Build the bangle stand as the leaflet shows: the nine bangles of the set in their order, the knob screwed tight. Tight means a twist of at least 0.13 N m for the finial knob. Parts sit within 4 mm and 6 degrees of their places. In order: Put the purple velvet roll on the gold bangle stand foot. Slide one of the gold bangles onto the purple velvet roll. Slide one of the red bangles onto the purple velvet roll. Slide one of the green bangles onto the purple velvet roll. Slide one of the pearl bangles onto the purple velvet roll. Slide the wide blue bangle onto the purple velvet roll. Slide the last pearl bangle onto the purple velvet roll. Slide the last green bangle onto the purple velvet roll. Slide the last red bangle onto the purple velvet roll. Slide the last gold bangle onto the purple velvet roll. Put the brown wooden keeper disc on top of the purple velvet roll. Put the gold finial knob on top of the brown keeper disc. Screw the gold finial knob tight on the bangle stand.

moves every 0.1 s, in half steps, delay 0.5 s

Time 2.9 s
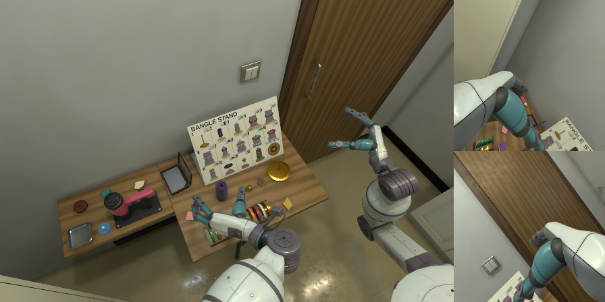C557 R600682390421521557551472581119t521487652i530630654m506630655e664790338 L493687329479543588597500523119t521513652i530370654m506370654e468642200

hold
R500496500e491500497 L500496500
R500488500e472498490 L500488498e509478494
R500478498e457490485 L500478498e517458493
R502466498e454480481 L502468498e519448493
R502458498e456470481 L502458498e517442493
R500452500e459462482 L500450500e519438491
R500446500e456456489 L500444500500500500500e520436489
R500448498e462456490 L500448498e519440491
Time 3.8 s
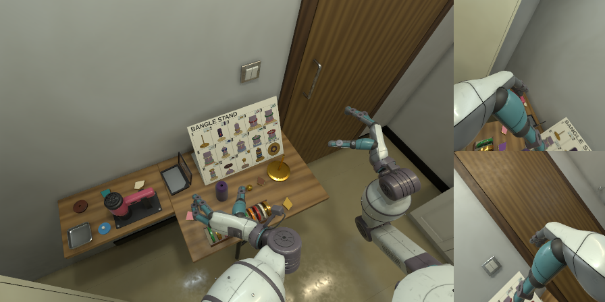C557 R600679390420521557551472581119t521487652i530630654m506630655e658789336 L493684329479543588597500523119t521513652i530370654m506370654e470637199

R500450498e470458489 L500452498e515444492
R500454500e478460487 L500456500500500500500e514446496
R500456502502500500500e482462487 L500456500e512446498
R500458502e480462487 L500456500e512448496
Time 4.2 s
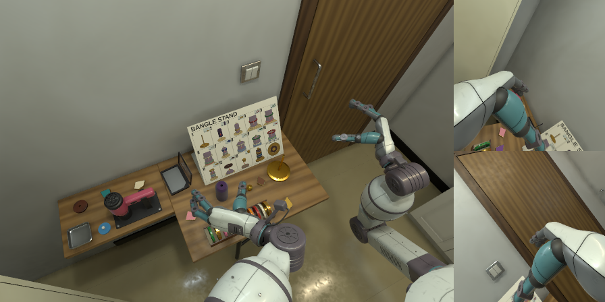C557 R600669390420521557551472581119t521487652i530630654m506630655e649780333 L494674329479543588597500523119t521513652i530370654m506370654e473624197

R500458500e482462489 L500458500e512450496
R500456498e482458489 L500456500e512450496
R500454498e480456489 L500454498e512448496
R500454500e480456487 L500454498e512446496
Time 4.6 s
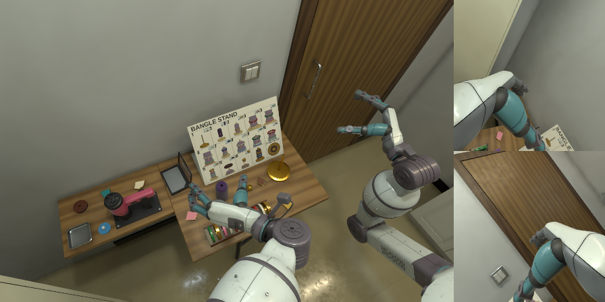C557 R600658390420521557551471581119t521487652i530630654m506630655e643771331 L494664328479543588597500523119t521513652i530370654m506370654e476612195

R500456500e482456487 L502456500e512446498
R500456500e484456486 L502456500e512446498
R500458500e485458482 L500456500e512446498
R500456498e485456480 L500454500502500502500e512444498
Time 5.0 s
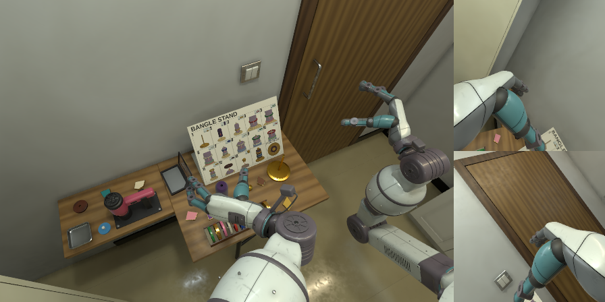C557 R600649390420520557551471581119t521487652i530630654m506630655e639762329 L494654328479543588597500523119t521513652i530370654m506370654e479601194

R500456498500502502500e484456478 L500456498e514442498
R502454500e482456479 L500458498500500500500e514442498
R502458500500500500500e482456475 L500458500e514444498
R500462500e481456471 L500460500e514442500
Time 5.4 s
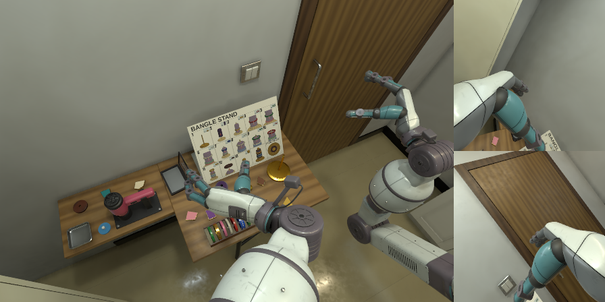C557 R600639390420520557551471581119t521487652i530630654m506630655e635752326 L494644328479543588597500523119t521513652i530370654m506370654e481589193

R498470502e484462464 L500468500e515442504
R498478502e487468458 L498478502498500498500e514446510
R499492504498500498500e484480462 L499490504e508464511
R499502504e480492477 L499500504e503484508
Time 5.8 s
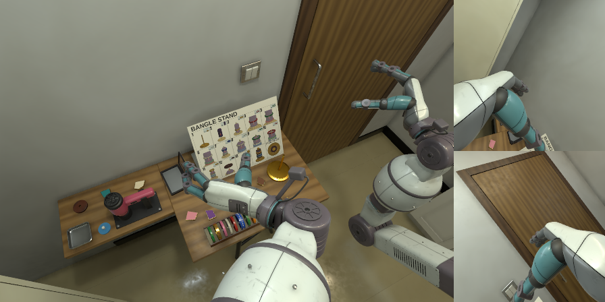C557 R601629390420520557551471581119t521487652i530630654m506630655e632742321 L494634328479542588597500523119t521513652i530370654m506370654e484577193

R496506503 L498506502498500500500
L498498500
hold
R502496498
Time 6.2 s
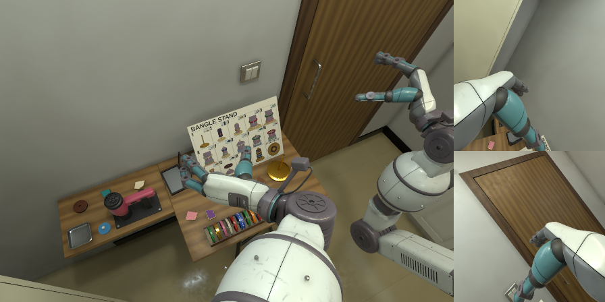C557 R600624390420521557551471581119t521487652i530630654m506630655e629735313 L494629329479542588597499523119t521513652i530370654m506370654e487566194

L502498498
B500502499
B499505496
B498509492
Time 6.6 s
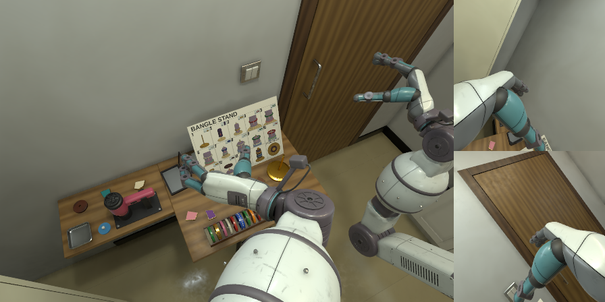C557 R600625391420521557551472582119t521487652i530630654m506630655e627735311 L493630329479543588597500523119t521513652i530370654m506370654e487566195

B498514489
B497518486
B496521483
B496524480
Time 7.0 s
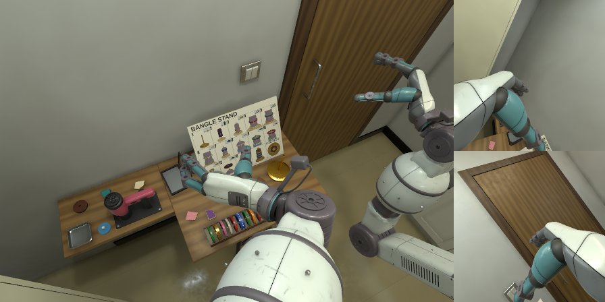C557 R600625390421521557551472581119t521487652i530630654m506630655e627735311 L494630329479543588597500523119t521513652i530370654m506370654e486566195

B496528478
B496531475
B495533473
B495535472
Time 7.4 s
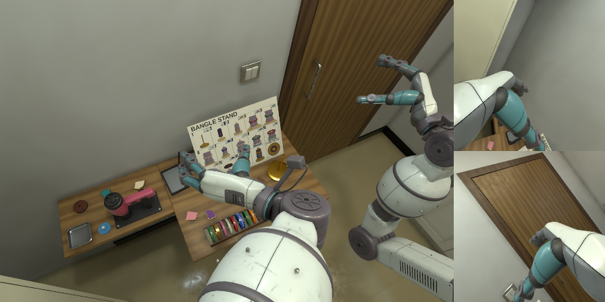C557 R602625387423521560554472579119t521487652i530630654m506630655e625735307 L492630330483543589598500519119t521513652i530370654m506370654e480566197

B494536471
B494537470
B494538469
B495539469
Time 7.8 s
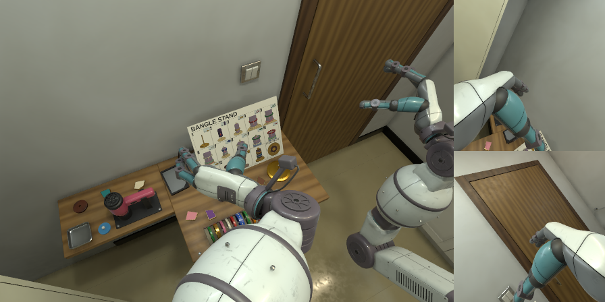C557 R604625381428521566560472575119t521487652i530630654m506630655e621735300 L491630333490543590599500512119t521513652i530370654m506370654e468566201

B495539469
B494538469
B494537470
B495535471
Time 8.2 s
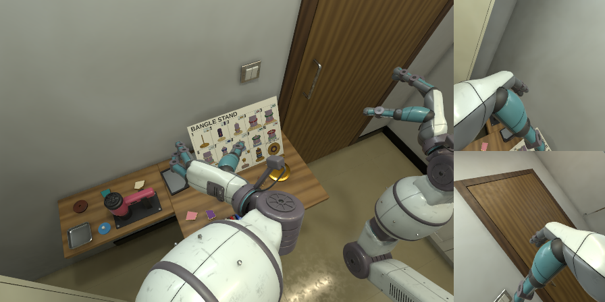C557 R606625374434521572567472569119t521487652i530630654m506630655e616735291 L489630336498543590600500503119t521513652i530370654m506370654e455566206

B495533473
B495531475
B496528477
B496525480
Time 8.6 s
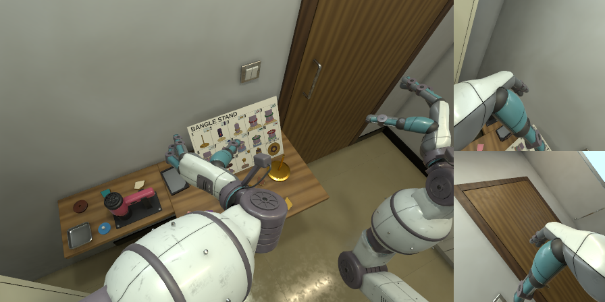C557 R607625366441521578573472563119t521487652i530630654m506630655e609735283 L487630340506543590600500493119t521513652i530370654m506370654e441566214

B496522482
B497519485
B498515488
B498511491
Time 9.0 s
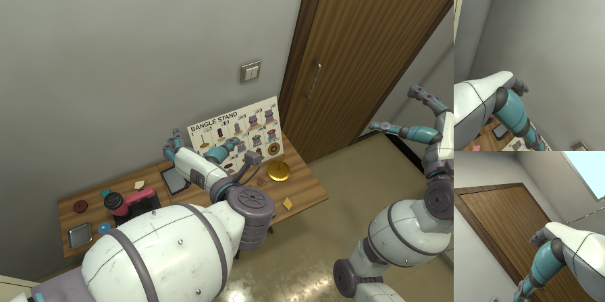C557 R607625360447521582577472557119t521487652i530630654m506630655e603735277 L486630342513543589599500486119t521513652i530370654m506370654e430566221

B499507495
hold
hold
hold
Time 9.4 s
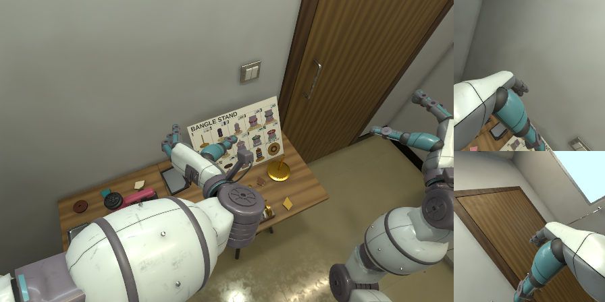C557 R607625356451521585580472553119t521487652i530630654m506630655e599735273 L485630344517543589598500481119t521513652i530370654m506370654e424566225

hold
hold
hold
R478518502498494490500t500501501i500499501m500498500e551514488
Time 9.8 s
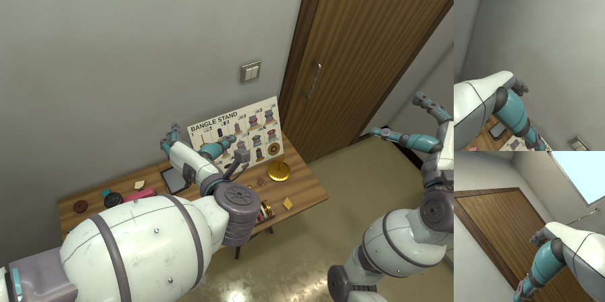C557 R607625356452521585580472552119t521487652i530630654m506630655e598735273 L485630345518543588598500480119t521513652i530370654m506370654e423566226

R456538505495488481500t500505501i500495501m500495500e606524477
R444554507492484473500t500508501i500492501m500492500e643520471
R436558508491482471500t500509501i500492500m500490500e660504472
R431566509491480469500t500510500i500495498m500489500e636494474
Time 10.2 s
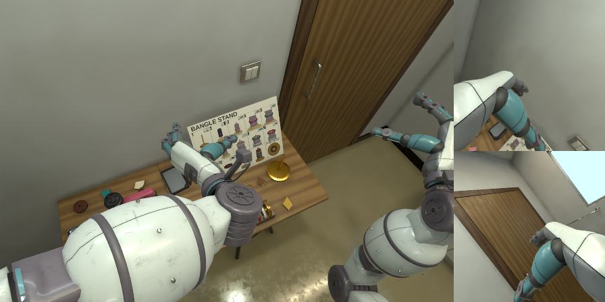C557 R607625356452521585580472552119t521487652i530630654m506630655e599735273 L485630345518543588598500480119t521513652i530370654m506370654e423566226

R426566508491478467500t500510500i500497498m500489500e584494482
R424564508491478467500t500510500i500496499m500490500e543494491
R424562508489478467500t500505500i500493500m500495500e528494496
R424564508489478469500t500505500i500491500m500495500e520492501
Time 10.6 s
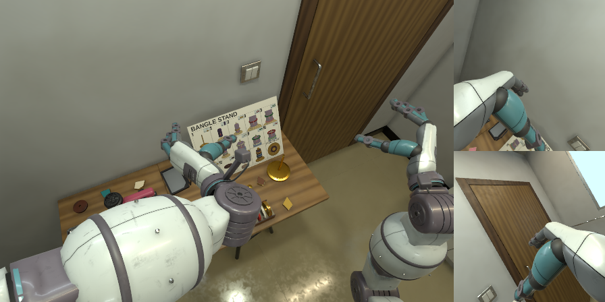C557 R596636357449534579569461561105t522495653i530619657m506622654e625739267 L485630345518543588598500480119t521513652i530370654m506370654e422566226

R426564508491478469500t500504500i500495500m500495500
R424566508491480467500t500504500i500496500m500496500
R422562508491480467500t500506500i500496500
R422564508491480469500t499500500i500499500
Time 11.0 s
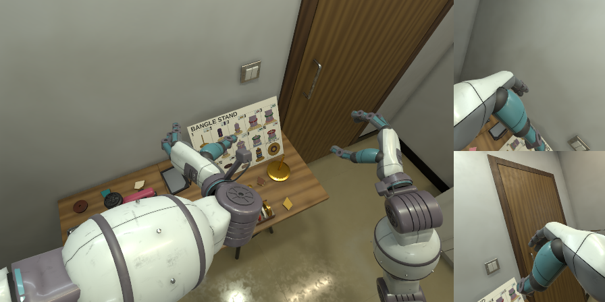C557 R580650358449552569548451573084t522506653i530612655m506609654e638738265 L485630345518543588598500480119t521513652i530370654m506370654e423566226

R422566508491480469500t500502500i500498500m500499500
R422564508489480467500t500499500i500501500m500499500e496476527
R424564508489480467500m499500500e493474530
R426562508491480469500i500501500m500501500e485476531
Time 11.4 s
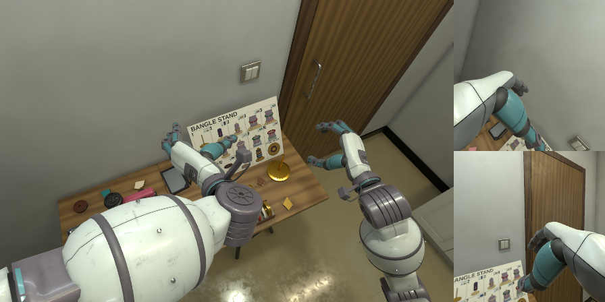C557 R564665360455568558525448581073t522511653i530605655m506605654e639735267 L485630345518543589598500480119t521513652i530370654m506370654e423566226

R426562508491478469500
R428556508491480469500
R430554507491480469500
R430558507491480469500
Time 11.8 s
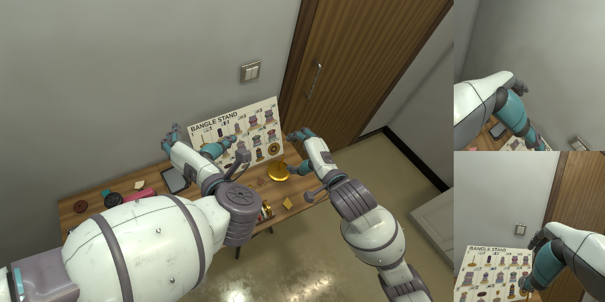C557 R548679362466582547501451587072t521512653i530605655m506604655e638731272 L485630345518543589598500480119t521513652i530370654m506370654e423565226

R428560508491482469500
R422566507491482469500
R416570507491482471500e446474529
R416570507491482471500
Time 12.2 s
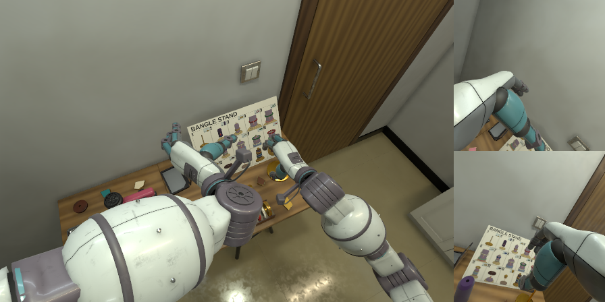C557 R533693363481591537477459588073t521512653i530605655m506605654e632726279 L485630345518543589598500480119t521513652i530370654m506370654e423566226

R418570509491480471500
R422570507491480469500
R428566506491482469500
R436568504494484473500
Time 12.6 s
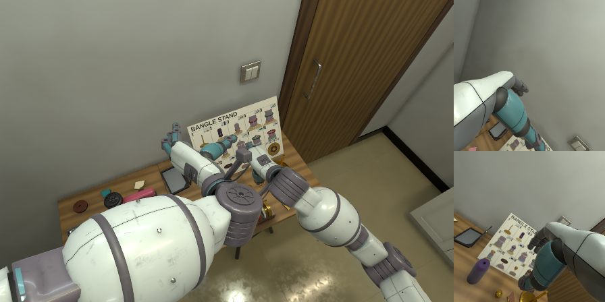C557 R517708364499596529457473586073t521512653i530605655m506605654e621720286 L485630345518543589598500480119t521513652i530370654m506370654e423566226

R448572504495486479500
R466572501496492488500
R482560501e490514489
R496536501
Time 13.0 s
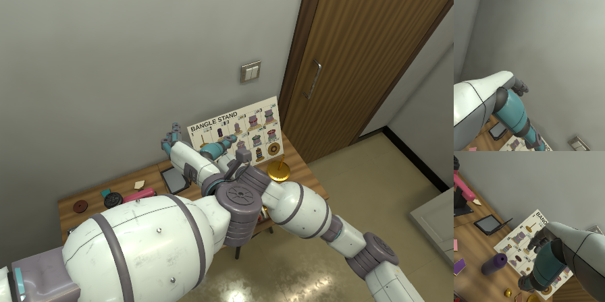C557 R501723366518596523441492581073t521512653i530605655m506605654e606714291 L485630345518543589598500480119t521513652i530370654m506370654e423566226

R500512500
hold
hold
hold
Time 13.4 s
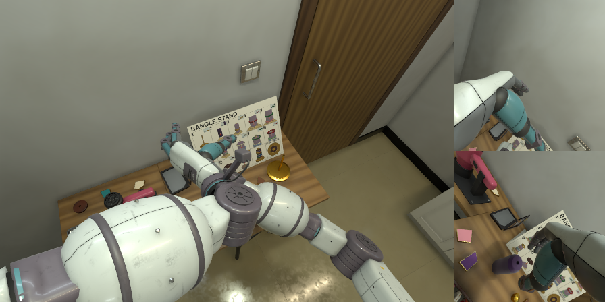C557 R494738366527594522436501577073t521512653i530605655m506605654e598714290 L485630345518543588598500480119t521513652i530370654m506370654e423566226

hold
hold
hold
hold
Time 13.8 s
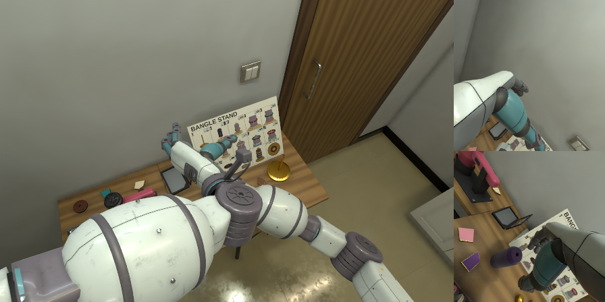C557 R494739366527594522436500577073t521512653i530605655m506605654e598715290 L485630345518543589598500480119t521513652i530370654m506370654e423566226

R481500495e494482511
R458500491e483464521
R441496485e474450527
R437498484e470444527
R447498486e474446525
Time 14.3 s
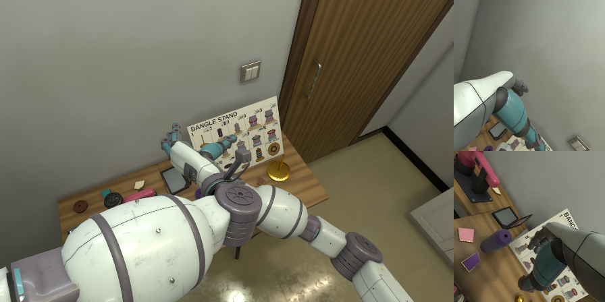C557 R494739366526594522436500577073t521512653i530605655m506605654e598715290 L485630345518543588598500480119t521513652i530370654m506370654e423566226

R464500490e483456519
R481498495e491476509
Re498492502
R500500500
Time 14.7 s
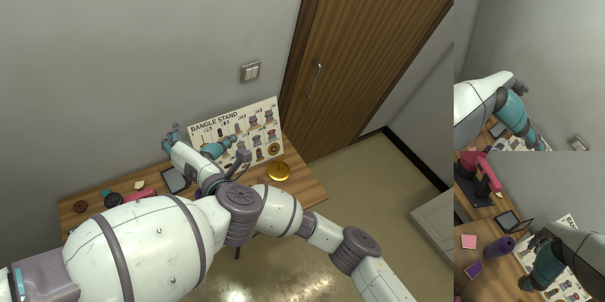C557 R484739364527594522436500577073t521512653i530605655m506605654e593705295 L485630345518543589598500480119t521513652i530370654m506370654e423566226

hold
hold
hold
R487500494e495484507
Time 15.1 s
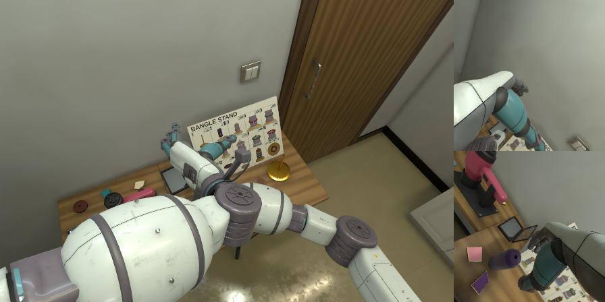C557 R477739362527594522436500577073t521512653i530605655m506605654e590699298 L485630345518543589598500480119t521513652i530370654m506370654e423566226

R474500488e486468512
R470498489e482466511
R474498490e483474507
R485500494e490488504
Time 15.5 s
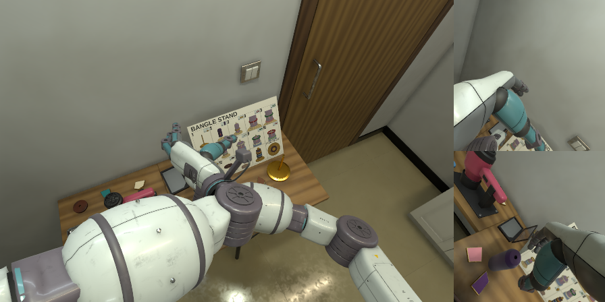C557 R477739362527594522436500577073t521512653i530605655m506605654e590699298 L485630345518543588598500480119t521513652i530370654m506370654e423566226

Re498496500
hold
hold
hold
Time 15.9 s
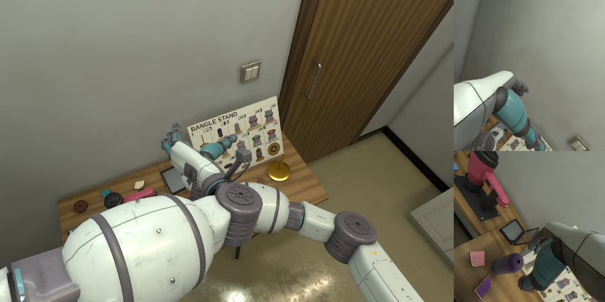C557 R472739360527594522436500577073t521512653i530605655m506605654e586693300 L485630345518543589598500480119t521513652i530370654m506370654e423566226

hold
hold
R500524500e505488505
R502550500e507490505
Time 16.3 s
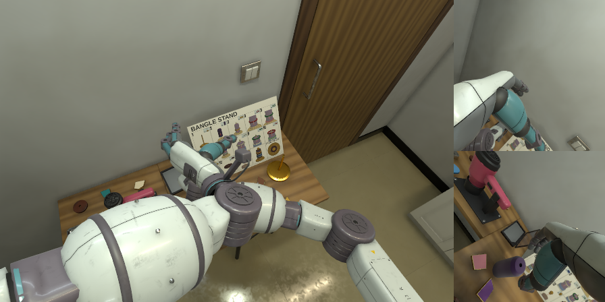C557 R471739360526594522436500577073t521512653i530605655m506605654e586692300 L485630345518543589598500480119t521513652i530370654m506370654e423566226

R504558501e504508497
R502556500e500522490
R500552500e498524490
R500548498t500502500i500499500m500498500e498522490
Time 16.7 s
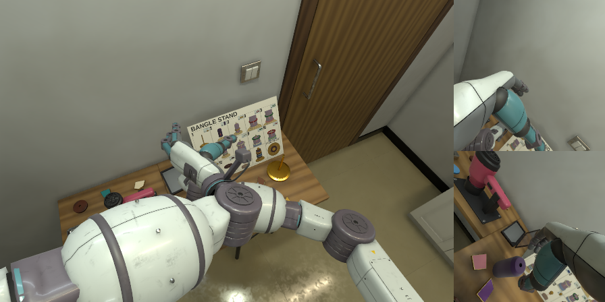C557 R471739360526594522436500577073t521512653i530605655m506605654e586691300 L485630345518543588598500480119t521513652i530370654m506370654e423566226

R500532498t500505500i500495500m500495500
Rt500508500i500492500m500492500
Rt500510500i500490500m500490500
Rt500510500i500489500m500489500
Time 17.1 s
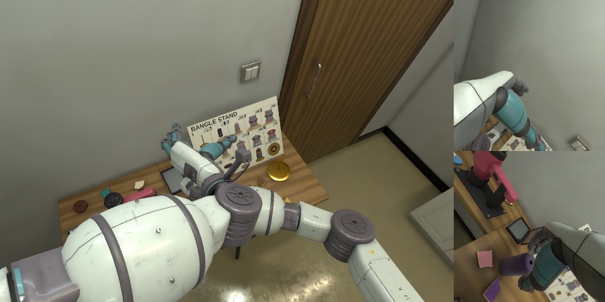C557 R472752360527594522436500577073t521512653i530605655m506605654e586694299 L485630345518543588598500480119t521513652i530370654m506370654e423566226

R500498500t500510500i500490500m500494500
Rt500496500i500499500m500495500
Rt500502499i500498499m500499499
R500496502t501509498i500494499m500498499
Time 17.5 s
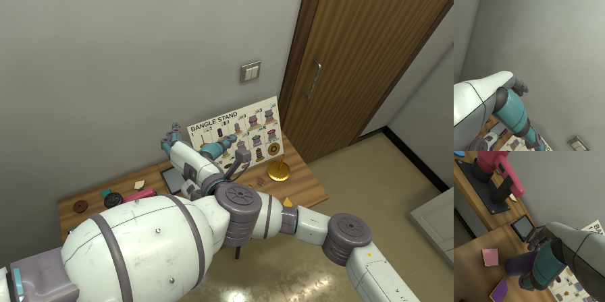C557 R472757360527594522436500577060t521518653i530598655m506598655e585696298 L485630345518543589598500480119t521513652i530370654m506370654e423566226

R500472500t501517497i500490498m500497499
R500448500t501516497i500490498m500496499
R500440500t501517498i500488498m500494499
R500450500
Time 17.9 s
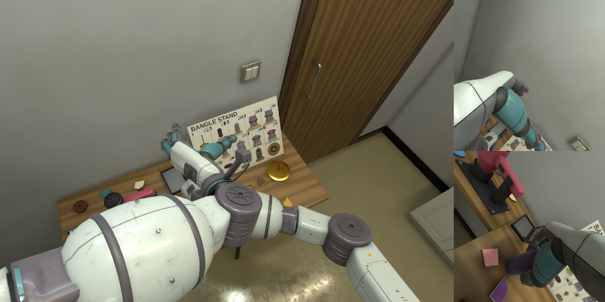C557 R472757360526594522436500577050t521521654i530592655m506590655e585696298 L485630345518543588598500480119t521513652i530370654m506370654e423566226

R500472500
R500490502
hold
hold
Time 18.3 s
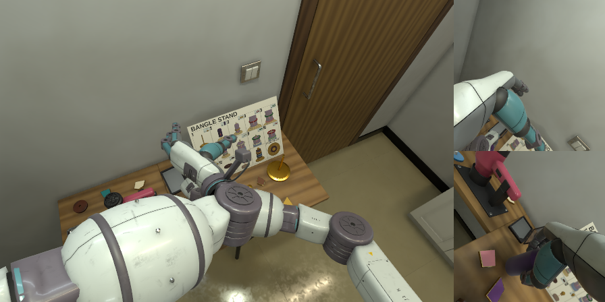C557 R472749360526594522436500577047t521524653i530591654m506591654e586693300 L485630345518543589598500480119t521513652i530370654m506370654e423566226

R513472506e516470514
R532446513e537436528
R559438527e559438527
R578450534e574462518
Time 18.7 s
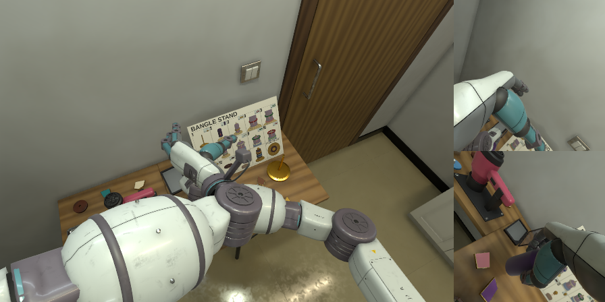C557 R472744360526594522436500577046t521524653i530590655m506590654e586691300 L485630345518543588598500480119t521513652i530370654m506370654e423566226

R590460540e583476513
R592464544e582480509
R592464544e582480505
R592464542e579478501
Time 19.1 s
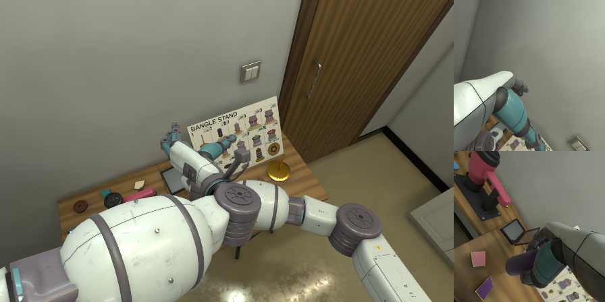C557 R476737362526594523436500577046t521524653i530590655m506590654e593682305 L485630345518543589598500480119t521513652i530370654m506370654e423566226

R592466540e577480498
R594466540e574486494
R594466544e569498491
R592466544e567494489
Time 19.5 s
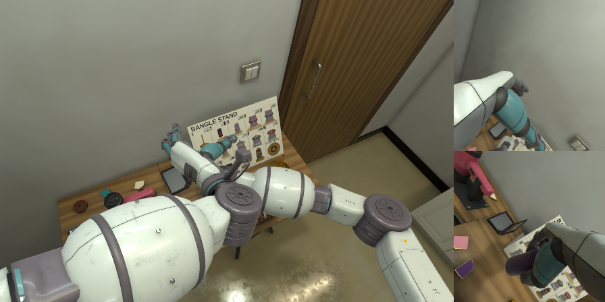C557 R495728371526594522436500577046t521524653i530590655m506590654e611677307 L485630345518543588598500480119t521513652i530370654m506370654e422566226

R592466542e565486489
R592462542e563478490
R592466540e561480488
R592466542e557480487
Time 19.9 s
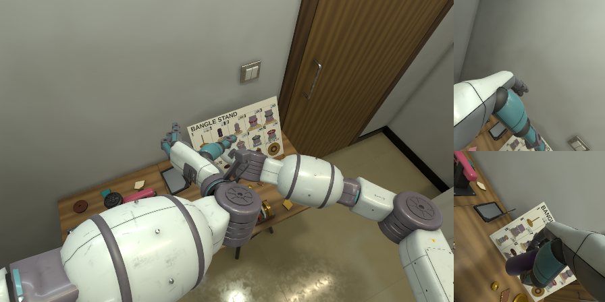C557 R515720379526594522436500577046t521524653i530590655m506590654e627674306 L485630345518543588598500480119t521513652i530370654m506370654e422566226

R592466544e554480485
R590474540e550484484
R572494531e538494486
R550510522
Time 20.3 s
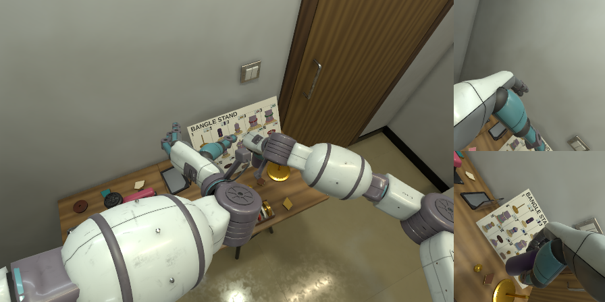C557 R536713388526594522436500577046t521524653i530590655m506590654e641671303 L485630345518543588598500480119t521513652i530370654m506370654e422566226

R524514512
hold
hold
hold
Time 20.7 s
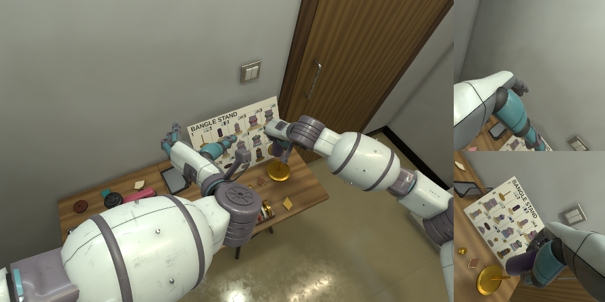C557 R555707397526594522436500577046t521524653i530590655m506590654e652668300 L485630345518543588598500480119t521513652i530370654m506370654e423566226

hold
hold
R502518500t503517497
R502536500498500502500
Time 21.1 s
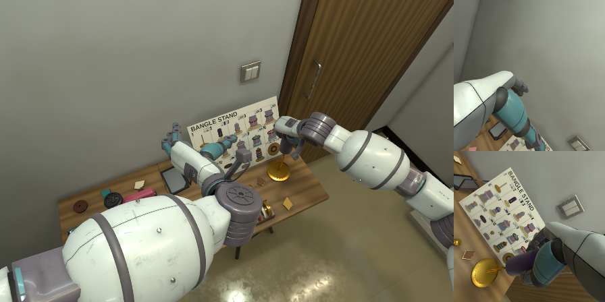C557 R560709399526594522436500577046t521524653i530590655m506590654e653669299 L485630345518543588598500480119t521513652i530370654m506370654e423566226

R504546497
R504538499
R502528500498500500500
R500522500
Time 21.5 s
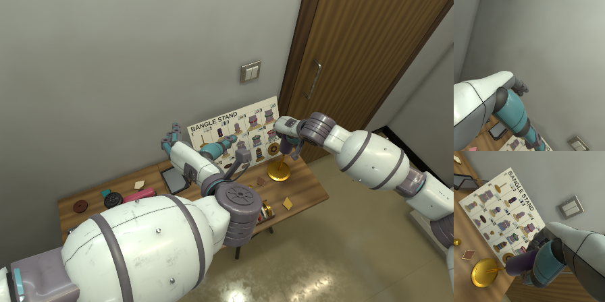C557 R560710399526594522436500577046t521524653i530590655m506590654e653669299 L485630345518543589598500480119t521513652i530370654m506370654e423566226

R498518500
R500518498
R500518498
R500516500e504502497
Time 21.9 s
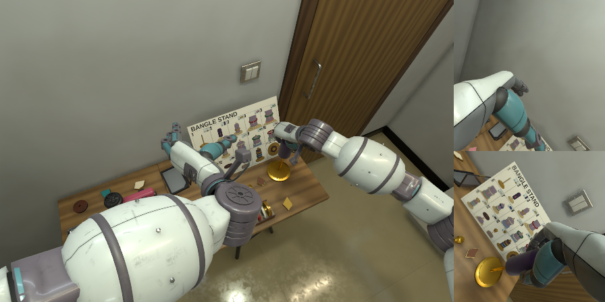C557 R560719399525594521436500577046t522524653i530590655m506590654e653674298 L485630345518543588598500480119t521513652i530370654m506370654e423566226

R500510500t501517497i499488498
R500502500
hold
hold
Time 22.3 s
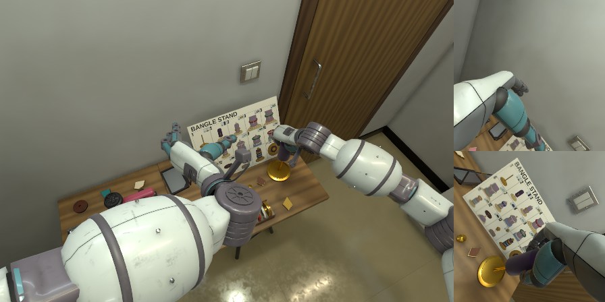C557 R560723399525595520436501577046t522524653i530590655m506590654e653676298 L485630345518543588598500480119t521513652i530370654m506370654e423566226

R500526500
R500550500
R500566500
R500564502
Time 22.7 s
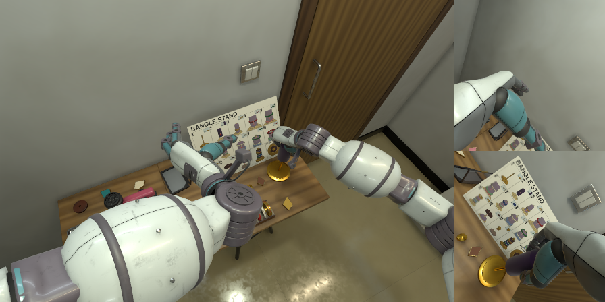C557 R560724399525595520436501577046t522524653i530590655m506590654e653676298 L485630345518543588598500480119t521513652i530370654m506370654e423566226

R500568498e497528492
R500566498e497526492
R500558500e495526493
R500550498e495524493
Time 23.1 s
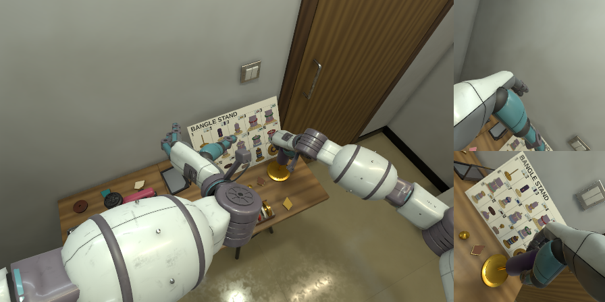C557 R560733399526595520436501577046t522524653i530590655m506590654e652680297 L485630345518543588598500480119t521513652i530370654m506370654e423566226

R500536498t500517497e497518494
R500526500t500513498i499491498m501496499e497512496
R500514500t500504500i500497500m500499500
R500502500t501500500i500501500m500501500
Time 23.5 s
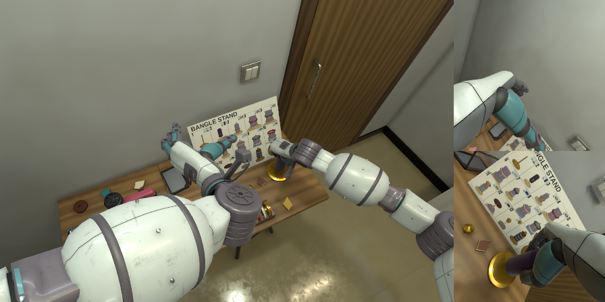C557 R560747399526595520436501577046t522524653i530590655m506590654e651687295 L485630345518543588598500480119t521513652i530370654m506370654e423566226

R500502500t501500500
R500500500t501500500i500501500m500501500
Rt501500500i500501500m500501500
Rt501498500i500503500m500503500
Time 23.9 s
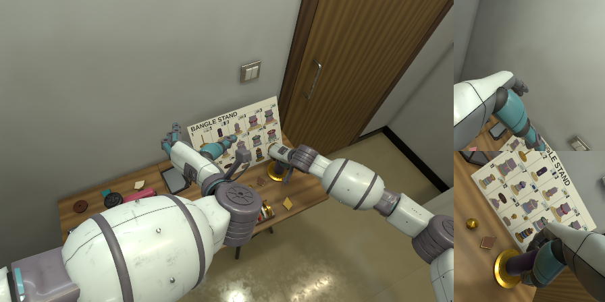C557 R560752399525595520436500577047t521522654i529590655m506590655e650689295 L485630345518543589598500480119t521513652i530370654m506370654e423566226

Rt501494500i500507500m500507500
Rt500491500i500509500m500509500
Rt500490500i500510500m500510500
Ri500508500m500508500
R500492500t500497500
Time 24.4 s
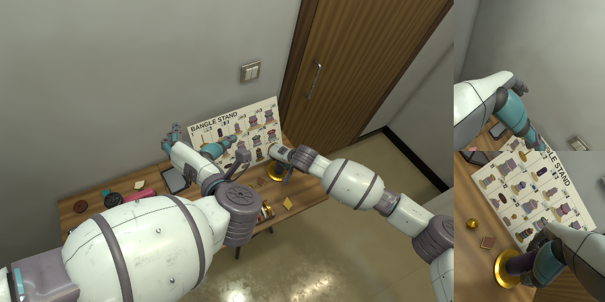C557 R560752399525595520436501577051t521521654i530592655m506592655e650689295 L485630345518543588598500480119t521513652i530370654m506370654e423566226

R500470500
R500444502
R500424502
R500420500e511460508
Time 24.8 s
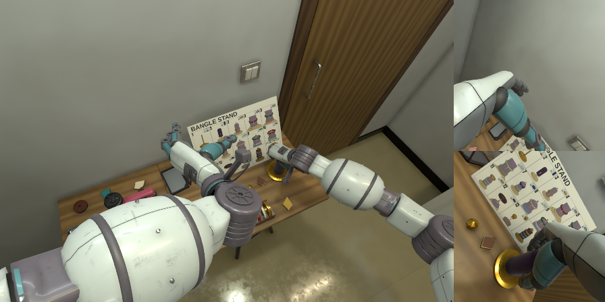C557 R560752399525595520436501577071t522511654i530603655m505603655e650689295 L485630345518543589598500480119t521513652i530370654m506370654e423566226

R500432500e509462509
R500452500e505474505
R500476500
R500492500500500500500
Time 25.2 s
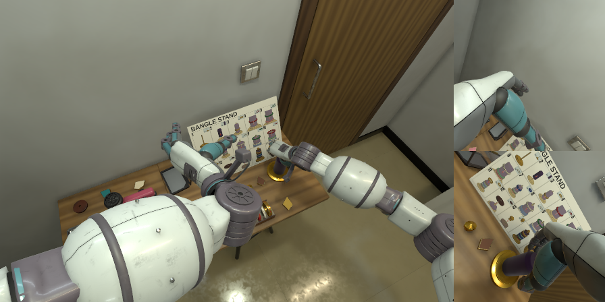C557 R560744399525595521436500577076t522509654i530606655m505606655e652685296 L485630345518543589598500480119t521513652i530370654m506370654e423566226

hold
hold
hold
Rt500497500i499504500m500492498
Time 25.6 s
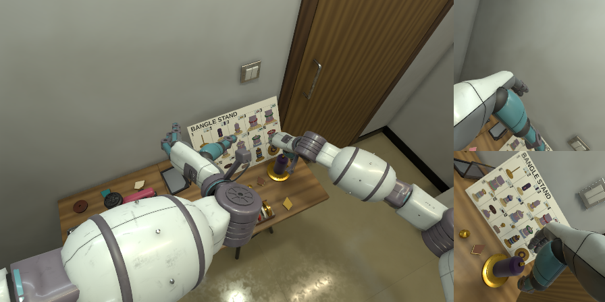C557 R560731399525595521436500577076t522509654i530606655m505606655e653679297 L485630345518543589598500480119t521513652i530370654m506370654e423566226

Rt499490501i496512501m501473486
Rt500482499i494519499m502453460
Rt500482498i493517498m502461451
Rt501487498m502480462
Rt500494499m501495482
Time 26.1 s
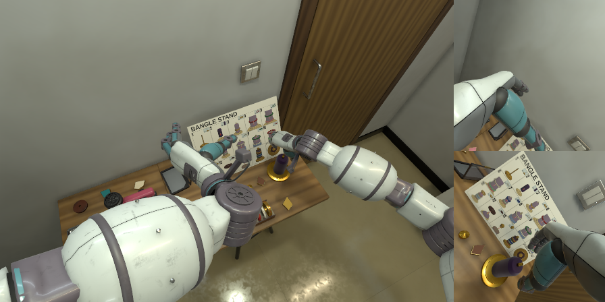C557 R560731399525595521436500577076t522509654i530606655m505606655e653679297 L485630345518543588598500480119t521513652i530370654m506370654e423566226

Rm501498492
Rm500500494
R497502494502500498500t500501501i500498501
R487508468507504493500t500505501i500494501
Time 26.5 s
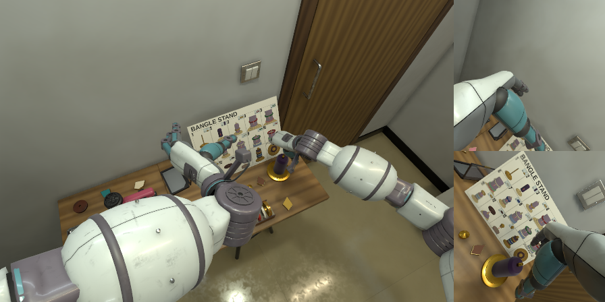C557 R560731399525595521436500577082t521490653i522628653m508556608e653679297 L485630345518543588598500480119t521513652i530370654m506370654e423566226

R472516438510510486500t500508501i500491501
R462524413513514482500t500510501i500491500
R456526404517514479500t500510500i500491500e478518504
R455526400517514477500t500510500i500491500e465516508
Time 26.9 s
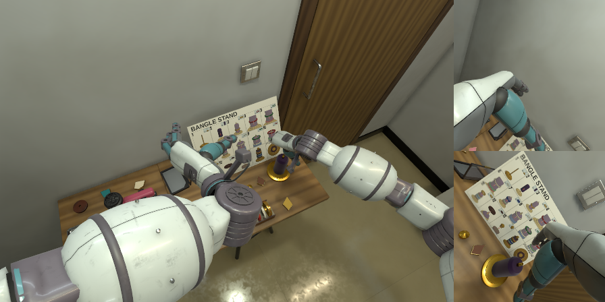C557 R560731399526594521436500577084t521487652i521627653m508554594e653679297 L485630345518543588598500480119t521513652i530370654m506370654e423566226

R456526402512516476500t500510500i500495500e449518512
R456528402512516476500t500505500i500495500e437522514
R456532402512516476500t500501500i500499500e429526513
R459540407510514476500t500505500i500493500m500500499e425532512
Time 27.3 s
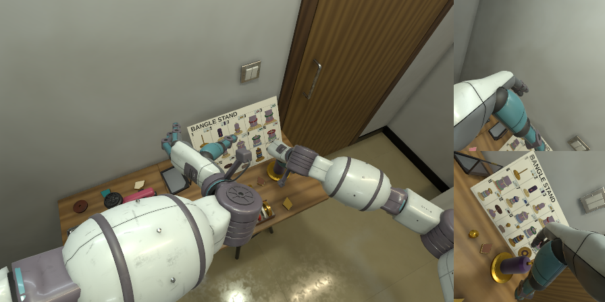C557 R555734385536589526442500581068t521497653i522616655m508554593e651683296 L485630345518543588598500480119t521513652i530370654m506370654e423566226

R463550423509514478500t500501500i500499500m501500500e426536506
R476560451t500503500i500497500m500500499e449536498
R489552480t500499500i500502500m500500501e475526494
R501534494i500502500
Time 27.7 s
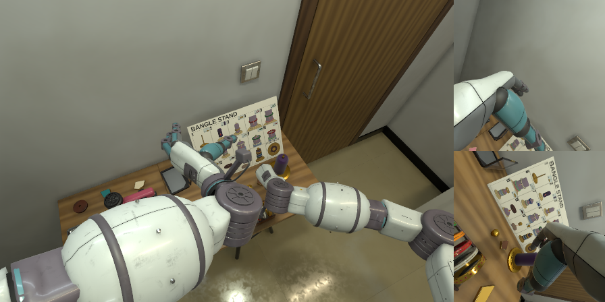C557 R546740364553579530451499587054t522507653i522608655m508554593e640688298 L485630345518543588598500480119t521513652i530370654m506370654e423566226

R502512500
hold
Rm500500499
R498500498
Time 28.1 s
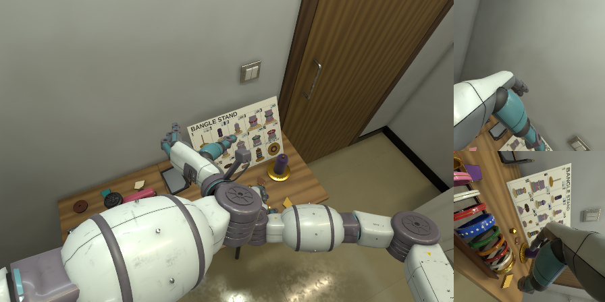C557 R540750351564571530458499591050t522509653i522605655m509554592e630695298 L484630345518543589598500480119t521513652i530370654m506370654e423566226

hold
hold
hold
hold
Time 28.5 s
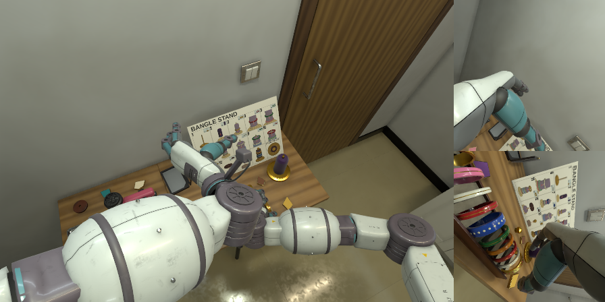C557 R541753350564571530458500591052t522509653i521607655m509554594e630696298 L485630345518543588598500480119t521513652i530370654m506370654e423566226

R500522498
R499544496
R499548494
R500534498
R500528500e493508497
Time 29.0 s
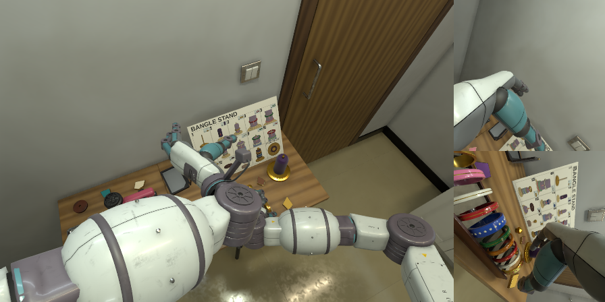C557 R540753350564571530458500591052t522508653i521607655m509554593e630696298 L485630345518543588598500480119t521513652i530370654m506370654e423566226

R500526500t500502500i500498500e494506499
R500516500t500505500i500495500
R502508500500500500500t500508500i500492500
Rt500499500i500490500m500500501
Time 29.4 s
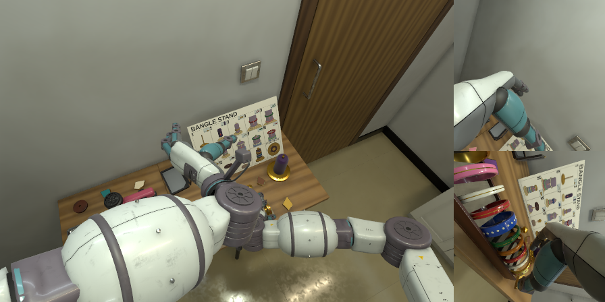C557 R540761350564571529458500591052t522508653i521607655m509554593e629701296 L485630345518543588598500480119t521513652i530370654m506370654e423566226

R500502500t500501500i500499500
Rt501506500i501497500m500500498
R502502500m500500496
Rt501508500i501495500
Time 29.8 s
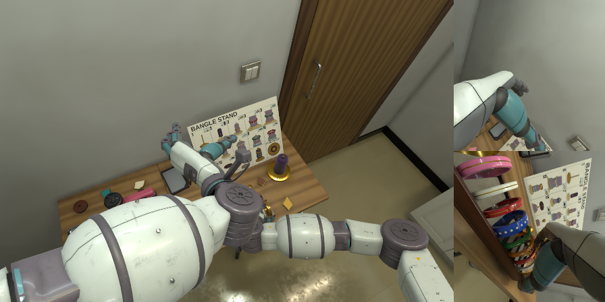C557 R540765350564571530458500591048t521511653i521603655m509554592e628702296 L485630345518543589598500480119t521513652i530370654m506370654e423566226

Ri501494500m500500496
hold
R500498500t501506500i500493500m500500498
R500492500i501493500m500500499
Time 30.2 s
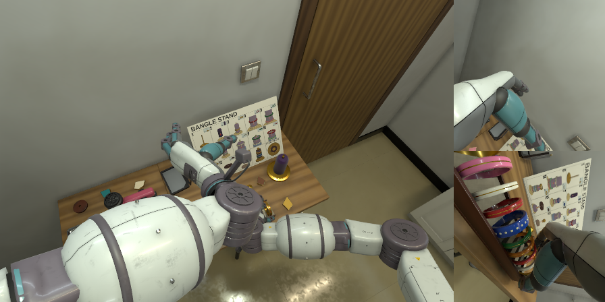C557 R540765350564571530458500591045t521512653i521601655m509554591e628702296 L485630345518543588598500480119t521513652i530370654m506370654e423566226

R502470502t501507499i501492499m500500498
R502448502t501509499i501492499m500500498
R500442500t501510499i501491499m500500497e504470512
R498452498t501511499i501490499m500501497
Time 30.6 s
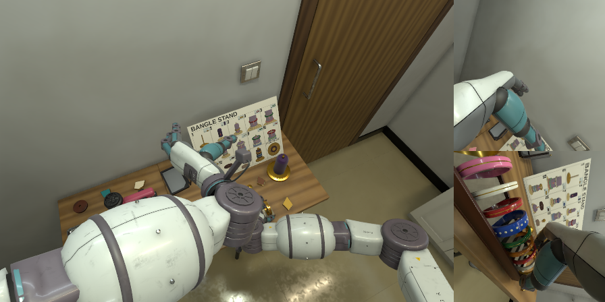C557 R540765349564571530458500591041t520515653i521599655m509554587e628701296 L485630345518543589598500480119t521513652i530370654m506370654e423566226

R498472500
Rt500513499i501488499m500501497
R500500502
hold
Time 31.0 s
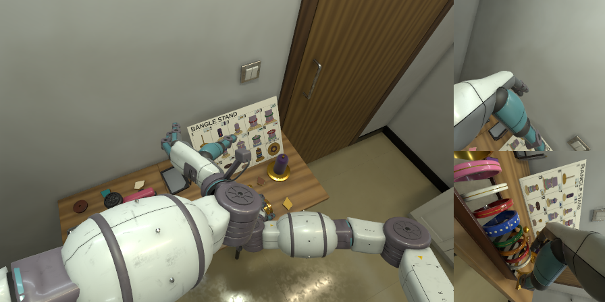C557 R540757350564571530458500591039t521516653i522597655m509554584e630698298 L485630345518543589598500480119t521513652i530370654m506370654e423566226

R502496502
R506482509499502504500
R511466520496504511500
R519466531491504522500
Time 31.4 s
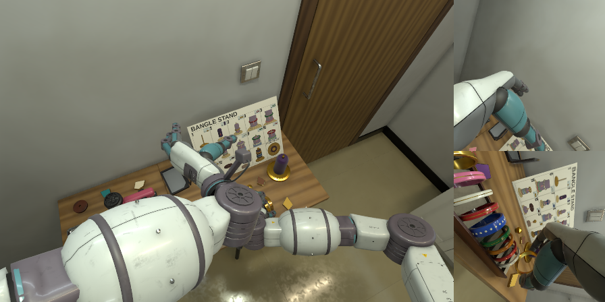C557 R540753350564571530458500591039t521517653i521597655m509556581e630696298 L485630345518543588598500480119t521513652i530370654m506370654e423566226

R524476535487504531500
R529480540485506533500m500500499e558496485
R530478546487506534500e556492485
R530476550487506534500
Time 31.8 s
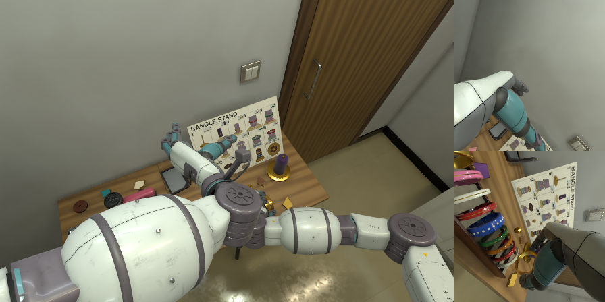C557 R541750351563573528459500591039t521517653i521598655m509556580e632695298 L485630345518543589598500480119t521513652i530370654m506370654e423566226

R532478549487506534500
R532480548487506534500
R529484542490506536500
R529484540490506536500
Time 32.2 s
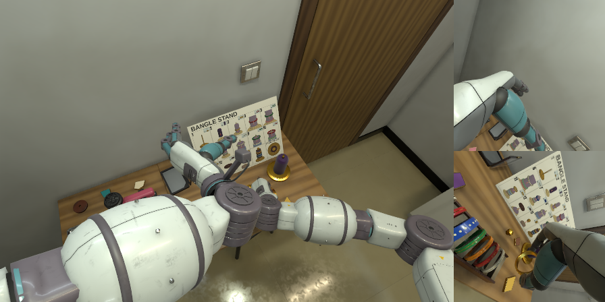C557 R546745359547586519463500593039t521517653i521598655m509556579e643693295 L485630345518543589598500480119t521513652i530370654m506370654e423566226

R529484540490506536500
R529484542490506536500e539504479
R529484542490506536500
R529484544492506536500
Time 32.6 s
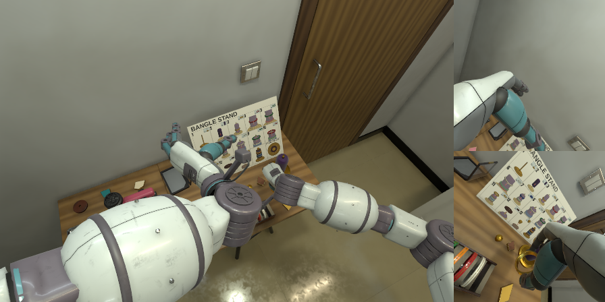C557 R551740368524597508467500594039t521517653i521598655m509556579e653695291 L485630345518543588598500480119t521513652i530370654m506370654e423566226

R529486542492506536500
R528488538490506536500
R528486538490506536500
R531486544492506536500
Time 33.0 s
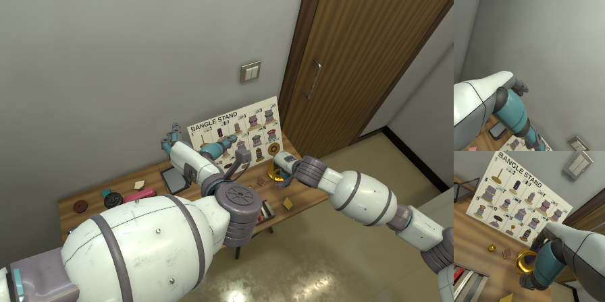C557 R556737377498600500471500596039t521517653i521598655m509556579e661696287 L485630345518543588598500480119t521513652i530370654m506370654e422566226

R532486548494506535500
R530484548494506535500
R529488544492506536500e499514492
R526494538492506536500e494518491
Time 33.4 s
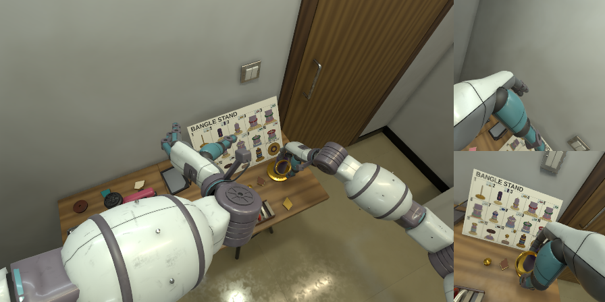C557 R561733385472596493475500597039t521517653i521598655m509556579e665699283 L485630345518543588598500480119t521513652i530370654m506370654e422566226

R524502533493508534500e492526489
R516520526496506523500e488528490
R511532520500502512500t499512499i502487499e485522496
R504520512
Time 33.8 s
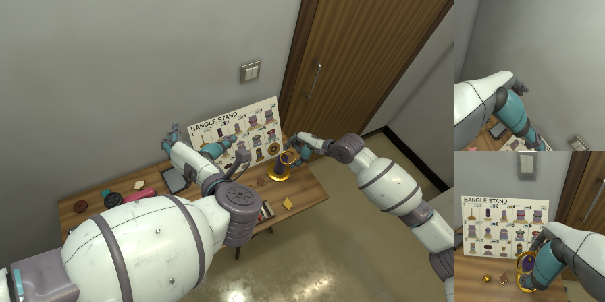C557 R566729395448584489479500598039t521517653i521598655m509556579e665702281 L485630345518543588598500480119t521513652i530370654m506370654e423566226

hold
R502500500500502500500
hold
hold
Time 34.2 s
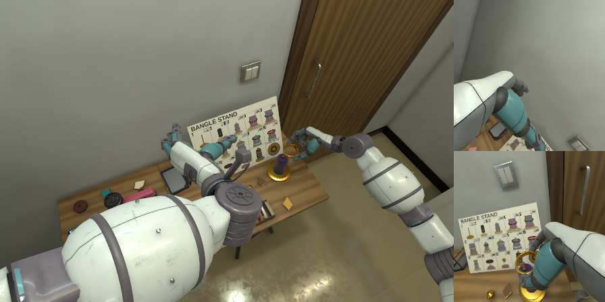C557 R570731402431571487482500598039t521517653i521598655m509556579e662706280 L485630345518543588598500480119t521513652i530370654m506370654e423566226

R500500500t502512499
hold
hold
R479508493
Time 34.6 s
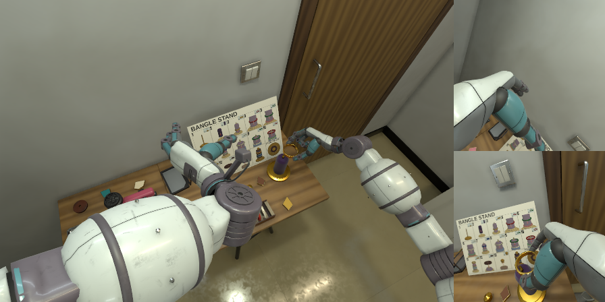C557 R570733402430571488483500599039t519517653i522597655m509556579e662707280 L485630345518543589598500480119t521513652i530370654m506370654e423566226

R462516488
R462528488
R477532494
R487540496
R498544498
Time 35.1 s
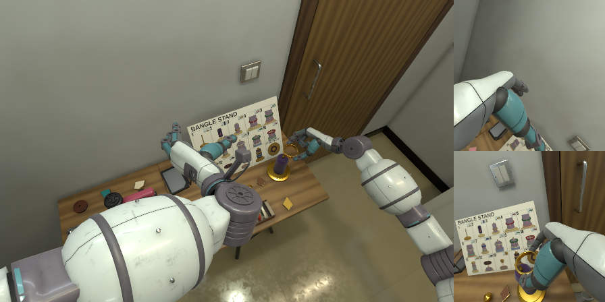C557 R570733402430571488483500599039t520517653i522597655m509556579e662707280 L485630345518543588598500480119t521513652i530370654m506370654e423566226

R502552500
R500560502
R498572500
R498576500e481522493
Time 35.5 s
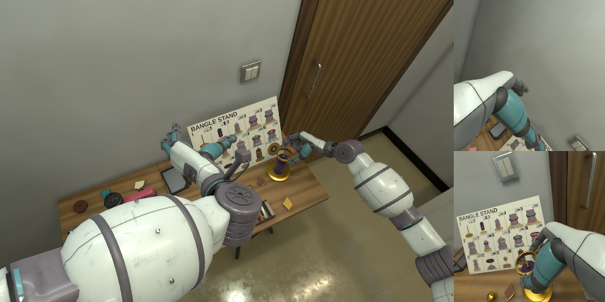C557 R563739400430571488483500599039t520517653i522597655m509556579e659711279 L485630345518543588598500480119t521513652i530370654m506370654e423566226

R500570500
R500558500
R500544498
R500530498t502510499i501491499
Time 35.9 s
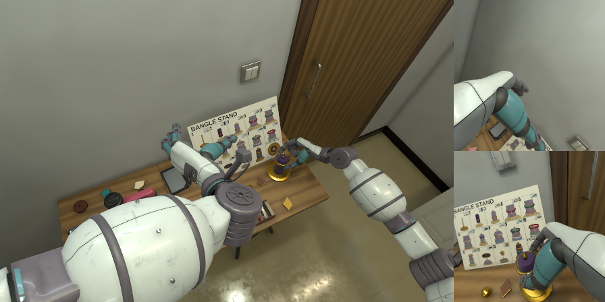C557 R563751401430571488483500598039t520517653i522597655m509556579e655716278 L485630345518543588598500480119t521513652i530370654m506370654e423566226

R502514500t500503500i500497500
Rt499500500i500501500
R500500500t498499500
Ri500501500
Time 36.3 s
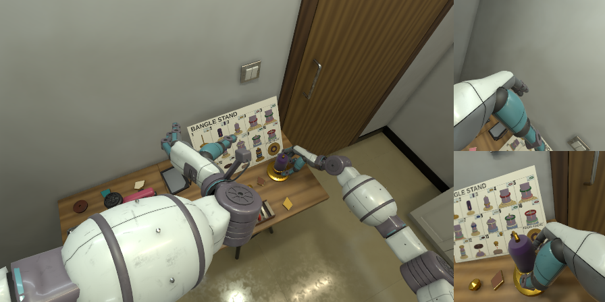C557 R563765401430570488483500598039t520517653i522597655m509556579e651720276 L485630345518543588598500480119t521513652i530370654m506370654e423566226

R500498500t500499500i500501500
Rt500497500i500503500
Rt501493500i500508500m500499504
Rt502493500i500509500m500500507
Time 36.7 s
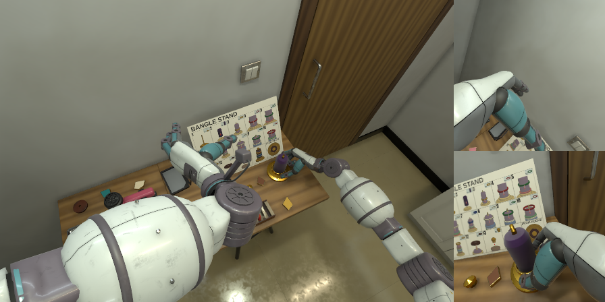C557 R563768400430571488483500599041t520515653i522598655m509556579e650721276 L485630345518543589598500480119t521513652i530370654m506370654e423566226

Rm500500507
Rm500500507
R500494502t500502500m500499508
R509466503t500506500i500496500m500499505
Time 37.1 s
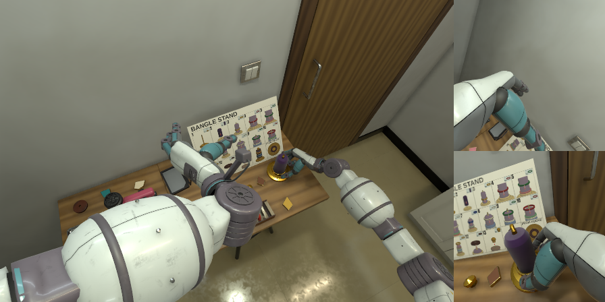C557 R563767400430571488483500599045t519513653i522601655m509556579e650721276 L485630345518543588598500480119t521513652i530370654m506370654e423566226

R517436503t500501500i499499500m500500503
R523412504t501502500i500498500
R523402502t500498500i500501500e540458510
R522396500e542454509
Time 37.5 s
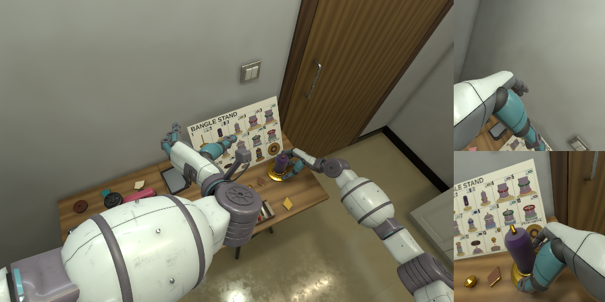C557 R563767400430571488483500599054t521507653i522609655m509555589e650721276 L485630345518543588598500480119t521513652i530370654m506370654e423566226

R515402493500498498500e538458508
R499422482502496486500
R486440474504494475500
R472454466507494468500
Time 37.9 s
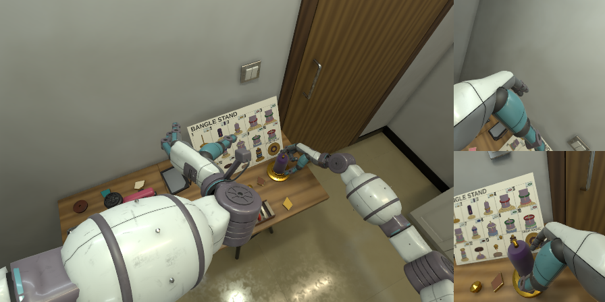C557 R567753401430571488483500599050t521511653i522607655m509555593e658714277 L485630345518543588598500480119t521513652i530370654m506370654e423566226

R467470457506494465500
R460478452506494465500
R457484448506492465500
R458492450508492464500
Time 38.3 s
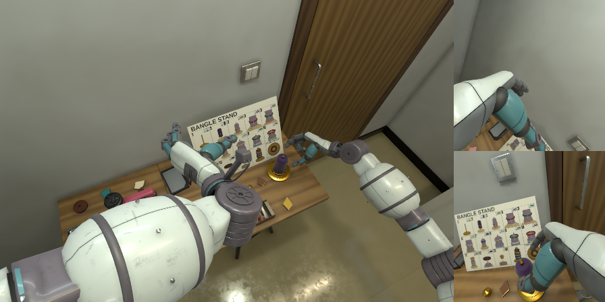C557 R569734398436576488482500598051t521509653i522607655m509555593e665705279 L485630345518543588598500480119t521513652i530370654m506370654e423566226

R460496454508494464500
R460500454509494466500
R460500456511494466500e476472526
R460504454510494464500
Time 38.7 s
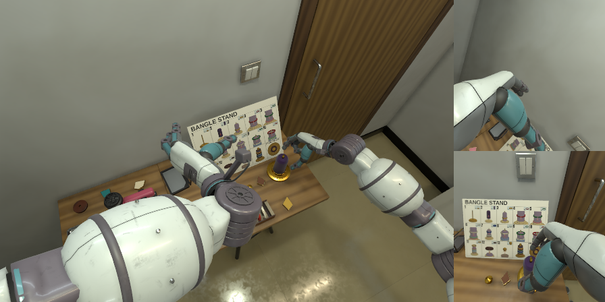C557 R562728389457590491478499598051t521509653i522607655m509555593e666698283 L485630345518543588598500480119t521513652i530370654m506370654e423566226

R460502454508492464500
R460510452508492464500
R460510454508494464500
R460512454510494464500
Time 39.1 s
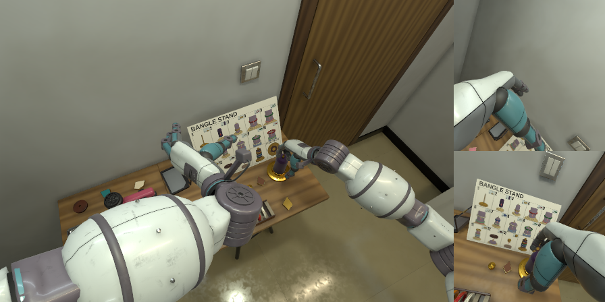C557 R555728379482598497474499596051t521509653i522607655m509555593e662693287 L485630345518543589598500480119t521513652i530370654m506370654e423566226

R460512456511494466500
R460518452511494466500
R460522452511494466500e435486527
R459526450513494466500
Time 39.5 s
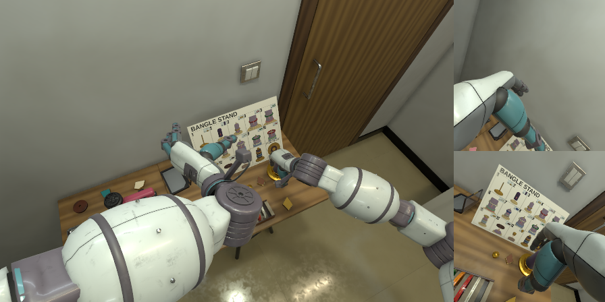C557 R547730369508600504469499595051t521509653i522607655m509555593e654690293 L485630345518543588598500480119t521513652i530370654m506370654e423566226

R460530452513494466500
R462536455512494464500
R467538461513494466500
R472546464511496470500e433504511
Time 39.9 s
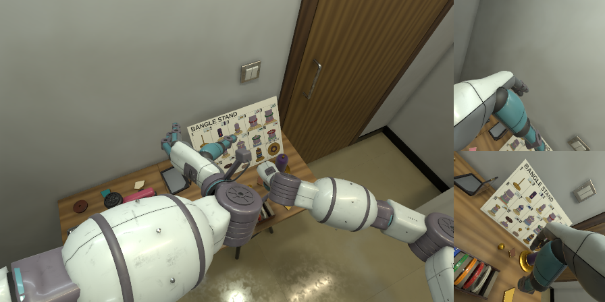C557 R540733359532594513465499594051t521509653i522607655m509555593e642688298 L485630345518543588598500480119t521513652i530370654m506370654e423566226

R477554469508496476500
R485556480504498487500
R492554489501500496500
R497532496
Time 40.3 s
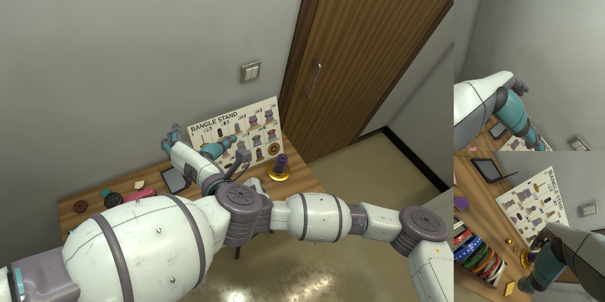C557 R533739350554581524461499592051t521509653i522607655m509555593e627688302 L485630345518543589598500480119t521513652i530370654m506370654e423565226

hold
hold
hold
hold
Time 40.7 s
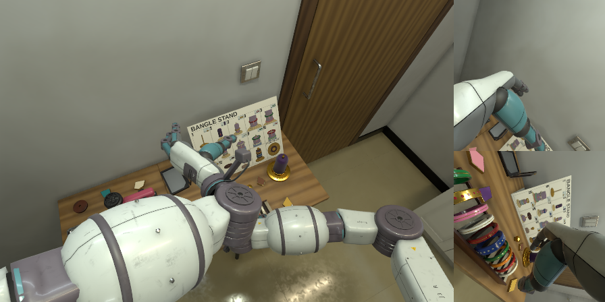C557 R529750345564571529459500591051t521509653i522607655m509555593e618692301 L485630345518543589598500480119t521513652i530370654m506370654e423566226

hold
R500504500
R502524498
R501542496500498500500e499514494
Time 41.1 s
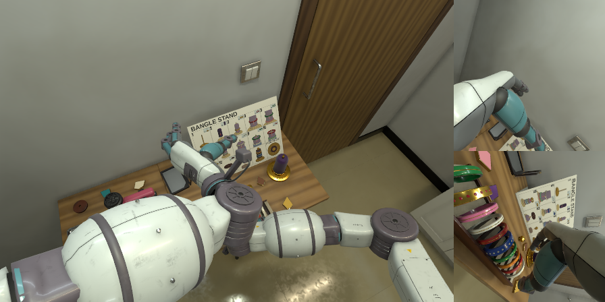C557 R529753345564571529459500591051t521509653i522607655m509555593e618693301 L485630345518543588598500480119t521513652i530370654m506370654e423566226

R502542498e497512494
R500532500
R500530500
R500528498t500502500i500499500
R500516500t500505500i500496500
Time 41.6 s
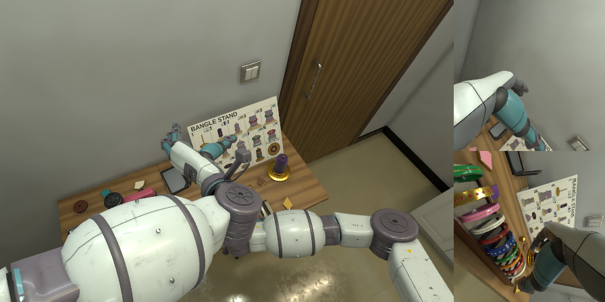C557 R529756344564571529459500591051t521509653i522607655m509555593e618695300 L485630345518543588598500480119t521513652i530370654m506370654e423566226

R500506502t500509500i500492500
Rt500511500i500490500
R502500500t501500500i499500500
R502498500t501503500i500497500m500500499
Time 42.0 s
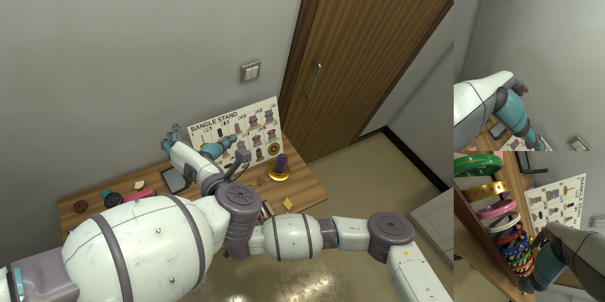C557 R529763344564571530458500591051t521509653i522607655m509555593e617698299 L485630345518543588598500480119t521513652i530370654m506370654e423566226

R500498500t501507499i501492499m500499496
R500496500t501512499i502488499
R500490500i501490499m500500496
R500470500t501513499i501488499m500500496
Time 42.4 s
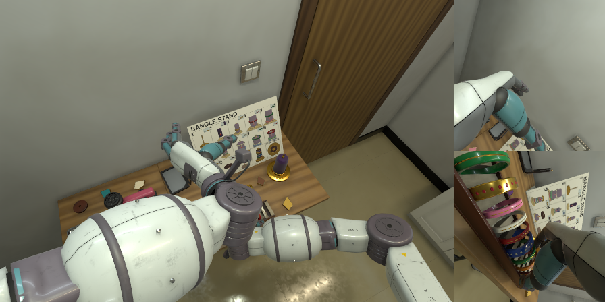C557 R529765344564571530458500591040t520517653i521600655m509555593e617698299 L485630345518543589598500480119t521513652i530370654m506370654e423566226

R500450500m500500496e504472512
R498442500m500500496e502468514
R500452500m500500496e502476510
R500474500
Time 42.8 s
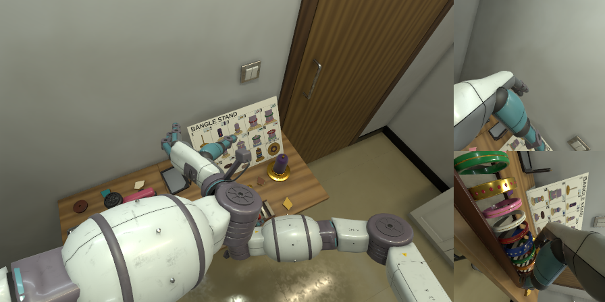C557 R529764344564571530458500591038t522518653i522598655m509554589e618698299 L485630345518543588598500480119t521513652i530370654m506370654e423566226

R500490502m500500496
hold
hold
R508482511499500504500m500502498
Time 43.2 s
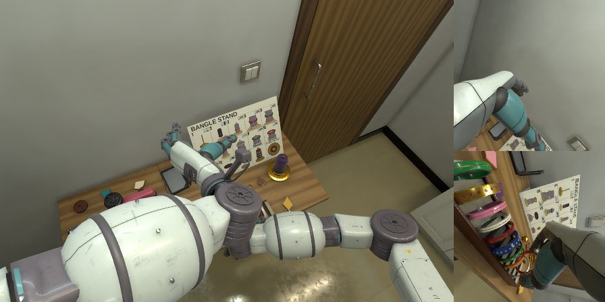C557 R529754344564571530458500591038t522518653i521598655m509554584e619693301 L485630345518543589598500480119t521513652i530370654m506370654e423566226

R516466524496500511500
R524466535489502520500
R531476540486502529500
R536478547485500533500e583494487
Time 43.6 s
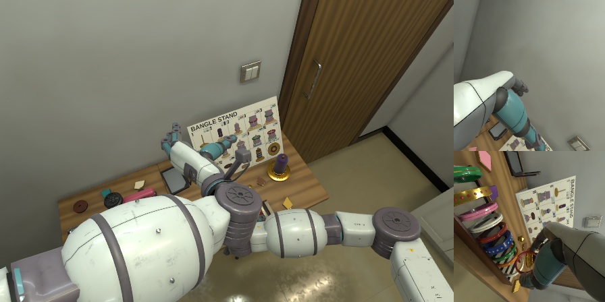C557 R529752344564571530458500591038t522518653i521598655m509554580e619692301 L485630345518543588598500480119t521513652i530370654m506370654e423566226

R539478552485500535500e584492482
R541478556485500535500e580496479
R541480556485500535500e575500476
R539484552483500535500e569504475
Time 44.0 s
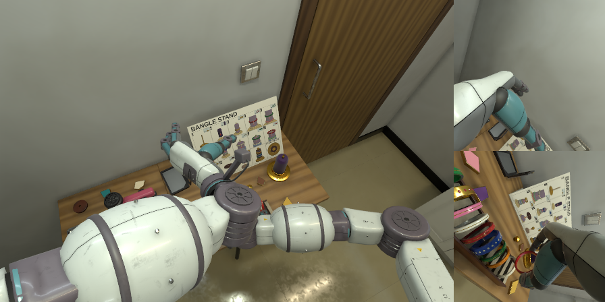C557 R533746350556579525459500591039t522518653i521598655m509556578e629690301 L485630345518543589598500480119t521513652i530370654m506370654e423566226

R536484549483500535500e561504474
R536486547485500535500e555504475
R536484549485500535500
R538484549485500535500
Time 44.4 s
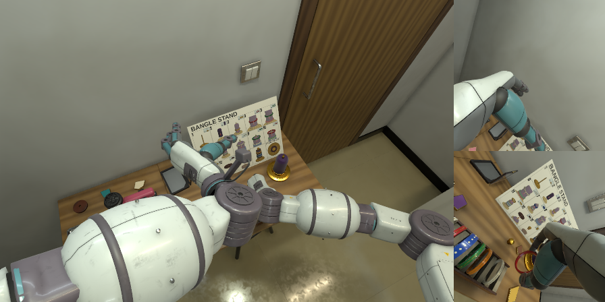C557 R540742360535592516458500591039t522518653i521598655m509556578e645689297 L485630345518543588598500480119t521513652i530370654m506370654e422566226

R539484551485500535500
R538488549485500535500
R536488549485500535500
R534488545483502535500
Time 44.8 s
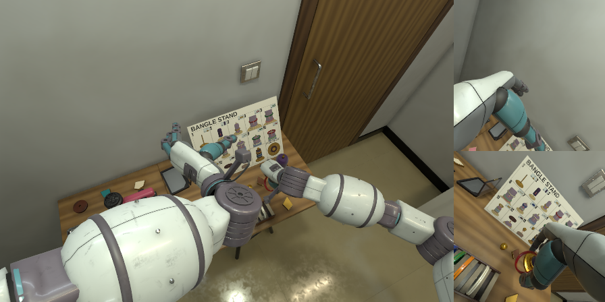C557 R546739370511599505458501591039t522518653i521598655m509556578e656689292 L485630345518543588598500480119t521513652i530370654m506370654e422566226

R534488545485502535500
R539486552485500535500
R542486558485500535500
R540486558485502535500e484512503
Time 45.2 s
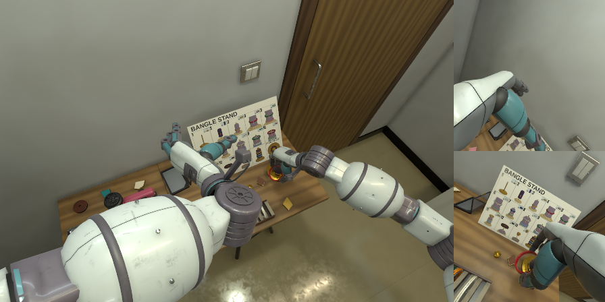C557 R553735380487599493458500591039t522518653i521598655m509556578e662691288 L485630345518543588598500480119t521513652i530370654m506370654e423566226

R537490553485502535500e477512506
R534496545485500533500
R526504536487500531500
R521522529491502520500
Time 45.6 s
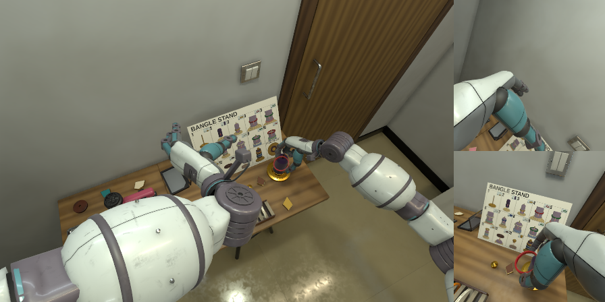C557 R560732390462591482457500591039t522518653i521598655m509556578e662694287 L485630345518543589598500480119t521513652i530370654m506370654e423566226

R516530522495502509500
R508522511
R500508502500500500500
R500500500
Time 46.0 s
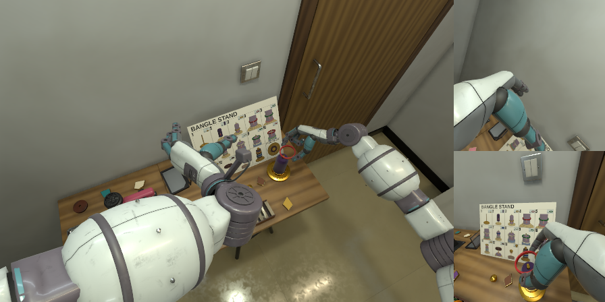C557 R567729401441576472457500590039t522518653i521598655m509556578e655698289 L485630345518543589598500480119t521513652i530370654m506370654e423566226

hold
hold
hold
R484510490
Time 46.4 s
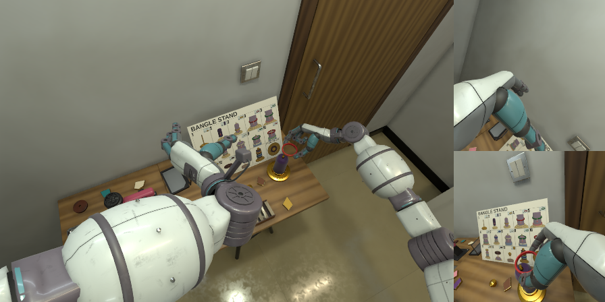C557 R569733404436571470458500591039t522518653i521598655m509556578e651699290 L485630345518543588598500480119t521513652i530370654m506370654e423566226

R469520483
R469530483
R480530491
R491536495
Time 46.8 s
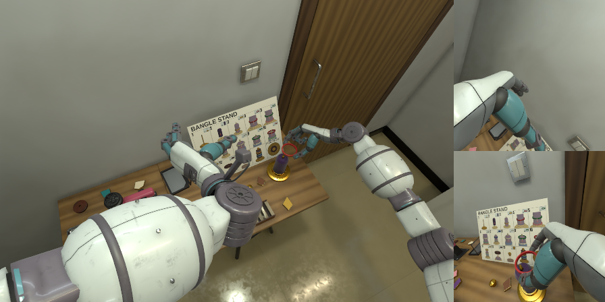C557 R569733404436571470458500591039t522518653i521598655m509556578e651699290 L485630345518543588598500480119t521513652i530370654m506370654e423566226

R498542498
R500546500
R500552500e488516498
R500564500e483518497
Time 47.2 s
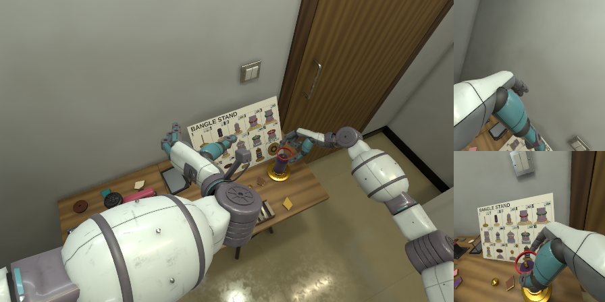C557 R564739401436571470458500591039t522518653i521598655m509556578e650703288 L485630345518543589598500480119t521513652i530370654m506370654e423566226

R500572500e475522496
R498564500e475520496
R500552500e477516498
R502540500e484510499
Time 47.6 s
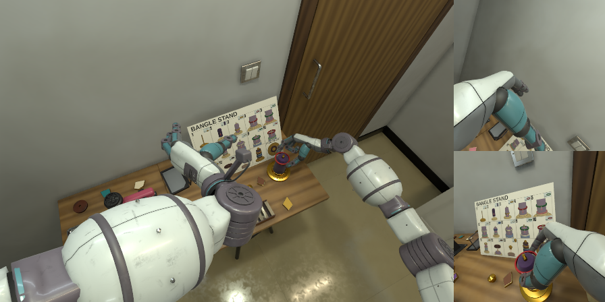C557 R563749401436571470458500591039t522518653i521598655m509556578e647707287 L485630345518543588598500480119t521513652i530370654m506370654e423566226

R500528498t500510499i501491499
Rt500503500i500497500
R500502500t500499500i500501500
R500496502
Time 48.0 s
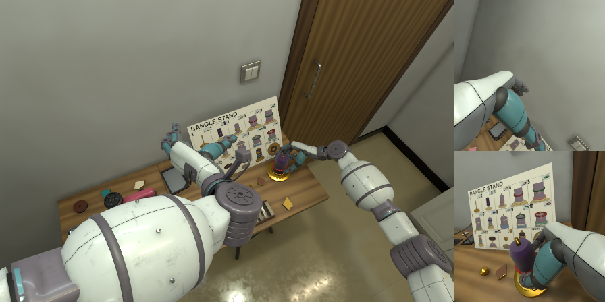C557 R563763401436571470458500591039t522518653i521598655m509556578e642711287 L485630345518543588598500480119t521513652i530370654m506370654e423566226

Rt500499500i500501500
R500498500t500499500
Rt500497500i500503500
Rt500493500i500506500m500499504
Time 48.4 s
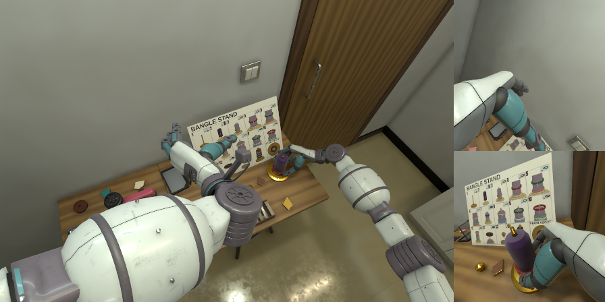C557 R563766401436571470458500591040t522517653i521599655m509556578e640712287 L485630345518543589598500480119t521513652i530370654m506370654e423566226

Rt500492500i500508500m500498509
Rm500498509
Rm500500508
R504486501t500501500i500499500m500500506
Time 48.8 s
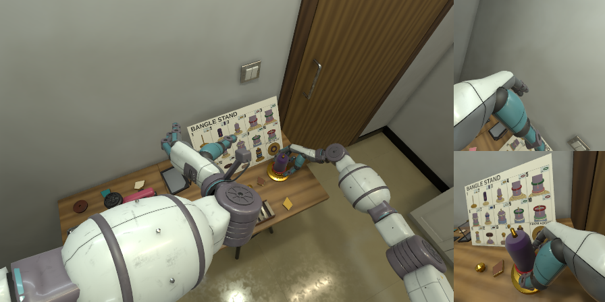C557 R563766401436571470458500591043t522515653i521601655m509556578e641712287 L485630345518543588598500480119t521513652i530370654m506370654e423566226

R511456506t500501500
R518424509m500500502
R522404511
R521398507e542458507
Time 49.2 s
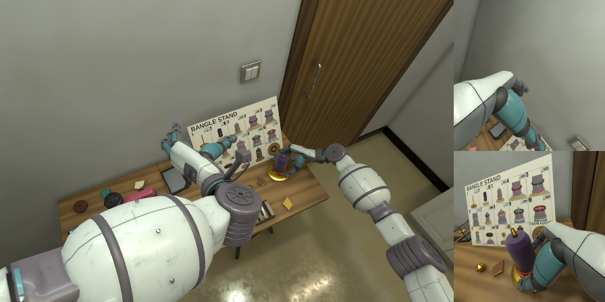C557 R563766401436571470458500591053t522508653i521608655m509554588e641712287 L485630345518543588598500480119t521513652i530370654m506370654e423566226

R512396498502500498500
R499408484505500491500
R481430469509498480500
R464450453514498471500
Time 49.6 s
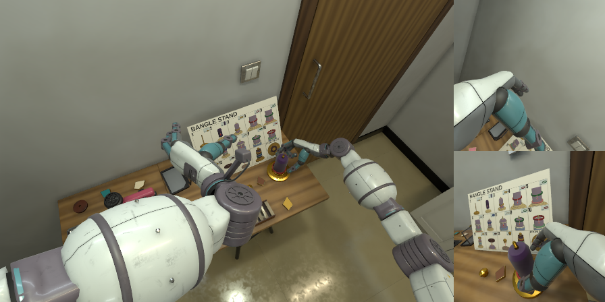C557 R567752403436571470458500591052t521509653i521607655m509554592e646707288 L485630345518543588598500480119t521513652i530370654m506370654e423566226

R450466441515500467500
R445478434515500465500e534460499
R442486432515500465500e519462505
R443492434515498467500e506468509
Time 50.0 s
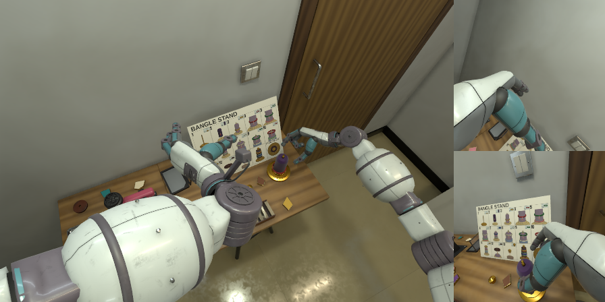C557 R567732400442577473458500591052t521509653i521607655m509554592e657699287 L485630345518543588598500480119t521513652i530370654m506370654e423566226

R445500438515498467500
R448502440515498465500
R445504438515498465500
R443506438515500465500
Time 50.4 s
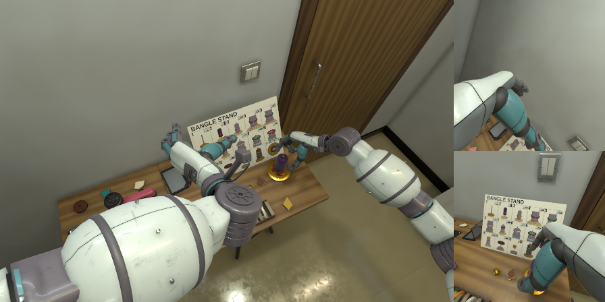C557 R556728387463592484459500591052t522509653i521607655m509554592e664691287 L485630345518543589598500480119t521513652i530370654m506370654e423566226

R443510436514500463500
R446512440514500463500e443482534
R448514442517498465500e436482533
R448518440515498465500e426488532
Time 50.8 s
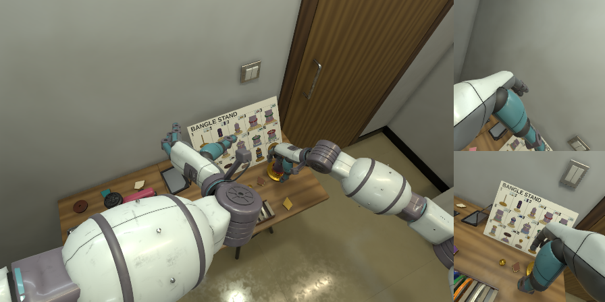C557 R546728374487599495458499591052t522509653i521607655m509554592e661687291 L485630345518543588598500480119t521513652i530370654m506370654e423566226

R443524434514500463500e412494532
R440534431514500463500e402498530
R443538436514500463500
R451544445515500465500
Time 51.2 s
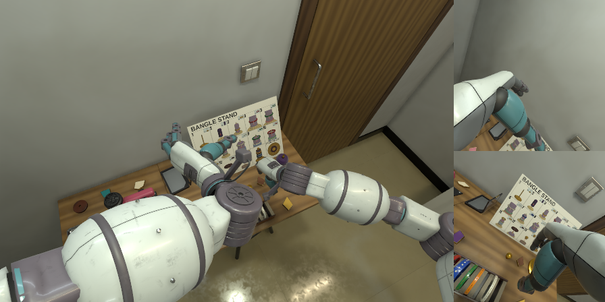C557 R536731361513599507458499591052t522509653i521607655m509554592e650684297 L485630345518543588598500480119t521513652i530370654m506370654e423566226

R458554452513500468500
R470560464508500476500
R482562479504500487500e457522497
R492550489e481516495
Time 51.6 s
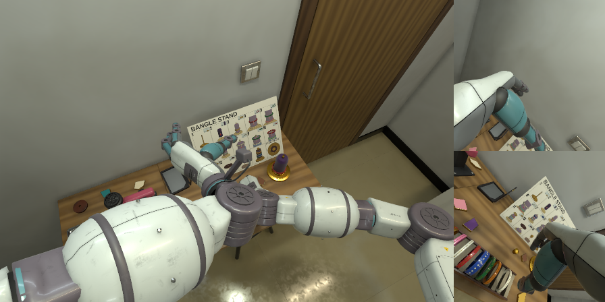C557 R525737348537591518459499591052t522509653i521607655m509554592e631683303 L485630345518543589598500480119t521513652i530370654m506370654e423566226

R497526496
hold
hold
hold
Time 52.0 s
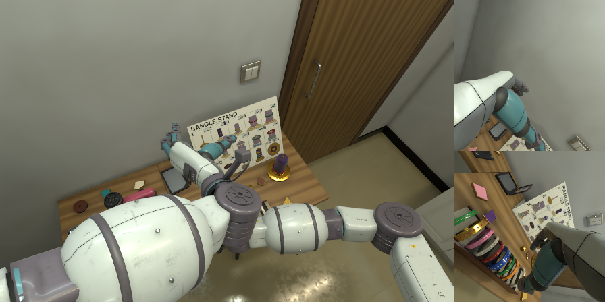C557 R519749340552582524459499591052t522509653i521607655m509554592e616688303 L485630345518543588598500480119t521513652i530370654m506370654e423566226

hold
hold
R502522498
R502544498
R502546500
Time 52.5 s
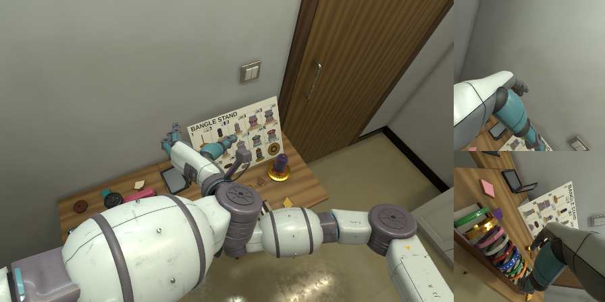C557 R518752340552582524459500591052t522509653i521607655m509554592e615689303 L485630345518543588598500480119t521513652i530370654m506370654e423566226

R500532500
R500528498
R500526500t500501500i500498500e500506498
R500518500t500505500i500495500
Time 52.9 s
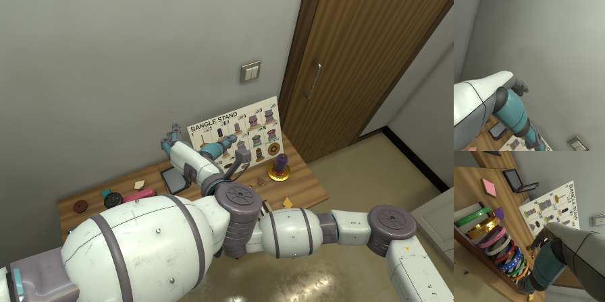C557 R518757339552582524459500591052t522509653i521607655m509554592e615692302 L485630345518543588598500480119t521513652i530370654m506370654e423566226

Rt500508500i500492500
Rt500510500i500490500
R500498500t500503500i500495500
R502498500t500497500i500495500
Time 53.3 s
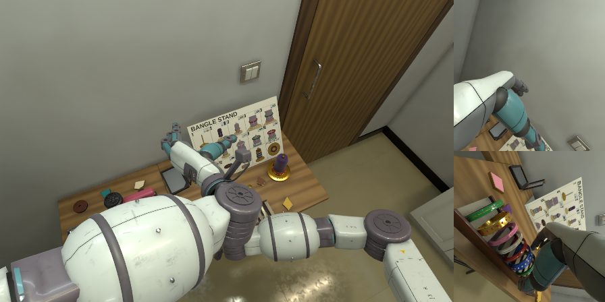C557 R518764339552582524459500591051t522509653i521607655m509554592e614695301 L485630345518543588598500480119t521513652i530370654m506370654e423566226

R502496502t501502500i501496500
R500496502t500509499i501493499m500500497
R498492500t500514499i501491499m500499496
R500470498m500500496
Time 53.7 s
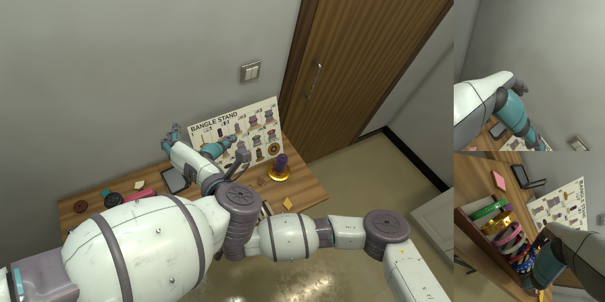C557 R518764339552582524459500591040t521516654i521598655m509554592e614695301 L485630345518543589598500480119t521513652i530370654m506370654e423566226

R500448500t501513499i502488499m500500496
R500442502m500500496e506470511
R500454500m500500496e502472510
R500472500
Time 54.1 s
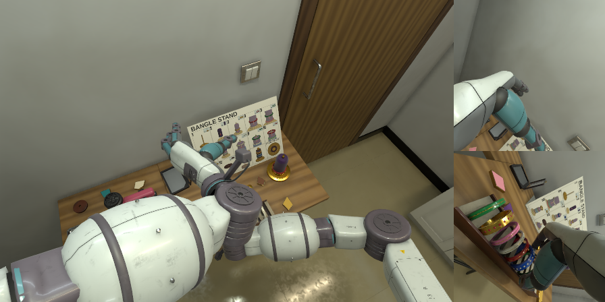C557 R519763339552582524459500591039t521516653i521596654m509554590e614694301 L485630345518543588598500480119t521513652i530370654m506370654e423566226

Rm500500496
hold
Rm500501497
R500496502
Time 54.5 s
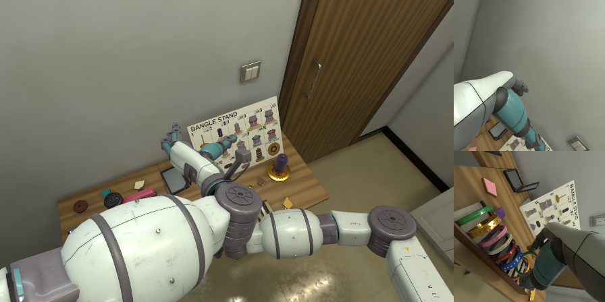C557 R519753339552582524458499591038t521517653i522597655m509554585e615689303 L485630345518543589598500480119t521513652i530370654m506370654e423566226

R510482513497500505500m500501498
R522468525494502511500
R532470535491504522500
R537476541489506530500
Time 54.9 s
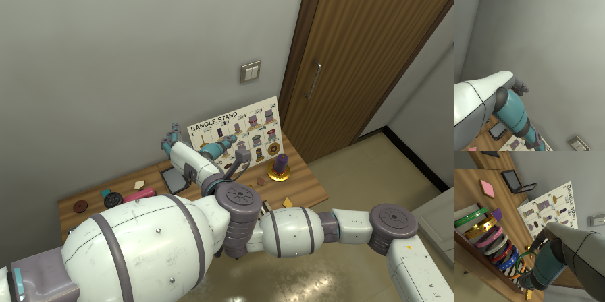C557 R519751339552582524459500591038t521517653i522597655m509554581e615689303 L485630345518543588598500480119t521513652i530370654m506370654e423566226

R544480550487506532500e587502484
R549480555485506535500e588500480
R552480558485506535500e587504476
R552480558487506534500e583506472
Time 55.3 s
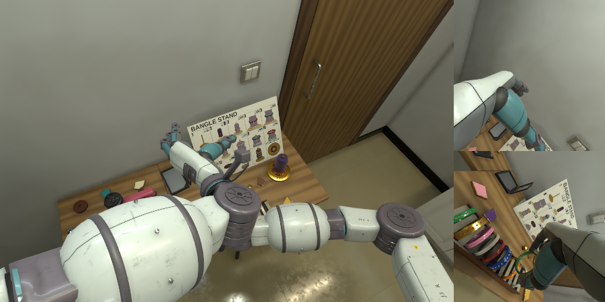C557 R522746344545587520460500591039t521517653i522597655m509555579e623687303 L485630345518543589598500480119t521513652i530370654m506370654e423566226

R549484555488506536500e576510469
R546484549490506536500e570512466
R544486548490506536500e564514467
R544486550490506536500e558514468
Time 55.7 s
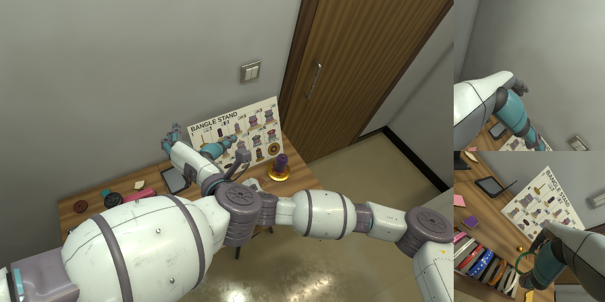C557 R531742354524597509464500593039t521517653i522597655m509555579e641688299 L485630345518543588598500480119t521513652i530370654m506370654e422566226

R546488549490506536500e551514467
R547486551490506536500e548514468
R547486551490506538500e540514471
R546492547490506536500
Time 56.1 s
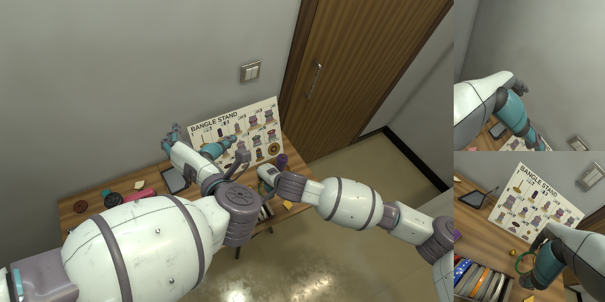C557 R540738365498600500468499595039t521517653i522597655m509555579e655690292 L485630345518543588598500480119t521513652i530370654m506370654e422566226

R544488546490508536500
R542492544490508536500
R547490551490506536500
R552486558492506538500
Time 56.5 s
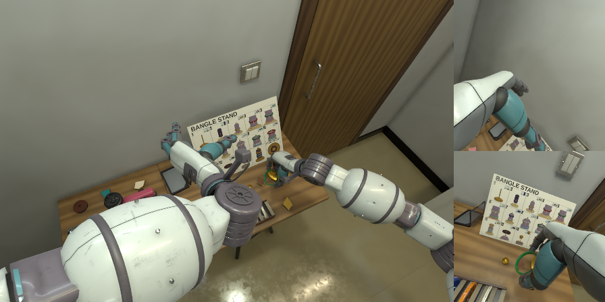C557 R548735375472596492472499596039t521517653i522597655m509555579e665692286 L485630345518543588598500480119t521513652i530370654m506370654e422566226

R552486558494508537500
R549492553494508535500
R540496544494506535500
R532506535493506534500
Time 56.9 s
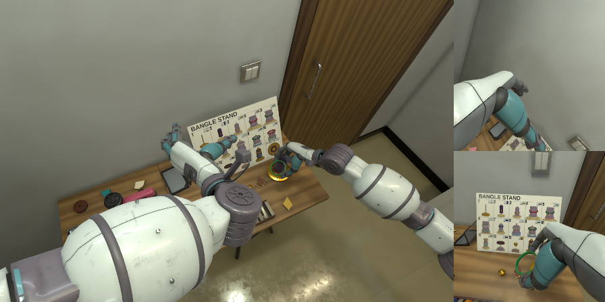C557 R557732385448584487476500597039t521517653i522597655m509555579e669696282 L485630345518543588598500480119t521513652i530370654m506370654e423566226

R525522528496504523500t502513499i500488499m500501500e481530493
R520532523498502512500e482518499
R508524513e488510500
R503510504500502500500e498506498
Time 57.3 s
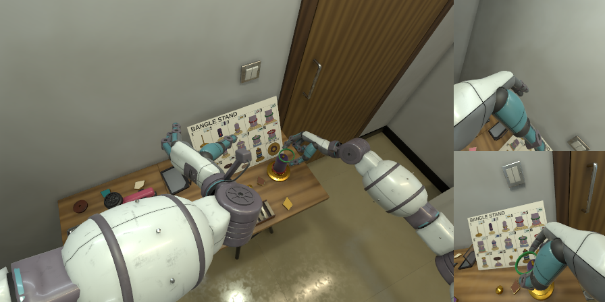C557 R566729397427566486481500598039t521517653i522597655m509555579e668702279 L485630345518543588598500480119t521513652i530370654m506370654e423566226

hold
hold
hold
hold
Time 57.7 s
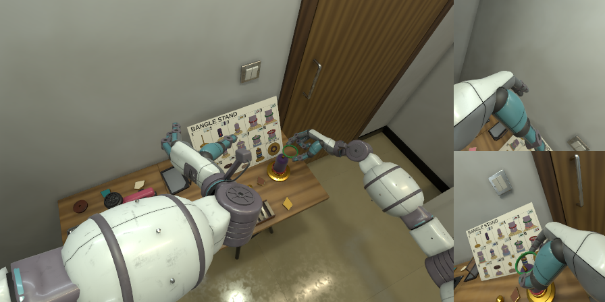C557 R570734402419557485482500598039t522517653i521597655m509556579e664707279 L485630345518543588598500480119t521513652i530370654m506370654e423566226

hold
R479510497
R461522494
R463534494
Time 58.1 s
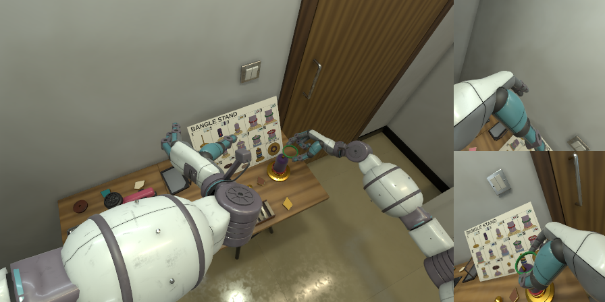C557 R570733402419557486483500599039t522517653i521597655m509556579e664707278 L485630345518543589598500480119t521513652i530370654m506370654e423566226

R481540497
R496544499t500512499
R500546500
R500558500
R500572498e477524494
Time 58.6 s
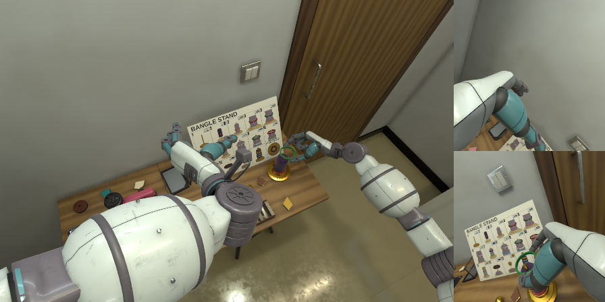C557 R565737401419557486483500599039t523517653i521597655m509556579e661709279 L485630345518543588598500480119t521513652i530370654m506370654e423566226

R500572500e475524494
R500562502e475522496
R500552498
R500532500t499509499i501490499
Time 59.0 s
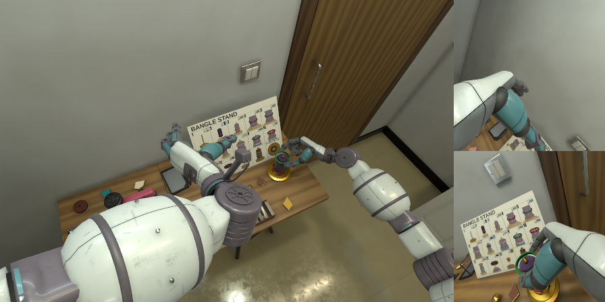C557 R564746401419557486483500599039t522517653i521597655m509556579e657714278 L485630345518543589598500480119t521513652i530370654m506370654e423566226

Rt500503500i500497500
Rt501500500i500501500
R500498500t501499500
R500496500i500501500
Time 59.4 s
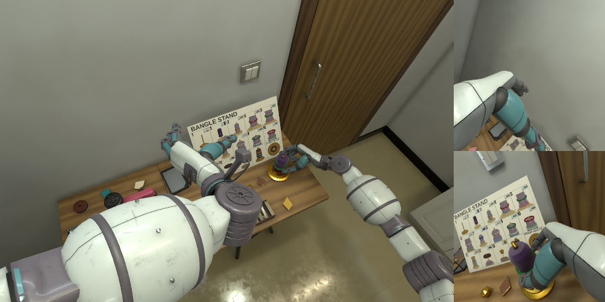C557 R564761401419557486483500598039t522517653i521597655m509556579e652719276 L485630345518543588598500480119t521513652i530370654m506370654e423566226

Rt500499500
Rt500497500i500503500
Rt499493500i500508500m500499504
Rt499491500i500510500m500498508
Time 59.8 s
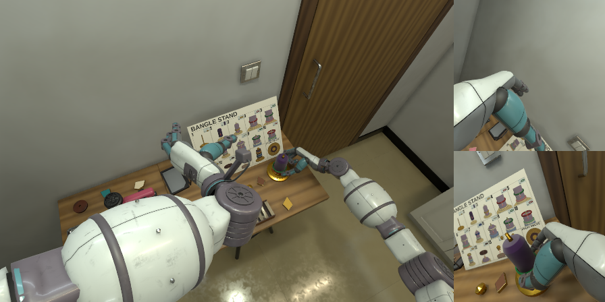C557 R564764401419557486483500599041t522516653i521598655m509556579e651720276 L485630345518543589598500480119t521513652i530370654m506370654e423566226

Rt499495500i500507500m500498509
R502496502t499500500i501501500m500500507
R511468502t500502500m500500506
R519434503
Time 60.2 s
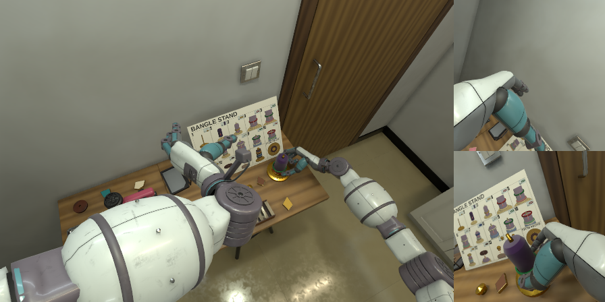C557 R564763401419557486483500599045t522513653i521600655m509556579e651720276 L485630345518543588598500480119t521513652i530370654m506370654e423566226

R525408504
R527396504e548452508
R524394500501498494500e550442510
R515398493502496488500m500500501e549436512
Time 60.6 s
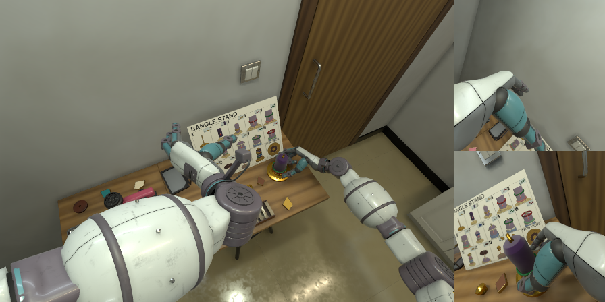C557 R564762401419557486483500599053t521507653i521608655m509554589e653719276 L485630345518543588598500480119t521513652i530370654m506370654e423566226

R492418475504496477500e544436511
R473442458507494466500e540438510
R463466449508494464500e530446509
R463486449509494466500e518456511
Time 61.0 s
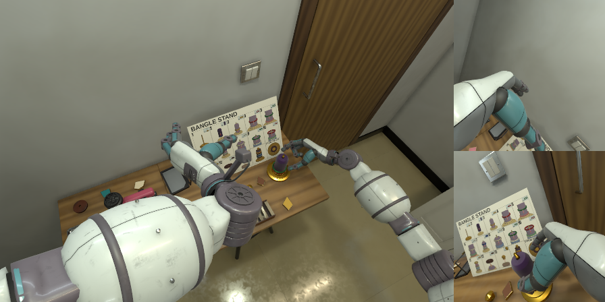C557 R570742402420558487483500599052t521508653i522607655m509554592e663709278 L485630345518543589598500480119t521513652i530370654m506370654e423566226

R467496457508494464500
R470498464510494464500
R470498466510494464500
R468500463510494462500
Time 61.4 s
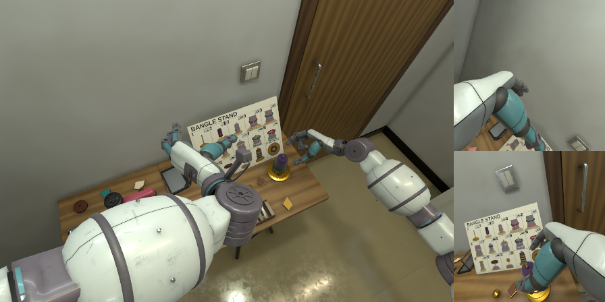C557 R567727395433573487480499598052t521508653i522607655m509554593e672696280 L485630345518543588598500480119t521513652i530370654m506370654e423566226

R465500459510494462500
R465502457510494462500
R464504455510494462500
R462506453510494462500
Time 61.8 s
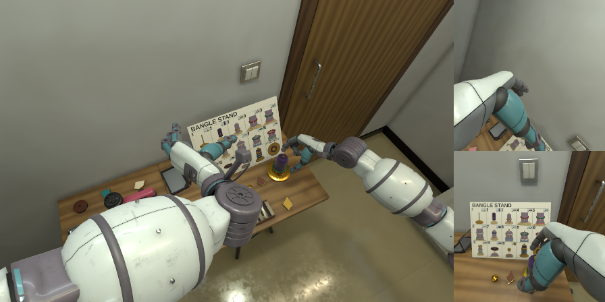C557 R562727386455589492477497597052t521509653i522607655m509554593e672689283 L485630345518543588598500480119t521513652i530370654m506370654e423566226

R462508453510494462500e460476531
R462508453510494462500e457476533
R464508455510494462500e451478532
R465512457510494462500e445482533
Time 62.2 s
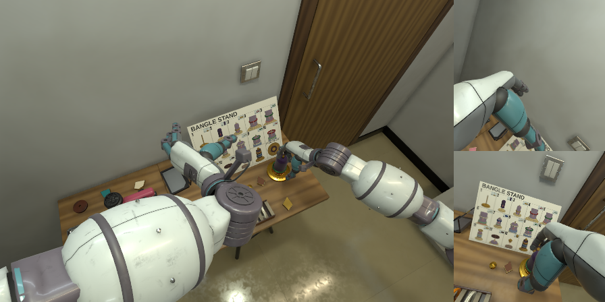C557 R556728378481598498472497596052t521509653i522607655m509554593e667685288 L485630345518543589598500480119t521513652i530370654m506370654e423566226

R468508463512494462500e438478532
R470514462510494462500e434482531
R470510464510496462500e432482529
R469518460510496462500e428488528
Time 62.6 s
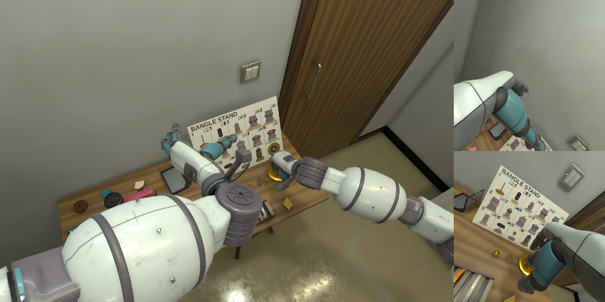C557 R549730368508599506468497595052t521509653i522607655m509554593e658681294 L485630345518543588598500480119t521513652i530370654m506370654e423566226

R461530449512494464500e419498525
R456544442513494466500e412508520
R462558451513494466500e415516514
R475566470511496470500e426520508
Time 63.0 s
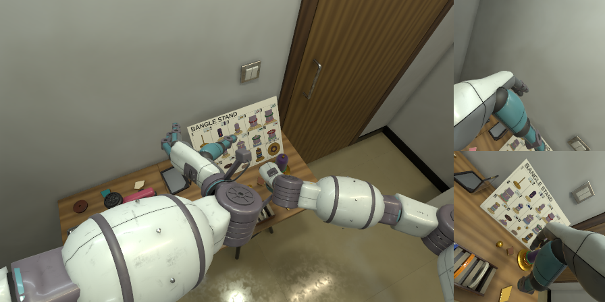C557 R543732360534593515463498593052t521509653i522607655m509554593e645677301 L485630345518543589598500480119t521513652i530370654m506370654e423565226

R487570482505498481500
R496564490
R500538498
hold
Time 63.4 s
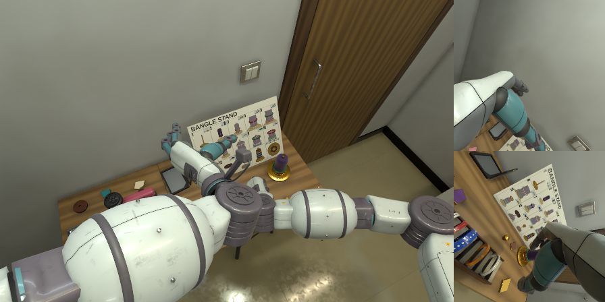C557 R536739350556579526460499592052t521509653i522607655m509554593e628678305 L485630345518543588598500480119t521513652i530370654m506370654e423566226

hold
hold
hold
hold
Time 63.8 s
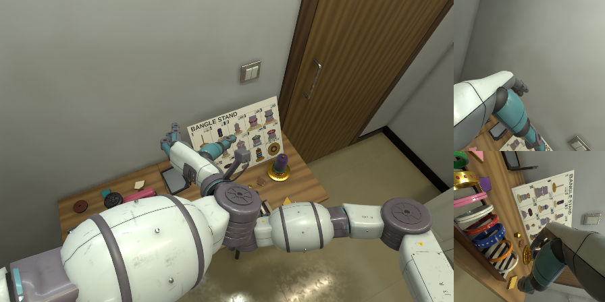C557 R534752347565570529459500591052t521509653i522607655m509554593e621684304 L485630345518543588598500480119t521513652i530370654m506370654e423566226

hold
hold
R502524500
R504546501e497518494
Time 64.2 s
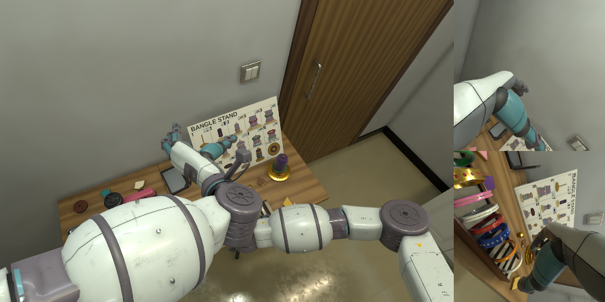C557 R534752347564571529459500591052t521509653i522607655m509554593e621684304 L485630345518543589598500480119t521513652i530370654m506370654e423566226

R504548499
R502534502
R500530500
R500526500t500501500
R500516500t500504500i500496500
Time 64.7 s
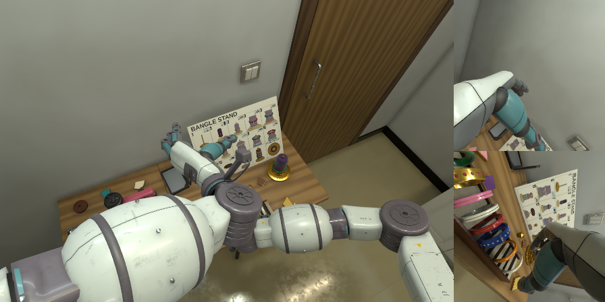C557 R535756347564571529459501591052t521509653i522607655m509554593e621686303 L485630345518543589598500480119t521513652i530370654m506370654e423566226

Rt500508500i500493500
R500500500t500510500i500490500
Rt500498500i500490500
R500498500t501502500i500498500m500500499
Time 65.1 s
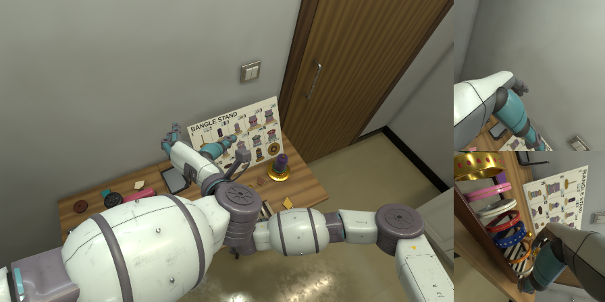C557 R535763347565571529459500591052t521509653i522607655m509554593e620690302 L485630345518543588598500480119t521513652i530370654m506370654e423566226

R500498500t501505499i501498499m500500497
R500496500t501510499i501494499m500499496
R500492500t500510499i500492499m500500496
R500470500t500509499i500490499m500500496e503480506
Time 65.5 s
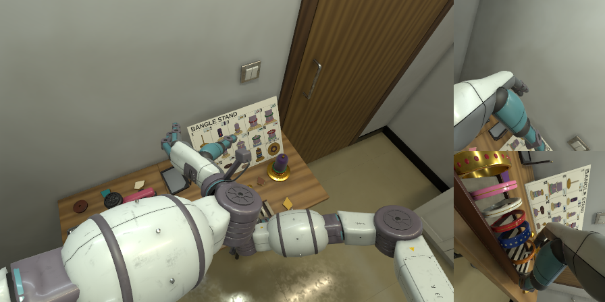C557 R535765347564571529459500591041t521515653i522600655m509554593e620690302 L485630345518543589598500480119t521513652i530370654m506370654e423566226

R500448500t500510499i501489499m500500496e506470509
R500442502t501511499i502488499m500500496e508468509
R500454498t501512499i502487499m500500496e505476507
R500472500
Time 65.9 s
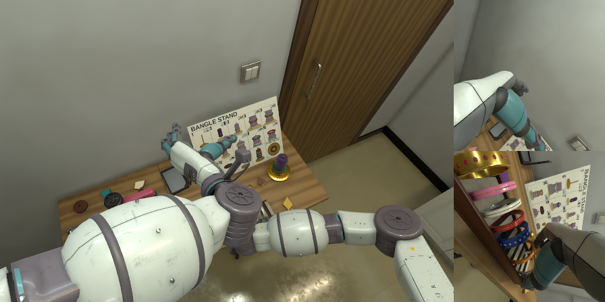C557 R535764347564571529458500591038t522517653i522598654m509553590e621690302 L485630345518543588598500480119t521513652i530370654m506370654e423566226

Rt500512499m500500496
hold
hold
R506476511499500504500m500502498
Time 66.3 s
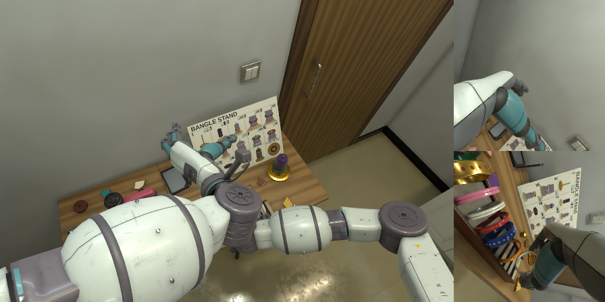C557 R535754347564571529458500591038t522517653i522597654m509554584e622684304 L485630345518543588598500480119t521513652i530370654m506370654e423566226

R513456520497500509500
R519454527491500520500
R523464529486500529500e569486491
R526462536485502533500e577486486
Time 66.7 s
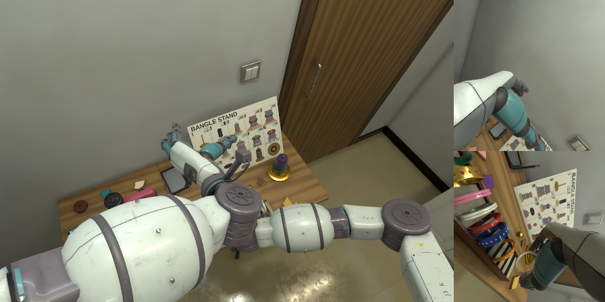C557 R535752347564571529459500591038t521517653i522597654m509554580e622683304 L485630345518543588598500480119t521513652i530370654m506370654e423566226

R529462542485500535500e578490481
R532464546485500535500e577494477
R534470547483500535500e573500476
R532474549483500535500e567502475
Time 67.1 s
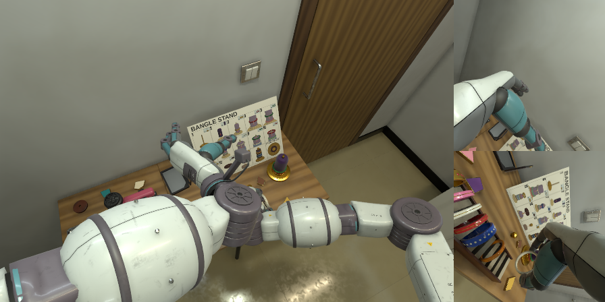C557 R537744351557578526458500591039t521517653i522597654m509556578e632679303 L485630345518543588598500480119t521513652i530370654m506370654e423566226

R534484549485500535500e563506474
R534488549485500535500
R534490549485500535500
R534494549485500535500
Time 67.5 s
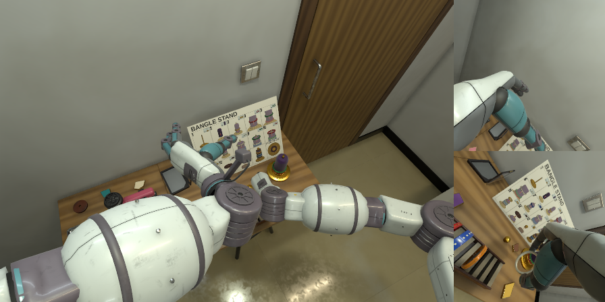C557 R542737360536592516458500591039t521517653i522597654m509556578e648678299 L485630345518543588598500480119t521513652i530370654m506370654e423566226

R535498551485500535500
R537500551483500535500
R535498551484502537500
R534500549486502537500e518516483
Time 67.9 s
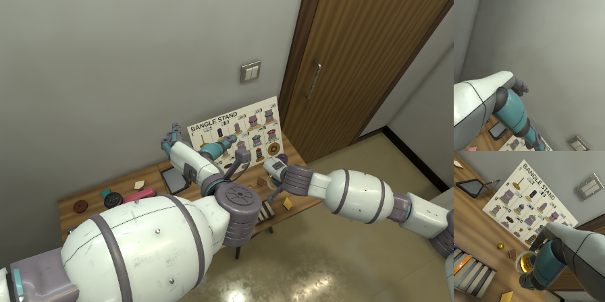C557 R548734369512599505458501591039t521517653i522597654m509556578e659679294 L485630345518543588598500480119t521513652i530370654m506370654e422566226

R532500549485500535500
R535494553485500535500
R537496555485502535500
R538492557485502535500
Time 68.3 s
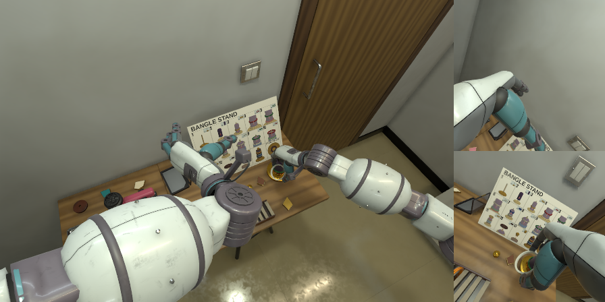C557 R555732380487599493458501591039t521517653i522597654m509556578e665683290 L485630345518543588598500480119t521513652i530370654m506370654e423566226

R535492553485500533500
R530496546485500533500
R524502539487502531500t502513499i501488499
R519520529491502522500
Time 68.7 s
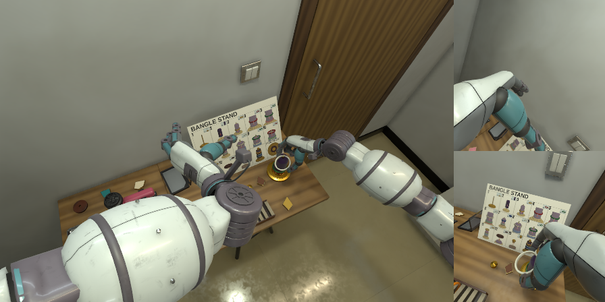C557 R561731390462591482458500591039t521517653i522597654m509556578e665687288 L485630345518543588598500480119t521513652i530370654m506370654e423566226

R513530520496500511500
R506524511
hold
hold
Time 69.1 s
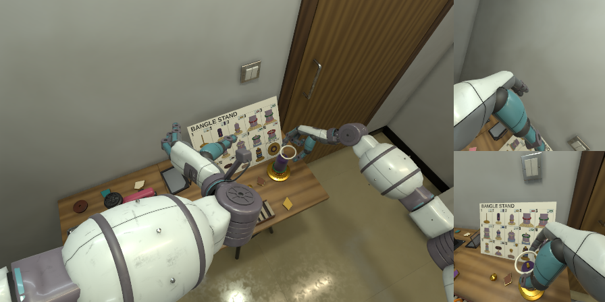C557 R567729401441576472457500591039t521517653i522597654m509556578e658693289 L485630345518543588598500480119t521513652i530370654m506370654e423566226

hold
hold
hold
hold
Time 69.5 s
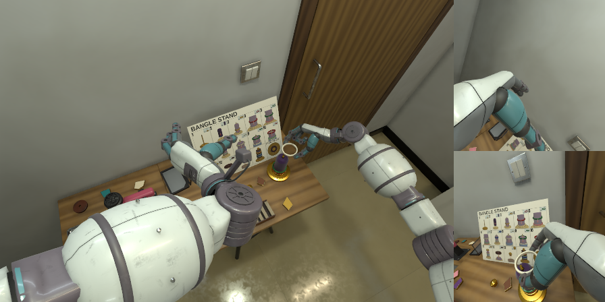C557 R569733404436570470457500590039t522518653i521597655m509556578e653696290 L485630345518543588598500480119t521513652i530370654m506370654e423566226

hold
R482510491t500512499
R467522483e503512493
R471534482e499516494
R485538492e493516495
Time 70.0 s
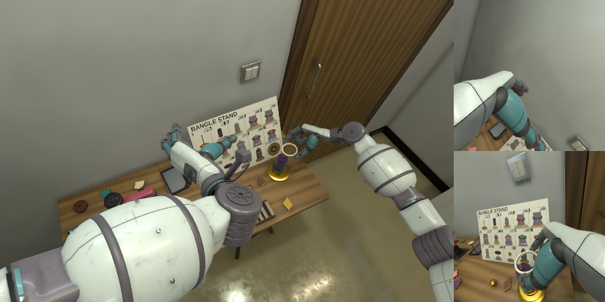C557 R569733404436571470458500591039t522518653i521597655m509556578e653696290 L485630345518543588598500480119t521513652i530370654m506370654e423566226

R493540497
R498546498
R500554500
R500562500
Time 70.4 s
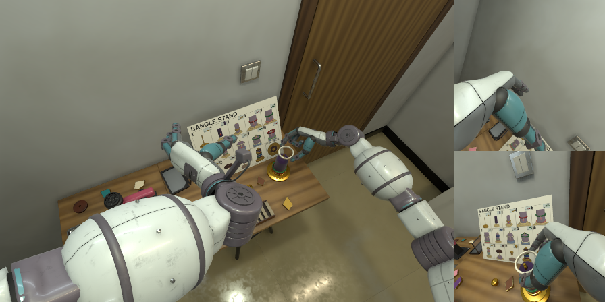C557 R564738402436571470458500591039t522517653i521597655m509556578e653698289 L485630345518543588598500480119t521513652i530370654m506370654e423566226

R500564500
R500560500
R500546500
R500530500t499509499i501491499
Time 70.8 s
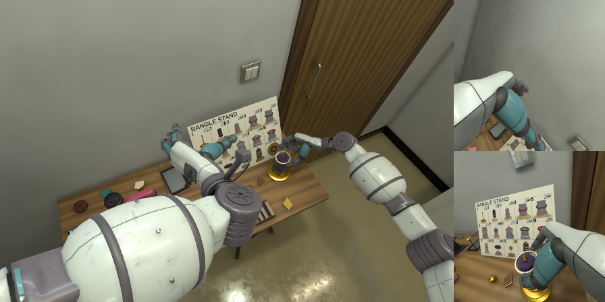C557 R564748401436571470458500591039t522517653i521597655m509556578e650703289 L485630345518543588598500480119t521513652i530370654m506370654e423566226

Rt500503500i501497500
Rt500499500i500501500
R500496500
Rt501499500i500501500
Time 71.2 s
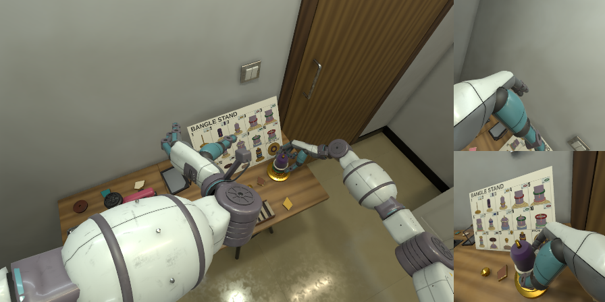C557 R564760401436571470458500591039t522517653i521597655m509556578e645708288 L485630345518543588598500480119t521513652i530370654m506370654e423566226

hold
Rt500497500i500503500
Rt500493500i500507500m500499504
Rt500492500i500509500m500498508
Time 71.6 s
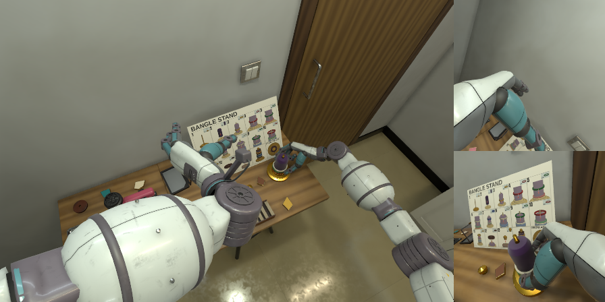C557 R563761401436571470458500591041t521516653i521599655m509556578e644708288 L485630345518543589598500480119t521513652i530370654m506370654e423566226

Rt500495500i500506500m500498509
Rm500500508
R504490501t499501500i500499500m500501506
R511462504m500501504e521480503
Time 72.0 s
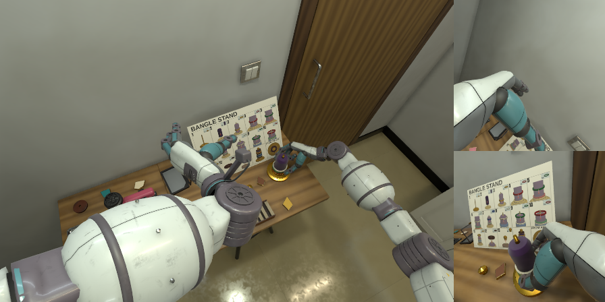C557 R563761401436571470458500591046t522513653i521603655m509555579e644708288 L485630345518543588598500480119t521513652i530370654m506370654e423566226

R518434509t500501500e532466507
R522412511m500500501e534460507
R521404505500500498500e537460504
R509404492503500493500e545458501
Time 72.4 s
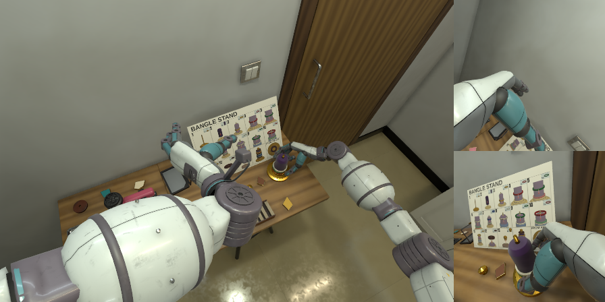C557 R564761401436571470458500591053t522508653i521608655m509554590e644708288 L485630345518543588598500480119t521513652i530370654m506370654e423566226

R493418479506500487500e550456496
R472440464511500478500e550456496
R458458450514500471500
R443476436515498467500
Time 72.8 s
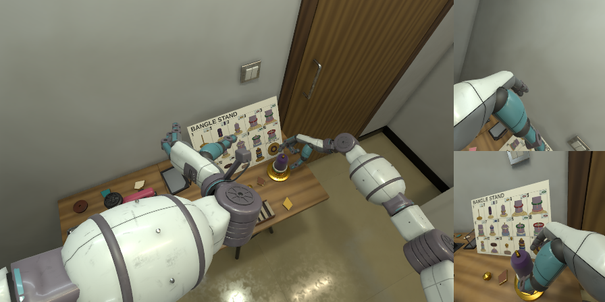C557 R568743403436571471458500591052t521509653i521607655m509554592e652700289 L485630345518543589598500480119t521513652i530370654m506370654e423566226

R438484431515498467500
R439496433515500467500
R441504437515500467500
R444510440513498468500e483472519
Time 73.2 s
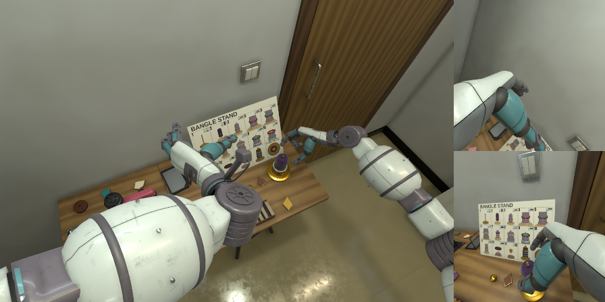C557 R563730396448582477459500591052t521509653i521607655m509554593e663691288 L485630345518543588598500480119t521513652i530370654m506370654e423566226

R446514442513498466500e471476523
R444518442515500465500e462482526
R441522439515500467500
R441522439515498465500
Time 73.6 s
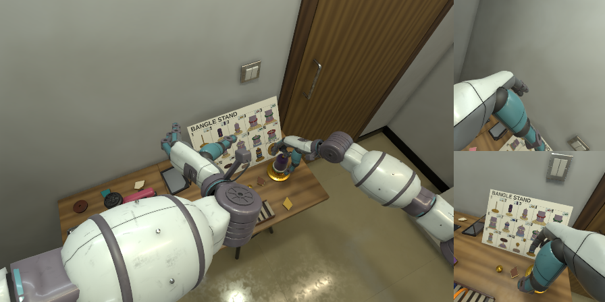C557 R551729382470595487459499591052t521509653i521607655m509554593e665683289 L485630345518543588598500480119t521513652i530370654m506370654e423566226

R446520442515500465500
R448520444515500465500
R446520442515500465500e418488531
R439520435515500465500e404488534
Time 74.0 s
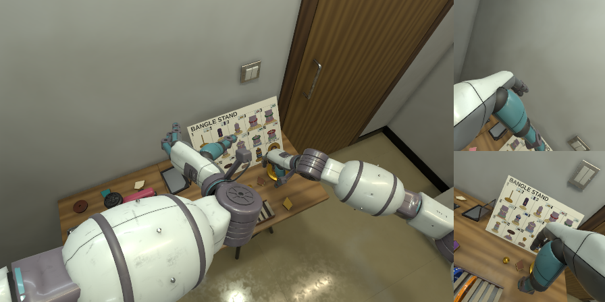C557 R541734370494600498459499591052t521509653i521607655m509554593e658680294 L485630345518543588598500480119t521513652i530370654m506370654e423566226

R432522430515500465500e391492530
R434522428513500466500e384496525
R439518435513500466500
R448530444513500468500
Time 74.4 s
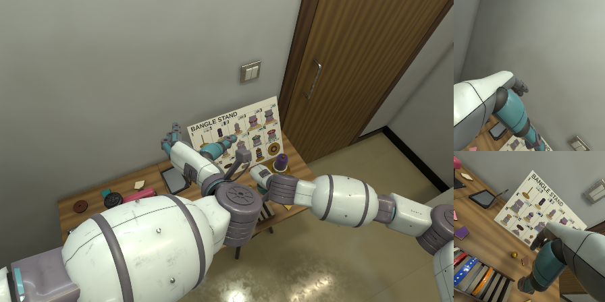C557 R530738358519598509459499591052t521509653i521607655m509554593e643679301 L485630345518543588598500480119t521513652i530370654m506370654e423566226

R458542456510500472500
R475550472
R488550486e473520494
R497530496e489508498
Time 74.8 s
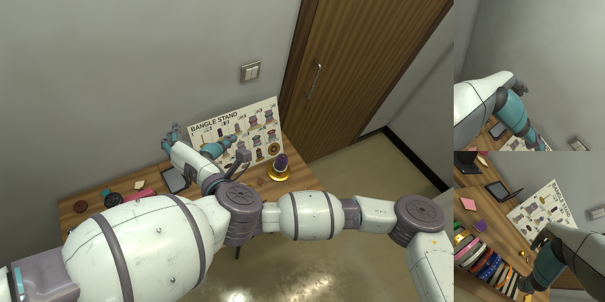C557 R518742343541589520459499591052t521509653i521607655m509554593e621678306 L485630345518543588598500480119t521513652i530370654m506370654e423565226

R500508498500498500500e498502500
hold
hold
hold
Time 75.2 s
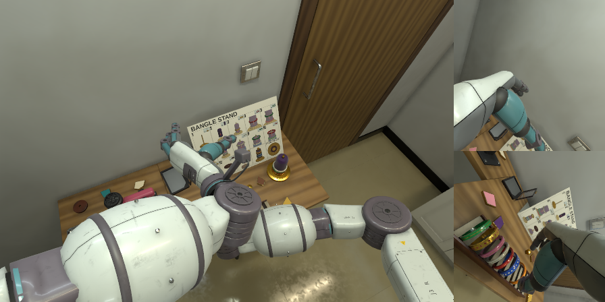C557 R512751337552582523459500591052t521509653i521607655m509554593e607682305 L485630345518543588598500480119t521513652i530370654m506370654e423566226

hold
hold
R502522500
R502544498
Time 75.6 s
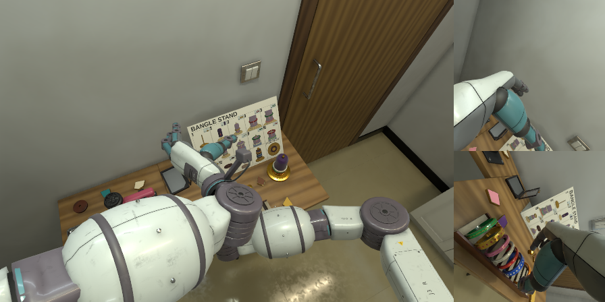C557 R512752337552582524458500591052t521509653i521607655m509554593e607682305 L485630345518543589598500480119t521513652i530370654m506370654e423566226

R502546498
R500532500
R500528500e495510497
R500528498t500502500i500498500e495508497
R500516500t500505500i500495500
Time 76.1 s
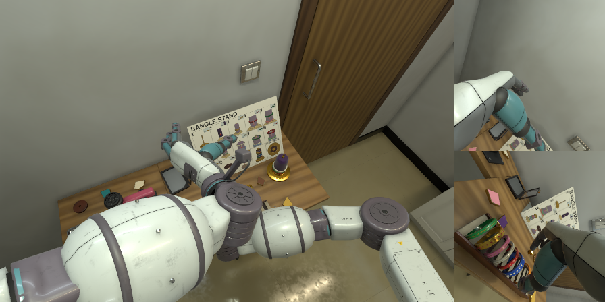C557 R512756337552582524459500591052t521509653i521607655m509554593e607685304 L485630345518543589598500480119t521513652i530370654m506370654e423566226

R500506500t500509500i500492500
Rt500510500i500490500
Rt500501500i500499500
R500498500t501505500i501495500m500500499
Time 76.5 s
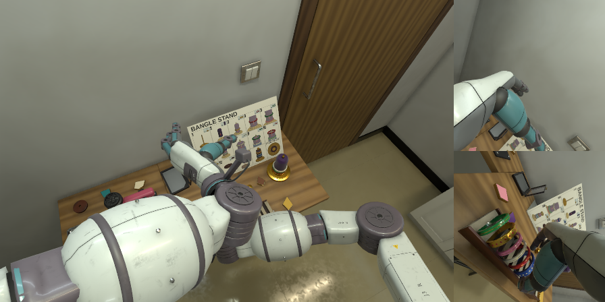C557 R512763337552582524458500591052t521509653i521607655m509554593e606688304 L485630345518543588598500480119t521513652i530370654m506370654e423566226

R500496500t501506500i501494500m500499496
Rt501508499i501491499
R500492500t500510499i501491499m500500496
R500470500t500511499i501490499m500500496
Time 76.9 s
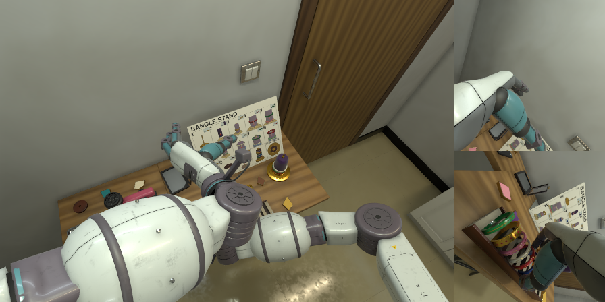C557 R512764337552582524458500591040t521516653i521599655m509554593e606688303 L485630345518543588598500480119t521513652i530370654m506370654e423566226

R500448502t500512499i501489499m500500496
R500444502t500513499i501488499m500500496e504468510
R500452498m500500496
R500470500
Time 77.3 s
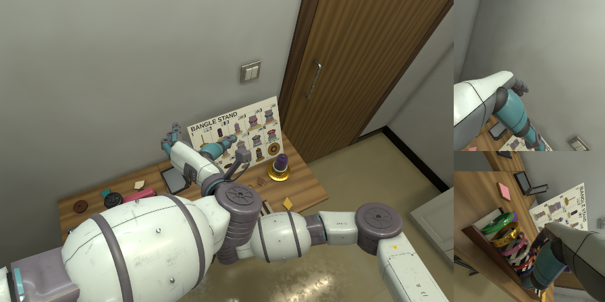C557 R512764336552582524458500591039t522517653i522598655m509554589e606688303 L485630345518543588598500480119t521513652i530370654m506370654e423566226

Rm500501497
hold
hold
R510482513499502504500t501512499m500501498
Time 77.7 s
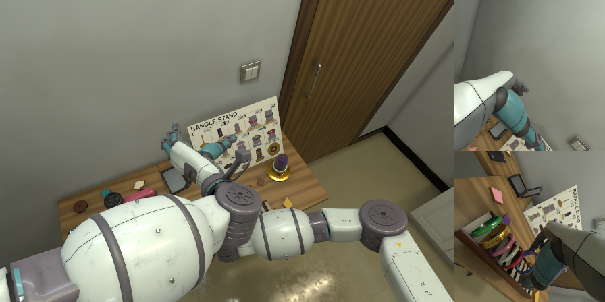C557 R512754337552582524458500591038t521517653i521598655m509554584e608682305 L485630345518543589598500480119t521513652i530370654m506370654e423566226

R523468527496502511500
R534466537491504520500
R541476542488506528500e588496494
R551478551487506534500e601500488
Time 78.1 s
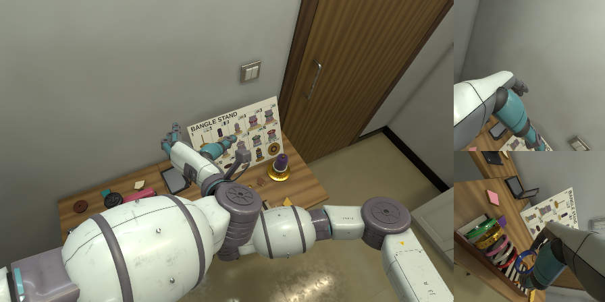C557 R512751337552582524458500591039t521517653i521598655m509555580e608682305 L485630345518543588598500480119t521513652i530370654m506370654e423566226

R556478558485506535500e604504481
R559480561485506535500e601506476
R559480561488506536500e597508472
R554482556488506536500
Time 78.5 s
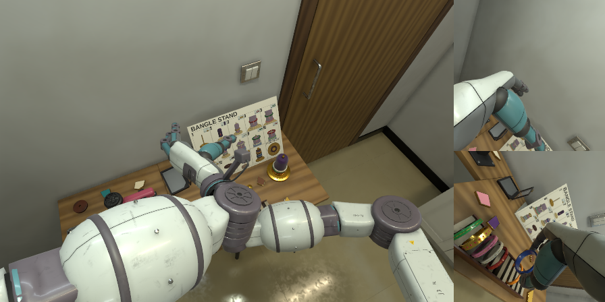C557 R517746342544588519460500592039t521517653i521598655m509556578e621680305 L485630345518543588598500480119t521513652i530370654m506370654e423566226

R551484551488506536500
R549484551490506536500
R551486551490506536500
R551486553490506536500e561510466
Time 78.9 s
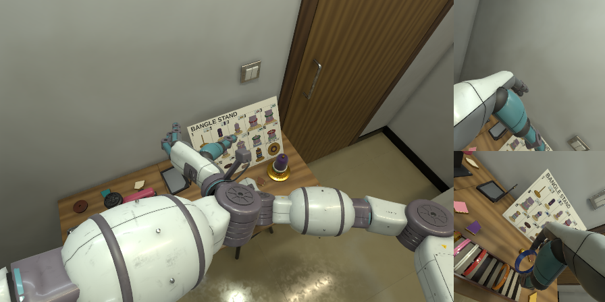C557 R527742354521598508465500593039t521517653i521598655m509556578e642681301 L485630345518543588598500480119t521513652i530370654m506370654e422566226

R551486553490506536500
R551486553490506536500
R551490551490506536500
R548488549490506536500
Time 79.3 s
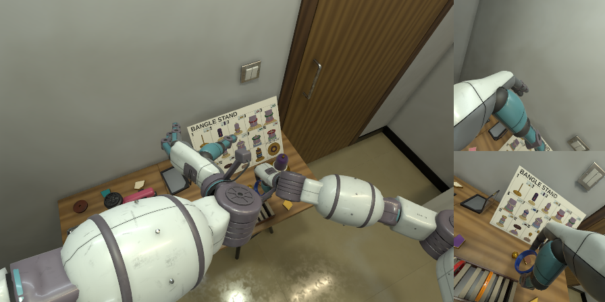C557 R537738365495600499469499595039t521517653i521598655m509556578e657684294 L485630345518543588598500480119t521513652i530370654m506370654e422566226

R546488547490506536500
R553488554492508538500
R559486561492508538500
R561486561492508538500e508522485
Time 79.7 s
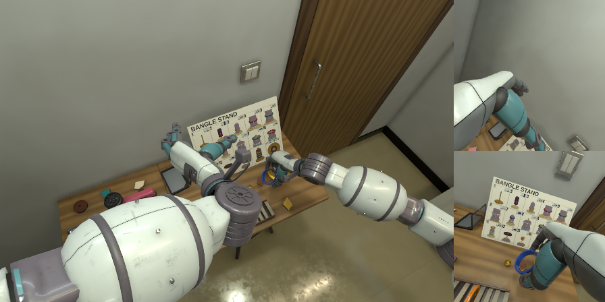C557 R547735375469595491473500596039t521517653i521598655m509556578e667687287 L485630345518543588598500480119t521513652i530370654m506370654e423566226

R553490554494506537500
R544496546494506535500
R534506537493506534500
R529520530496506523500
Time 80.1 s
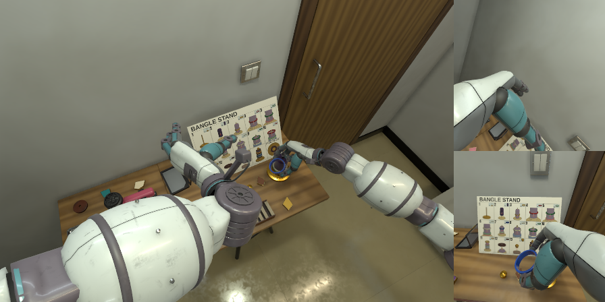C557 R557731387445582487477500597039t521517653i521598655m509556578e671691282 L485630345518543588598500480119t521513652i530370654m506370654e423566226

R522532523498504511500
R510522513
hold
hold
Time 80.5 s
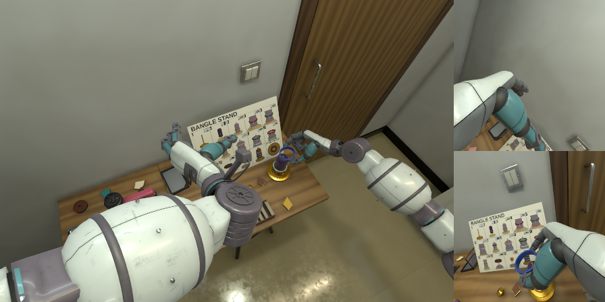C557 R567728398424564485481500598039t521517653i521598655m509556578e669699280 L485630345518543588598500480119t521513652i530370654m506370654e423566226

R498500498
hold
hold
hold
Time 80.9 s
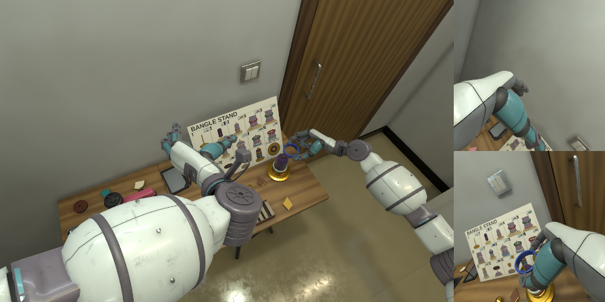C557 R571732402419557486483500599039t521517653i521598655m509556578e667703279 L485630345518543588598500480119t521513652i530370654m506370654e423566226

R481510497
R463520494
R462530492
R479534497e488514500
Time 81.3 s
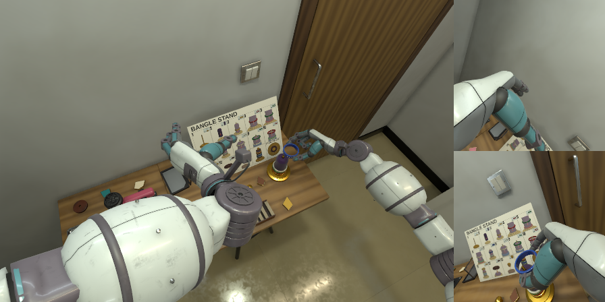C557 R570732402419558486483500599039t521517653i521598655m509556578e667703279 L485630345518543588598500480119t521513652i530370654m506370654e423566226

R494540499e489514498
R498542498e487518496
R500548500e483524495
R500558500e479528493
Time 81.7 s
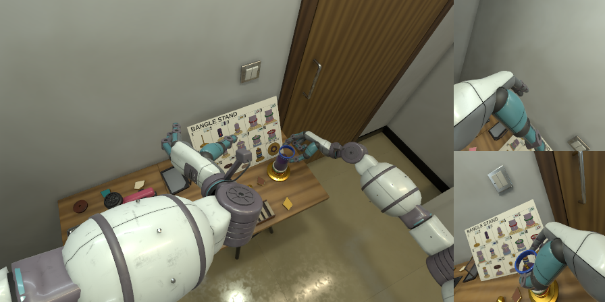C557 R565736401419558486483500599039t521517653i521598655m509556578e664705280 L485630345518543588598500480119t521513652i530370654m506370654e423566226

R500558500e479526493
R500554500e481524495
R500542500e483518497
R500530498t501510499i501491499e489514498
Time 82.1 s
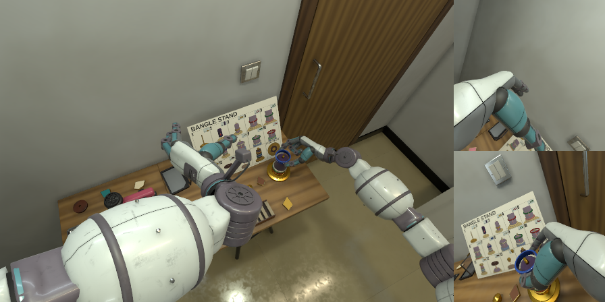C557 R564745401419558486483500599039t521517653i521598655m509556578e661709279 L485630345518543588598500480119t521513652i530370654m506370654e423566226

R500510500t500503500i500497500e496504499
R500504498500500500500t500499500i500501500e498500500
Re500498502
R500496500t500499500i500501500
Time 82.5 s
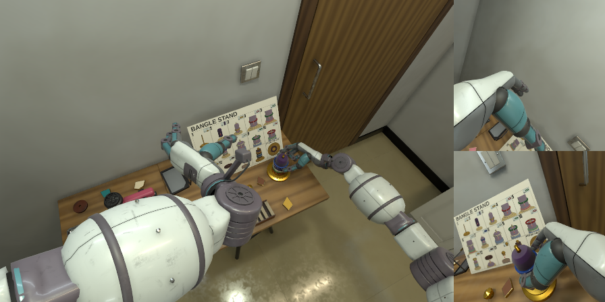C557 R564757401419558486483500599039t521517653i521598655m509556578e656714278 L485630345518543588598500480119t521513652i530370654m506370654e423566226

Rt500499500
Rt500497500i500503500
Rt500494500i500506500m500499504
Rt500493500i500508500m500498508
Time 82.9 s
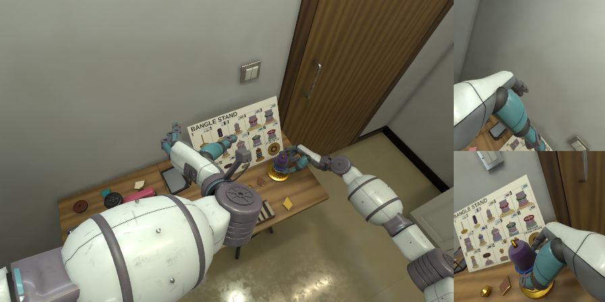C557 R564758401419557486483500599042t521516653i521600655m509556578e656715278 L485630345518543589598500480119t521513652i530370654m506370654e423565226

Rm500498509
Rm500500508
R502492502t501500500i500499500m500501506
R512464502m500501504
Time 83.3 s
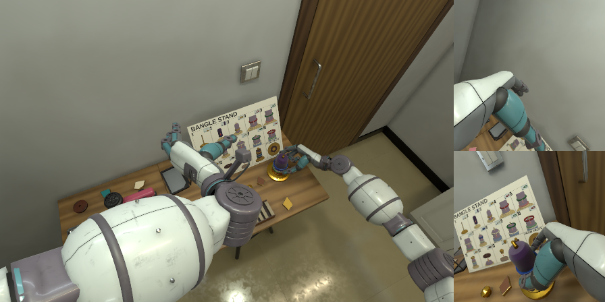C557 R564758401419557486483500599046t521513653i521603655m509555579e656715278 L485630345518543588598500480119t521513652i530370654m506370654e423566226

R523432504t500501500
R529412505m500500501e541458505
R524404500502498498500e546448507
R510400488502496488500
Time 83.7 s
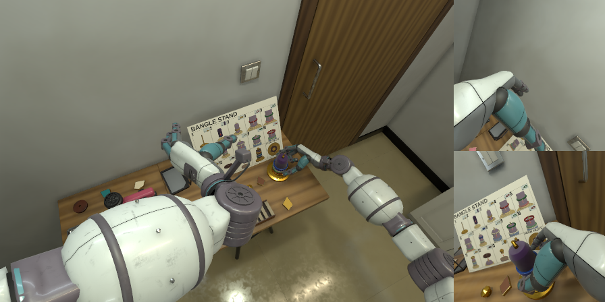C557 R564757401419557486483500599053t521508653i521608655m509554590e656714278 L485630345518543588598500480119t521513652i530370654m506370654e423566226

R487410472503496479500
R456440450504496477500
R437472437504496477500
R438488443506494475500
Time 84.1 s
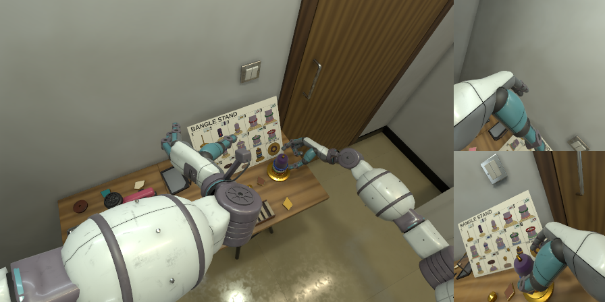C557 R569740401420558486483499599052t521509653i521607655m509554592e665706279 L485630345518543588598500480119t521513652i530370654m506370654e423566226

R448492454507494470500
R451496457509494466500
R450498455511494466500
R446498452510494464500e476466528
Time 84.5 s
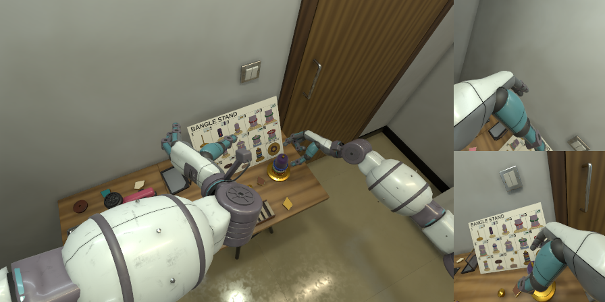C557 R562727391431571487481500598052t521509653i521607655m509554592e673694280 L485630345518543588598500480119t521513652i530370654m506370654e423566226

R443500448510494464500e469466531
R441500447510494464500e461472535
R436506443508494464500e451480536
R434506442508492464500e441480538
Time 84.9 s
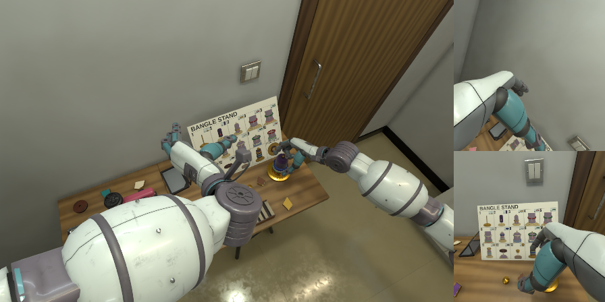C557 R552727382449586490477498597052t521509653i521607655m509554592e671687284 L485630345518543588598500480119t521513652i530370654m506370654e423566226

R434504440510492464500e433476539
R434506440510494464500e425476540
R436508441510494464500e417476540
R438506445510494464500e413474538
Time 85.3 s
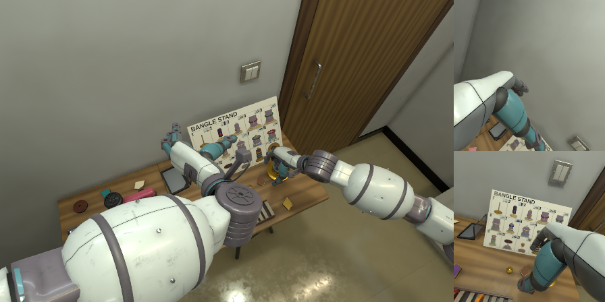C557 R540728370474596496473497596052t521509653i521607655m509554592e663682291 L485630345518543588598500480119t521513652i530370654m506370654e423566226

R441510447510494464500e406476535
R446512452510494464500e404476532
R448510454508494464500
R450512453509496466500
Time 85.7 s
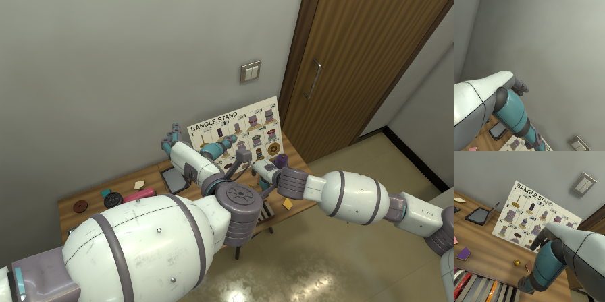C557 R527730358499600503467497595052t521509653i521607655m509554592e648677299 L485630345518543589598500480119t521513652i530370654m506370654e423565226

R447518450509496468500
R438526441510496472500e390494510
R433540436508496474500e387504502
R443560446510494474500
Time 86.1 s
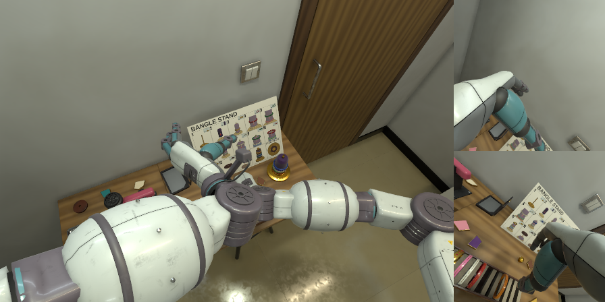C557 R517732348525596512463498593052t521509653i521607655m509554592e628672306 L485630345518543589598500480119t521513652i530370654m506370654e423566226

R460572464510494476500e421552484
R481570481e462586476
R494556491e494588475
R502530500e504550485
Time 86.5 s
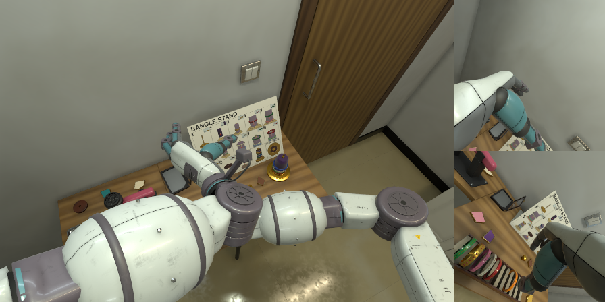C557 R505737336544588519461500592052t521509653i521607655m509554592e606671308 L485630345518543589598500480119t521513652i530370654m506370654e423566226

hold
hold
R498500498500500500500
hold
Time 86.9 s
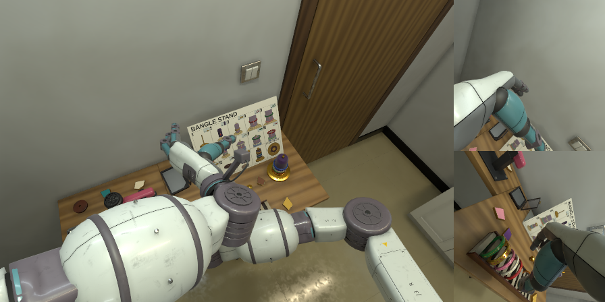C557 R499751331552582524459500591052t521509653i521607655m509554592e595686304 L484630345518543588598500480119t521513652i530370654m506370654e423566226

hold
hold
hold
R502522500e504528489
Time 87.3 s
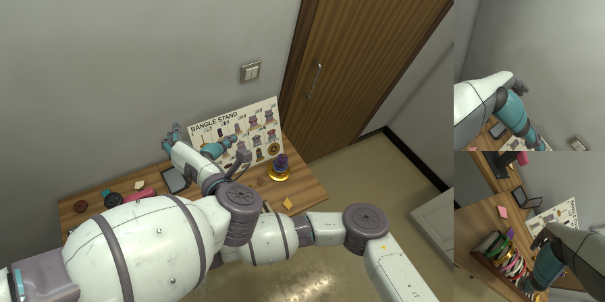C557 R500752331552582524458500591052t521509653i521607655m509554592e596688303 L485630345518543589598500480119t521513652i530370654m506370654e423566226

R504544499
R504548499
R502534500e502532488
R500528498e502532488
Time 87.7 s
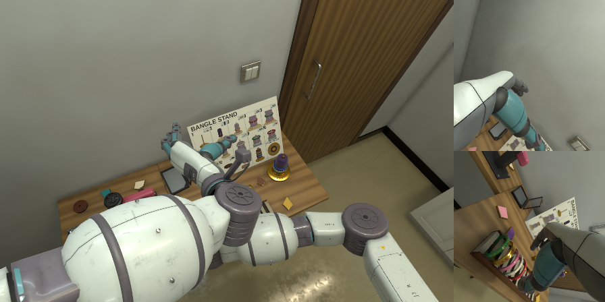C557 R500752331552582524459500591052t521509653i521607655m509554592e596688303 L485630345518543588598500480119t521513652i530370654m506370654e423566226

R500528498t500501500i500498500
R500516502t500505500i500495500
R500508500t500508500i500492500
R500500500t500510500i500490500
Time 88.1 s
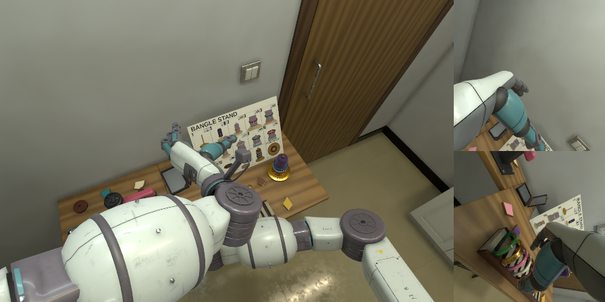C557 R500761331552582524459500591052t521509653i521607655m509554592e596695300 L485630345518543588598500480119t521513652i530370654m506370654e423566226

Rt500501500i500499500
R500498500t501504500i501495500m500500499
R500498500t501506499i501494499m500500496
R500496500t501508499i501492499
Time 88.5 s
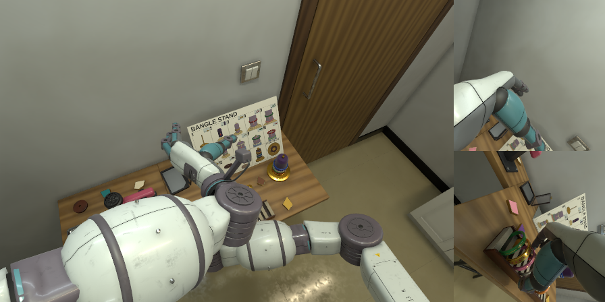C557 R500765331552582524459500591045t521513653i521602655m509554592e596699299 L485630345518543589598500480119t521513652i530370654m506370654e423566226

R500490500t500510499i501491499m500500496
R500470500t500511499i501490499m500500496
R500450502t500512499i501489499m500500496
R500444502i501488499m500500496e502470512
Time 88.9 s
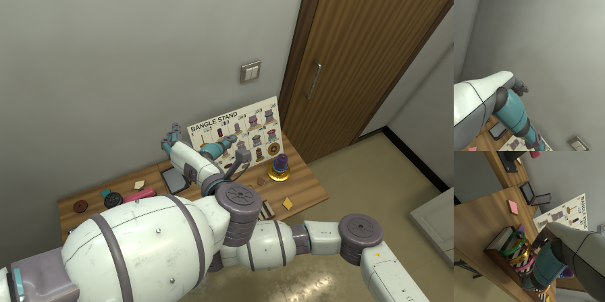C557 R500764331552582524458500591039t521516653i521598655m509555591e596698299 L485630345518543588598500480119t521513652i530370654m506370654e423566226

R500452500e500472510
R500472500t501512499m500500496
R500492500
R500500500
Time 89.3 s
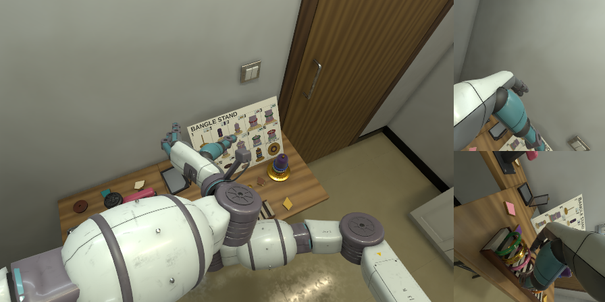C557 R500758331552582524458500591038t521517653i521597654m509555585e597696300 L485630345518543589598500480119t521513652i530370654m506370654e423566226

Rm500501498
R502496502
R514484514499500504500
R527470528496502511500
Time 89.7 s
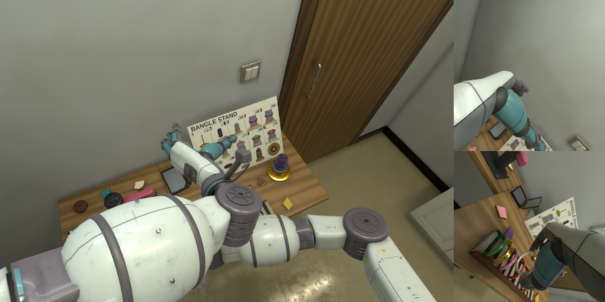C557 R500752331552582524458500591038t521517653i521597654m509555581e597692301 L485630345518543588598500480119t521513652i530370654m506370654e423566226

R541468538491504520500
R548476545486506529500
R557480554485506533500e604506493
R564480560485506535500e610504488
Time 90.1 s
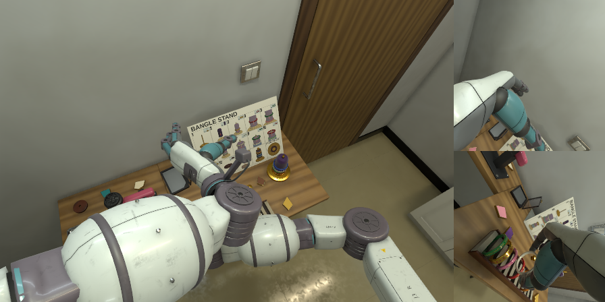C557 R501750332551583524458500591039t521517653i521597654m509556579e599692302 L485630345518543588598500480119t521513652i530370654m506370654e423566226

R567480566487506534500e609506482
R570482568488506536500e603510475
R565482562488506536500e596512470
R560484555488506536500e586514468
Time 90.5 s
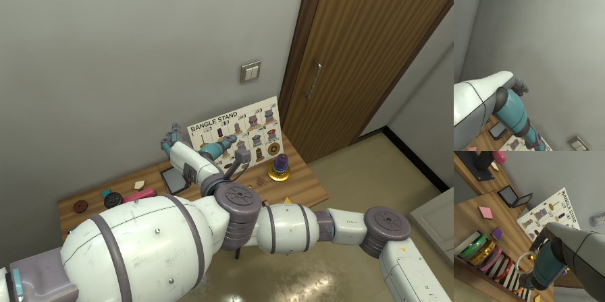C557 R510745341535592515462500592039t521517653i521597654m509556579e617692302 L485630345518543588598500480119t521513652i530370654m506370654e423566226

R557486554490506536500e578516467
R560486555490506536500e573516466
R560486557490506536500e567514465
R560486557490506536500e559512466
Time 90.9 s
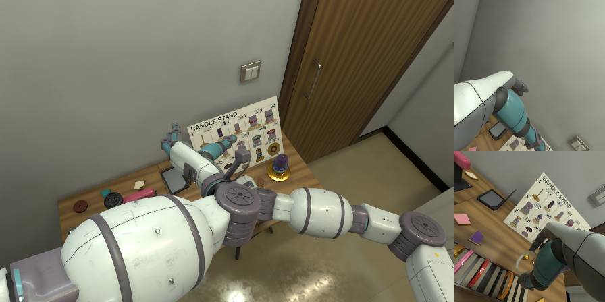C557 R524740355511599504466500594039t521517653i521597654m509556579e639693297 L485630345518543589598500480119t521513652i530370654m506370654e422566226

R560488555490508536500e553512467
R560488555490508536500
R557490554490506538500
R555490554490506538500
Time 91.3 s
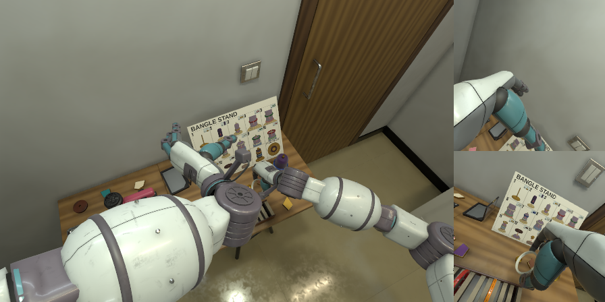C557 R535737366485599496470499595039t521517653i521597654m509556579e654696290 L485630345518543588598500480119t521513652i530370654m506370654e422566226

R562488559490506536500
R569486566492506536500
R569488564494508537500
R562492559494508537500
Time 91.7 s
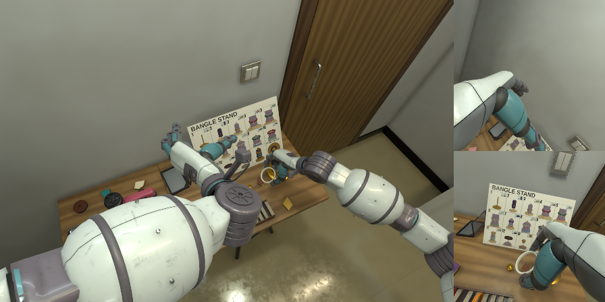C557 R546734378459591490474500597039t521517653i521597654m509556579e664699284 L485630345518543588598500480119t521513652i530370654m506370654e422566226

R553496550494506535500
R543504542493506534500
R531522531496506523500
R524532524
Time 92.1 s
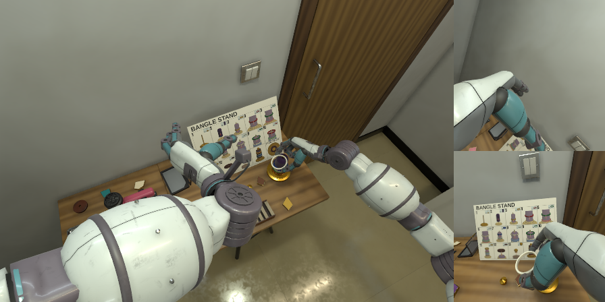C557 R559730391436576486479500598039t521517653i521597654m509556579e667702280 L485630345518543588598500480119t521513652i530370654m506370654e423566226

R512524512e490504502
R503508504500500502500e498496502
Re502498502
hold
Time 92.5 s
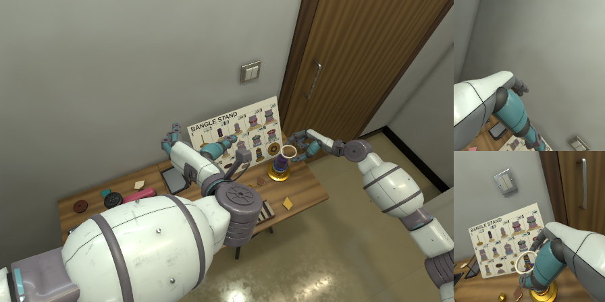C557 R569730400420558486482500598039t521517653i521597654m509556579e664709278 L485630345518543588598500480119t521513652i530370654m506370654e423566226

hold
hold
hold
hold
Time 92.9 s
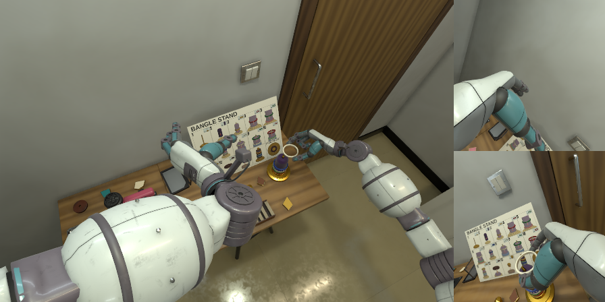C557 R570733402419557486483500598039t521517653i521597654m509556579e662710278 L485630345518543588598500480119t521513652i530370654m506370654e423566226

R479510497
R461524494
R465536494
R483540497
R496544499
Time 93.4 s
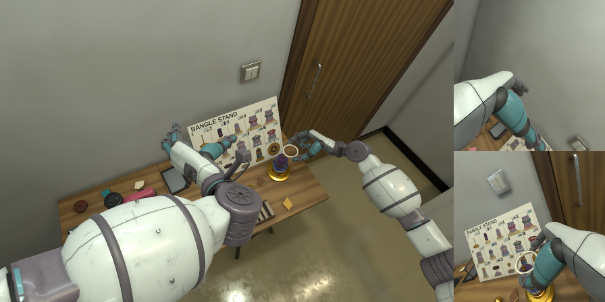C557 R570733402419557486483500598039t521517653i521597654m509556579e663710278 L485630345518543588598500480119t521513652i530370654m506370654e423566226

R500548500
R502550500
R500554498
R498546498t500513499i502488499
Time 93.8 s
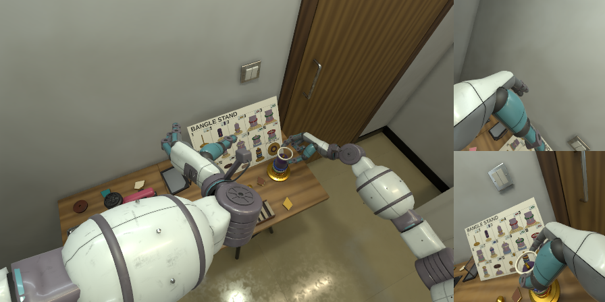C557 R564739401419557486483499598039t521517653i521597654m509556579e659713278 L485630345518543588598500480119t521513652i530370654m506370654e423566226

R500532500t499509499i501491499
Rt500503500i500497500
R500504500t501500500i499500500
R500496502t501499500i500501500
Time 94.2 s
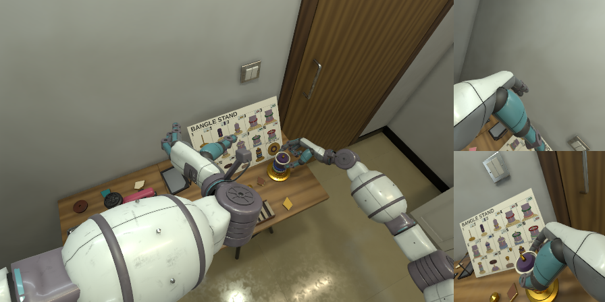C557 R564749401419557486483500598039t521517653i521597654m509556579e655718276 L485630345518543588598500480119t521513652i530370654m506370654e423566226

R500496500
Rt500499500i500501500
Rt500497500i500503500
Rt500493500i500508500m500499504
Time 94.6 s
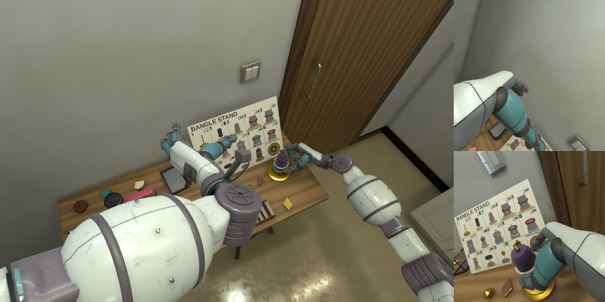C557 R564755401419557486483500598040t521516653i521598654m509556579e653719276 L485630345518543588598500480119t521513652i530370654m506370654e423566226

Rt500492500i501509500m500499508
Rt500495500i500506500m500498509
Ri500502500m500500508
R504490501t500501500i500499500m500500506
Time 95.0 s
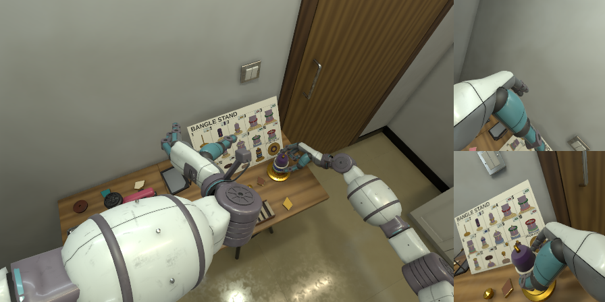C557 R564754401419557486483500598042t522515653i521600654m509556579e653719276 L485630345518543588598500480119t521513652i530370654m506370654e423566226

R515462504e523476504
R525430504500500498500
R531404501
R516402489501498494500
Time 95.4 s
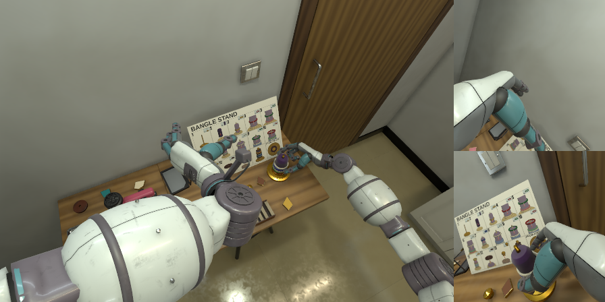C557 R564754401419557486483500598053t521508653i521608654m509554588e653719276 L485630345518543588598500480119t521513652i530370654m506370654e423566226

R485412470503496481500
R452434451504494473500
R432466440506494473500
R427490439506496475500e512472510
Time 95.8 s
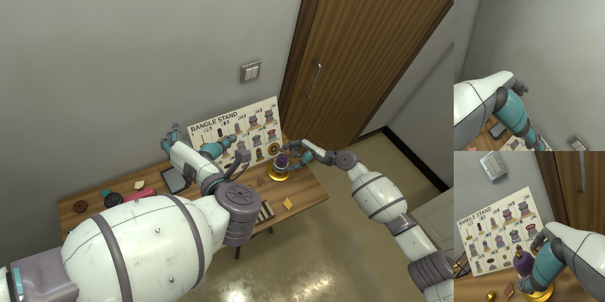C557 R568744402420558486483500599052t521508653i521607654m509554592e660713277 L485630345518543589598500480119t521513652i530370654m506370654e423566226

R432500444507494470500
R439500451511494466500
R437504449510494464500
R432508444510494462500
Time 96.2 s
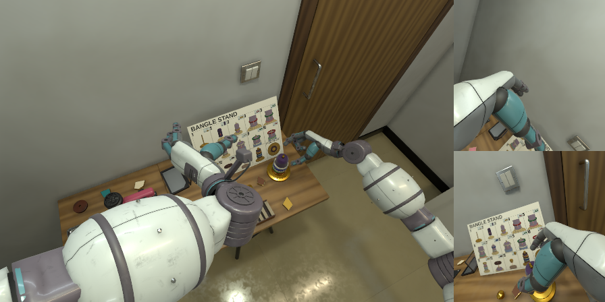C557 R563728394429569486481500598052t521508653i521607654m509554592e668703278 L485630345518543588598500480119t521513652i530370654m506370654e423566226

R425508439512492462500
R421512436512492462500e449482537
R418514432510494464500e438482540
R416514431510494464500
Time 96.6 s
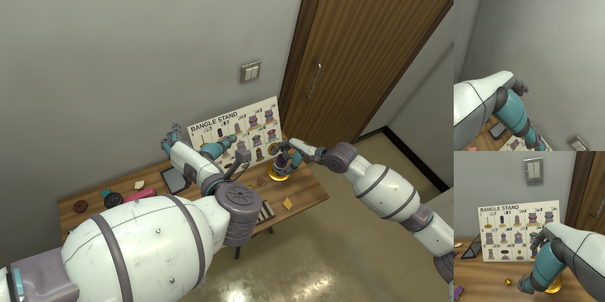C557 R549729382447584490477498597052t521508653i521607654m509554592e666698283 L485630345518543588598500480119t521513652i530370654m506370654e423566226

R416516431510494462500
R416516431512494462500
R418516432512494462500e397478541
R420518434510494462500e391476538
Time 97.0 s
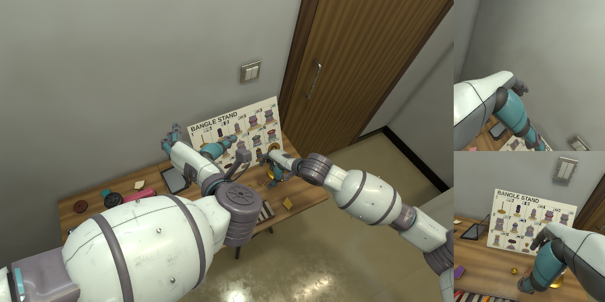C557 R534732369472596496472496596052t521508653i521607654m509554592e655695290 L485630345518543589598500480119t521513652i530370654m506370654e423566226

R425514439510494462500e385476531
R430516442510494462500e382478523
R435514448510494462500e382476519
R437516447510494464500e382480511
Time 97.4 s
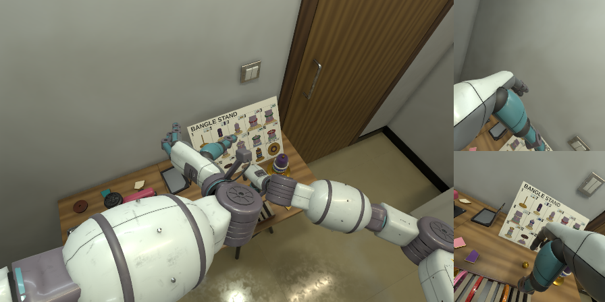C557 R518735354499600504468496595052t521508653i521607654m509554592e636692298 L485630345518543589598500480119t521513652i530370654m506370654e423566226

R432514442509496470500e385490500
R425516437508496476500e385496492
R424530433508496474500e383512480
R434540444510496476500e399548464
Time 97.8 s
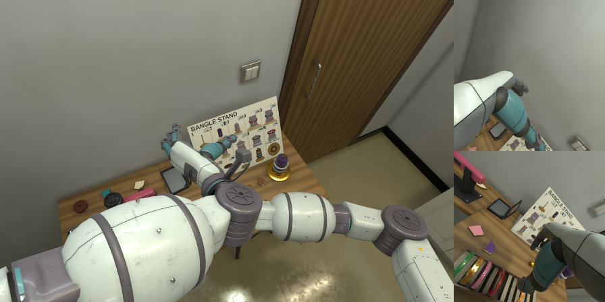C557 R503739342526596512463498593052t521508653i521607654m509554592e612688304 L485630345518543589598500480119t521513652i530370654m506370654e423566226

R460552464506496487500e442578457
R485554484501498496500e482566466
R500534498
hold
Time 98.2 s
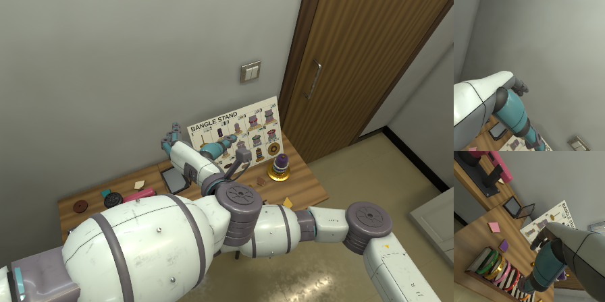C557 R489742330545587520460500592052t521508653i521607654m509554592e587687302 L485630345518543588598500480119t521513652i530370654m506370654e423566226

hold
hold
hold
hold
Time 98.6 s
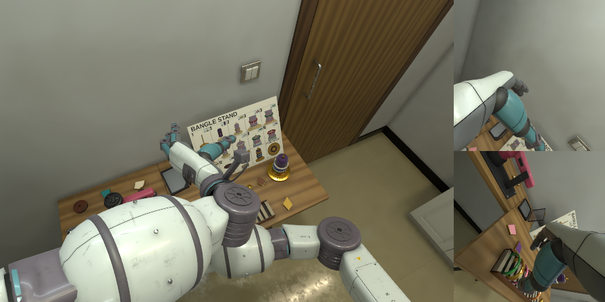C557 R482752323553582523459500591052t521508653i521607654m509554592e579699295 L484630345518543589598500480119t521513652i530370654m506370654e423566226

hold
hold
hold
R502522500e504528489
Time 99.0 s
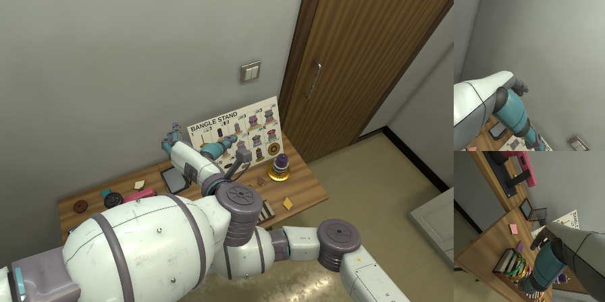C557 R482753323552582524459500591052t521508653i521607654m509554592e579699295 L485630345518543588598500480119t521513652i530370654m506370654e423566226

R504542501e508550476
R506546499e507544479
R502532502e504522487
R500530498e502522488
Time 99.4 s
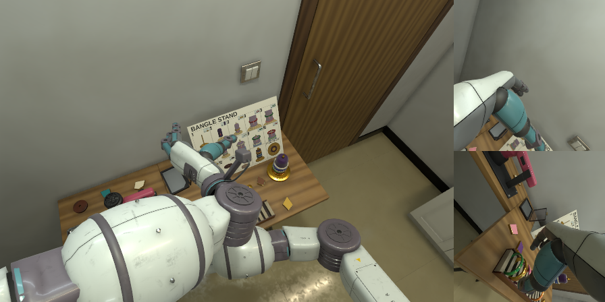C557 R482753323552582524459500591052t521508653i521607654m509554592e579699295 L485630345518543588598500480119t521513652i530370654m506370654e423566226

R500526498t500502500i500498500e502526486
R500516500t500506500i500494500
R500508500t500509500i500491500
Rt500510500i500490500
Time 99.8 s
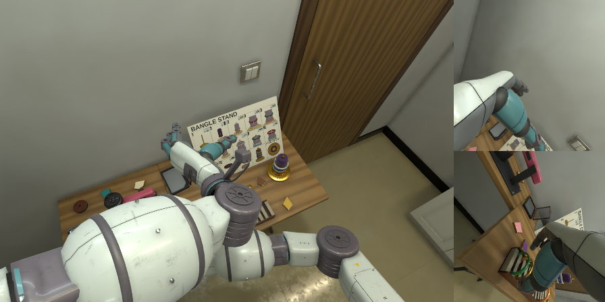C557 R483760324552582524459500591052t521508653i521607654m509554592e580707291 L485630345518543589598500480119t521513652i530370654m506370654e423566226

R500500500t500504500i500495500
R500498500t500499500i500499500
R500496500t501504500i501495500m500500499
R500496500t501509499i501491499m500500496
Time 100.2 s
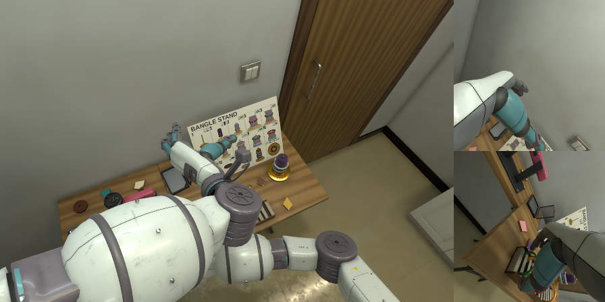C557 R483764324552582524459500591046t521512653i521603654m509554592e580711289 L485630345518543589598500480119t521513652i530370654m506370654e423566226

R500490500t500512499i501489499
R500470500t500511499m500500496
R500450500t500513499i501488499m500500496
R500444500m500500496
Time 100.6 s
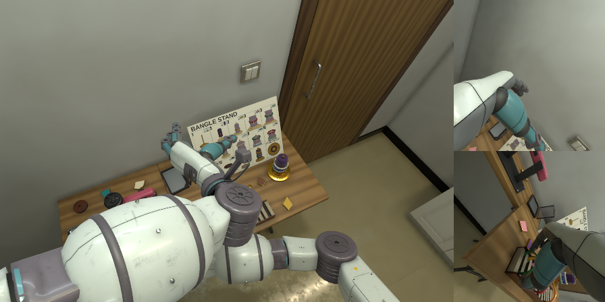C557 R483764323552582524459500591041t521515653i521598655m509554592e580711289 L485630345518543588598500480119t521513652i530370654m506370654e423566226

R500452500m500500496
R500472500
Rm500500496
R500500500
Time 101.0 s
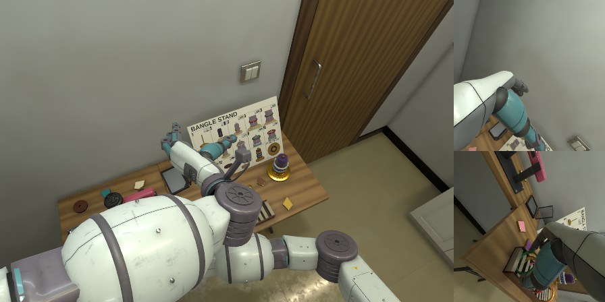C557 R483760323552582524458500591038t521517653i521597654m509554587e581709291 L485630345518543588598500480119t521513652i530370654m506370654e423566226

hold
R502496502m500501498
R517482516499500504500e522488511
R533470529496502511500e546486519
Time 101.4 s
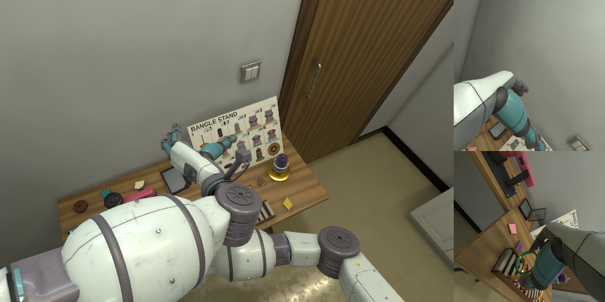C557 R483751323552582524458500591038t521517653i521597654m509554583e581707292 L485630345518543588598500480119t521513652i530370654m506370654e423566226

R550468545491504520500e575486522
R561476553486506529500e599482525
R571476563485506535500e616486518
R578480568485506535500e622502505
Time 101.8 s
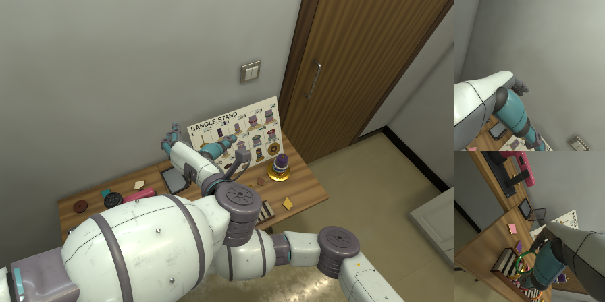C557 R483751324552582524458500591038t521517653i521597654m509555579e582706293 L485630345518543588598500480119t521513652i530370654m506370654e423566226

R582482572487506534500e620512493
R582480572487506534500e615512483
R578482566487506534500e601524474
R573486561488506536500e590536465
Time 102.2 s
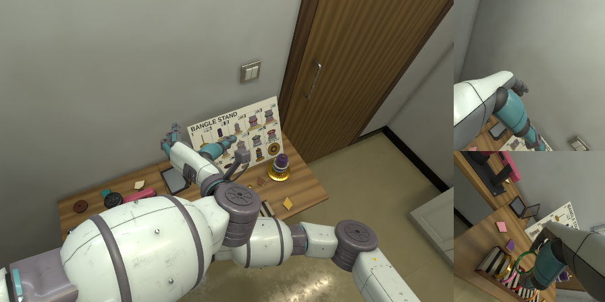C557 R494745333538591516461500592039t521517653i521597654m509555579e602702297 L485630345518543589598500480119t521513652i530370654m506370654e423566226

R570488560490506536500
R573484563490506536500
R575484565490506536500
R577488565490508536500
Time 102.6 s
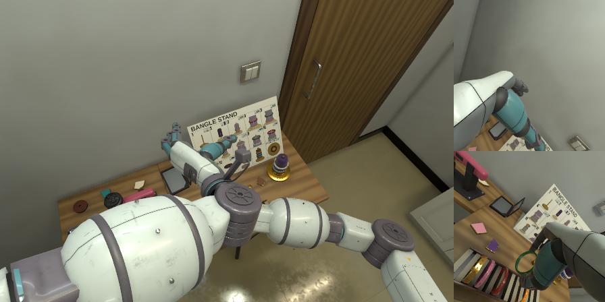C557 R510741348514599506465500594039t521517653i521597654m509555579e626705294 L485630345518543589598500480119t521513652i530370654m506370654e422566226

R575488563490508536500
R573488561490506536500e554506469
R568488560490506538500e546506472
R568488560490506538500
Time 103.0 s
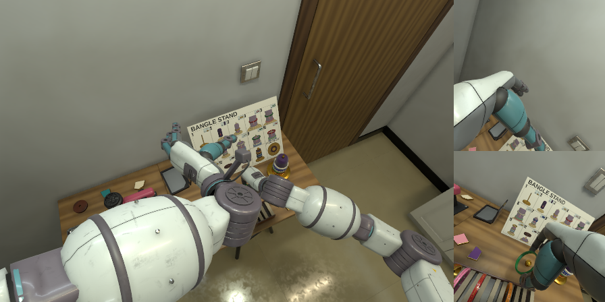C557 R524737361488599497469499595039t521517653i521597654m509555579e643710287 L485630345518543589598500480119t521513652i530370654m506370654e422566226

R575492563490506536500
R582486570491506534500
R582488570494508535500
R578492566494508537500
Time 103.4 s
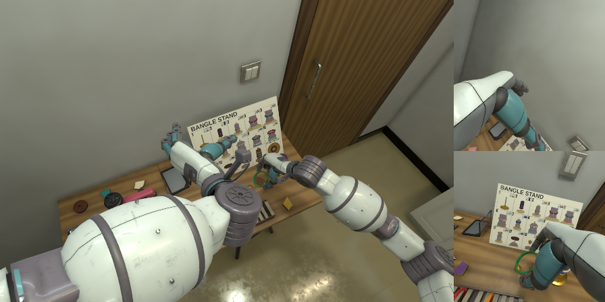C557 R539734374462592490474499597039t521517653i521597654m509555579e654712281 L485630345518543589598500480119t521513652i530370654m506370654e423566226

R568498556494508537500
R556504548493506534500
R540522536495504521500
R527530526498502511500
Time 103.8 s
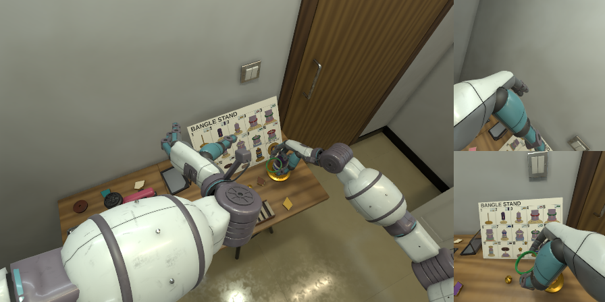C557 R555730388439578486478500597039t521517653i521597654m509555579e659714277 L485630345518543589598500480119t521513652i530370654m506370654e423566226

R514526514
hold
hold
hold
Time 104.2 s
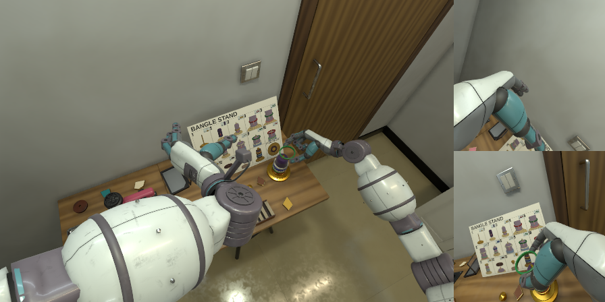C557 R568729400421559486482500598039t521517653i521597654m509555579e656717276 L485630345518543588598500480119t521513652i530370654m506370654e423566226

hold
hold
R479512495
R464524490
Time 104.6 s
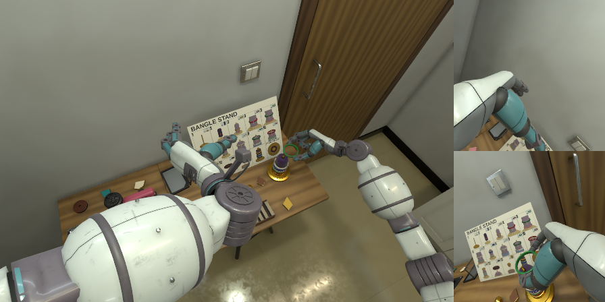C557 R571733402419557485482500598039t521517653i521597654m509555579e655718276 L485630345518543588598500480119t521513652i530370654m506370654e423566226

R466534489
R481536495
R493540497e493510495
R500544498
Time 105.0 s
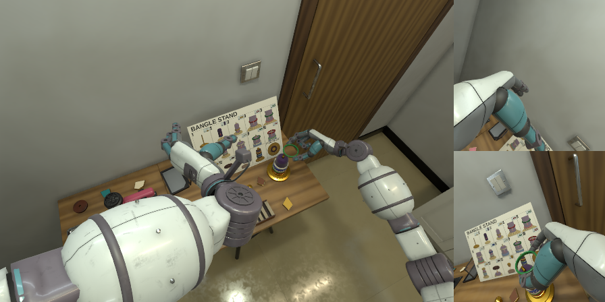C557 R570733402419557486483500598039t521517653i521597654m509555579e654718276 L485630345518543588598500480119t521513652i530370654m506370654e423566226

R500546500
R498546500
R500538500
R500528500t501509499i501491499
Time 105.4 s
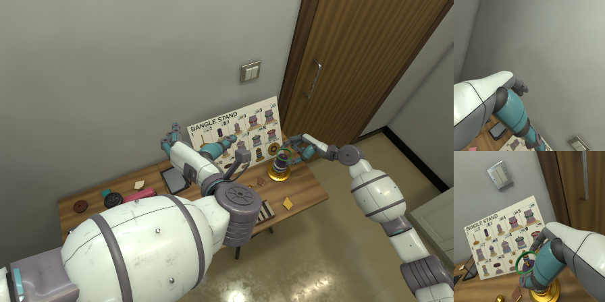C557 R564741400419557486482500598039t521517653i521597654m509555579e651722275 L485630345518543589598500480119t521513652i530370654m506370654e423566226

Rt500503500i500497500
Rt500499500i500501500
hold
R500498498t500499500i500501500
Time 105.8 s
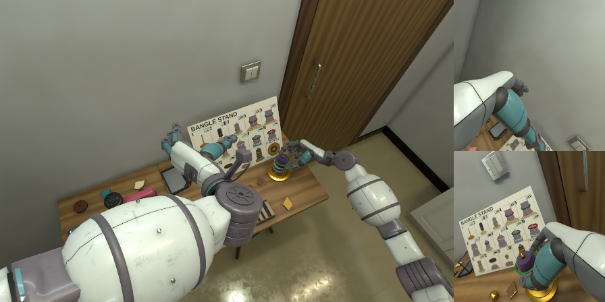C557 R564750400419557485482500598039t521517653i521597654m509555579e649725274 L485630345518543588598500480119t521513652i530370654m506370654e423566226

Rt500499500
R500498500t500497500i500503500
Rt500494500i500507500m500499504
Rt500492500i500509500m500499508
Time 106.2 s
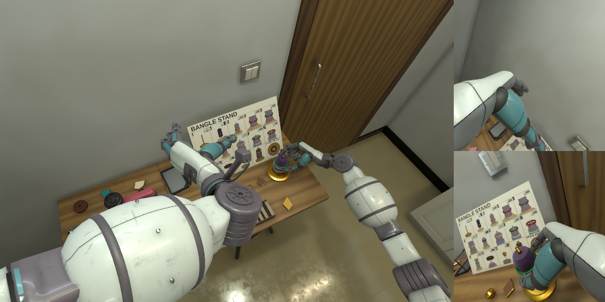C557 R564753400419557486483500598041t521516653i521598655m509555579e648725274 L485630345518543589598500480119t521513652i530370654m506370654e423566226

Rt501495500m500498509
Rm500500508
R502492502t501501500i501499500m500501506
R515466504t500501500
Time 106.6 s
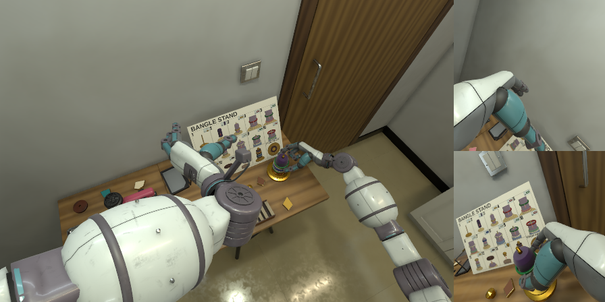C557 R564752400419557486483500598044t521513653i521601655m509555579e648725273 L485630345518543588598500480119t521513652i530370654m506370654e423566226

R527436504i500499500
R533410501501500496500e546462507
R521402491503498491500m500500501
R491414471503496481500
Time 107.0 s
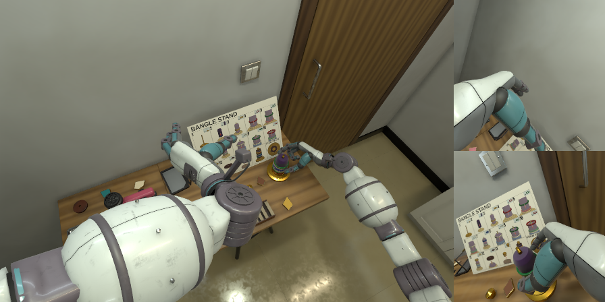C557 R564752400419557486483500598053t521508653i521608655m509553590e648725274 L485630345518543588598500480119t521513652i530370654m506370654e423566226

R460442452504496473500
R442466442505494471500
R440484443506494473500
R445494450507494470500
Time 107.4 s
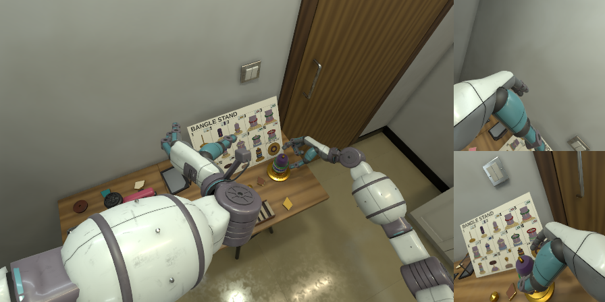C557 R570737401420559486483499599052t521508653i521607655m509554592e657718275 L485630345518543588598500480119t521513652i530370654m506370654e423566226

R453496457511494466500
R453498457511494466500
R450502451510494464500
R445502450510492464500
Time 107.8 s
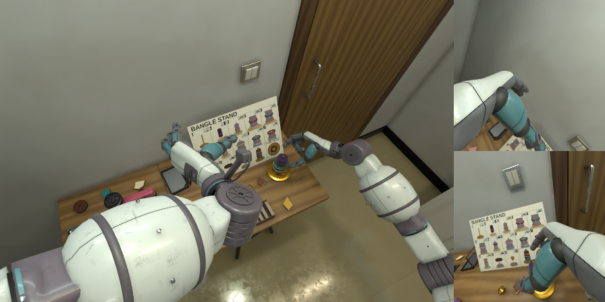C557 R561727390433573487480500598052t521508653i521607655m509554593e662713276 L485630345518543588598500480119t521513652i530370654m506370654e423566226

R441500447510492464500e473476531
R438504443510494464500e465476534
R438506441510494464500
R438506441510494464500
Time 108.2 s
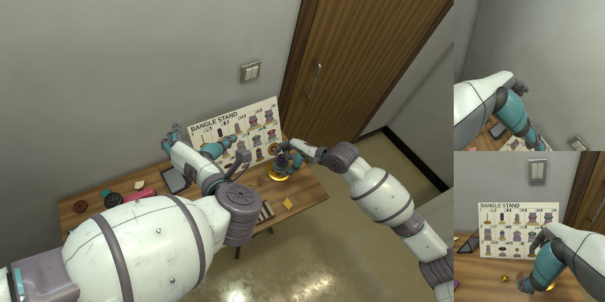C557 R552728380454588491476498597052t521508653i521607655m509554593e661709279 L485630345518543588598500480119t521513652i530370654m506370654e423566226

R438506443510494462500
R440508445510494462500
R443510448510494462500
R448510452510494464500
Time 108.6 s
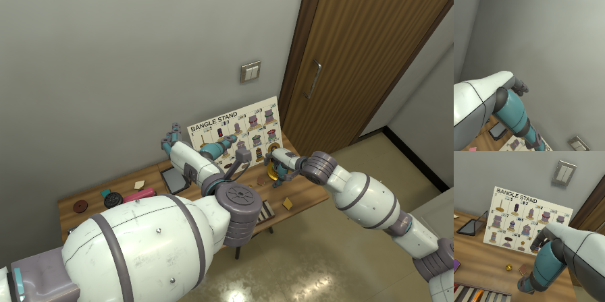C557 R540729369479598497471496596052t521508653i521607655m509554593e653705286 L485630345518543589598500480119t521513652i530370654m506370654e423566226

R450510455510494464500e424472533
R450512455508494464500
R448514454509494466500
R440524441509494470500
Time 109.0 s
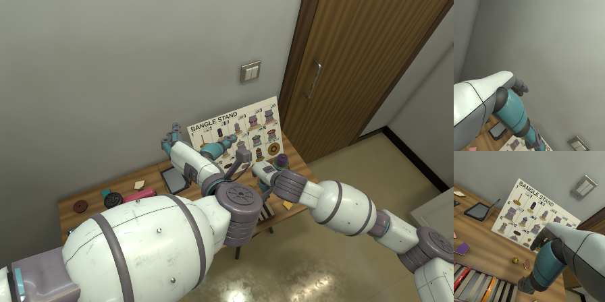C557 R529731357506600505467497594052t521508653i521607655m509554593e639702293 L485630345518543589598500480119t521513652i530370654m506370654e423566226

R433536434510496474500
R442556442510496474500e413508502
R459572460510496476500e431510497
R480572479506496485500
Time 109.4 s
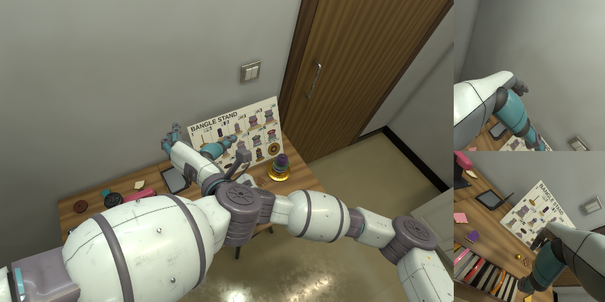C557 R519733347531594514462499593052t521508653i521607655m509554593e623697299 L485630345518543589598500480119t521513652i530370654m506370654e423565226

R492562491
R500534498500500500500
R500510500
hold
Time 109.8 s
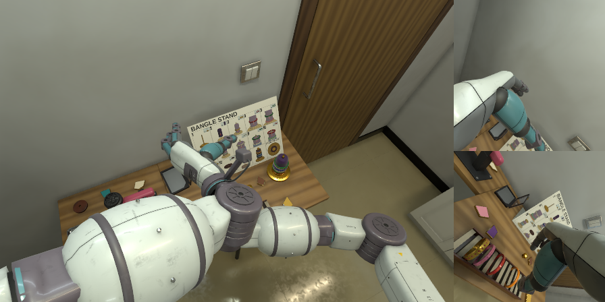C557 R507742336549584522459500591052t521508653i521607655m509554593e605699299 L485630345518543589598500480119t521513652i530370654m506370654e423566226

hold
hold
hold
R500504500
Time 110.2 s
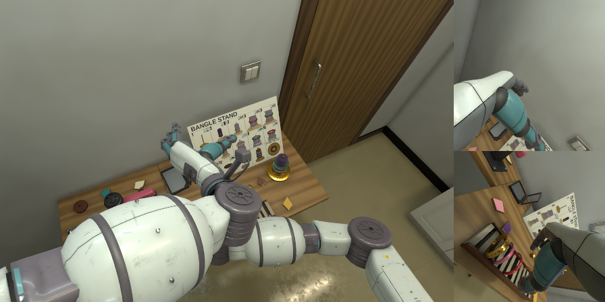C557 R506752334553582524459500591052t521508653i521607655m509554593e603702297 L485630345518543588598500480119t521513652i530370654m506370654e423566226

R502524498
R501542496
R500544498e501514492
R498532500
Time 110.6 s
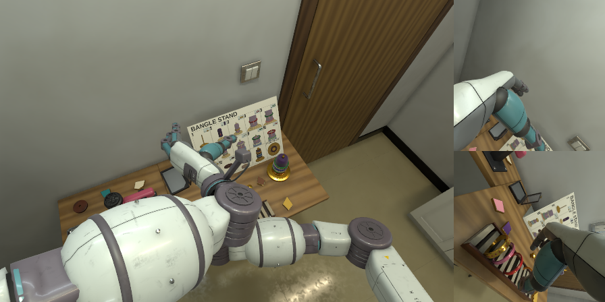C557 R505752334552582524458500591052t521508653i521607655m509554593e603702297 L485630345518543588598500480119t521513652i530370654m506370654e423566226

R500528500
R502528498t500502500i500498500
R500518500t500505500i500495500
Rt500508500i500492500
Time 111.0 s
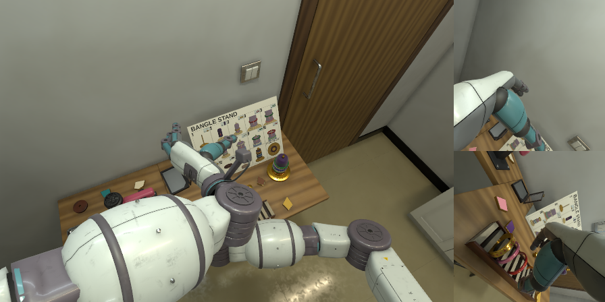C557 R506759333552582524459500591052t521508653i521607655m509554593e603705296 L485630345518543588598500480119t521513652i530370654m506370654e423566226

Rt500510500i500490500
R500498500t500501500i500499500
R500498500t501506500i501494500m500500498
R500498500t501506500i501493500m500499496
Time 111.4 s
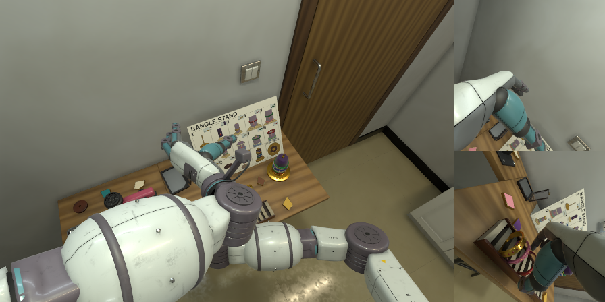C557 R506765333552582524459500591050t521509653i521606655m509554593e603707295 L485630345518543588598500480119t521513652i530370654m506370654e423566226

R500496500t501508499i501492499
R500490500t500510499i501491499m500500496
R500470500t500511499i501490499m500500496
R500450500t500512499i501489499m500500496e504474514
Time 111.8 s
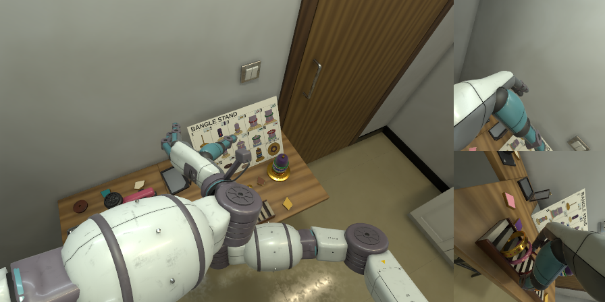C557 R506765333552582524458500591041t521515653i521600655m509554593e603707294 L485630345518543589598500480119t521513652i530370654m506370654e423566226

R500444502t501513499i502488499m500500496e503470516
R500452500m500500496
R500472500
Ri501488499m500500497
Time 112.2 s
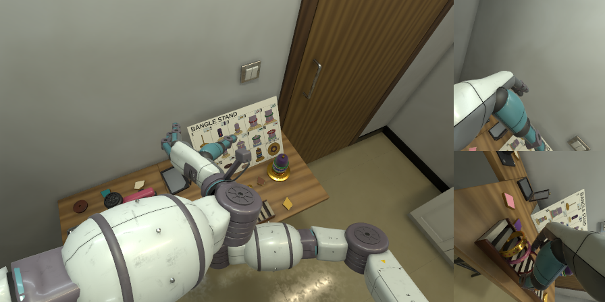C557 R506763333552582524458500591038t521517653i521597654m509554588e603707295 L485630345518543588598500480119t521513652i530370654m506370654e423566226

hold
Rm500501498
R502498502
R512482512499500504500m500502498
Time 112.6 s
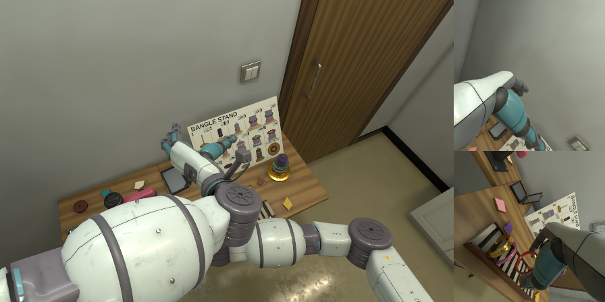C557 R506752333552582524458500591038t521518653i522597655m509554583e603702298 L485630345518543588598500480119t521513652i530370654m506370654e423566226

R525468526496502511500
R539468538491504520500
R546476545486506529500
R555480552485506535500e593506489
R560480559487506534500e597504486
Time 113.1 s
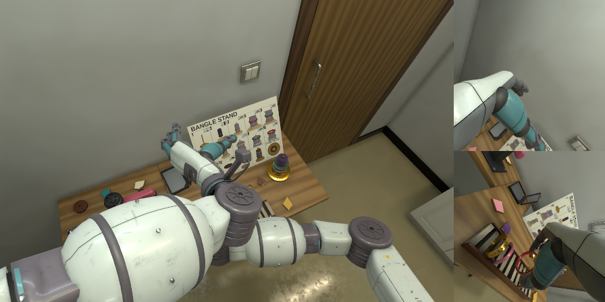C557 R506751334552582524458500591038t521517653i522597655m509555580e605701298 L485630345518543588598500480119t521513652i530370654m506370654e423566226

R563480565487506534500e594504481
R563482565485506535500e589508475
R561482561488506536500e583510472
R557486554490506536500
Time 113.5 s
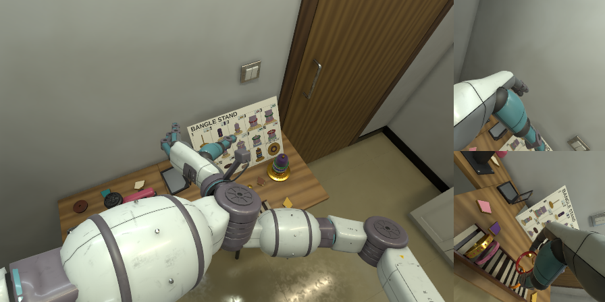C557 R513745342538591516461500592039t521517653i522597655m509556578e621702297 L485630345518543588598500480119t521513652i530370654m506370654e423566226

R555484552490506536500
R555484552490506536500
R555486554490506536500
R557488554490506536500
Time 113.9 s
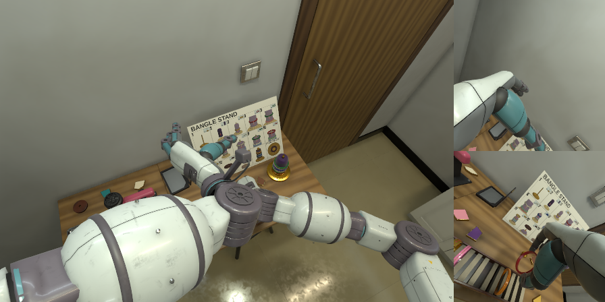C557 R526741355514599505465500594039t521517653i522597655m509556578e639703292 L485630345518543588598500480119t521513652i530370654m506370654e422566226

R556486556490508536500e546508472
R555488554490508536500e539506476
R553488550490506536500
R552490548490506536500
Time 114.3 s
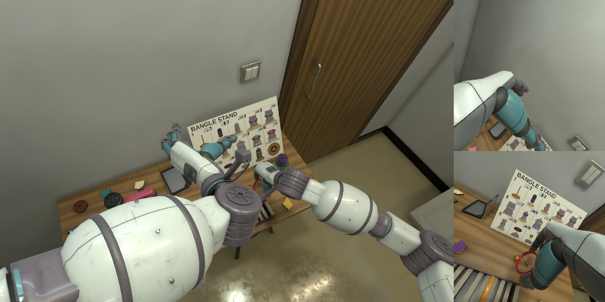C557 R536737366488599497469499595039t521517653i522597655m509556578e652706286 L485630345518543588598500480119t521513652i530370654m506370654e422566226

R558490556492506536500
R565486564492508538500
R565486562492508538500
R558492556494506535500
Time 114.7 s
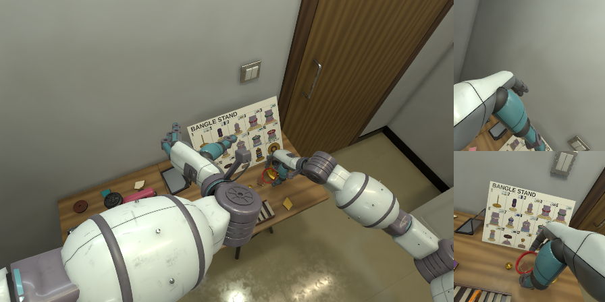C557 R547734377462592490474500597039t521517653i522597655m509556578e660707281 L485630345518543588598500480119t521513652i530370654m506370654e423566226

R548496549494506535500
R541504540493506534500
R531522531496506523500
R522532523
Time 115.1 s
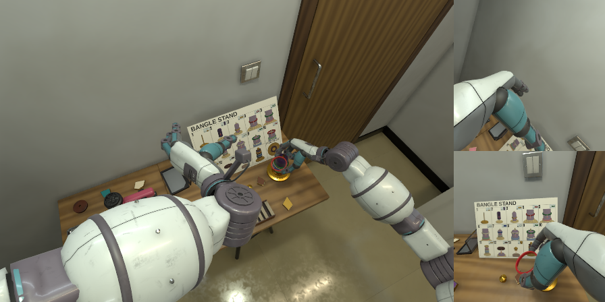C557 R559730389439578486478500598039t521517653i522597655m509556578e663710277 L485630345518543589598500480119t521513652i530370654m506370654e423566226

R512524512500502502500
hold
R498500500500500500500
hold
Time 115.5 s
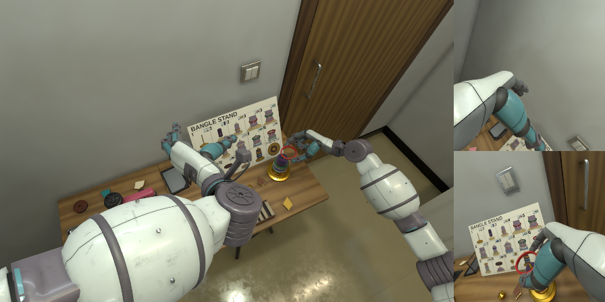C557 R569729399421559485482500598039t521517653i522597655m509556578e659715276 L485630345518543588598500480119t521513652i530370654m506370654e423566226

hold
hold
R481508497
R464518492
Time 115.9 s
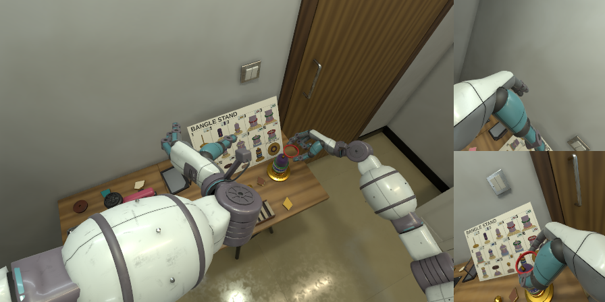C557 R571733402419557486483500599039t521517653i522597655m509556578e658716276 L485630345518543588598500480119t521513652i530370654m506370654e423566226

R462528492e488510498
R477532496
R491538497
R498542498
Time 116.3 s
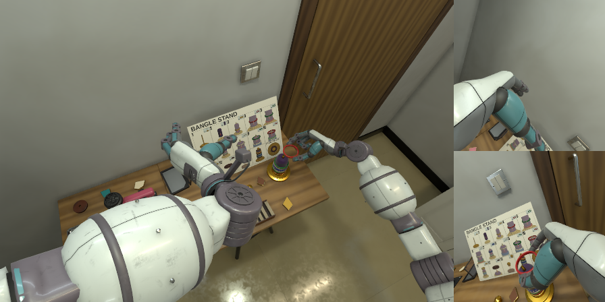C557 R570734402419557486483500599039t521517653i522597655m509556578e657716276 L485630345518543588598500480119t521513652i530370654m506370654e423566226

R500540500
R500538500
R500534500
R500526500t501509499i500491499
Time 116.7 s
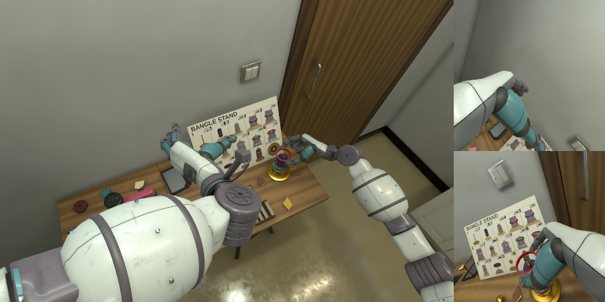C557 R564741400420558486483500598039t521517653i522597655m509556578e654719276 L485630345518543588598500480119t521513652i530370654m506370654e423566226

R500512500t500503500i500497500
Rt500499500i501500500
R500498500i501501500
R500496500t500499500i500501500
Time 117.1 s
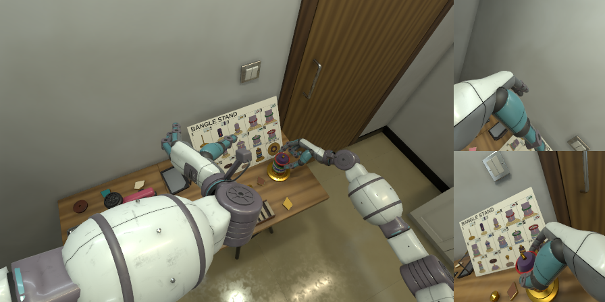C557 R564749400419557486483500598039t521517653i522597655m509556578e651722275 L485630345518543588598500480119t521513652i530370654m506370654e423566226

Ri500501500
Rt500497500i500503500
Rt500494500i500507500m500499504
Rt500492500i500508500m500498509
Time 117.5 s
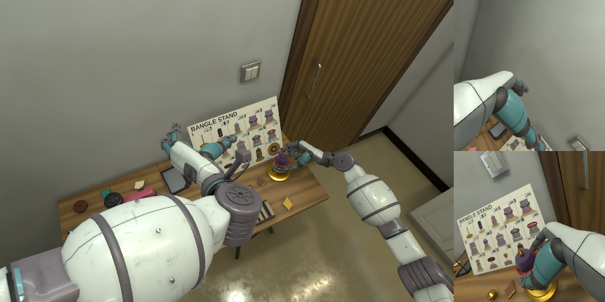C557 R564750400419557486483500598041t521516653i522599655m509556578e651722274 L485630345518543588598500480119t521513652i530370654m506370654e423566226

Rm500498509
Rt500497500m500500508
R506490501t500501500i500499500m500500506
R519462503
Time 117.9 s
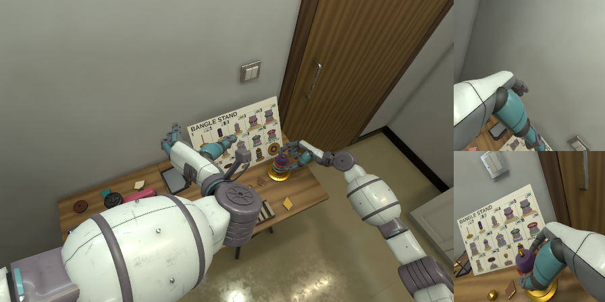C557 R564750400419558486483500599046t521513653i522603655m509556579e651722275 L485630345518543588598500480119t521513652i530370654m506370654e423566226

R529430501500500498500
R526408496501498494500e548456508
R505408481504498485500m500500501
R469432458504496477500
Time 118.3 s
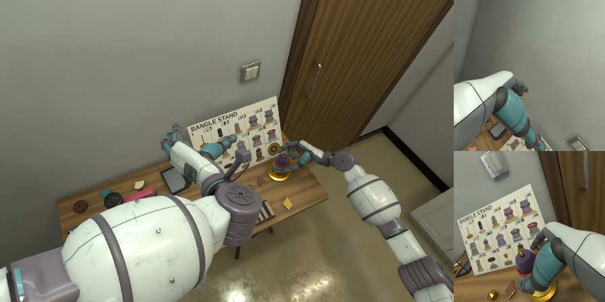C557 R564749400419557486483500598053t521508653i522608655m509554591e651722275 L485630345518543588598500480119t521513652i530370654m506370654e423566226

R438462443504494475500
R430486440506494475500
R436496445508494472500
R443502450509494468500
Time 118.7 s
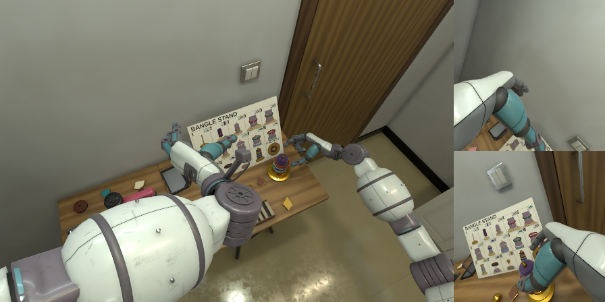C557 R569732399423562486482500598051t521509653i522607655m509554592e660714276 L485630345518543589598500480119t521513652i530370654m506370654e423566226

R444502454511494466500
R439506451510494464500
R435508446510494464500
R432508442510494464500
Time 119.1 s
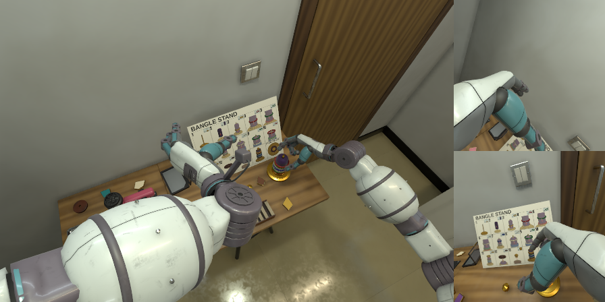C557 R556728387437577487479499598051t521509653i522607655m509554593e664710277 L485630345518543588598500480119t521513652i530370654m506370654e423566226

R427512439510494464500e455482534
R425514437510494464500
R425514435510492462500
R425516435510492462500
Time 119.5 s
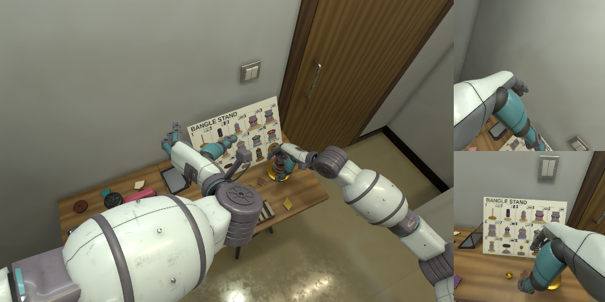C557 R544730376459591492475497597051t521509653i522607655m509554593e659707282 L485630345518543589598500480119t521513652i530370654m506370654e423566226

R423514437512494464500
R425516437510494464500e413482536
R430516440510494464500e408476535
R435514446510494462500
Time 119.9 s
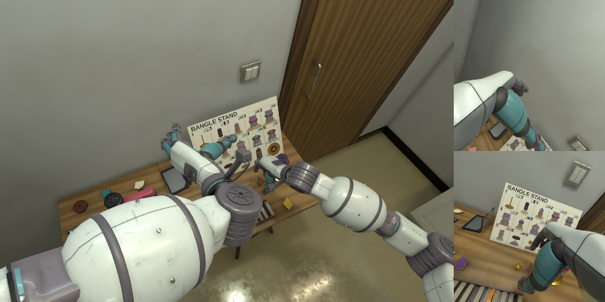C557 R529734363485599499470497595051t521509653i522607655m509554593e648704289 L485630345518543588598500480119t521513652i530370654m506370654e423566226

R439514449510494462500
R444514452510494464500
R443514450511494466500
R434514444508496472500e400486506
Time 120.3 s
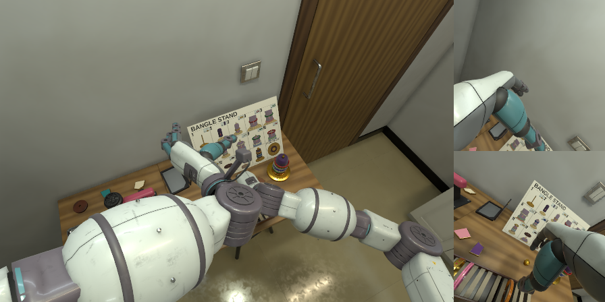C557 R515737350512599508465497594051t521509653i522607655m509554593e630701296 L485630345518543589598500480119t521513652i530370654m506370654e423566226

R429520437507496479500e398494498
R429530437511496478500e397500490
R441544447511496478500e409506486
R465552471e447516484
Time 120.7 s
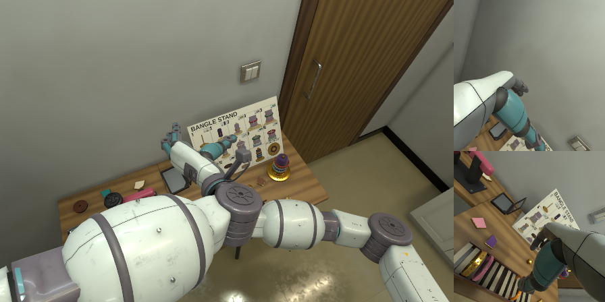C557 R503740340537592517461499592051t521509653i522607655m509554593e609697300 L485630345518543589598500480119t521513652i530370654m506370654e423565226

R488550490e484520486
R502528498
hold
hold
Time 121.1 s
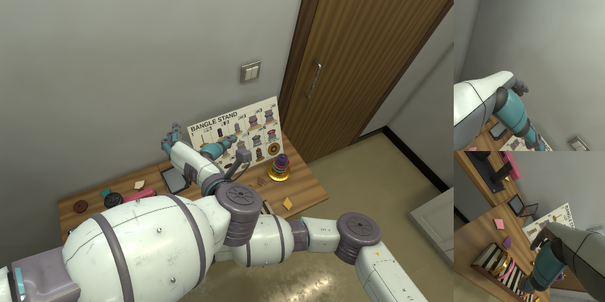C557 R490746327551583524459499591051t521509653i522607655m509554593e588697298 L485630345518543589598500480119t521513652i530370654m506370654e423566226

hold
R498502500
hold
hold
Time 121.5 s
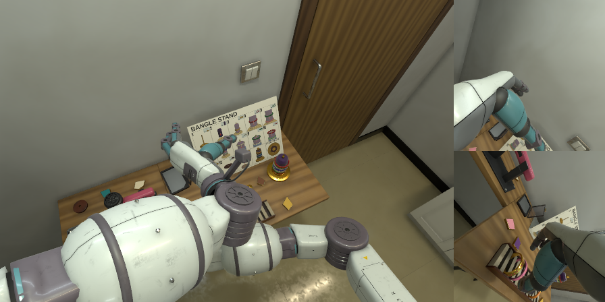C557 R488753326552582524458500591051t521509653i522607655m509554593e586699296 L485630345518543588598500480119t521513652i530370654m506370654e423565226

hold
hold
R504520501
R506542501e506534485
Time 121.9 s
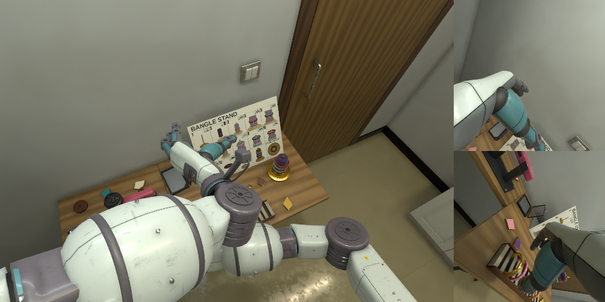C557 R488753326552582524458500591051t521509653i522607655m509554593e586700296 L485630345518543588598500480119t521513652i530370654m506370654e423566226

R506546501e505546479
R502534502e503538481
R500526500
R502526498t501501500i500498500
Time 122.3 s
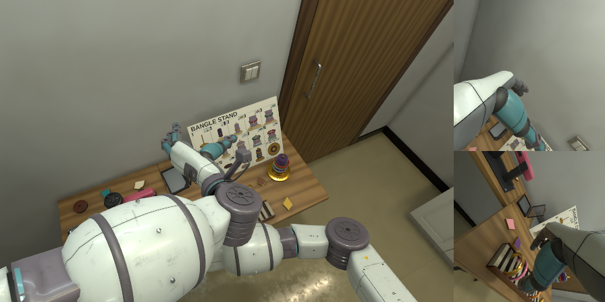C557 R488754326552582524458500591051t521509653i522607655m509554593e586700296 L485630345518543589598500480119t521513652i530370654m506370654e423565226

R500518500t501505500i500495500
R500508500t500508500i500492500
R500500500500500500500t500510500i500490500
R500498500t500499500i500495500
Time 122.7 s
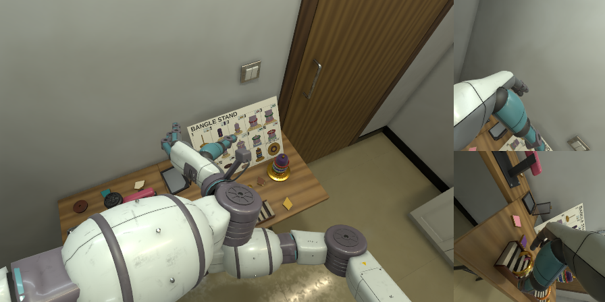C557 R489762326552582524458500591051t521509653i522607655m509554593e587708292 L485630345518543588598500480119t521513652i530370654m506370654e423566226

Rt500501500i500498500
R500498500t500506500i500495500m500500497
R500496500t500509499i501494499m500499496
R500490500t501511499i501491499m500499496
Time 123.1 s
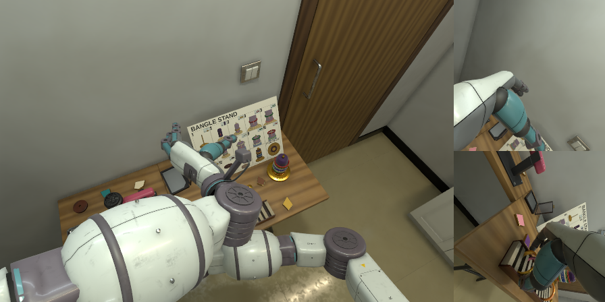C557 R489765326552582524458500591041t521515653i522599655m509554593e587709292 L485630345518543588598500480119t521513652i530370654m506370654e423566226

R500470500t500511499i501489499m500500496
R500448500t500511499i501488499m500500496
R500444500t500512499i501487499m500500496
R500452500m500500496e498476512
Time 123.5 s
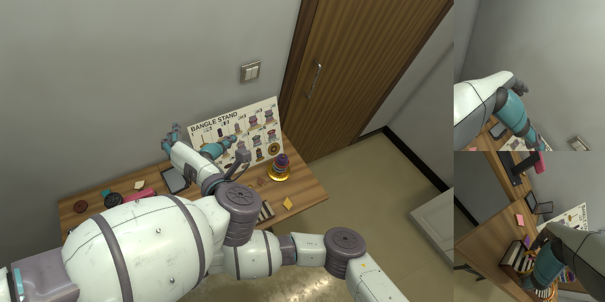C557 R489764326552582524458500591040t521516653i521598655m509554590e587709292 L485630345518543588598500480119t521513652i530370654m506370654e423566226

R500472502
R500490500m500500496
hold
hold
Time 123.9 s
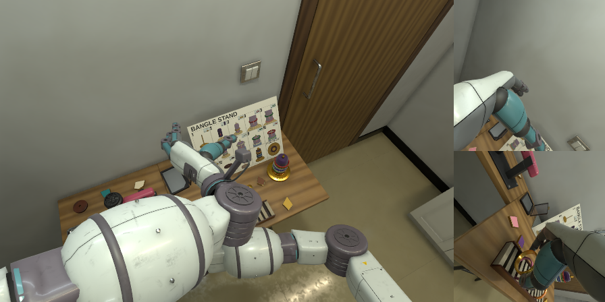C557 R489755326552582524458500591038t521516653i521597655m509553585e587706294 L485630345518543589598500480119t521513652i530370654m506370654e423566226

R514482514498500502500m500502498
R531468529495500509500
R546466545491500520500
R557476552486500529500
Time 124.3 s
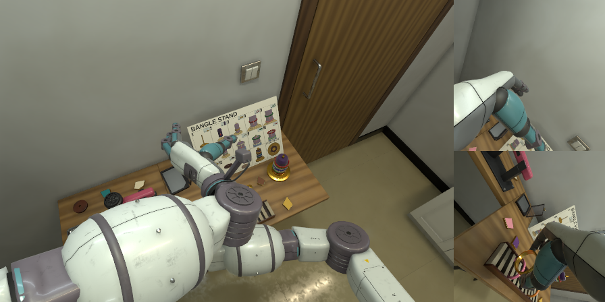C557 R489752326552582524458500591039t521516653i521597655m509554581e587704295 L485630345518543588598500480119t521513652i530370654m506370654e423566226

R567478562485500533500e614508502
R574480567483502535500e619506495
R576480571483502535500e615508487
R576480571485500535500e610508480
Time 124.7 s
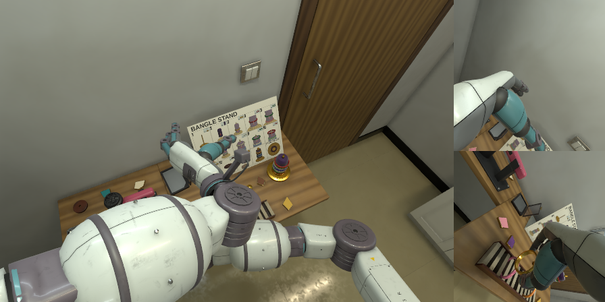C557 R494747331546586521458500591040t521516653i521597655m509556579e596703297 L484630345518543589598500480119t521513652i530370654m506370654e423566226

R572482567485500533500
R567484564485500535500
R566488560483500535500
R569486562483500535500
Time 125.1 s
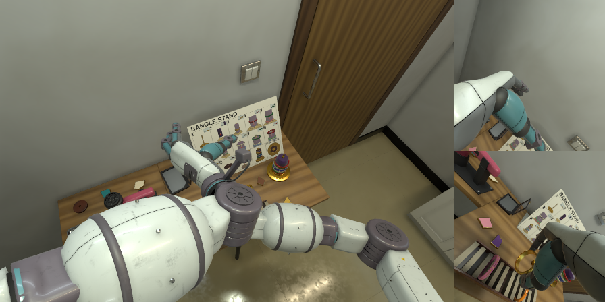C557 R508742345523597510459500591040t521516653i521597655m509556579e620704296 L485630345518543588598500480119t521513652i530370654m506370654e422566226

R569484564485500535500
R569486566485502535500e559504476
R567486566483502535500e549502480
R567488564483500535500e537506480
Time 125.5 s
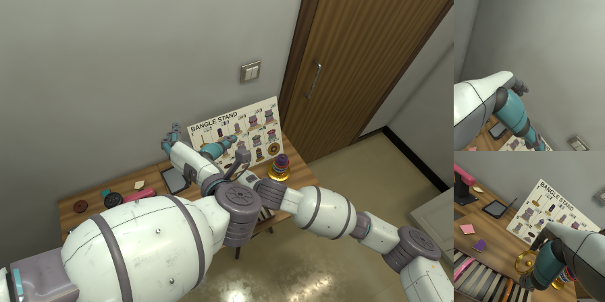C557 R522739358499600499458501591040t521516653i521597655m509556579e639706290 L485630345518543588598500480119t521513652i530370654m506370654e423566226

R564488560486500537500e527508479
R564488559486502537500
R569488566485502533500
R576490571485500533500
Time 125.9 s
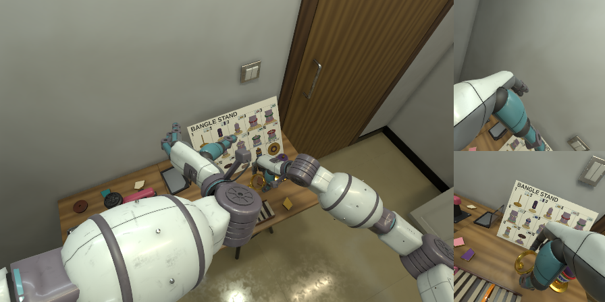C557 R536735371474596487458501591040t521516653i521597655m509556579e651707286 L485630345518543588598500480119t521513652i530370654m506370654e422566226

R575486573485500533500
R570490568485502533500
R560494557485502535500
R552506548485500531500
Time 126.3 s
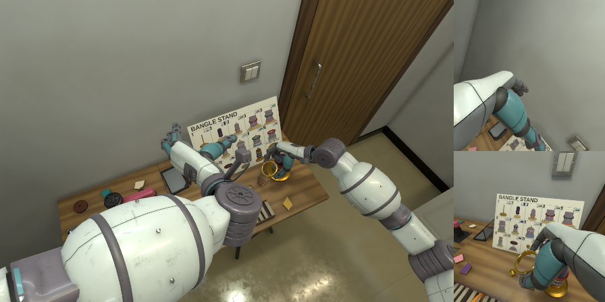C557 R549732384451584477458500591040t521516653i521597655m509556579e655708283 L485630345518543588598500480119t521513652i530370654m506370654e423566226

R538520536491500520500
R525528526
R514524514500502500500
hold
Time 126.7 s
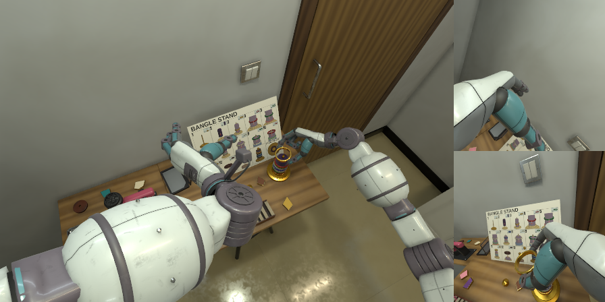C557 R564728398431565468458500591040t521516653i521597655m509556579e649708285 L485630345518543588598500480119t521513652i530370654m506370654e423565226

hold
hold
hold
hold
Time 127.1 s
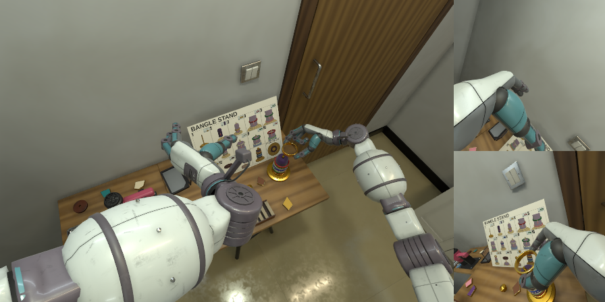C557 R570733404425557466458500591040t521516653i521597655m509556579e643707289 L485630345518543588598500480119t521513652i530370654m506370654e423565226

R480512491
R464522479
R469536481
R487540492
R498542498
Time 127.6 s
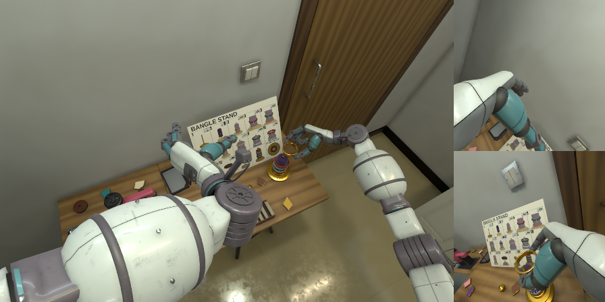C557 R570733404426558466458500591040t521516653i521597655m509556579e643707288 L485630345518543588598500480119t521513652i530370654m506370654e423565226

R500544500e492508499
R500538500
R500528500t500509499i501491499
R500512498t500503500i500497500
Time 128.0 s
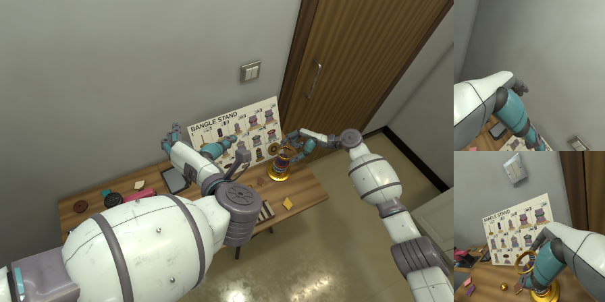C557 R564738401426558466458500591040t521516653i521597655m509556579e642712286 L485630345518543588598500480119t521513652i530370654m506370654e423566226

R500502498t500499500i500501500
R500496500
R500496500t500499500i500501500
hold
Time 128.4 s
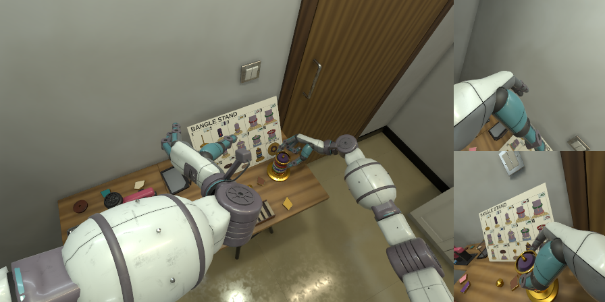C557 R564747401426557466458500591040t521516653i521597655m509556579e640713286 L485630345518543588598500480119t521513652i530370654m506370654e423566226

Rt500497500i500503500
Rt500494500i500508500m500499504
Rt501492500i501509500m500500507
Rt501495500m500500507
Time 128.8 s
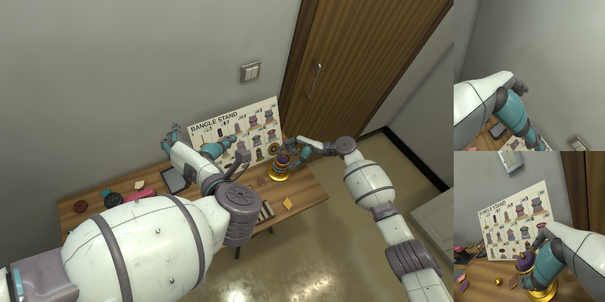C557 R564747401426558466458500591042t521515653i521599655m509556579e640714286 L485630345518543589598500480119t521513652i530370654m506370654e423566226

Ri500502500m500500508
R502494502m500500506
R513470508m500499505
R529442514t500501500
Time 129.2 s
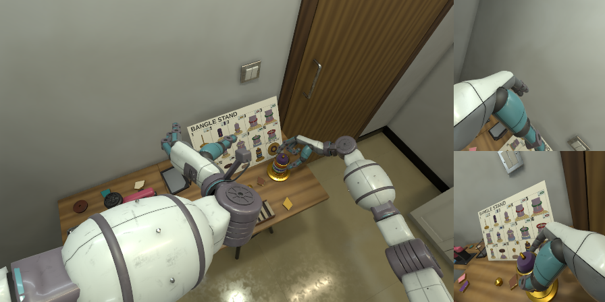C557 R564747401426558466458500591049t520510653i521605655m509555581e640714286 L485630345518543588598500480119t521513652i530370654m506370654e423566226

R548426523
R561430527
R559442529
R548462523
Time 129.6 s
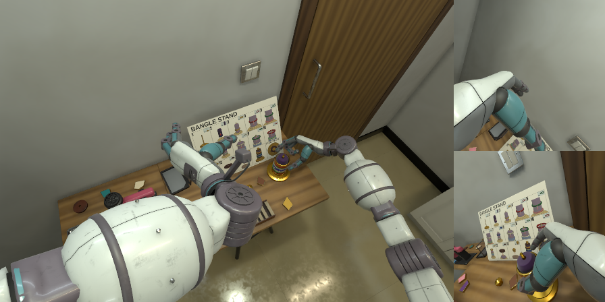C557 R564746401426558466458500591054t521507653i521608655m509555591e641713286 L485630345518543588598500480119t521513652i530370654m506370654e423566226

R526480512
hold
hold
hold
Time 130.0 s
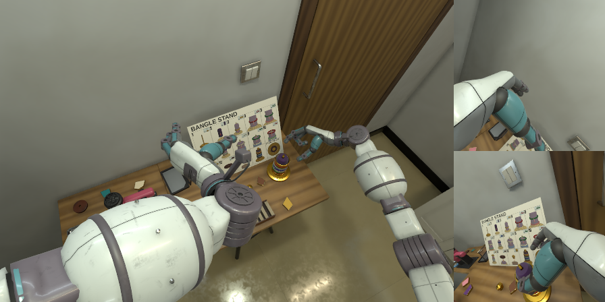C557 R575731406426558466458500591053t521507653i521608655m509554592e644704290 L485630345518543589598500480119t521513652i530370654m506370654e423566226

B500500499
B500500491
B500500476
B500500460
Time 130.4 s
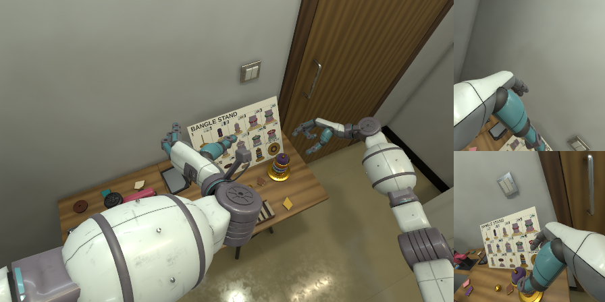C557 R580727408426557466458500591053t521507653i521608655m509554592e644701291 L485630345518543588598500480119t521513652i530370654m506370654e423566226

B500500446
B500500437
B500500433
B500500433
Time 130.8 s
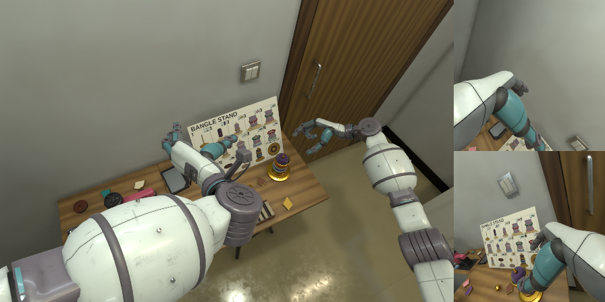C557 R584727408425558467460500592053t521508653i521608655m509554592e648701289 L487630346520543588598500478119t521513652i530370654m506370654e424566230

B500500438
B500500449
R498500500 B500500463
B500500478
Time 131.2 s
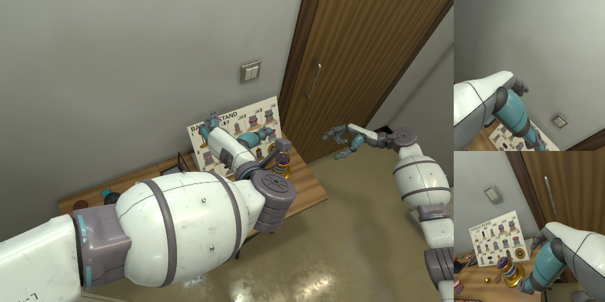C557 R622728400421558480476500597053t521508653i521608655m509554592e666701270 L517630355534543584593500462119t521513652i530370654m506370654e436566253

hold
hold
hold
hold
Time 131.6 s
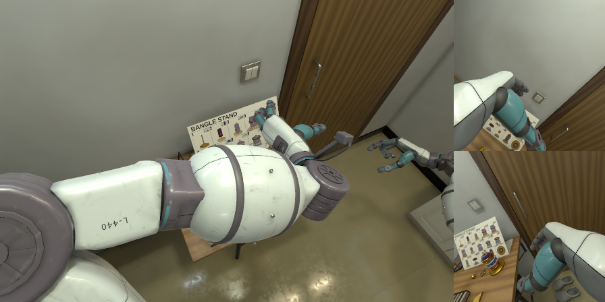C557 R659727385418557494493500600053t521508653i521608655m509554592e679701251 L548630359548543577585500447119t521514652i530370654m506370654e449565270

hold
hold
hold
hold
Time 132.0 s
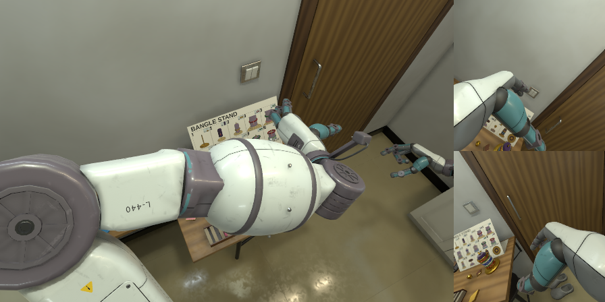C557 R664727382418558496495500600053t521508653i521608655m509554592e680701250 L552630359550543575584500445119t521514652i530370654m506370654e450566272

hold
Lm500501500
Li498500500m500515501
Li495500500m500553484
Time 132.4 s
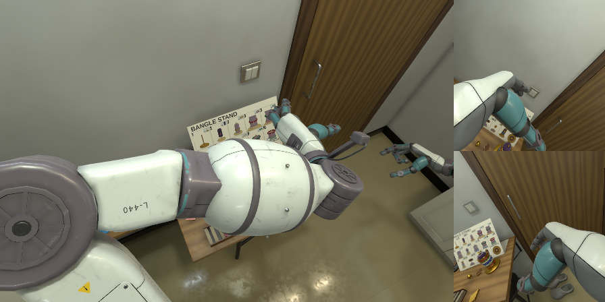C557 R664728382418558496495500600053t521508653i521608655m509554592e680701250 L552630359550543575584500445119t521514652i530370654m506370654e450566272

Li493500499m502569455
Li494500499m503551447
Lm502520462
hold
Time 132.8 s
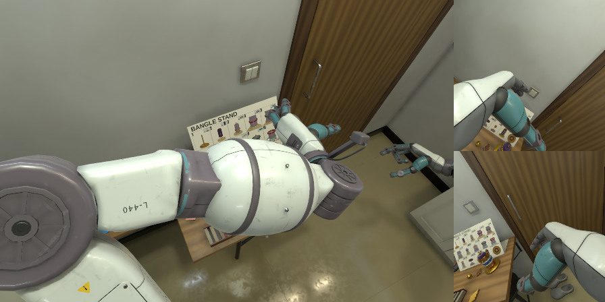C557 R664727382418558496495500600053t521508653i521608655m509554592e680701250 L552630359550543575584500445119t521514652i530370654m506371655e450566272

Lm500502492
Lm500500495
hold
hold
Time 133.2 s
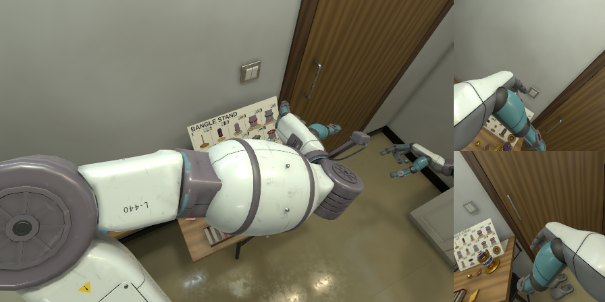C557 R664727382418558496495500600053t521508653i521608655m509554592e680701250 L552630359550543575584500445086t521514652i522371653m508444606e450566272

L500504500498500498500
L500510500495500493500
L500516498492500487500e490510502
L502522498487500484500e486510500
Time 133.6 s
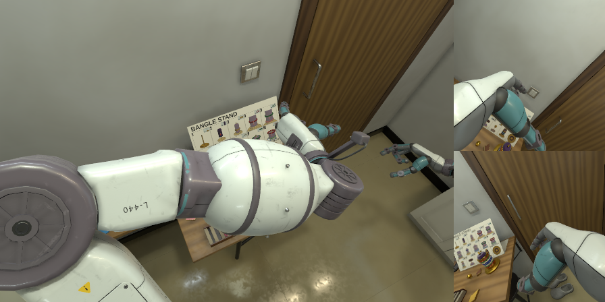C557 R664727382418558496495500600053t521508653i521608655m509554592e680701250 L552630359550543575584500445086t521514652i522371653m508445593e450566272

L503528495482500479500e480516501
L505534493477500473500e474522502
L507538491475500468500e470526503
L510538488472500462500e466532501
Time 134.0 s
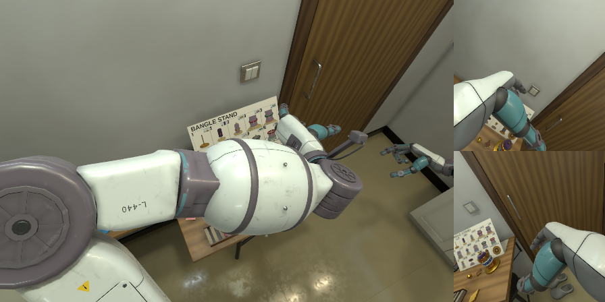C557 R664728382418558496495500600053t521508653i521608655m509554592e680701250 L552632359552543574583494445086t521514652i522371653m508445593e449567272

L512540484469500456500e462536500
L517540479464498451500e458542503
L521532476461496448500e456546503
L524530474458494442500e454552501
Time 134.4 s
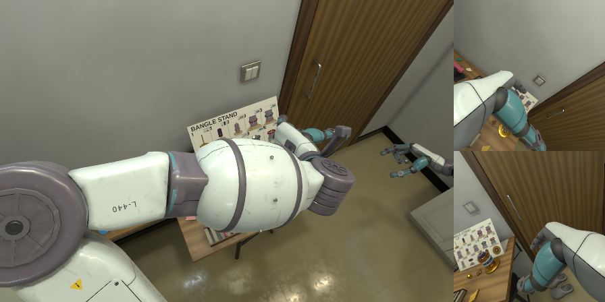C557 R664727382418558496495500600053t521508653i521608655m509554592e680701250 L554639357560543567580469448086t521514652i522371653m508445593e444571273

L530520473455494436500e451558500
L532508473452492431500e449564498
L530494475449488425500e449568496
L529484477447488421500e449574496
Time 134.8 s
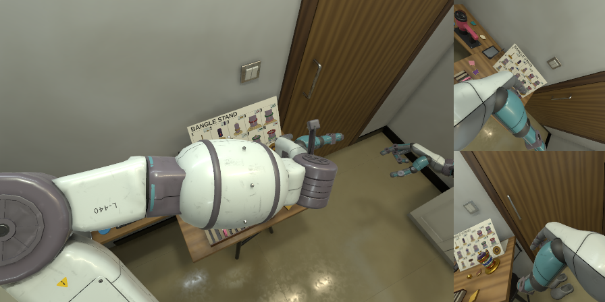C557 R664727382418558496495500600053t521508653i521608655m509554592e680701250 L558647352573535559563431463086t521514652i522371653m508445593e436580274

L525468482446486418500e448578494
L517454491444484416500e450584492
L506444501441484412500e452592492
L492434513441482408500e454596489
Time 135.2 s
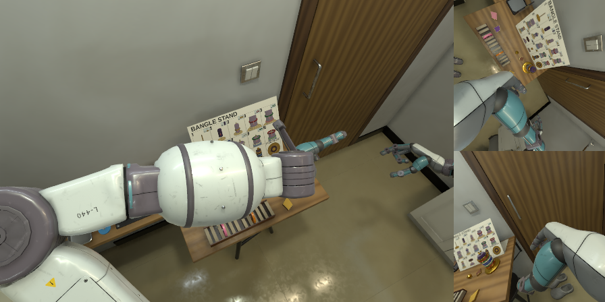C557 R664728382418558496495500600053t521508653i521608655m509554592e680701250 L565649347581514557520402496086t521514652i522371653m508445593e426592274

L476424526440480406500
L457426537438478405500
L437432549440478404500
L418438558442476402500
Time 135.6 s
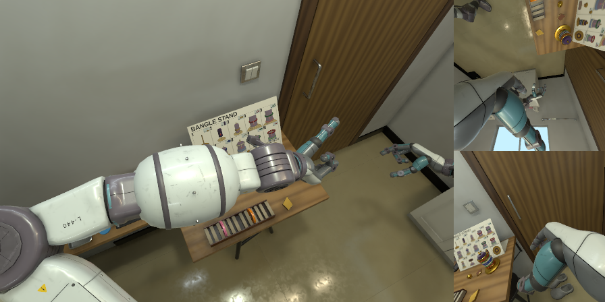C557 R664728382418558496495500600053t521508653i521608655m509554592e680702250 L568639345574490567457416535086t521514652i522371653m508445593e416608272

L395454568440474402500
L380470572442474402500
L366492576446472403500
L356516576446470405500
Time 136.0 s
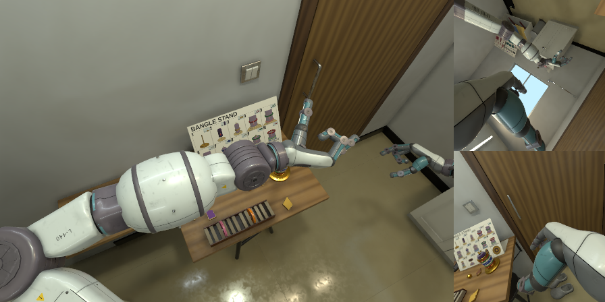C557 R664727382418558496495500600053t521508653i521608655m509554592e680701250 L559622354549482585413485547086t521514652i522371653m508445593e408626269

L349540571448468405500
L350564563451466409500e493592469
L352586552452466415500e497586466
L360604539452464419500e501578467
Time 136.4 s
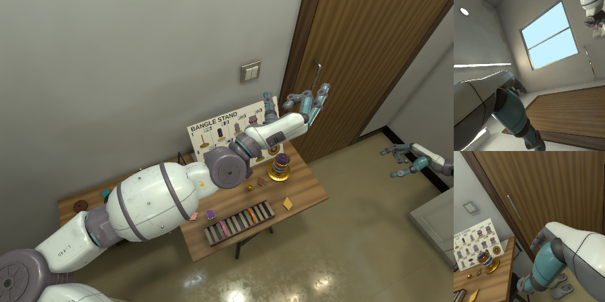C557 R664727382418558496495500600053t521508653i521608655m509554592e680701250 L533616370523498597425563519086t521514652i522371653m508445593e403648263

L370616525455462422500e503572469
L385628513458462428500e505568471
L399634500459462434500e508564472
L413634488460462440500e510558474
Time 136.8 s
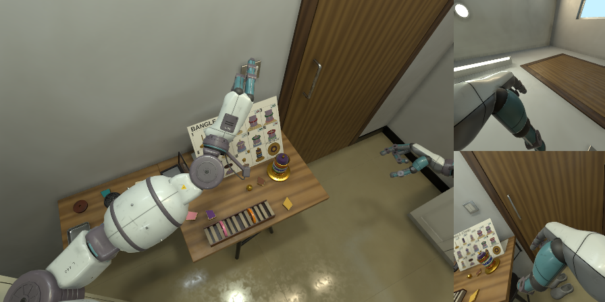C557 R664728382418558496495500600053t521508653i521608655m509554592e680701250 L500631383509526596482595476086t521514652i522371653m508445593e401669256

L425632478461464446500e510552474
L439628471462466451500e510546476
L452618465465468457500e511542480
L463608461468472463500e511536482
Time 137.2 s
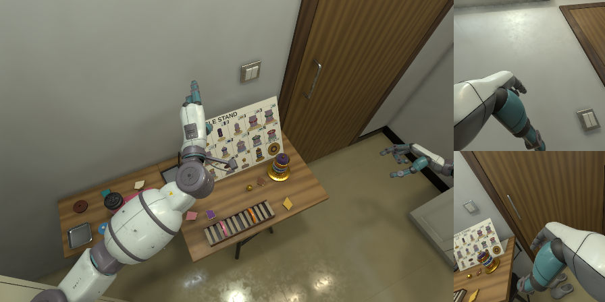C557 R664728382418558496495500600053t521508653i521608655m509554592e680702250 L474658386507551585542576451086t521514652i522371653m508445593e403685249

L473600460469476469500e512532484
L480582463473478472500e510526486
L486570464476480478500e509522491
L491560467479484483500e507518493
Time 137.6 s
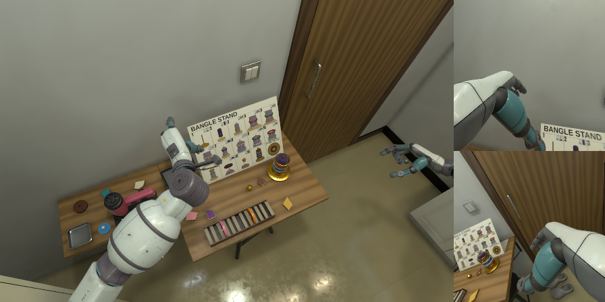C557 R664727382418558496495500600053t521508653i521608655m509554592e680701250 L461686380512569572577539450086t521514652i522371653m508445593e406698243

L494544475484488486500e507514495
L497530482488492490500e506508497
L498520488491494495500
L499510494
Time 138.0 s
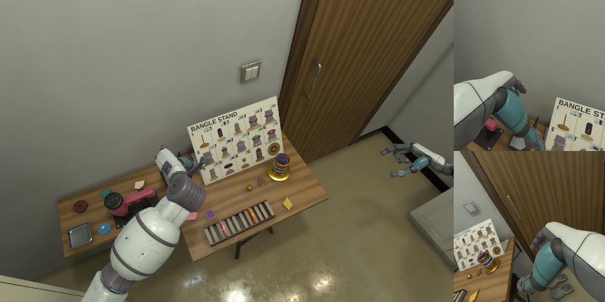C557 R664727382418558496495500600053t521508653i521608655m509554592e680701250 L456706371518578560590511459086t521514652i522371653m508445593e408705238

hold
hold
hold
hold
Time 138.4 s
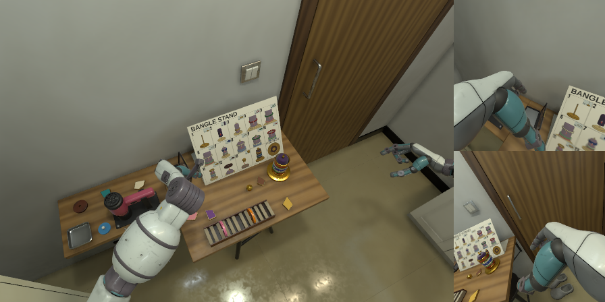C557 R664727382418558496495500600053t521508653i521608655m509554592e680701250 L456713366520582554594500465086t521514652i522371653m508445593e409708237

hold
hold
hold
hold
hold
L500500500500500498500
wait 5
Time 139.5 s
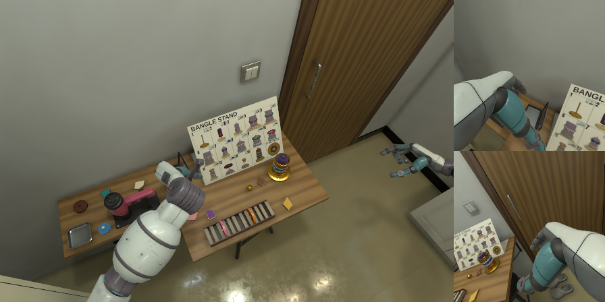C557 R664727382418558496495500600053t521508653i521608655m509554592e680701250 L456714366520582554594500465086t521514652i522371653m508445593e409708237

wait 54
L472504517492500503500t500498501i500510502
L443506536485500507500t500495501i500513502e488464524
L421508549479500509500t500491501i500514501e481446533
L409510553475500510500t500489501i500511500e482440539
L402512546473500510500t500489501i500510500e484440537
L399510537473500510500i500510497e485440533
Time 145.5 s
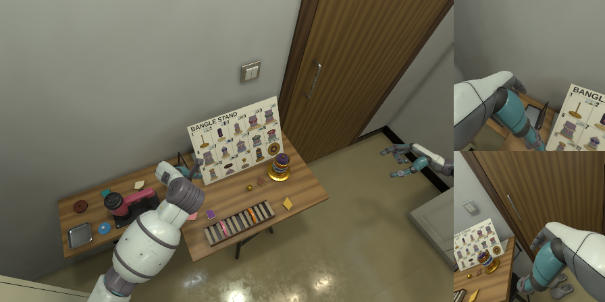C557 R664727382418558496495500600053t521508653i521608655m509554592e680701250 L454714367520583552594500465084t521514652i522374653m508445593e409707238

L396512523475498510500t500496499i501510492e487450522
L395514513479498509500t500494499i501507492e492466511
L394516499483498509500t500491500i501504492e493484495
L395516487487498506500t500491497i501502494e493498485
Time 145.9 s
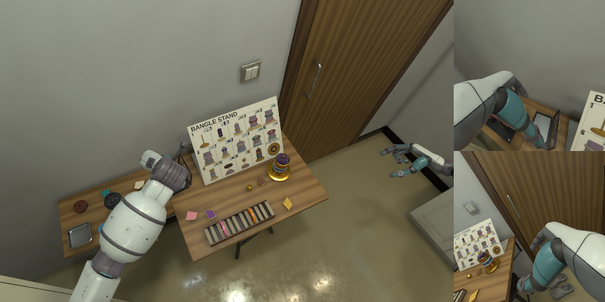C557 R664728382418558496495500600053t521508653i521608655m509554592e680701250 L435717377514592536594500465062t522500655i522391654m508445593e405695246

L397516474489496506500t500490492i500501496e494508477
L399516466489496506500t502491489i500501499e496512472
L403514461489498506500t501493500i501506499m500500498e495512470
L402518459489498506500t499503504i499500500m501500500e495510470
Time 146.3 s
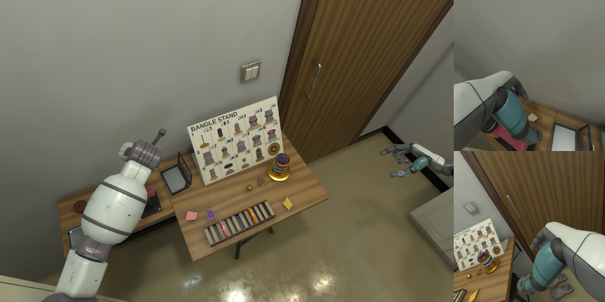C557 R664727382418558496495500600053t521508653i521608655m509554592e680701250 L412720379508598520594499465049t522493653i523403645m508445593e403687248

L402522459489496506500t500500497i500498500e496508474
L403522463489496506500t500497495i500500499e496504478
L405530465489496506500t500491496i501507499m500500496e495500485
L408540468491496506500t500501497i500499500m499500500e496498488
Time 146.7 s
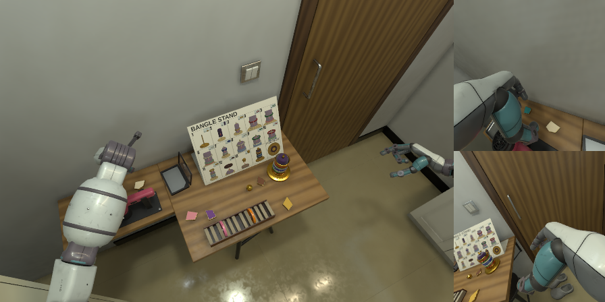C557 R664727382418558496495500600053t521508653i521608655m509554592e680701250 L390724372505599511594499467035t523481645i523406641m508445593e402689243

L411550474495496505500t500503496
L413560478498496502500t500503496i499495501
L420572483500496502500t500501498
L429580489500496502500
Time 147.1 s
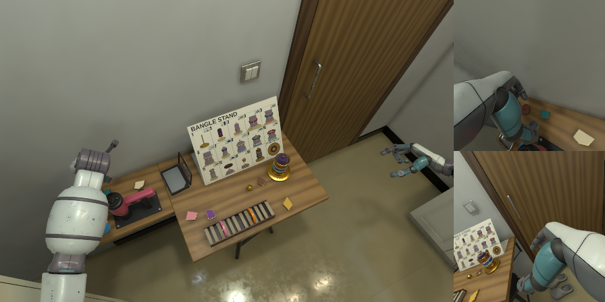C557 R664728382418558496495500600053t521508653i521608655m509554592e680701250 L368729363502600503595499469032t523478644i524407640m509445592e401690238

L441590495500496502500e508510511
L451592498502496502500e509512517
L469582499e510518513
L488564500
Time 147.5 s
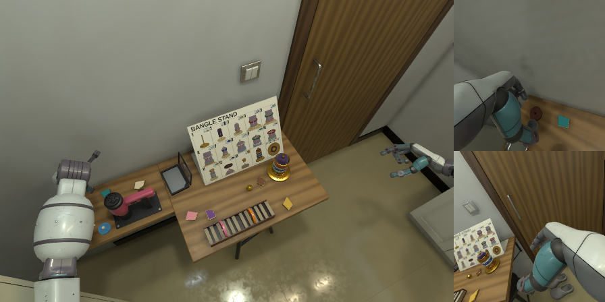C557 R664728382418558496495500600053t521508653i521608655m509554592e680701250 L350742357501600500596499472035t523480640i523404641m508445593e401691237

L498538500
hold
hold
hold
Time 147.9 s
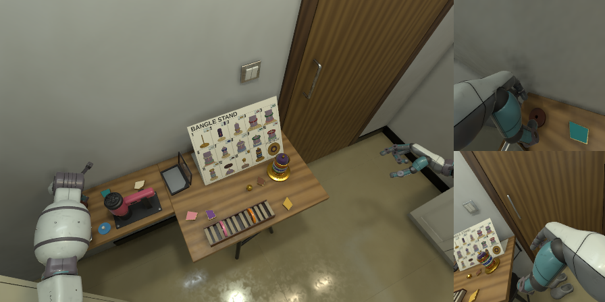C557 R664727382418558496495500600053t521508653i521608655m509554592e680701250 L339760356501600499597499474036t523480640i523404641m508445593e403694241

hold
hold
L499518496
L496536490
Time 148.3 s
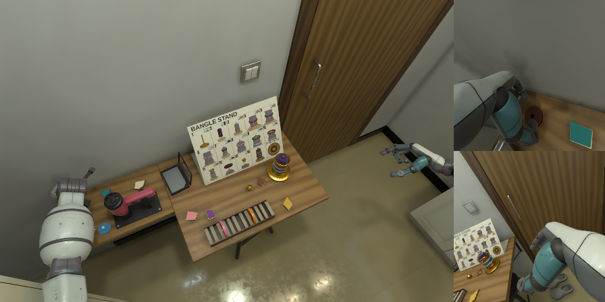C557 R664727382418558496495500600053t521508653i521608655m509554592e680701250 L338765356500600500597500474036t523480640i523404641m508445593e404696241

L496540488
L497532492
L497526494
L500520498
L500516502
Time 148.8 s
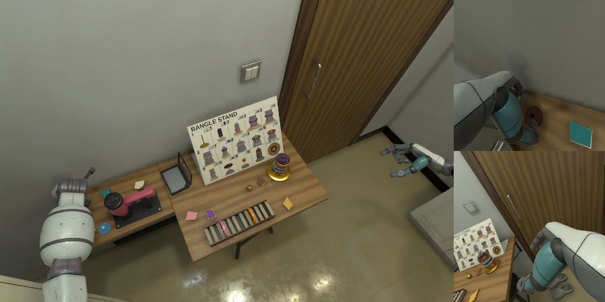C557 R664727382418558496495500600053t521508653i521608655m509554592e680702250 L338768356500600500597500474036t523480640i523404641m508445593e405697241

L500516500
L500510500
hold
hold
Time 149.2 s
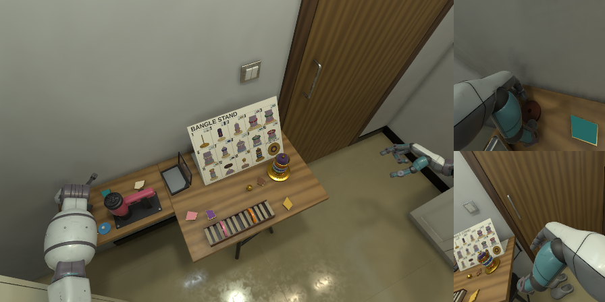C557 R664727382418558496495500600053t521508653i521608655m509554592e680702250 L338774354500600500597500474036t523480640i523404641m508445593e406700241

hold
L500504500t501498497i501502497
Lt501495494i502505494
Lt500496497i500502499
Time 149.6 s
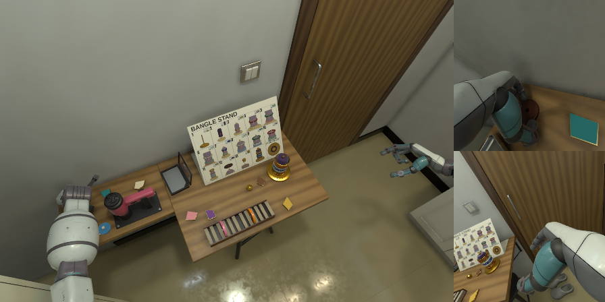C557 R664727382418558496495500600053t521508653i521608655m509554592e680702250 L338776354500600500597500474036t523480640i523404641m508445593e407701242

Lt499499502i499502502m500500499
Lt500499503i500504502m500500496
Lt500499502
L500500500t501497499i501504498m501500496
L500500500m501500496
L500498500t500497499m500500496
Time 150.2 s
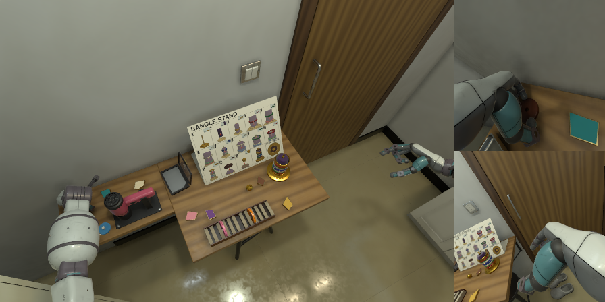C557 R664727382418558496495500600053t521508653i521608655m509554592e680702250 L338777354500600500597500474032t524477636i524404639m508445593e407701242

hold
L500498500
hold
L500498500
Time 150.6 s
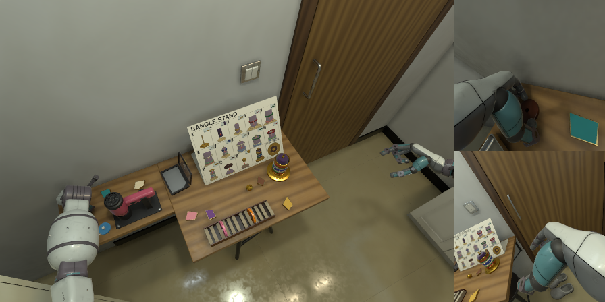C557 R664727382418558496495500600053t521508653i521608655m509554592e680702250 L338776354500600500597500474032t524478638i524406639m509445588e407701242

Lt500496499i500503499m500500499
L500496500i500504499m500500498
L500496500t501495499m500500497
L500492500t501494499i501505499m500500497
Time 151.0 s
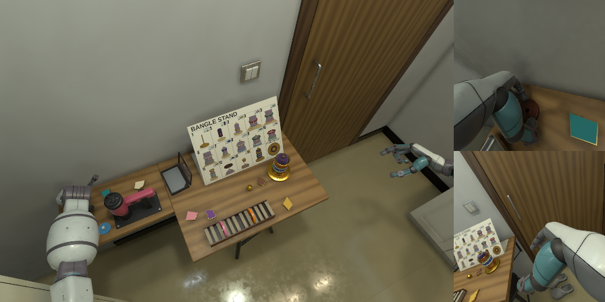C557 R664727382418558496495500600053t521508653i521608655m509554592e680702250 L338776354500600500597500474031t524477638i524407639m508445585e406700242

L500478500m500499497
L500462500m500499497e489480494
L500456500
L500462498
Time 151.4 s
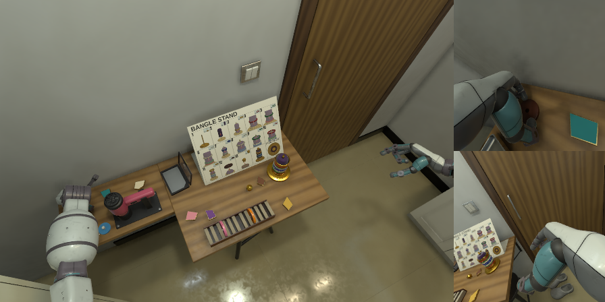C557 R664727382418558496495500600053t521508653i521608655m509554592e680702250 L338775354500600500597500474031t523477637i524407638m508445583e406700241

L500478500
hold
hold
hold
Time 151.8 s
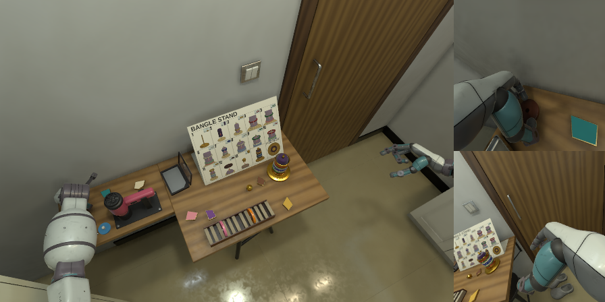C557 R664727382418558496495500600053t521508653i521608655m509554592e680701250 L338770354500600500597500474031t524477638i524407638m508444579e404697240

L504464499
L510428500
L523404506500502500500
L538400510e487472492
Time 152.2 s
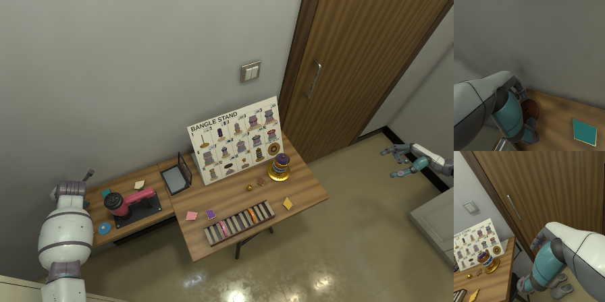C557 R664727382418558496495500600053t521508653i521608655m509554592e680701250 L338766354500600500597500474031t524477638i524407638m508444579e404696240

L549400514498504500500e487470496
L557404515498506500500
L568416519
L581430523498504498500
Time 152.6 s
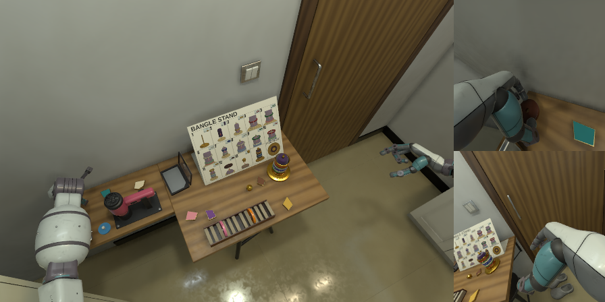C557 R664727382418558496495500600053t521508653i521608655m509554592e680701250 L339756355500600500597500474031t524477638i524407638m508444579e402693237

L594446527498508498500
L602462530498512498500e497478517
L606480531498512498500
L609490533500510498500
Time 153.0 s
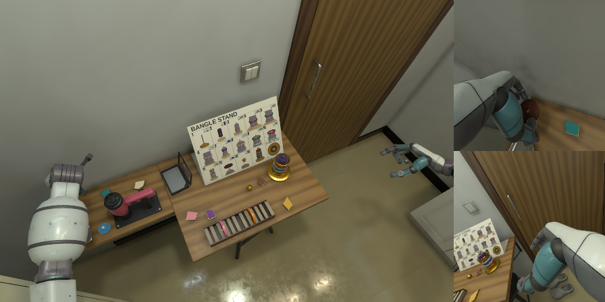C557 R664727382418558496495500600053t521508653i521608655m509554592e680701250 L350735358499600501596501471031t524477638i524407638m508444579e400689237

L609496533500510498500
L608500531500510498500
L610500527500508498500e501468534
L611500525500508498500e500456536
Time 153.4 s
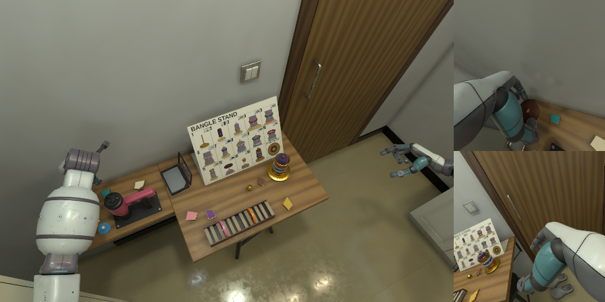C557 R664728382418558496495500600053t521508653i521608655m509554592e680701250 L370724364499600500594501465031t524477638i524407638m508444579e400685240

L611500521500512498500
L612500518498514498500
L612498516500520498500t502494498i500504499
L611498512500526498500
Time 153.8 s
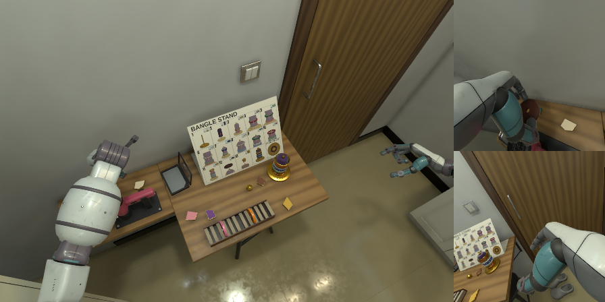C557 R664727382418558496495500600053t521508653i521608655m509554592e680701250 L394724371499600500591501459031t524477638i524407638m508444579e400681246

L613502508500528498500e503442530
L613498508500528498500e506420538
L612498506500528498500
L612498504500528498500e522376551
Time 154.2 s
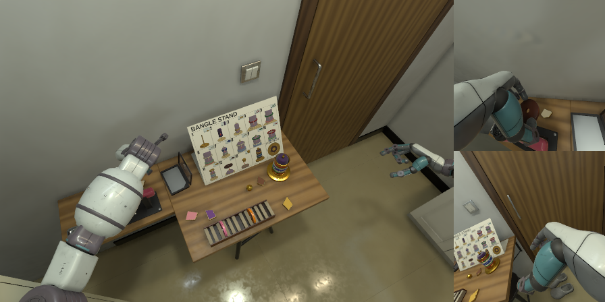C557 R664727382418558496495500600053t521508653i521608655m509554592e680701250 L418723375499600500587501451031t524477638i524407638m508444579e401671254

L612500502500526498500e534376557
L614500502499526496500e544396558
L614500506499528496500
L613502508499528496500
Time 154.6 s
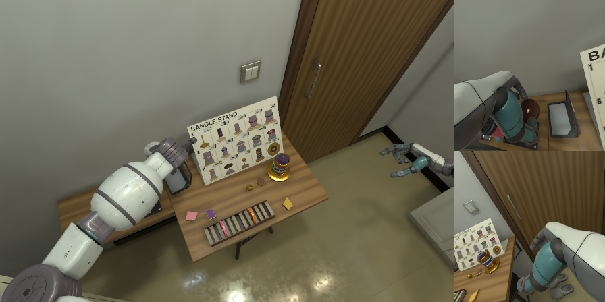C557 R664727382418558496495500600053t521508653i521608655m509554592e680701250 L442724377499600500575501434031t525477637i524406638m508444579e403653263

L613504510499528496500
L613502512500528498500
L614500516500522498500
L612502518500516498500
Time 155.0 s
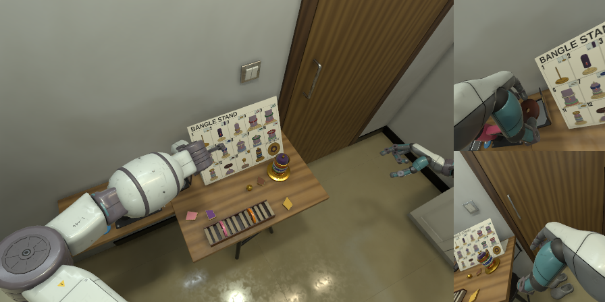C557 R664727382418558496495500600053t521508653i521608655m509554592e680701250 L466723378499600500561501421031t525477637i524406638m508444579e412628276

L611504523502512498500
L610506527502508498500t499495498
L608506529500508498500
L608506531500508500500
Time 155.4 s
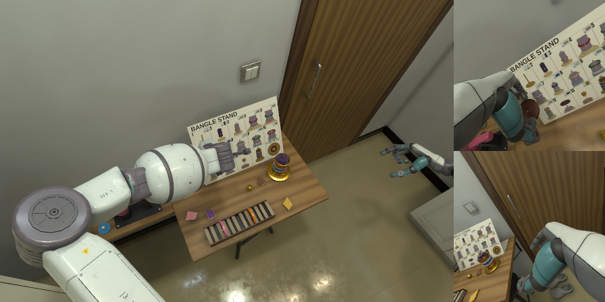C557 R664727382418558496495500600053t521508653i521608655m509554592e680701250 L490724380499600500544500410032t525477637i524406638m508444579e427616290

L607506533500508500500
L607506535502510498500
L607508535502510498500e578520544
L600512532502508500500e565534540
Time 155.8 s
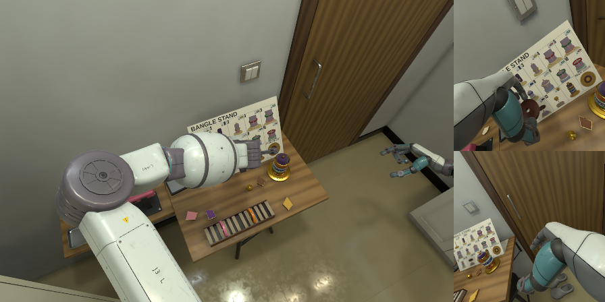C557 R664727382418558496495500600053t521508653i521608655m509554592e680701250 L515725385500600500537500407032t524477637i524407638m508444579e447610304

Re500502500 L577526524502506500500e556536533
L549536516
L524520510502502498500
hold
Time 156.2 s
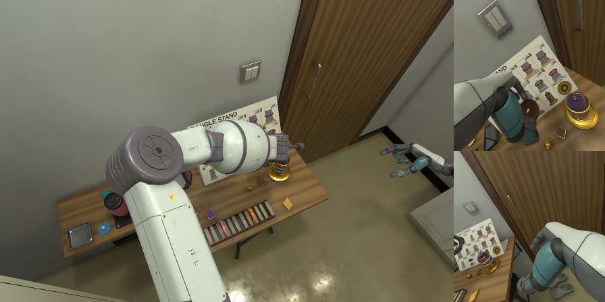C557 R664728382418558496495500600053t521508653i521608655m509554592e680701250 L538727393500600500530500405032t524477637i524407638m508444579e467610315

hold
hold
hold
hold
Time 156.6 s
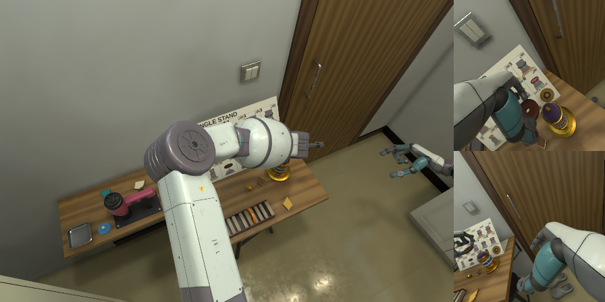C557 R664727383418558496495499600053t521508653i521608655m509554592e680701250 L553732398499600500527500404032t524477637i524407638m508444579e477616320

hold
hold
L519506507
L536514512e529526516
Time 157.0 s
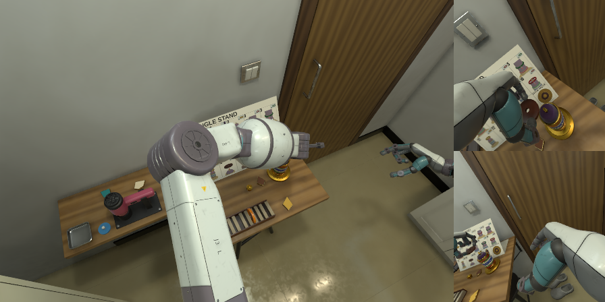C557 R664727382418558496495500600053t521508653i521608655m509554592e680701250 L553733398500600500526500404032t524477637i524407638m508444579e477616320

L542518511e521542517
L532520511
L517518507
L504518501
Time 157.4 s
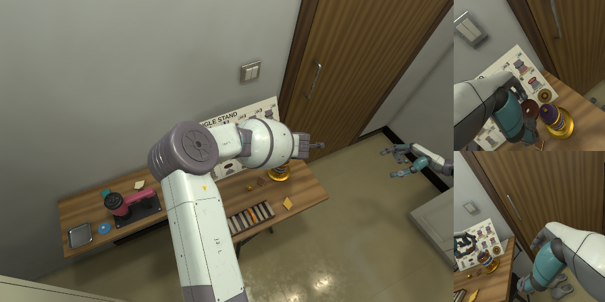C557 R664727382418558496495500600053t521508653i521608655m509554592e680701250 L553733398500600500526500404032t524477637i524407638m508444579e478617321

L498518498
L498516498
L500510500
hold
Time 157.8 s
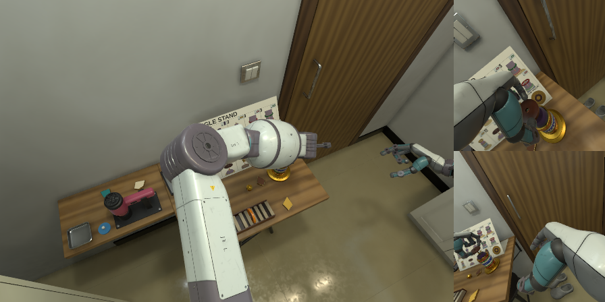C557 R664728383418558496495500600053t521508653i521608655m509554592e680701250 L561737400500600500526500404032t524477637i524407638m508444579e483623324

hold
hold
L500510500
L500518502t501495499
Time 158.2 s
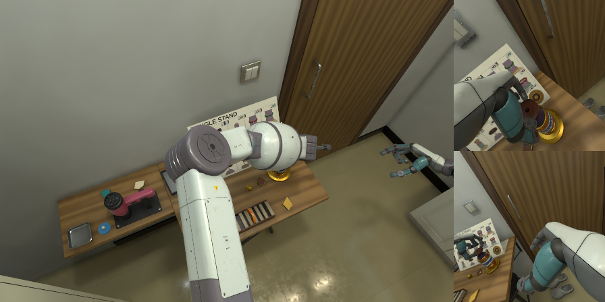C557 R664727382418558496495500600053t521508653i521608655m509554592e680701250 L561740400500600500526500404032t524478637i524407638m508444579e484625324

Lt500498500i500501500
Lt500500501i500500501
L498500500t499500502i499499502
Lt498500502i500499503
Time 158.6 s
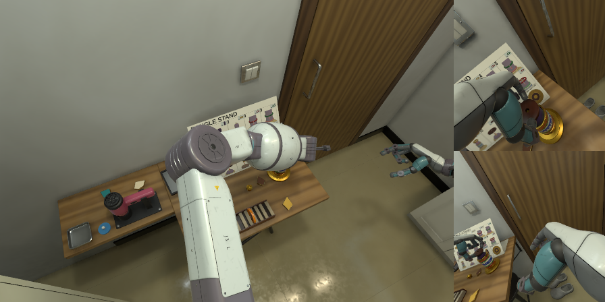C557 R664727382418558496495500600053t521508653i521608655m509554592e680701250 L561741400500600500526500404032t524478637i524407638m508444579e484625324

L500498500t499501503i499498503
Lt499504506i499497506
Lt499506510i498495509m500501504
Li499495507m500500507
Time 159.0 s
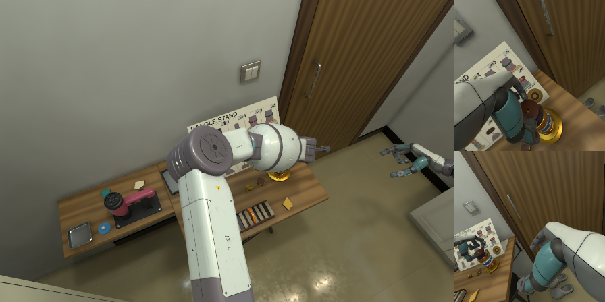C557 R664727382418558496495500600053t521508653i521608655m509554592e680701250 L561743400500600500526500404033t524479637i524407639m508444579e484626325

Lt499503504m500500507
Lt499503502m500500507
Lt500501500m500501506
Lt501499499m500501505
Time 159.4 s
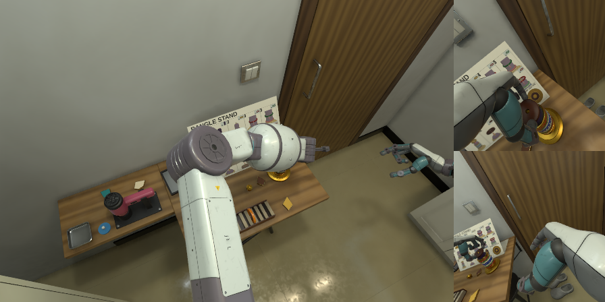C557 R664727382418558496495500600053t521508653i521608655m509554592e680701250 L561743400500600500526500404038t522482643i522403645m508444579e484626325

L500480500t501499499m500500503
L500452500
L500438500m500500501
L500442498
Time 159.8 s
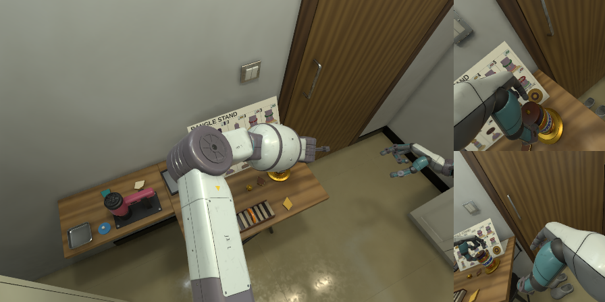C557 R664727382418558496495500600053t521508653i521608655m509554592e680701250 L561743400500600500526500404044t521487650i522399650m508445588e484626325

L500464498
hold
L500500502
hold
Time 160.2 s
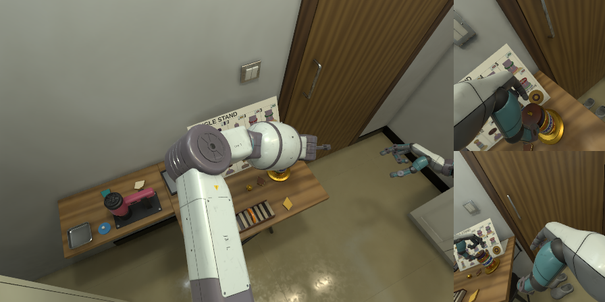C557 R664727383418558496495500600053t521508653i521608655m509554592e680701250 L561736401500600500527500404043t522485649i522399650m508445592e482621323

hold
hold
Li500499500
Lt500505502i501494503m500500508
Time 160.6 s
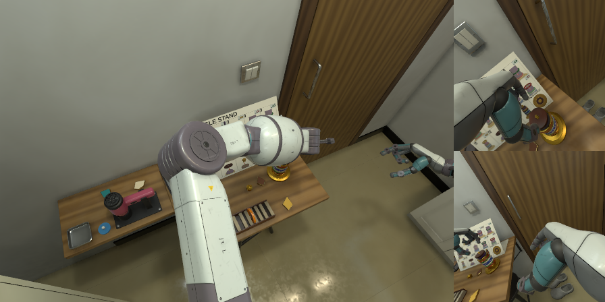C557 R664727382418558496495500600053t521508653i521608655m509554592e680701250 L561730400500600500526500404043t522486649i522399650m508446593e481619322

Lt500514505i505484505m499492531
Lt501519504i506481504m499462553
Lt501519501i509482500m502433549
Lt500514499i504494500m502442527
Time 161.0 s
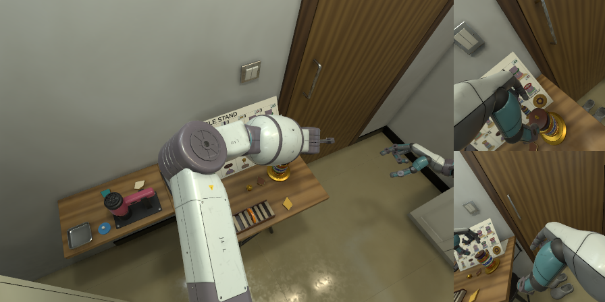C557 R664727382418558496495500600053t521508653i521608655m509554592e680701250 L561730400500600500526500404043t522486649i522399650m508446593e481619322

Li505494499m500467505
Lt499503499m500483499
hold
hold
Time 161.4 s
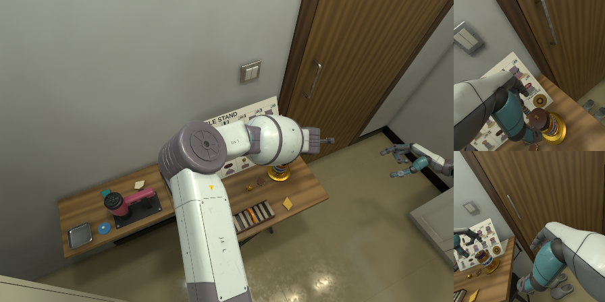C557 R664728382418558496495500600053t521508653i521608655m509554592e680701250 L561730400500600500526500404081t522503654i528378655m509424640e481619322

Lm500499500
Lt500494501i500501500m500502500
L482500487500498500500t500491501i500504501m500506500
L457500471500494500500t500489501i500507501m500509500
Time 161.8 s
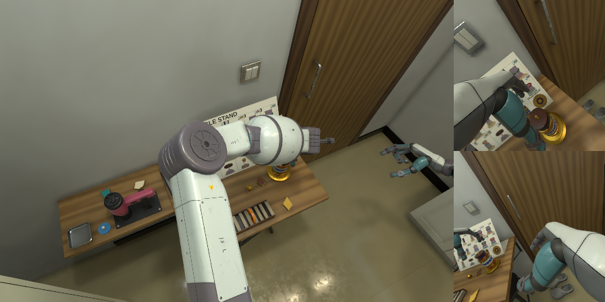C557 R664727382418558496495500600053t521508653i521608655m509554592e680701250 L561730400500600500526500404119t522513652i534370654m509373654e481619322

L432500458500492500500t500490500i500509500m500510500
L419500448500490500500t500489500i500510500m500510500
L416500445500490500500t500489500i500510500m500510500e416498467
L416502445498490500500t500489500i500510500m500510500e415506465
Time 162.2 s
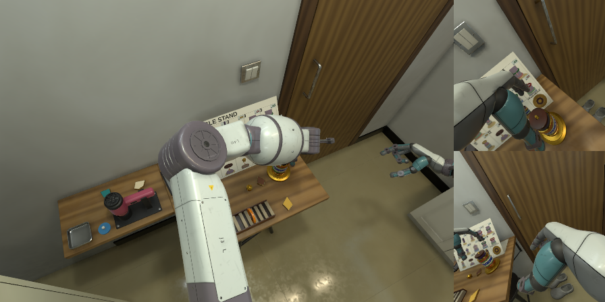C557 R664728382418558496495500600053t521508653i521608655m509554592e680701250 L560730399500600500527500404115t522508653i534372654m509372654e480618322

L418502446498490500500t500489500i500510500m500511500
L421500448498490500500t500489500i500510500m500511500
L432500454498492502500t500490500i500510500m500511500
L450500468498494502500t500492500i500511500m500511500
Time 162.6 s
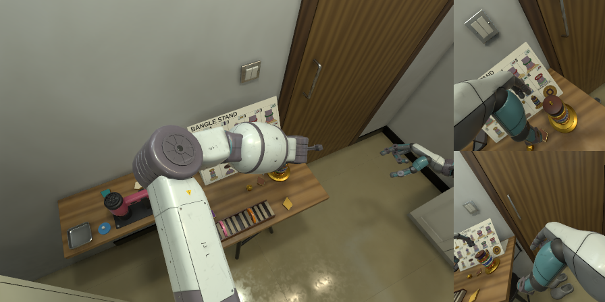C557 R664727382418558496495500600053t521508653i521608655m509554592e680701250 L544729389500600501533501406088t522494653i534385655m509386654e464617316

L473502482t500499500i500505500m500505500
Lt500499500i500505500m500504500
L500502500t500501500i500501500m500501500
Lt500491499i500506499m500505499
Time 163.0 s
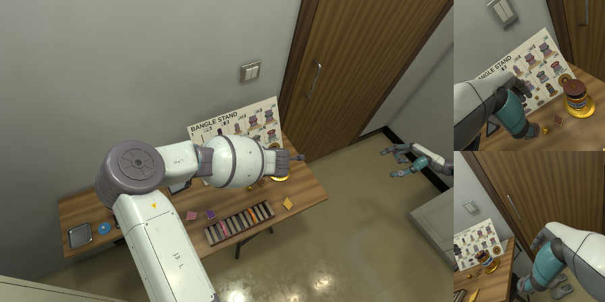C557 R664727382418558496495500600053t521508653i521608655m509554592e680702250 L527729378501600501540501408061t522480653i534399655m509400654e447618308

R500500500 Lt500499500i500503500m500501500
R498512498e492514501 L498510498t500497500m500501500
R498532498498500500500e488542504 L498528498498500500500t500502501m500499501e505514507
R498554498e490572504 L500548498t500501500e506530511
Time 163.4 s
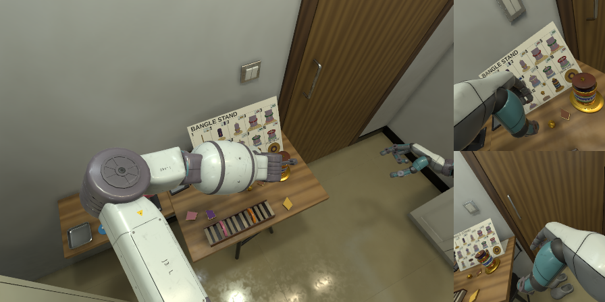C557 R664728382418558496495500600053t521508653i521608655m509554592e680702250 L524730376500600500541500409051t522478653i534406655m509407654e444619306

R502560500e492586501 L502554500498500500500e504542512
R502554502e490580504 L500554502t500501500e502542512
R500540500e493568505 L500544500e501540508
R498534498e497562505 L500536500e499540506
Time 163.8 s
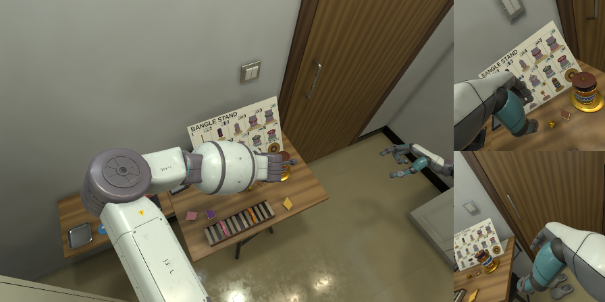C557 R663730382418558496495500600053t521508653i521608655m509554592e678705250 L523732375500600499541500409046t522474653i534409655m509408654e445620306

R500532500e499558504 L500532500e497540505
R500536502e499556504 L500536500e496540503
R500532502e499554504 L500536502e496540503
R500532502e497554505 L500536502e498538502
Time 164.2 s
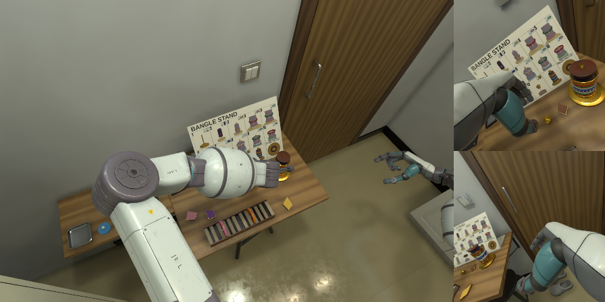C557 R664744382418557495495501600053t521508653i521608655m509554592e677723251 L524745375500600498541499409047t521476653i534409655m509408655e446629309

R500534500e495556505 L500536500502500500500e498538502
R500534500e493554505 L500534500e498538502
R500528502e493550507 L500530502e498536500
R498518502502500500500e493546507 L500522502e496530499
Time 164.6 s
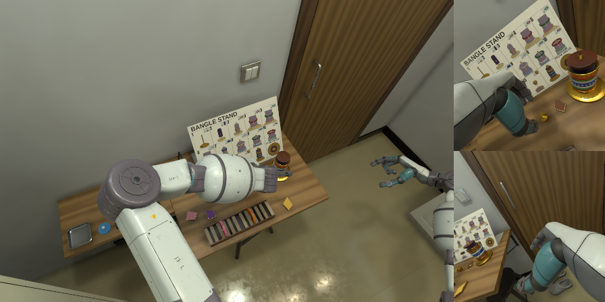C557 R664751382418558496495501600053t521508653i521608655m509554592e676735251 L524752375500600499541499409048t521476653i534409655m509408655e445638309

R500506502e493528505 L500510502e498514498
Re495508505 Le502500500
hold
L500502498
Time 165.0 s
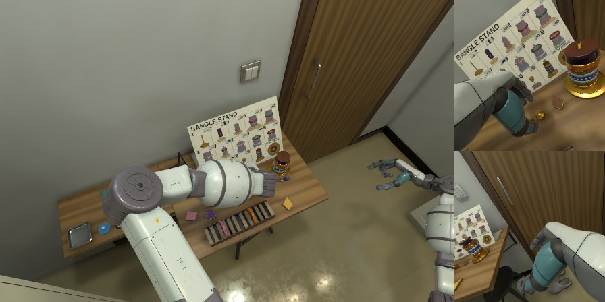C557 R664758382418557496495501600053t521508653i521608655m509554592e675747253 L524760375500600500541500409048t521476653i534409655m509408655e444646310

hold
L500504500
L504518499
L510536500
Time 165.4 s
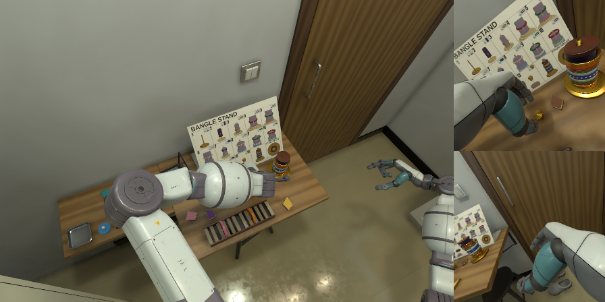C557 R664758382418558496495500600053t521508653i521608655m509554592e674750254 L524760376500600500541500409048t521476653i534409655m509408655e444648309

L509542503
L504536501
L500530500
L500526500t500499500i500502500m500501500
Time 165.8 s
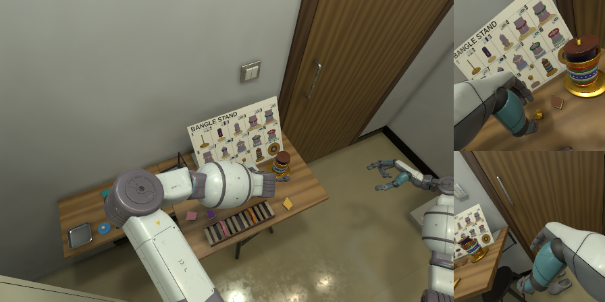C557 R664759382418558496495500600053t521508653i521608655m509554592e674750254 L524762376500600500541500409048t521476653i534409655m509408655e445648310

L500520500t500495500i500505500m500505500
R500500500 Lt500492500i500508500m500508500
Lt500490500i500510500m500510500
Lt500489500i500510500m500510500
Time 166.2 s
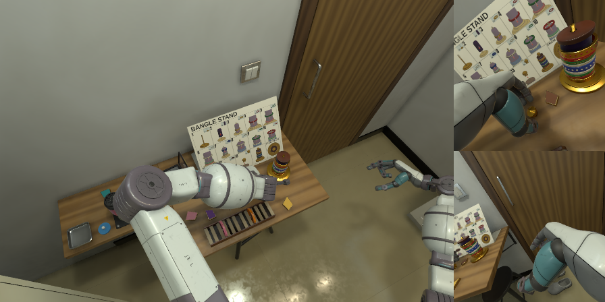C557 R664759382418558496495500600053t521508653i521608655m509554592e674750253 L525770376500600499541500409048t521476653i534409655m509408655e448651314

L500498498t500491500i500506500m500505500
L500496500t500497500i500505500m500505500
L500498500t500498499i500503499m500502499
Lt501493497i499505498m500504498
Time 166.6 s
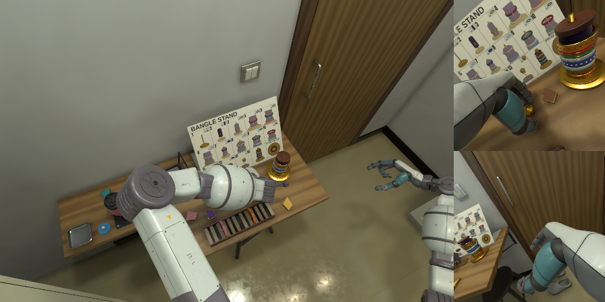C557 R664759382418558496495500600053t521508653i521608655m509554592e674750253 L525772376500600499541500409032t522468653i534417655m509416655e449652314

L500480500t501486496i499506498m500505497
L500454500
L500440498i499507498m500506498
L500446498
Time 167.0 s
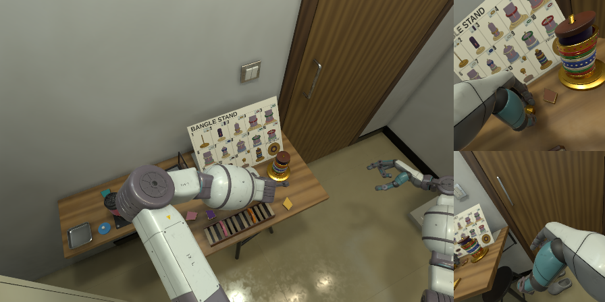C557 R664759382418558496495500600053t521508653i521608655m509554592e674750253 L525772376500600500541500409021t521464654i534423655m509422655e449651314

L500466500m499507498
L500488502500500500500t502487497
hold
hold
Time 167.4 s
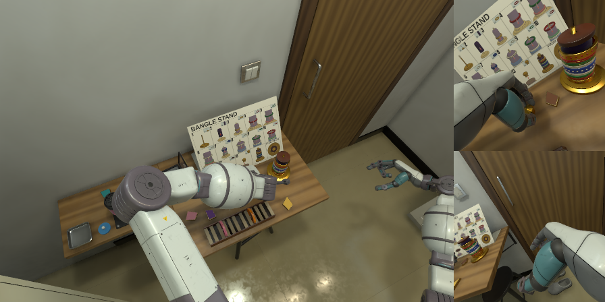C557 R664759382418558496495500600053t521508653i521608655m509554592e674750254 L525764376500600500541500409019t521461653i534423655m509422654e446648311

L513470508500496500500
L529438518500490500500
L551424530500486500500
L569428541500480502500
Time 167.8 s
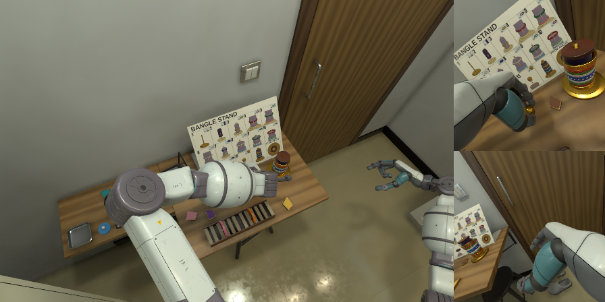C557 R664759382418558496495500600053t521508653i521608655m509554592e674750253 L525760376500600500541500409018t521461653i534424654m509422654e445647310

L579430548500478502500
L579430548500476502500
L576430546500476500500e582484531
L574436543500480500500e570506533
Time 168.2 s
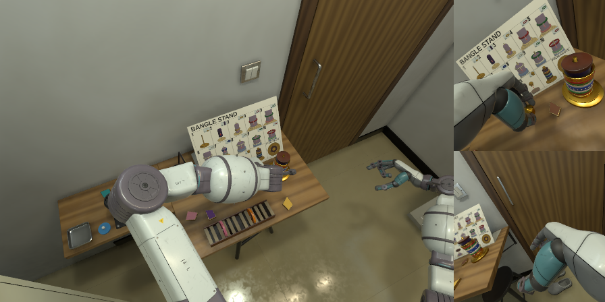C557 R664758382418558496495500600053t521508653i521608655m509554592e674750254 L531749379501600500547500412018t522461653i534424654m509422654e451641312

L558468535500484500500e556522532
L543498526500488500500e541532528
L520510513e519526517
Le505508505
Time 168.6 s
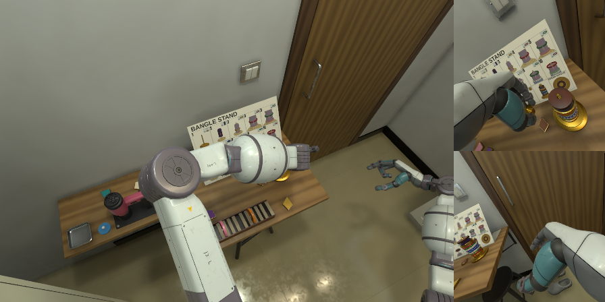C557 R664759382418558496495500600053t521508653i521608655m509554592e674750254 L548734390500600500562500421018t522461653i534424654m508422654e470634319

L498498500502500500500
hold
hold
hold
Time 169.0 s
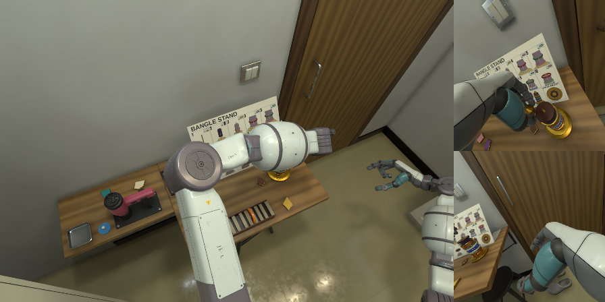C557 R664759383418558496495500600053t521508653i521608655m509554592e674750253 L558731395500600499569499427018t522461653i534424654m508422654e480639324

hold
hold
L509506507e504522510
L517514516e509538517
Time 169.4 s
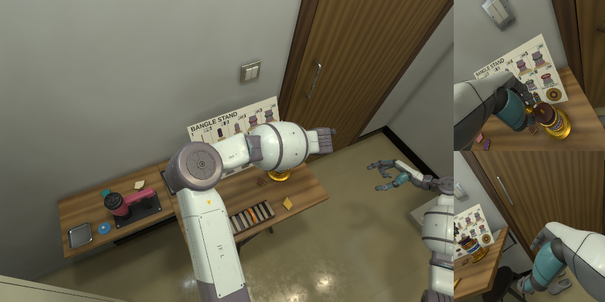C557 R664758382418558496495500600053t521508653i521608655m509554592e674750253 L557731395500600500569500427018t522461653i534424654m508422654e479639324

L519520519e515532516
L517516518
L509514509
L502510502
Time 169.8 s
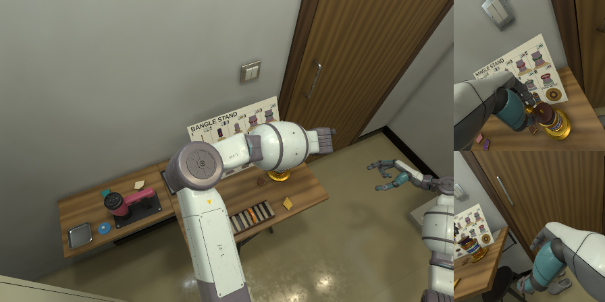C557 R664758382418558496495500600053t521508653i521608655m509554592e674750254 L558731396500600500569500427018t522461653i534424654m508422654e480640325

L498512500
L498512500
hold
L500502500
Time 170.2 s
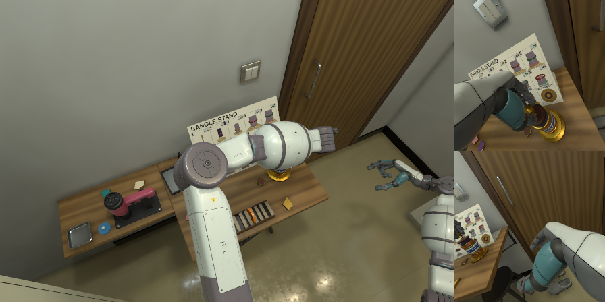C557 R664759383418558496495500600053t521508653i521608655m509554592e674750253 L561735399500600499569500427018t522461653i534424654m508422654e483645328

hold
hold
L500504500
L500508500500508500500t501489497m500505498
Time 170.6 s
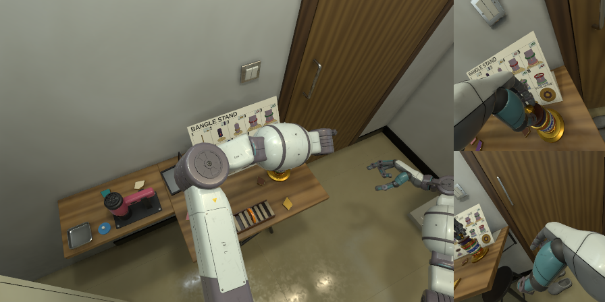C557 R664759382418558496495500600053t521508653i521608655m509554592e674750253 L561737399500600500569500427018t522461653i534424654m508423654e483646328

L500508500500546500500
L498508500500586500500
L498508498500606498500e393520467
L498508498500608498500i499505499
L498508500500594498500e424506466
L498508500499578496500e451486470
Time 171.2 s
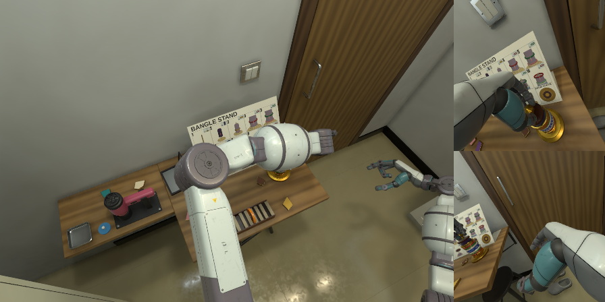C557 R664759382418558496495500600053t521508653i521608655m509554592e674750253 L561737399500600500564500423018t521461653i534424654m508423654e479646327

L498508500499572496500e462496478
L498508500500566498500
L498508502500560498500e481512493
L498506502497556496500
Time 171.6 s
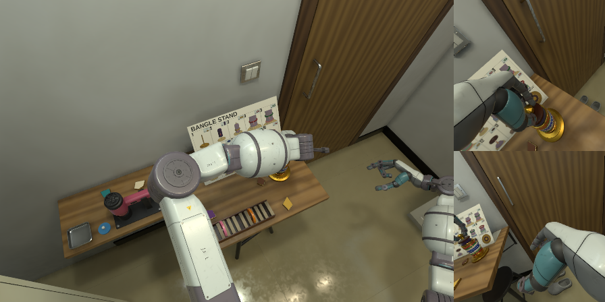C557 R664758382418558496495500600053t521508653i521608655m509554592e674750253 L561737399499600500494500400018t522461653i534425654m508423654e461648320

L500506502499554496500
L500506502500554498500
L500506502500556498500
L500506502498556498500
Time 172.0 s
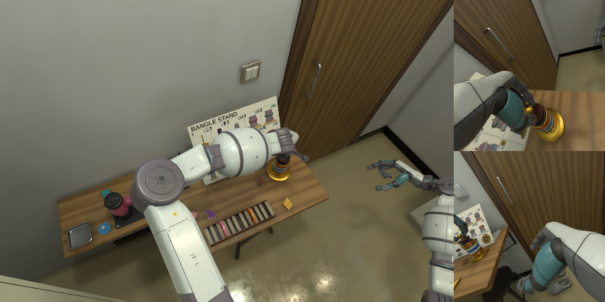C557 R664758382418558496495500600053t521508653i521608655m509554592e674750253 L561737399499600500446500416017t522461653i534425655m508423654e455647317

L500506502498556498500
L503506504500564498500
L503504504500572498500t500490497m501504499
L503504504498578500500
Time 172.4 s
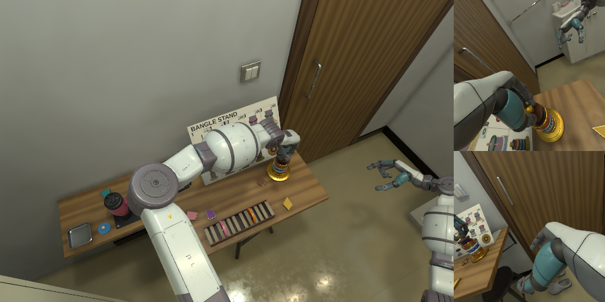C557 R664758382418558496495500600053t521508653i521608655m509554592e674750253 L561737399499600501417500444018t522462653i534425655m508423654e452655318

L503504504498590500500
L503504504498600500500
L505504503498574500500
L505504503498532500500
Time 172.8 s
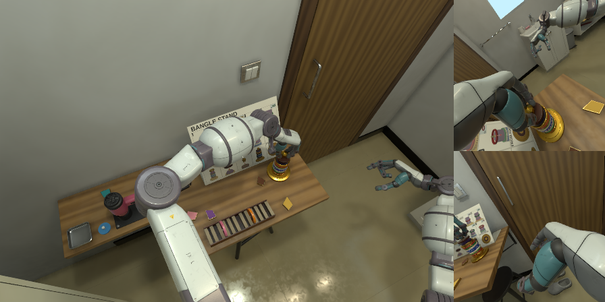C557 R664758382418558496495500600053t521508653i521608655m509554592e674750253 L560738399500600501401500486018t522462653i534425655m508423654e456665322

hold
hold
hold
L506502501t499491498m500504499
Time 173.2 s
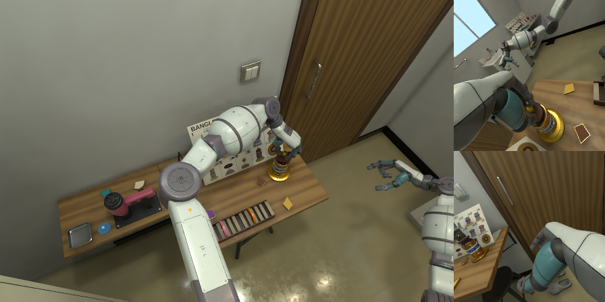C557 R664759382418558496495500600053t521508653i521608655m509554592e674750253 L560738399501600501413500549018t523462653i534425655m509423654e473671330

L506502501500490502500t499496499i499502499m500502499
L504502501500454502500t500500499i500499500m500499500
L502502500500418500500t500501500
L500498498500408498500i500499500m500498500
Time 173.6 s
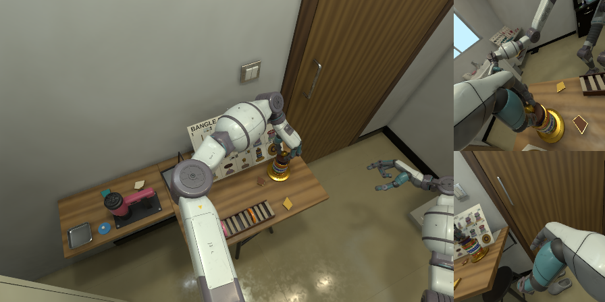C557 R664758382418558496495500600053t521508653i521608655m509554592e674750253 L560738399501600500416501555018t523462653i534425655m509423654e474671331

L501496496502414498500i500499500e425476460
L503496495502422498500t501501500i500498500m500497500
L504498497502432498500t501505500i500493500m500494500
L502498498502440498500t500507500i500492500
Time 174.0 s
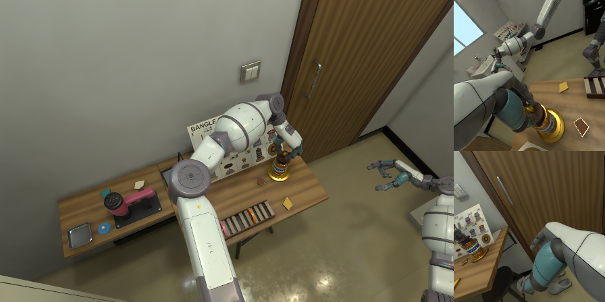C557 R664759382418557496495500600053t521508653i521608655m509554592e674750253 L561738400499600500406499534020t523464653i534424655m510423654e466668327

L502498498502442498500
L502498498502442500500t499501500e505428483
L502498498502446500500t499498500
L502498498502448502500t499498500i499500500
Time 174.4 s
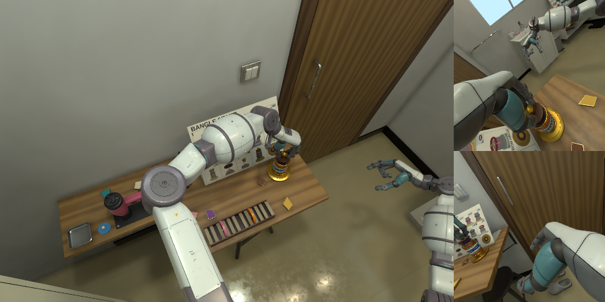C557 R664758382418558496495500600053t521508653i521608655m509554592e674750253 L561738399499600499404499473025t522465653i534422655m510420654e454661320

L500500500502446502500e524454496
L502498500502444502500e513492504
L500500500500438502500e506526513
L500498502502430502500e509542521
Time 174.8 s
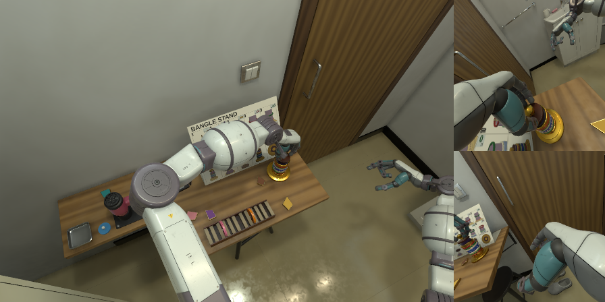C557 R664759382418558496495500600053t521508653i521608655m509554592e674750253 L561738399500600499424499435036t522471653i534415655m510415654e455648317

L502498502502422502500e525546528
L504498501500408502500e556522535
L504500499500396502500
L506496501503392504500
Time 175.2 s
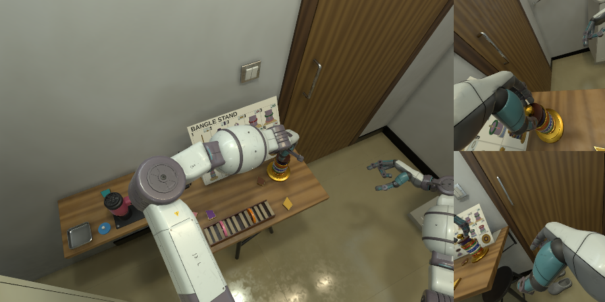C557 R664759382418558496495500600053t521508653i521608655m509554592e674750253 L561738399500600499456499410034t521469653i533414655m510415654e457645317

L504498499501408506500t500498500i500503500m500502500e601492534
L502498500499446506500t500494500i500507500m500506500
L500500500499480504500t500491500i500505500m500509500
L498500500500494502500t500496500i500506500m499499500
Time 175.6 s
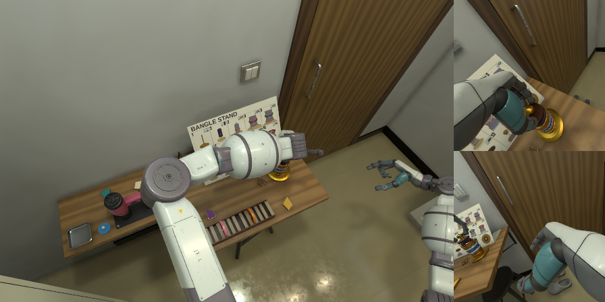C557 R664759382418558496495500600053t521508653i521608655m509554592e674750253 L561737399502600499517499402034t521469653i533415655m510415654e467650324

L500500498500496502500t500497500i500505500
L502500498500496502500t500498499i500502499m500503499
L502500500500514500500t500494498i500502499m500507499
L500500500498558500500t500495499m500506499
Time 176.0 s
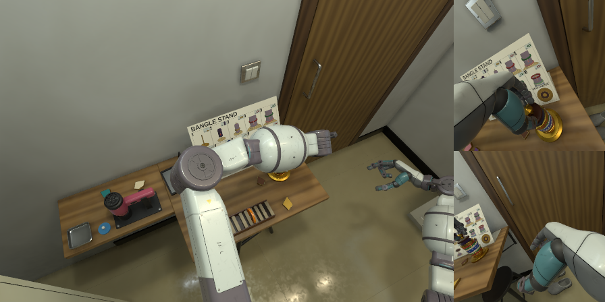C557 R664759382418557496495500600053t521508653i521608655m509554592e674750253 L562737400501600500566500425026t521465653i533419655m510419654e481649329

L498500498498594500500
L498500498500606498500t501494498i499502499e393520463
L498500498501602496500t501492498i499503499m500504499
L498500500501588496500t500491497m500505498e431494464
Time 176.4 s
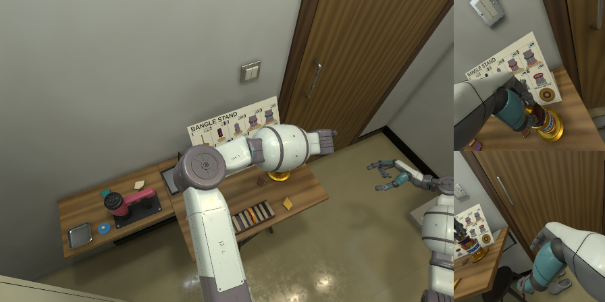C557 R664759382418558496495500600053t521508653i521608655m509554592e674750253 L562737399500600500567500426021t522462653i534422655m509420654e481649328

L498500500499576496500e465462469
L500500500497570496500e476472478
L498500502499562496500e479492485
L498500502499556496500
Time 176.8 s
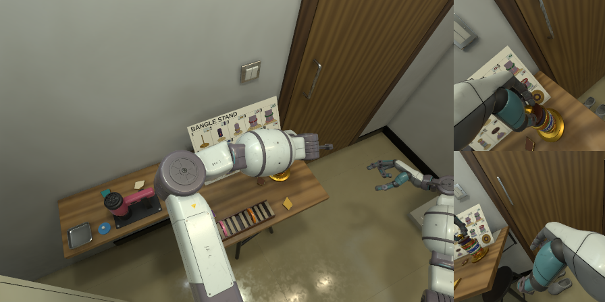C557 R664758382418558496495500600053t521508653i521608655m509554592e674750253 L561737399498600500507500400019t522462653i533424654m509421654e462652322

L500498502500554498500
L501498504500554498500
L501500504500554498500
L501498504498556498500
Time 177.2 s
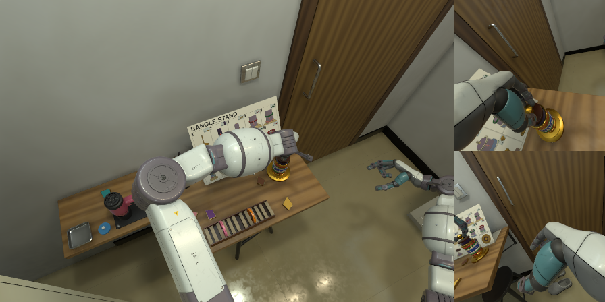C557 R664759382418558496495500600053t521508653i521608655m509554592e674750253 L561737399499600500452499412019t522462652i533424654m509422654e456646317

L501498504498556498500
L503500504498556498500
L502500502498564498500t498490498
L502498502498574498500
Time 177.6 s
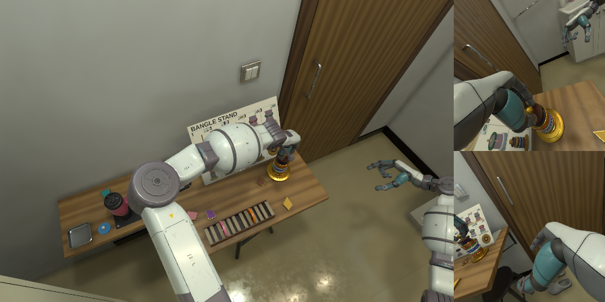C557 R664759382418558496495500600053t521508653i521608655m509554592e674750253 L561737399499600501421500438019t523462652i533424654m509422654e453653317

L503500504498582500500
L503500506498592500500
L505498505498594500500
L505500503498562500500t497491497i500503499
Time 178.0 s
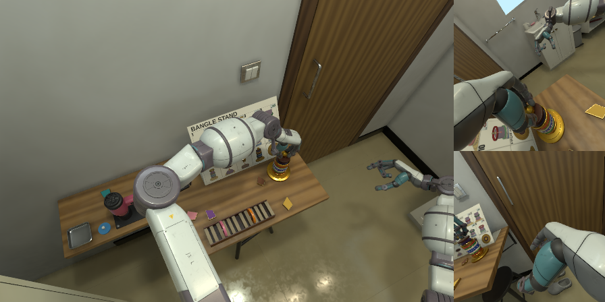C557 R664758382418558496495500600053t521508653i521608655m509554592e674750253 L561737399499600501403500476019t523462653i533424654m509422654e455663321

hold
hold
hold
L502500500
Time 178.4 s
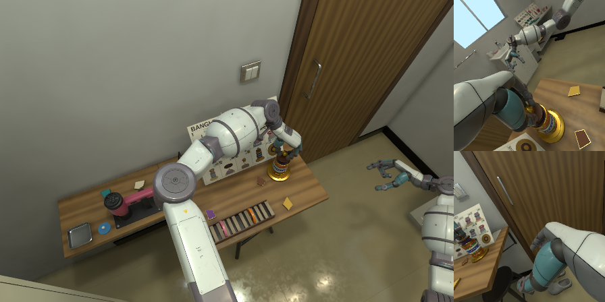C557 R664758382418558496495500600053t521508653i521608655m509554592e674750253 L560737399501600501408500539019t523461653i533423654m509422654e471670329

hold
hold
Lt496492498
hold
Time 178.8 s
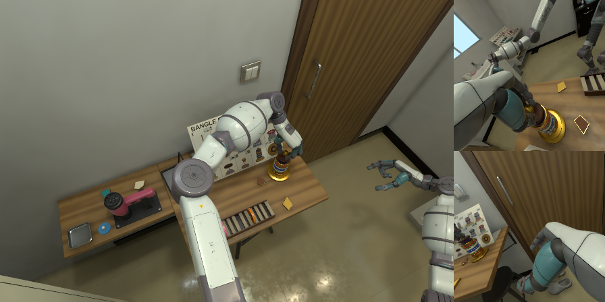C557 R664758382418558496495500600053t521508653i521608655m509554592e674750253 L561737399501600500417500555019t523461652i534423654m509421654e474671331

Lt498496499i500502500m500503499
L500500500500498500500t501499500i500501500m500501500
L500500500500476502500t501500500i500499500m500499500
L500500500498434502500t500501500
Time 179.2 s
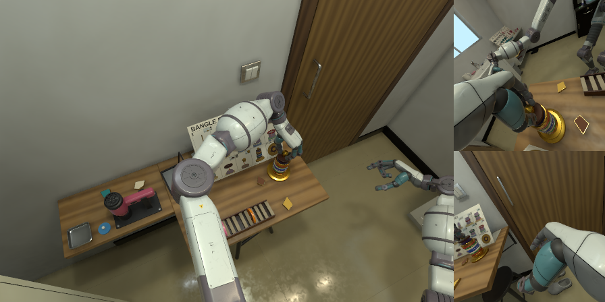C557 R664759382418558496495500600053t521508653i521608655m509554592e674750253 L561737400501600500417500555019t523461652i534423654m509421654e475670331

L500498498498408500500i500499500m500498500
L499498494500410498500t500499499i500499500m500498500
L501498494502416498500t501502499i500496500m500495500e431472461
L501500496502426498500t501503499m500496500
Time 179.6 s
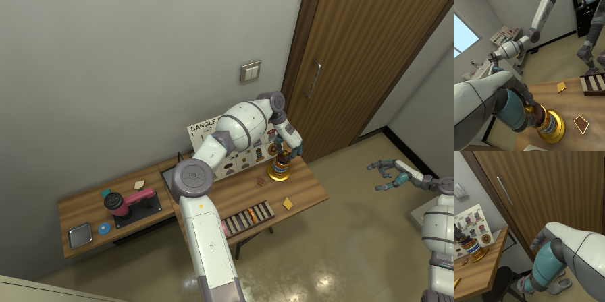C557 R664759382418558496495500600053t521508653i521608655m509554592e674750253 L561737400500600501415500553020t523463653i534423654m509421654e472670330

L502500498502436498500
L500502498502440498500t500501500i500498500
L500500498502442500500t499501501i500498500
L500500498500444500500t499501501m500499500e516426487
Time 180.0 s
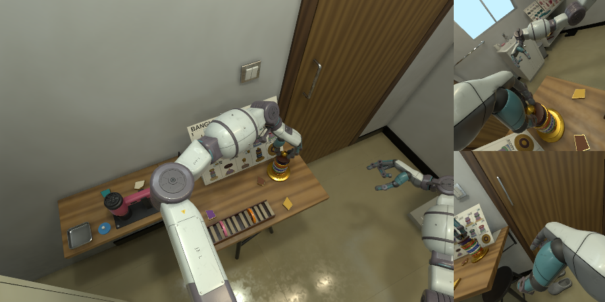C557 R664758382418558496495500600053t521508653i521608655m509554592e674750253 L560737399499600499400499494025t522465653i534421654m509419654e457664322

L500500500500446500500t499501501i500498500
L500500500500446502500e527440494
L500500498500446502500e516474499
L500502500500440502500e508512509
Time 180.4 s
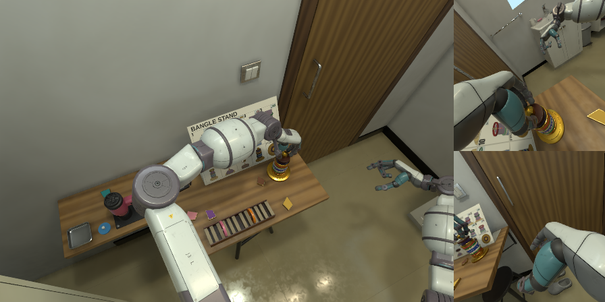C557 R664759382418557496495500600053t521508653i521608655m509554592e674750253 L561737399500600500415500448031t523468652i534417654m509416654e453654317

L500502502503432504500e507536517
L500500502503426504500e514546524
L502500502502414502500e535536531
L502500502500400502500
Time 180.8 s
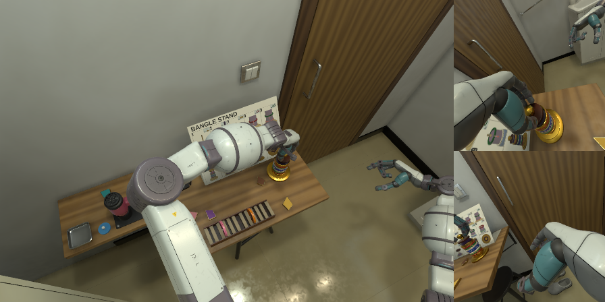C557 R664759382418557496495500600053t521508653i521608655m509554592e674750253 L561737399501600499442500419034t522469653i534415654m509415654e457642316

L502500502501392504500e602486540
L505498503501394506500t499498500
L502500502501426506500t499495500i500504500m500504500
L500498500501466506500t500495500i500508500m500507500
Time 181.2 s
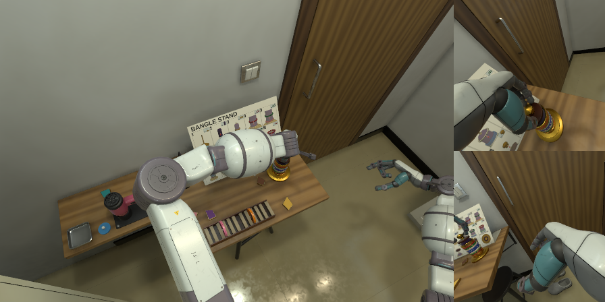C557 R664759382418558496495500600053t521508653i521608655m509554592e674750253 L561737399501600499489499401034t522469653i534415654m509415654e460650321

L496500499501488504500t500495500i500510500m500510500
L498500498500494502500t500495500i499505500m500499500
L502500500500496502500t500496500i499503500
L502500500t500497499i499501499m500503499
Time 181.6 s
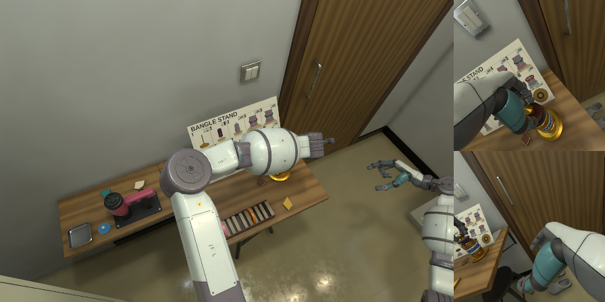C557 R664759382418558496495500600053t521508653i521608655m509554592e674750253 L562737399502600500560499420033t521468653i534415654m509415654e479648328

L500500500500534500500t501494498i499504499m500507499e464508492
L498502500498580500500
L495500497500604498500t501494498i500504499
L497500496499606496500t500492498
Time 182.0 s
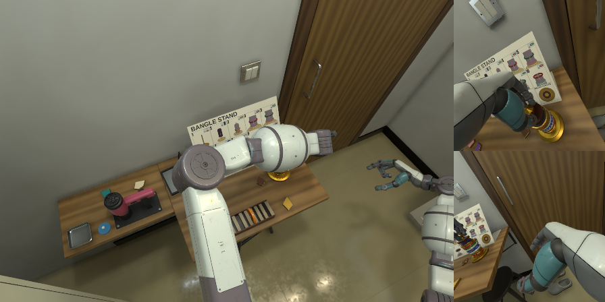C557 R664758382418558496495500600053t521508653i521608655m509554592e674750253 L561737399501600500567500426022t522463654i534423655m509419655e482648328

L498500498500596498500t499490497i499504498m499505498e417508463
L498500500499580496500i499505498e448482468
L498500500499572496500m500506498e472468474
L498500500499566496500m500505498
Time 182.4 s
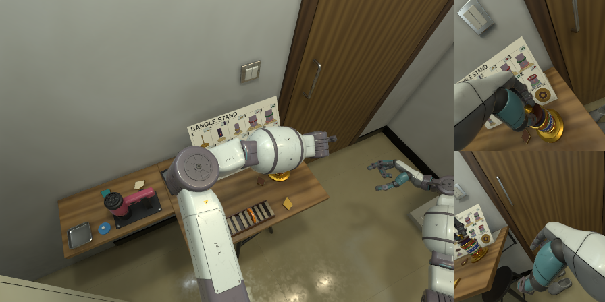C557 R664759382418558496495500600053t521508653i521608655m509554592e674750254 L562737399499600499536500407019t522462653i533424655m509421655e469649324

L498500500499560496500e482498489
L498500502499554496500
L501498504500554498500
L501498504500554498500
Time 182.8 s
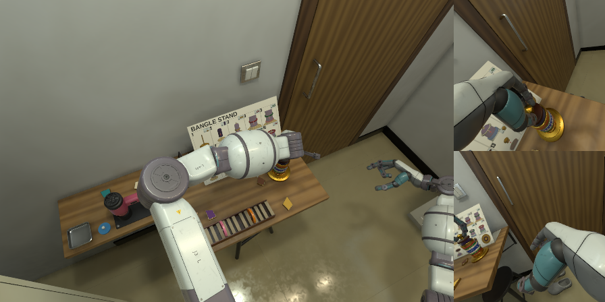C557 R664759382418558496495500600053t521508653i521608655m509554592e674750253 L561737399499600500469499405019t522462653i533424654m509421654e458646318

L500498502498554498500
L500498502498554498500
L501498504498556498500
L503498504498560498500
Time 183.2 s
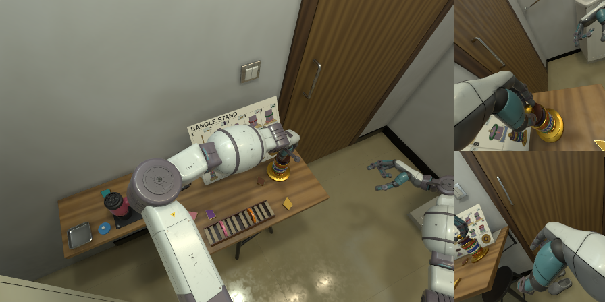C557 R664759382418558496495500600053t521508653i521608655m509554592e674750253 L561737399499600501431500427018t522462653i534425654m509421654e454649317

L503498504498570498500
L503498504498576498500
L503498504498586500500
L503498506498598500500t498489497i499503499
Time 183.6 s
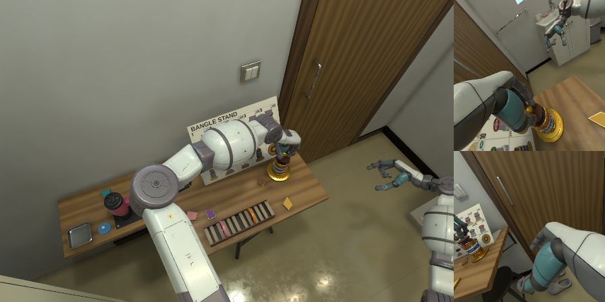C557 R664759382418558496495500600053t521508653i521608655m509554592e674750253 L561737399499600501408499461019t522462653i534425654m509422654e453659319

L507498503498580500500
L507498503498540500500
hold
hold
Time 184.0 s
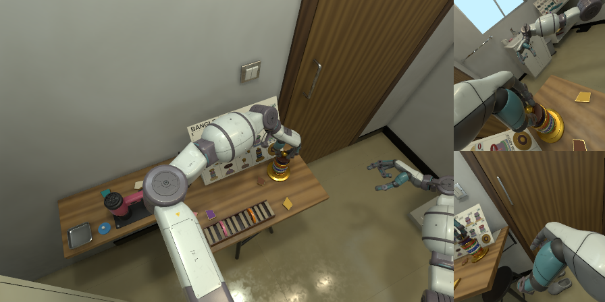C557 R664759382418558496495500600053t521508653i521608655m509554592e674750253 L560738399500600501401500513019t523462653i534425654m509422654e463668326

hold
Lt497490497i500504499
Lt498494499i500502500m500503499
L502498502500498502500t500499500i500501500m500501500
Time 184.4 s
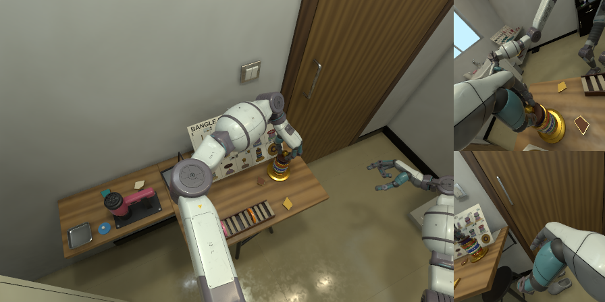C557 R664759382418558496495500600053t521508653i521608655m509554592e674750253 L561737400501600501417501555019t523462653i533424654m509422654e474670331

L502498500500480502500t500501500i499499500m500499500
L502500500498438500500
L500500498498410500500t499500500i500499500m500498500
L499498496500408498500i500499500e414478457
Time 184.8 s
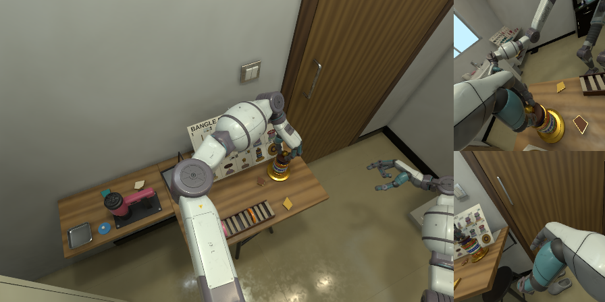C557 R664759382418558496495500600053t521508653i521608655m509554592e674750253 L561737399501600500417500555019t522462653i534424654m509422654e474670331

L501498496502414498500t500502500i500496500m500496500
L502498498502424498500t500504499i500494500m500495500
L502498498502436498500t500505499
L502500498502442498500t500503500i500497500
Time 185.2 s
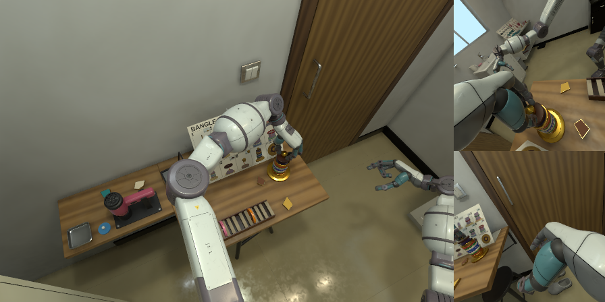C557 R664759382418557496495500600053t521508653i521608655m509554592e674750254 L561738400499600500404499528024t522465653i533422654m509421654e464667326

L500500498502442500500
L500500498502444500500i500499500
L500500498500446500500e525426490
L500500498500448502500
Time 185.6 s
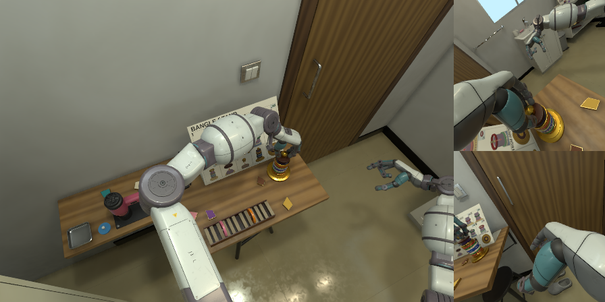C557 R664759382418558496495500600053t521508653i521608655m509554592e674750253 L561737399499600499405499469031t522467653i533417654m509416654e454659319

L500500500500448502500e522464498
L500502500500442502500e508512509
L498502502502434502500e503536516
L501498504502428502500e512544522
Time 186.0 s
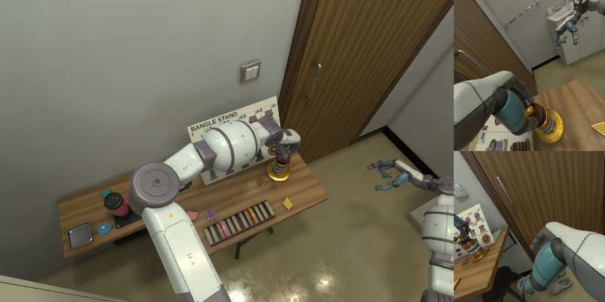C557 R664759382418558496495500600053t521508653i521608655m509554592e674750253 L561737399501600500426500433035t522470653i533415654m509415655e455646316

L502500502500418502500e533540531
L502500502501404504500e567516538
L504498501501394504500
L504500501501390506500
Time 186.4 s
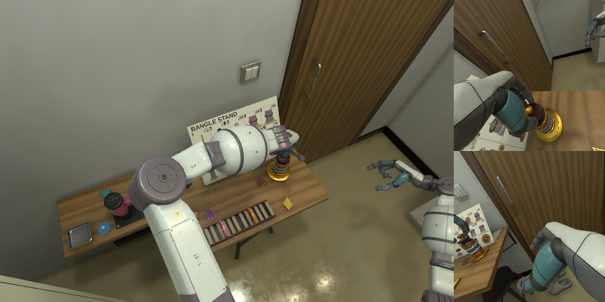C557 R664759382418558496495500600053t521508653i521608655m509554592e674750253 L561737399501600499459499409035t522470653i533415654m509415655e458645317

L504498501501416506500t500496500i500503500m500504500
L502500500501460506500t500493500i500506500m500507500e549500516
L498498500501486504500t500490500i500509500m500505500
L498498498500494502500t500496500i500504500m500500499
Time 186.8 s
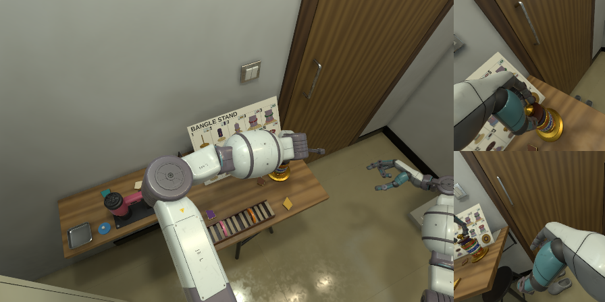C557 R664759382418558496495500600053t521508653i521608655m509554592e674751253 L561737399502600499523499403035t522470653i533415654m509415655e469649324

L500500498500496502500t499500500i500504500
L502502500500496502500t500498499i500501499m500503499
L500502500498526500500t500493498i499503499m500506499
L498502498498572500500t500495499i499502499m500505500
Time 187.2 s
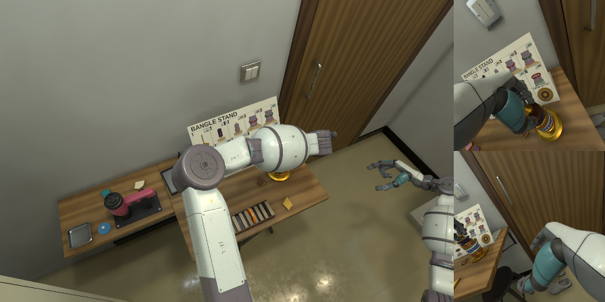C557 R664759382418557496495500600053t521508653i521608655m509554592e674750253 L562737399501600500566500425026t522465653i533420654m509419655e481648328

L497500496500600498500t500495499
L497500496500606498500t500494498i500502499m500504499e393524463
L498502498500598498500t500492498i500503499m500505498e411516464
L498502500499584496500t499491498i500504499m500506498e442488467
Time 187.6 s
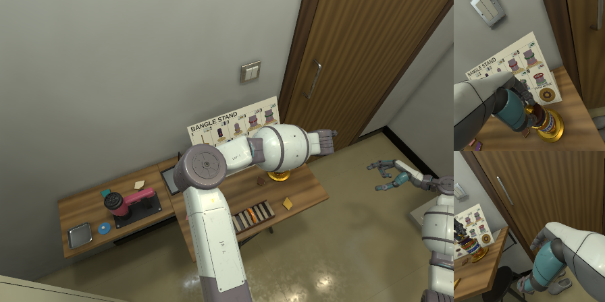C557 R664759382418558496495500600053t521508653i521608655m509554592e674750253 L562737399500600500567500425021t522462653i534422654m509419654e480648328

L498500500499572496500e467466471
L498500500499566496500e476478479
L498500500499560496500t499491497e480496487
L498500502499556496500
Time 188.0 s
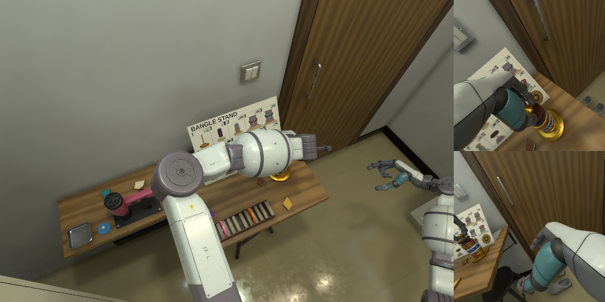C557 R664758382418558496495500600053t521508653i521608655m509554592e674750253 L561737399498600500502500400019t523461653i533423654m509421654e461650321

L500500502499554496500
L500500502500554498500
L500500502498554498500
L501500504498556498500
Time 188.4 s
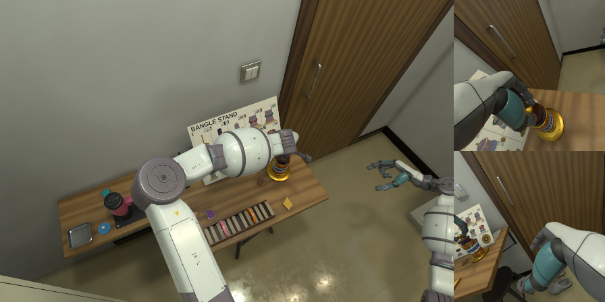C557 R664758382418558496495500600053t521508653i521608655m509554592e674750253 L561737399499600500450499413018t522461653i534424654m509421654e456645317

L503500504498556498500
L502500502498558498500
L503500504498566498500
L503498504500574500500
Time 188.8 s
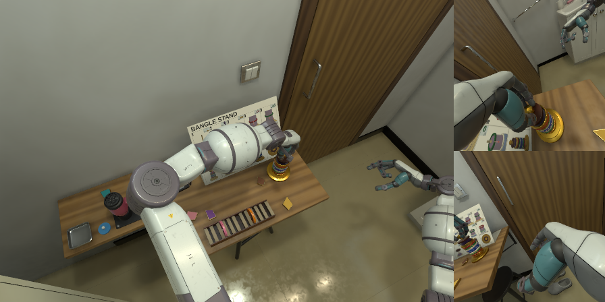C557 R664758382418558496495500600053t521508653i521608655m509554592e674750253 L561737399499600501420500440018t522461653i534425654m509421654e453653317

L503498504500584500500
L503500504498594500500
L505498503498590500500
L507498503498554500500
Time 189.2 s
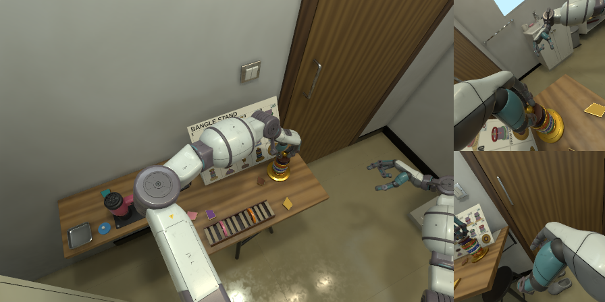C557 R664758382418558496495500600053t521508653i521608655m509554592e674750253 L560737399500600500402500479018t523462653i534425654m509422654e456664321

hold
hold
L500500500498500502500
hold
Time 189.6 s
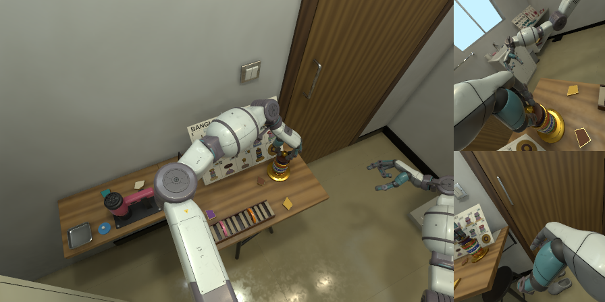C557 R664758382418558496495500600053t521508653i521608655m509554592e674750253 L560738399501600501409500542018t523462653i534424654m509422654e471670329

Lt497490498i499502500
hold
Lt498493498i500501499m500504498
L504500501500498502500t500498499i500501499m500501499
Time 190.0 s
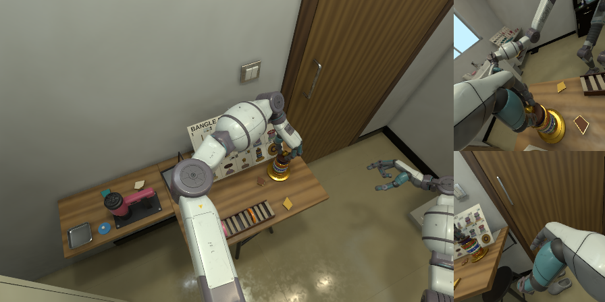C557 R664758382418558496495500600053t521508653i521608655m509554592e674750253 L560737399501600500417501555018t523461653i534424654m509422654e474670331

L504500501500486502500t500501500i500500499m500500499
L504500501500448500500t500501500i500499500m500499500
L502500500500412500500
L499498496500406498500t499499499i500499500m500498500
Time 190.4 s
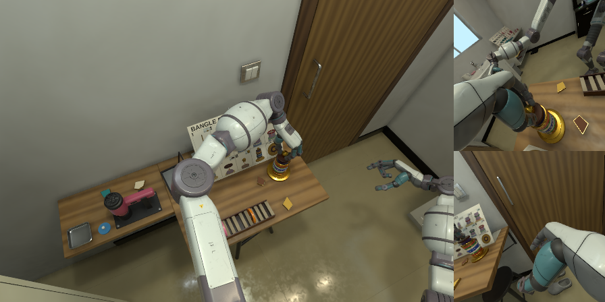C557 R664759382418558496495500600053t521508653i521608655m509554592e674750253 L560737399501600500417500555018t523461653i534424654m509421654e474670331

L499498494500414498500t500501499i500497500m500496500
L501498496502424498500t501503499i500494500m500495500e446464464
L504498497502434498500t500504500i500494501
L502500498502440498500t499504501
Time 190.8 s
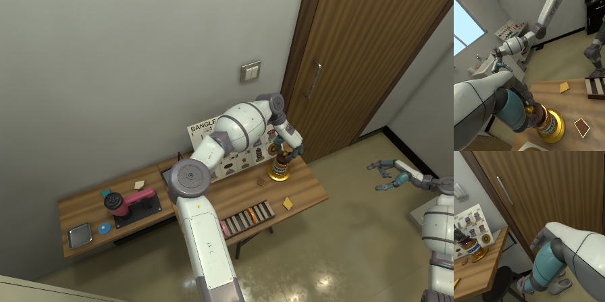C557 R664759382418557496495500600053t521508653i521608655m509554592e674750253 L561738400499600500405499532023t524465653i534423654m509421654e465667327

L500500498502442500500t499502501
L500500498502444500500t499500500
L502498498502446500500
L500500498500448502500t500499500i500499500
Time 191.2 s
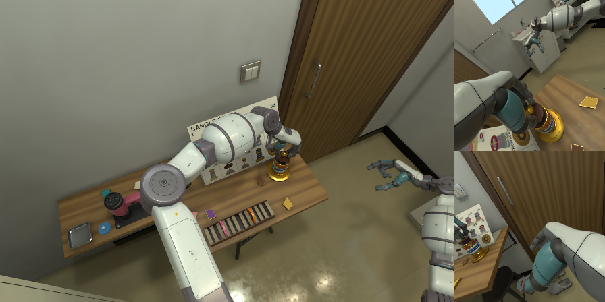C557 R664759382418558496495500600053t521508653i521608655m509554592e674750253 L561737399499600500404499471030t522468652i534418654m509416654e454659320

L500500500500448502500e528454498
L500500500500444502500e513492504
L500500502500436502500e506524513
L500500502502428502500e507544521
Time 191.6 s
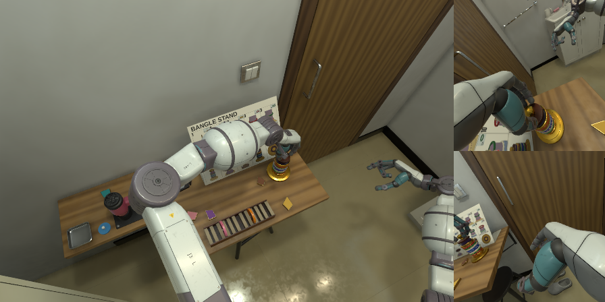C557 R664759382418558496495500600053t521508653i521608655m509554592e674750253 L561737399501600500425500434034t521470653i534416655m509415654e455646317

L500500502502420502500e523546529
L503500504503408504500e556522535
L504500501501400504500
L504498501501394504500
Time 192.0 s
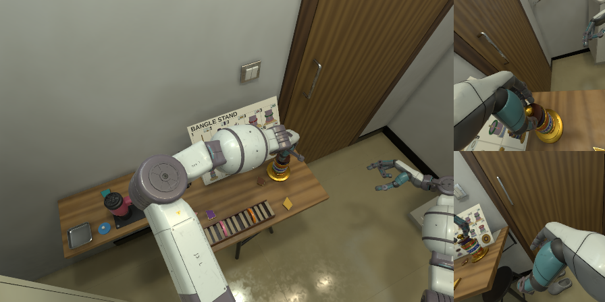C557 R664759382418558496495500600053t521508653i521608655m509554592e674750253 L562737399501600499457499410034t521469653i534415655m509415654e459643317

L502496502501406504500t500497500i500503500m500502500
L502498502501446506500t500494500i500506500m500506500
L500500500501480506500t500491500i500506500m500509500
L498500500501492504500t500496500i500505500m500499500
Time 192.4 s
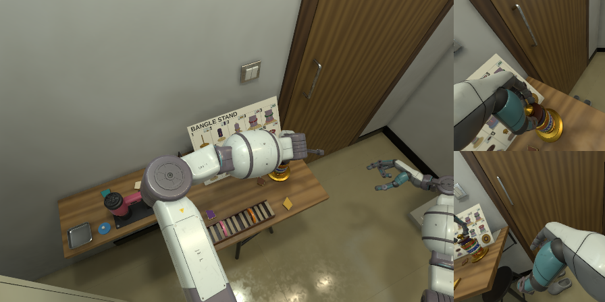C557 R664759382418558496495500600053t521508653i521608655m509554592e674750253 L561738399502600499518499402034t521469653i534415655m509415654e468648324

Lt500496500i500505500
L500500500498496500500t500499500i499501500m500502500
L500500500500512500500t500496499i499501499m500506499e483504497
L498500500500556500500
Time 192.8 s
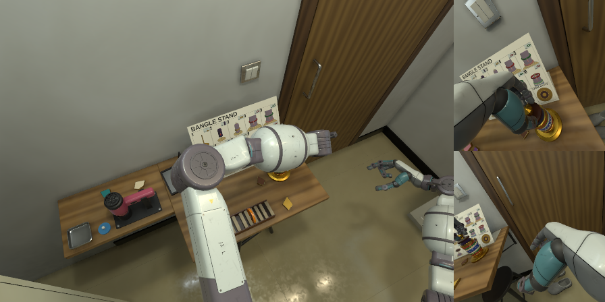C557 R664759382418558496495500600053t521508653i521608655m509554592e674750253 L562737399501600500566500425027t522465653i534419655m509418655e482646328

L498500498500594500500t500496498i500502499
L497500496500608498500t501494498m500505499e393522465
L498500498500604498500t500492498i500502500
L498500500499588496500t500491498i499503499m500505498e434496466
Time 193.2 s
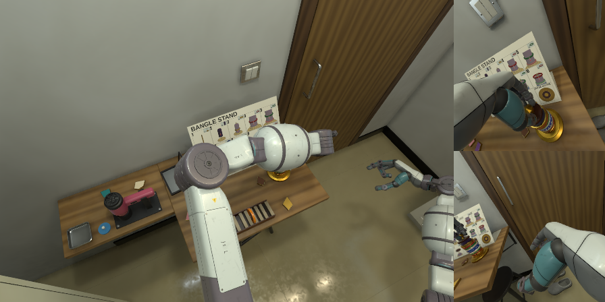C557 R664759382418558496495500600053t521508653i521608655m509554592e674750253 L562737399500600500567500426021t522461653i534422655m509418655e482647328

L500500500499574496500t499490497m500505498e465464469
L500500500499566496500e478470477
L500500502499562496500e479490485
L498500502499556496500
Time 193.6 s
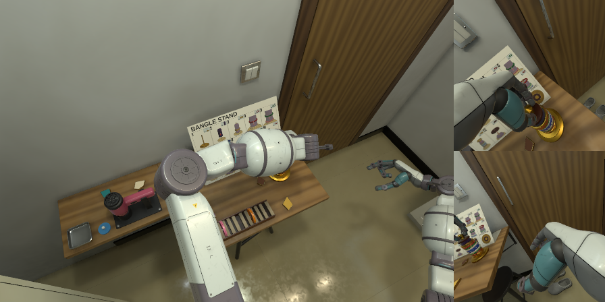C557 R664758382418558496495500600053t521508653i521608655m509554592e674750253 L562737399499600500507500400019t523461653i534423654m509420655e463650322

L501500504500552498500
L501498504500552498500
L501498504500554498500
L501500504498556498500
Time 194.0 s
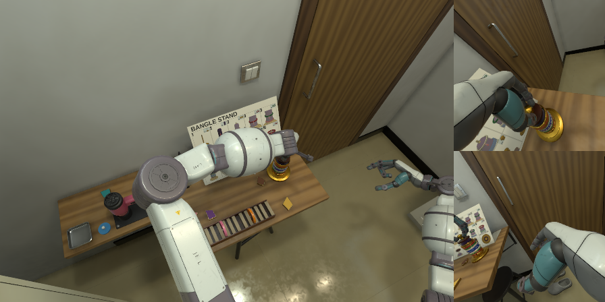C557 R664759382418558496495500600053t521508653i521608655m509554592e674750253 L561738399499600500453499411019t522461653i533424654m509420654e457644317

L503500504498556498500
L503500504498556498500
L503500504498562498500
L503500504498572498500
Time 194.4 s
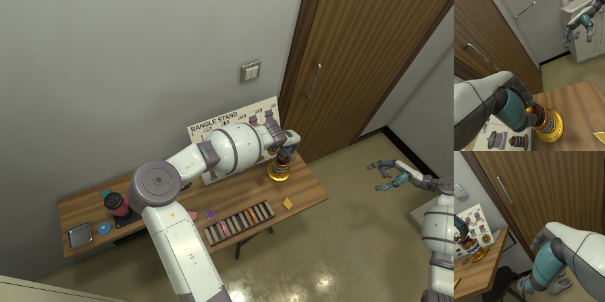C557 R664759382418558496495500600053t521508653i521608655m509554592e674750253 L561737399499600501423500437019t523461653i533424653m509421654e453652317

L503500504498580498500
L503500504498590500500
L505498505498598500500t497490498
L507498503498570500500
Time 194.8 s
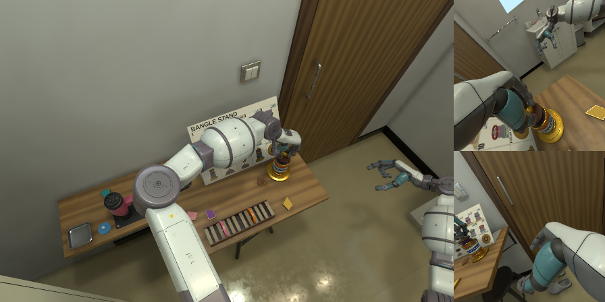C557 R664758382418558496495500600053t521508653i521608655m509554592e674750253 L561738399499600500403499474019t523461653i533424654m509421654e455662321

L506500501498528500500
L502500500498506502500
hold
hold
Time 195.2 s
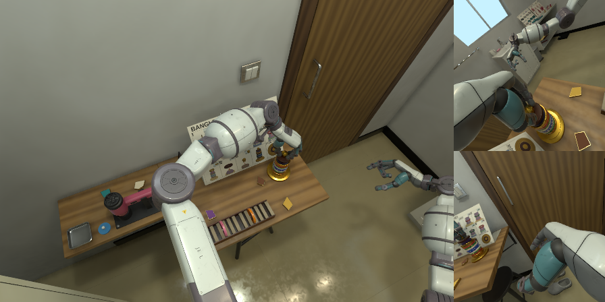C557 R664758382418558496495500600053t521508653i521608655m509554592e674750253 L560738399500600501407500536018t524461652i533424654m509421654e470670329

L504500499500498502500t497492497
L502500500500488502500t499497499i500501500m500502499
L500502498498452500500t500501500i500499500m500499500
L500502498500416500500
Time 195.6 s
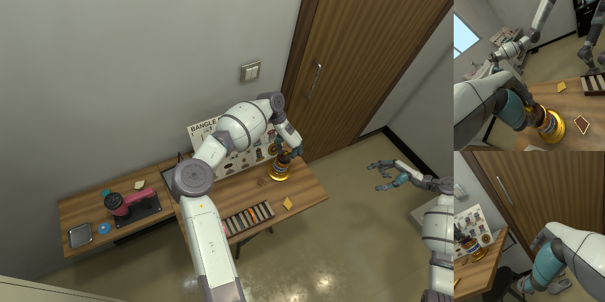C557 R664758382418558496495500600053t521508653i521608655m509554592e674750253 L561737400501600500417500555019t523460653i533424654m509420655e475670331

L498502498500406498500i500499500m500499500
L501498496502414498500t500499500i500499500m500498500
L503500495502422498500t501500500i500498500m500497500
L506500497502432498500t501505500i500494500m500495500e463462472
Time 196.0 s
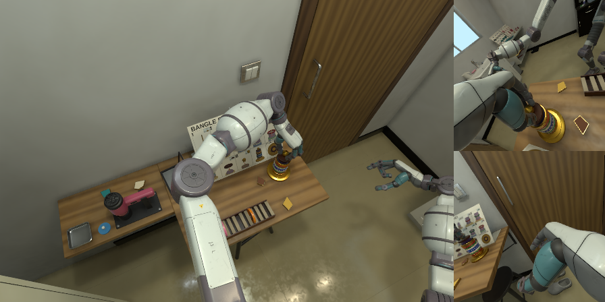C557 R664759382418558496495500600053t521508653i521608655m509554592e674750253 L561737400499600500413499548019t523461653i533424654m509420654e470669329

L502500498502438498500t500505499m500497500
L500500498500442498500t499504499
L500498498500444500500e510430484
L502500498502446502500t499500500i500499501
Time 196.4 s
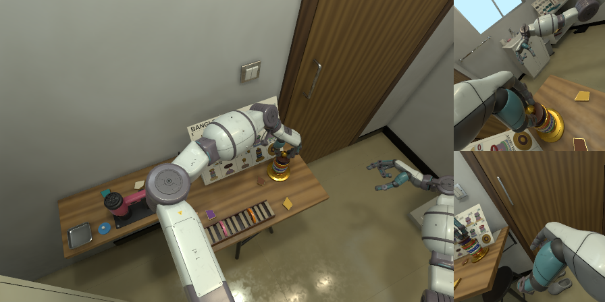C557 R664758382418558496495500600053t521508653i521608655m509554592e674750253 L561738399499600500401499485025t522465654i533421654m509418654e456661321

L502498498502448502500
L500500498500448502500e528448496
L500500500500446502500e515488504
L500502502500438502500e504522512
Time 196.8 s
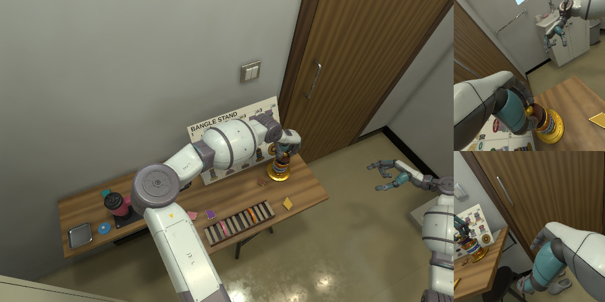C557 R664759382418558496495500600053t521508653i521608655m509554592e674750253 L561738399500600499418500443035t522470653i533416654m509415654e454650317

L498502502502432502500e505542519
L500500502502426502500e519548527
L502500502500412502500e550528534
L504500501501400504500
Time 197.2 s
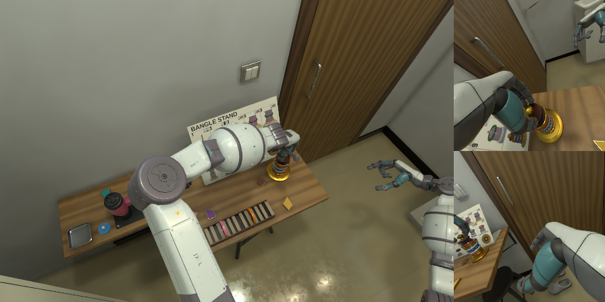C557 R664758382418557496495500600053t521508653i521608655m509554592e674750253 L561737399500600499446499416035t522470653i533415655m509415654e459640316

L505498503501394506500
L504498501501402506500t500499500i500503500m500502500e603490534
L502498500501438504500t500495500i500506500m500506500
L498500500501474504500t500492500i500506500m500509500
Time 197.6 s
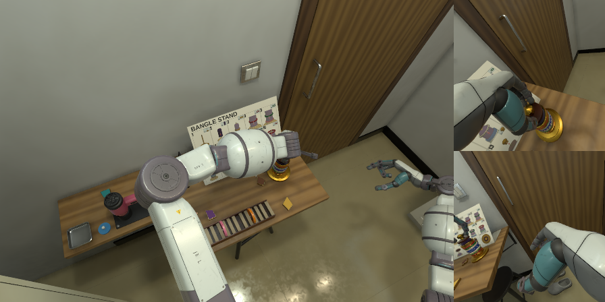C557 R664759382418558496495500600053t521508653i521608655m509554592e674750253 L561738399501600499495499400035t522470653i533415655m509415654e463649321

L496500501501490504500t500491501i500506500m499500500
Lt500497500i500505499
L502500498500496502500t500501499i500502499m500503499
L502500500500506500500t500497499i500503499m500507499
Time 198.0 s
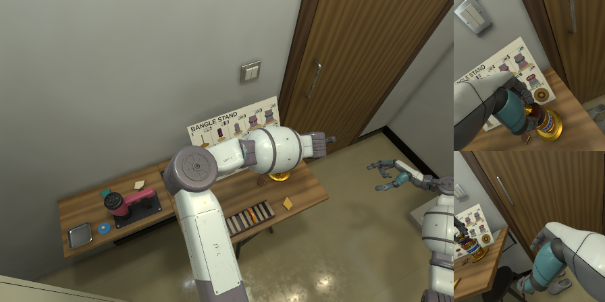C557 R664759382418558496495500600053t521508653i521608655m509554592e674750253 L562737399502600500562499421033t522469653i533417655m509416655e481647328

L500500500498548500500t500495499i499504499
L498500498498590500500t500494499i499504499m500506498
L497500496500606498500t500494498
L499500496501604496500t500492498i500504499m500506498
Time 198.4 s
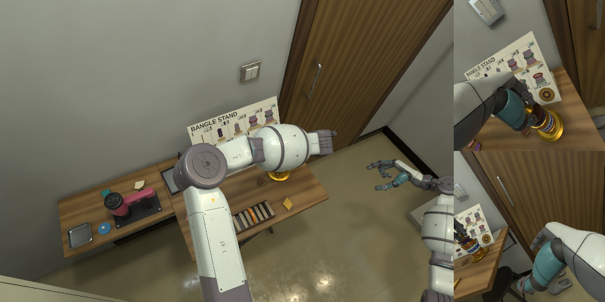C557 R664758382418558496495500600053t521508653i521608655m509554592e674750253 L562737399500600500567500426023t522462653i534422655m509417655e483647328

L500500498501592496500t500491498e426504465
L500500500499578496500e451490471
L500500500500572498500
L500500500500566498500t500491497i499503499
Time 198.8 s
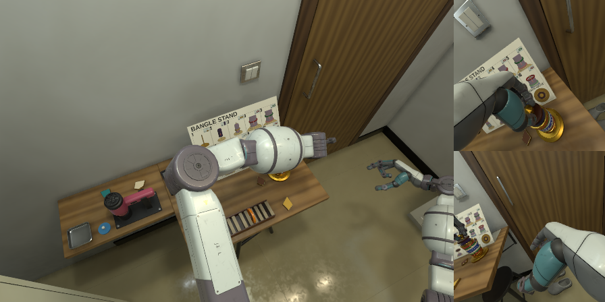C557 R664759382418558496495500600053t521508653i521608655m509554592e674750253 L562738399499600499530500405019t522461653i533424654m509421655e469647324

L500500500499558496500e480508491
L500500502497554496500
L500498502500554498500
L500498502500554498500
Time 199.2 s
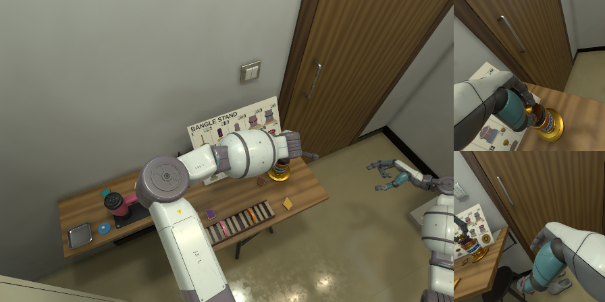C557 R664758382418558496495500600053t521508653i521608655m509554592e674750253 L561738399499600500466499406018t522461653i534425654m509421655e457647318

L500498502500554498500
L502498502498556498500
L502498502498556498500
L502498502498562498500
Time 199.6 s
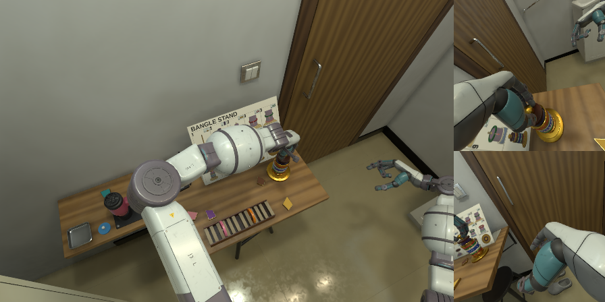C557 R664759382418558496495500600053t521508653i521608655m509554592e674750253 L561738399499600500429499430018t522462653i533425654m509422654e453651317

L502498502498572500500
L503500504498580500500
L503498504498590500500
L503498504498596500500
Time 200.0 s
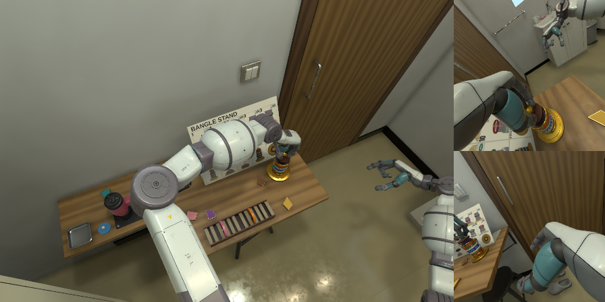C557 R664758382418558496495500600053t521508653i521608655m509554592e674750253 L561738399500600500407500464018t522462653i533425654m509422654e453661320

L505498503498570500500
L504498501498530502500
hold
hold
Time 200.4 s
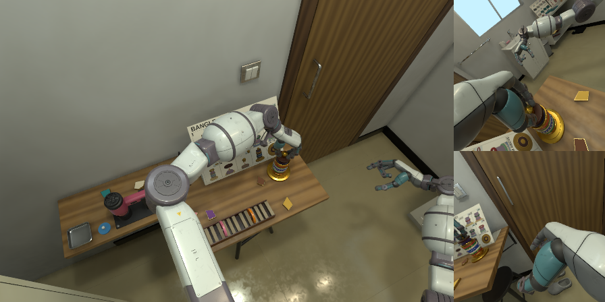C557 R664758382418558496495500600053t521508653i521608655m509554592e674750253 L561738399500600501402500518018t523462653i534425654m509422654e464669327

hold
L502498500500498502500t498491498
L500498500500490502500t499496499i500501500m500502499
L498500498498454502500t500501500i500499500m500499500
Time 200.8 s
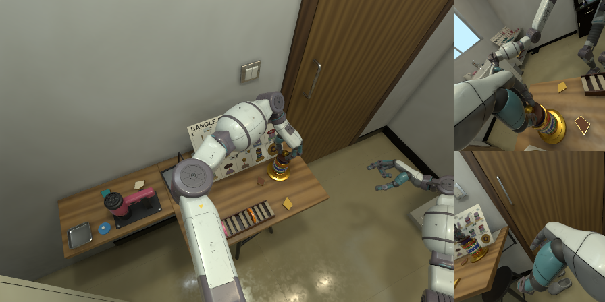C557 R664759382418558496495500600053t521508653i521608655m509554592e674750254 L561738400501600500417501555018t523462652i534425654m509422655e474671331

L498500498498418500500
L497500496500408500500i500499500m500499500e410482458
L499498496502416498500t500499500i500499500m500498500
L502500498502422498500t500501500i500498500m500497500
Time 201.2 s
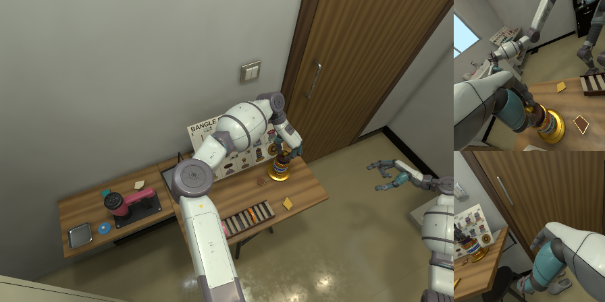C557 R664759382418558496495500600053t521508653i521608655m509554592e674750253 L561738399501600501416500554019t523462653i534425654m509422655e473670330

L502500498502432498500t500505500i500494500m500494500
L501500496502440500500t499506500i500493500
L499500496500442500500t499505500m500497500
L500500498500442500500t499501500
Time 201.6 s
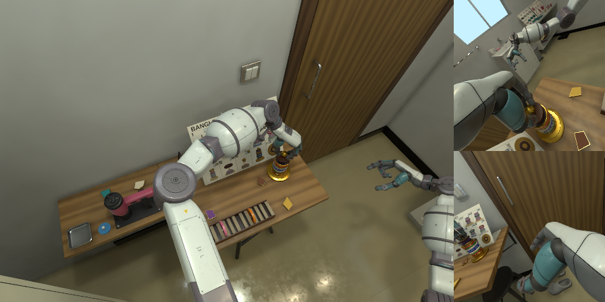C557 R664758382418558496495500600053t521508653i521608655m509554592e674750253 L560738399499600499400499502023t523464653i534423654m509421655e458666323

L500500500502444500500e516428487
L500500500502446502500
L500500498500446502500e522456496
L500500498500444502500e511494504
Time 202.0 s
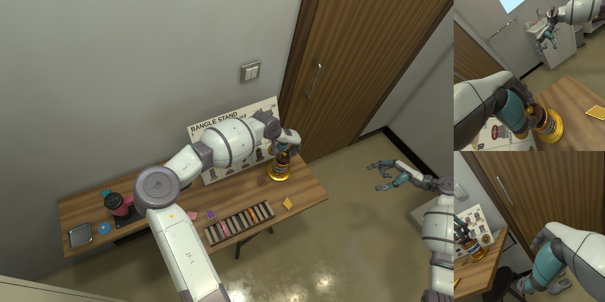C557 R664759382418557496495500600053t521508653i521608655m509554592e674750253 L561738399500600500411500454034t522469653i534416654m509415655e453656318

L498500500500438502500e504524512
L498500502502430502500e511540520
L500502502503422504500e523550529
L503500504503408504500e552530536
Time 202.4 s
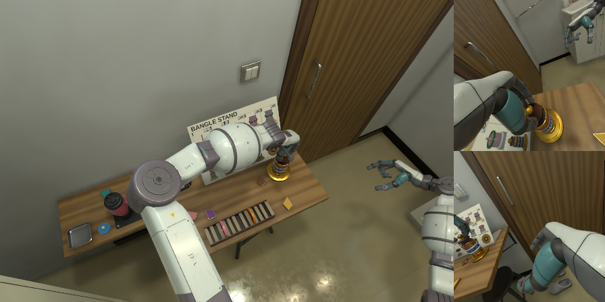C557 R664759382418557496495500600053t521508653i521608655m509554592e674750253 L561738399501600499437500422035t522470653i534415654m509415655e456644316

L502500502501396504500
L504498501501392504500
L504496501501404504500t500498500i500502500m500503500e603490536
L502498502501442506500t500494500i500505500m500506500
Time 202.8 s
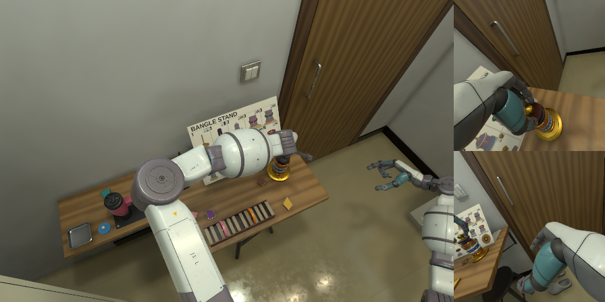C557 R664759382418558496495500600053t521508653i521608655m509554592e674750253 L561738399501600499480499402035t522470653i534415654m509415655e458651320

L498500502501476506500t500491500i500508500
L498498500501492504500t500494500i500504500m500500499
L498498498500496502500i500505500
L500500500500496502500t500501500i500501500m500501500
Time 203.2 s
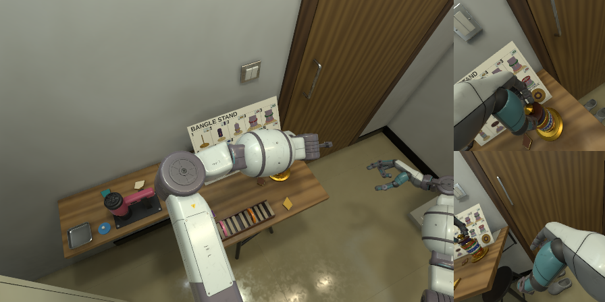C557 R664759382418558496495500600053t521508653i521608655m509554592e674750253 L562738399502600499552498415035t522470653i534415654m509415655e476650328

L500500500500510500500t500498499i499502499m500504500
L500502498500552500500t500496499i499502499
L498500498500590500500m500503499e408510470
L497500496500606498500t500496499i500503499m500503499
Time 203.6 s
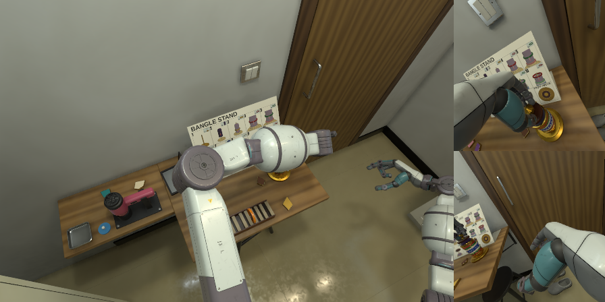C557 R664759382418558496495500600053t521508653i521608655m509554592e674750253 L561738399500600500567500426022t522462653i534421655m509418654e481650329

L497500496500604498500t500495499
L498500498499590496500t500494498i499504499m500504498e429494463
L498500500499578496500t500493498e456468467
L500500500499570496500t500492498i499505499m500505499e474470476
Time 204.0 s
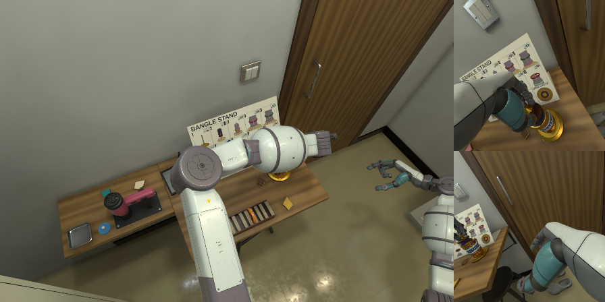C557 R664759382418557496495500600053t521508653i521608655m509554592e674750253 L562738399499600500547500412020t522461653i534422654m509420654e472651326

L500498500499564496500
L498500500499558496500e482504491
L500500500500554498500t501491498m500505498
L500498500500554498500
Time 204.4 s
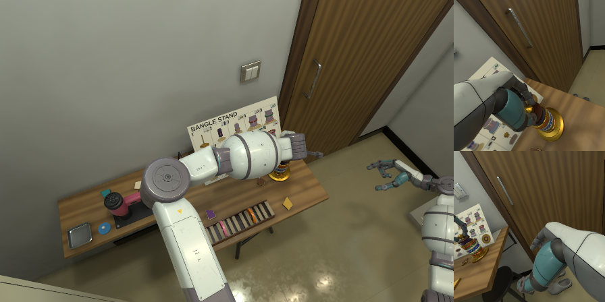C557 R664759382418558496495500600053t521508653i521608655m509554592e674750253 L561738399499600500478499403019t522461652i534423654m509421654e458649319

L500498502500554498500
L500498502500556498500
L502498502500556498500
L502500502498556498500
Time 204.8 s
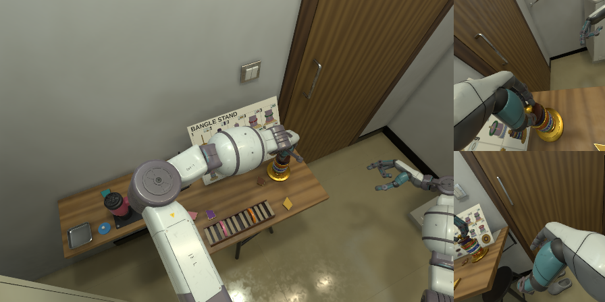C557 R664759382418558496495500600053t521508653i521608655m509554592e674751253 L561738399499600500436500423019t522461653i534423654m509421654e454649317

L502500502498564500500
L502498502500574500500
L502498502500580500500
L504498501498590500500
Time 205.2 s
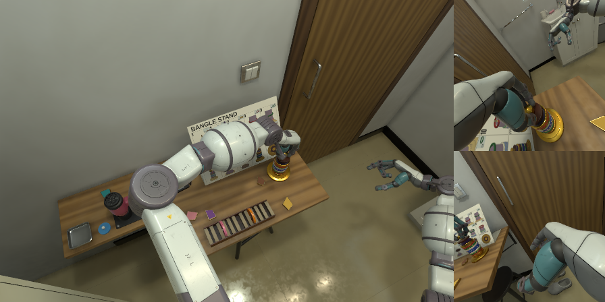C557 R664759382418558496495500600053t521508653i521608655m509554592e674750253 L560738399500600501411500455019t522461653i534424654m509421654e452659318

L504498501498596502500
L506500501498566502500
L506500501498526502500
L502500498498508502500t498490497i499502499m500503499
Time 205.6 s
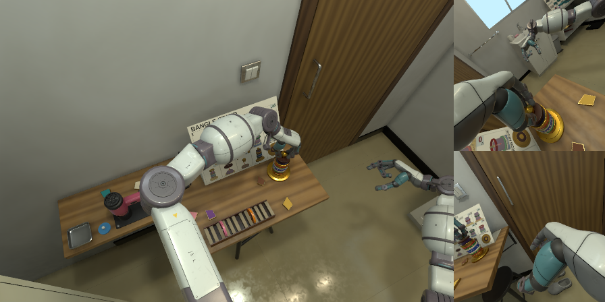C557 R664759382418558496495500600053t521508653i521608655m509554592e674751253 L560738399500600501400500503019t523462653i534424654m509422654e460667324

L500500498t498492498m500502499
Lt499497499i500501500m500501500
L504498499501494504500t500501500i501500500m500500499
L504500497501458504500m500499500
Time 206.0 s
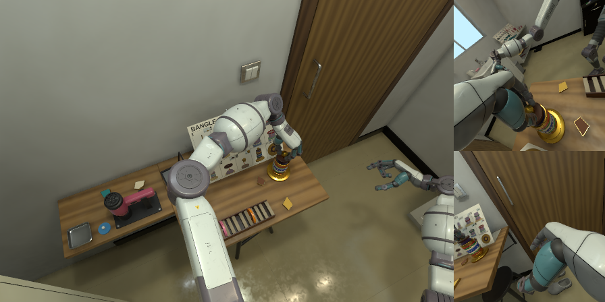C557 R664759383418558496495500600053t521508653i521608655m509554592e674750254 L561738399501600500416501554019t523462653i534424654m509422654e474671330

L502500498500416502500i500499500
L497500496500404500500t499499499i499498500m500498500
L497500494500412498500t501500499i499497500m500497500e422474458
L501500496502420498500t501504500i500493500m500495500
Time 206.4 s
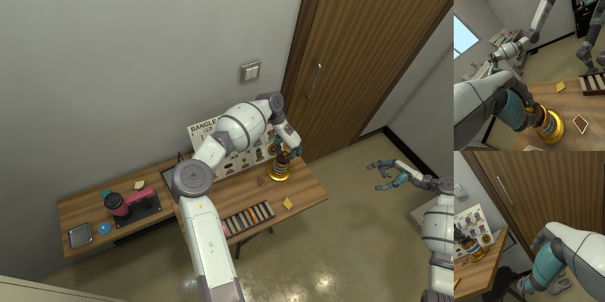C557 R664759382418558496495500600053t521508653i521608655m509554592e674750253 L560738399501600500417501555020t523462653i534423654m509421654e474671331

L502500498502430498500t499504500
L502500498502438500500
L500500498502442500500
L500500498502444500500
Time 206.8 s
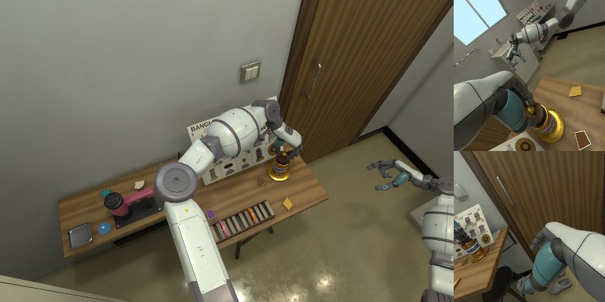C557 R664758382418558496495500600053t521508653i521608655m509554592e674750253 L560738399499600499400499503024t522465653i534422654m509420654e458665323

L498500498502446502500
L500500498500446502500
L500500498500448502500e522456496
L500500500502446502500e511494504
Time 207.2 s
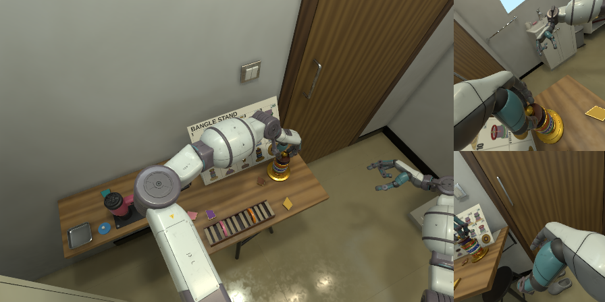C557 R664759382418557496495500600053t521508653i521608655m509554592e674751253 L561738399500600499411500454033t522469653i534415654m509416654e453655318

L500500502502438502500e504524512
L500500502502430502500e511540520
L500500502503422504500e523550529
L500500502503408504500e552530536
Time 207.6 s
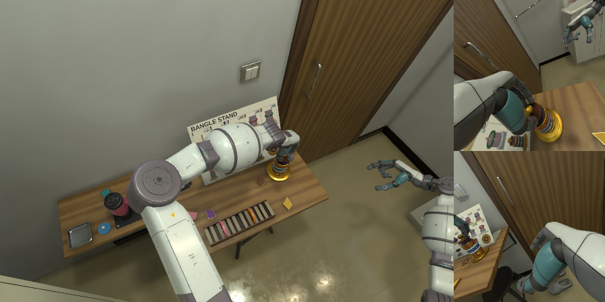C557 R664759382418557496495500600053t521508653i521608655m509554592e674751254 L561738398501600499437499423033t522469653i534415654m509415654e457644316

L502500502503394504500
L505498503503390504500
L505496503503402504500t499498500i500501500m500501500
L502498502501442506500t499495500i500505500m500505500
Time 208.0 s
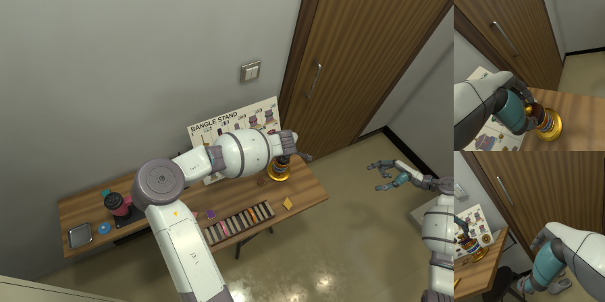C557 R664759382418558496495500600053t521508653i521608655m509554592e674750253 L561738398501600499479499402033t522469653i534415654m509415654e458651320

L500498502501478506500t500491500i500508500m500508500
L496498501501492504500t500501500i500500501m500499500
L498498498500494502500t500500499i499498500m500499500e505506503
Lt500497499i499499499m500500499
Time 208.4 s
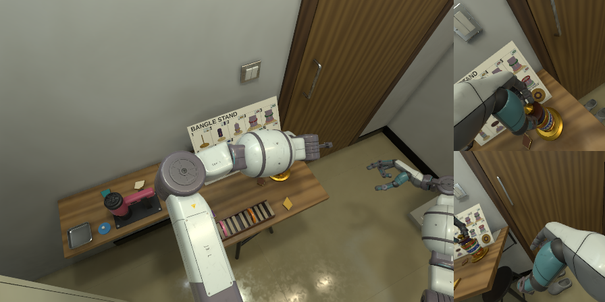C557 R664759382418558496495500600053t521508653i521608655m509554592e674750253 L561738399502600500552499415033t522469653i534415654m509415654e477650327

L502500502500508500500t501490499i499505499m500506499
L500502502500542500500t501491499i500506499
L498500498500574500500t501493499m500505499
L498500498500586498500t501493498
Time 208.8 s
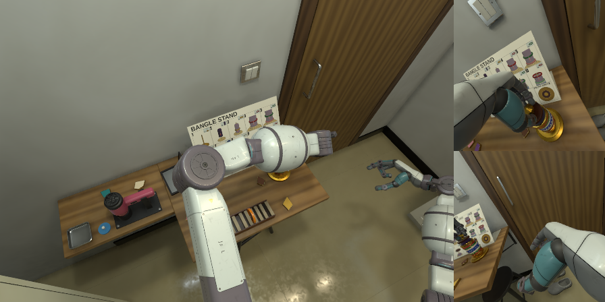C557 R664759382418558496495500600053t521508653i521608655m509554592e674750254 L561738399500600500567500426025t521464653i534419655m509418654e481650329

L498500498500588498500t500493498e410522468
L500500500500590498500t499492498i499505499m500505499
L500500500499588496500
L500500500499580496500e447504472
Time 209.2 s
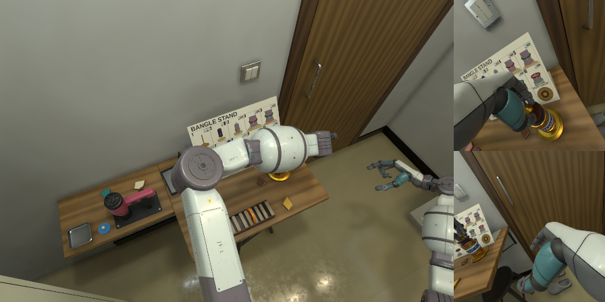C557 R664759382418557496495500600053t521508653i521608655m509554592e674750253 L562738399499600500551500414019t522460652i533421654m509420654e474650326

L500502500499572496500e468490479
L502502500499552496500e484486486
L502500500499524496500t496492498
hold
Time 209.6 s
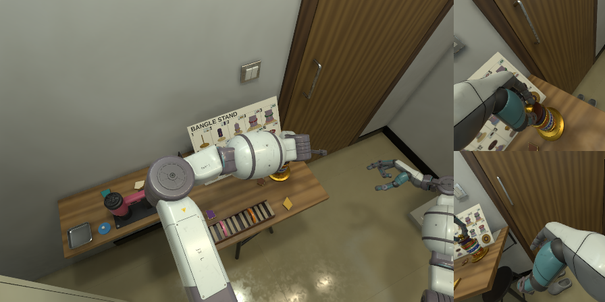C557 R664759382418558496495500600053t521508653i521608655m509554592e674750253 L561738399498600499488499401018t523460652i534421654m509421654e457654320

hold
L504500497t495493498
L504500497500498500500t497497499i500502499m500502499
L506498497500496500500t500501500i500499500m500501500
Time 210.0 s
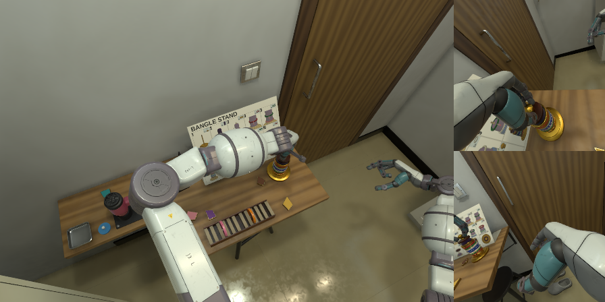C557 R664758382418558496495500600053t521508653i521608655m509554592e674750253 L561738399499600500446500416018t525459653i533421654m508422654e453651317

L504498497500496500500m500499500
L504498497500492500500i500499500
L504498497500468500500t500501500i500499500m500499500e503520508
L504498497500442500500i500498500m500499500e509542517
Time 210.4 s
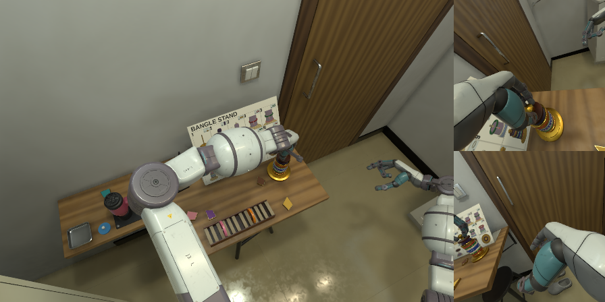C557 R664759382418558496495500600053t521508653i521608655m509554592e674750253 L561738399500600500446500416018t525459653i534420654m508422654e453651317

L502500500500426500500t500506500i500495500m500496499e522546525
L502500502500414502500t498507500i500495500m501495499e550520532
L502500502500404502500t497507500i500497500m501495499
L502498502503398504500m501498500
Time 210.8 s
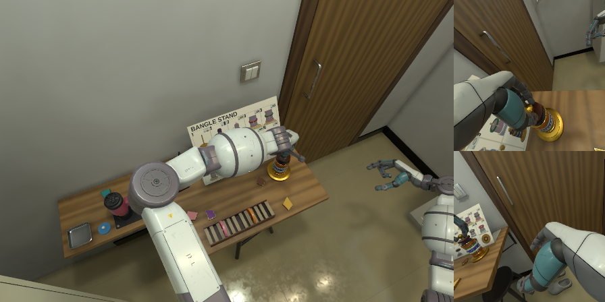C557 R664759382418558496495500600053t521508653i521608655m509554592e674750253 L561737399500600500456500410022t525461653i534419654m508419655e454652318

L502498502503402504500t498502500e599490539
L502498502501438504500
L500500500501476504500
L496498501501494504500
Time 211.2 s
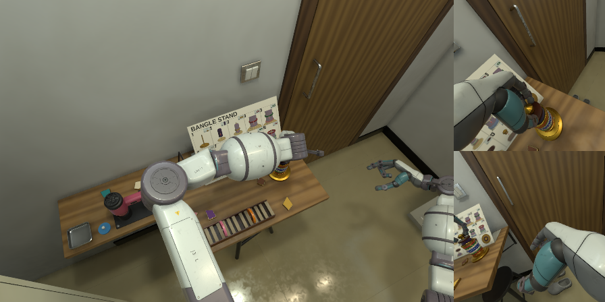C557 R664759382418558496495500600053t521508653i521608655m509554592e674750253 L561738399502600499516499401034t524468653i534414655m509413654e462657324

Lt499499500i500501500m500501500
Lt499496500i500505500m500504500
Lt500492500i500508500m500508500
Lt500490500i500510500m500510500
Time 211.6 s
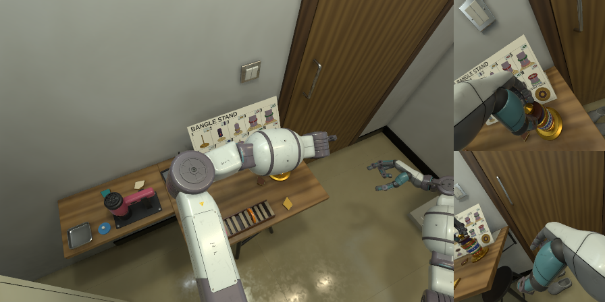C557 R664759382418557496495500600053t521508653i521608655m509554592e674750253 L562738399501600500558499419036t522470653i534414655m509413654e475656328

Lt500490500i500499500m500511500
Lt500501500i499502499m500500499
Lt501492497i499507498m499503498
Lt502482493i498513496m499509495
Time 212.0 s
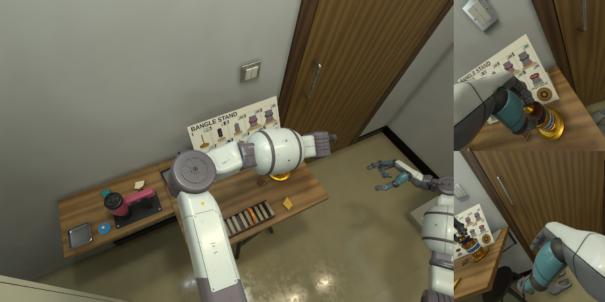C557 R664759382418558496495500600053t521508653i521608655m509554592e674750253 L562737399500600500559500419028t521466653i534418655m509417654e476656329

Lt502477492i498515496m499512495
L502498500500498500500
L502500500500496500500t502477492i498516495m499512495
L502504498
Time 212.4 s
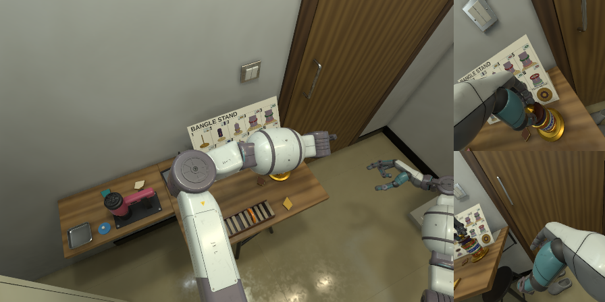C557 R664759382418558496495500600053t521508653i521608655m509554592e674750253 L561737399500600500559500419020t522461653i534420655m509421654e476656329

L500508498500506500500
L500508498500546500500
L500508498498586500500
L498508498498604498500e399524462
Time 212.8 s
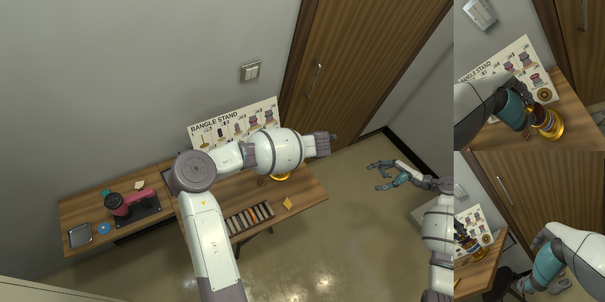C557 R664759382418558496495500600053t521508653i521608655m509554592e674750253 L561738399500600500560500420017t521459652i534421655m509422654e476656329

L500508498497606496500e408518460
L502508498499594496500t496479492i497517495m501509497e437486464
L503506495499580496500e465464471
L503506495500572498500t492480492i497519494m501506498e482454477
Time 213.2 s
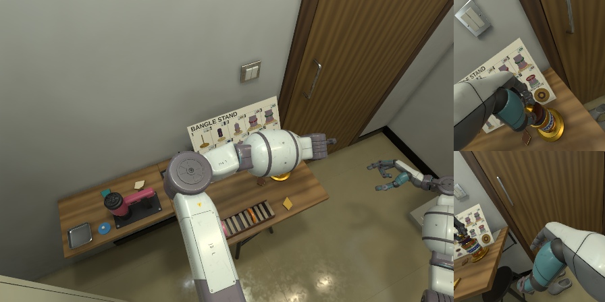C557 R664759382418558496495500600053t521508653i521608655m509554592e674750254 L561738399499600500532500405016t524458652i534421655m508423653e468656326

L498508498500550498500
Le495492495
Lt490480493
hold
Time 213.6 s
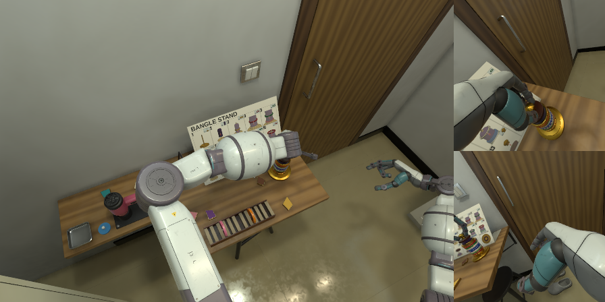C557 R664758382418558496495500600053t521508653i521608655m509554592e674750253 L561738399499600500465500406014t528457652i534419655m508426653e455653319

Lt492483494i498517495m501504498
L494504499t496493497i499507498m500502499
L494502499t501500500i499500500m499500500
L496500499t500501500i499500500m500499500
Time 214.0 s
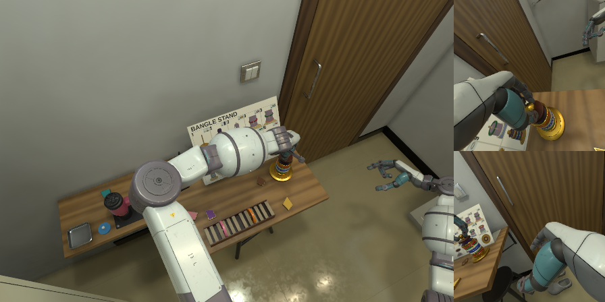C557 R664758382418558496495500600053t521508653i521608655m509554592e674750253 L562738399500600501446501416014t529457652i534419655m508427652e455649317

L496494501t500501500i499500500
L498468502m501499500
L503436506t500502500i500500499m500498500
L522422521t498507500i500497499m500492500
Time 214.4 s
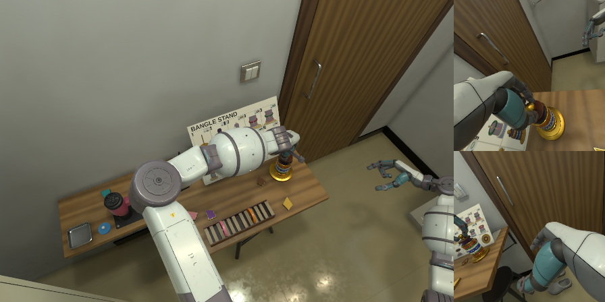C557 R664759382418558496495500600053t521508653i521608655m509554592e674750253 L562738399500600500446500416016t529458652i535417655m508426652e455649317

L545428543t496512501i500493499m500488501
L565446562t495514501i499491500m501486502
L573464573t495511501m501490501
L565476564m501494501e578502534
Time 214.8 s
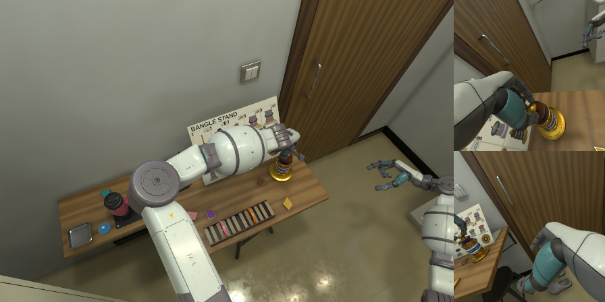C557 R664759383418558496495500600053t521508653i521608655m509554592e674750254 L562731399500600500446500416019t529459652i534416655m508424653e454646316

L548482549t498503500
L525488528t499502500
hold
L500498500t499501500
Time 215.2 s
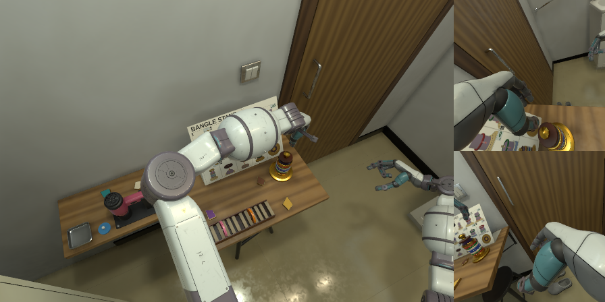C557 R664759382418558496495500600053t521508653i521608655m509554592e674750253 L574719411500600499446500416046t524474653i534407655m509409654e469641322

hold
hold
hold
hold
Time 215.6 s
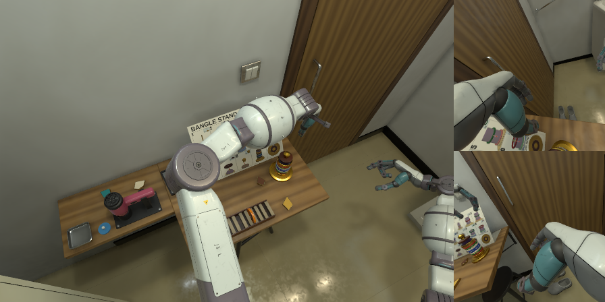C557 R664759382418558496495500600053t521508653i521608655m509554592e674750253 L581716418500600499446499416051t522477653i533406655m509407655e478642325

hold
hold
hold
hold
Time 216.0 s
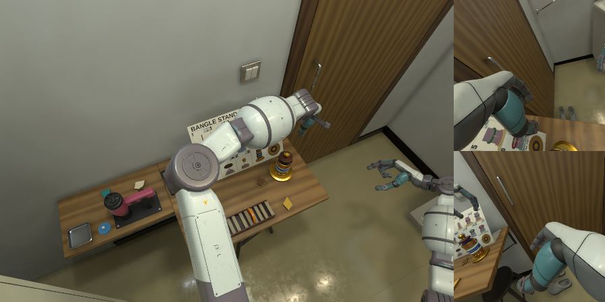C557 R664759382418558496495500600053t521508653i521608655m509554592e674750253 L581716418500600500446500416051t521477653i533406655m509407655e478642325

hold
hold
hold
hold
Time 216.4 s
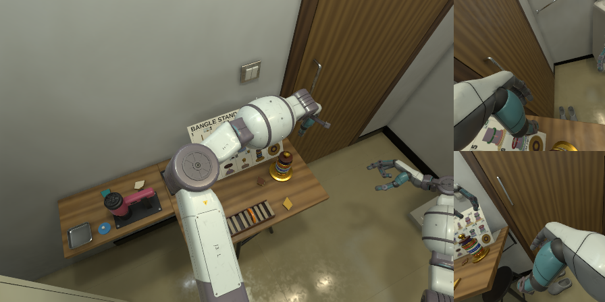C557 R664759382418558496495500600053t521508653i521608655m509554592e674750253 L581716418500600500446500416051t521477653i533406655m509407655e478642325

hold
hold
hold
hold
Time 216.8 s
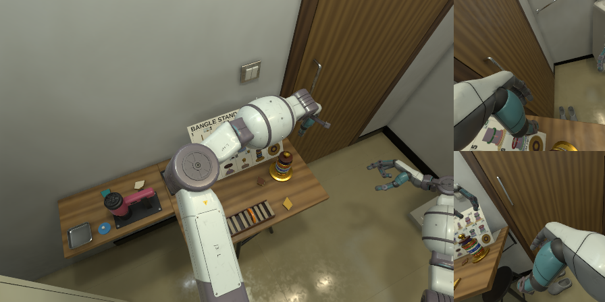C557 R664759382418558496495500600053t521508653i521608655m509554592e674750253 L581716418500600500446500416051t521477653i533406655m509407655e478642325

done
